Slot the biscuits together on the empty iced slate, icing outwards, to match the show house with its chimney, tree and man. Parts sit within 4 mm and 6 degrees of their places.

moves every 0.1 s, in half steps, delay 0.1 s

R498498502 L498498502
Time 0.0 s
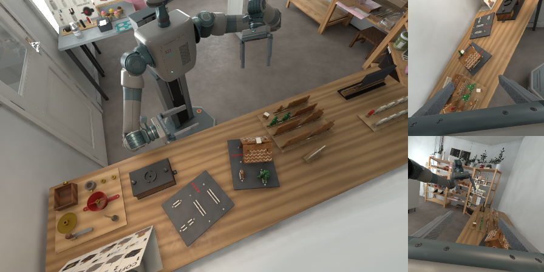C560 R473669377587507549549488414128e374728382 L553664446499573432420540544128e593665547

R498496502 L498496502
R498488502e502490498 L498488502e500492498
R498476502e502478500 L498476502e500480498
R498462502e502462500 L498462502e500464500
R498450502e502450498 L498448502e500452498
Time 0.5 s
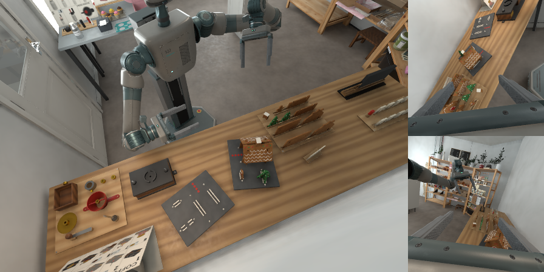C560 R473668377587507549549488414128e374727381 L553662446499573432420540544128e593663547

R498438502e503442494 L498438502e501444494
R500432502e503438492 L498432502e501442492
R500432502e503438492 L498432502e501440492
R498440502e503442496 L500438502e501444496
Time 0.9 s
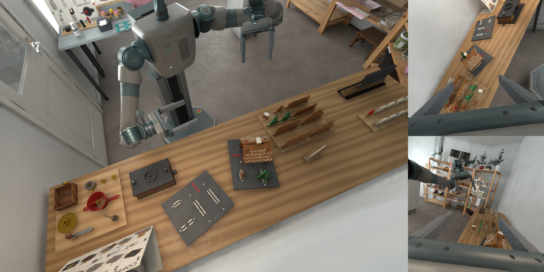C560 R473659378587507549549488414128e374719381 L553653446499573432420540544128e593655546

R498442502e502444498 L500442502e500446498
R498442502e502444498 L498444502e500448498
R498444502e502444500 L498444502e500448498
R498442502e502444500 L498442502e500446498
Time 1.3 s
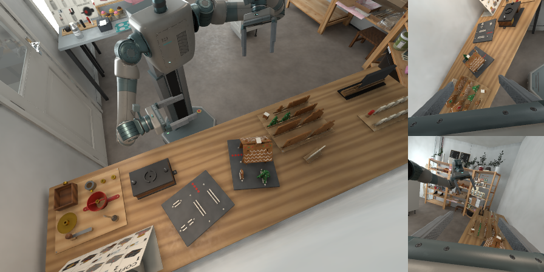C560 R473649378587507549549488414128e374710380 L553644446499573432420540544128e593646546

R498442502e502444500 L498442502e500446498
R498442502e502444500 L498442502e500446498
R498442502e502444500 L498442502e500446498
R498442502e502444500 L498442502e500446498
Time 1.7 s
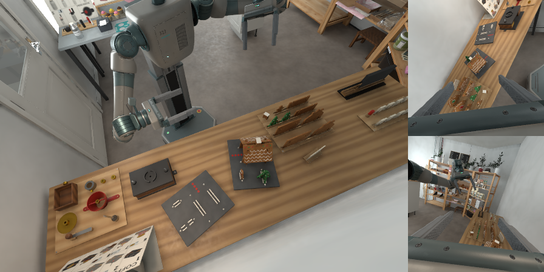C560 R473640378587507549549488414128e374700380 L553635446499573432420540544128e593637546

R498442502e502444500 L498442502e500446498
R498440502e502442498 L498440502e500444498
R498442502e502444500 L498442502e500446500
R498442502e502442498 L498442502e500444498
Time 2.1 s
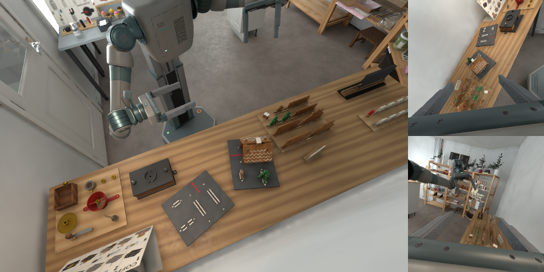C560 R473631377587507549549488414128e374691381 L553626446499573432420540544128e593628546

R498444502e502444498 L498442502e500446498
R500446502e502446500 L498446502e500448498
R500448502e502448502 L498448502e500450500
R498454502e501450506 L498456502e497454506
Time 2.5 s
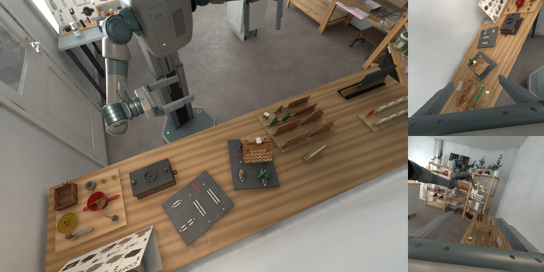C560 R473623377587507549549488414128e374683380 L553617446499573432420540544128e593619546

R498464502e501462508 L498464502e497462506
hold
hold
hold
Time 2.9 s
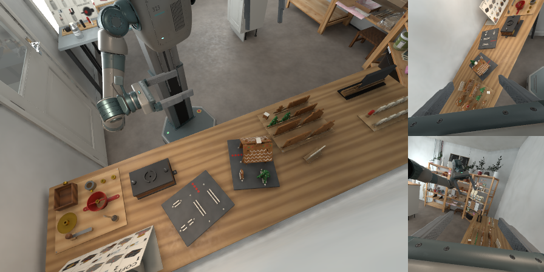C560 R473616377587507549549488414128e373676382 L553611446499573432420540544128e593612547

L500496502
hold
hold
hold
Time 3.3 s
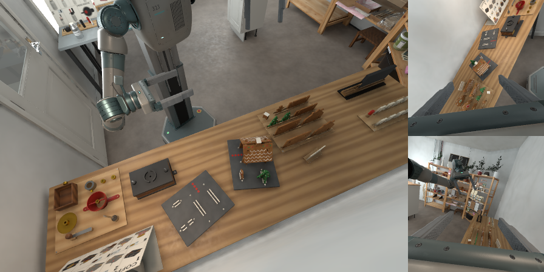C560 R474616377587507549549488414128e373676382 L553611446499573432420540544128e593612547

B500500499
B500501493
B500502484
B500504473
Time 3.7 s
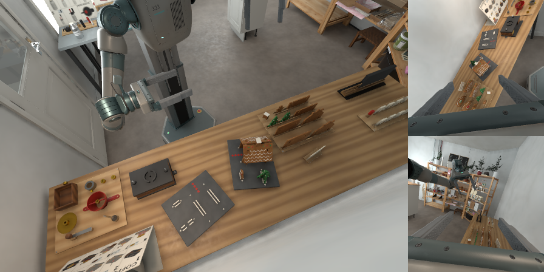C560 R472616377588507548548488413128e373676382 L553611444499573432420540545128e593611546

B500506464
B501507454
B501508446
B501509439
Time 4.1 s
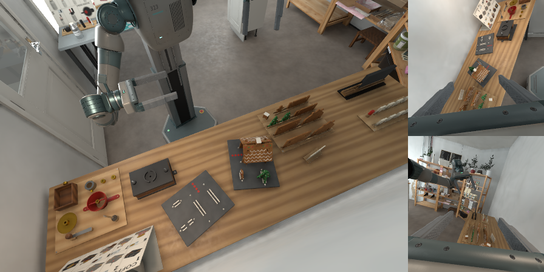C560 R459616375592507538538488408128e363676390 L547611432491573432426540554128e598612531

B501510433
B501510427
B501511422
B501512418
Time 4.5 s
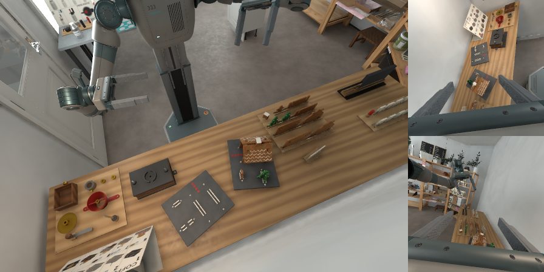C560 R437616374598507518519488403128e345676407 L534611412477573436438540567128e604612501

B502512416
B502512416
B502512417
B501512418
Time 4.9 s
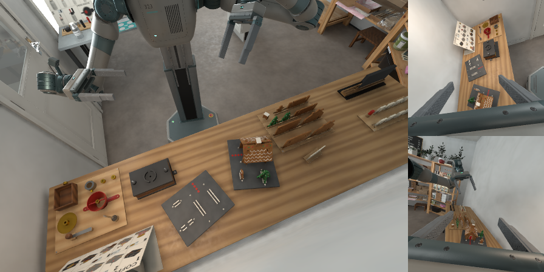C560 R409616379600507494495488401128e329675433 L513611393463573443456540580128e602611461

B501512420
B501511424
B501510430
B501509437
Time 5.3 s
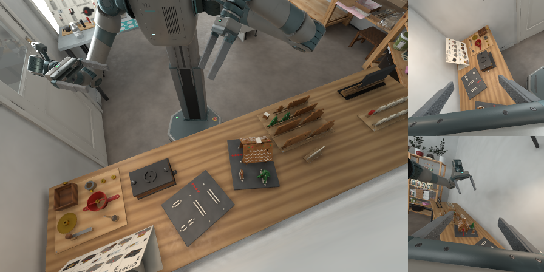C560 R385616389596507471472488405128e320676461 L490611379451573453476540588128e592611425

B501508443
B501507451
B500506460
B500505470
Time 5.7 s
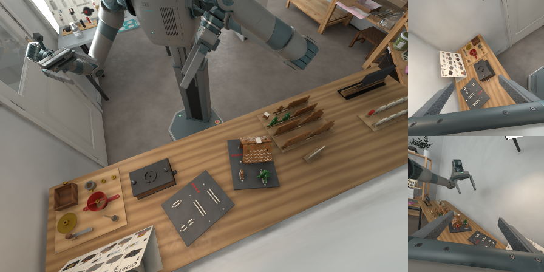C560 R370616399590507457458488410128e317676482 L472611373444573462490540591128e579611401

B500503479
B500501489
hold
hold
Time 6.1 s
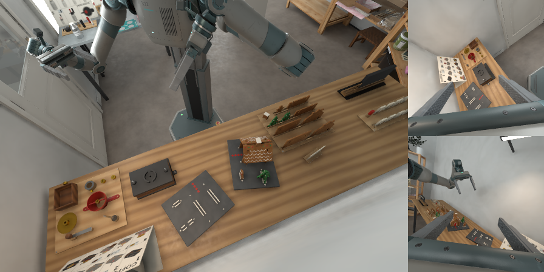C560 R366616404587507452453488413128e317676491 L466611372442573465495540591128e573611392

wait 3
L499498504
L497500506502502500500
L492500509502504502500
L490502511504506503500
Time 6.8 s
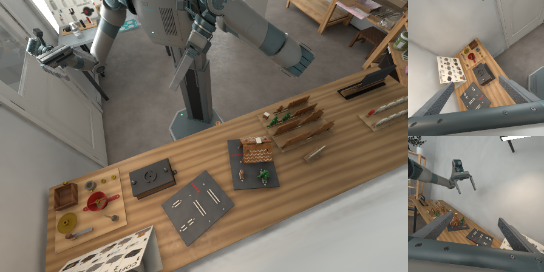C560 R366616404587507452453488413128e317675491 L466611372442573465495540592128e573611392

L487504514503506505500
L485504516505508505500e492518497
L483506519505510507500e487528496
L480504521507512507500
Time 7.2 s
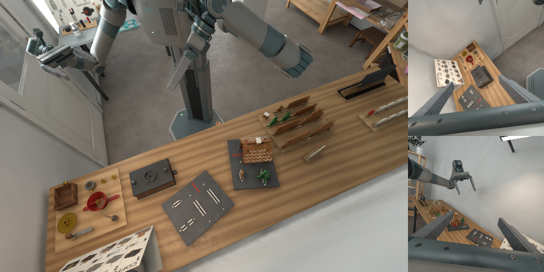C560 R366616404587507452453488412128e317675491 L464612374439573469498538593128e573613392

L478506523509514510500
L475506526509514510500e485534495
L473506528510516512500
L470504532510516512500
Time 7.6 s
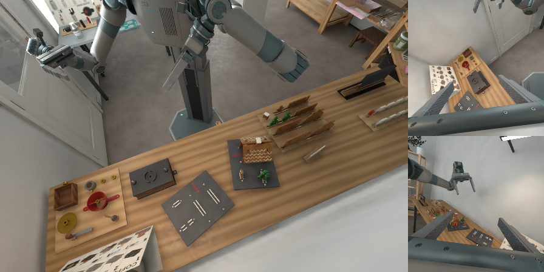C560 R366616404587507452453488412128e317675491 L460613377433571477503534594128e572617392

L470502533512518514500e486540500
L470502535513518516500e484546501
L469500537515520519500e483554503
L471498538515520521500e483558507
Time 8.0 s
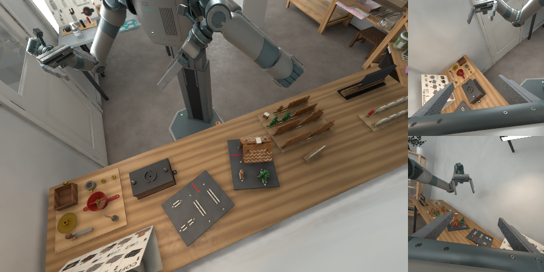C560 R366616404587507452453488413128e317675491 L455614382426566488510528596128e569623391

L471496538514520523500e482560509
L473494538516518525500e482562513
L473490538518518527500e481566515
L478486537518518527500e479568517
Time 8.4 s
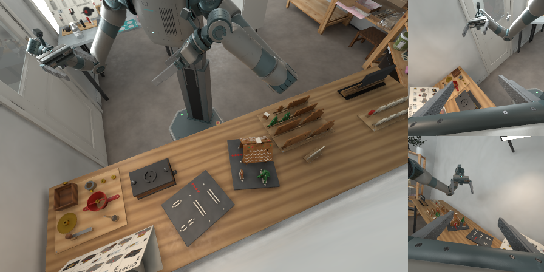C560 R366616404587507452453488412128e317676491 L451613388418557502517521596128e567632393

L480482535519516530500
L484478532519516534500
L489476529520514536500
L494474523520512538500
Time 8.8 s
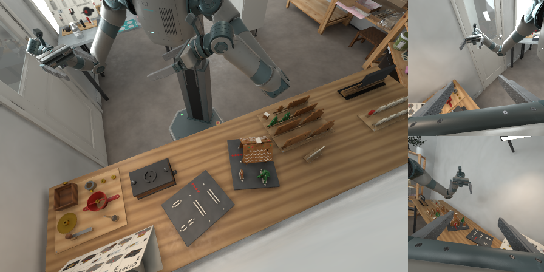C560 R366616404587507452453488412128e317676491 L448611393410542515523515596128e564643396

L499470518522508540500
L506468511524506540500
L512466504523504542500
L521468495523500544500e485580566
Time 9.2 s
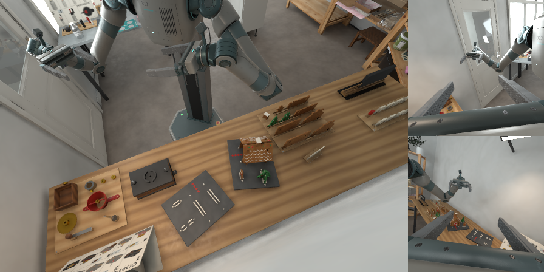C560 R366616404587507452453488412128e317676491 L447606395405519523525509596128e562655403

L529470487523496544500e488578573
L538472480525492547500e492576584
L547474471525488547500e489574587
L557480463527484547500e490572596
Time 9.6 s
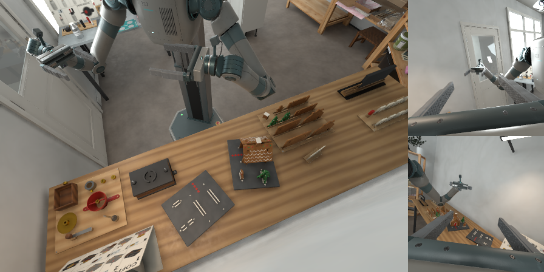C560 R366616404587507452453488412128e317675491 L452601393403492522522502598128e560668415

L568486455527480545500e489568602
L580494449527476543500e492564608
L591502442527472543500e493558614
L604514438530468541500e494552621
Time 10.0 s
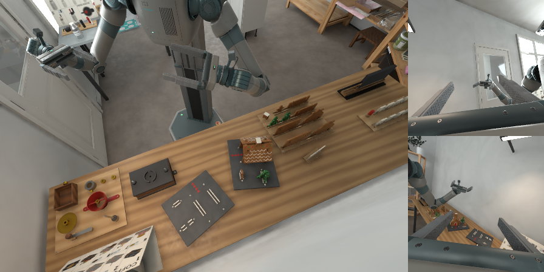C560 R366616404587507452453488412128e317675491 L463599385406466508511492599128e559679431

L614524436530462540500e495546629
L626536436530458538500e496538633
L638548438531454536500e495530639
L652558442533452534500e496522641
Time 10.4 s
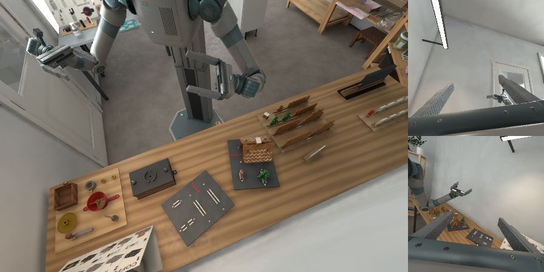C560 R366616404587507452453488412128e317675491 L481603375417447482494476597128e559687451

L669566447535448532500e498512646
L692572453537446533500e497502648
L722574458543442536500e499490648
L759576467549438545500e501478648
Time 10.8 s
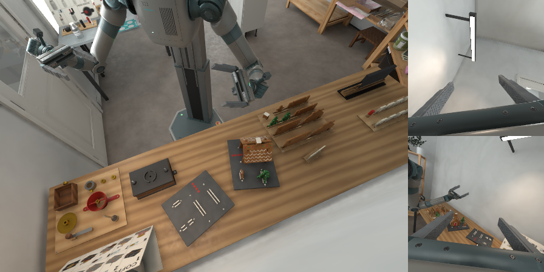C560 R366616404587507452453488412128e317676491 L509614366437441450474456586128e558689474

L800574478557434556500e506468643
L827574494559434569500e508460633
L834572518558438579500e509458615
L822574538552442586500e510456599
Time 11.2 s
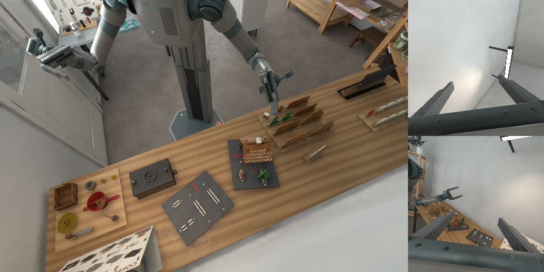C560 R366616404587507452453488413128e317675491 L555626363477448418467424557128e560684497

L798576558548446589500
L771580578543452592500
L744582594539456592500
L715582609535458591500e507458564
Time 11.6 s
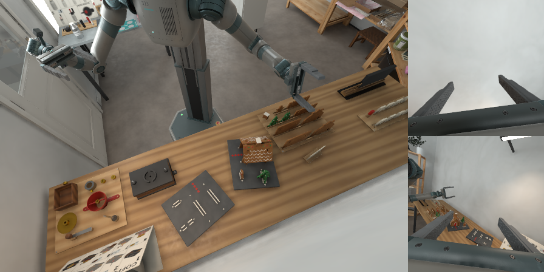C560 R366616404587507452453488413128e317675490 L602638372522472406498404528128e562676513

L685582620531460590500e505458558
L653580627527464590500e501460553
L620574630526468588500e503456553
L592564631522470585500e505454552
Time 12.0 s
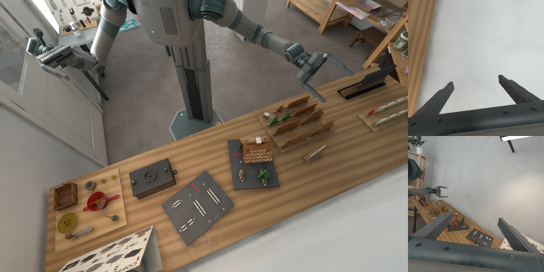C560 R366616404587507452453488412128e317675490 L632651391547506412541410515128e564667524

L563554630523474581500e506452550
L539546628522478577500e506448548
L518536625524482573500e507446544
L498530617526488565500e510446538
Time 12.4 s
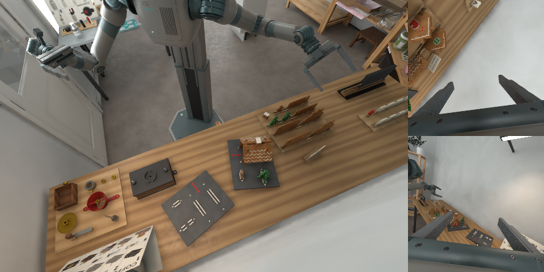C560 R366616404587507452453488412128e317676490 L642660411548538421574434514128e565659532

L486524607529494558500e513450531
L476524595533502546500e519454521
L474526585539512535500e523460510
L476534573543522521500e527468496
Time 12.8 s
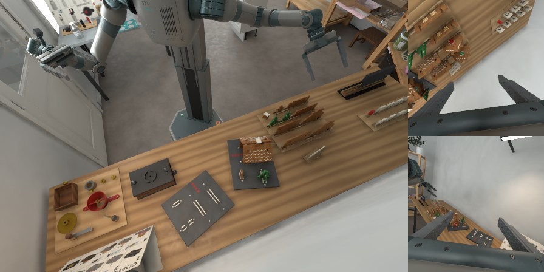C560 R366616404587507452453488413128e317675490 L640665428535563430591459508128e567651538

L481546562547534510500e531478483
L489554551547542500500e533488473
L497556540546546494500e534496465
L503556531542546491500e533502463
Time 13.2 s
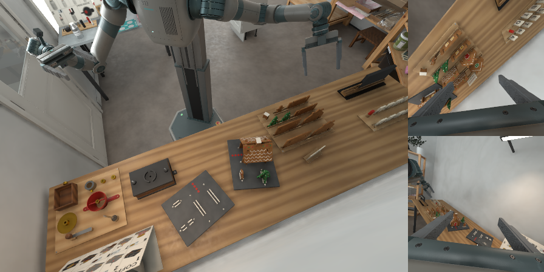C560 R366616404587507452453488413128e317675490 L637672438519580443592465482128e571647536

L506554525538544488500e531506461
L507550521534544490500e527508462
L507546517532542489500e525508462
L508540515528540491500e522506463
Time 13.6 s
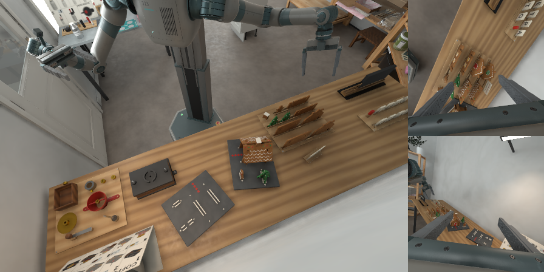C560 R366616404587507452453488413128e317676490 L638681442512590457582467453128e576648531

L508538513526538490500e520506465
L508534513524538492500e518506466
L506530513523536494500e517506468
L506526513521532495500e517504470
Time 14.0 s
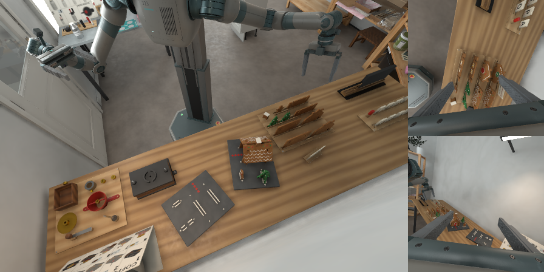C560 R366616404587507452453488413128e317675490 L639687444508595468567472432128e579649525

L504522513519530497500e515504472
L504518511517528497500e515504474
L502516511517526497500e512504476
L503514509514522498500e512502480
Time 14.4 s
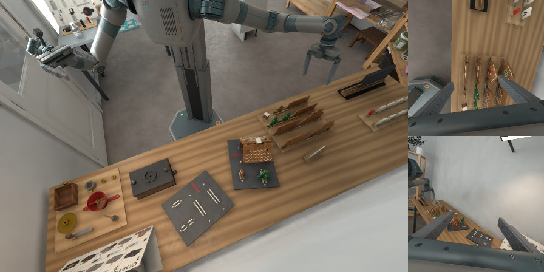C560 R366616404587507452453488413128e317675490 L640691445505597477554478419128e581650521

L503512509512520498500e509502481
L503510507510518500500e509502483
L501508508508516499500e506502487
L501506506508512499500e506502489
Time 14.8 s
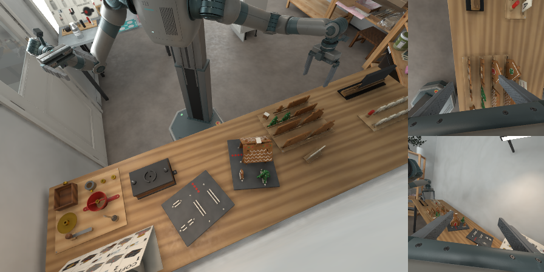C560 R366616404587507452453488413128e317675490 L640693446503599484544484412128e583651517

L501504506506508499500
L499502504504506501500
L499500504502504500500
hold
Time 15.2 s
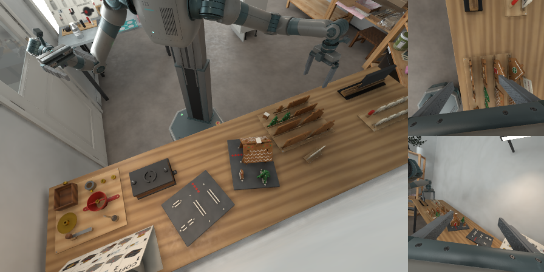C560 R366616404587507452453488413128e317676490 L641694447503599487540487409128e584651516

L500498502
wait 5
L497496504
hold
hold
hold
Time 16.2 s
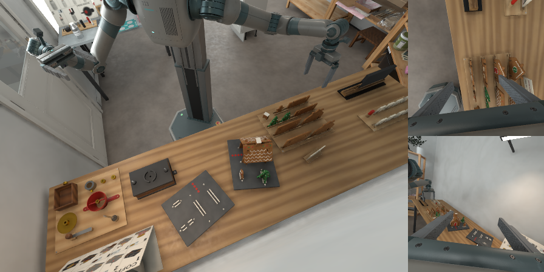C560 R366616404587507452453488413128e317676490 L640694447503599487539487409128e584650516

L498520502499502508460
L494544501499502516460
L490574498498504526460
L488592498499504532460e503524458
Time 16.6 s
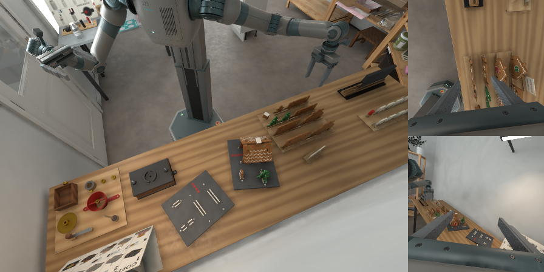C560 R366616404587507452453488413128e317676490 L640697447498599487539489409087e584651515

L488600498498504536460
L486598500498506536482
L488590500499506532500
L488578500497504528500
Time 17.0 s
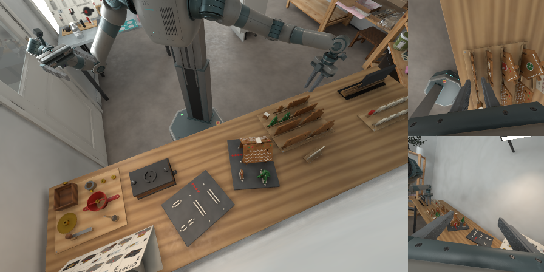C560 R366616404587507452453488413128e317675490 L638713446478596486538495408030e585654508

L492562501498502522500
L492548501499502518500
L496530501
hold
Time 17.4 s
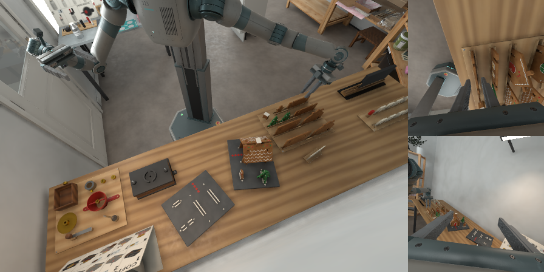C560 R366616404587507452453488412128e317675490 L637724446465593486537499407030e588656500

hold
hold
hold
L492516499500500500496
L485534495
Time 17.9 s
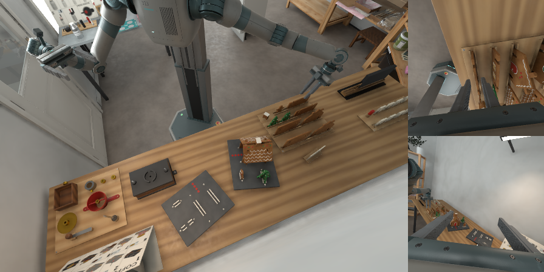C560 R366616404587507452453488413128e317675490 L637725446464592486537500407030e588656498

L479550492500500500496
L477554492498500500500
L479548494498500500496
L482540497
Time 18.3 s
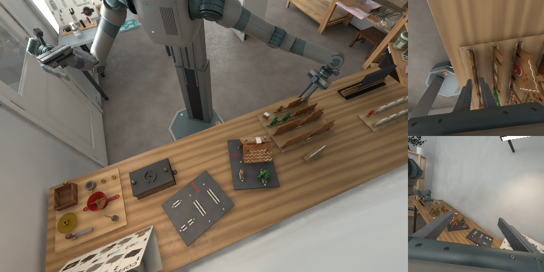C560 R366616404587507452453488413128e317675490 L634732445464592486537500407022e586659497

L488524498
hold
hold
L500500502500500500496
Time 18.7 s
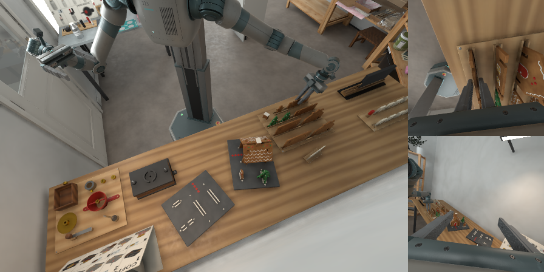C560 R366616404587507452453488413128e317675490 L632737444464592485537499407018e584661497

L500498502
L500498502500500500496
hold
L500498502500500500497
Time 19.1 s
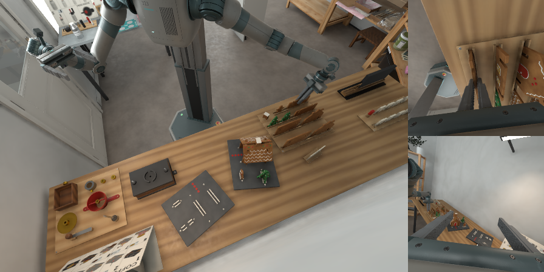C560 R366616404587507452453488413128e317675490 L632737444464592485537500407010e584661497

hold
hold
hold
L500472502500500500497
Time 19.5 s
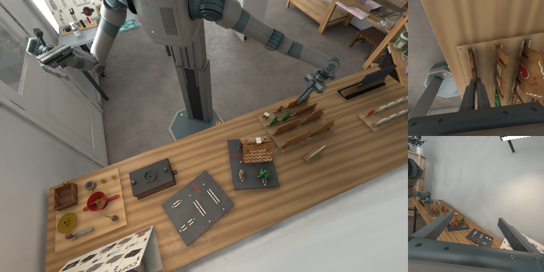C560 R366616404587507452453488413128e317675490 L632737444464592485537500407006e585661496

L500444502498500500500
L498410498489500494500
L495388491477498490506e480498559
L484374475464494484500
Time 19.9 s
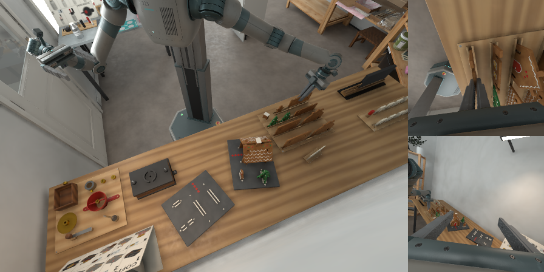C560 R367616403587507452453488412128e317675490 L632729443465592483537497407006e585660499

L472366459456490482500
L455362444460484485500
L442360433467480490500e462518544
L428364423478476498500e483502532
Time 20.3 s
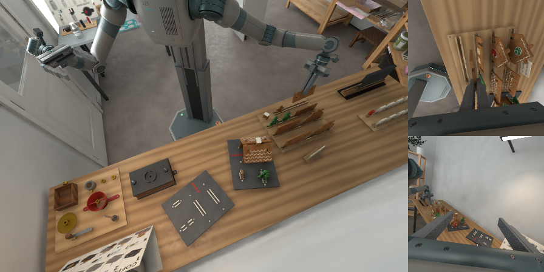C560 R366616404587507452453488413128e317675490 L628708437476590463541474412006e578663510

L417372415485474504500e496498512
L404386405490472509500
L398400398492470511500
L390418392492468513500
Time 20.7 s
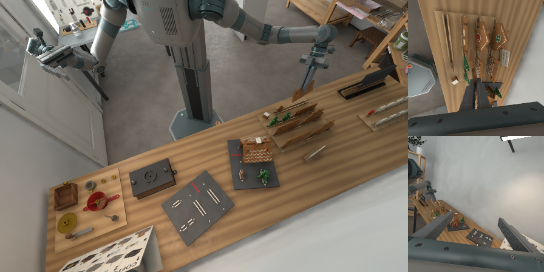C560 R366616404587507452453488413128e317675490 L615688423482586453553468421006e575663513

L387434386492466513500e510510463
L382452383492466513500e511510457
L380464380494466513500
L378476382492466513500
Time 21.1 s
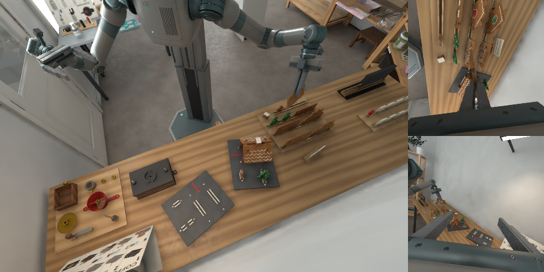C560 R366616404587507452453488413128e317675490 L598678405487584447568469434006e577666508

L378484380492464513500
L378492380492464513500e489544397
L379496378492464513500e487544384
L378500380494464511500e481544373
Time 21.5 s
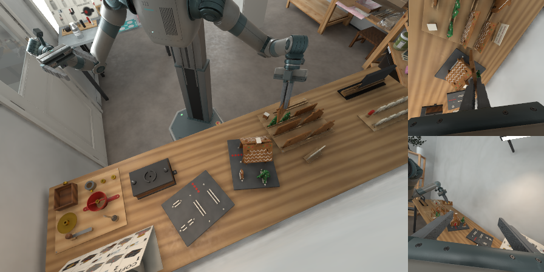C560 R366616404587507452453488413128e317675490 L579677385492581442582472450006e577671495

L380504380494464511500
L380506382494464511500
L380508382492464513500
L380510382492464513500e438540352
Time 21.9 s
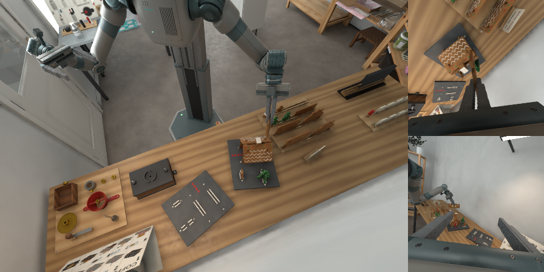C560 R366616404587507452453488413128e317675490 L560678366500579439592476468006e574677474

L380510384492464513500e420540351
L380512384494464511500e404538350
L380512384494464511500e390534356
L380514384494464511500e377528364
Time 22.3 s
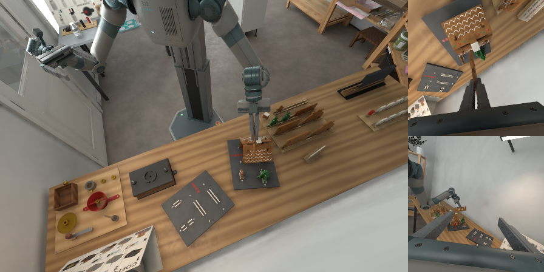C560 R366616403587507452453488413128e317675491 L541681346508577437598481489006e563684451

L380516384492466511500e367524374
L382518385492466511500
L382522385492464511500e341516398
L381528387492464511500e335508409
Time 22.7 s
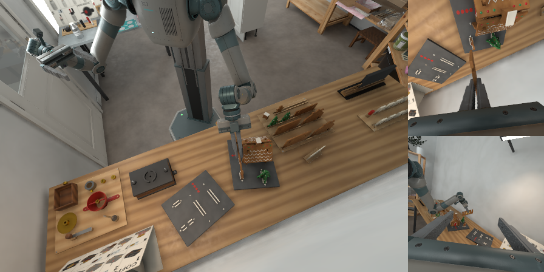C560 R366616404587507452453488413128e317676491 L523684327516576437599487509006e543688429

L381534389494464511500
L382542391494464511500
L386552392494464513500
L391570399498464514500
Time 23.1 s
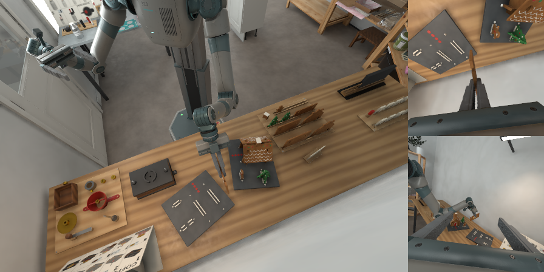C560 R366616404587507452453488413128e317675491 L504690309524575439595494530006e518688415

L398584406505464517500
L408600420517466519500
L418610433527470523500
L431614450533474524500
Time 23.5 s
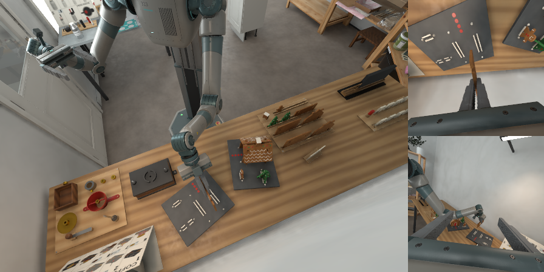C560 R366616404587507452453488413128e317676491 L488703293529580448587500549006e496682405

L445614462533478522500
L460606475527482519500
L470596485520486514500
L483582495512490510500
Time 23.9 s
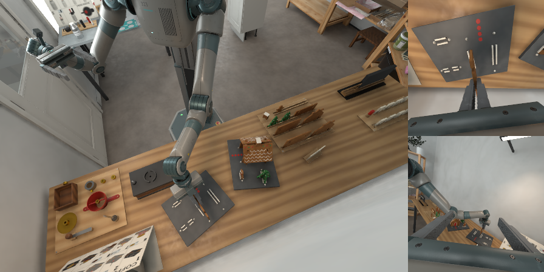C560 R366616404587507452453488413128e317676491 L479719285526590465581500559006e484669392

L490566500
L497542504
hold
hold
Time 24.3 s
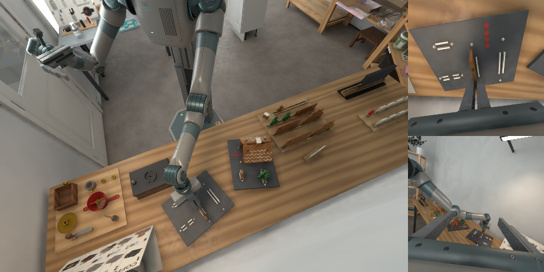C560 R366616404587507452453488413128e317676491 L477730285525592470578500562006e481663388

L502502502
hold
hold
hold
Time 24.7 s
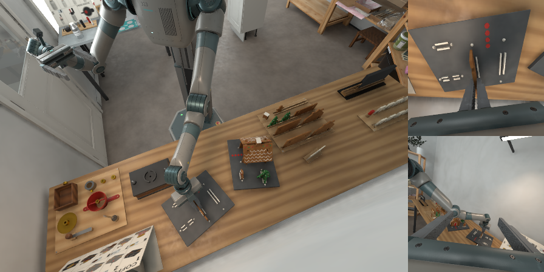C560 R366616404587507452453488413128e317676491 L477730285524592470578500562006e481663388

L505502507500498502500
L507508509499498504500
L509514510
L505518507
L503520505
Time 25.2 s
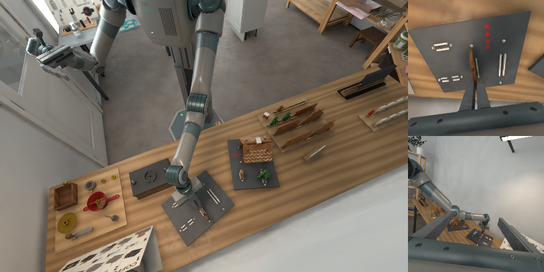C560 R366616404587507452453488413128e317676491 L477732285523592470578501563006e482664389

L502520502
L502512502
hold
hold
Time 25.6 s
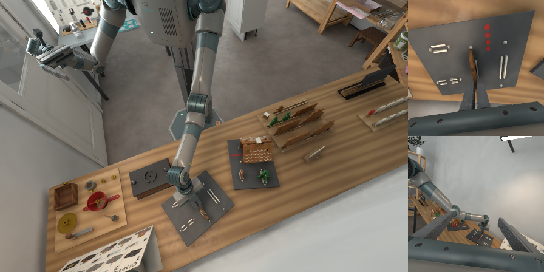C560 R366616404587507452453488413128e317676491 L478735286523592470578501563006e482664389

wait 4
L504498503
hold
hold
L504498503500500500515
L501494504
L499472508
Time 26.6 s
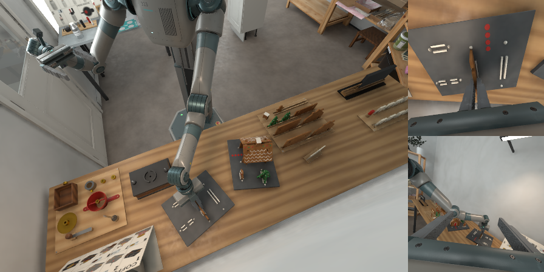C560 R366616404587507452453488413128e317676491 L478735286523592470578501563006e482664389

L496446513
L497414520496498497500
L502392525490494496509
L515382529479490490500
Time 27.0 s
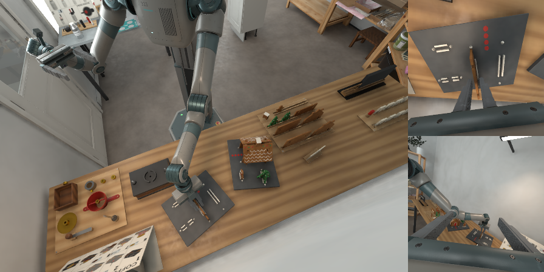C560 R366616404587507452453488412128e317676491 L477729287523592469578501563021e482666391

L535382532470486487500e516552547
L552388539463482482500
L569396546460480483500
L583408561466478486500
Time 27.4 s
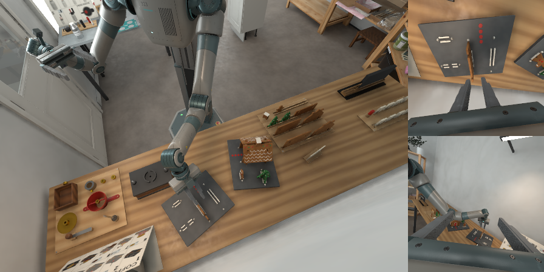C560 R366616404588507452453488412128e317675491 L481710291531586459574506567030e484675398

L596420571473476491500
L606436583483472495500
L613452590488472500500
L618466595492472501500e551538545
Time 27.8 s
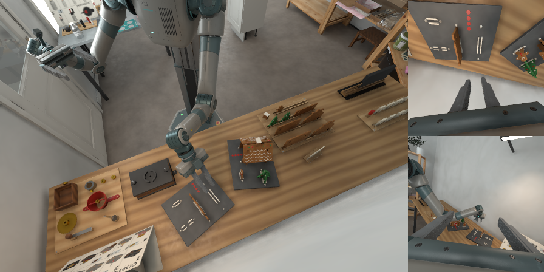C560 R366616404588507452453488412128e317675491 L494697302541576450566513574030e490684408

L620476597493472503500e555536548
L619482599495472503500e555534548
L619488599495472503500e533532554
L619492599495474503500e496532560
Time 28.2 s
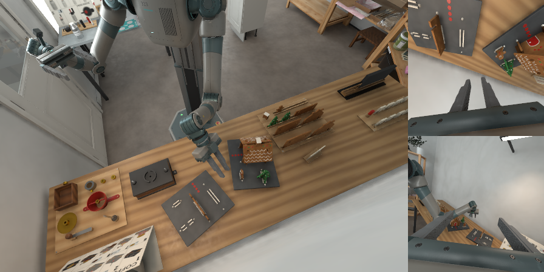C560 R366616404588507452453488412128e317676491 L511692317547574453554518582030e498690416

L619496599495474503500e457528562
L619500601495474503500e454526559
L621502601498472502500e479522553
L621504601498472502500e490520547
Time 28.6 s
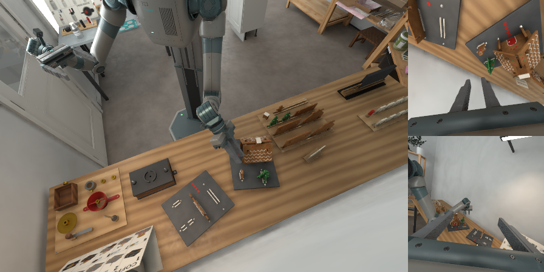C560 R366616404587507452453488412128e317676491 L529691332551575457543522588030e496695426

L621504600498472502500e495516544
L621506601496474501500e503516541
L619506601496474501500e522516540
L619506601498474502500e538516541
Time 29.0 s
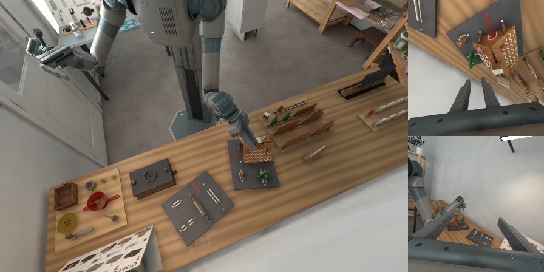C560 R366616404588507452453488412128e317675491 L548692348555575463529524593030e495698434

L617506601498474502500e544514538
L617506601497474504500e548512539
L615508600497474504500e549512537
L615508600497474504500e549510537
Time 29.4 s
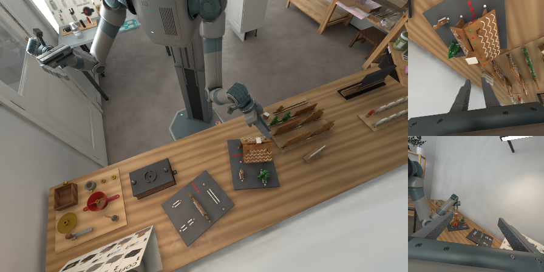C560 R366616404587507452453488413128e317675491 L566693364559575470516526595030e501701441

L615510600498474502500e549508537
L615512599498476502500e548506539
L613514600497476504500e548504539
L613518598497476504500e546504538
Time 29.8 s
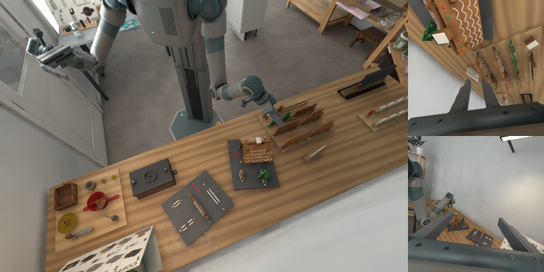C560 R366616404587507452453488412128e317675491 L584695380561575477502528596030e509702447

L613522600497474504500e546502538
L611528598497476504500e544502540
L609532598499476504500e544500538
L607540597505476505500e549498533
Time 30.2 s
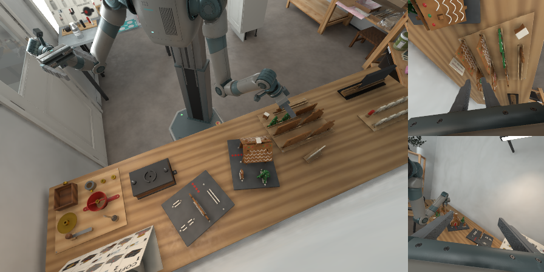C560 R366616404587507452453488413128e317675491 L602698395562577483489529595030e517702453

L603550598515476509500
L599558598524478512500
L594564595532480516500
L584568589535482518500
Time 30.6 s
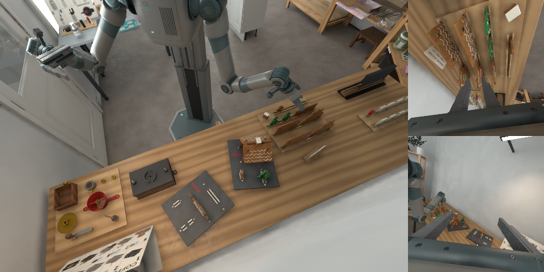C560 R366616404587507452453488413128e317675491 L618706411560580496476523594030e525702458

L575572582534484516500
L564570568525486510500e549486512
L552566551515490507500
L537558535508494503500
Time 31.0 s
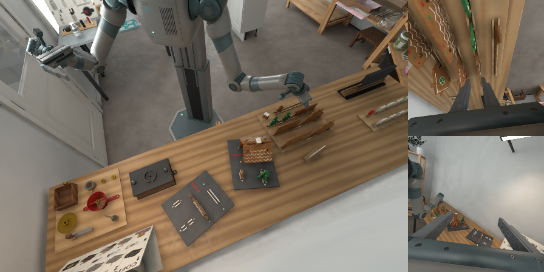C560 R366616404587507452453488412128e317675491 L631717424552584516466504594030e536699459

L525548520
L512532510
hold
hold
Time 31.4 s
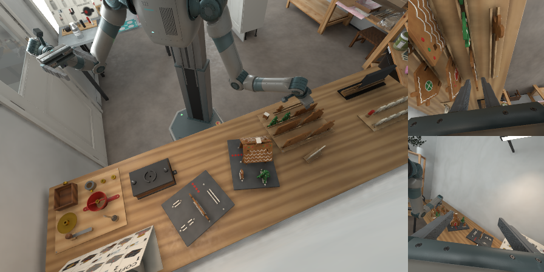C560 R366616404587507452453488413128e317675491 L636726428550584520463500593030e538698461

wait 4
L500500500
hold
hold
L508516501500500500496
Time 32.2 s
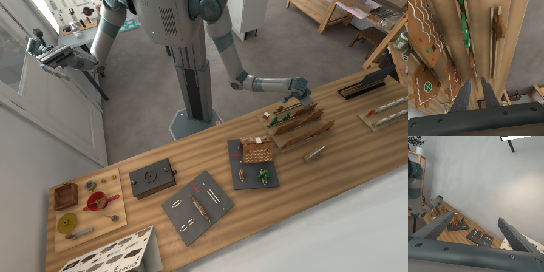C560 R366616404587507452453488413128e317675491 L636726428550584520463500593030e537699461

L517532505
L527546507500500500495
L529550511
L527546511500500500496
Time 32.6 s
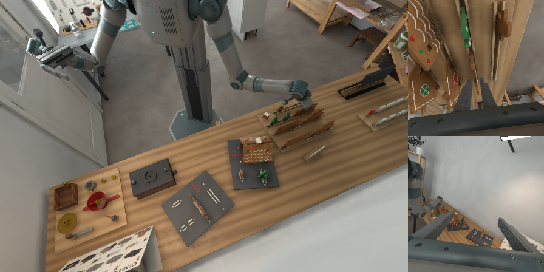C560 R366616404587507452453488412128e317675491 L639731429550584520463500593022e538698461

L521536510
L513522506
hold
hold
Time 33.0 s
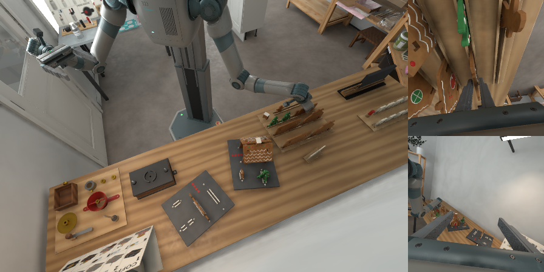C560 R366616404587507452453488413128e317675491 L642737430550584520463500593018e539698462

L502500502500500500496
hold
L502500502500500500496
hold
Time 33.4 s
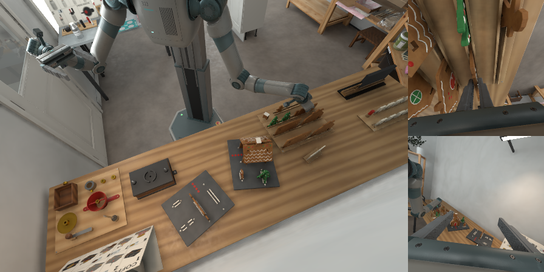C560 R366616404587507452453488413128e317675491 L642738430550584520463500593009e539698462

L500498502498500500497
hold
hold
hold
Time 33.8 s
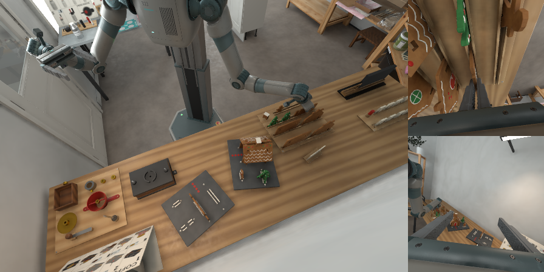C560 R366616404587507452453488413128e317675490 L642738430550584520463500593006e539698462

L500472502
L500444500498500498500
L502410498489500494500e510496504
L503390496478500488500e505500509
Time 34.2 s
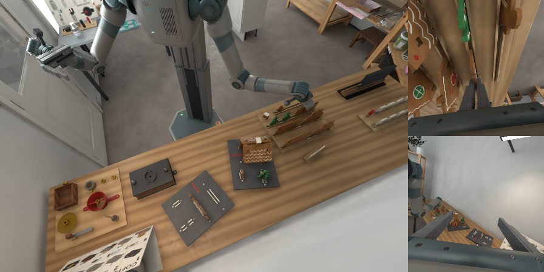C560 R366616404587507452453488413128e317675490 L642733430551584519463501593006e539698462

L505380495466500484500e494502513
L502380490461500481500e484506510
L488380478461504479500
L468380462467508480500
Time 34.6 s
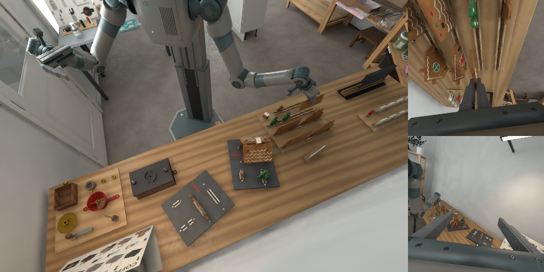C560 R366616404587507452453488413128e317675491 L643714428558581505464520591006e539698463

L447384444478514484500
L428392433490518488500
L414408423497520491500e489502470
L404422417501522492500
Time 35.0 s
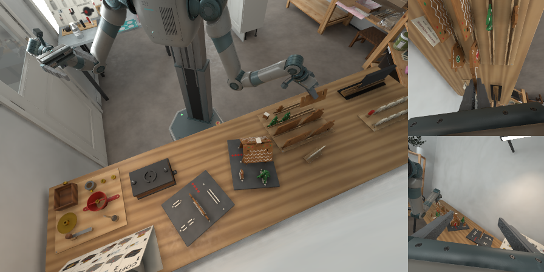C560 R366616404587507452453488413128e317675491 L634696419565576491474534590006e536699461

L399438412503524492500
L394448407505526493500
L390460404506528491500
L387468402504528490500e462506471
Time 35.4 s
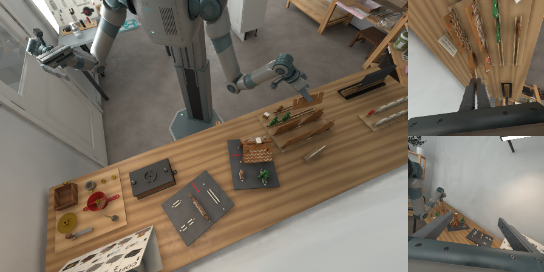C560 R366616404587507452453488413128e317675490 L618686405566573484487533594006e533699456

L387478402504528490500e460506475
L387482402503528492500e460504473
L387488402503528492500e456504470
L385490400503528492500e454502470
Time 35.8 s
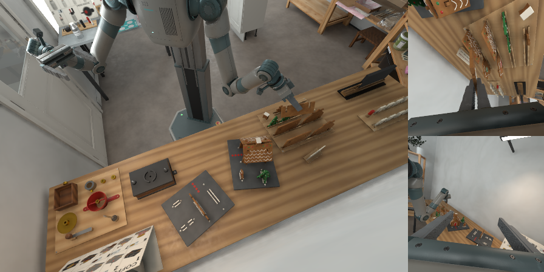C560 R366616404587507452453488413128e317675491 L600683389567570475503530595006e526700452

L385494400503528492500e454502470
L385494400503528492500
L385496401504528490500
L385496401504528490500
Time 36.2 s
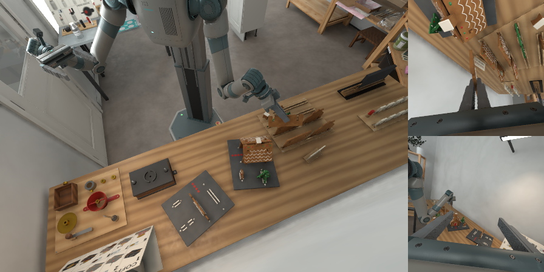C560 R366616404587507452453488413128e317675491 L582682372566568467519528594006e519701447

L385498401504530490500e457496466
L385500401503530492500e459494465
L385500401503530492500e462492463
L385502401503528492500e458490460
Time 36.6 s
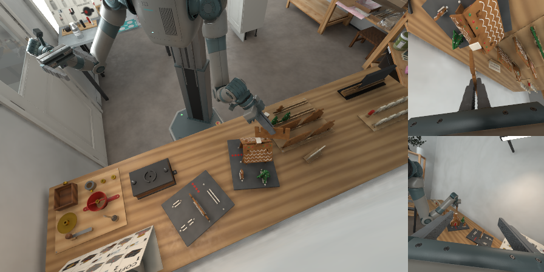C560 R366616404587507452453488413128e317676491 L564682356564565459534524591006e512700441

L383504401504528490500e458488460
L385508401504528490500e458488462
L385514401504528490500e460488463
L387520402503528492500e461486465
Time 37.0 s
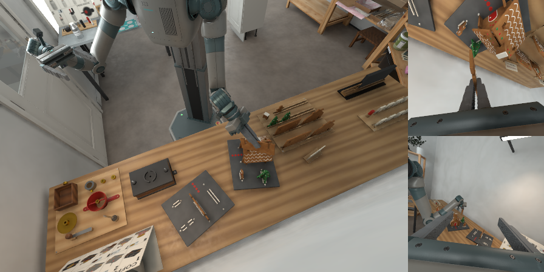C560 R366616404587507452453488413128e317675491 L545683340560563451549519585006e505699435

L386528404503528492500e463486467
L388536406503528492500e464486472
L391550411503526492500e466488476
L395562413503526494500e467488476
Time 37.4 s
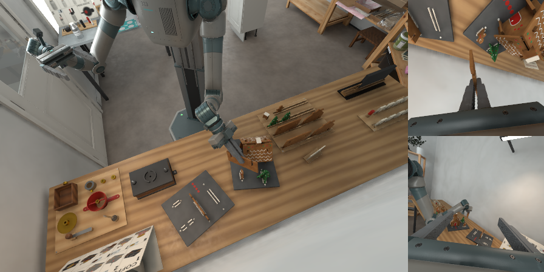C560 R366616404587507452453488413128e317675491 L527688324556562444561514578006e499697430

L400576418509524497500e468486472
L405588423516522503500e468480462
L414598433527520509500
L420606444536518514500
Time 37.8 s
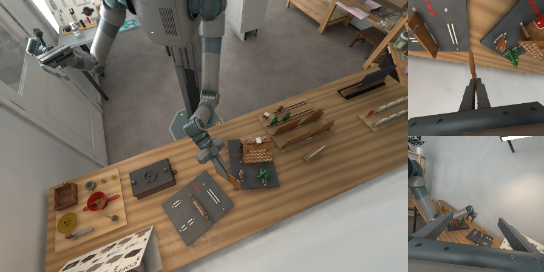C560 R366616404587507452453488413128e317675491 L511700310550564442571509570006e494695426

L431608454540516517500
L440606461537514518500
L448598469530512515500
L460586475522510514500
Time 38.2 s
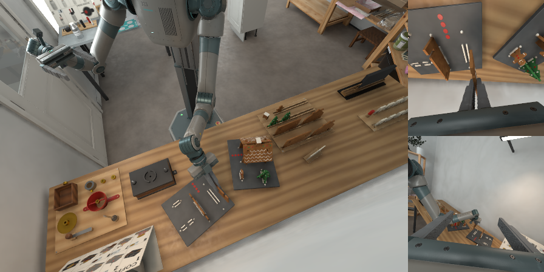C560 R366616404587507452453488413128e317675491 L500717302540579453576501565006e488689416

L472572483
L486558489
L494536497502502502500
L498518500
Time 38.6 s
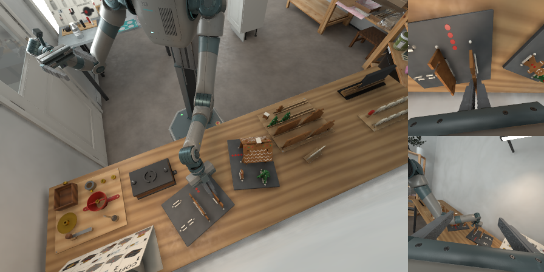C560 R366616404587507452453488413128e317675491 L495729299534584458578500563006e486685411

hold
hold
hold
L503504505
L505510507
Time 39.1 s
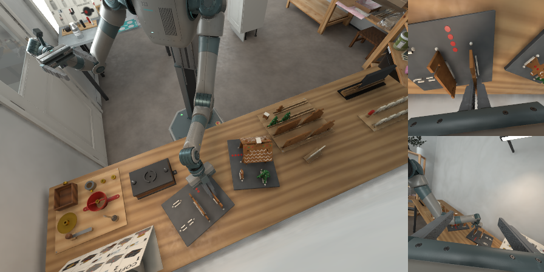C560 R366616404587507452453488413128e317675491 L495731299534584457578500562006e486685411

L505516507
L503518505
L502518502
L502518502
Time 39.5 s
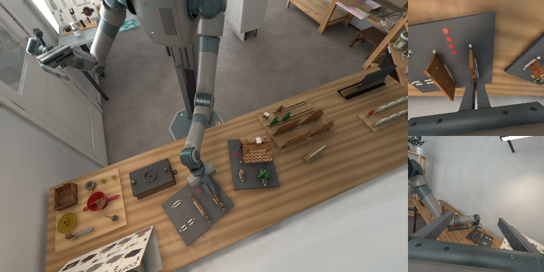C560 R366616404587507452453488413128e317675491 L495733300534584457578500562006e487686412

hold
L502508502
hold
hold
hold
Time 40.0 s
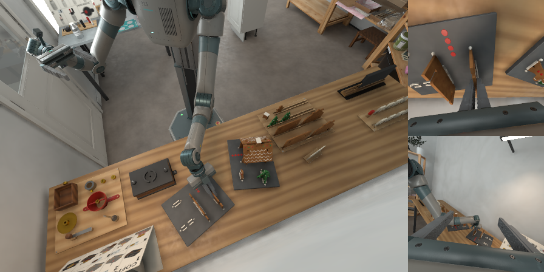C560 R366616404587507452453488413128e317675491 L495735300534584457578500562006e487686412

L502500502500500500515
L500496502
L496474510
L491446517
L487414526498498500500
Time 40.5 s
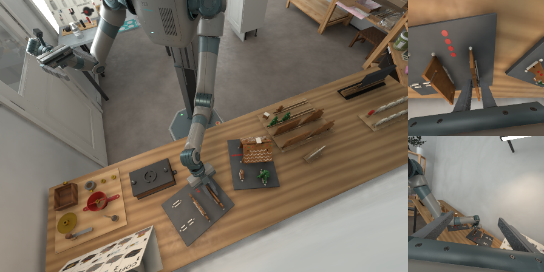C560 R366616404587507452453488412128e317676491 L495735300534584458578500562021e487686412

L492392533496498497509e491502507
L518380539492492497500e500508510
L549380545489486494500e514512514
L583390550485480493500
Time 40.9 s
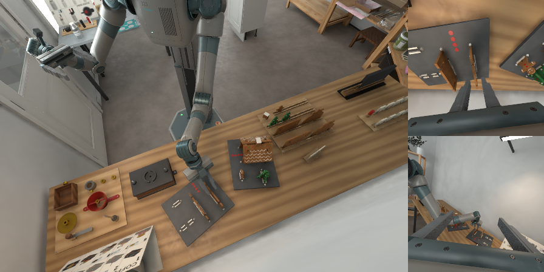C560 R366616404588507452453488412128e317675491 L494720304535583456578500563030e485687414

L604400556485476493500
L620416561487472496500
L627432564490470498500
L633448567494468501500
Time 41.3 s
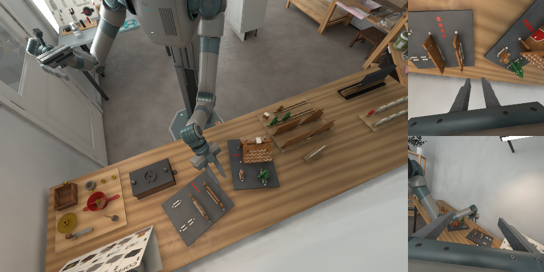C560 R366616404588507452453488412128e317676491 L507703313542578454570504571030e490690418

L638460570498468502500
L640472572500468502500
L640480572500468502500e557508512
L640488574498466502500e559508514
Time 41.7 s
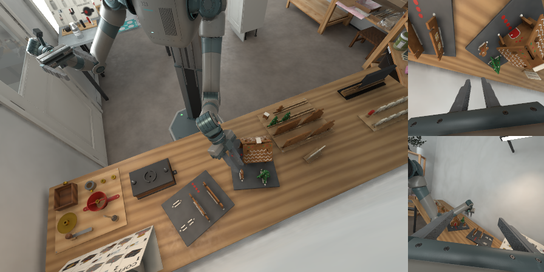C560 R366616404587507452453488412128e317676491 L528696323549577460557506582030e497692420

L640490572498466502500e552506515
L640494574498466502500e525504510
L638496574500466502500e519502507
L638500574500468502500e527502507
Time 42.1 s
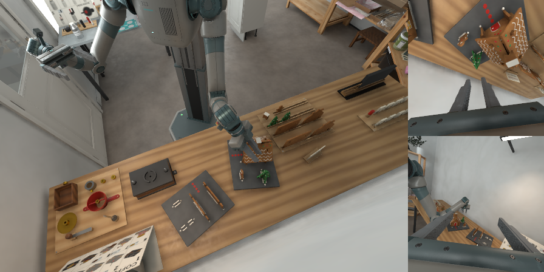C560 R366616404587507452453488412128e317675491 L550694335554578468541508591030e505694423

L637502576500468502500e543502507
L638502574498468502500e554500507
L637502576497466504500e558498506
L638502574497466504500
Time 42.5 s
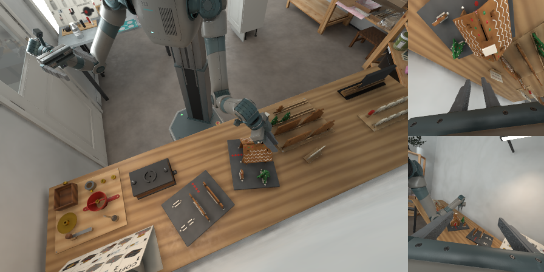C560 R366616404587507452453488412128e317676491 L572695347558578478525509596030e510694425

L638502574497466504500
L636504574500468502500
L633506575500468502500
L633508575500468502500
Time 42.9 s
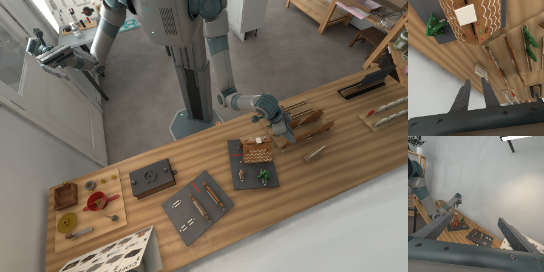C560 R366616404587507452453488413128e317675491 L593695358559579487507511599030e520693425

L633510575498468502500e568484505
L633514575502468502500
L633518575503470505500
L631526577509470506500
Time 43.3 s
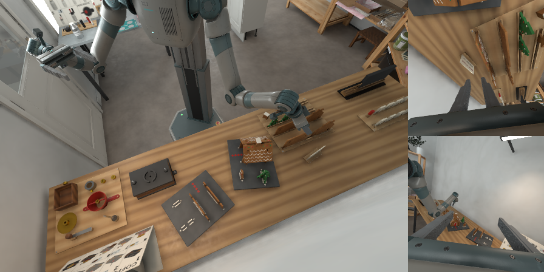C560 R366616404587507452453488413128e317675491 L615697370560580498489511599030e531691426

L627532576511472508500
L620538571513474506500
L609544565511476506500
L592548556510480504500
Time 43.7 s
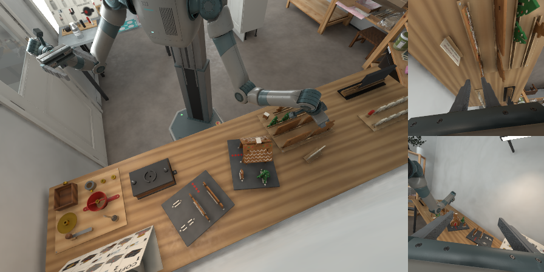C560 R366616404587507452453488413128e317675491 L635702382556582511473505596030e543686426

L574550545506484503500
L550548531
L531546519
L514532511
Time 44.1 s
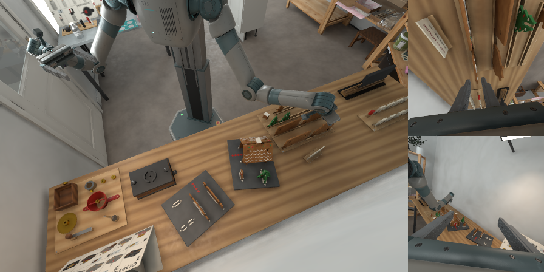C560 R366616404587507452453488413128e317675491 L648710389552583520463500593030e551682426

Le505502509
hold
hold
L500498502
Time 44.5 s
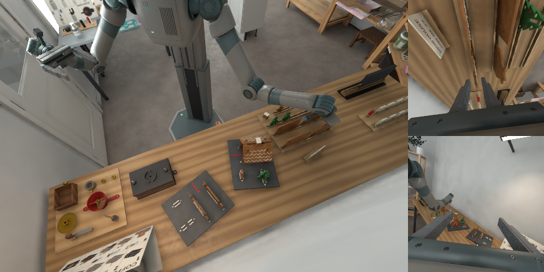C560 R366616404587507452453488413128e317675491 L650715390552583520463500593030e551682428

L500498502500500500500
L506508503500500500496
L515526505
L525542508500500500496
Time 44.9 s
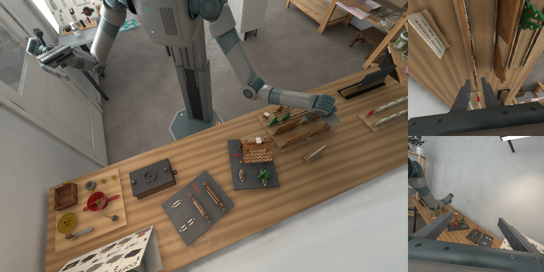C560 R366616404587507452453488413128e317675491 L650715390552583521463500593026e552682428

L533552512
L532550514500502500496
L528544513
L521530510500500500496
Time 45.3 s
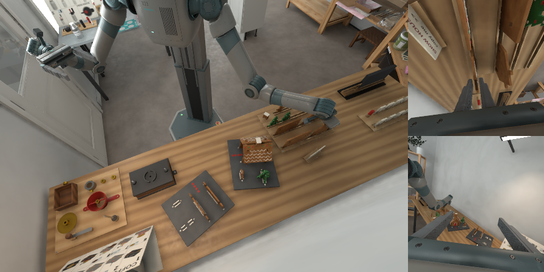C560 R366616404587507452453488412128e317675491 L655723392552583521463500593018e554681429

L511516508
L503506505500500500496
hold
L498498502500500500497
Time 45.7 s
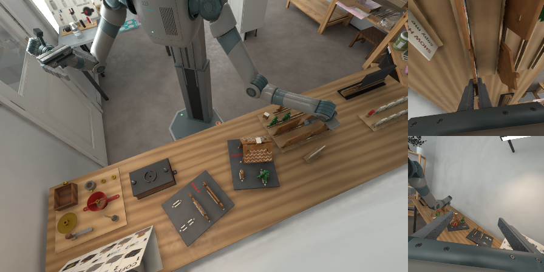C560 R366616404587507452453488413128e317675491 L658727393552583521463500593010e555681429

hold
L500498502500500500497
hold
L500484502
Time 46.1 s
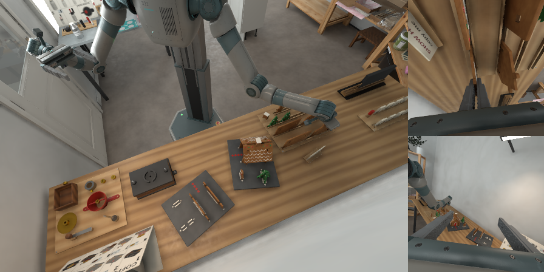C560 R366616404587507452453488413128e317675491 L657727393552583521463500593006e555681429

L500460502
L500428500494500497500
L500398498487502494500
L491374490478508488500
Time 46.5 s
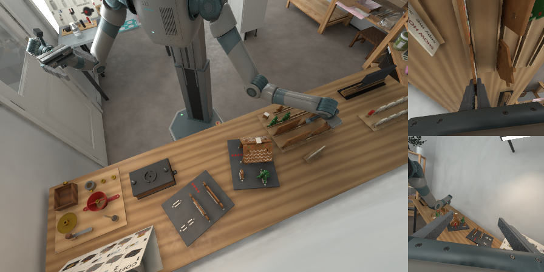C560 R366616403587507452453488412128e317675491 L658721392552583520463501593006e556680429

L481356479470520483500e481522519
L463348465471534481500e478526525
L445348452479544480500e482522523
L423362440489554484500
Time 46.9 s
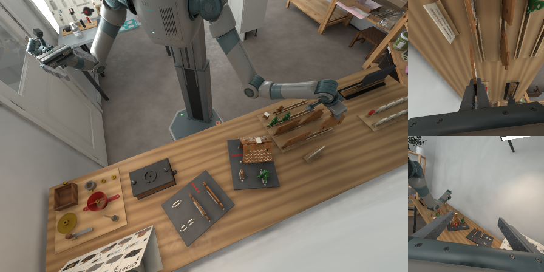C560 R366616404587507452453488412128e317675491 L655699388560580501475518595006e553683431

L407380427499560484500
L392404419505564485500
L381426413507566485500
L371446409506568487500e485516516
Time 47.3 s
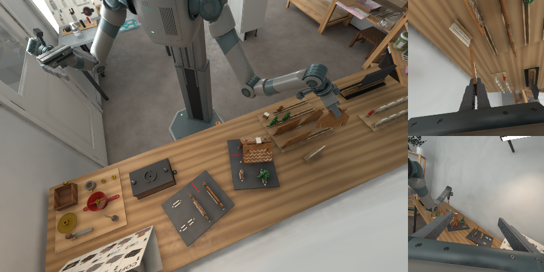C560 R366616404587507452453488412128e317675491 L640680377564574480508520598006e551686434

L366460406506568487500
L360474403508570487500
L356482401508568487500
L355490400506568487500
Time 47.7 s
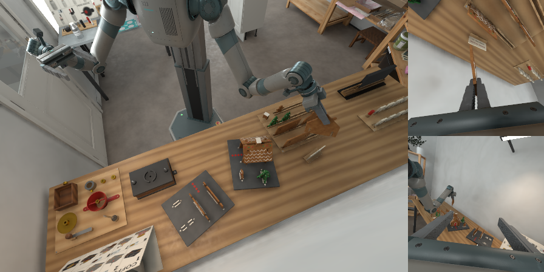C560 R366616404587507452453488412128e317676491 L619674362559570460544514589006e548688436

L353494400506568487500
L351498400507570485500
L348500401507570485500
L348504401506570487500
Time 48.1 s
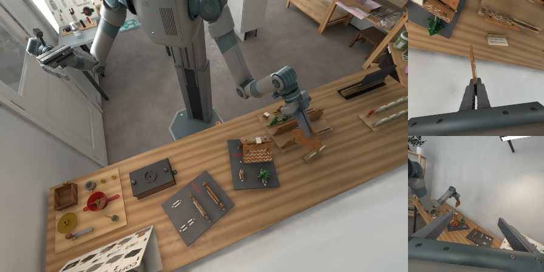C560 R366616404587507452453488413128e317675491 L596673345546568443574506567006e545690437

L348504403506568487500
L348504403506568487500
L348506405506568487500
L348508405506570487500
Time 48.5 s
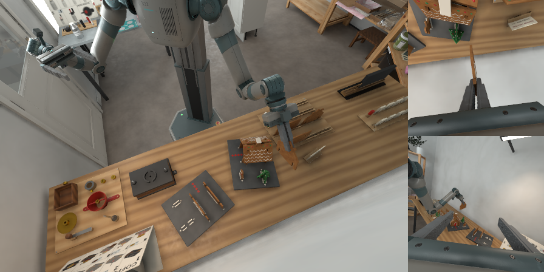C560 R366616404587507452453488413128e317676491 L573673330528568432593497536006e545689434

L347510407506570487500
L347512407506568487500
L347516409506568487500
L347520411506566487500
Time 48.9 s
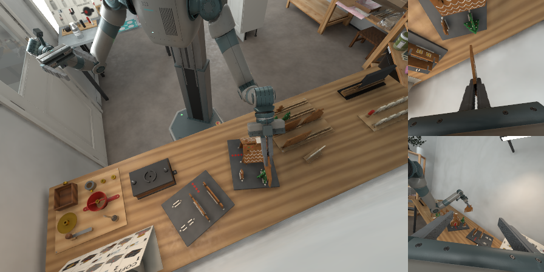C560 R366616404587507452453488413128e317676491 L549675314507569428599488499006e546685427

L350526414506566487500
L352534414508566489500
L353544419512564492500
L359556423519562497500
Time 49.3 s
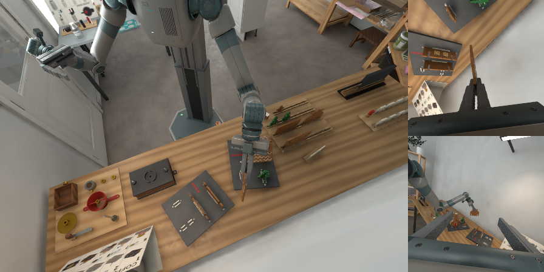C560 R366616404587507452453488413128e317676491 L525680300487573432591483463006e544680417

L368566431526558502500e442442399
L378572439530552505500
L393574448527546509500
L410572456523538508500
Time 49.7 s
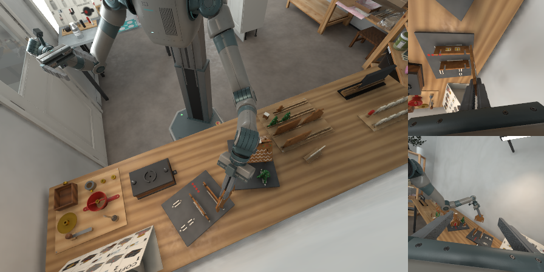C560 R366616403587507452453488413128e317675491 L504690288467580450575490435006e537671401

L431568466517530507500
L449560477510522504500
L470556487
L485542493502506500500
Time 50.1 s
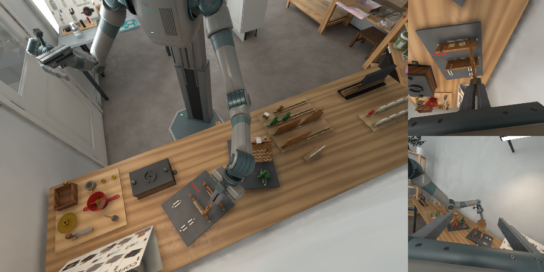C560 R366616404587507452453488413128e317675491 L492701283457583464563499423006e528664391

hold
L498510502
hold
hold
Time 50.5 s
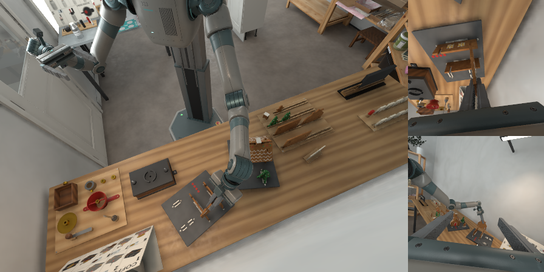C560 R366616404587507452453488413128e317675491 L491706282456583465562500422006e526663389

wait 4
L501496504
hold
hold
hold
L503502505500500502500
L503508505
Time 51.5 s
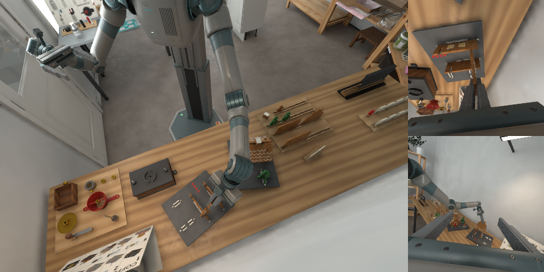C560 R366616404587507452453488413128e317675491 L491706282457583465562500422006e526663390

L503520505
L501532504
L499540504
L500544502
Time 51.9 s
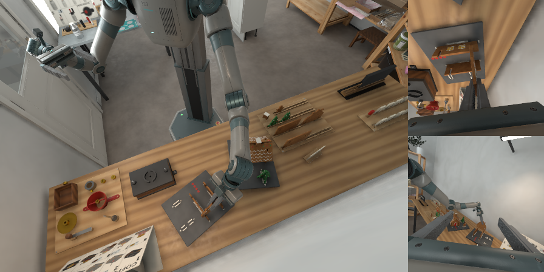C560 R366616404587507452453488413128e317675491 L492710282456583465562501422006e526664390

L500538502
L502534502
L502530502
L501528504
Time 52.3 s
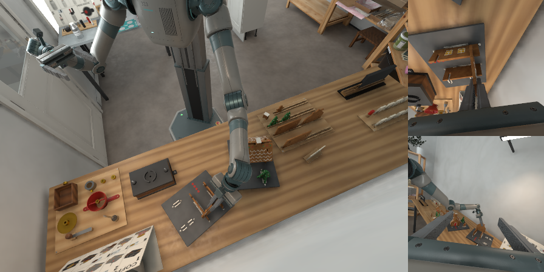C560 R366616404587507452453488413128e317675491 L491716282456583465562501422006e525665391

L501530504
L501540504
L503550505
L503558505
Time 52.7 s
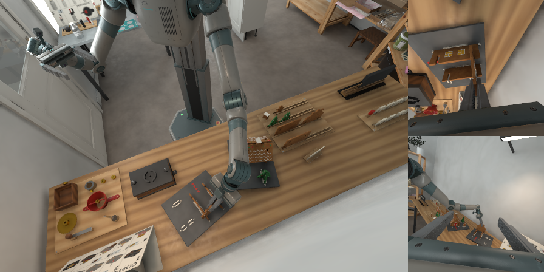C560 R366616405587507452453488413128e317675491 L491717282456582464562500422006e524665391

L505558507
hold
hold
L510522512502500498506
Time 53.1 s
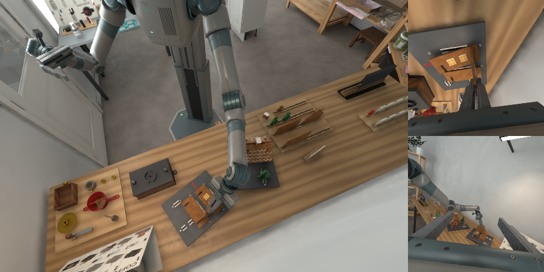C560 R365617403587507452453489412128e317676491 L490721281456582464562500422007e523665390

hold
hold
hold
hold
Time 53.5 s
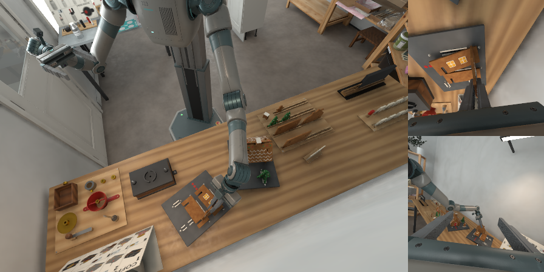C560 R366616404587507452453488413128e317676491 L491722282456582464562499422007e524666391

hold
L502518511
hold
hold
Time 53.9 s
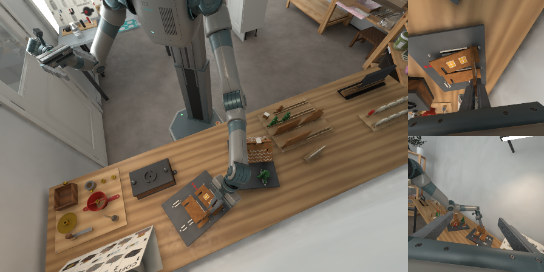C560 R366616404587507452453488413128e317675491 L491722282456582464562499422007e524666391

hold
L503514509
L503508509
L503502509
L501496508
L501490508
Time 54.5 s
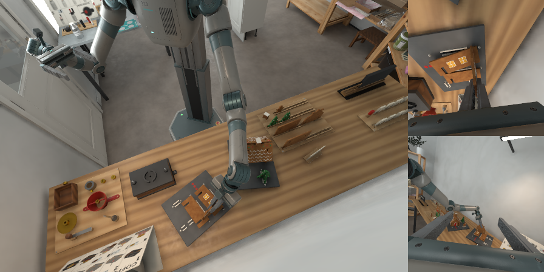C560 R366616404587507452453488413128e317676491 L491722282456582464562499422007e524666391

L501482506
L501474504
L502466502
L500458502
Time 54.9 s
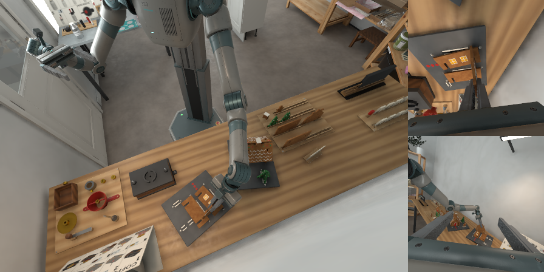C560 R366616404587507452453488412128e317675491 L492720283456583465562500422007e524666392

L500450502
L500446502
L502444502
L502448502
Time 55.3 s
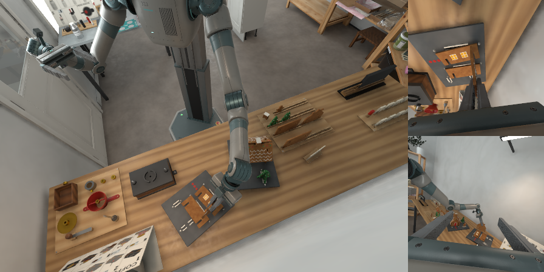C560 R366616404587507452453488412128e317675491 L491713282456583465562500422007e526665391

L500456502
L499470504
hold
hold
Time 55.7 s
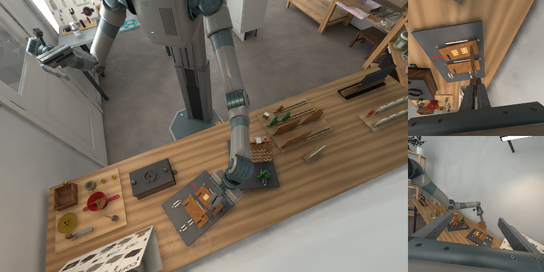C560 R366616404587507452453488413128e317675491 L491706282456583465562500422007e527664390

hold
hold
L509474506500498500500
L522452512499492496500
L545432520491484490500
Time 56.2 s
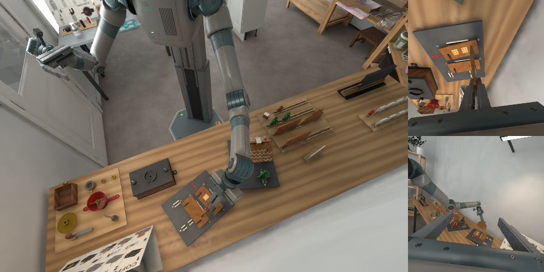C560 R366616404587507452453488413128e317675491 L492705283456583465562500422007e527664390

L566426527482476485500e542532542
L588428529474468484500
L604430532470464483500
L624436537478456488500
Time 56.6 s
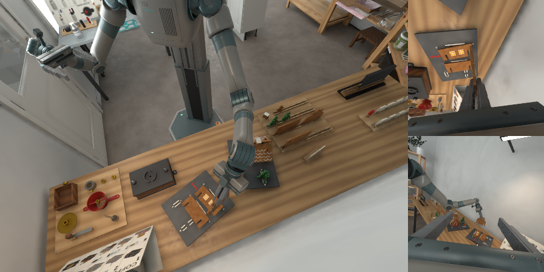C560 R366616404588507452453488412128e317676491 L500695286466582454571490430007e534668396

L634442545487452494500
L641450554500446502500
L642460562509446510500e541506533
L641466566514444513500
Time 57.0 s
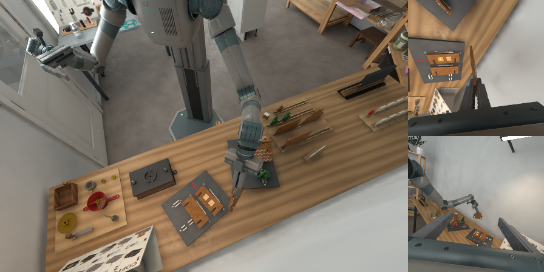C560 R366616404587507452453488412128e317676491 L521685292484579440585481451007e544673406

L638472570514444514500
L638478574514442513500
L637480576512442512500
L637482578512442512500
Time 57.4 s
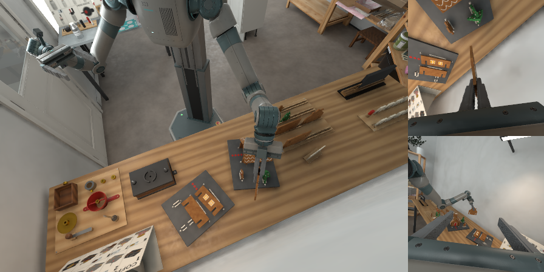C560 R366616404587507452453488412128e317676491 L543680303496582443597490478007e550673412

L637484580510442512500
L636486582508440512500
L634486583506440511500
L634486585504440511500
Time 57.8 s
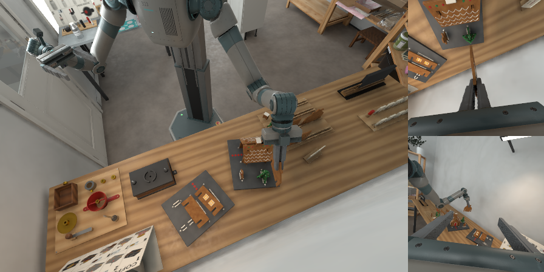C560 R366616404587507452453488412128e317676491 L564678315508585448599497510007e556673417

L631488587503440509500
L631488589501440508500
L631488591499440506500
L628488593499440506500
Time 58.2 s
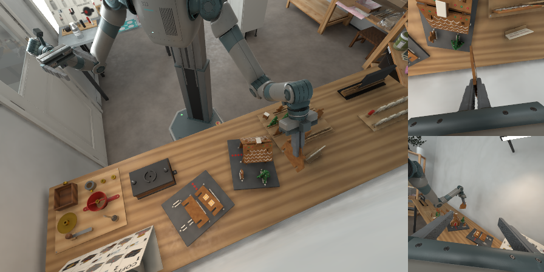C560 R366616404587507452453488412128e317676491 L585676329519586453591502541007e560674423

L626490594497440506500
L624490596495440505500
L623492598493440505500
L621494598491440503500
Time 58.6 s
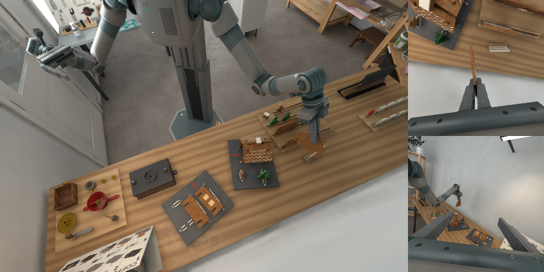C560 R366616404587507452453488412128e317676491 L606674343531586460573506568007e563675428

L620496597492440501500
L616502597490440500500
L613506598488442500500
L607516597486442498500
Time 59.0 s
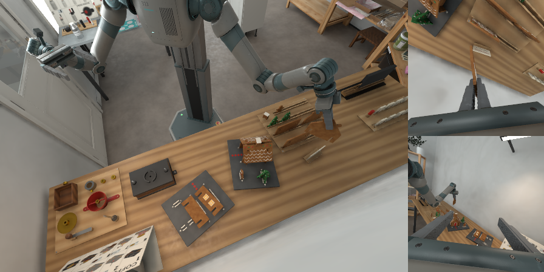C560 R366616404587507452453488412128e317676491 L625673358541585467547511588007e565675432

L603524597484442497500
L598536594483442495500
L593550589483442495500
L583572585488442496500
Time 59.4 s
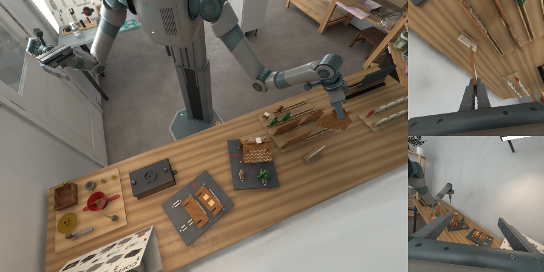C560 R366616404587507452453488412128e317676491 L642676373551582474517519597007e564678437

L572596579498444500500
L555616570512448504500
L539626557523454508500
L523626542531462509500
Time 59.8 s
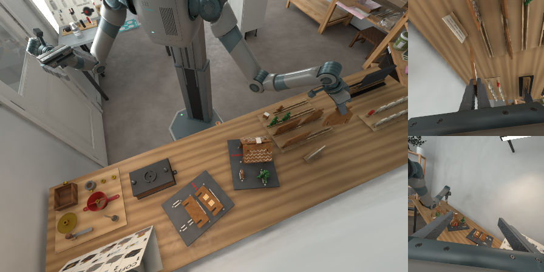C560 R366616404587507452453488413128e317675491 L654689386558581489487522597007e560682438

L513620531533470508500
L505610521527478507500
L500598514520484503500e498496488
L497578508
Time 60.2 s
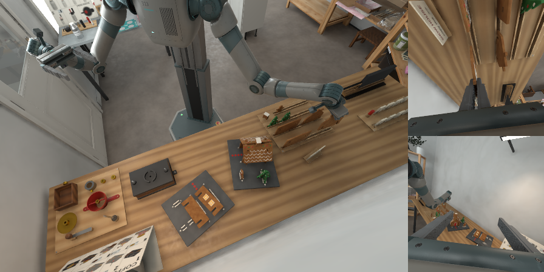C560 R366616403587507452453488413128e317675491 L658709392554583514468505595007e560680435

L497560506504494499500
L497538504
hold
hold
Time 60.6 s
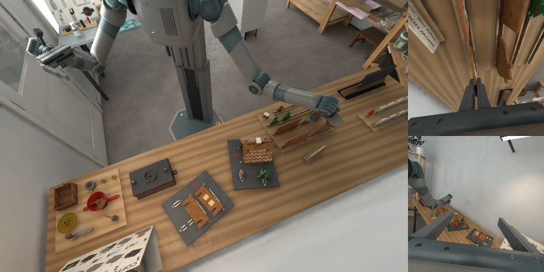C560 R366616404587507452453488413128e317676491 L658720393553582520463501593007e559681434

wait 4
L498496502
hold
hold
L498502502500500502500
L498508502
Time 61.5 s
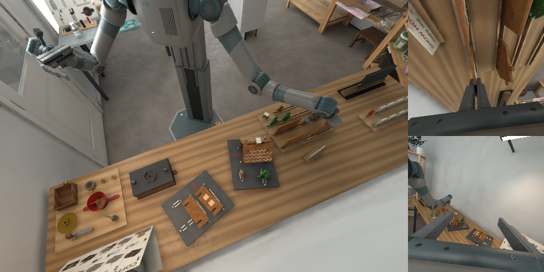C560 R366616404587507452453488413128e317676491 L658721393553582520463501593007e559681434

L498516502
L498522502
L498524502
L498522502
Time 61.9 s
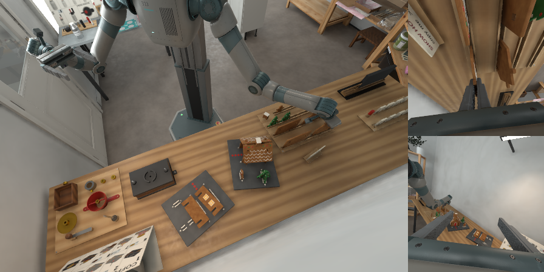C560 R366616404587507452453488413128e317676491 L657724393552583520463501593007e559681434

L498516502
hold
L500500502
hold
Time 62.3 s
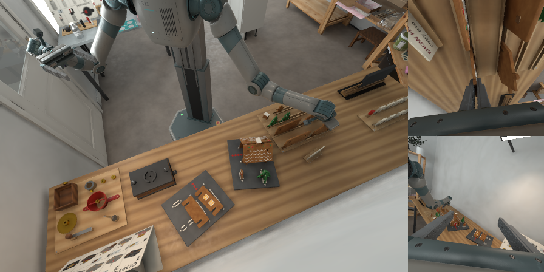C560 R366616404587507452453488412128e317676491 L657727393552583520463500593007e558681434

hold
L500498502500500500514
L498492502
L490472498
L479446494500502500500
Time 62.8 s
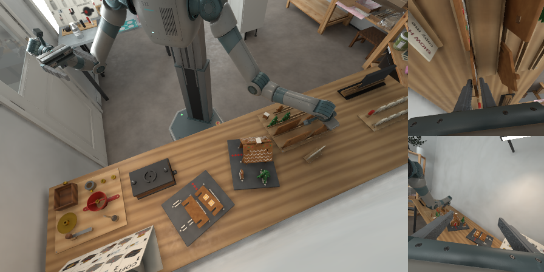C560 R366616404587507452453488413128e317676491 L657727393552583520463500593021e558681434

L464418486500506500500
L448400473502516500540
L428402447504536499540
L412414418509556497521e478516509
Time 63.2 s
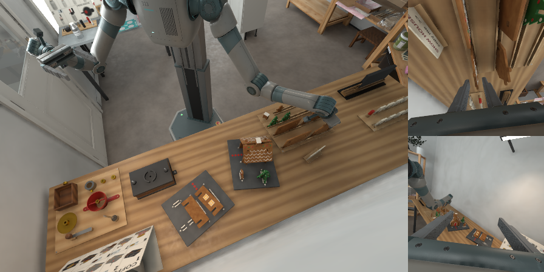C560 R366616404587507452453488413128e317676491 L653717390553583518466500594051e557682434

L405434393511570494500e482516511
L407448379515576492500
L405466379522578491500
L404476386530578493500
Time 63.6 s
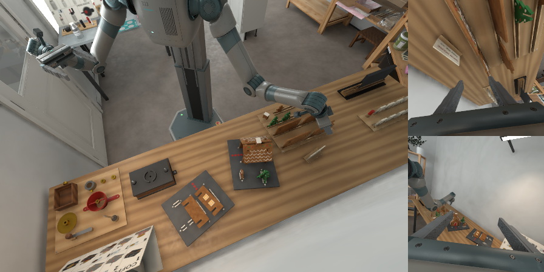C560 R366616404587507452453488413128e317675491 L639704375559581504499496600072e554685435

L402486398534576492500
L400488410538574492500
L399494416538572490500
L398494420538572490500
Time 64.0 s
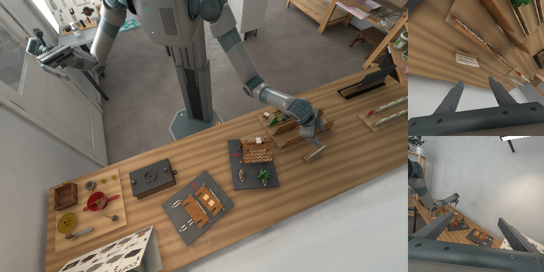C560 R366616403587507452453488412128e317676491 L624701358562578493538478590072e554684434

L395498424538572488500e514484486
L395500426541572487500
L394502429541572485500
L394502431539570484500
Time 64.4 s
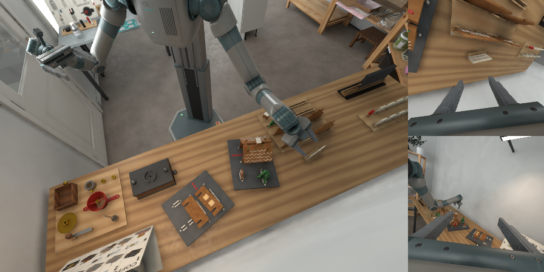C560 R366616404587507452453488413128e317675491 L608701345563576485566457561072e556682432

L392502433539570482500
L391502435540570480500
L389502439540570478500
L388502441540568478500
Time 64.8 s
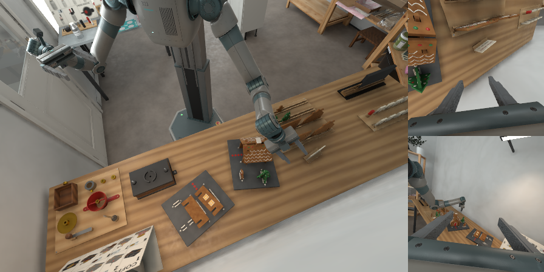C560 R366616404587507452453488413128e317675491 L591701333563574478577440521072e557679428

L388502445540568476500
L385504446541566474500
L385504448539566472500
L383504450539566472500
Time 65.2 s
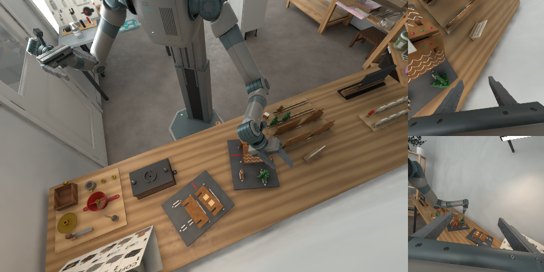C560 R366616404587507452453488413128e317675491 L573702324563572471569431478072e556676421

L382504452540566470500
L382504456540564470500
L379506457540564468500
L377506459540562466500
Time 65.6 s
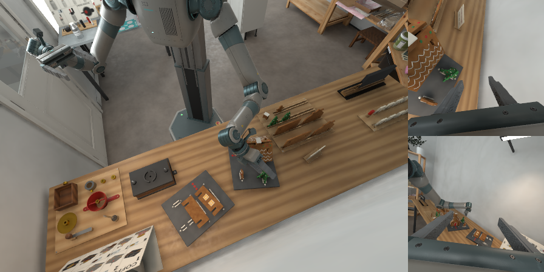C560 R366616404587507452453488413128e317675491 L554703315563569464542431442072e551673413

L374510463541562464500
L372512464539562464500
L369516470539562464500
L368518476541560464500
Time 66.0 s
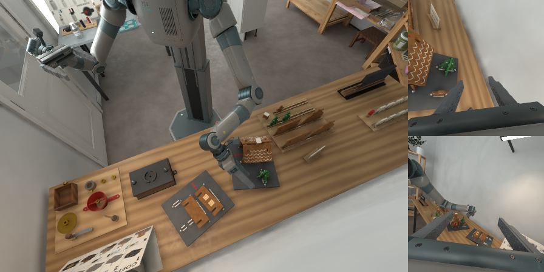C560 R366616404587507452453488413128e317675491 L534705309563565458505442418072e543671404

L365526485544560465500
L362530491548558468500
L363540495549556472500
L367546494551554474500
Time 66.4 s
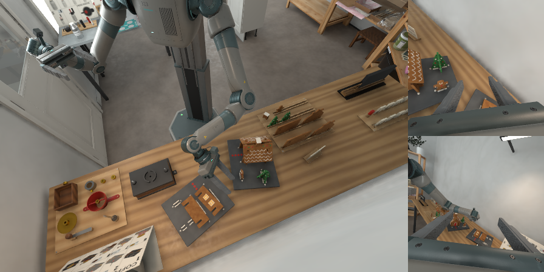C560 R366616404587507452453488413128e317675491 L513709305561564453467466412072e532669397

L380552488546550477500
L394556478542548479500
L416558472534540481500
L436558469525534484500
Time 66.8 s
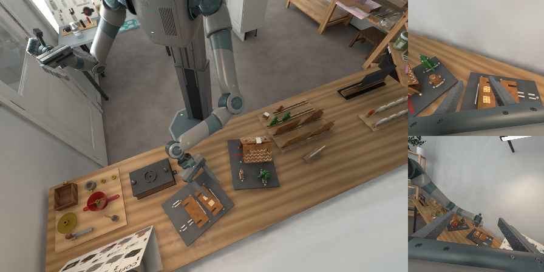C560 R366616404587507452453488413128e317675491 L493717303557569454440496420072e518667391

L466554472514522490500
L491548478
L504532488
L507516495
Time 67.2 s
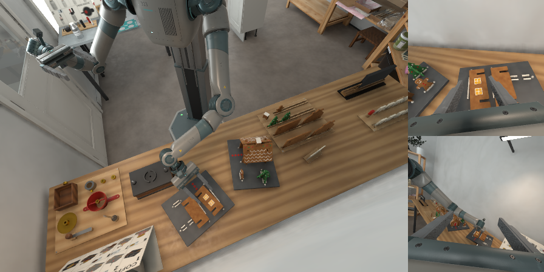C560 R366616404587507452453488413128e317675491 L485727298555569454429509430072e508666388

hold
hold
hold
hold
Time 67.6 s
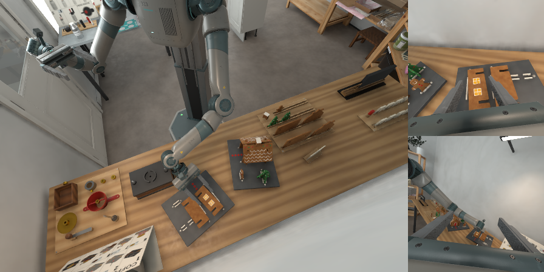C560 R366616404587507452453488413128e317675491 L486729297554570453429509430072e508666389

hold
L504500503
hold
hold
L504498501
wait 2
L509510497
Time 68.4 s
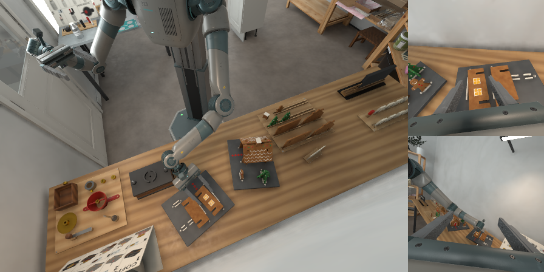C560 R366616404587507452453488413128e317675491 L486729297554570453429509430072e508666389

L515524492
L520536489500502500500
L523540486
L521540485
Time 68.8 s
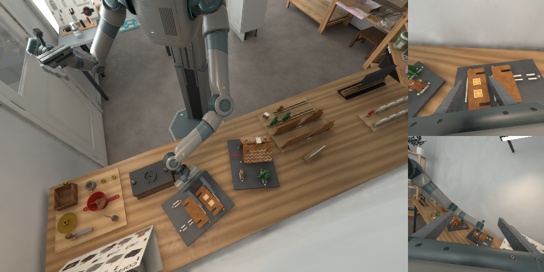C560 R366616404587507452453488413128e317675491 L488733295554570453429509430072e507666389

L521540485
L518534487
L516528490
L511518494
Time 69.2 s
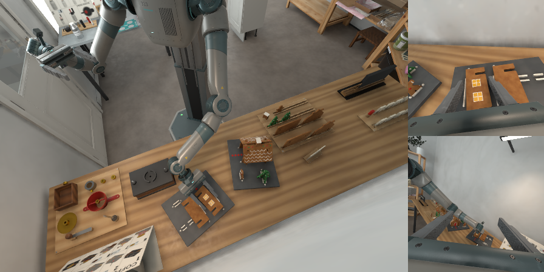C560 R366616404587507452453488413128e317675491 L491739293554570453428509431072e505667389

hold
hold
L502498502500500500495
hold
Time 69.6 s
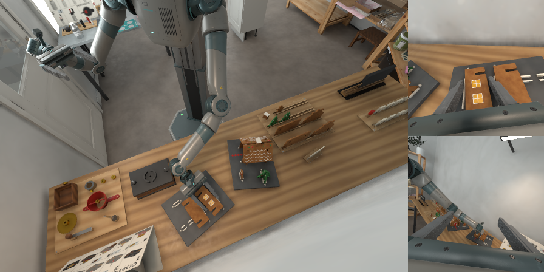C560 R366616404587507452453488413128e317675491 L492741292554570453428509431072e504667389

L502498502502500500495
L502498502
L502498502500500500495
hold
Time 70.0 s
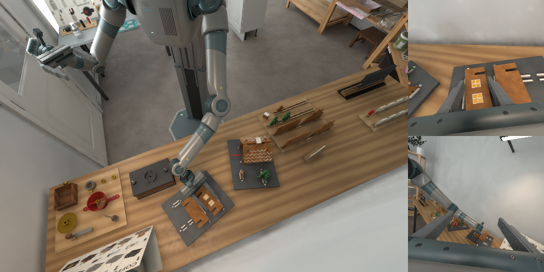C560 R366616404587507452453488413128e317675491 L492741292554570453428509431064e504667389

L502498502500500500495
hold
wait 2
L502472502
L502444502
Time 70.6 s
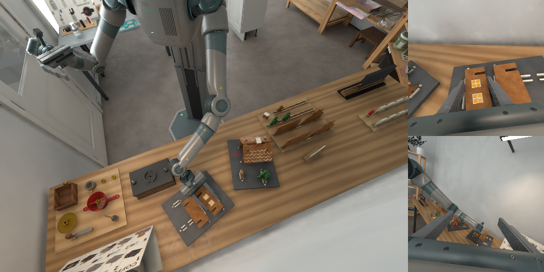C560 R366616404587507452453488413128e317675491 L492741292554570453428510431063e503667389

L502408502502500502500
L504384503503498505500
L509362506500490512500
L518350511494480521500
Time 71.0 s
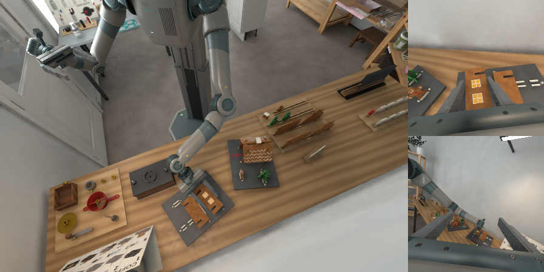C560 R366616404588507452453488412128e317675491 L492728292553571454428509431063e510665388

L541352519485470528500
L564366529477464531500
L589388539472460532500
L609406549470458532500
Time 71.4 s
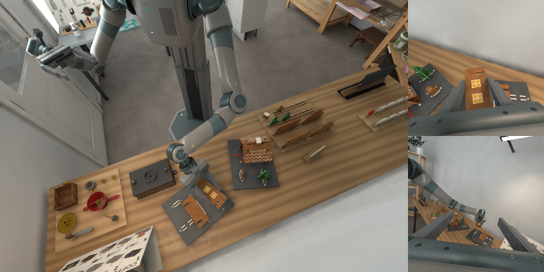C560 R366616404588507452453488412128e317676491 L498705295549575455439493421063e522660386

L626426558470458532500
L637440566470458532500
L644452575470458532500
L647460579470458532500
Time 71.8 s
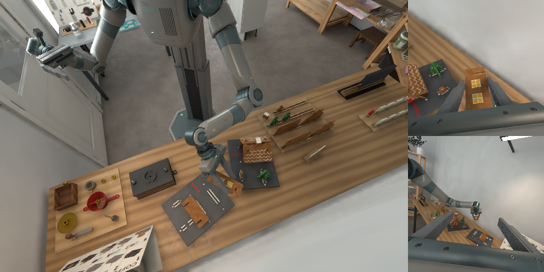C560 R366616404588507452453488412128e317676491 L517694304546576454461470413063e541661394

L648466586473458530500
L645470589473460530500
L642474595475460530500
L640478599475462530500e613488624
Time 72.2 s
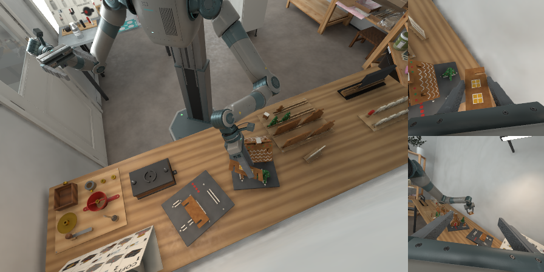C560 R366616404588507452453488412128e317675491 L540689318543576451488451413063e562662409

L633480600475462528500e602488631
L627482601477464529500e587490634
L621484600477464527500e570496638
L617486603479466527500e551508642
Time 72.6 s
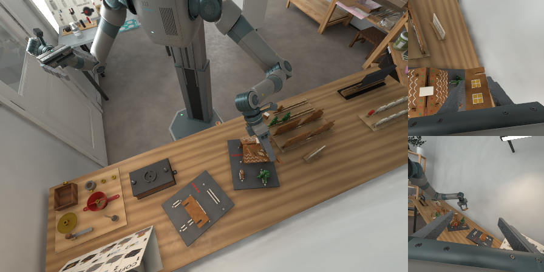C560 R366616404588507452453488412128e317675491 L561686333540576449514440421063e580660431

L616486607479464527500e532522649
L617486615479464529500e508536656
L619486622479462531500e490544656
L618486627479462531500e474548656
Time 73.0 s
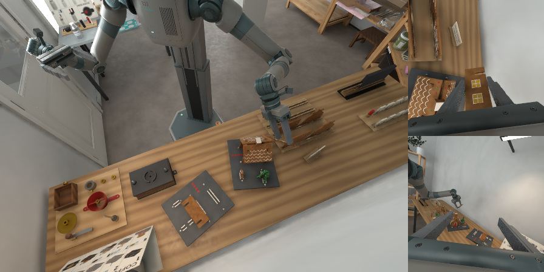C560 R366616404587507452453488412128e317675491 L579684350537576447538436433063e586662455

L616488633479462531500e463548648
L611490636479460531500e452546640
L606492640481460531500e446542631
L602494641481460531500
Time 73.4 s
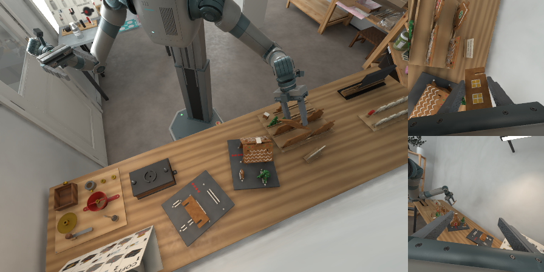C560 R366616404588507452453488412128e317676491 L597682371534576445561438452063e581670479

L598498642480460533500
L595502646480460535500
L589508647480460535500
L585516648480458535500e433524584
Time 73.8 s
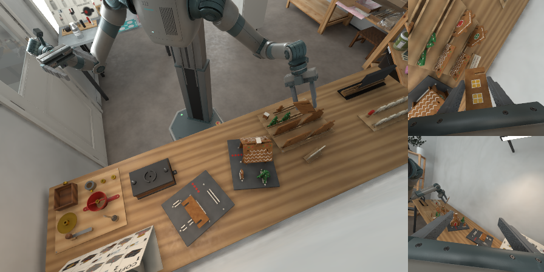C560 R366616404587507452453488412128e317675490 L612682393532577444581447473063e572674498

L577526643480458537500e431524572
L570538638480458537500e431524559
L560554624480458537500e432526545
L551574608480458537500e430532531
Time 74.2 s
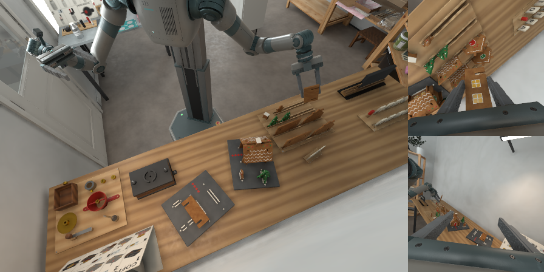C560 R366616404587507452453488412128e317675490 L624686415529576442593464498063e561678511

L541598582478460537500e428542508
L531620554476462534500e423550487
L518632527477466531500e423554473
L505632507480472525500e427552463
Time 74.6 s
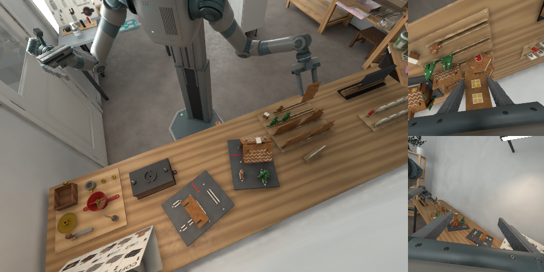C560 R366616404587507452453488413128e317675490 L631702428526574438596484522063e550684514

L494620497485478520500
L489606492489484514500
L489586492492488509500
L491568494
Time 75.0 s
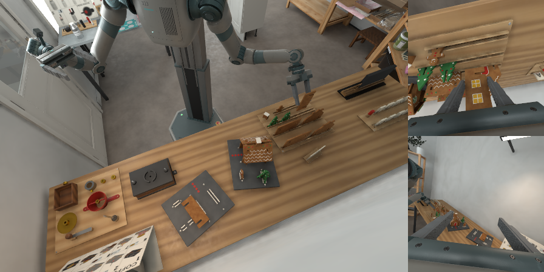C560 R366616404587507452453488412128e317675490 L630721428526571435594498535063e539691508

L496546497497496504500
L498526500
hold
L500502502500500500500
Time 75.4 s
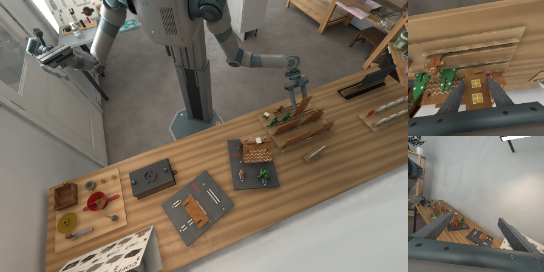C560 R366616404587507452453488413128e317675490 L630728427526571434593500537063e536693506

hold
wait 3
L500500500500498500500
L500502498
L500506498
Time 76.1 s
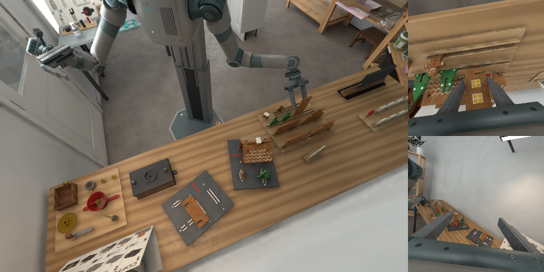C560 R366616404587507452453488413128e317675490 L630729427526571434593500537063e536694506

L502510498
L502514500
L502518502e496506489
L500518502
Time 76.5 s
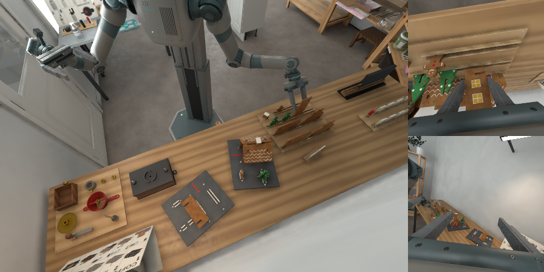C560 R366616404587507452453488413128e317675490 L630730426527571435593500538063e535694505

L500518502
L500512502
hold
hold
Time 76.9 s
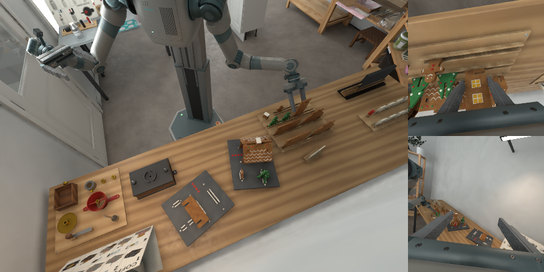C560 R366616404587507452453488413128e317675490 L630733426527571435593500538063e534695504

hold
L502500502500500500515
L499496504
L496478513
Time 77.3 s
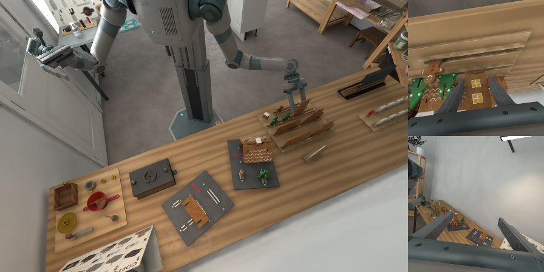C560 R366616404587507452453488413128e317675490 L630734426527571435593500538078e534695504

L492458523500502500495
L493442531504508499500
L495438532511516498495
L500452524515528496495
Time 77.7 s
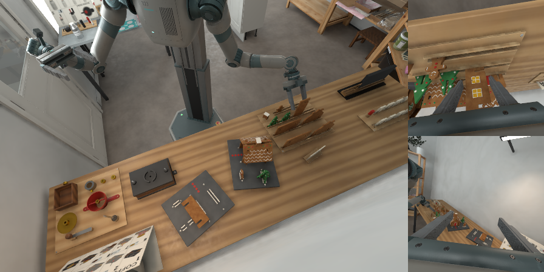C560 R366616404587507452453488412128e317675490 L629729429526571435593499537073e534694507

L506468511519536497495
L512484502519542495495e583454514
L517488497521544495495e586452504
L517490497519546495495
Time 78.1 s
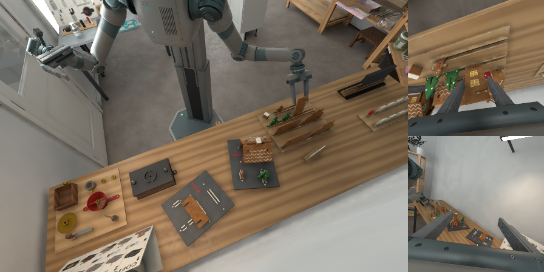C560 R366616404587507452453488413128e317675490 L629722431517577438598495520063e544687513

L519488497519546497495
L517488497516546499495
L519486497514546498495
L517486497514546498495
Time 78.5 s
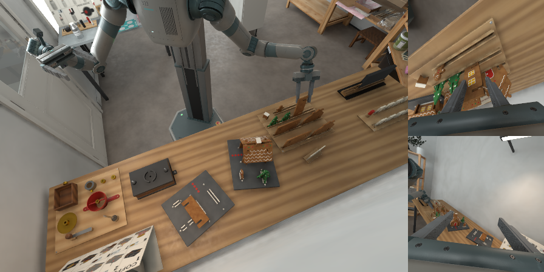C560 R366616404587507452453488412128e317675490 L632721430504583444600492494053e558679513

L517486495512548498495
L517484497512548500495
L517484497510548500495
L517484497508548501495
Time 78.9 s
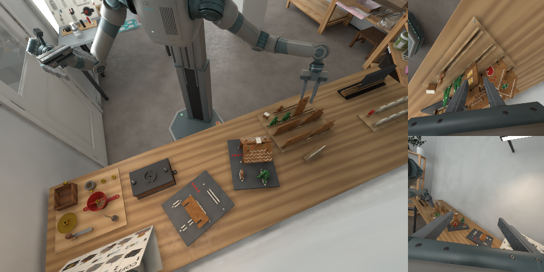C560 R366616404587507452453488412128e317675490 L635719429490586451594492468043e571670510

L517484497508548501495
L517484497506548503496
L517482497506548503500
L514484498503548505500
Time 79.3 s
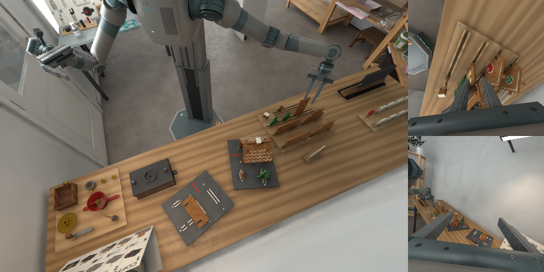C560 R366616404587507452453488413128e317675490 L637717428477588459583495444034e582661503

L514484500503548505500
L512484502501548506500
L510484502499548508500
L504486503499546508500
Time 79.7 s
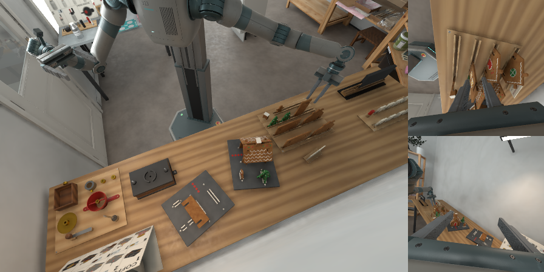C560 R366616404587507452453488413128e317675490 L640715428465588468565498424034e591652494

L499490504499542508500
L493502505499536506500
L489514504497530506500
L485526504
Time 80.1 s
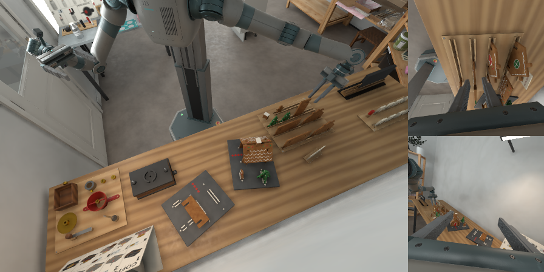C560 R366616403587507452453488413128e317675490 L640714428454586477545500411034e597646484

L488532502
L490526500
hold
L498504502500500500500
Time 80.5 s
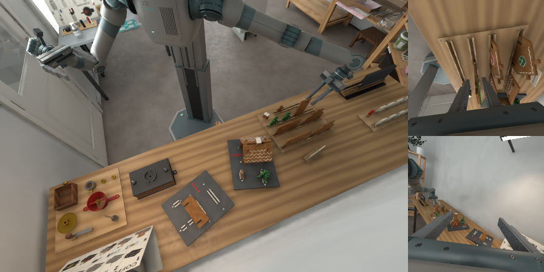C560 R366616404587507452453488413128e317675491 L638718428451585480537500407034e597647480

hold
hold
hold
hold
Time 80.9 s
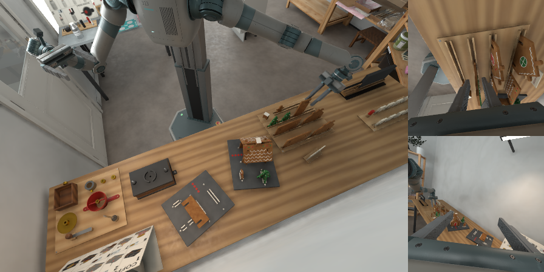C560 R366616404587507452453488412128e317675490 L638719428451585480537500407034e597647479

hold
L496500501500500500496
L488514498
L481530493498500500496
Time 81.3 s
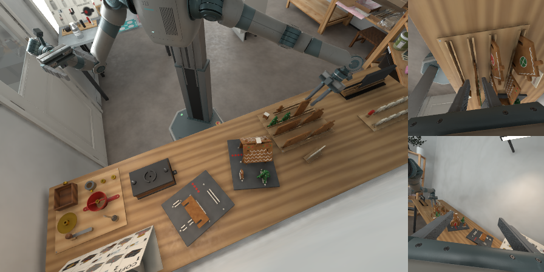C560 R366616404587507452453488413128e317675490 L638719428451585480537500407030e597647479

L473542489
L471548489498502500496
L473542491
L477536494500500500496
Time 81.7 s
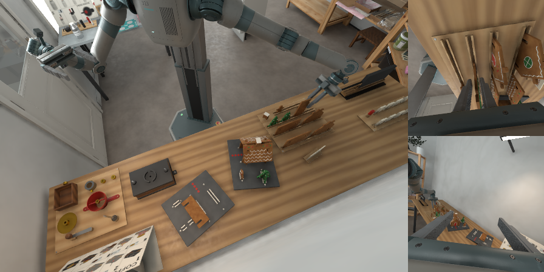C560 R366616403587507452453488412128e317675490 L635725426451585480537499407022e595651479

L484522497
hold
hold
L498498502500500500496
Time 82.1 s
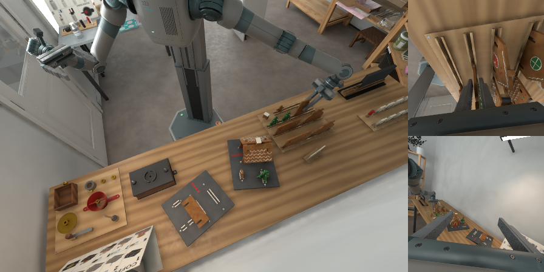C560 R366616404587507452453488413128e317675490 L632730425451585480537500407018e593654479

hold
L498498502500500500496
hold
L500498502500500500497
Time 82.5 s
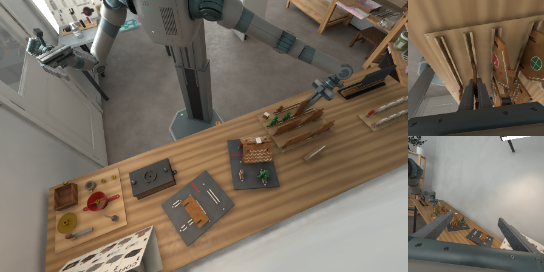C560 R366616404587507452453488413128e317675490 L632730425451585480537500407010e593654479

hold
L499498504500500500497
hold
hold
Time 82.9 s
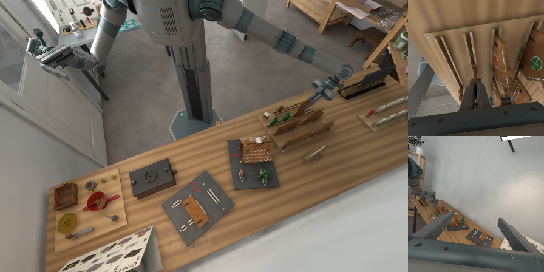C560 R366616404587507452453488413128e317675490 L632730425451585480537500407006e593654479

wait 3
L497498504
hold
hold
L498498502
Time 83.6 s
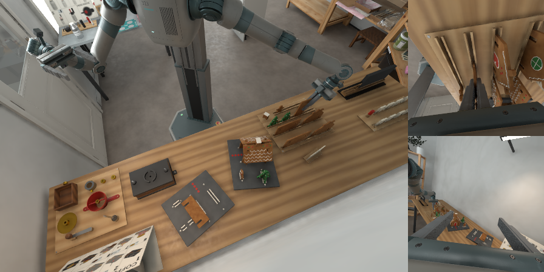C560 R366616404587507452453488412128e317675490 L632730425451585480537500407006e593654479

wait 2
L498472502
L498444502
L496408499496500497500
L495384495493502495500
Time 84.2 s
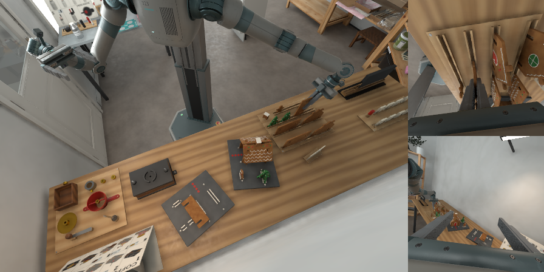C560 R367616403587507452453488412128e317675490 L632726425451585480537500407006e593653481

L486370477487504492500e508468562
L477366456482506489500e509468554
L466370435478508486500
L461378420478510484500
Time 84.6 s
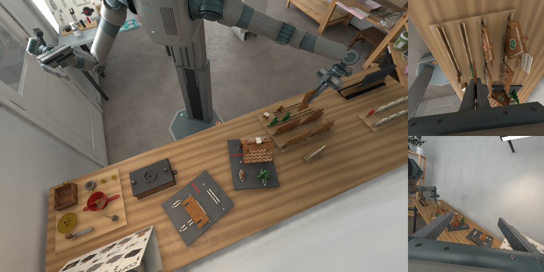C560 R366616404587507452453488413128e317675490 L630706420455586475535491407006e594649490

L452388411479510482500
L446398402477512480500
L439414394477514478500
L431428389476514476500
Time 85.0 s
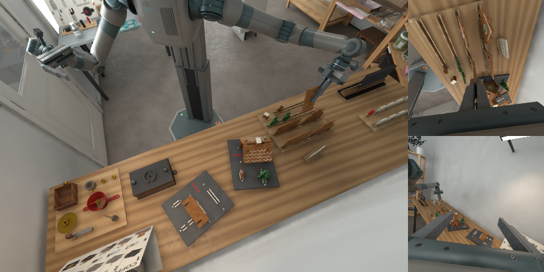C560 R366616403587507452453488413128e317676490 L623689406463587468528477407006e595647492

L426446384476516474500
L421460379476516472500
L415476378477516470500
L411486380477518468500
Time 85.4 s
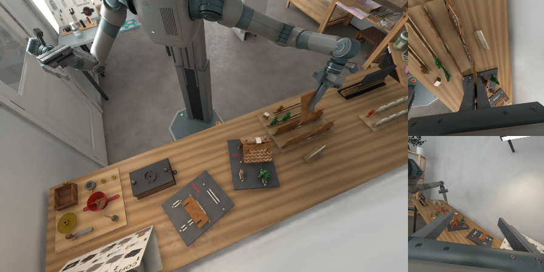C560 R366616404587507452453488413128e317676490 L611680387474588460515463408006e595649487

L408498383477518468500
L406504387479518466500
L403510388479516466500
L401516392482516464500
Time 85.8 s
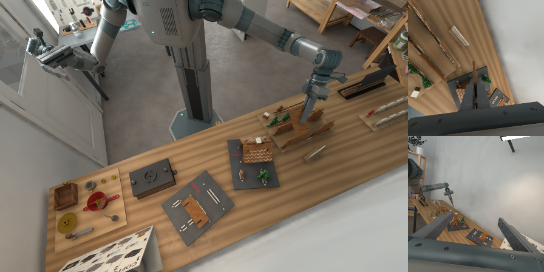C560 R366616404587507452453488412128e317676490 L597681368486587453498452412006e595651480

L398520396482516464500
L398522398484516465500
L395524401484516463500e492504414
L392524405486516463500e488506405
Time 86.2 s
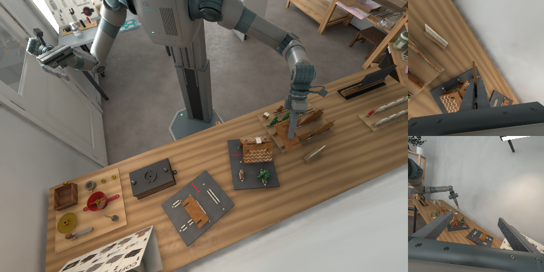C560 R366616404587507452453488413128e317676490 L581684350499584446481447418006e595651469

L390524408486516463500e481506395
L387524410488516462500e477502385
L387526414488516462500e465510381
L386526418491514460500e446528377
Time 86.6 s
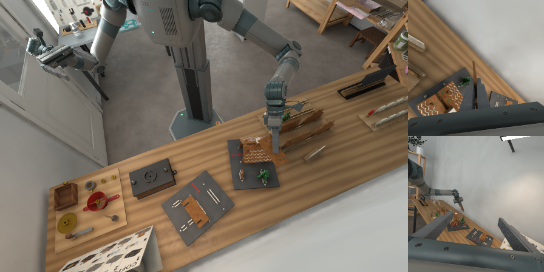C560 R366616404587507452453488413128e317675491 L564689335511579440463447423006e593651453

L383528422491514460500e425548380
L381528425493512460500e404564384
L378528427493512460500e388572392
L376528430494512461500e375572400
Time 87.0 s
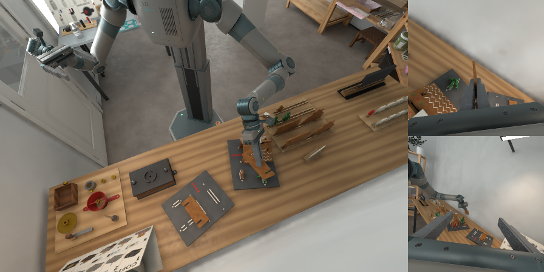C560 R366616403587507452453488412128e317676491 L546694322524573436447455429006e583657434

L373532434495512459500
L372536440497512459500
L371542448499510459500
L372548456500510462500
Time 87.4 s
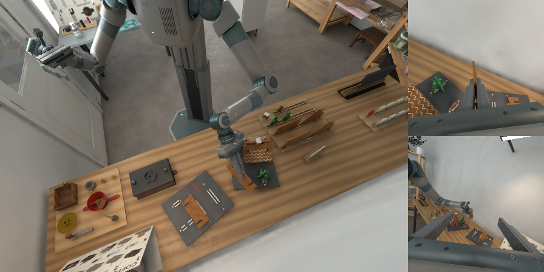C560 R366616404587507452453488413128e317675491 L526700311535565433433467433006e563668418

L374558463502510462500
L380566468504510462500
L396576468508508465500
L412582469507506469500
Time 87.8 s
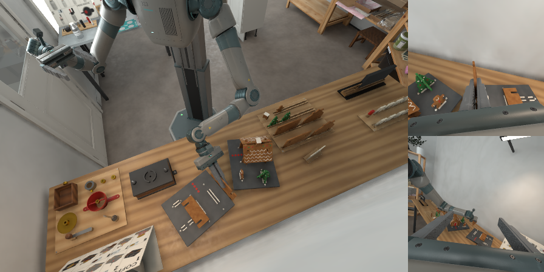C560 R366616404587507452453488413128e317675491 L507710304545558432425484436006e542675408

L436582473506506475500
L453580478505504481500
L474570485504504487500
L487558492
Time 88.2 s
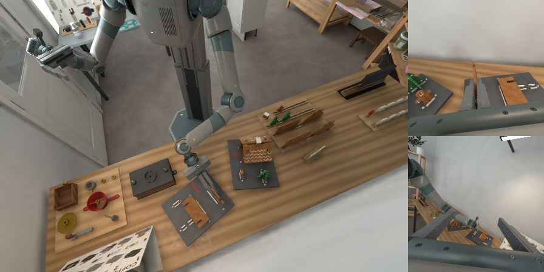C560 R366616404587507452453488413128e317675491 L496723299552554434422498437006e524678403

L496536497
hold
L502506502500500500500
hold
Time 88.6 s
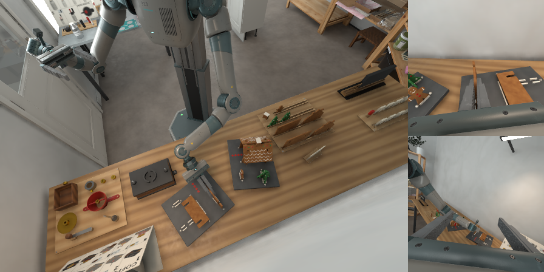C560 R366616404587507452453488413128e317675491 L495729298553553434422500438006e519679403

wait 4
L504498501
hold
hold
L505500505
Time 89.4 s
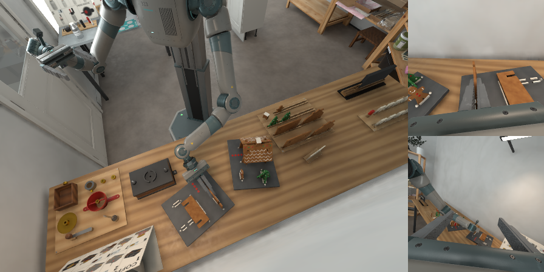C560 R366616404587507452453488413128e317675491 L495730298553553434422500438006e519679403

L507502507
L507508509
L503510507
L501512504
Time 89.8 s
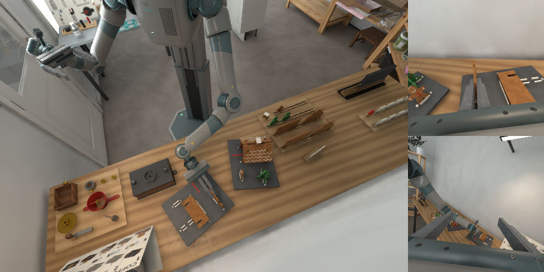C560 R366616404587507452453488413128e317675491 L496730299553553434422500438006e519679403

L502512502
L502514502
L502514502
L502512502
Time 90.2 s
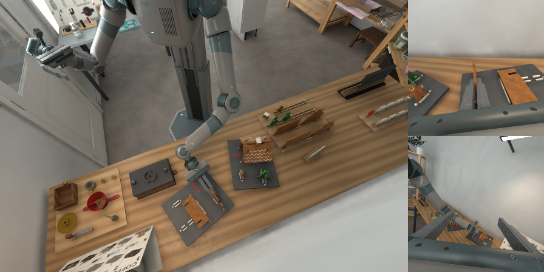C560 R366616404587507452453488413128e317675491 L496733299553553434422500438006e519679404

L500510500
L502506500
hold
L502500502
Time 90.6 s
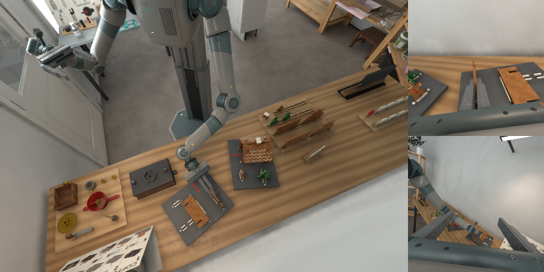C560 R366616404587507452453488413128e317675491 L496735299553553434422500438006e518680404

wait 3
L502498502500500500515
L500496502
L494480511
L484460524
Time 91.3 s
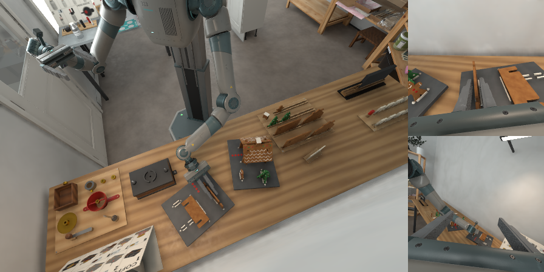C560 R366616404587507452453488413128e317676491 L496735299553553434422500438021e518680404

L473436538
L464422545500500500516
L448422530503500505500
L434436507509498510514
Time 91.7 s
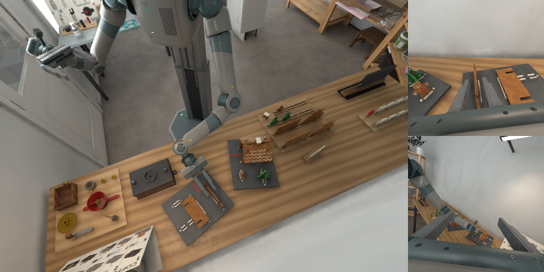C560 R366616404587507452453488412128e317675491 L492727304553553434421500438037e520680405

L420464470514498514500
L410492442519498517520
L413510428519498519500
L419516428519500519500
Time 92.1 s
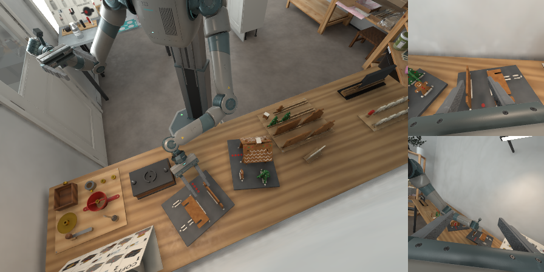C560 R366616404587507452453488413128e317675491 L480720301549560437422499437071e511677400

L438522437515500517500
L458528446510500512500
L482532461507500507500
L498534473
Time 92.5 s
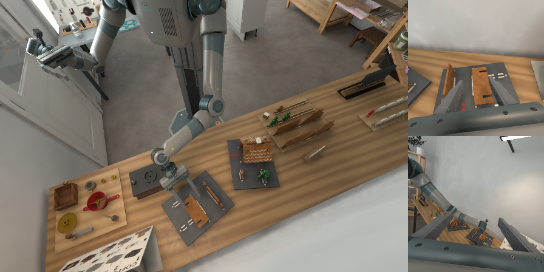C560 R366616404587507452453488413128e317675491 L469724290544570444423498437071e496670392

L507524485
hold
hold
hold
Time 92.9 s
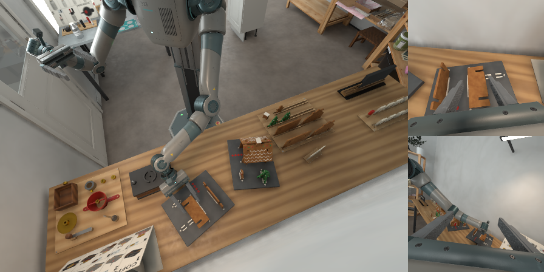C560 R366616404587507452453488413128e317675491 L468728287543572445423498437071e492667390

hold
hold
L507512497
L510524491
L513536486500500502500
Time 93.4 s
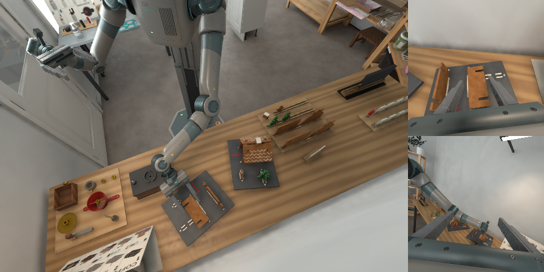C560 R366616404587507452453488413128e317675491 L469729286543572445423498437071e492667390

L515538484
L515540482
L515538484
L514534486
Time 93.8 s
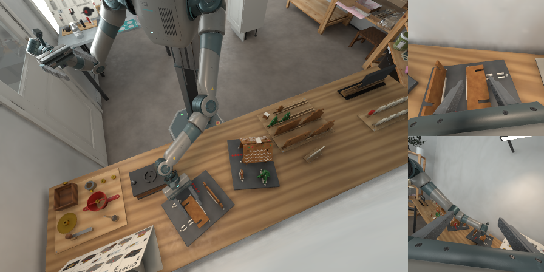C560 R366616404587507452453488413128e317675491 L471735284543572445423497436071e489666389

L514526490
L509516493
hold
hold
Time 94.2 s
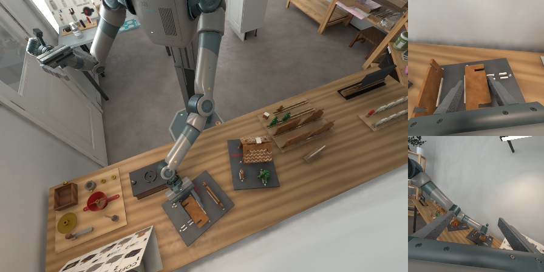C560 R366616404587507452453488413128e317675491 L472740281543572445423497437071e485664388

L504498503498500500495
hold
L504498503500500500495
hold
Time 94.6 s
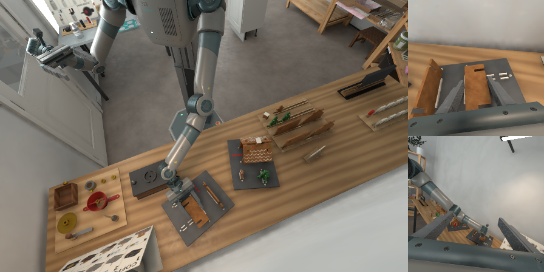C560 R366616404587507452453488413128e317675491 L473741281543571444423497437066e484664388

L502498502500500500495
hold
L501498504500500500495
hold
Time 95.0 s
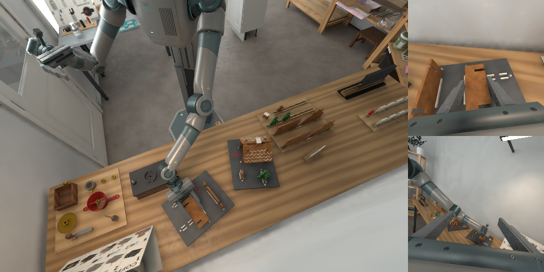C560 R366616404587507452453488413128e317675491 L472741281543571445423497437063e484663388

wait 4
L505498505
hold
hold
hold
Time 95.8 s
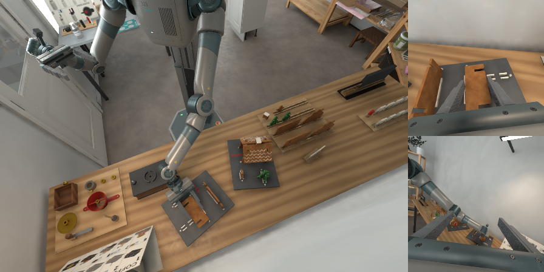C560 R366616404587507452453488413128e317675491 L472741281543571444423497437063e485664388

hold
L504472503500500502500
L504442503498498502500
L506404503489492506500
L509378506480486511500
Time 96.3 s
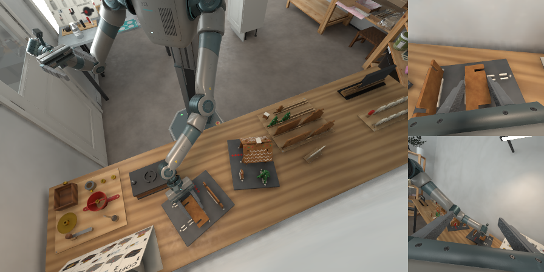C560 R366616404587507452453488412128e317676491 L473738281543572445423497436063e487665388

L526362513471478515500
L544354518466470523500
L566362527465466529500
L587376535466464535500
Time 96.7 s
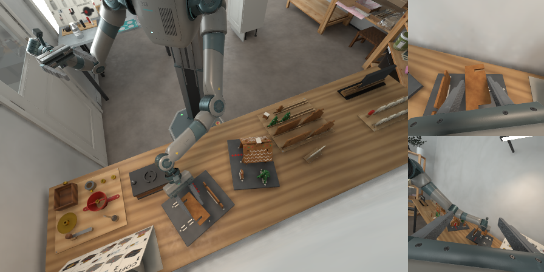C560 R366616404588507452453488412128e317676491 L475718283543567440430482431063e500668390

L608396547467462537500
L621414553469462539500
L631430563471462540500
L639442568473462540500
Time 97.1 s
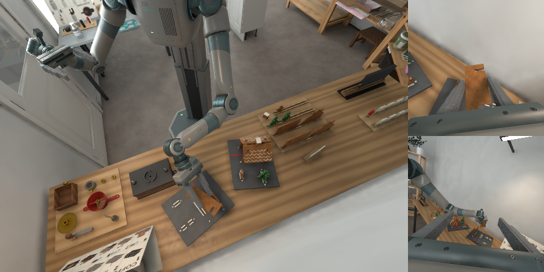C560 R366616404588507452453488412128e317676491 L490700289542564436451457424063e516673396

L646450575473462540500e601536576
L648456582475462542500
L650464586475462542500
L649466590475462542500
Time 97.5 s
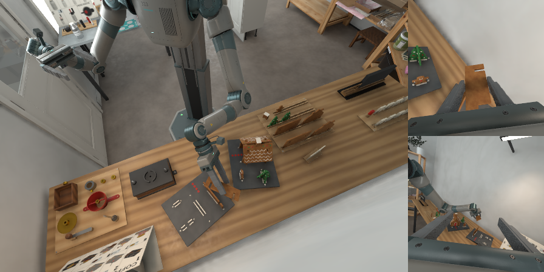C560 R366616404588507452453488412128e317676491 L512692300540564435478438425063e533678407

L648472594475462540500
L646474598475462540500e576526612
L645476603475462540500e565526618
L643476605475462540500e554526623
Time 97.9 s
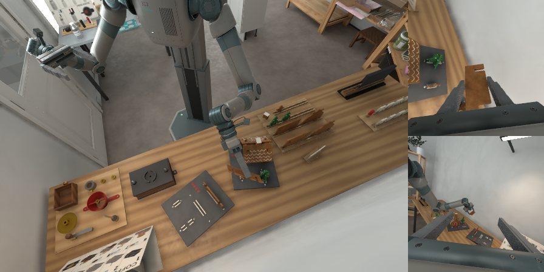C560 R366616404588507452453488412128e317676491 L535687315538564434508426433063e548682424

L640476609477462541500e544524623
L637478612477464543500e530524625
L635480616477464543500
L632482620477462543500
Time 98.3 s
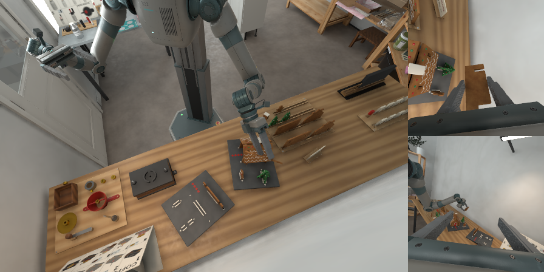C560 R366616404587507452453488412128e317676491 L556683331537564432538423448063e556686444

L629482623477462541500
L625484626479462541500e485520611
L622488628479462541500e476520606
L620494632479464543500e471518601
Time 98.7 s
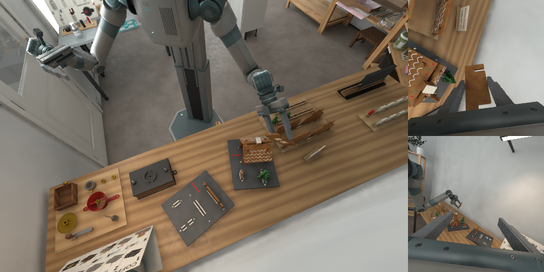C560 R366616404587507452453488412128e317675491 L576681351535564431564430467063e557690464

L617502635479464543500e468516596
L613508637479464543500
L609518638481464541500
L604528639481464541500
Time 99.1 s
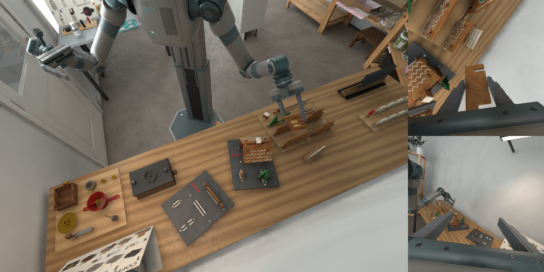C560 R366616404587507452453488412128e317676490 L595680371533564430583445489063e552692480

L598542638481466539500e453508577
L592556637481466539500e448510570
L583572634483468538500e445508564
L575588630488470536500e450506558
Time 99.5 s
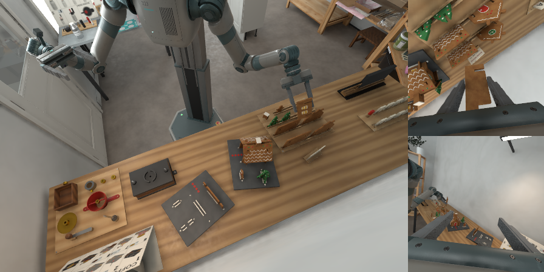C560 R366616404587507452453488412128e317675490 L611686393531563429593466511063e545693493

L564600626494472534500e455502551
L555610619499476532500e464500545
L547612603501478529500e474500532
L542610586504480527500e486498522
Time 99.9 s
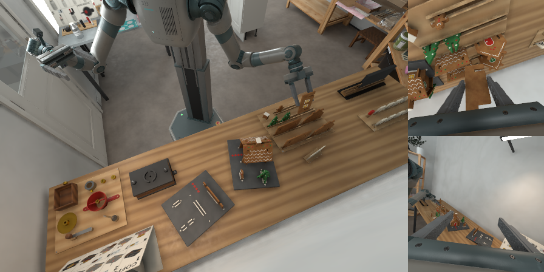C560 R366616404587507452453488413128e317675490 L622701413529565430595485526063e538694502

L538598565503484521500e492500509
L532588548503488517500e496500501
L523574530
L513560518501496506500
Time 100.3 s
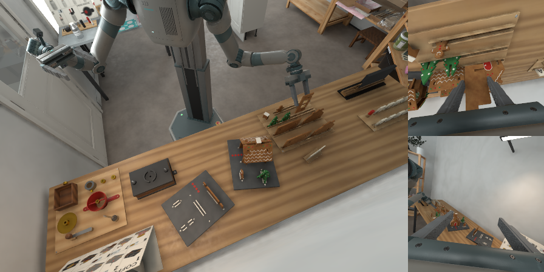C560 R366616404587507452453488412128e317675490 L628718425527570434594498535063e536694504

L507538509
L503520505500498500500
hold
hold
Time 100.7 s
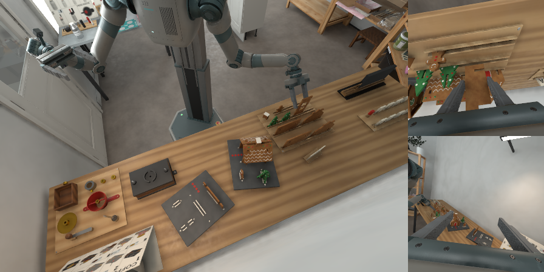C560 R366616404587507452453488412128e317675490 L630725427526571434593500537063e535694504

hold
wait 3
L498498500
hold
hold
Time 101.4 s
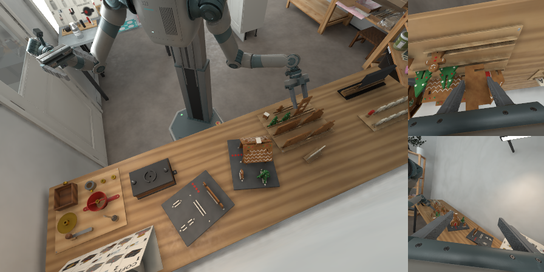C560 R366616404587507452453488413128e317675490 L630726427527571434593500537063e535694504

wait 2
L502500500
L502502498498500502500
L502506498
L502510500
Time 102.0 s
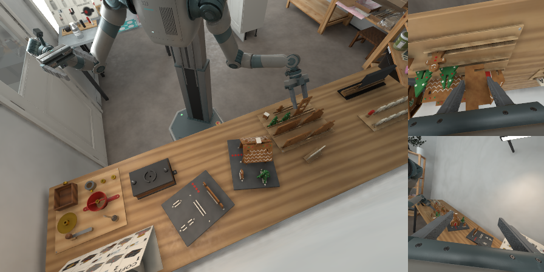C560 R366616404587507452453488413128e317675490 L629726427527571434593500537063e535694503

L502514502
L500518502
L500520502
L500518502
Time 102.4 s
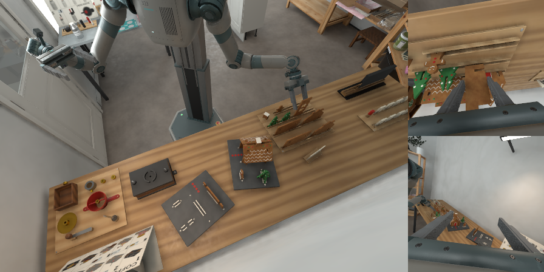C560 R366616404587507452453488412128e317675490 L630728426526570434593501537063e535695503

L500512502
L502506502
hold
hold
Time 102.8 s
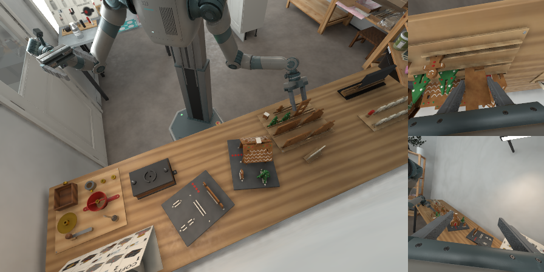C560 R366616404587507452453488413128e317675490 L630730426526570434593500537063e534695503

hold
L502500502500500500515
L501496504
L496478513
L492458523500500500495e499494520
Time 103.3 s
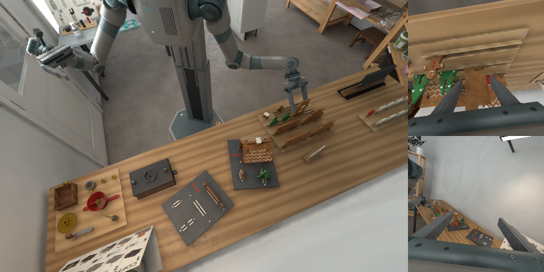C560 R366616404587507452453488413128e317675490 L630731426526570434593500537078e534695503

L490442533504508499500e513486531
L492440533511516498495
L502452523515528496500
L508470512519536495495
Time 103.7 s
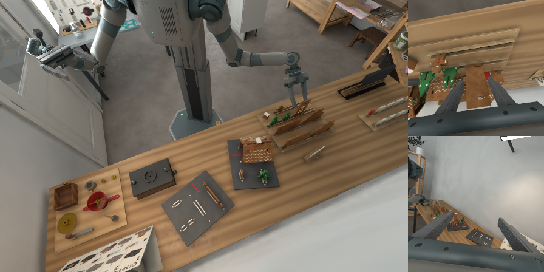C560 R366616404587507452453488412128e317675490 L628723430525571434594499534068e535693507

L514486502521542495500
L517492497521544495495
L517494495519546495500
L517492497517546497495
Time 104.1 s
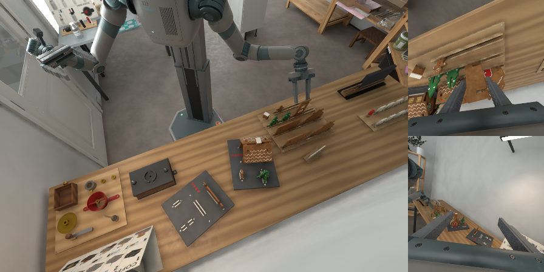C560 R366616404587507452453488412128e317675490 L630719431513578439599494514058e548686511

L517492497517546497500
L517490497515546496495
L517490497514546498500e576450480
L517490497512546498495
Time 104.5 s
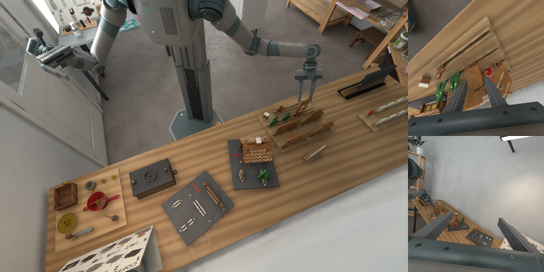C560 R366616404587507452453488412128e317675490 L633718430500583444599492487048e562677511

L517488497512548500500
L517488497510548500495
L517486497508548501500
L517488497508548501496
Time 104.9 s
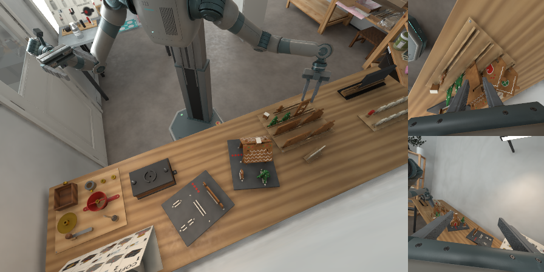C560 R366616404587507452453488412128e317676490 L635717429487587452592493462038e574669507

L517488497506548501500
L516488499506548503500
L514486498503548505500
L514488500503548505500
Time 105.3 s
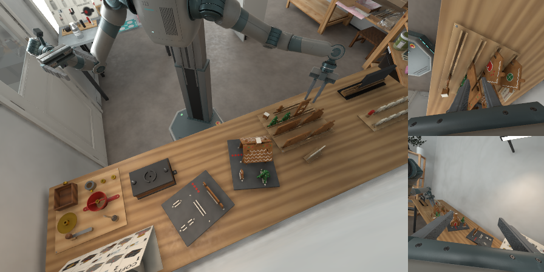C560 R366616404587507452453488413128e317676490 L638715428474588460579496438034e584660501

L512488500501548506500
L510488502501548506500
L504488503499546508500
L501492504499542506500
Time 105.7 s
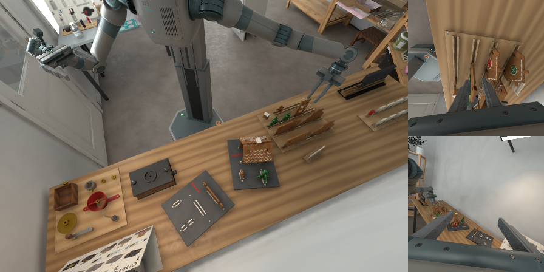C560 R366616404587507452453488413128e317676490 L640714428461587470559499420034e593652491

L493502505499536506500
L489514504499528506500
L485526504499518504500
L486532502
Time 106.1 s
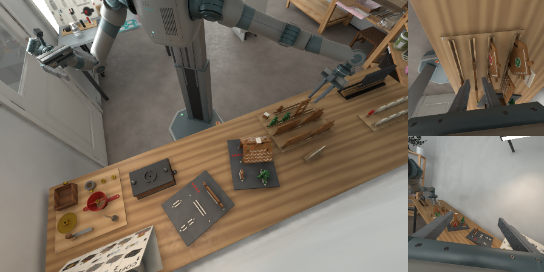C560 R366616403587507452453488413128e317675490 L640714428452585479541500409034e597646482

L490526500
L494516501
hold
hold
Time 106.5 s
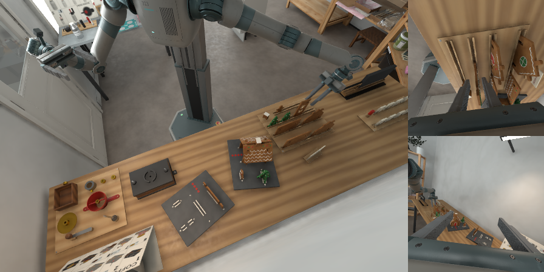C560 R366616404587507452453488413128e317675490 L638719428451585481537500407034e597648479

L500498502
hold
hold
L488514498498500500496
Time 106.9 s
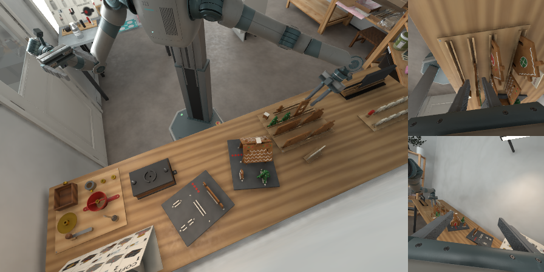C560 R366616403587507452453488412128e317675490 L638719428451585481537500407034e597648479

L479530492
L469544489498502500496
L470546487498502500496
L471542489498500500496
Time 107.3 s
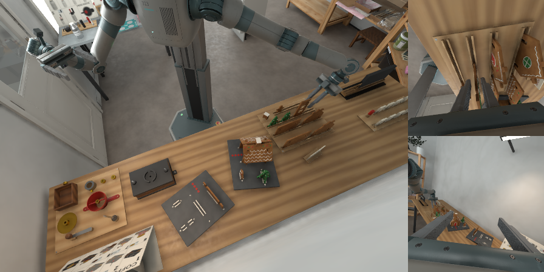C560 R366616404587507452453488413128e317675490 L635724426451585480537500407026e595650479

L477534494500500500496
L484520497500500500496
L492510501500500500496
L496502501
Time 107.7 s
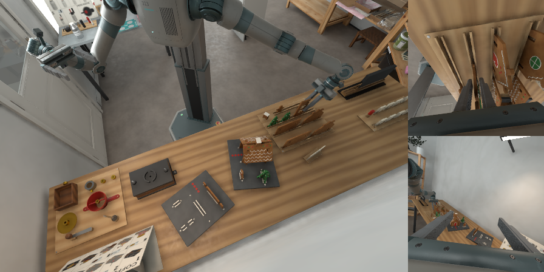C560 R366616404587507452453488413128e317675490 L632730425451585480537500407018e593654479

L498498502500500500496
hold
L500498502500500500496
L500498502
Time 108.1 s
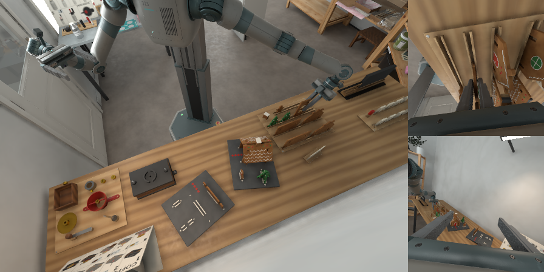C560 R366616404587507452453488413128e317675490 L632730425451585480537500407010e593655479

L500498502498500500497
hold
L500498502498500500497
L498498502500500500500
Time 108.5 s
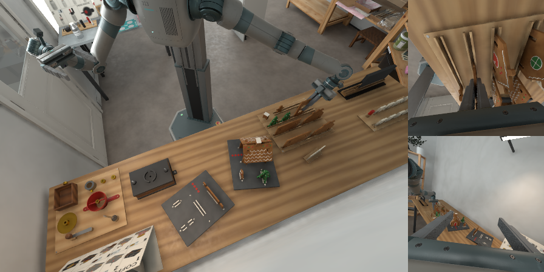C560 R366616404587507452453488412128e317675490 L632730425451585480537499407006e593655479

hold
hold
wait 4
L497496504
hold
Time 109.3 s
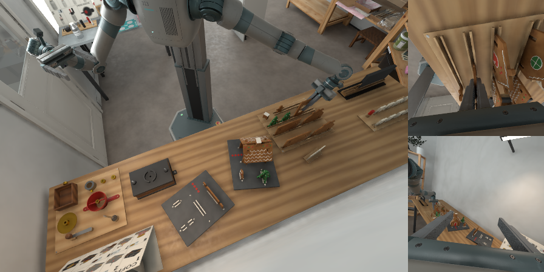C560 R366616404587507452453488413128e317675490 L632730425451585480537500407006e593655479

hold
hold
L499472504
L498446502
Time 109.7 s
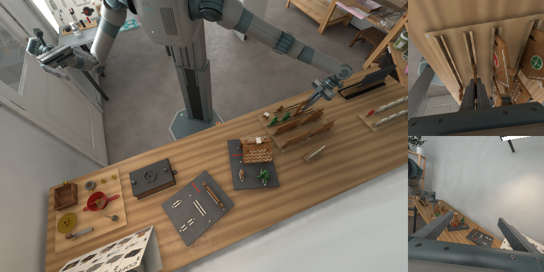C560 R366616404587507452453488413128e317675490 L631730425451585480537500407006e592655479

L493414495496502497500e509478544
L483392483495502495500e513468553
L475378465491504492500
L466374450489506492500
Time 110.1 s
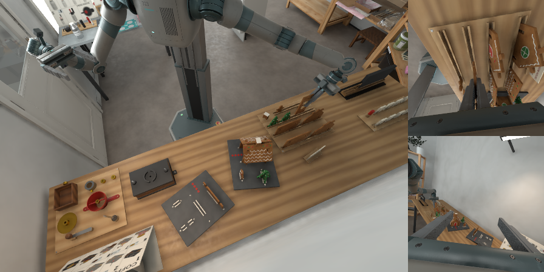C560 R366616404587507452453488412128e317676490 L630717423452585479536497407006e593652485

L461378433486508489500
L458382422484510487500
L454390413482510485500
L446398410483512483500
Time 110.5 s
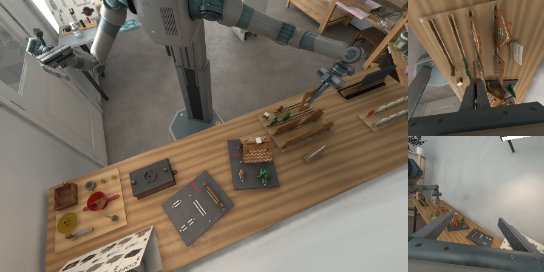C560 R366616403587507452453488413128e317675490 L625698412457587475531488406006e594649490

L439410403481512481500
L432420397479514478500
L425436392478516476500
L421450389478516476500
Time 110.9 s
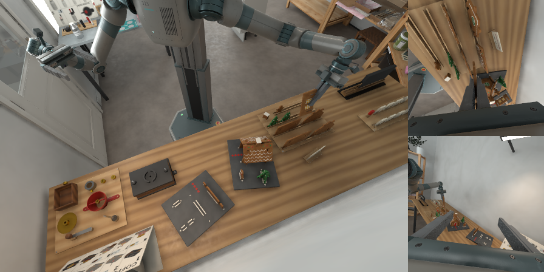C560 R366616404587507452453488413128e317675490 L615684396466589469523476406006e595648487

L418466387478516474500
L414476384478516472500
L410486385479518470500
L407494387479518470500
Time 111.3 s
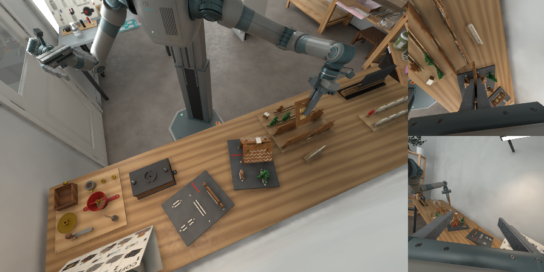C560 R366616403587507452453488412128e317675490 L603679378476590462510463407006e595650480

L405500391479518470500
L405506393479518468500
L402512396481518466500e499498433
L402514396483518467500e499496423
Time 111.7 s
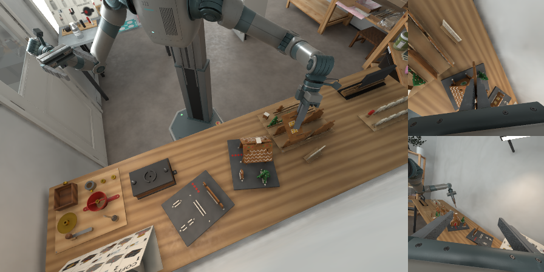C560 R366616404587507452453488412128e317675490 L588680359488588455493454412006e596650471

L399516400483518467500
L397516402485516467500
L394518405486516465500
L394518407488516465500e493464387
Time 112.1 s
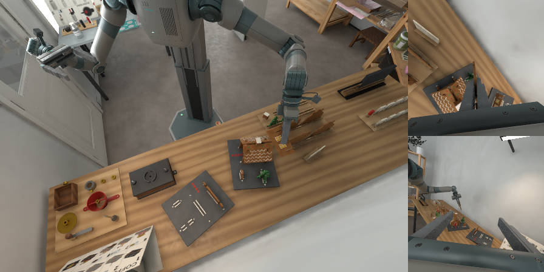C560 R366616403587507452453488413128e317676490 L572683343500586448476450417006e596648458

L401518416488516465500
L407518424489514468500
L410518430491514470500e451522396
L408518430493512470500e424560400
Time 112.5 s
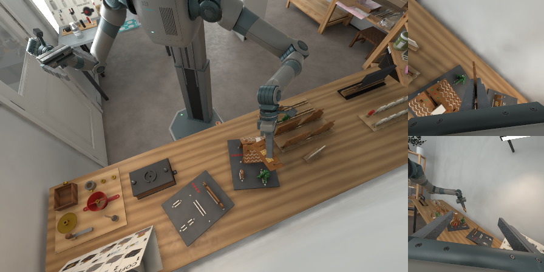C560 R366616403587507452453488413128e317675491 L556686329512582443460451422006e594643441

L402518429493512468500e405580401
L393520425493512466500e389582400
L385520426494514464500e381574401
L380524427494514463500
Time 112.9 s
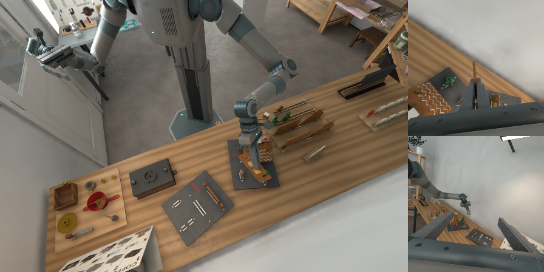C560 R366616403587507452453488413128e317675491 L541690317522577440447457426006e581653425

L380526429494512463500
L379530433496512463500
L379534435496512465500
L380542439498510465500
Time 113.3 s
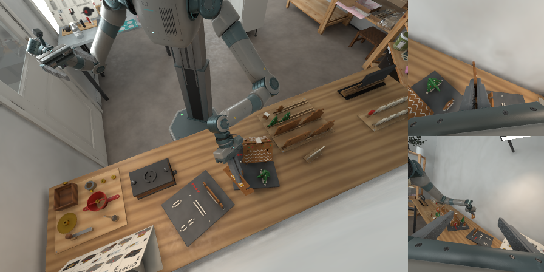C560 R366616404587507452453488413128e317675491 L523696305533570437435469431006e561663410

L379548445497510467500
L380554451499508467500
L381560460499508469500
L384568466501508472500
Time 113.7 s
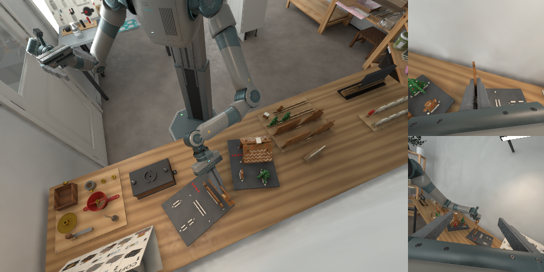C560 R366616404587507452453488413128e317675491 L503704296542563435427481434006e540668399

L390574469500506474500
L400576467500506476500
L414578467502504478500
L434574469501504482500
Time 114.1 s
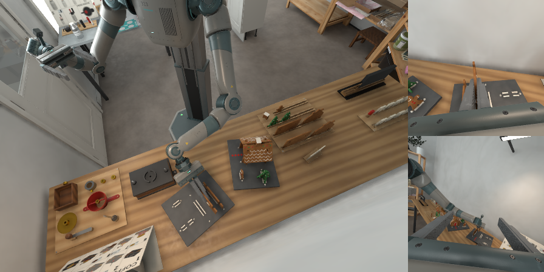C560 R366616404587507452453488413128e317675491 L486715290549556434423493437006e517670393

L452568472502504488500
L473562481501502492500
L488552490
L496534499
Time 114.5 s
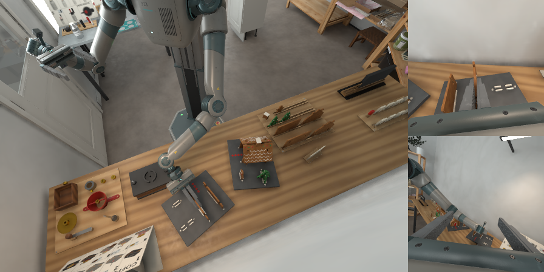C560 R366616404587507452453488413128e317675491 L478726285553553434422500438006e499669391

hold
hold
hold
hold
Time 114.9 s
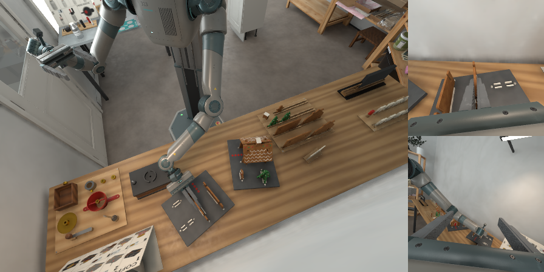C560 R366616404587507452453488413128e317675491 L477730285553553434422500438006e496669391

hold
hold
L504498501
L506498501
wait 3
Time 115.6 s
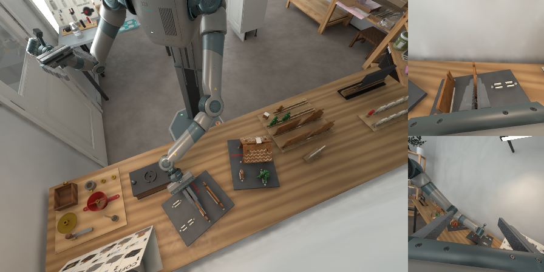C560 R366616404587507452453488413128e317675491 L478730285553553434422500438006e496669391

L503500507
L503504509502500500500
L503508509
L501512504
L501514504
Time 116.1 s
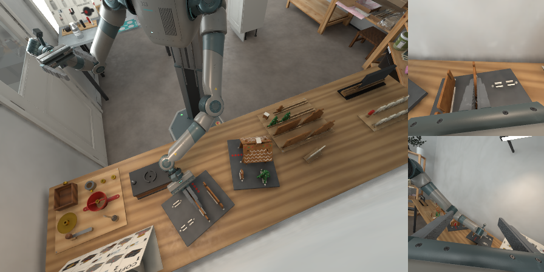C560 R366616404587507452453488413128e317675491 L478730285553553434422501438006e496670392

L502514502
L502514502
L502512502
L502512502
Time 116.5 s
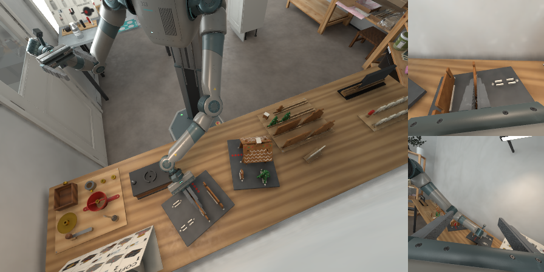C560 R366616404587507452453488413128e317675491 L478733285553554434422501438006e495670392

L502510502
hold
L502502502
L502502502500500502500
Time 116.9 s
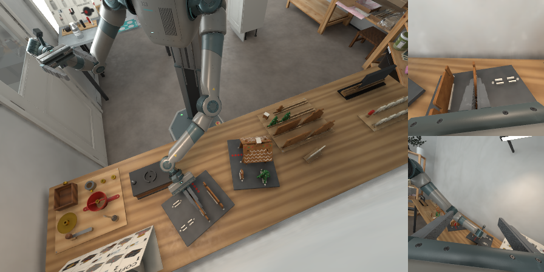C560 R366616404587507452453488413128e317675491 L478735285553553434422501438006e493670392

hold
hold
hold
L502500502500500500515
L501496504
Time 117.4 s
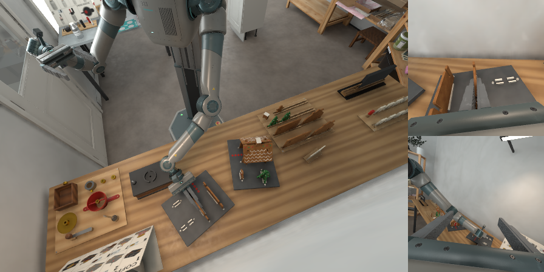C560 R366616404587507452453488413128e317675491 L478735285553553434422500438007e493670392

L493476515
L483452528
L473424542497496506500
L471406550492490511500
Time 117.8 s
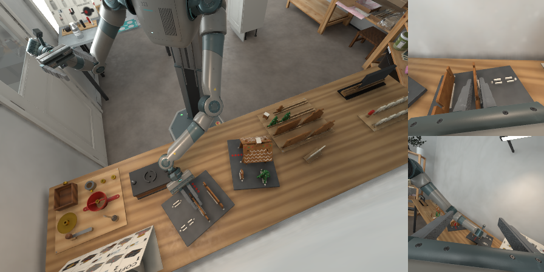C560 R366616404587507452453488413128e317676491 L476731288553553434422500438021e495671393

L486406546482476523500
L508416538472462534509
L537432531462452542500
L560446528458448546500
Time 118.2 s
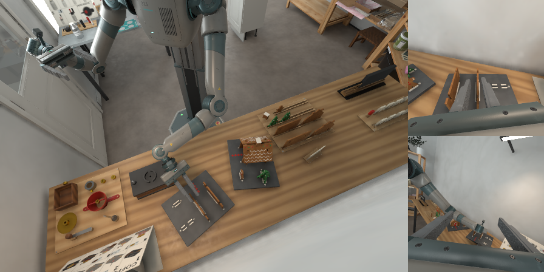C560 R366616404587507452453488413128e317676491 L474717294554554435431484429030e501672394

L581458526456446547500
L598466523454448547500
L615472517450448544500
L626476513448450542500
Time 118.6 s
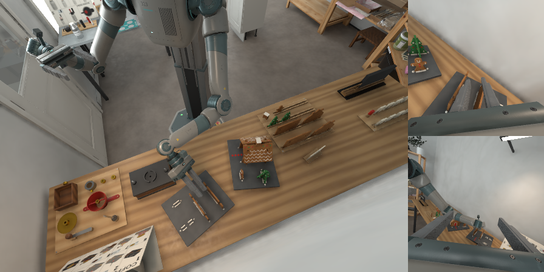C560 R366616404588507452453488412128e317675491 L486711298558553439462451421030e507676398

L636480513450450542500
L641482516452450543500
L646484523456448545500
L647488531458446548500
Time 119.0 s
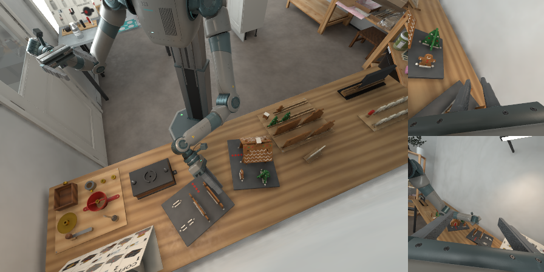C560 R366616404587507452453488412128e317675491 L507708300563551441498426433030e518680404

L648490537459446548500
L647492543459444548500
L648492547462444546500
L648492551462442544500
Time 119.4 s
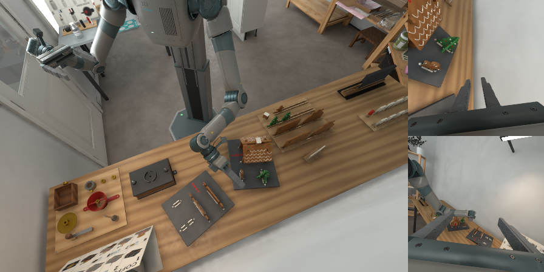C560 R366616404587507452453488412128e317675491 L530706306565556449536418456030e528683412

L647492555462440542500
L646492559461440540500
L644494563461438540500
L641494566459438538500
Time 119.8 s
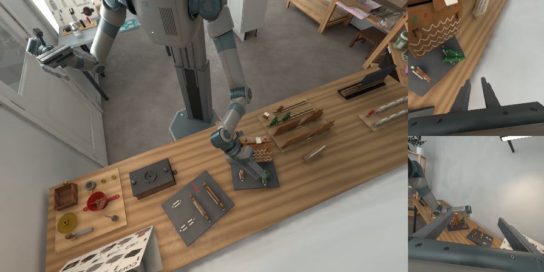C560 R366616404587507452453488412128e317675491 L553705315566562457564424490030e535686420

L640494570459436536500
L638494574460436534500
L637494576462434532500
L635494579462434530500
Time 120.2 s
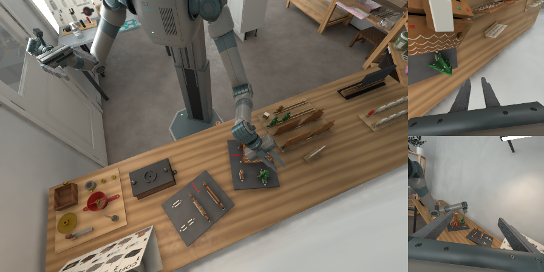C560 R366616404587507452453488412128e317675491 L575705326566567466575441530030e539688427

L632494583461432528500e507506521
L629494587461432526500e505506517
L627496590461430524500e504504513
L626496592462430522500
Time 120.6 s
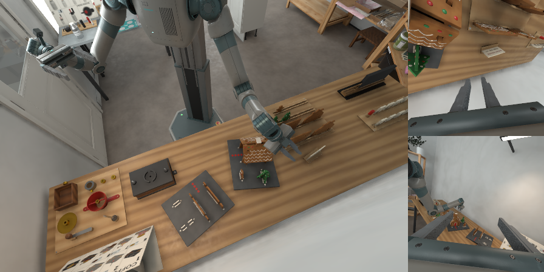C560 R366616404587507452453488413128e317675491 L596704339566571476565463567030e540690432

L624498596462430520500
L623498602462428518500
L617502613466426519500
L613504626473426518500
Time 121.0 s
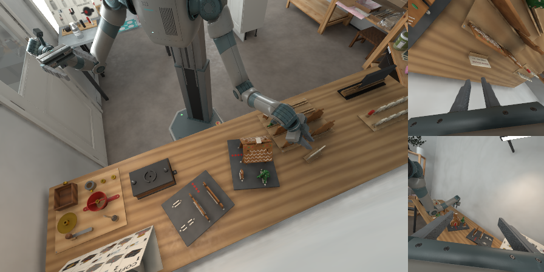C560 R366616404587507452453488413128e317675491 L616704354565575486536487592030e540690433

L605508637483426517500e524484488
L602512641493426517500e538476482
L598516628497428516500e547468475
L595518609500434510500e551462472
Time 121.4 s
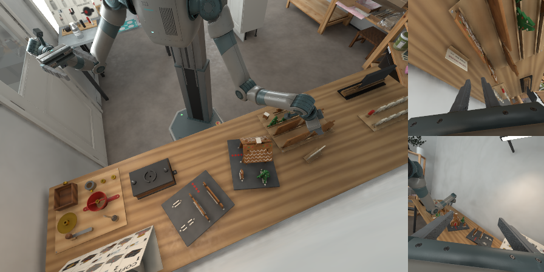C560 R366616404587507452453488413128e317675491 L633706375559581503497498600030e543689432

L587524584497444506500
L575530561498456502500
L554536540496472499500
L535538522
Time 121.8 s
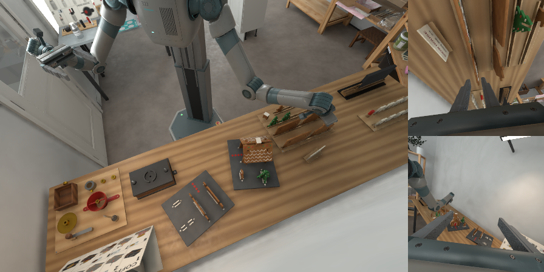C560 R366616404587507452453488413128e317675491 L647710389552583519467499594030e551683429

L516528513498494498500
L507516505500498498500
hold
L500500502
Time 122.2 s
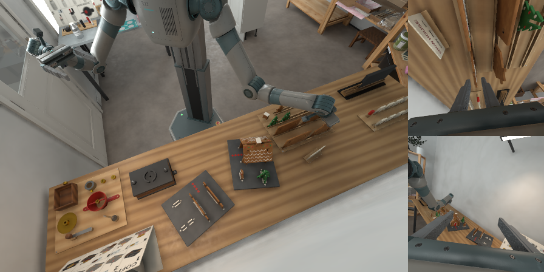C560 R366616404587507452453488413128e317675491 L650715390552583521463500593030e552682429

hold
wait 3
L496498501
hold
hold
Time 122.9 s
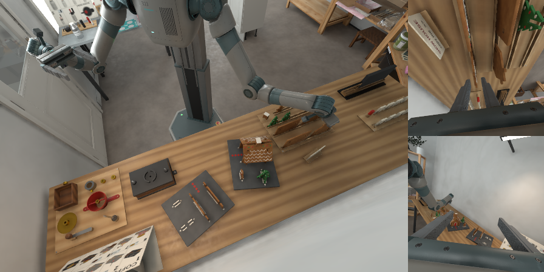C560 R366616404587507452453488412128e317675491 L650715390552583521463500593030e552682429

hold
hold
L512514504500500500496
L525532508
L535546512
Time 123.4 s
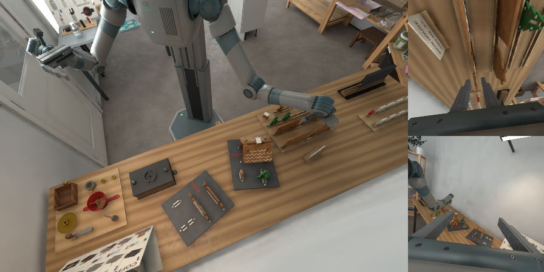C560 R366616404587507452453488413128e317675491 L650716390552583521463500593026e552683429

L536552514500502502496
L532546514
L526538513498502500496
L515524509498500500500
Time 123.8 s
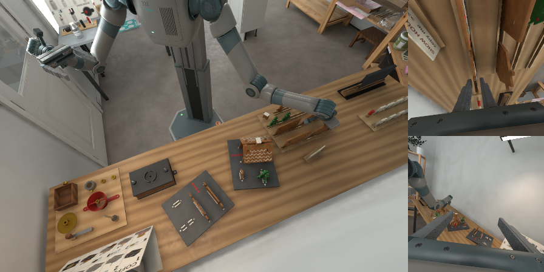C560 R366616404587507452453488412128e317675491 L656724392551583521463499593018e555681430

hold
hold
L500498502500500500496
hold
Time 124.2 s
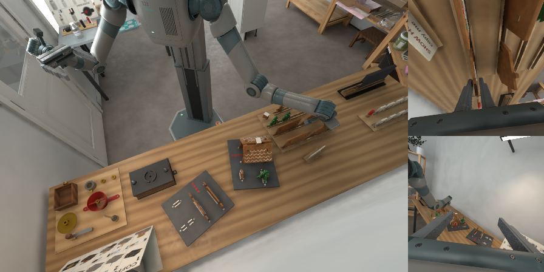C560 R366616404587507452453488413128e317675491 L657727393552583521463500593014e556681430

L500498502500500500496
hold
L500498502500500500497
hold
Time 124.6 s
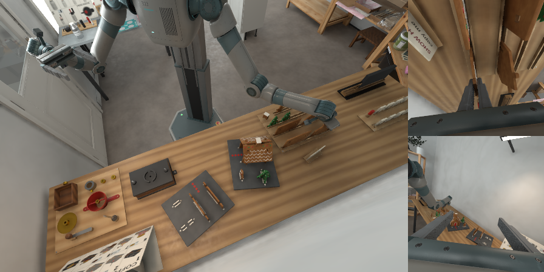C560 R366616404587507452453488413128e317675491 L657727393552583521463500593006e556681430

L500498502500500500497
hold
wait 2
L500472502
L500442502
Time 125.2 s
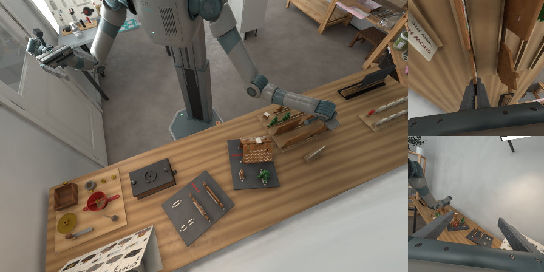C560 R366616404587507452453488413128e317675491 L657727393551583521463499593006e556681430

L500406502498500500500
L500380502496500497500
L500356502494504497500e522480491
L500342500494510497500e528476492
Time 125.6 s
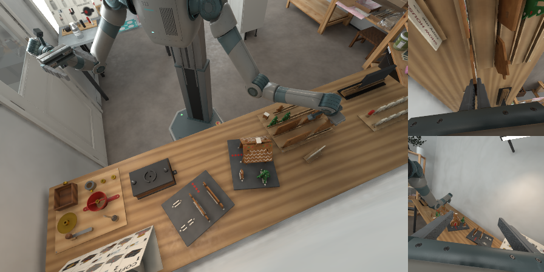C560 R366616403587507452453488413128e317675491 L657713392552583520463501593006e557680429

L493344491494524497500e531478499
L484358477498540498500
L468382460501552496500
L455406444501556496500
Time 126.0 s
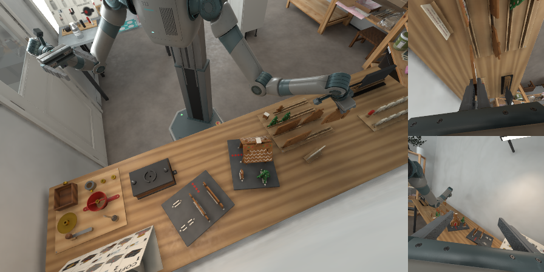C560 R366616404587507452453488412128e317675491 L656689390555583510477504597006e561676429

L439430429500558498500
L428448419500558498500
L416464411500560498500
L408474405500560498500e484512497
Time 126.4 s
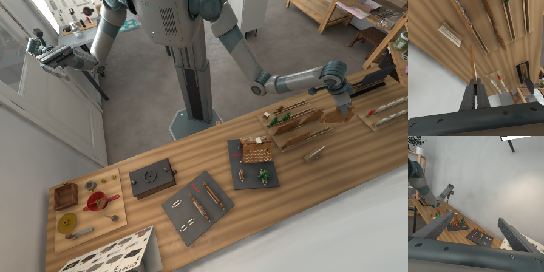C560 R366616404587507452453488412128e317675491 L647678378557582492509503600006e562676429

L399482400500560498500e480512497
L394488397500560498500
L388494396500560498500
L384498395500560498500
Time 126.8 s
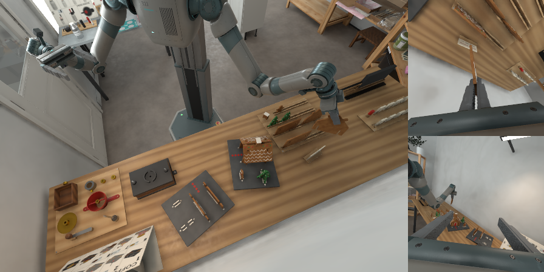C560 R366616404587507452453488413128e317675491 L632675362553581474541502591006e559678429

L378502396500560498500
L375504398500560498500
L371504399500560498500
L369504401500560500500
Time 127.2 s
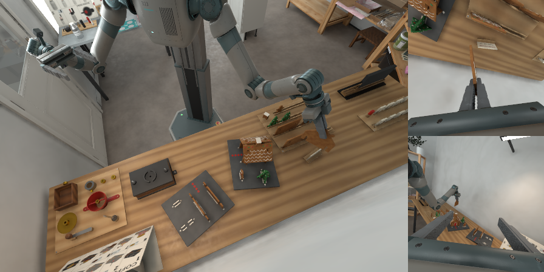C560 R366616403587507452453488413128e317675491 L613676345543580459568500573006e554680426

L366506402500560500500
L366506406500560500500
L363506408500562498500
L361506412500562498500
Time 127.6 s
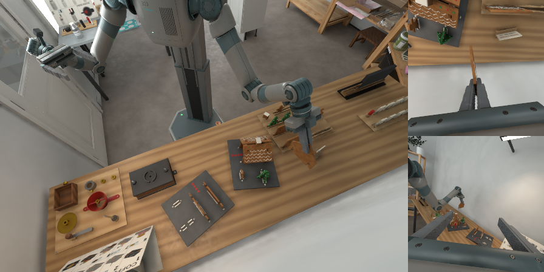C560 R366616404587507452453488413128e317675491 L592677329528581448588499547006e550680423

L358508415500560498500
L357508419500560500500
L355510421500560500500
L355510423500560500500
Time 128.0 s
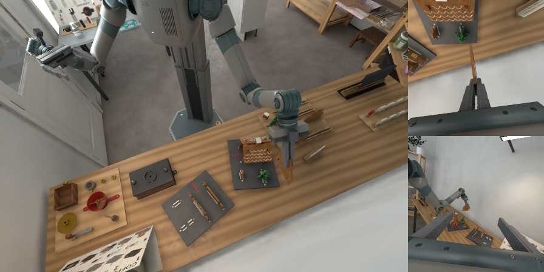C560 R366616404587507452453488413128e317675491 L569679315511581442599498516006e547679418

L352514426500560498500
L352514430500560498500
L349518434500560498500
L349522436500560500500
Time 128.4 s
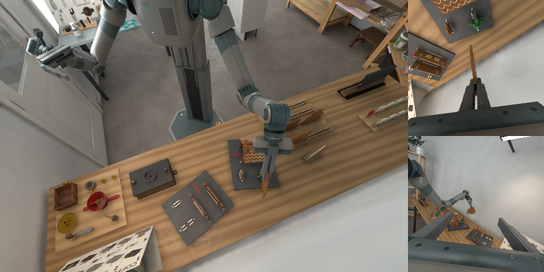C560 R366616404587507452453488413128e317675491 L546681302493581442598497482006e543676411

L344528441502560500500e450476445
L343534447502560500500e443476444
L341542455504558501500
L346548462504556501500
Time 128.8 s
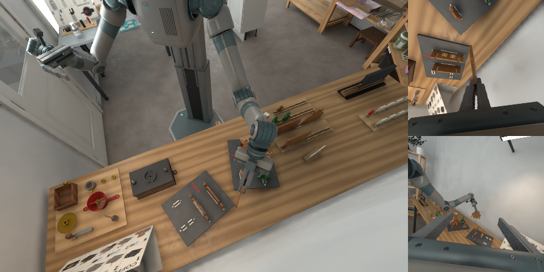C560 R366616404587507452453488413128e317676491 L521686293475582449587497451006e536673402

L362552465504550503500
L380554466504544503500
L404556468504536503500
L428556470502528502500
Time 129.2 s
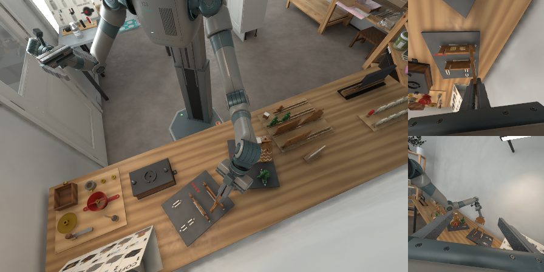C560 R366616404587507452453488413128e317676491 L499695286461583460571499429006e527668394

L453554478502520502500
L474548487
L488530496
hold
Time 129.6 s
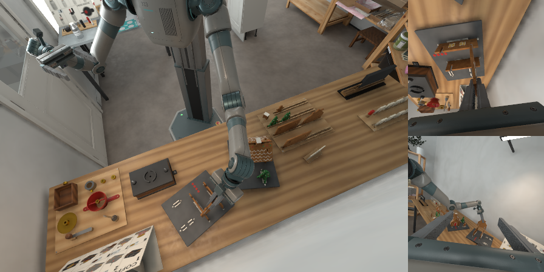C560 R366616404587507452453488413128e317676491 L491704282456583466562501422006e522664389

L500504502498500500500
hold
hold
hold
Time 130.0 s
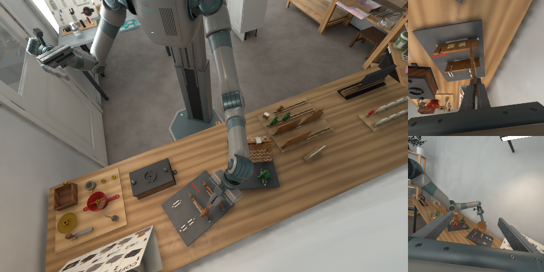C560 R366616404587507452453488413128e317676491 L491705282456583465562500422006e522665389

L501500504
L503504505
L503508505
L502510502
L502512502
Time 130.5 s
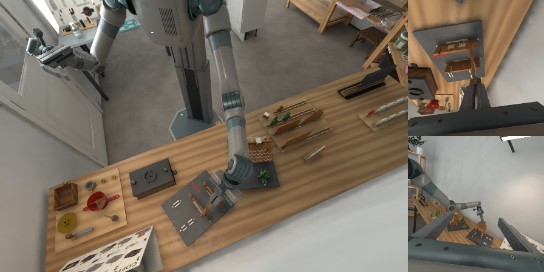C560 R366616404587507452453488413128e317676491 L491706282456583465562500422006e522665390

L500514502
L500518502
L499520504
L499520504
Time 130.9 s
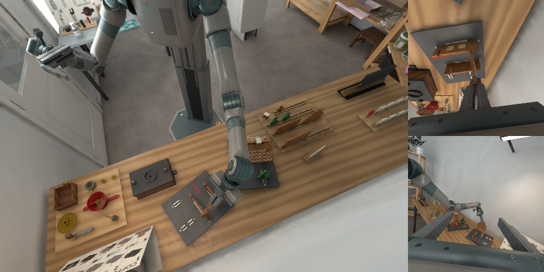C560 R366616404587507452453488413128e317676491 L491709282456583465562500422006e521665390

L502522502
L502520502500500500500
L502520502
L500512502
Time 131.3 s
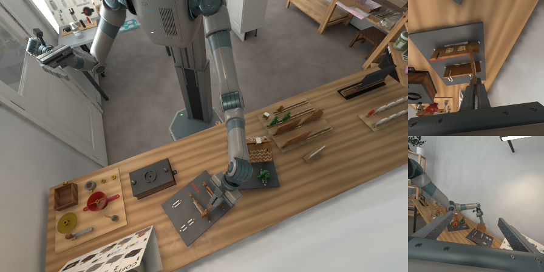C560 R366616404587507452453488413128e317676491 L491713282456583465562500422006e521666391

hold
hold
hold
L499500504
L501502504
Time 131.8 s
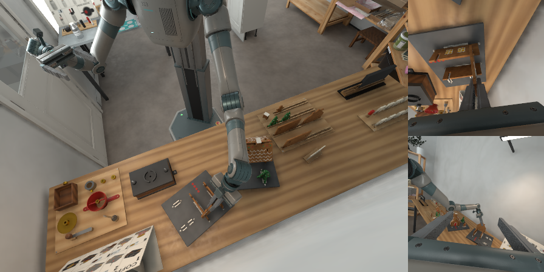C560 R366616404587507452453488413128e317676491 L491714282456583465562500422006e521666391

L501506504
L502506502
L500506502
L500504502
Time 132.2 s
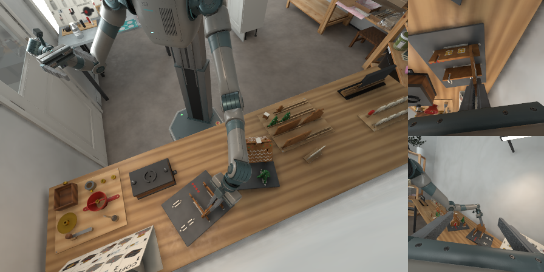C560 R366616404587507452453488413128e317676491 L491716282456583465562500422006e521667391

L500504502
L502504502
L502504502
L502504502
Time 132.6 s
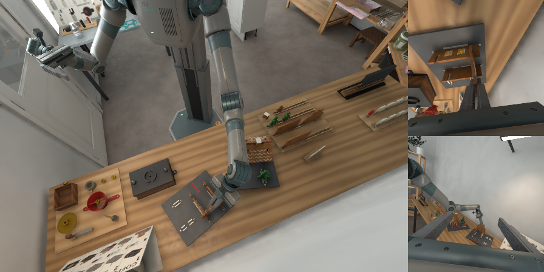C560 R366616404587507452453488413128e317676491 L491717282456583465562500422006e521667391

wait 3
L499498504
hold
hold
L500502502
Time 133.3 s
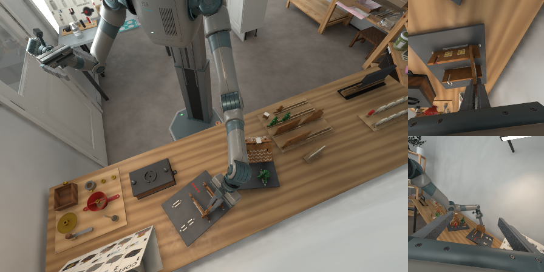C560 R366616404587507452453488413128e317676491 L491718282456583465562500422006e521667391

L500508502
L502514502
L502516502
L502518502
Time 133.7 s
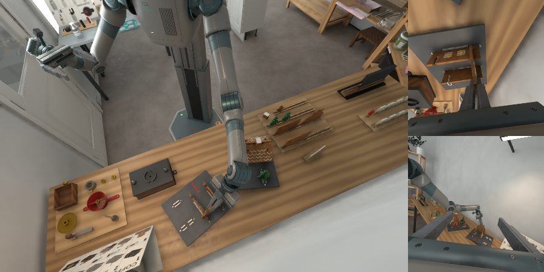C560 R366616404587507452453488413128e317676491 L491719282456583465562500422006e520667391

L499520504
L499520504
L501520504
L502512502
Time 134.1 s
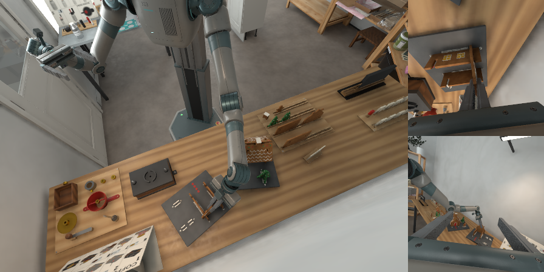C560 R366616404587507452453488413128e317676491 L491723282456583465562500422006e520667391

L502506502
hold
hold
L500498502500500500515
L501494504
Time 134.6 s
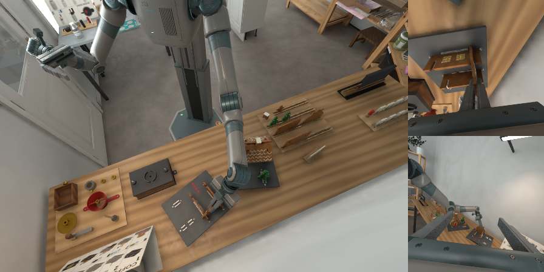C560 R366616404587507452453488413128e317676491 L491724282456583465562500422006e520667391

L507474507
L516448515
L530420525
L545404536500502500509e536506516
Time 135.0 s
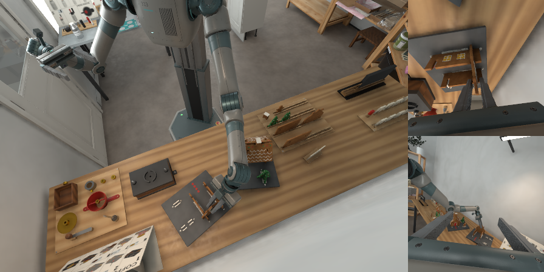C560 R366616403587507452453488412128e317676491 L492721283456583465562500422021e521668392

L567404546496504497500
L590414554493504495500
L612432557491504492500
L626446556491506492500
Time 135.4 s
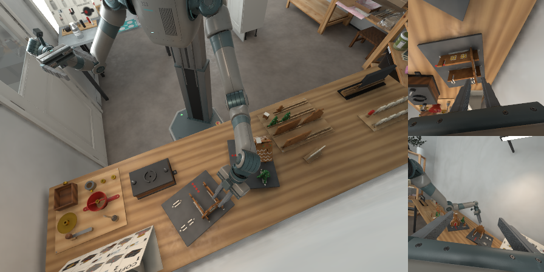C560 R366616404588507452453488412128e317676491 L501707289457583464561498421030e529670396

L632458559493506493500
L632466561495506493500
L628474568499506494500
L627478574501506494500
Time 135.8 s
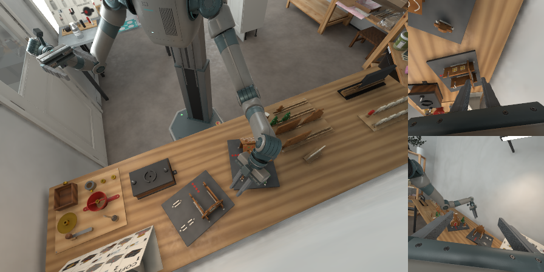C560 R366616404587507452453488412128e317676491 L521700298460583462559491420030e543671405

L626484580503506496500e577492551
L624486582503506496500
L624490584503506496500
L622492585503506494500
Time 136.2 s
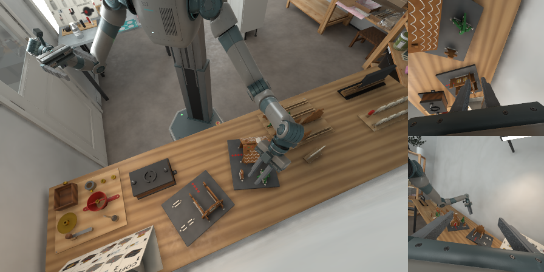C560 R366616404587507452453488412128e317676491 L541697310461584463556490418030e556670414

L621494587505508495500
L621494589
L621494591503506496500e559484561
L618496593503506496500e558482565
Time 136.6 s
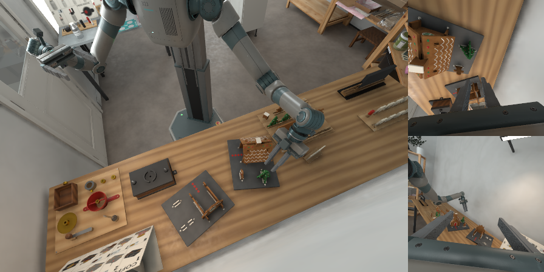C560 R366616404587507452453488412128e317676491 L561696324461586466553490416030e568668424

L616496597503506494500e571468575
L614496596503506494500e573462575
L613496598503506494500
L611496600503506494500
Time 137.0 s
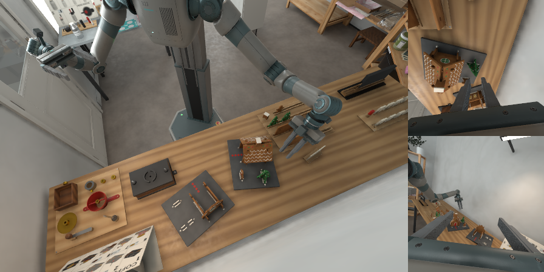C560 R366616403587507452453488412128e317675491 L580696339462587468550490414030e579664436

L611496602503506494500e556458574
L608498603503506494500e554456574
L608498605503506494500e547460569
L606498605503506496500e536466561
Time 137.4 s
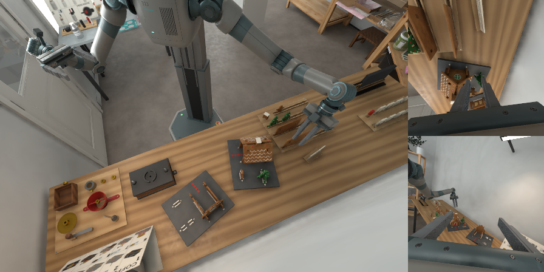C560 R366616403587507452453488412128e317675491 L597696354463588471547490412030e587659449

L606502607503506496500e540458566
L603502609503506494500e538456565
L601506610503506494500
L598506614505506495500
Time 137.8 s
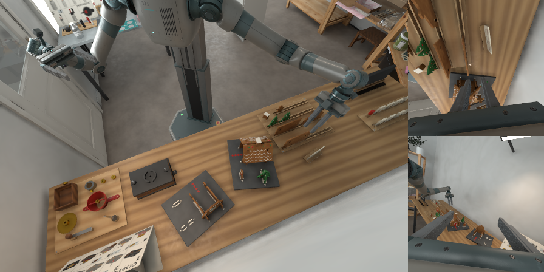C560 R366616404587507452453488412128e317676491 L614696371464589473544490411030e593653460

L592512619507506497500
L587516622509506497500e526456551
L585522624512506500500e525450543
L585526622514504500500e526448529
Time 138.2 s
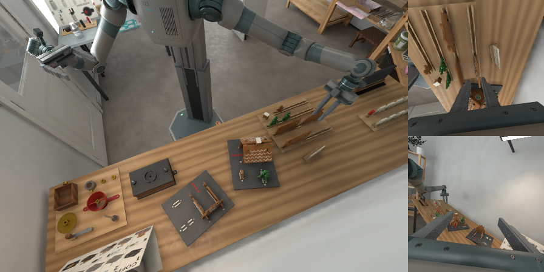C560 R366616404587507452453488413128e317675491 L630698389465590476540492409030e597648468

L583532611512504500500
L581538599512504500500
L570544579508504499500
L557548560
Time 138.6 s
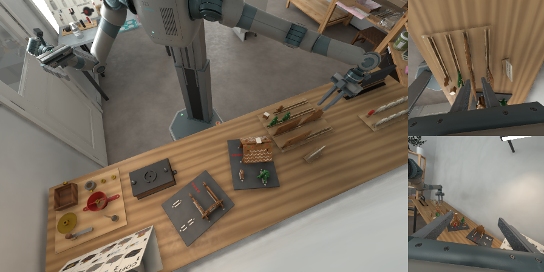C560 R366616404587507452453488413128e317676490 L643703407463591483538498408030e601640471

L534550536
L513546518502502498500
L501532508
L497518504
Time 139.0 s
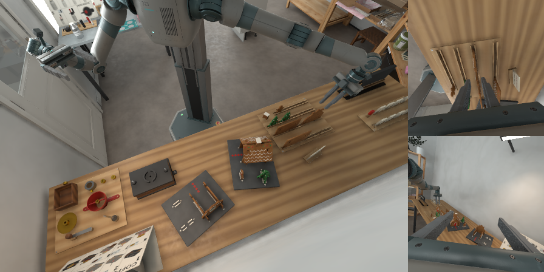C560 R366616403587507452453488413128e317676490 L650711414463592485537500407030e602637466

hold
hold
hold
hold
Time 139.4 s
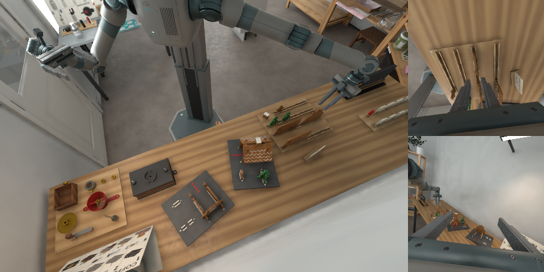C560 R366616404587507452453488413128e317676490 L650714415463592486537500407030e601638465

L491514494500500500496
L482534489
L474550485498500500496
L474556487
L475550490498500498496
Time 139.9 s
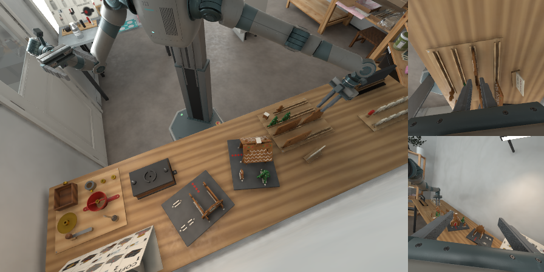C560 R366616404587507452453488413128e317676490 L648718413463592486537501407022e600641464

L481542493
L486526498500500500496
L492512501500500500500
L498502500500500500496
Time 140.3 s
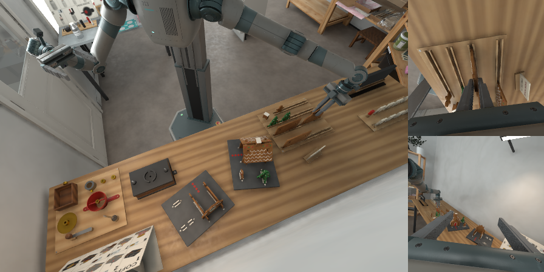C560 R366616404587507452453488412128e317676490 L645726411464592486537500407014e598645464

hold
L500498502500500500497
hold
L497496504500500500497
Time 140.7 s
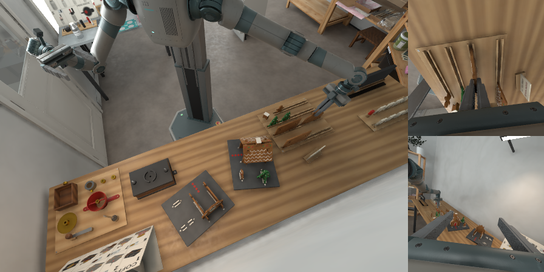C560 R366616404587507452453488413128e317676490 L645726411464592486537500407006e598645463

L497492504
L497472504498500500500
L500444502496500499500
L497414495489500494500
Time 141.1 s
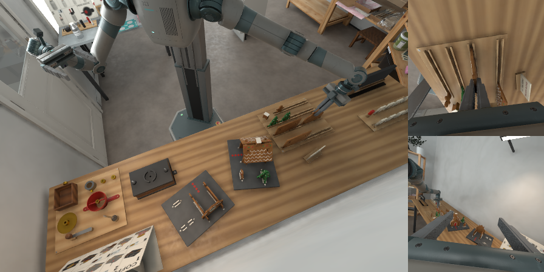C560 R366616403587507452453488412128e317676490 L644725411464592486537500407006e598645464

L492390488479498490500
L475382469468498484500
L458378448459498481500
L435386428460496483500
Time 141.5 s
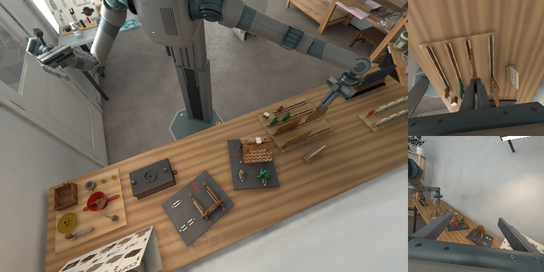C560 R366616404587507452453488412128e317676490 L644711409468592478537490408006e598646476

L420392411468496486500
L403404401479494492500
L392416395488494498500
L382430393493494503500
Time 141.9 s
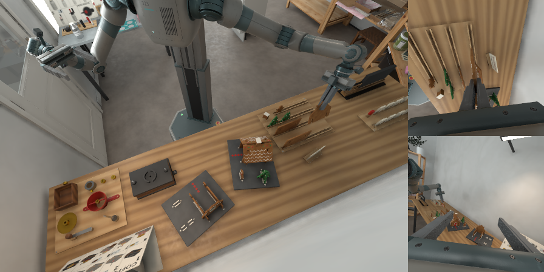C560 R366616404587507452453488413128e317675490 L633694396478589461537470412006e594652485

L378442392495494503500
L374450394497494504500
L370458395497494504500
L367464397497494504500
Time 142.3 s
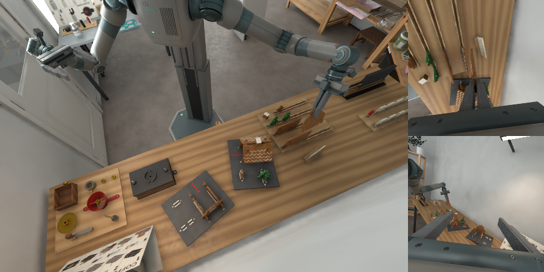C560 R366616403587507452453488412128e317676490 L614684379479588458540468414006e593654479

L363470398497494504500
L363474400497494504500
L360476401497494504500
L360478403497494504500
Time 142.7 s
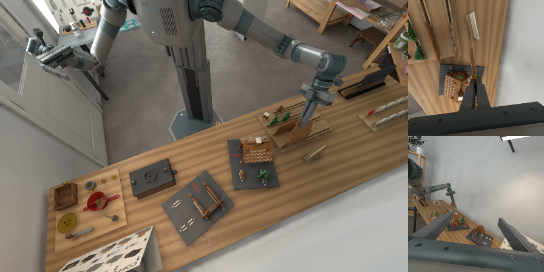C560 R366616403587507452453488412128e317676490 L593679362479588456544468416006e593654468

L358478405497494504500
L355480409497494504500
L355480411497494504500
L354482415497494504500
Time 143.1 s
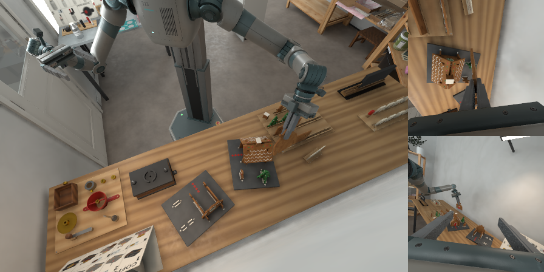C560 R366616403587507452453488413128e317676490 L571677346480587455547468418006e594651454

L354482417497492504500
L357486421
L360488426498494502500
L362492430498494502500
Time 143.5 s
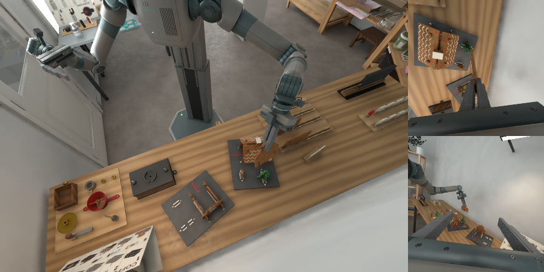C560 R366616403587507452453488413128e317676491 L548675332480587454551469420006e592645437

L358496429497494504500e414532382
L352504428497494504500e394552385
L346512429497494504500e377560388
L343522435499494504500e369558397
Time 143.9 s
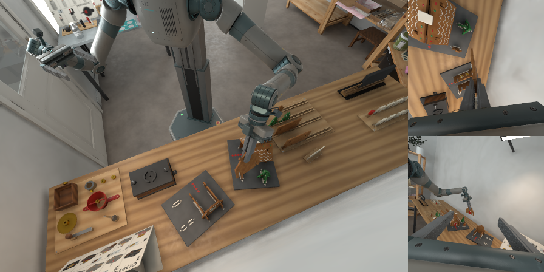C560 R366616404587507452453488413128e317675491 L526675321481586453554469422006e581648419

L343536443505494505500
L348550454514494511500
L354564463526494515500
L367574471534496518500
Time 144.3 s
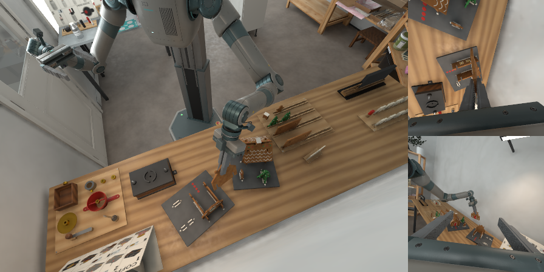C560 R366616403587507452453488413128e317675491 L502680310480587455558473423006e561656403

L385578474534496518500
L407578476530496517500
L427574478522498512500
L450566481513498508500
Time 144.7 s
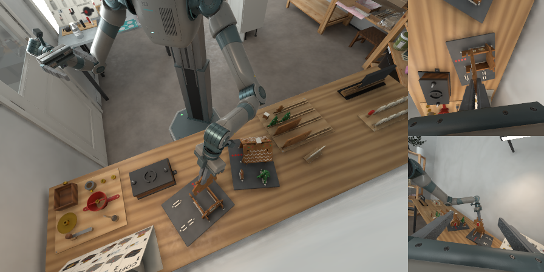C560 R366616403587507452453488413128e317675491 L482693305473592471561493421006e542660393

L469556489
L485542495
L494524499
hold
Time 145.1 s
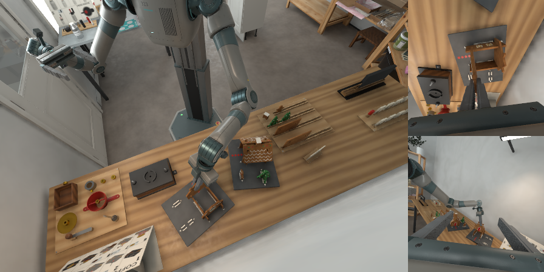C560 R366616404587507452453488413128e317675491 L475703302469592476562500421006e534662391

hold
hold
hold
L501502506
L501504508
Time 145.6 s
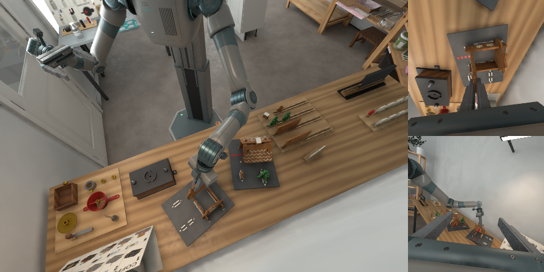C560 R366616404587507452453488413128e317675491 L475705302470592476562500422006e534663392

L503508509
L501510506
L501518504
L502526502
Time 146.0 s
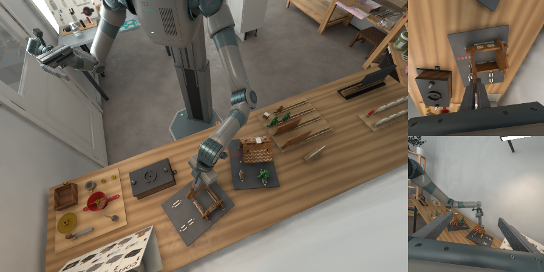C560 R366616404587507452453488413128e317675491 L475706303470592476562500422006e534663393

L502530502
L500530502
L500528502
L500526502
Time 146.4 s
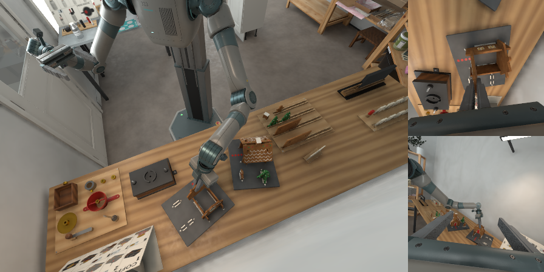C560 R366616404587507452453488413128e317675491 L475710303469592476562500422006e534665394

hold
L502508502
hold
hold
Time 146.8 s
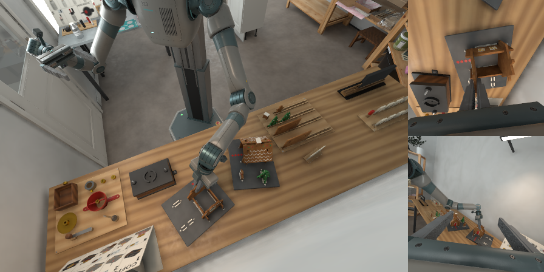C560 R366616404587507452453488413128e317675491 L475714303469592476562500422006e533666394

hold
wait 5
L502500502502500502500
L504502503
L504504503
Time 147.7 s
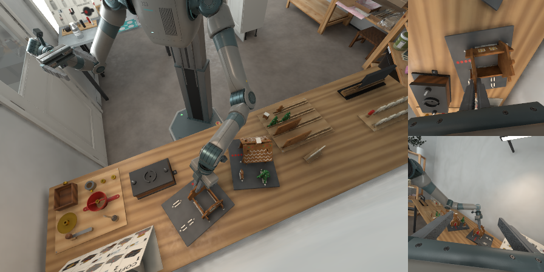C560 R366616404587507452453488413128e317675491 L475714303469592476562500422006e533666394

L502506502
L502506502
L500506502
L500504502
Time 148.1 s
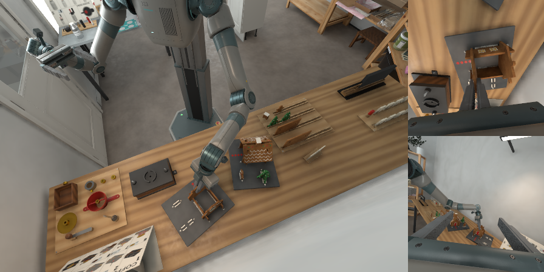C560 R366616404587507452453488413128e317675491 L475716303469592476562501422006e533666395

L500504502
L502504502
L502504502
hold
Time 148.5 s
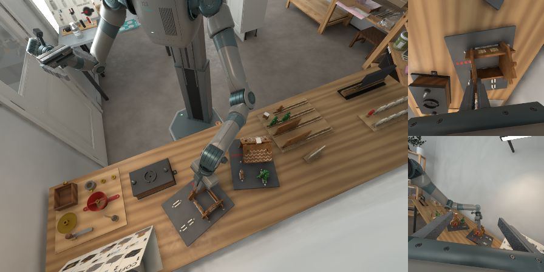C560 R366616404587507452453488413128e317675491 L475717303469592476562501422006e533666395

hold
hold
L500504502
L500508502498500500500
L500514502
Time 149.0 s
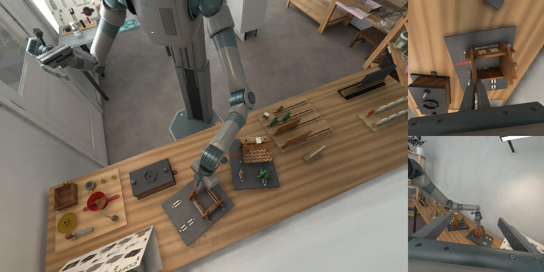C560 R366616404587507452453488413128e317675491 L475718303469592476562501422006e533667395

L502518502
L502520502
L502522502
L502520502
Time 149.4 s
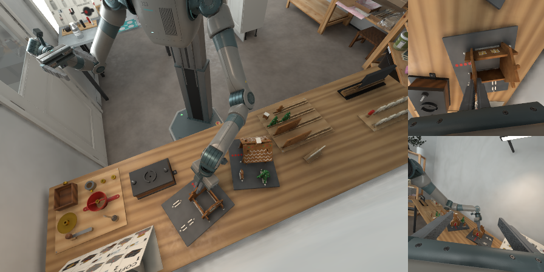C560 R366616404587507452453488413128e317675491 L475721303469592476562500422006e533668396

L500520502
hold
hold
hold
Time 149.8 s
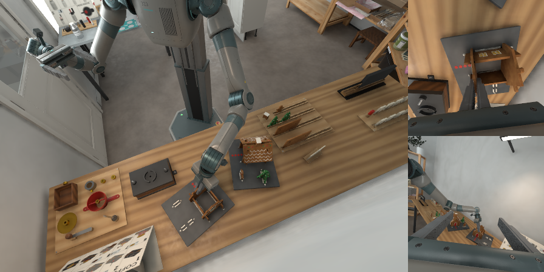C560 R366616404587507452453488413128e317675491 L475724303469592476562500422006e532669396

L501500504
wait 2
L502500502500500500515
L502494502
L505472505
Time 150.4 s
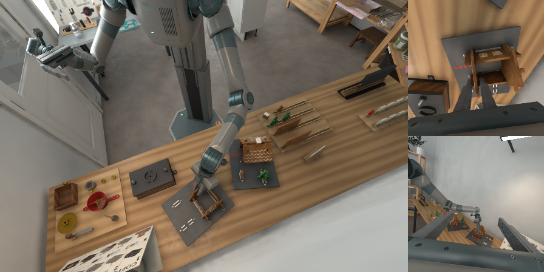C560 R366616404587507452453488413128e317675491 L475724303469592476562500422021e532669396

L511444510
L521416518
L534398526502500500509
L555398544504502503500
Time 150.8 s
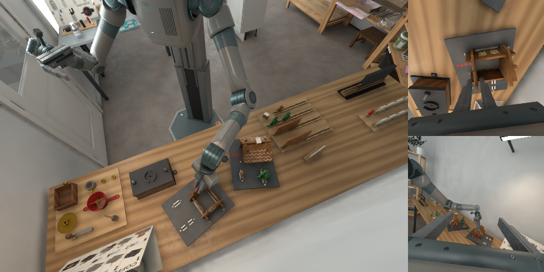C560 R366616404587507452453488412128e317675491 L477716304469592475562500422030e535667396

L579408560508504503500
L600428570509506506500
L616442570509506506500e596478543
L623458574509508506500e599480553
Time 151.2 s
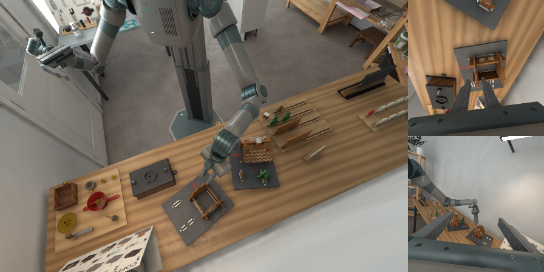C560 R366616404588507452453488412128e317675491 L489702313467592479561503421030e547663399

L625468574508508503500
L624478580
L622482585502508500500
L619486591502508500500
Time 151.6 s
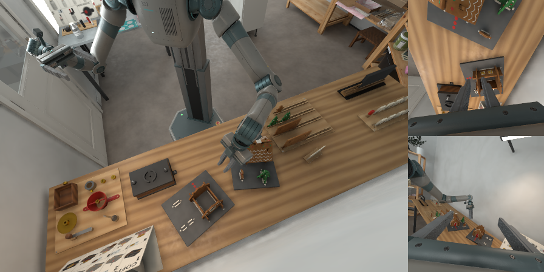C560 R366616404587507452453488412128e317676491 L509697325465592483558507419030e564660409

L616490593500508500500
L614492596502508500500e591464598
L612494596e582466603
L611496600502508500500e571470607
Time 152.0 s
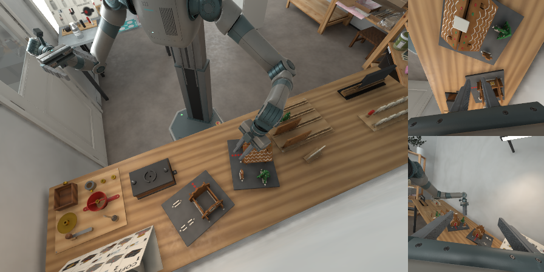C560 R366616404587507452453488412128e317676491 L528696340464592484554507416030e580655425

L611498600500508500500e561476610
L608498603500508500500e548486612
L606498605500508500500
L604500607
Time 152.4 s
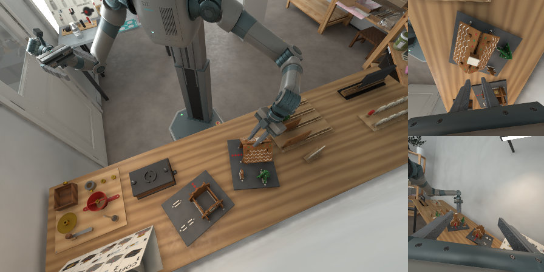C560 R366616404587507452453488412128e317675491 L545695355463592485551507414030e591651443

L603500609502506498500
L603502613502506498500
L600504614502508498500
L598506616502508500500
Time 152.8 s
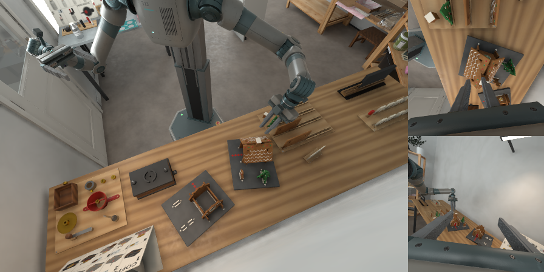C560 R366616404587507452453488412128e317675491 L561695372462592487548507412030e594651462

L596508618502508500500
L593512619502506500500
L592516619500506500500
L589522620500506500500
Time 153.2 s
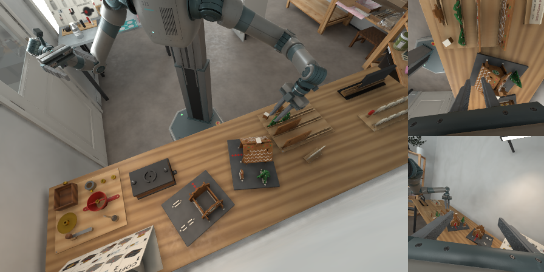C560 R366616404587507452453488412128e317675490 L576697390461591488544507411030e594653479

L585528622500506498500
L579536623498506498500
L572544624496506497500
L569554621494506497500
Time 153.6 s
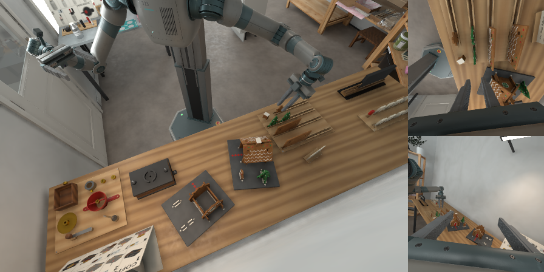C560 R366616404587507452453488412128e317675490 L590701409461591489541506409030e591653495

L566562617495506495500
L564570602493506495500
L558574587
L551576569495504495500
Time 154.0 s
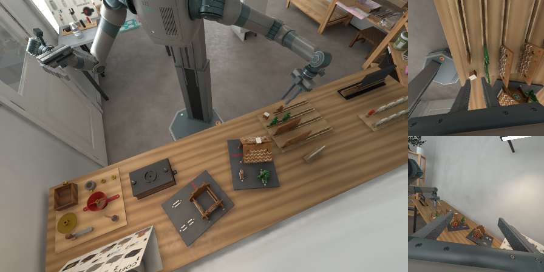C560 R366616404587507452453488413128e317675490 L600711427462592487538502408030e585654509

L540574551
L521566530e481522505
L506554513e485524495
L499536504
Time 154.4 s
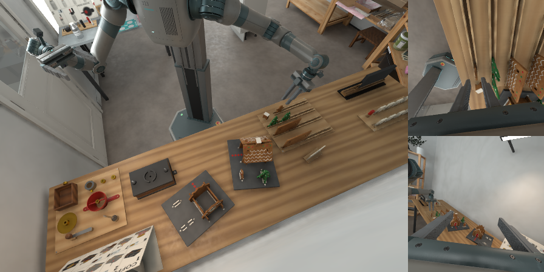C560 R366616404587507452453488412128e317675490 L606723434463592485537500407030e582656513

hold
hold
L500500502500500500500
hold
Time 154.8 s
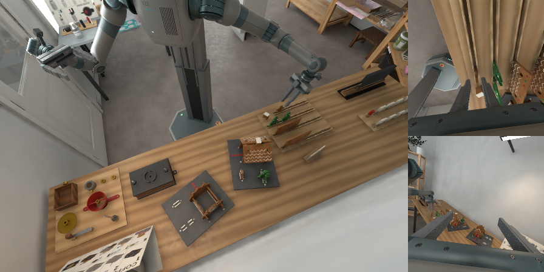C560 R366616404587507452453488412128e317675490 L606727434464592486537500407030e580658512

hold
L490514496500500500496
L483532493
L477548490
L477552490500500500496
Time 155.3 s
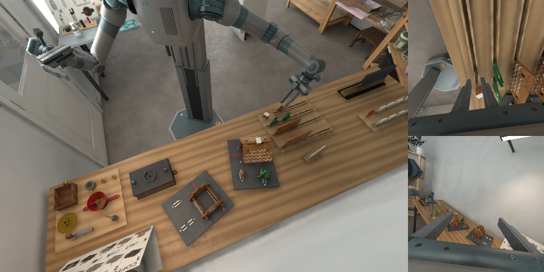C560 R366616404587507452453488413128e317675490 L605729434464592486537500407026e580659512

L479548492
L483538495500500500496
L490524498
hold
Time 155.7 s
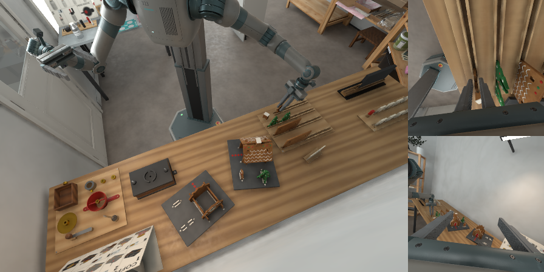C560 R366616404587507452453488412128e317675490 L601737432463592486537500407018e578663510

hold
L498500502498500500496
hold
L500498502498500500496
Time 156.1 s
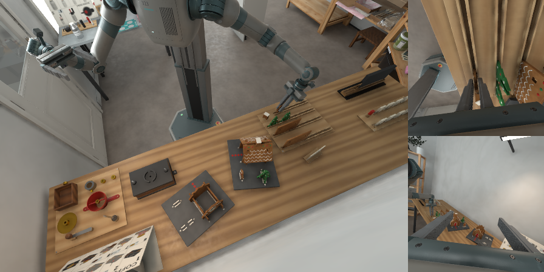C560 R366616404587507452453488413128e317675490 L601738432463592486537500407014e577664510

hold
L500498502500500500497
L500498502
L500498502500500500497
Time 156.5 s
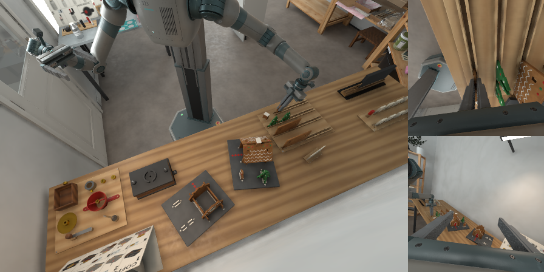C560 R366616404587507452453488413128e317675490 L601738432464592485537500407007e577664510

hold
hold
L500498502500500500506
hold
hold
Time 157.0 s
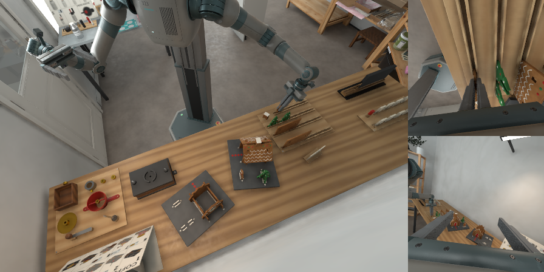C560 R366616404587507452453488413128e317675490 L601738432464592485537500407007e577664510

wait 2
L500472502
L500444502498500500500
L502408500492500497500
L502382498483500493500
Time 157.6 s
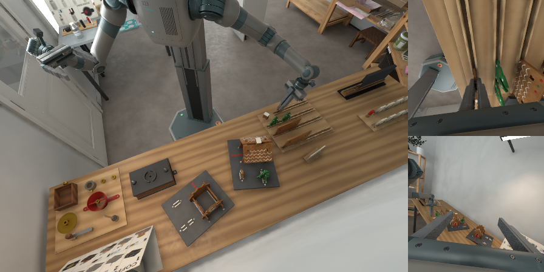C560 R366616403587507452453488412128e317675490 L601735432464592485537500407007e577663511

L503358494474500487500e488474559
L500344490468498484500
L483344469472496487500
L461358443481494493500
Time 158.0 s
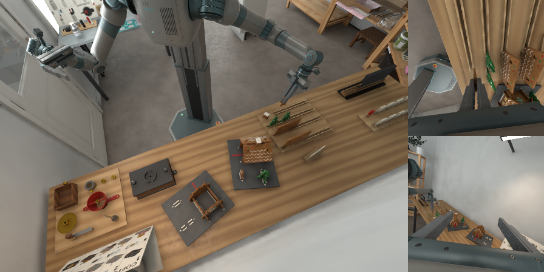C560 R366616404587507452453488413128e317676490 L602715431470592475537487408007e577658519

L436386410490494498500
L420416387496494501500
L406444375497494504500e537514413
L398460369497494504500e533520400
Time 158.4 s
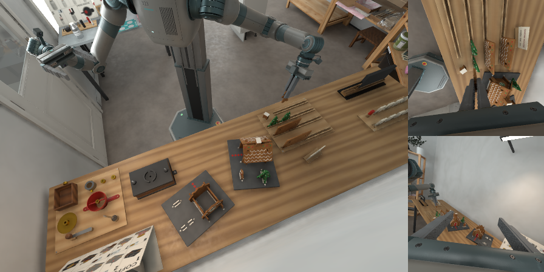C560 R366616404587507452453488413128e317676490 L594695419474591467539478411007e580656517

L392472370e530520392
L390476370498494502500e530516383
L387480374
L387482374498494502500
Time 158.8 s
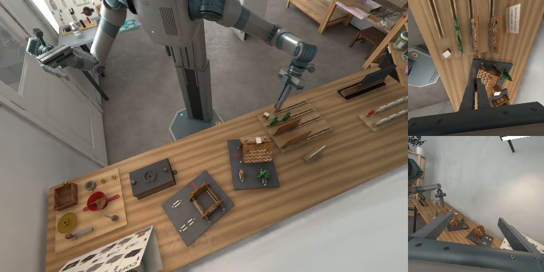C560 R366616403587507452453488413128e317675490 L578690398474590466542479412007e586658500

L385486375
L383488377498496502500
L381488378498496502500
L380490380498494502500e505488351
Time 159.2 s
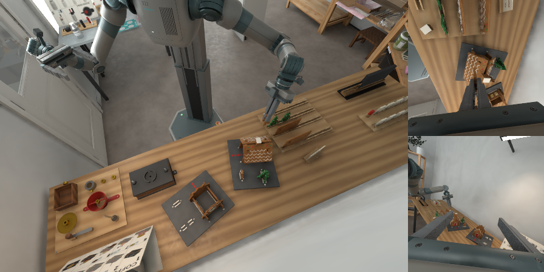C560 R366616404587507452453488413128e317675490 L560688377475590465545479413007e590658479

L378490384498494502500e495486347
L377490386e485486345
L378490392498496502500
L381492397498496502500
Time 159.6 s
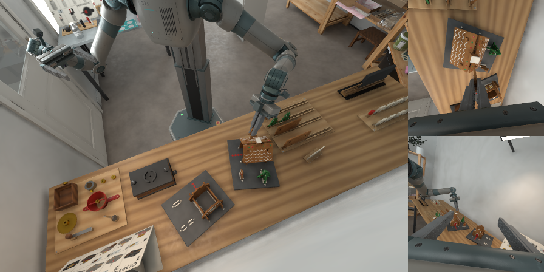C560 R366616404587507452453488413128e317675491 L540687358475590464547479415007e591656455

L383492401498496502500e442508362
L382492403498496502500e423524367
L377492402497496504500e402536370
L371494399498496502500e384538371
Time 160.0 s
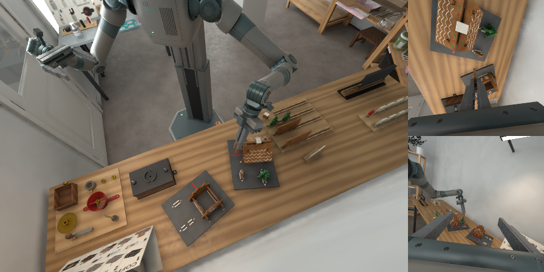C560 R366616403587507452453488413128e317675491 L522686341476590463550478416007e583656432

L363494398498496502500e371536375
L359494397498496502500e362530379
L356496401498496502500e357524389
L356498403498496502500
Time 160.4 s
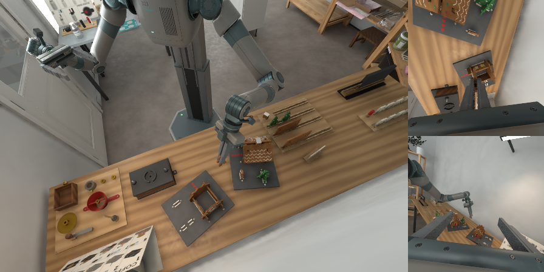C560 R366616403587507452453488413128e317675491 L502686325476589462552479417007e565661412

L354502406498496502500
L353508408498494502500
L353516410
L352524414496494501500
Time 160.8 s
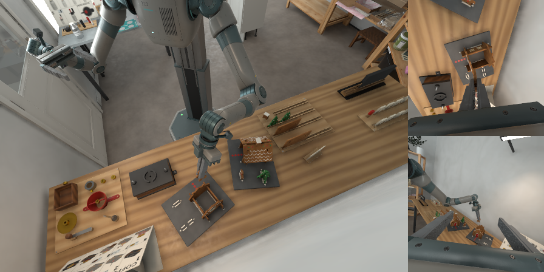C560 R366616404587507452453488413128e317675491 L479687309476589461554479419007e542663396

L355538419498494502500
L360556426502494502500
L379582437507494505500
L406612454516494511500
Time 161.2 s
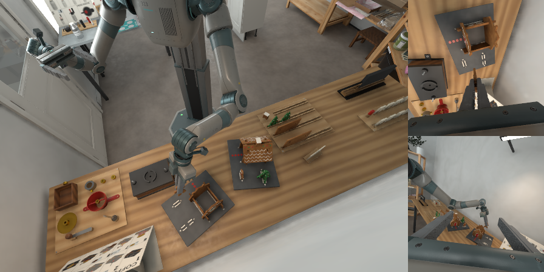C560 R366616404587507452453488413128e317675491 L457692295477589460557479421007e520661386

L442632474520494514500
L473636493524494514500
L494626509520496512500
L507612517517498509500
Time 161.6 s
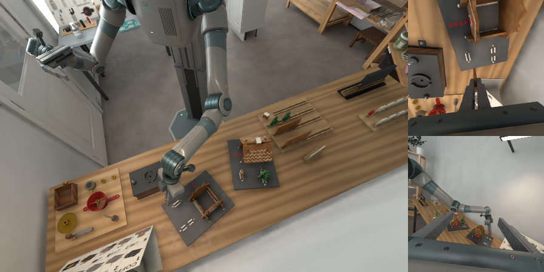C560 R366616404587507452453488413128e317675491 L444711288473591469561491421007e504659383

L511594520511498506500
L510574516
L507550509
L505528505
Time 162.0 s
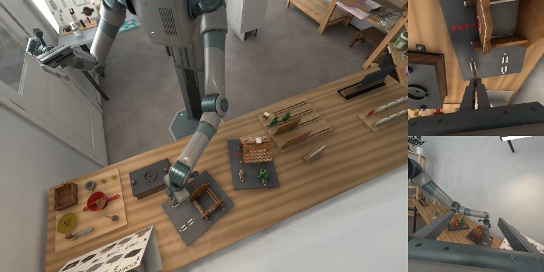C560 R366616404587507452453488413128e317675491 L445727290470592475562500422007e501661385

hold
hold
L502498502
hold
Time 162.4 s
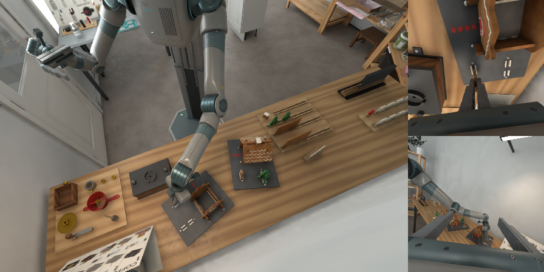C560 R366616404587507452453488413128e317675491 L446731290470592476562500422007e500662385

hold
L501502506500500502500
L501506508
L501510508
L501510506
L501512504
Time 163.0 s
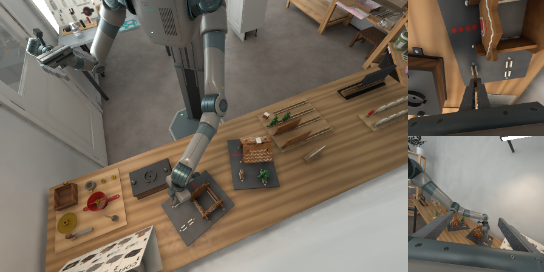C560 R366616404587507452453488413128e317675491 L445732291469592475562500422007e501663386

L501512504
L502510502
L502510502
L502510502
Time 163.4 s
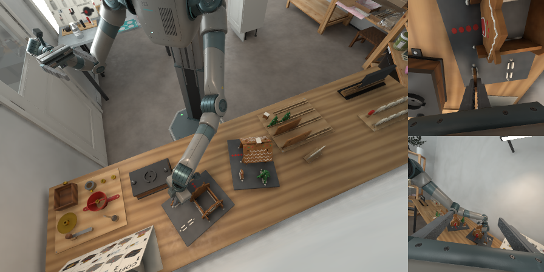C560 R366616404587507452453488413128e317675491 L445734291469592476562500422007e500663386

L502510502
hold
L502504502
hold
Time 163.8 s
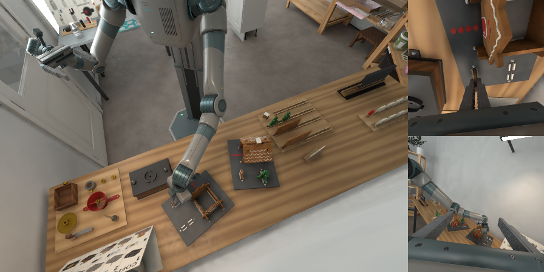C560 R366616404587507452453488413128e317675491 L445736291469592476562500422007e499663386

hold
hold
L502498502500500500514
L502494502
L507472507
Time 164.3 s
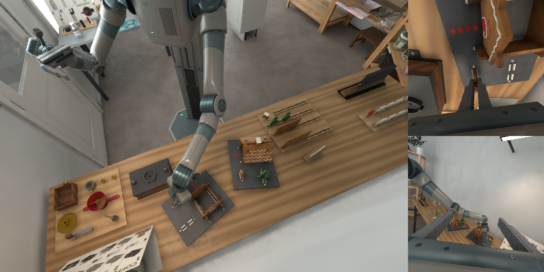C560 R366616404587507452453488413128e317675491 L445736291469592476562500422021e499663386

L512442510
L521410518502500502500
L527386521506500503509
L540374529511502506500
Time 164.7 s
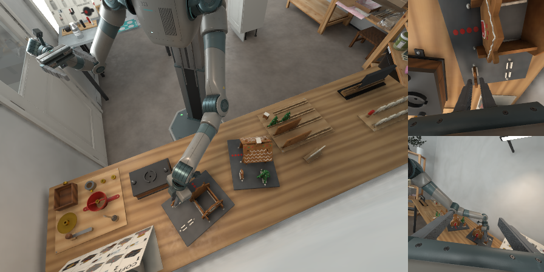C560 R366616404588507452453488412128e317675491 L447730292469592476562500422021e503664387

L555374534519502509500
L578382542520504512500
L596394547520504512500
L611408553515506509500
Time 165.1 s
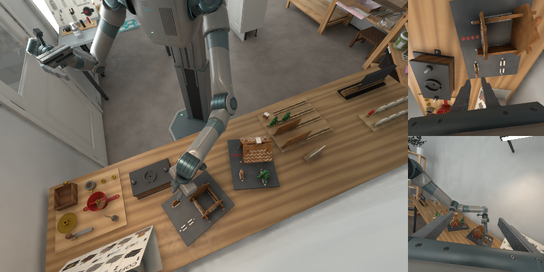C560 R366616404587507452453488412128e317675491 L454710297465592482562508422030e513661386

L620422559511506506500
L627438566506506503500
L630450569504506503500
L632464573502506500500
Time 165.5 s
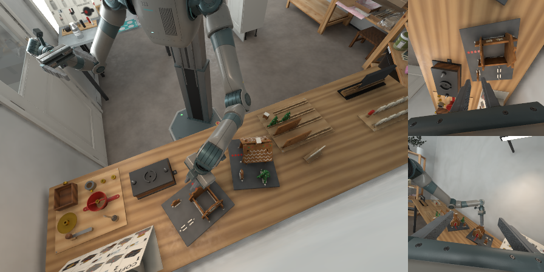C560 R366616404588507452453488412128e317675491 L472697306461592489559515421030e529661388

L633474575502508500500
L633482577502508500500
L633488579e620490569
L632494581502506502500e627478576
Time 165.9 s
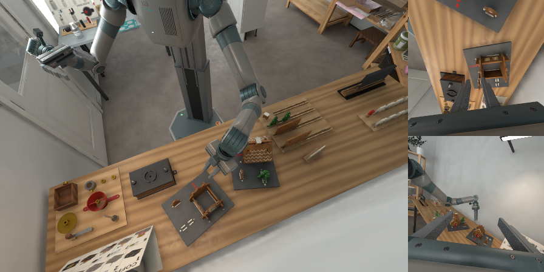C560 R366616404587507452453488412128e317675491 L493692317461591490556516419030e547661398

L630498585500508502500e626472582
L627500586e615472588
L625502586500508500500e602474590
L625504588502506500500e594474593
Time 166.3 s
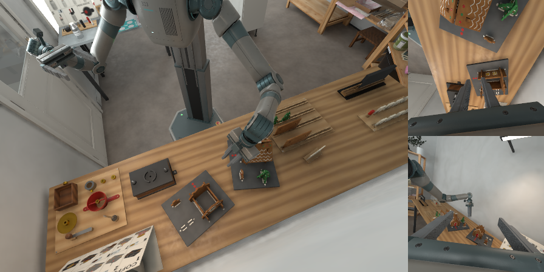C560 R366616404588507452453488412128e317676491 L513692330460591491553516417030e568658412

L623506590502508500500e585472596
L622508592e578474600
L622508594500508500500e568476603
L620508595e558482603
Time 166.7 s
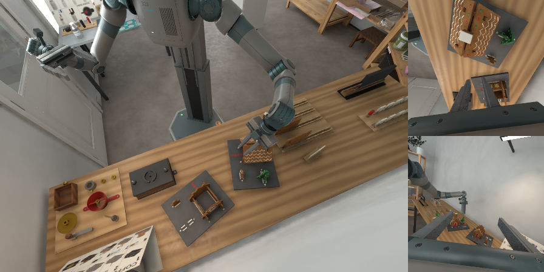C560 R366616404587507452453488412128e317675491 L533693344459591493550516415030e582654428

L618506597500508500500e548488601
L617508599e536494599
L615510599502508500500e526500596
L615512602
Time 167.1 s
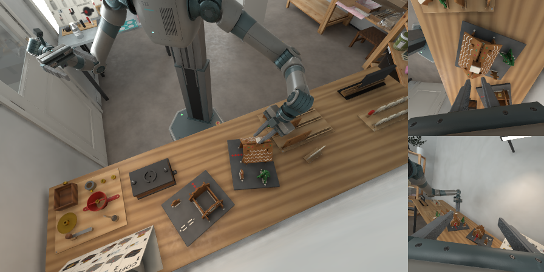C560 R366616404587507452453488412128e317676491 L552694359458591494547516413030e591652445

L612514604502506500500e524488597
L612518606500506500500e528476598
L612520606500506500500e524472595
L608522607500508500500e525464593
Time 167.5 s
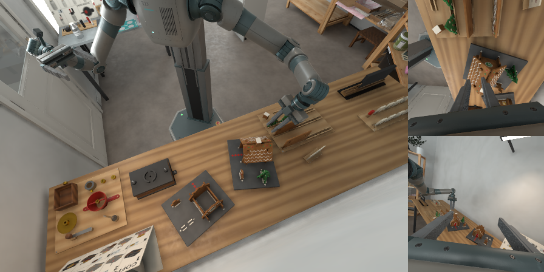C560 R366616404587507452453488412128e317675491 L570697375457590495544516412030e594651461

L605524609500506498500e517470590
L601530612496506497500e507482592
L596534614493506495500
L593542613487506492500
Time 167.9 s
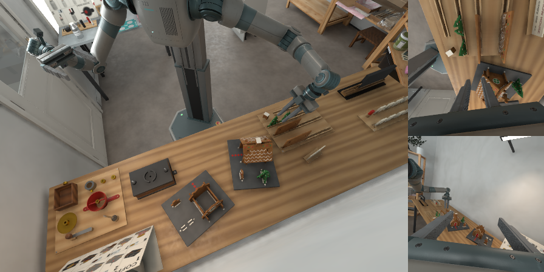C560 R366616404587507452453488412128e317676491 L587701391457590496541515410030e597647477

L591548609484506489500
L589556598484506489500e468528584
L585560587485504491500e469530564
L572564569489504494500
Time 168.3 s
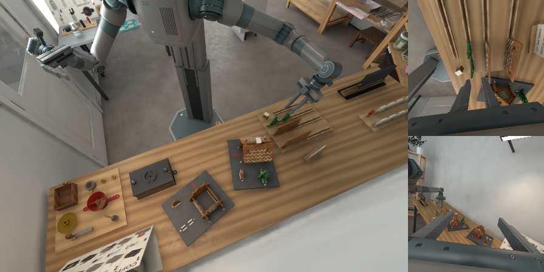C560 R366616404587507452453488412128e317675491 L602708408461591490538506408030e593649493

L558564552
L533560532
L513552516
L501534506
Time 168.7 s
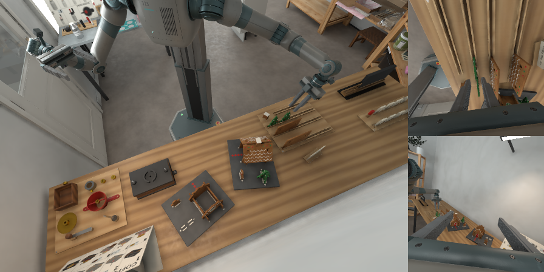C560 R366616404587507452453488412128e317676490 L612718418462592486537501407030e590653498

hold
hold
hold
hold
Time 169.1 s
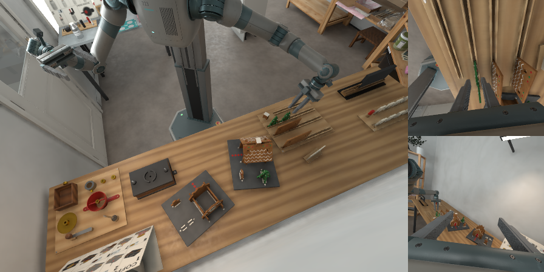C560 R366616404587507452453488412128e317676490 L612723418463592486537501407030e589655497

hold
hold
L498500502
hold
hold
L497498504
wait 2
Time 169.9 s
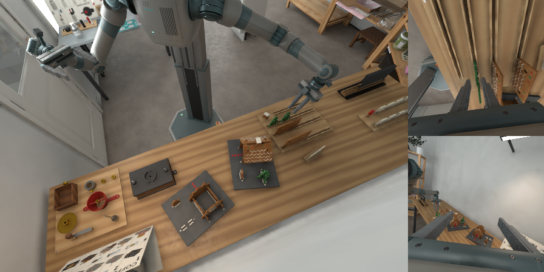C560 R366616404587507452453488413128e317676490 L612723418463592486537501407030e589655497

hold
hold
L501498504 B501499500
L505498507 B502499500
L509498510 B504498500
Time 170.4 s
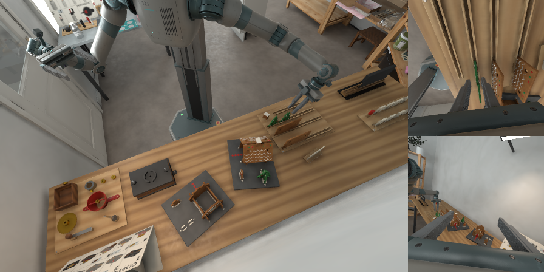C560 R366616403587507452453488413128e317676490 L612723418463592486537501407030e589655497

L512496512 B506497500
L516498515 B508495500
L517496517 B509494500
L521496520 B510493500
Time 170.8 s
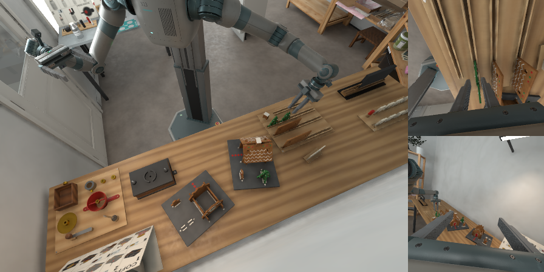C560 R365616402587507452453488413128e315676488 L612723418463592486537501407030e587654496

L524496524 B511493500
L528498527 B512493500
L530498527 B513492500
L532500528 B514491500
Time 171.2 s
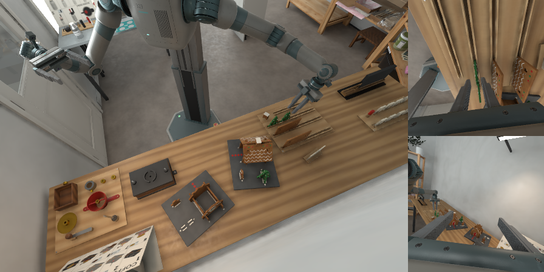C560 R360616398587507452453488413128e311676485 L612723418463592486537501407030e584653493

L532498528 B514491500
L532496530 B514491500
L533496530 B514491500
L533498532 B514492500
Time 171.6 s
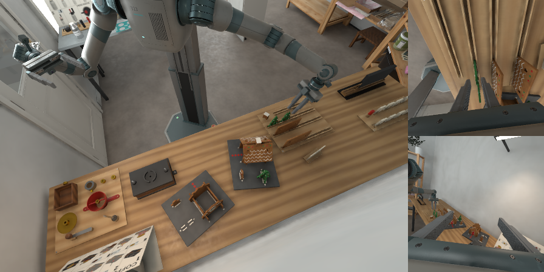C560 R355616394587507452453488412128e305676481 L611723418463592486537501407030e579651489

L533498530 B514492500
L532500528 B513492500
L528498525 B512493500
L524498524 B510494500
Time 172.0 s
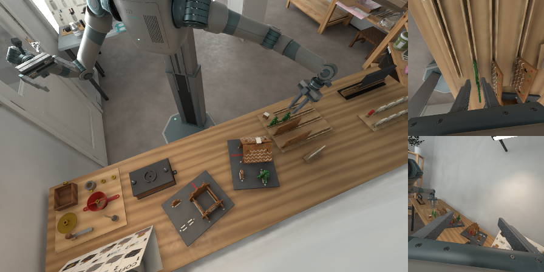C560 R350616390587507452453488412128e300676476 L612723418463592486537501407030e575650485

L523498522 B509494500
L521500520 B508495500
L517498517 B507496500
L512498512 B505497500
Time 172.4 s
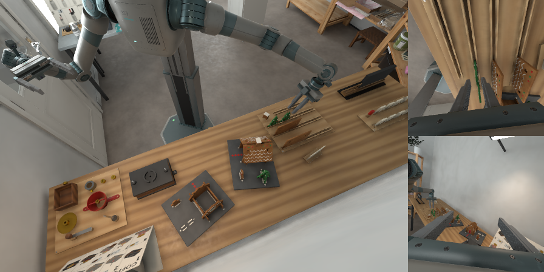C560 R346616387587507452453488412128e296676473 L612723418463592486537500407030e572648481

L509498510
B501499500
hold
hold
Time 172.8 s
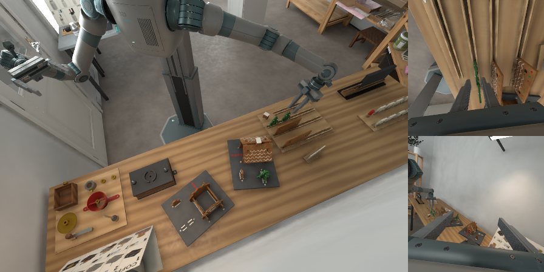C560 R345616385587507452453488412128e295676472 L612723418463592486537501407030e572648480

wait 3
L500498502
hold
hold
L492518497498500500496
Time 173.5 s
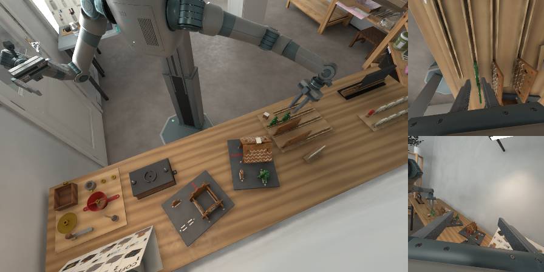C560 R345616386587507452453488412128e295676472 L612723418463592486537501407030e571648480

L485540491
L478560488
L474566487498500498496
L475560490
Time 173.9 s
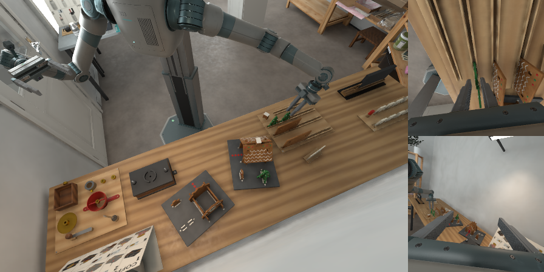C560 R345616386587507452453488413128e295676472 L610729417463592485537500407022e570650479

L479548492500500498496
L486530498500500500500
hold
hold
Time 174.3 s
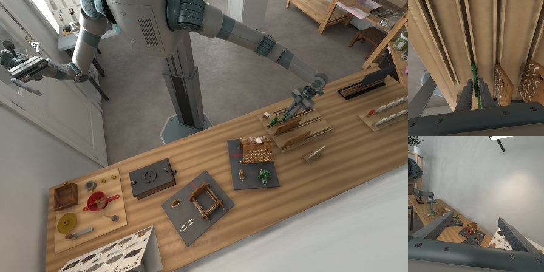C560 R345616386587507452453488412128e295675472 L607737415464592485537500407018e568655477

L500498502500500500496
L500498502
L500498502500500500496
hold
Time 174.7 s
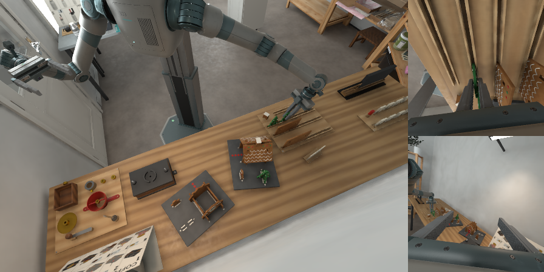C560 R345616386587507452453488413128e295676472 L607738415464592485537500407009e568655477

L500498502500500500497
hold
hold
hold
L500470502498500500500
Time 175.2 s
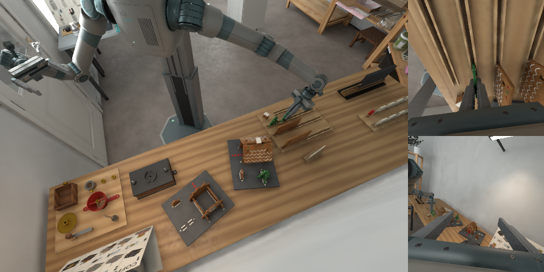C560 R345616386587507452453488412128e295676472 L607738415463592485537500407007e568655477

L500442502496500497500
L498412498487500494500
L496394489476500488500
L490390474463500482500
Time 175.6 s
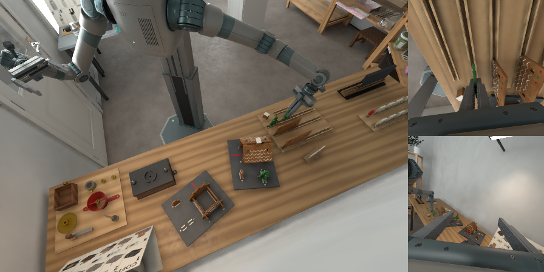C560 R345616385587507452453488412128e295676472 L608729415465592482537496407007e568653481

L481388456453498478500
L469386434451498478500
L457382416455496480500
L442382397468496486500
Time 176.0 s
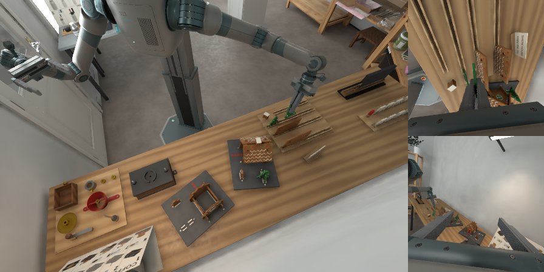C560 R345616386587507452453488413128e295676472 L605711407477589461535470411007e562654494

L430390387481496495500
L419404379490496500500
L412420374495496503500
L404436370497494504500
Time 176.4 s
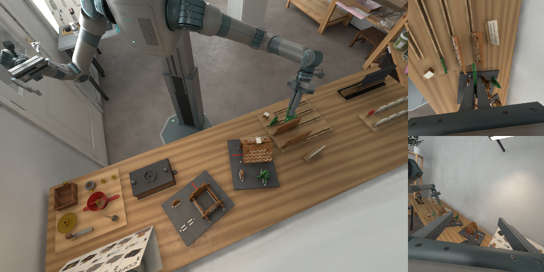C560 R345616386587507452453488413128e295676472 L594695389482585451536459416007e561656493

L399450367
L394460369498494502500e524510407
L390470368498494502500
L388478368495494503500
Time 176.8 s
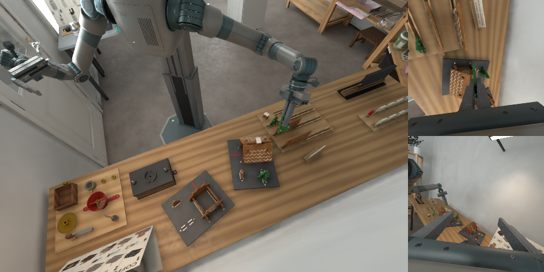C560 R345616386587507452453488413128e295676472 L578687368482585450539460417007e566656481

L386484369
L384488371497496504500
L381492375497496504500
L381496376497494504500
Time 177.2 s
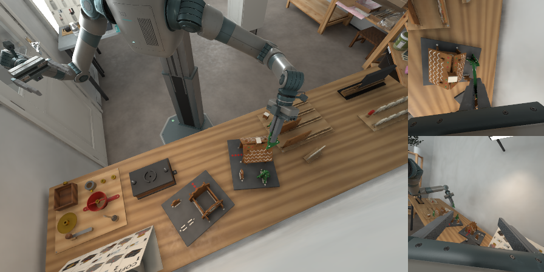C560 R345616386587507452453488413128e295675472 L560685346483584449542459419007e570656463

L379498378
L377498378498494502500e496488366
L374500381498494502500
L375502386497494504500
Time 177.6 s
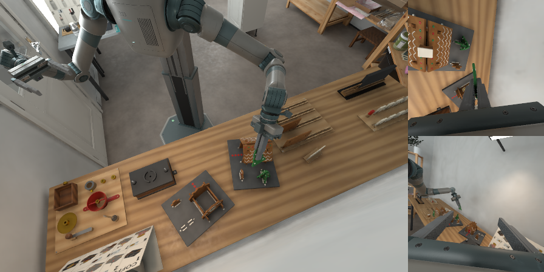C560 R345616386587507452453488413128e295675472 L541685326483584448545459420007e571654443

L375502388e462496362
L374502392497496504500e444510365
L372502393498496502500e425526366
L370506395497494504500e406538371
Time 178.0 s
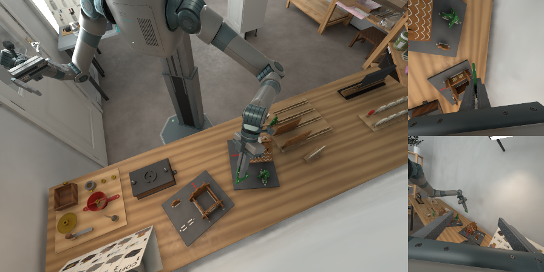C560 R345616386587507452453488413128e295675473 L522686308484583447548460422007e566653421

L366508394e387546374
L362512394497494504500
L357516395
L355524398496494501500
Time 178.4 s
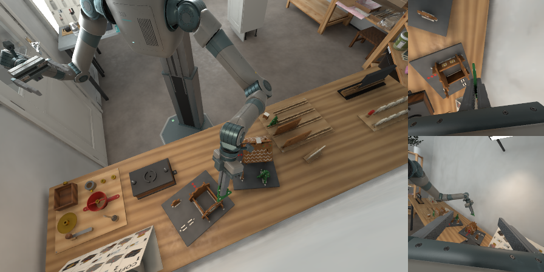C560 R345616386587507452453488413128e295675473 L501688290484583446551460424007e551659401

L354530402498494502500
L357548411503494505500
L361566420512494510500
L377588437526494516500
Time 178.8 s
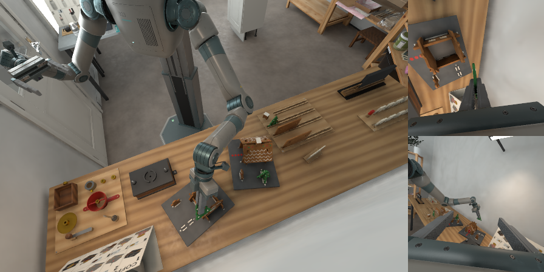C560 R344616386587507452453488413128e295675473 L479694274485583446555461426007e529664385

L398604452537496520500
L424612471541496523500
L445612487541496523500
L466608498535496520500
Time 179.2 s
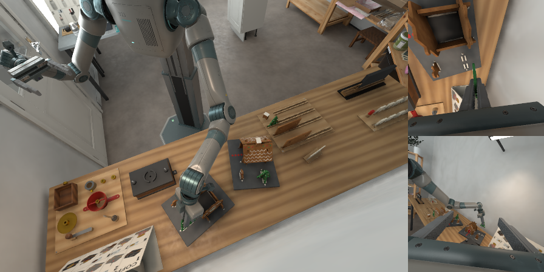C560 R344616386587507452453488413128e295676473 L464710266477589462560482422007e509663373

L481598505528498515500
L491584507517498509500
L495568507
L499544506
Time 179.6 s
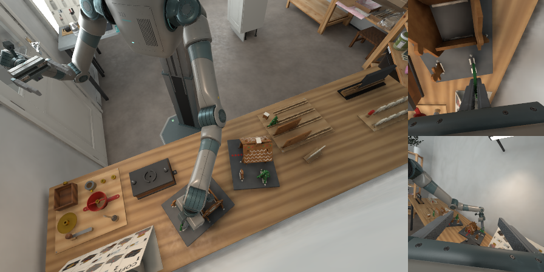C560 R344616386587507452453488413128e295676473 L460726265470592475562499422007e498659367

hold
L501508504500500500500
L502500502
hold
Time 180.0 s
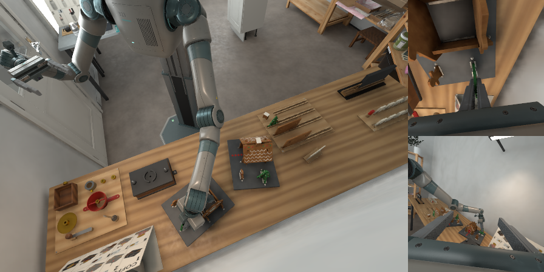C560 R344616386587507452453488413128e295676473 L460730266470592475562500422007e496659366

hold
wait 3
L503496505
hold
hold
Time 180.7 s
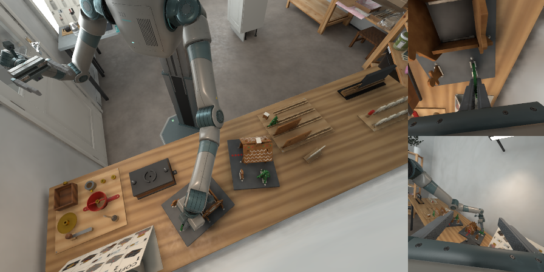C560 R344616386587507452453488413128e295676473 L460730266469592475562500422007e495659366

hold
L501502506
L501508508502500502500
L501512508
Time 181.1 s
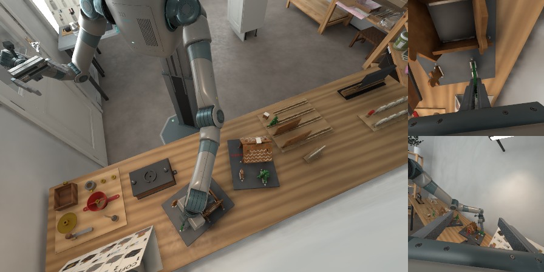C560 R344616386587507452453488412128e295676473 L460730266469592475562500422007e496659366

L499512506
L499510504
L500508502
L500510502
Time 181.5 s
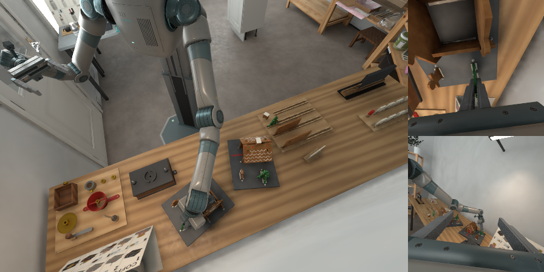C560 R344616386587507452453488413128e295676473 L460733267469592476562501422007e495659366

L500510502
L499510504
L501510504
hold
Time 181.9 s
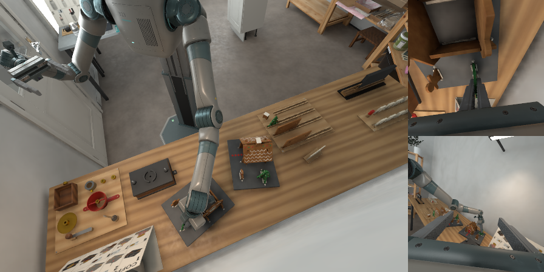C560 R344616386587507452453488413128e295676473 L460735266469592476562501422007e494659366

hold
hold
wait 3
L502498502500500500514
L501494504
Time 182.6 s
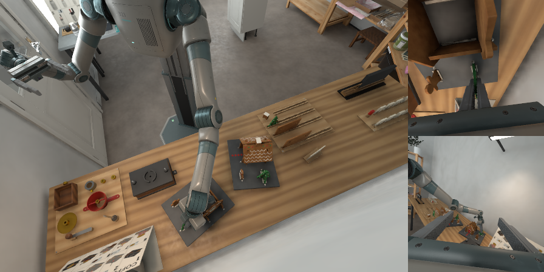C560 R344616386587507452453488413128e295676473 L460736267469592476562501422007e494659366

L505472507
L510446512
L519416517
L529394523498500500509
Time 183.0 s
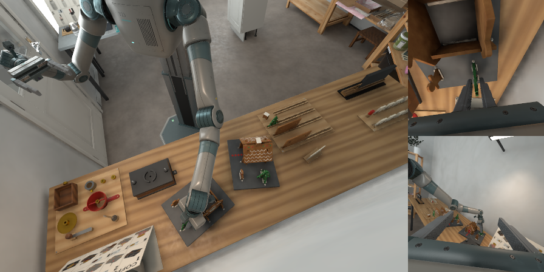C560 R344616386587507452453488412128e295676473 L461733267469592476562501422021e496660367

L543384534496502499500
L559384544494502497500
L578394554492504497500
L594404558492506497500
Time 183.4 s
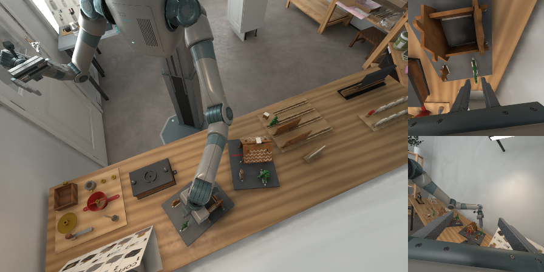C560 R344616386588507452453488412128e295676473 L467716271470592474562499422030e507662371

L607418563492506497500
L612430568494506497500
L615442574498506498500
L614452580500506498500e599490561
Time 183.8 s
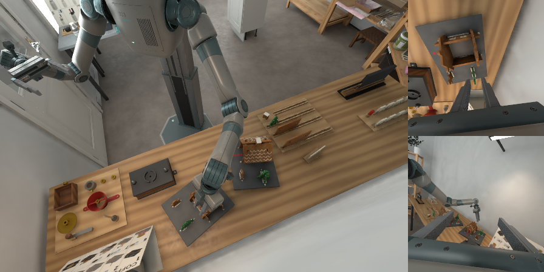C560 R344616386588507452453488412128e295676473 L482702281471591471560493420030e525662380

L615462586500506500500e598490569
L614472592500508500500
L614478594
L614484596502508498500
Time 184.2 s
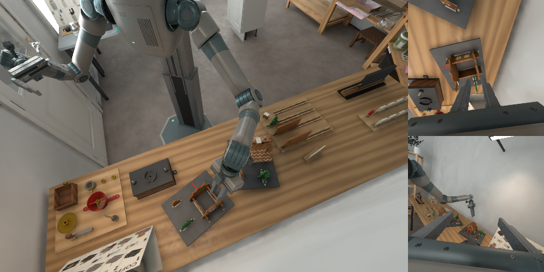C560 R344616386588507452453488412128e295676473 L500695294471591471557492418030e541661391

L611488598502506498500
L609490599502508498500e579480595
L607492601
L606494603502508500500
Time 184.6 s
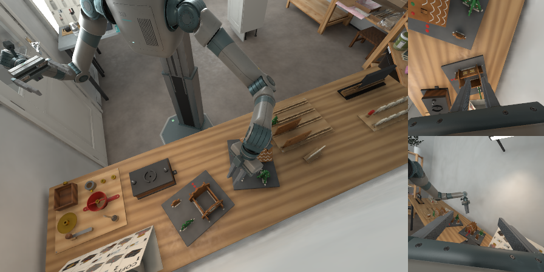C560 R345616386587507452453488412128e295676473 L518693309470591472554492416030e557657407

L604496605
L604498607500508500500e542494602
L601500608500506498500e531502603
L601500608500506498500e522506599
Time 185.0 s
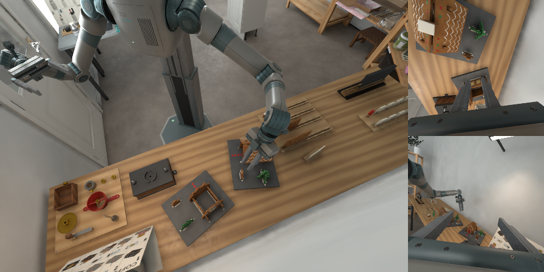C560 R345616386587507452453488412128e295676473 L535693325469591473551492414030e566655424

L599502610502506498500e516506596
L599502612502506498500e512506595
L596504616502506498500e508506595
L596504618502506498500e504506594
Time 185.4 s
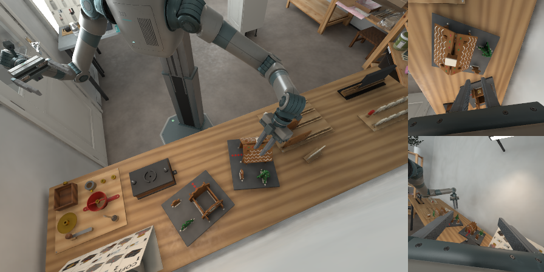C560 R345616386587507452453488412128e295675473 L550693342468591474548492413030e569657441

L594508617502506498500
L592510619502506498500e508488597
L589514620502506498500e511474601
L587518620500506498500e508474599
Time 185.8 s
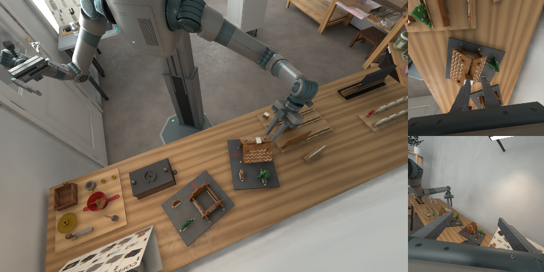C560 R345616386587507452453488412128e295676473 L565694360468592476545492411030e569657456

L585522622500506500500
L581528621500506500500
L574534624504506501500
L570542625506506501500
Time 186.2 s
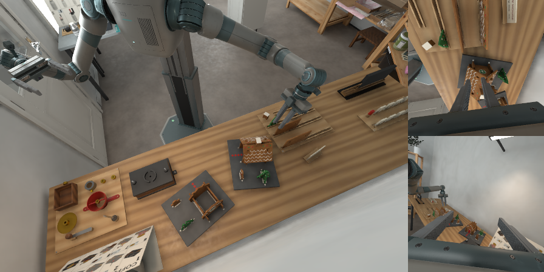C560 R345616386587507452453488412128e295676472 L579697379467592477542492410030e570654472

L564552624508506501500
L561562620510506504500
L559568607510504504500
L557572593508504503500
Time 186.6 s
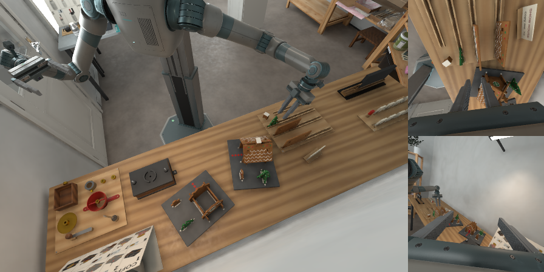C560 R345616386587507452453488412128e295676472 L590705398465592481539495408030e567653482

L549572573506504501500
L537570555
L521562534
L508552515
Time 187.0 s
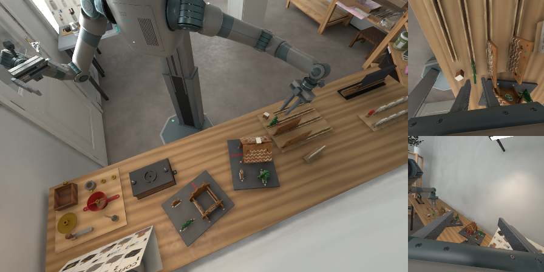C560 R345616386587507452453488412128e295676472 L598717411463592485537499407030e567653485

L499534506
hold
hold
hold
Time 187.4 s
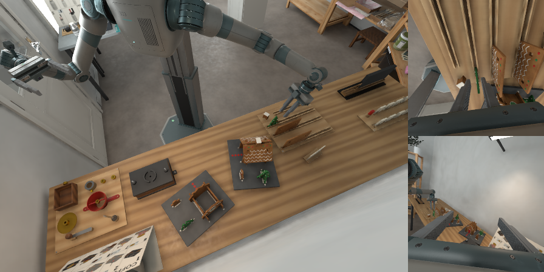C560 R345616386587507452453488412128e295675472 L599724413463592485537500407030e565655484

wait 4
L498500502
hold
hold
L494514499
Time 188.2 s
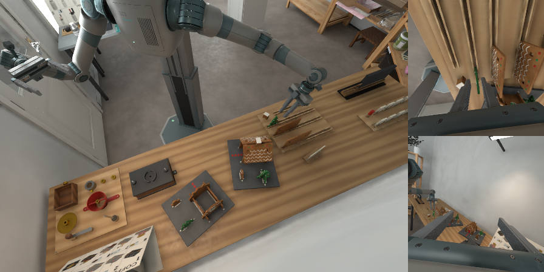C560 R345616386587507452453488412128e295675472 L599724413464592485537500407030e565655485

L488530496500500500496
L483548493
L481556491500500500496
L479558490
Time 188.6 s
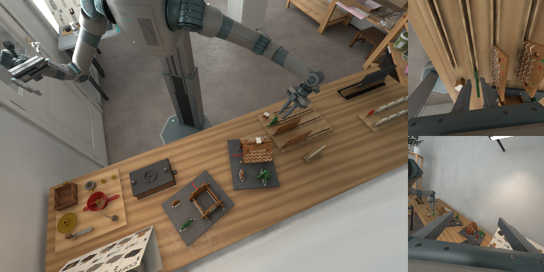C560 R345616386587507452453488412128e295676472 L597729412464592485537500407022e564657484

L479552492498500500496
L481544495
L484534497
L490522500
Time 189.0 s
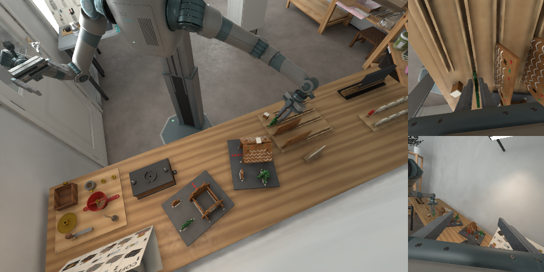C560 R345616386587507452453488412128e295675472 L594738410464592485537499407018e562661482

hold
hold
L500498502500500500496
L500498502
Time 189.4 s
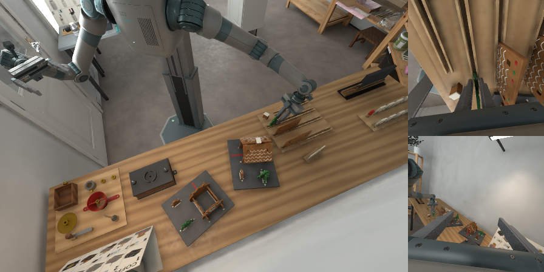C560 R345616386587507452453488412128e295675472 L593740410464592485537499407017e561663482

L500498502500500500496
hold
L500498502500500500497
hold
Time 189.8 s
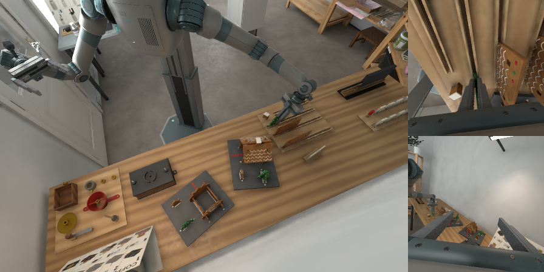C560 R345616386587507452453488413128e295675472 L593740410464592485537499407006e561663481

hold
hold
L500472502500500500497
L500444502498500498500
L500410498489500494500
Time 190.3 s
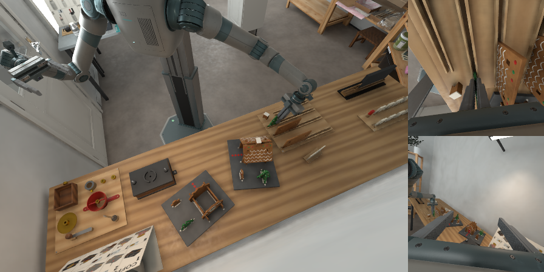C560 R345616386587507452453488412128e295676472 L593738410464592485537500407006e561662481

L501388496479500490500
L503376494468498486500e476492571
L503370492462496483500
L499366484462486485500
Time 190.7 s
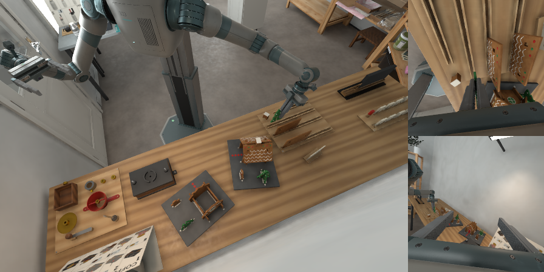C560 R345616386587507452453488412128e295676472 L594721409469592475537487408006e561659490

L491364472467476490500
L476372449476464500500
L460386426485458508500
L443410403490456512500
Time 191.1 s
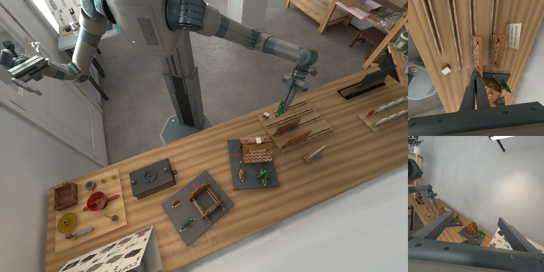C560 R344616386587507452453488413128e295676472 L592701404479587456548470417006e555660498

L431432389492456513500e500532449
L425452382492458513500e496542437
L421464379492460511500e496544428
L417472380494462511500e495542422
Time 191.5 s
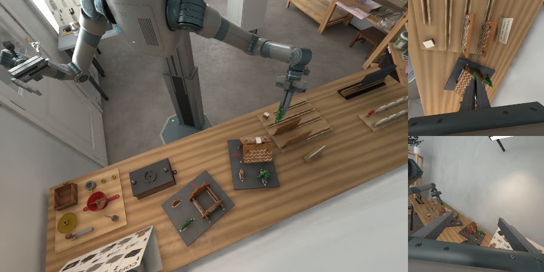C560 R345616386587507452453488413128e295676472 L582690386485584448568471432006e555664492

L414476382494462511500e496542416
L412480382494464511500e493542410
L412484384492464511500
L410486385492466511500
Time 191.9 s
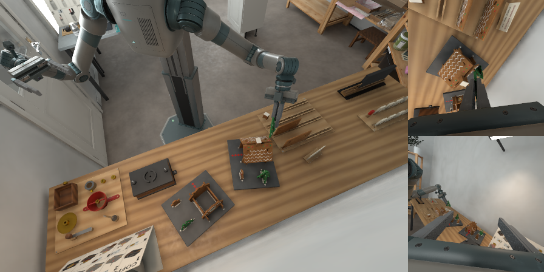C560 R345616386587507452453488413128e295676472 L568687367492582444582473449006e555670479

L407488387492466511500
L405488391494466511500
L405490391494466511500e470536379
L403490392494466511500e460536374
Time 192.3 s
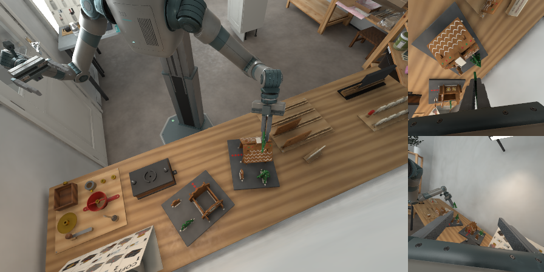C560 R345616386587507452453488413128e295676472 L554686348498580440591477466006e553676463

L402492394494466511500e451536372
L400490396494466509500e443532371
L398490398494466509500e433528369
L397492400494466509500e423526369
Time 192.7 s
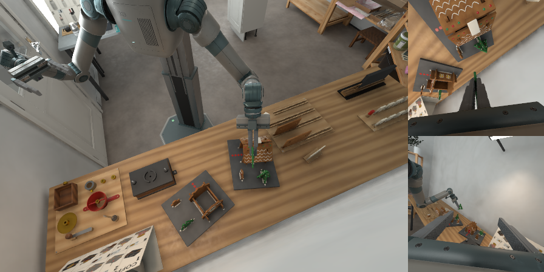C560 R345616386587507452453488413128e295675472 L539685331506579438597481485006e546682443

L395492401494466511500e410526373
L393494403492466511500
L392496405492468511500
L390498408494468509500
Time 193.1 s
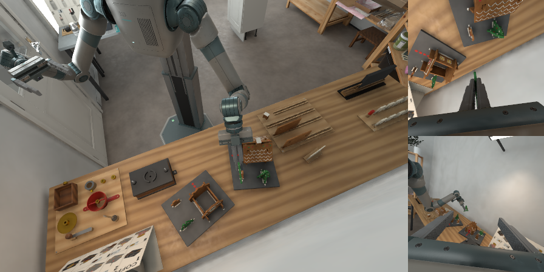C560 R344616386587507452453488413128e295676473 L522685314513577438599486505006e533686422

L389500410494468509500
L387504412494466509500
L387508414494466509500
L384514416494468509500
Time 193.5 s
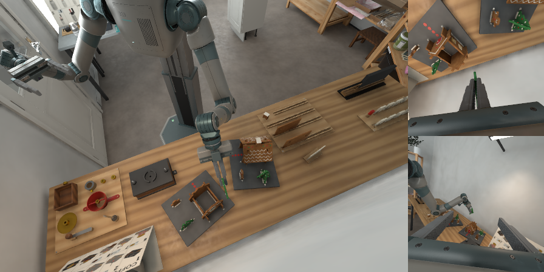C560 R344616386587507452453488413128e295675473 L505686299521577439597492523006e514687405

L384518420494468509500
L383528425500470512500
L381538433508470515500
L382548442517470519500
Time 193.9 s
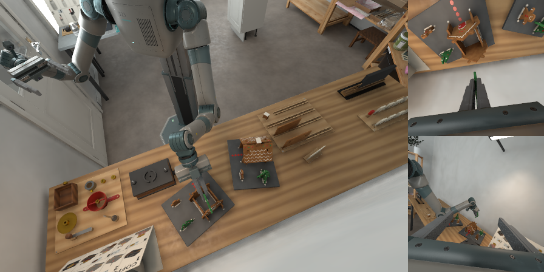C560 R344616386587507452453488413128e295676473 L486690286527577443591497541006e493686393

L387556449525472520500
L396562454529474521500
L408568456529476519500
L428568459524480514500
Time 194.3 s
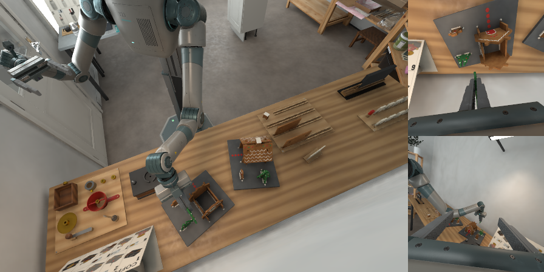C560 R344616386587507452453488413128e295676473 L468699277527587458584500555006e473677381

L445566464516484511500
L466558476
L482550487503494505500
L495534495
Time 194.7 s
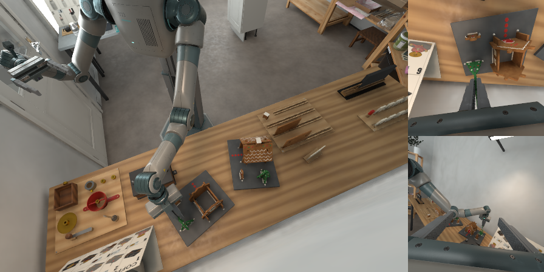C560 R344616386587507452453488413128e295676473 L459710271525592469579499562006e463667373

hold
hold
hold
L502500502
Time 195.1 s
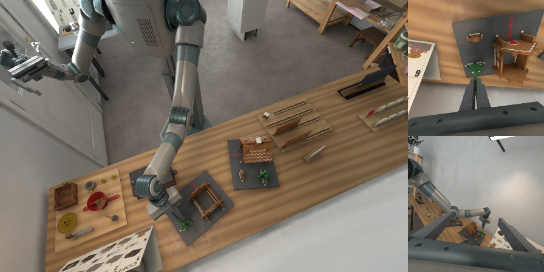C560 R344616386587507452453488413128e295676473 L459713270525592470578500562006e462666373

hold
hold
hold
L506498503
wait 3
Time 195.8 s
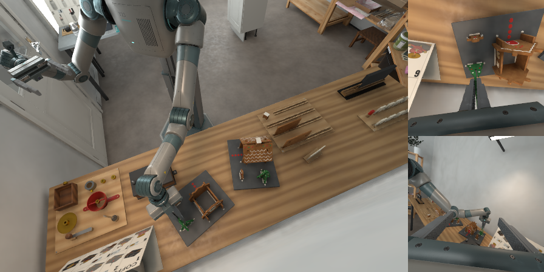C560 R344616386587507452453488413128e295676473 L459713271525592469578500562006e462667373

hold
L503504505
L503510507
L503514507
L501516504
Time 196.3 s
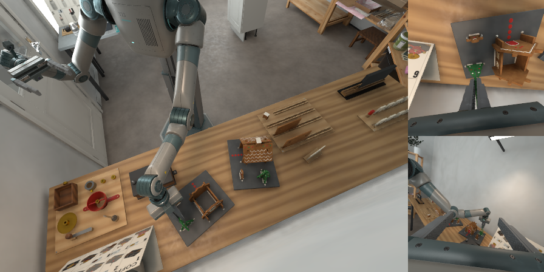C560 R344616386587507452453488412128e295676473 L459714271525592470578500562006e463667373

L502522502
L502530502
L502538502
L502540502
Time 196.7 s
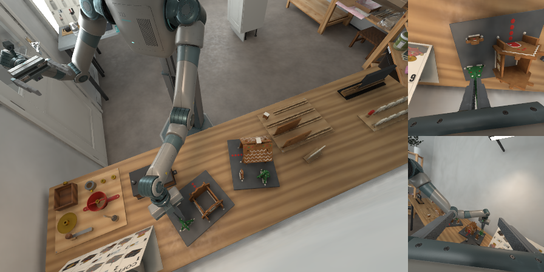C560 R344616386587507452453488413128e295676473 L459718271525592470578500562006e463668374

L502540502
L502536502
L502524502
hold
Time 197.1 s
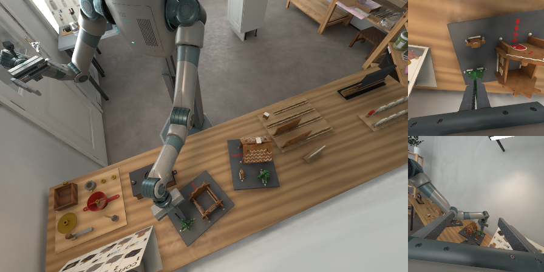C560 R344616386587507452453488413128e295676473 L459725271525592470578500562006e463669375

hold
hold
hold
L504502503
L504504503502500502500
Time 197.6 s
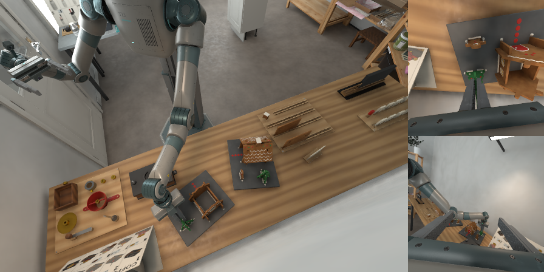C560 R344616386587507452453488413128e295676473 L459726271525592469578500562006e463669375

L504506503
L502506500
L502506500
L502504502
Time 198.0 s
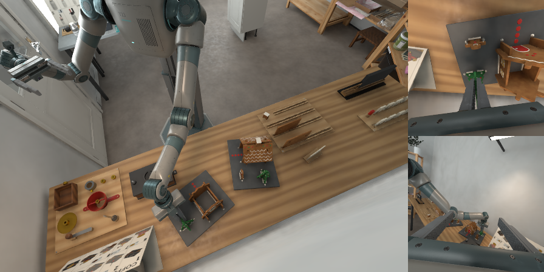C560 R344616386587507452453488413128e295676473 L459727271524592470578500562006e463669375

L502504502
L502504502
L502506502
L502506502
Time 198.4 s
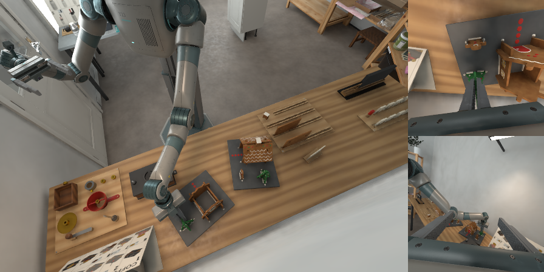C560 R344616386587507452453488413128e295676473 L459728271524592470578500562006e463669375

hold
hold
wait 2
L504502503
L504508503
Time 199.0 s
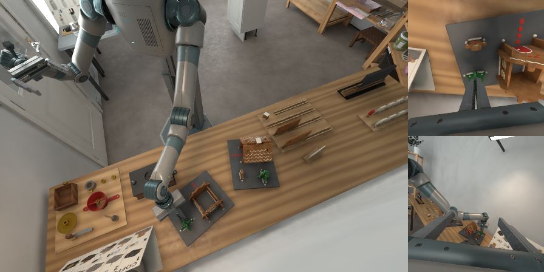C560 R344616386587507452453488413128e295676473 L459729271524592470578500562006e463669375

L504514503
L502520502
L502522502498502500500
L502524502
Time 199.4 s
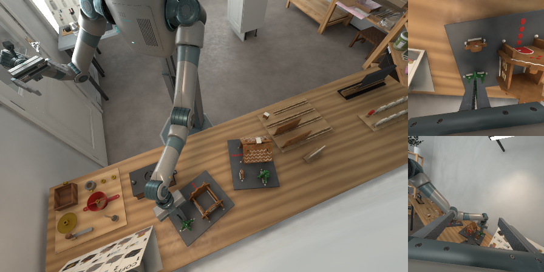C560 R344616386587507452453488413128e295676473 L459731271524592470578500563006e463669375

L502526502
L502526502500500500500
L502524502
L502520502
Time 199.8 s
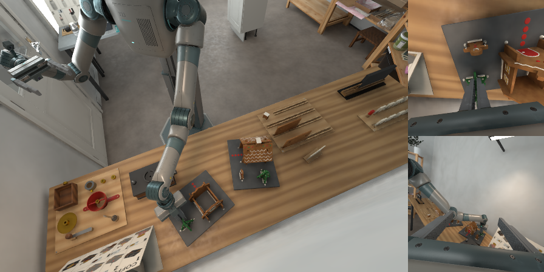C560 R344616386587507452453488413128e295676473 L459736271524592470579500562006e463669375

L502514502
hold
hold
hold
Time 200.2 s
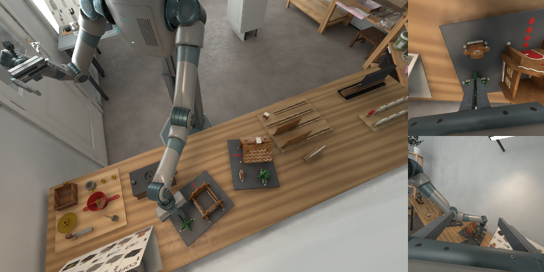C560 R344616386587507452453488413128e295676473 L459738271524592470578500562006e463669375

hold
L502500502500500500515
L502496502
L499472506
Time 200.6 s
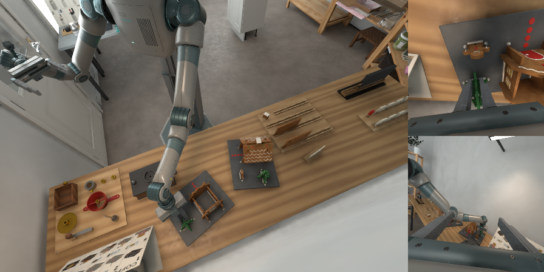C560 R344616386587507452453488413128e295676473 L459739271524592470578500562021e463669375

L496444513
L494412523
L501394533500496500509
L532396548500490500500e517524519
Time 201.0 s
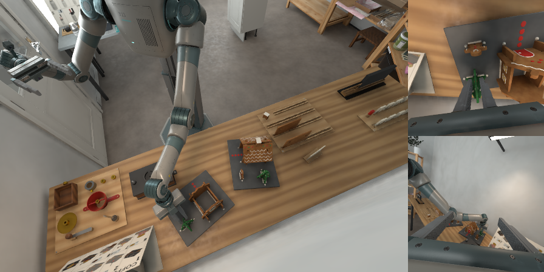C560 R344616386587507452453488412128e295676473 L458730273524592469579500562030e463671376

L569412562500480500500e534532526
L603434574500474500500
L623448579500470498500
L632458583500468498500
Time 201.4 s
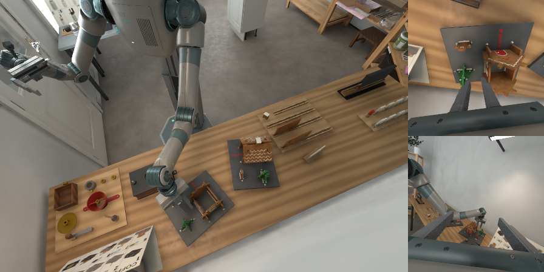C560 R344616386588507452453488412128e295676473 L468716283527592471572501569030e467676381

L632464583500468498500
L632466583500468498500
L632468583500468498500
L634470583500466498500
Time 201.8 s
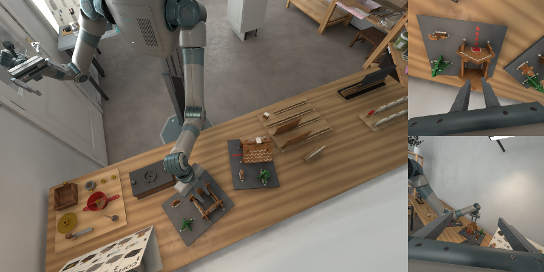C560 R344616386588507452453488412128e295676473 L488710296532592476559501580030e476683388

L636470584500466498500
L634470583500466498500
L634470583500468498500e525514520
L632470585502468498500e493510515
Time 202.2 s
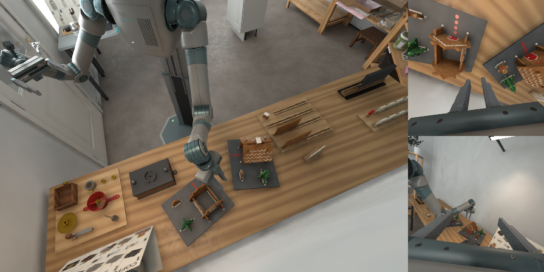C560 R344616386588507452453488412128e295676473 L509705309536591481544501590030e485687394

L632470585502468498500e475506506
L629472587503466496500e476500500
L630472585501466496500e487498494
L632472585501466496500e500494490
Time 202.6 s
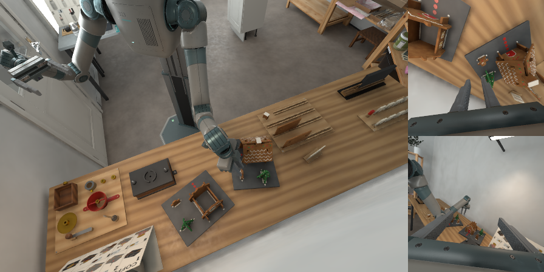C560 R344616386587507452453488412128e295676473 L529701322539591488528501596030e484689396

L632472585500468498500e503488482
L632472585500468498500e497480471
L632474585501468496500e489472458
L632480585503466496500e485462447
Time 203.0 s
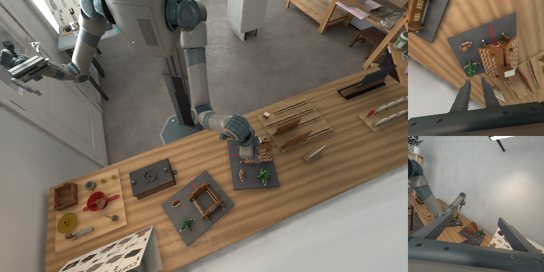C560 R344616386587507452453488413128e295676473 L550697335541591495511501599030e484687394

L631484587503466496500e488454439
L629490587503468496500e495446434
L631498587503468496500e503440432
L629510587503470496500e524448443
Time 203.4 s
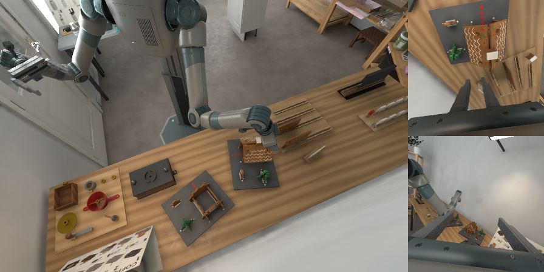C560 R344616386587507452453488413128e295676473 L570694348542591502493501600030e482681385

L628522584502470498500
L624536584500470498500
L621550579500472498500
L611562574501476496500
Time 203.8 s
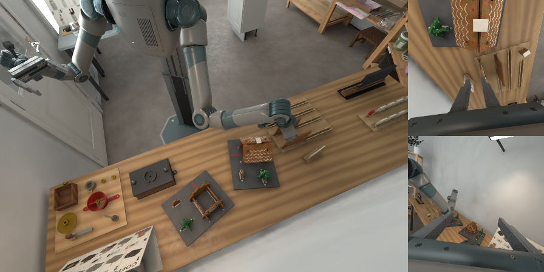C560 R344616386587507452453488413128e295676473 L590698362541591510476500597030e489675379

L599570563500480498500
L578572552500484498500
L562570541500488498500
L540564527500492498500
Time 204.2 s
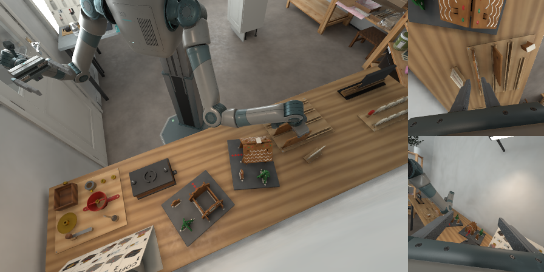C560 R345616386587507452453488413128e295676473 L605709372540590515465500594030e500676383

L526554516
L513536508
hold
hold
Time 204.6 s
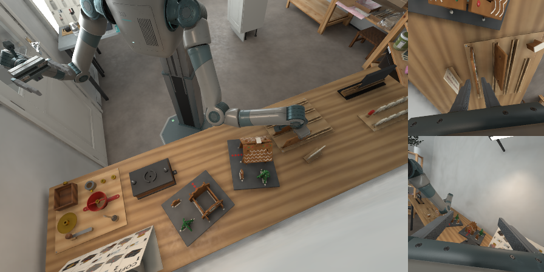C560 R345616386587507452453488412128e295676473 L610718374541590517463499593030e504678386

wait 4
L498498502
hold
hold
L508516503498500500496
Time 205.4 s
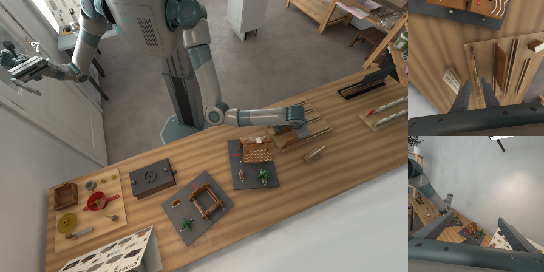C560 R345616386587507452453488412128e295676473 L610718374541590517463500593030e503679386

L517536507
L525554510500500500496
L529558511
L525554510500502500496
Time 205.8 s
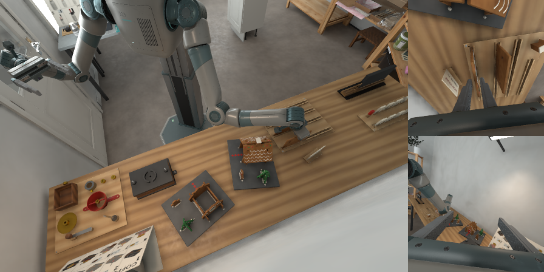C560 R344616386587507452453488412128e295676473 L611723375541590516463500593023e505679388

L521544510
hold
L505510505
L501502504
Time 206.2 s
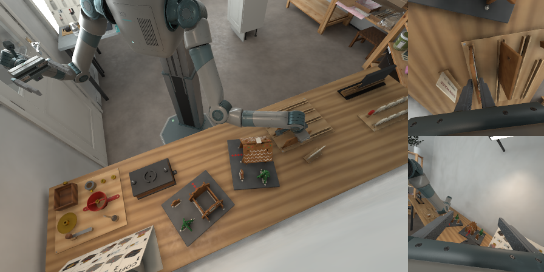C560 R345616386587507452453488412128e295676473 L615730376541590516464500593019e507681391

L501500504500500500495
hold
L500498502500500500496
hold
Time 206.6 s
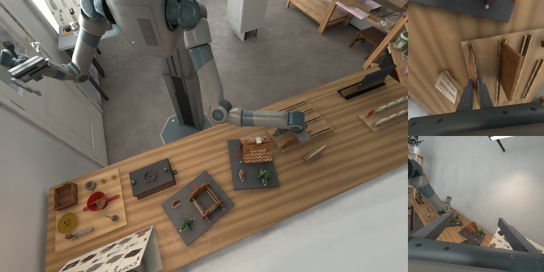C560 R344616386587507452453488412128e295676473 L615731376541590516464500593014e508681391

L500498502498500500497
hold
L500494502
L500472502
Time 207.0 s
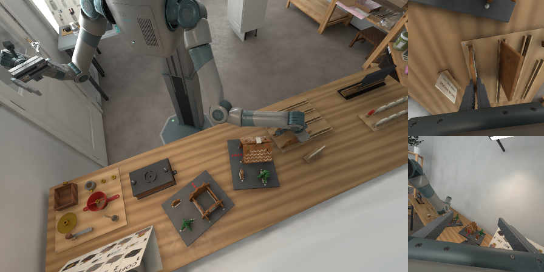C560 R345616386587507452453488412128e295676473 L615731376541590516464500593007e507681391

L500446502500500500497
L502412502501500496505
L502386502500500490500
L496368497503502484500
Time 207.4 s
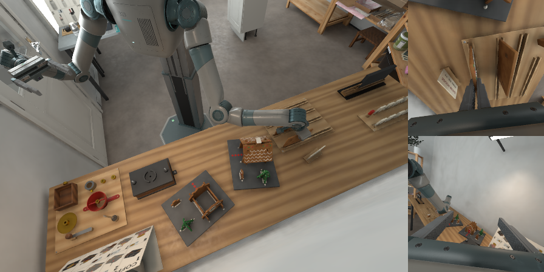C560 R345616386587507452453488412128e295676473 L615725376541590515464501593006e508680389

L489358492503506480500
L476358486507512481500
L463360478510516488500
L446370471515520494500e480482472
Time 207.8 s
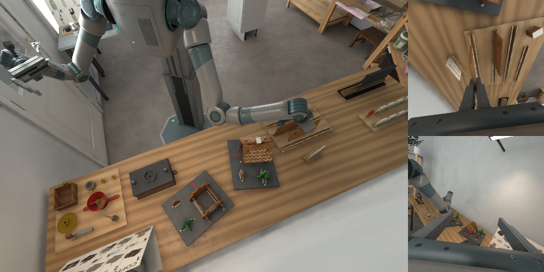C560 R345616386587507452453488413128e295676473 L614703375550585515467502594007e505677385

L432382460518522499500
L413404451520526501500
L400422443520528503500e429472454
L387444436522530504500e404472453
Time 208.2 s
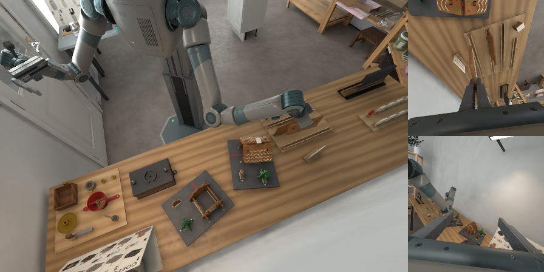C560 R345616386587507452453488413128e295676473 L605684369554583517478494597007e501674381

L382458431522532502500e381464449
L378474429522532500500e378474467
L378484429522532500500
L378492429522530500500
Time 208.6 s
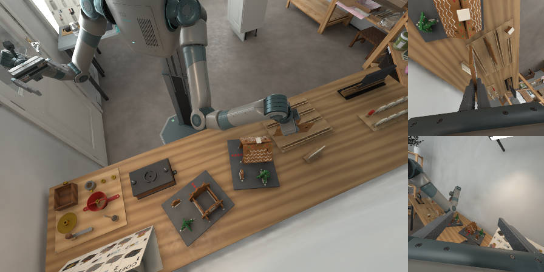C560 R344616385587507452453488413128e295676473 L586677358556581517496483598007e485670374

L378498429521530497500
L378502427519530497500
L378506427519530497500
L378506427519530495500
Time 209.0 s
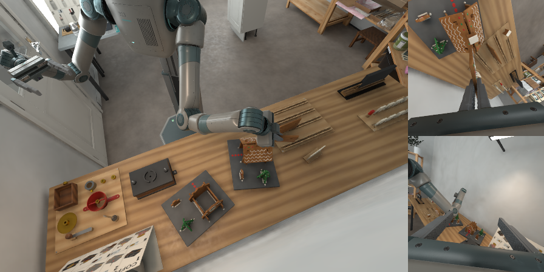C560 R344616386587507452453488412128e295676473 L567676346560579517512471595007e469670374

L378508427519530495500
L380508427519530493500
L380510427519530493500
L383514425518530491500
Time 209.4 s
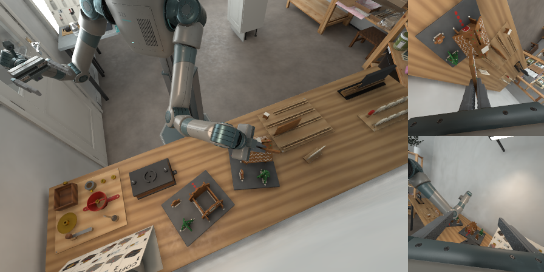C560 R344616386587507452453488413128e295676473 L547678334564575515526460588007e455670378

L383518425518530491500
L383524425518530491500
L384530428518532489500e460500522
L388540428516532489500e474508522
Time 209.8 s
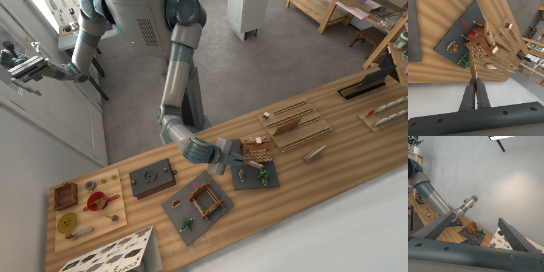C560 R344616386587507452453488413128e295676473 L529680321570570512537450578007e445669381

L392554433518532489500
L401572439520530491500
L410588444525528496500
L425598453526526500500
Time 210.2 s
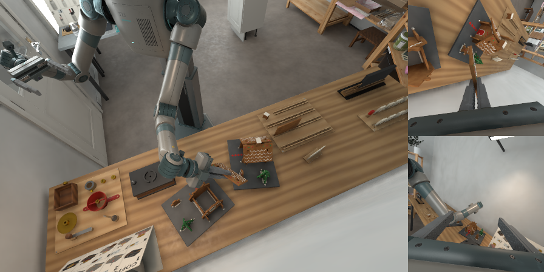C560 R344616386587507452453488413128e295676473 L511688310576564506546439565007e441670384

L440600461526522502500
L454594472522518504500
L465584478516514503500
L472568483
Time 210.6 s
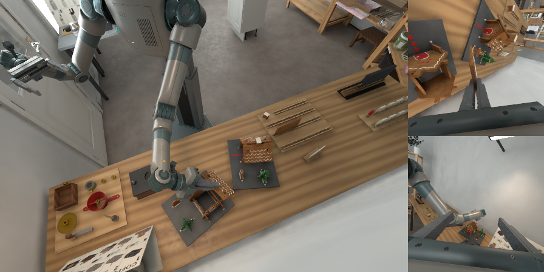C560 R344616386587507452453488413128e295676473 L500704303577563506553431549007e441669383

L478550484504506503500
L486530489
hold
hold
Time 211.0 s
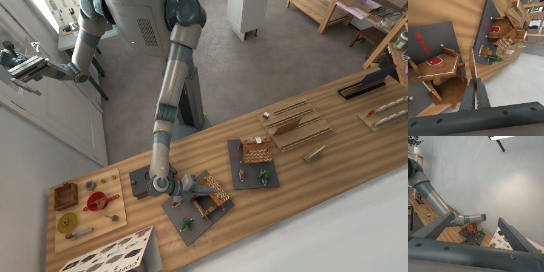C560 R344616386587507452453488413128e295676473 L495713300577564505555429544007e442668381

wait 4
L504498501
hold
hold
L506502503502500500500
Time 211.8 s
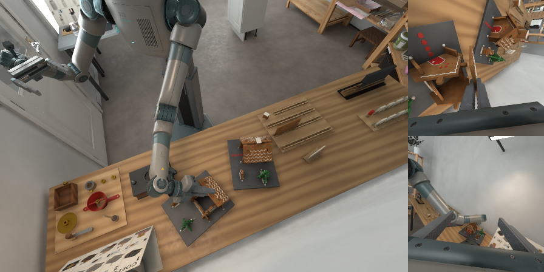C560 R344616386587507452453488413128e295676473 L495714299577564505556430544007e442668381

L506506503
L504508503
L500508500
L498506500
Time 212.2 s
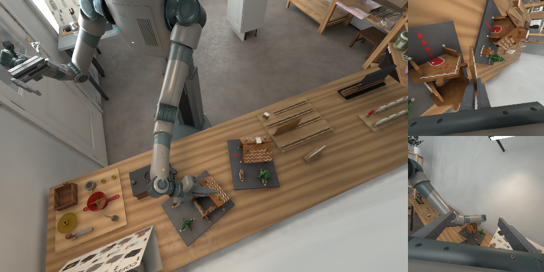C560 R344616386587507452453488413128e295676473 L495715299577564506556429544007e443668381

L496504497
L498502500
hold
hold
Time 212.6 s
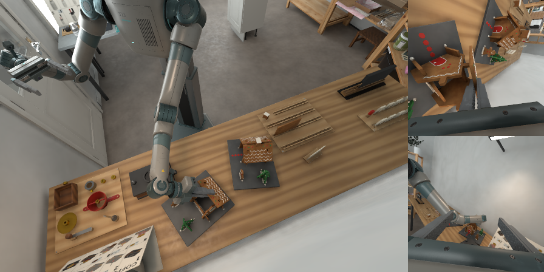C560 R344616386587507452453488413128e295676473 L495716299577564506556429544007e443667380

L502500500
L500502500
L498504500
L498504500
L498504500
L498504498
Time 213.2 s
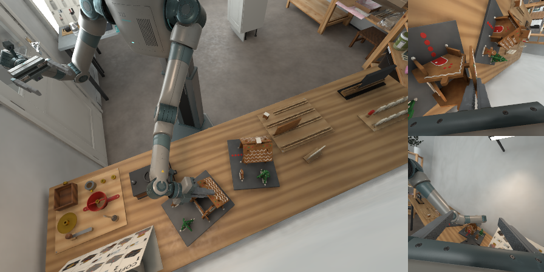C560 R344616386587507452453488413128e295676473 L494717299577564506556429544007e443667380

hold
L500500500
hold
hold
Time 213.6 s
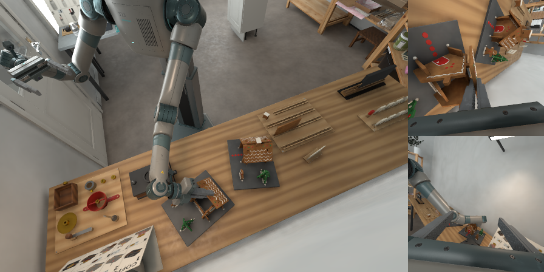C560 R344616386587507452453488413128e295676473 L493718298577564506556429544007e444667379

L500500500
L498504500
L496506497
L496506497500498502500
L496506497
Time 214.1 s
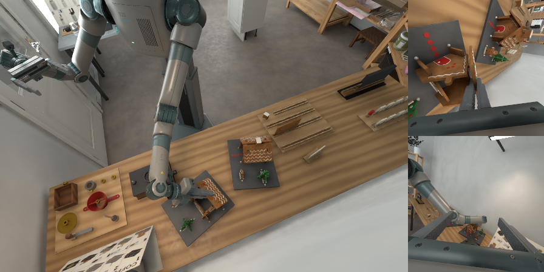C560 R344616386587507452453488413128e295676473 L493718298577564506556429544007e444666379

L496504497
L498504500500500500500
hold
hold
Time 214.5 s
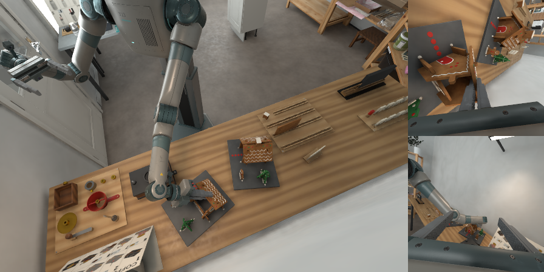C560 R344616386587507452453488413128e295676473 L492719297576564506556430544007e444665377

hold
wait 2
L502500502500500500515
L500496502
L482482499
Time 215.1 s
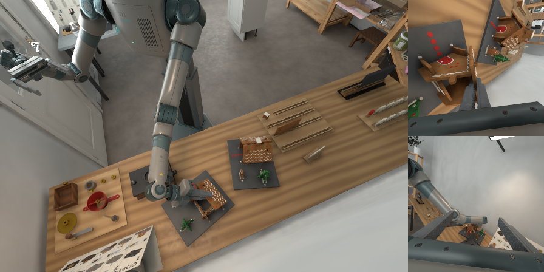C560 R344616386587507452453488412128e295676473 L492719297577564506556429544008e444665377

L462462498
L434438497498500502500
L417424496496502501500
L429424498491510505500
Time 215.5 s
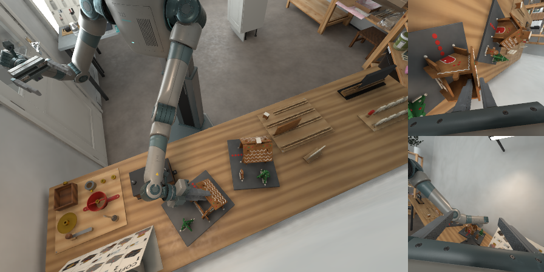C560 R344616386587507452453488413128e295676473 L487715296577564506556429544022e441663377

L455432503487522508500
L494446513484532511500e471562576
L532460528488538512500e507588588
L562470541492542513509e538600589
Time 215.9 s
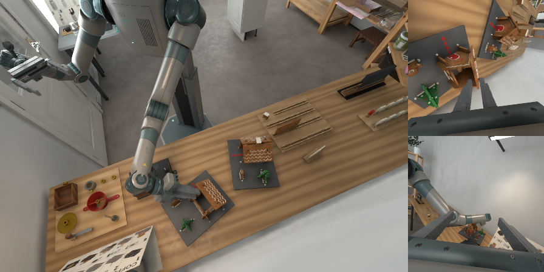C560 R344616386588507452453488412128e295676473 L477704296574567495562435543022e433665384

L593480550490546512500e573610594
L617484554484548511500e597614599
L632486547474546508500e612608604
L642484534465544502500e620596603
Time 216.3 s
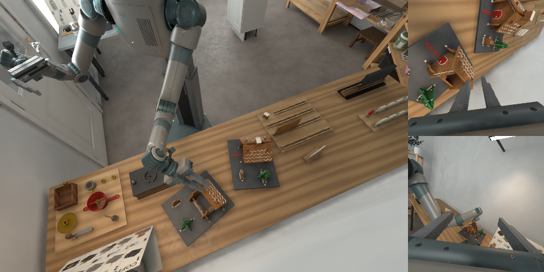C560 R344616386588507452453488412128e295675473 L489701303565572474576442530031e441682400

L649482517458540497500e633584600
L657482504457538491500
L663484505465536488500
L666486514478538486500
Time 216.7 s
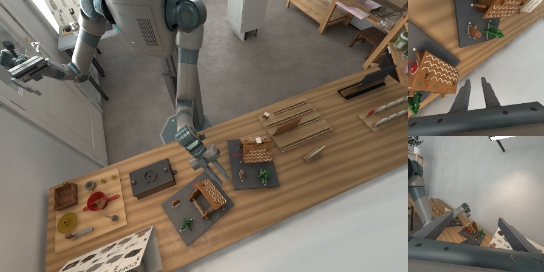C560 R344616386588507452453488412128e295676473 L512698307555564446582448522031e461697416

L665490532492538487500
L662492548502540488500
L656496561510540489500
L652496570516542490500
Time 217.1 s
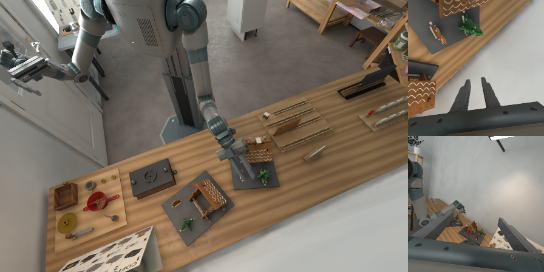C560 R344616386588507452453488412128e295676473 L538697310547555431582443510031e491702429

L649498578520540491500
L646498583522540491500
L641500591524540492500
L638500598526540492500
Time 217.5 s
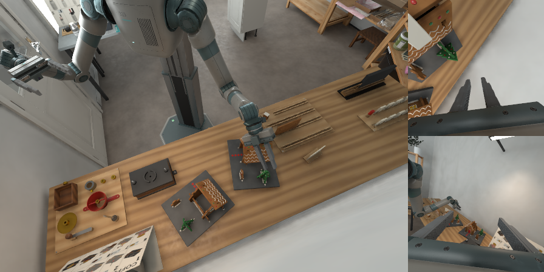C560 R344616386587507452453488412128e295676473 L563697322534560427578439486031e524696445

L634500606528538492500e645396600
L629502613530538493500e624394592
L624504620529536495500e605394585
L621508626531536495500e593396576
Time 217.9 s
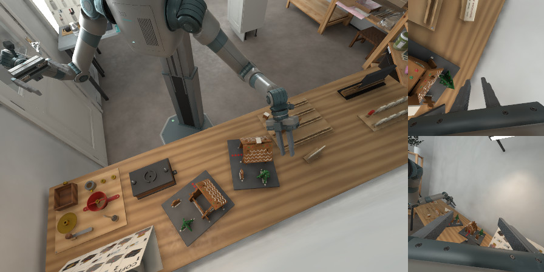C560 R345616386587507452453488413128e295676473 L585697338521569431569440461031e549680462

L616512631533534495500e578400568
L611516636536534494500e558418552
L599520646537532496500e545428548
L588526655537530498500e537434545
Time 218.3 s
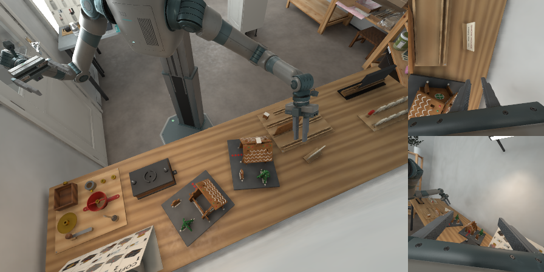C560 R345616386587507452453488413128e295676472 L603700359510580441558447438031e562664474

L569532654539528509500e537432535
L554536647539524521500
L543536629539522531500
L538536614538520539500
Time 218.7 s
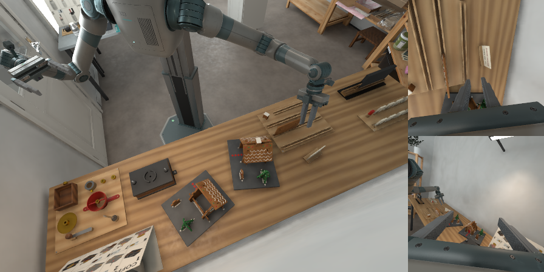C560 R345616386587507452453488413128e295675472 L616705382499591458548463420031e568653480

L539536594532520540500
L541538580528518537500
L542544564521516530500
L542550554516514523500
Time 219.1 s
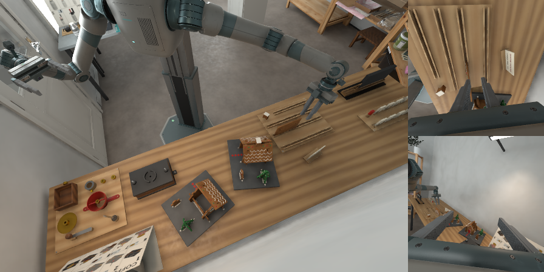C560 R345616386587507452453488413128e295675472 L622711398475594476543489410031e576644471

L528550537512510514500
L512548522
L502536511
hold
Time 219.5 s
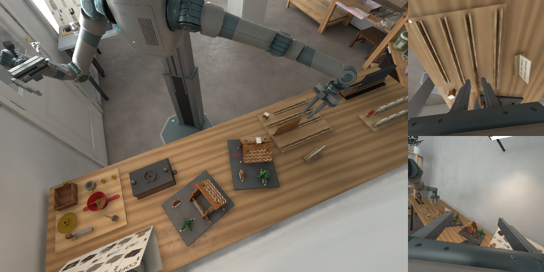C560 R345616385587507452453488413128e295675472 L627719405463592485537500407031e579640455

L499508504
hold
hold
hold
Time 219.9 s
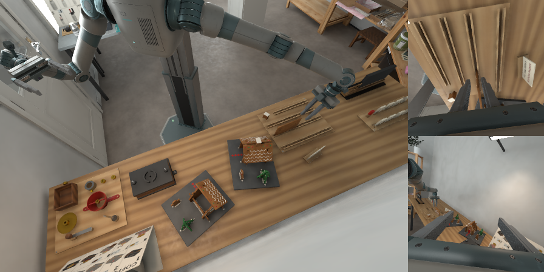C560 R345616386587507452453488412128e295675473 L627722405463592486537501407031e579641454

hold
hold
L495496503
hold
hold
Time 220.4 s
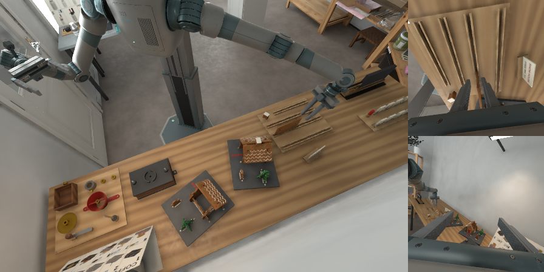C560 R345616386587507452453488412128e295675473 L627722405464592486537501407031e579641454

hold
hold
L488514496498502500495
L479532490
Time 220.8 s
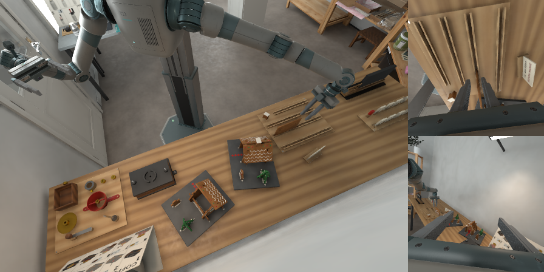C560 R345616386587507452453488412128e295675473 L627722405464592486537501407028e578641454

L472550487498502500497
L472556487498500500495
L476552488498500500496
L481542493500500500495
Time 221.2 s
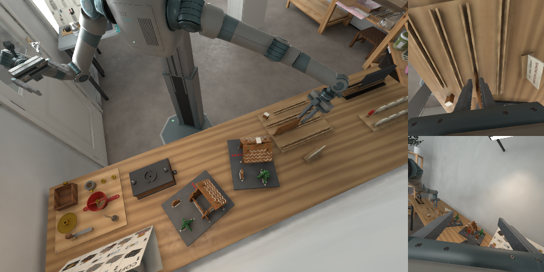C560 R345616386587507452453488412128e295675472 L623730403464592485537500407018e577645454

L488526498500500500495
L494512501500500500495
L496502501500500500496
L498498502500500500497
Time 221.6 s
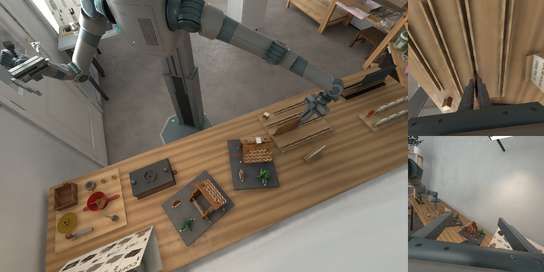C560 R345616386587507452453488412128e295675472 L621735402463592486537500407009e575648452

hold
L500498502500500500497
hold
L500492502
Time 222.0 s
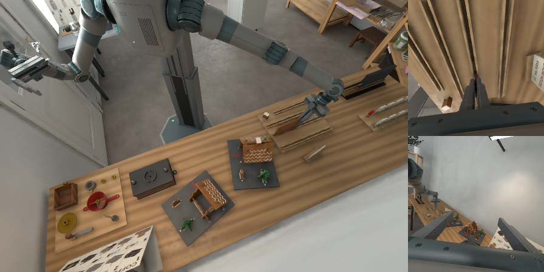C560 R345616386587507452453488413128e295675473 L621735402463592486537500407006e575648452

L500472502
L500444502498498498500
L500410502497496495500
L498382500493492493500
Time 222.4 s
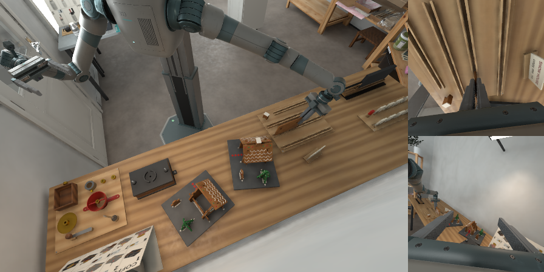C560 R345616385587507452453488412128e295675473 L621730402464592485537500407006e575647454

L493358495489484492500
L482344487489476492500
L464340474492468497500
L442346462499462504500
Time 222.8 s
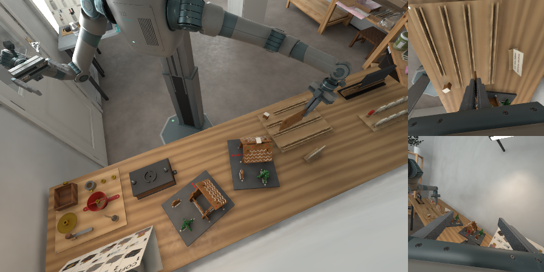C560 R345616386587507452453488412128e295675473 L620709400471593478545493411006e576643469

L414366447504456513500
L391390435507454519500e500496510
L371416425508454524500
L360436418508454526500
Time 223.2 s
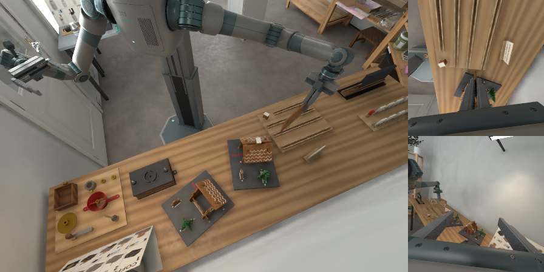C560 R345616386587507452453488412128e295675472 L607688392472592473565498424006e576641476

L353454412506454527500
L349466410505456529500
L347476409503456529500
L347482407503458531500
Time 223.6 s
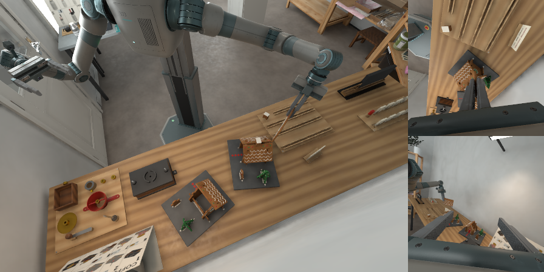C560 R345616385587507452453488412128e295676472 L585681378467589469581511443006e575645474

L347486407503458531500
L347488407503460531500
L346490405501460531500
L346490405501460533500
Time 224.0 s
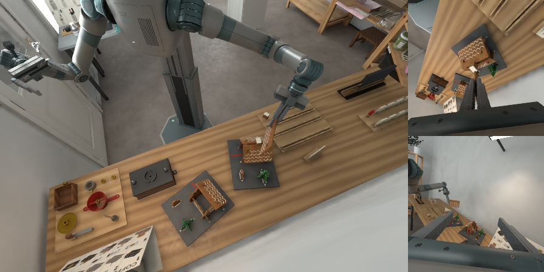C560 R345616386587507452453488412128e295676472 L561679363461584463590525463006e572651467

L346492405501460533500
L348492405500462535500
L348494405499462532500
L350496406499462532500
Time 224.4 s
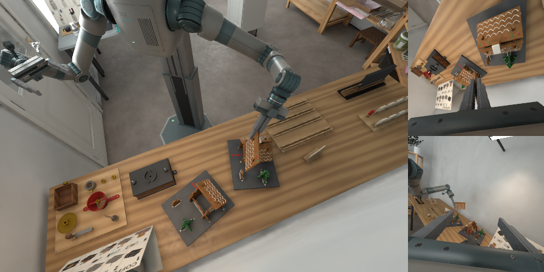C560 R345616386587507452453488412128e295676472 L537679348457578455590540483006e570657458

L350498406499460532500
L350502404499460532500
L350506404497460532500
L352514404497462532500
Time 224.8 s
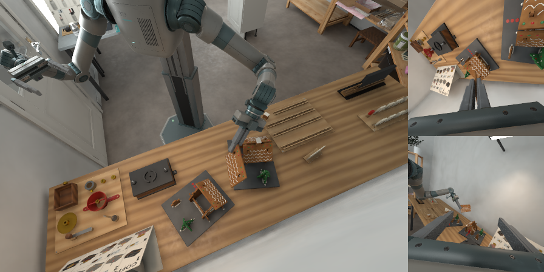C560 R345616386587507452453488413128e295676472 L514679332456571445584555503006e564664446

L354522406497462530500
L355532407495462528500e371598422
L359544409496464526500e349602432
L363558412496464524500
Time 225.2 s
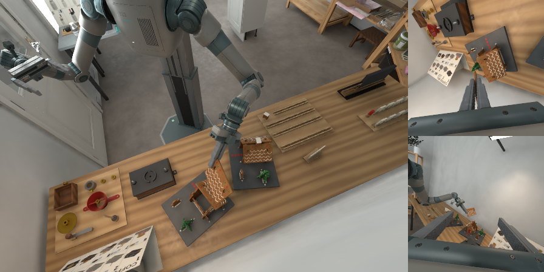C560 R345616386587507452453488412128e295676472 L492684317458564435572567519006e550677433

L372574420501466518500
L382588427508468512500
L399596438512472504500
L415596449512476500500
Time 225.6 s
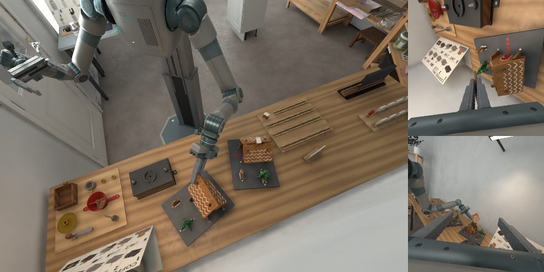C560 R344616386587507452453488413128e295675473 L473696304464561429560573533006e525691425

L436592461509482497500
L452582472506486499500
L476568488502490498500
L492554501
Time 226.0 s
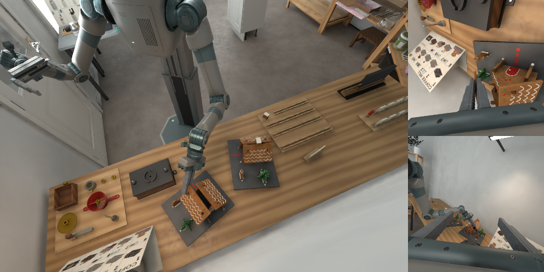C560 R344616386587507452453488413128e295676473 L462711298472565429556571543006e507697421

L503532505
L505516505
hold
hold
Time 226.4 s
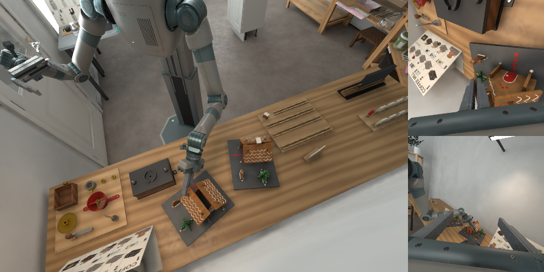C560 R344616386587507452453488413128e295676473 L462716298473565429555571544006e504698423

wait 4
L504496501
hold
hold
hold
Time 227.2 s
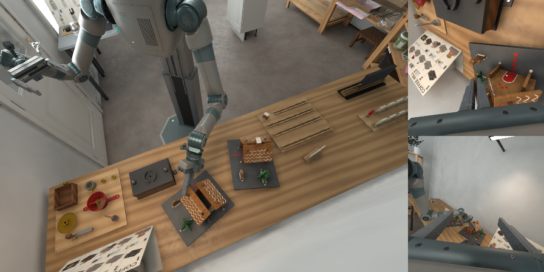C560 R344616386587507452453488413128e295676473 L462716298473565429556570544006e504698423

L505500505
L507502507
L509506510
L509506510
L509508510
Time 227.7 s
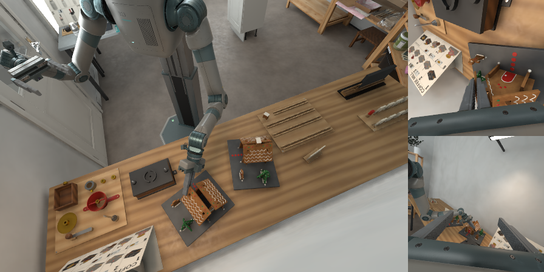C560 R344616386587507452453488412128e295676473 L463717299473565429556570544006e505698424

L507506507
L505504505
hold
hold
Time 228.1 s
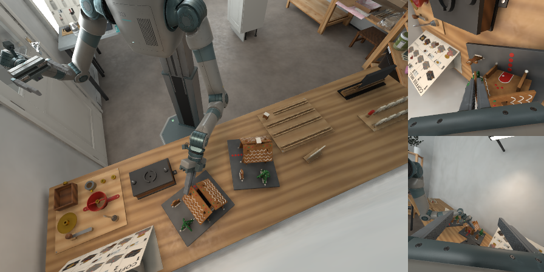C560 R344616386587507452453488412128e295676473 L464718300473565429556571544006e505698426

hold
L503500505
L505502505500500502500
L505502507
L505504505
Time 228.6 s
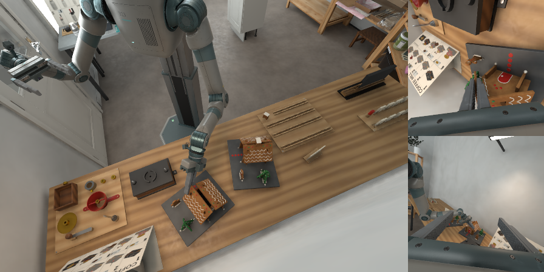C560 R344616386587507452453488413128e295676473 L464719300473565429555571544006e506698426

L505504505
L505504505
hold
hold
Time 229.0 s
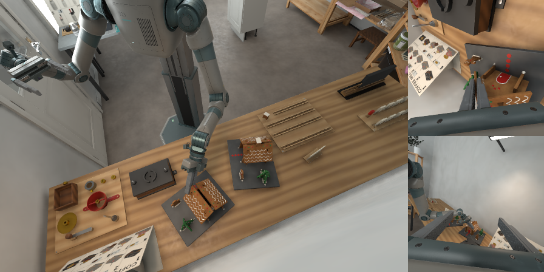C560 R344616386587507452453488413128e295676473 L465720301473565429555571544006e506698427

hold
L504500503
L505502505
L507504505
L509506508
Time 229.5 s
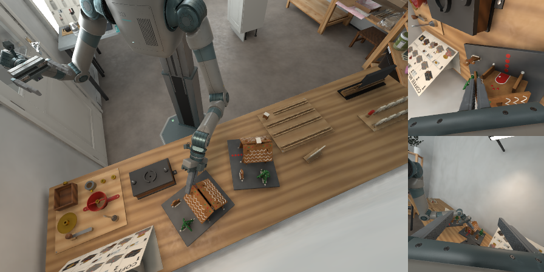C560 R344616386587507452453488413128e295676473 L465720301473565429555571544006e507699427

L509506508
L507506507
L505502505
hold
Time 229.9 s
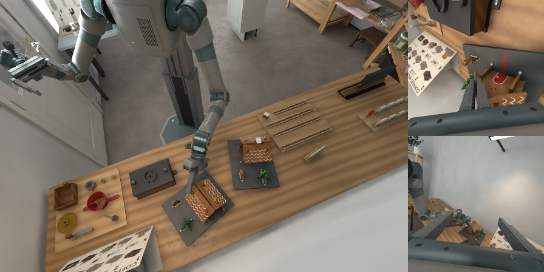C560 R344616386587507452453488413128e295676473 L466722302473565429555571544006e507699429

hold
hold
L502500502500500500515
L501496506
L500486522
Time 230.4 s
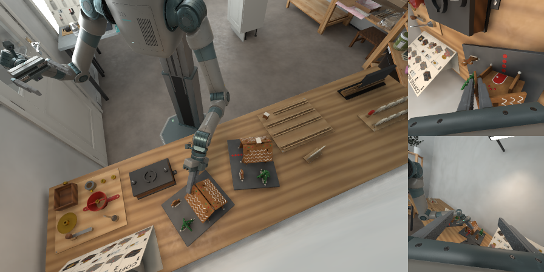C560 R344616386587507452453488413128e295676473 L467722302473565429555571544021e508699429

L501470545
L507448568502504498500
L517430582507508497531
L539418582515516492500e586470494
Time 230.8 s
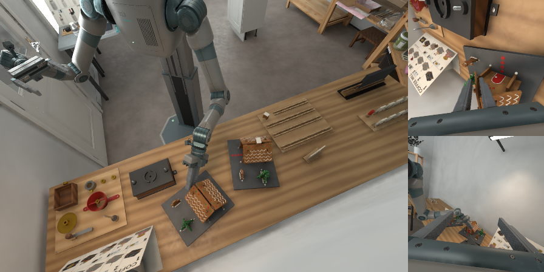C560 R344616386588507452453488412128e295676473 L467718307473565429555571544021e509699433

L560416575524526490500
L588422568529532487500
L605432564531536487500
L616446568526538488500
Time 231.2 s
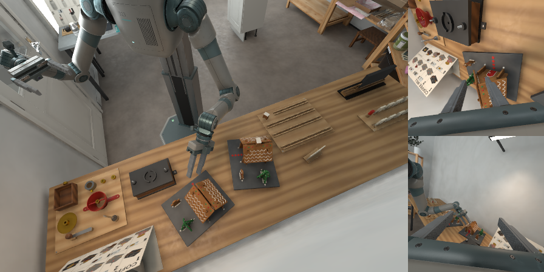C560 R344616386587507452453488413128e295676473 L474706319469573439563563544052e525693431

L621454575520540491500
L622464583512540492500
L621468587508540491500e605428560
L619476591504540490500e588434570
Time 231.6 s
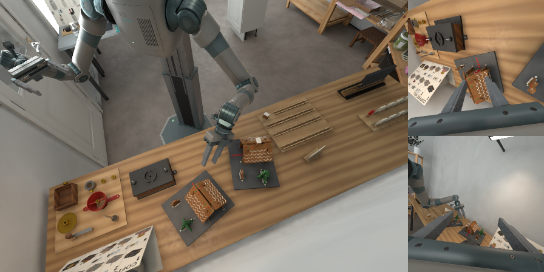C560 R344616386588507452453488412128e295676473 L493698331463581456575554537052e546680432

L616480593504540490500e575440575
L616484595502538490500e563446582
L614484596500538490500e551450584
L613486598498538489500e542456586
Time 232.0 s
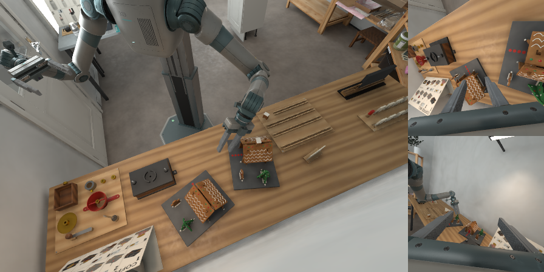C560 R344616386587507452453488413128e295676473 L511695345458584466584550520052e559670444

L613486602496538489500
L610488604494536489500
L608490607492536488500
L605492609492536488500
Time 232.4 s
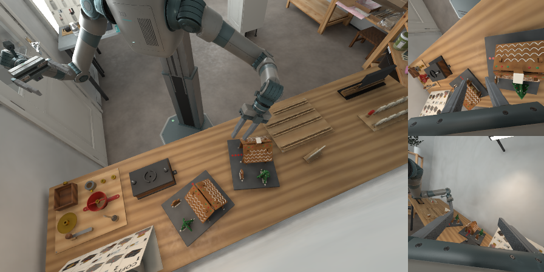C560 R345616386587507452453488412128e295676473 L529693361456586472589546501052e565663459

L605494611490536488500
L603498613488536488500
L600502614488536490500
L598508616486536489500
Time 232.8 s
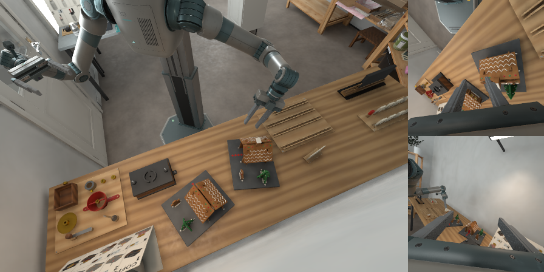C560 R345616386587507452453488412128e295676472 L545692378457587476590540480052e566659474

L594516615486536489500e477488587
L592528617484534487500
L586538616484532487500
L578554615482530487500
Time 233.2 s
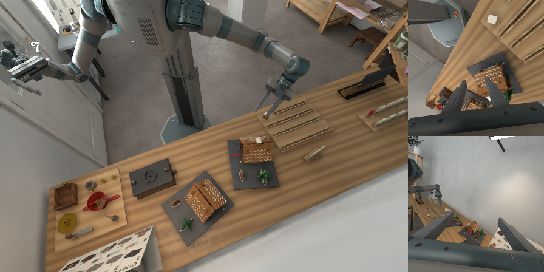C560 R345616386587507452453488413128e295675472 L561694396457587477586532460052e563657489

L570566611482528487500
L564582604481526481500
L561592595482524477500
L557600583482522473500
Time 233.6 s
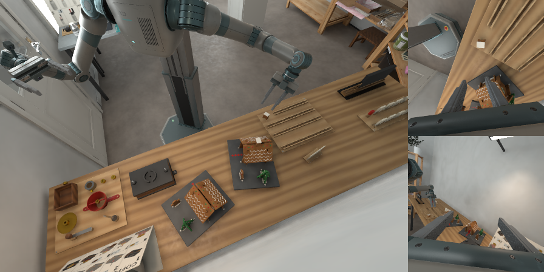C560 R345616386587507452453488412128e295675472 L573703413459588475580521444052e556657502

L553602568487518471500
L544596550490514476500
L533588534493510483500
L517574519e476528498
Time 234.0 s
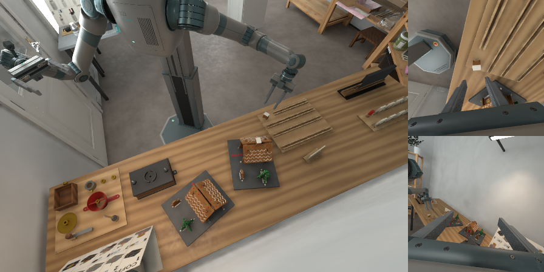C560 R344616386587507452453488412128e295675472 L581719425469590471575505435052e547660509

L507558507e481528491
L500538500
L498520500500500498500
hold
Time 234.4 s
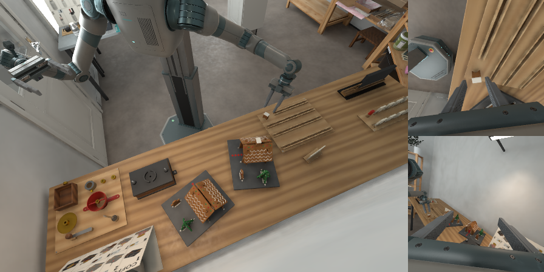C560 R345616386587507452453488413128e295676472 L583730427472591470574501433052e544664509

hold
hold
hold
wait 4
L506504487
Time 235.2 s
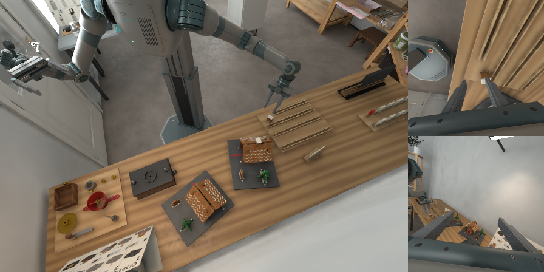C560 R345616386587507452453488413128e295676472 L583731427472591470574500433052e544664508

L513510472500502500497
L517520458
L514532454500502500496
L507538459
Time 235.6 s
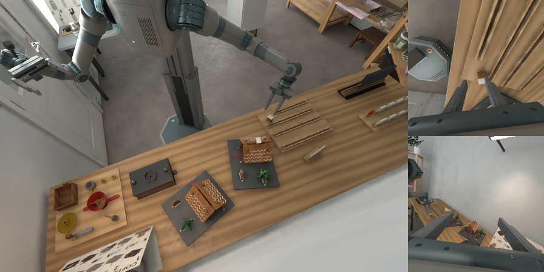C560 R344616386587507452453488413128e295676472 L585732423472591470573500432049e546665505

L499542469500500500497
L493538481
L492532487
hold
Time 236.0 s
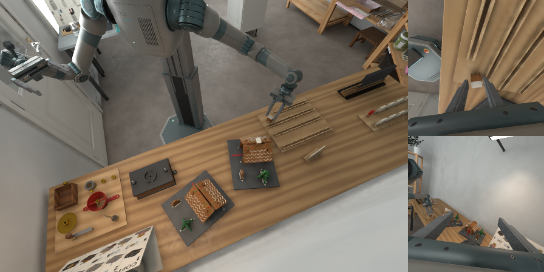C560 R345616386587507452453488412128e295676472 L585739417471591470573501432042e547668499

L496510499
hold
L498500502500500500496
L500498500
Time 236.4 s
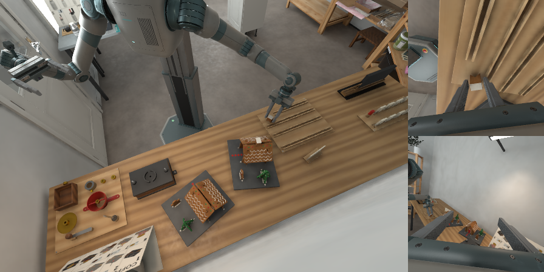C560 R345616386587507452453488412128e295676472 L585742416472591470573500432042e546669498

L500498500500500500496
hold
L500498502498500500496
hold
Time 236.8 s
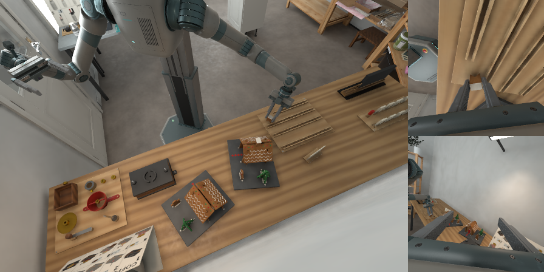C560 R345616386587507452453488413128e295676472 L585741416472591470573501432034e547669498

L500498502500500500496
hold
L500498502500500500496
hold
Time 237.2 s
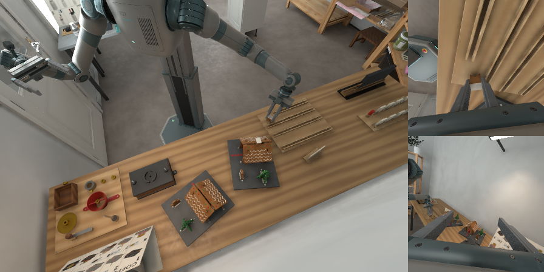C560 R344616386587507452453488413128e295676472 L585741416472591470573500432029e547669498

hold
L500498502500500500506
hold
hold
L500472502
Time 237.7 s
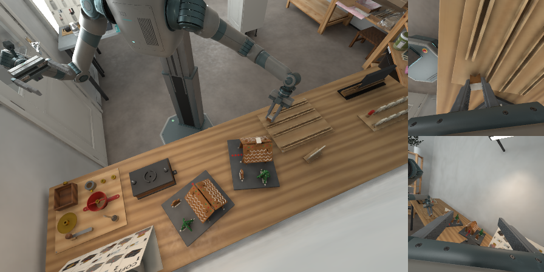C560 R345616386587507452453488413128e295676472 L584741416472591470573500432029e546669498

L500444502500500502500
L498406502498500510500
L496382499497500516500
L493364491496498522500e536460500
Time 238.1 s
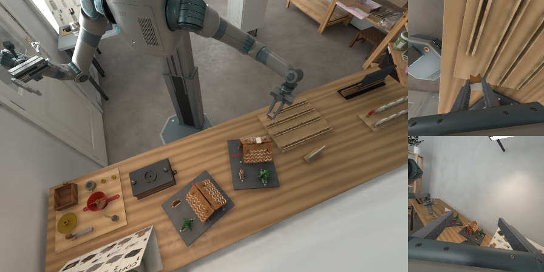C560 R345616386587507452453488412128e295676472 L584732416470591470573502432029e548667500

L490358476496496524500
L486366449499490520500
L484378424502484512500
L480394399505478507500
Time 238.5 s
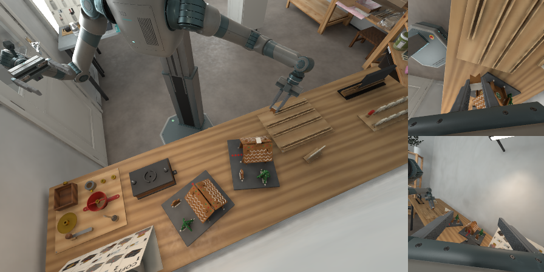C560 R345616386587507452453488413128e295675472 L583711411461586467575509434029e554661499

L475408384508474503500
L471424373508470501500
L465438368508468499500
L460454365508466499500
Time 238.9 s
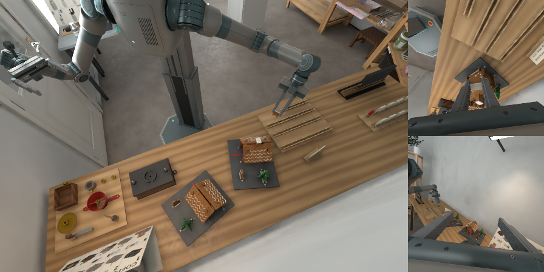C560 R345616386587507452453488413128e295675472 L579697393465587466583513446029e562657489

L454464364508466499500
L448474363508464499500
L442480364509464497500
L437486368509462497500
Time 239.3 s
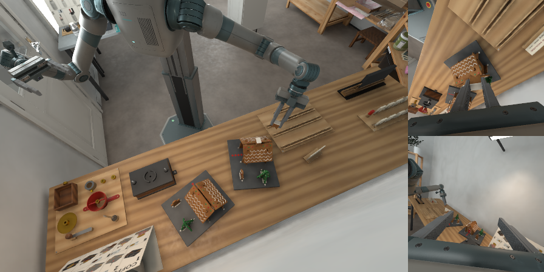C560 R345616386587507452453488413128e295675472 L572691371472589465592515464029e567657474

L432490371509462497500
L426492374509462497500
L419496379509462495500
L414496382507462495500
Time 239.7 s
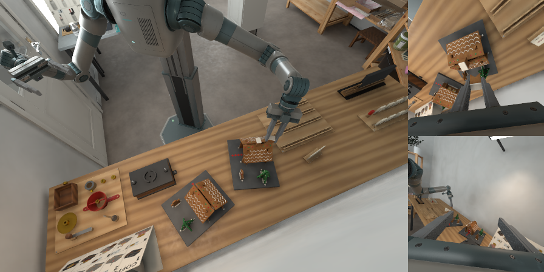C560 R345616386587507452453488413128e295675472 L561691349480592465598515484029e571655456

L407498387507462495500
L403498392507462495500e492476367
L398500398507462495500e481478361
L398500408507464495500e470482363
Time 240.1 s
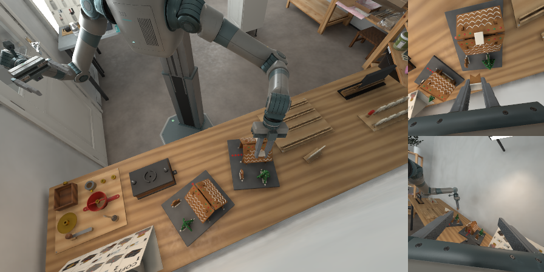C560 R345616386587507452453488413128e295675473 L547691331491594467599512506029e572651436

L401500416505466495500e469472371
L403500427505468495500e460480378
L402500433505468495500e441502383
L395502440505470497500
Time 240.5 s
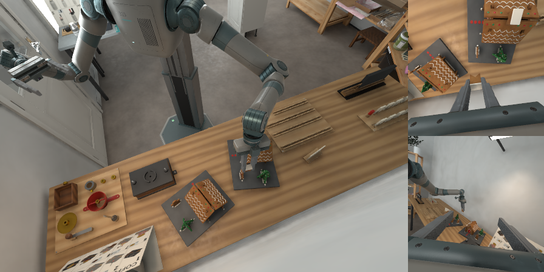C560 R345616385587507452453488413128e295675473 L532692317500595470596508525029e568647415

L381502446503470494500
L370504454499470492500
L361504458496470487500
L361506458490472486500
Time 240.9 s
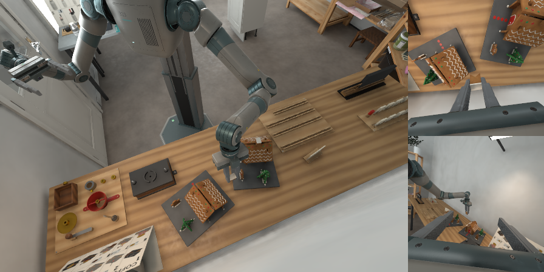C560 R345616385587507452453488413128e295675473 L513693308508596473591504542029e553653397

L370510452486472486500
L388514445484474487500
L410522442486476489500
L432528446489482492500
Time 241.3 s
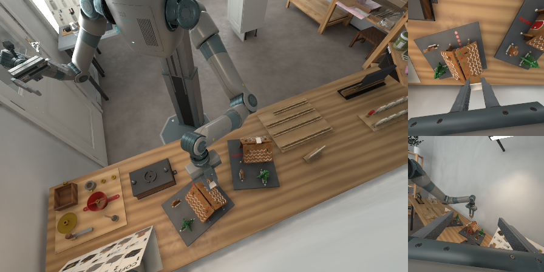C560 R344616386587507452453488413128e295676473 L493695299520593469583500555029e533660384

L458534460492488497500
L478534476
L491524490498496500500
hold
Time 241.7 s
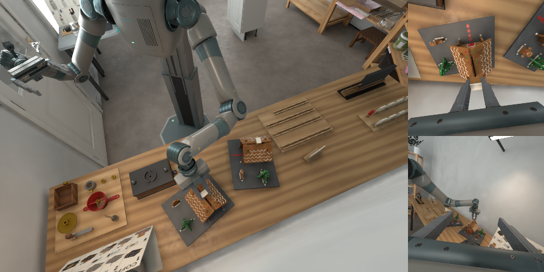C560 R344616386587507452453488413128e295676473 L486701293525591467579500561029e521663378

L500504502
hold
hold
hold
hold
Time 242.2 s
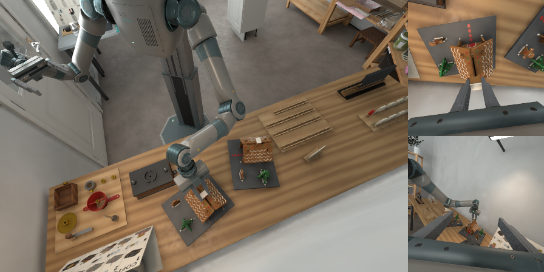C560 R344616386587507452453488413128e295676473 L486702293525591468579500562029e520664378

hold
L501498504
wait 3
L501504504
L501510504
L501518504
L499520504
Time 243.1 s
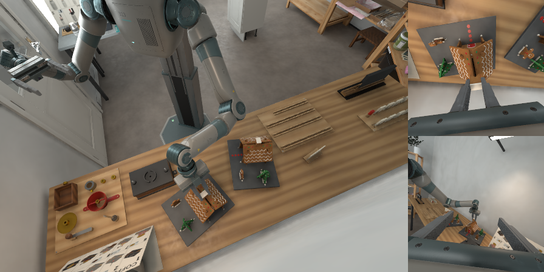C560 R344616386587507452453488412128e295676473 L486703293525591468579500562029e520664379

L500520502
L500518502
L500516502
L500514502500500502500
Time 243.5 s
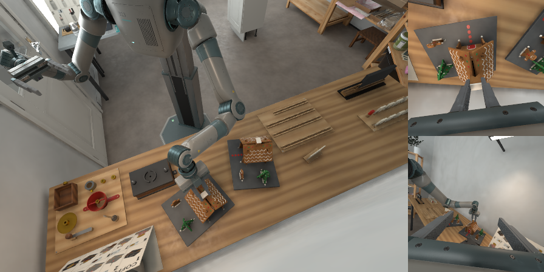C560 R344616386587507452453488412128e295676473 L486706293526591468579500562029e520666380

L500514502
L502512502
hold
hold
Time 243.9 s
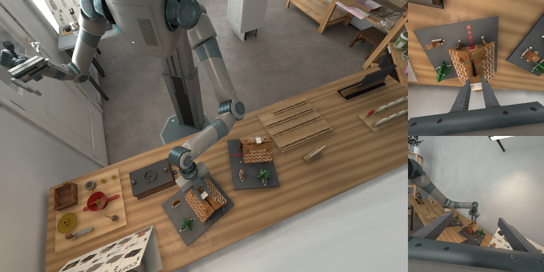C560 R344616386587507452453488412128e295676473 L486709293525591468579500562029e520667381

hold
L502500502500500500517
L501496504
L499480508
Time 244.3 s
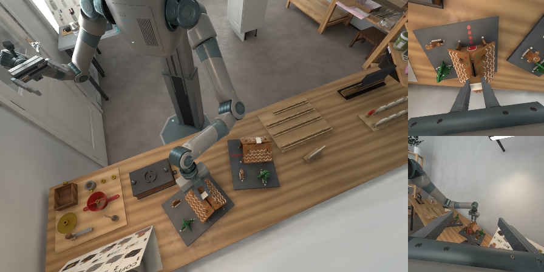C560 R344616386587507452453488413128e295676473 L486709293525591468579501562043e520667381

L494458511
L490434523497502504500
L486420536495504507500e522486500
L484416556490508512500
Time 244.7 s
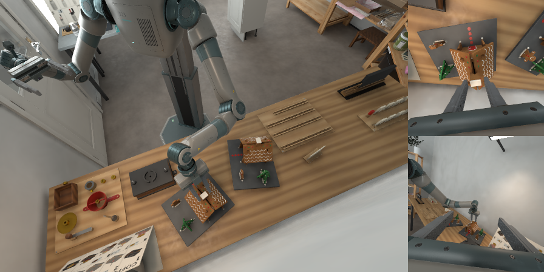C560 R344616386587507452453488412128e295676473 L485703295524591467579502561046e520666380

L484420572485512520500
L485432579482514523500
L489446577482514523500
L490462569484512522500
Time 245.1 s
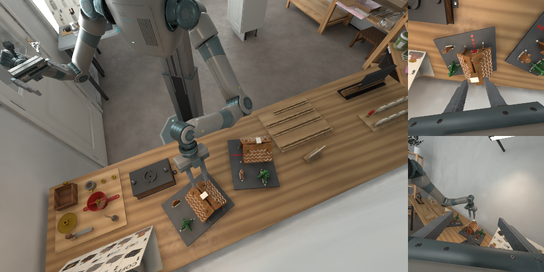C560 R344616386588507452453488412128e295676473 L482691306512590458582515556046e529666386

L492474558485510518500
L494484537490506512500
L496492522495504507500
hold
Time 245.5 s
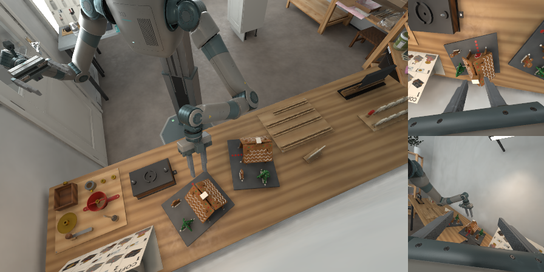C560 R344616386587507452453488412128e295676473 L481687314502587450583527550046e537668395

hold
hold
hold
hold
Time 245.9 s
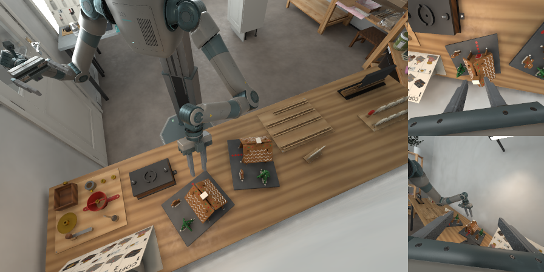C560 R344616386587507452453488412128e295676473 L481687314501587450583527549046e537668396

hold
hold
hold
hold
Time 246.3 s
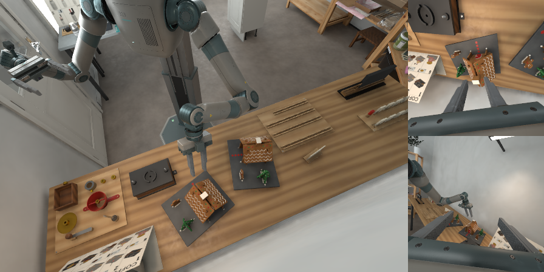C560 R344616386587507452453488413128e295676473 L481687314501587450583527549046e537668396

done
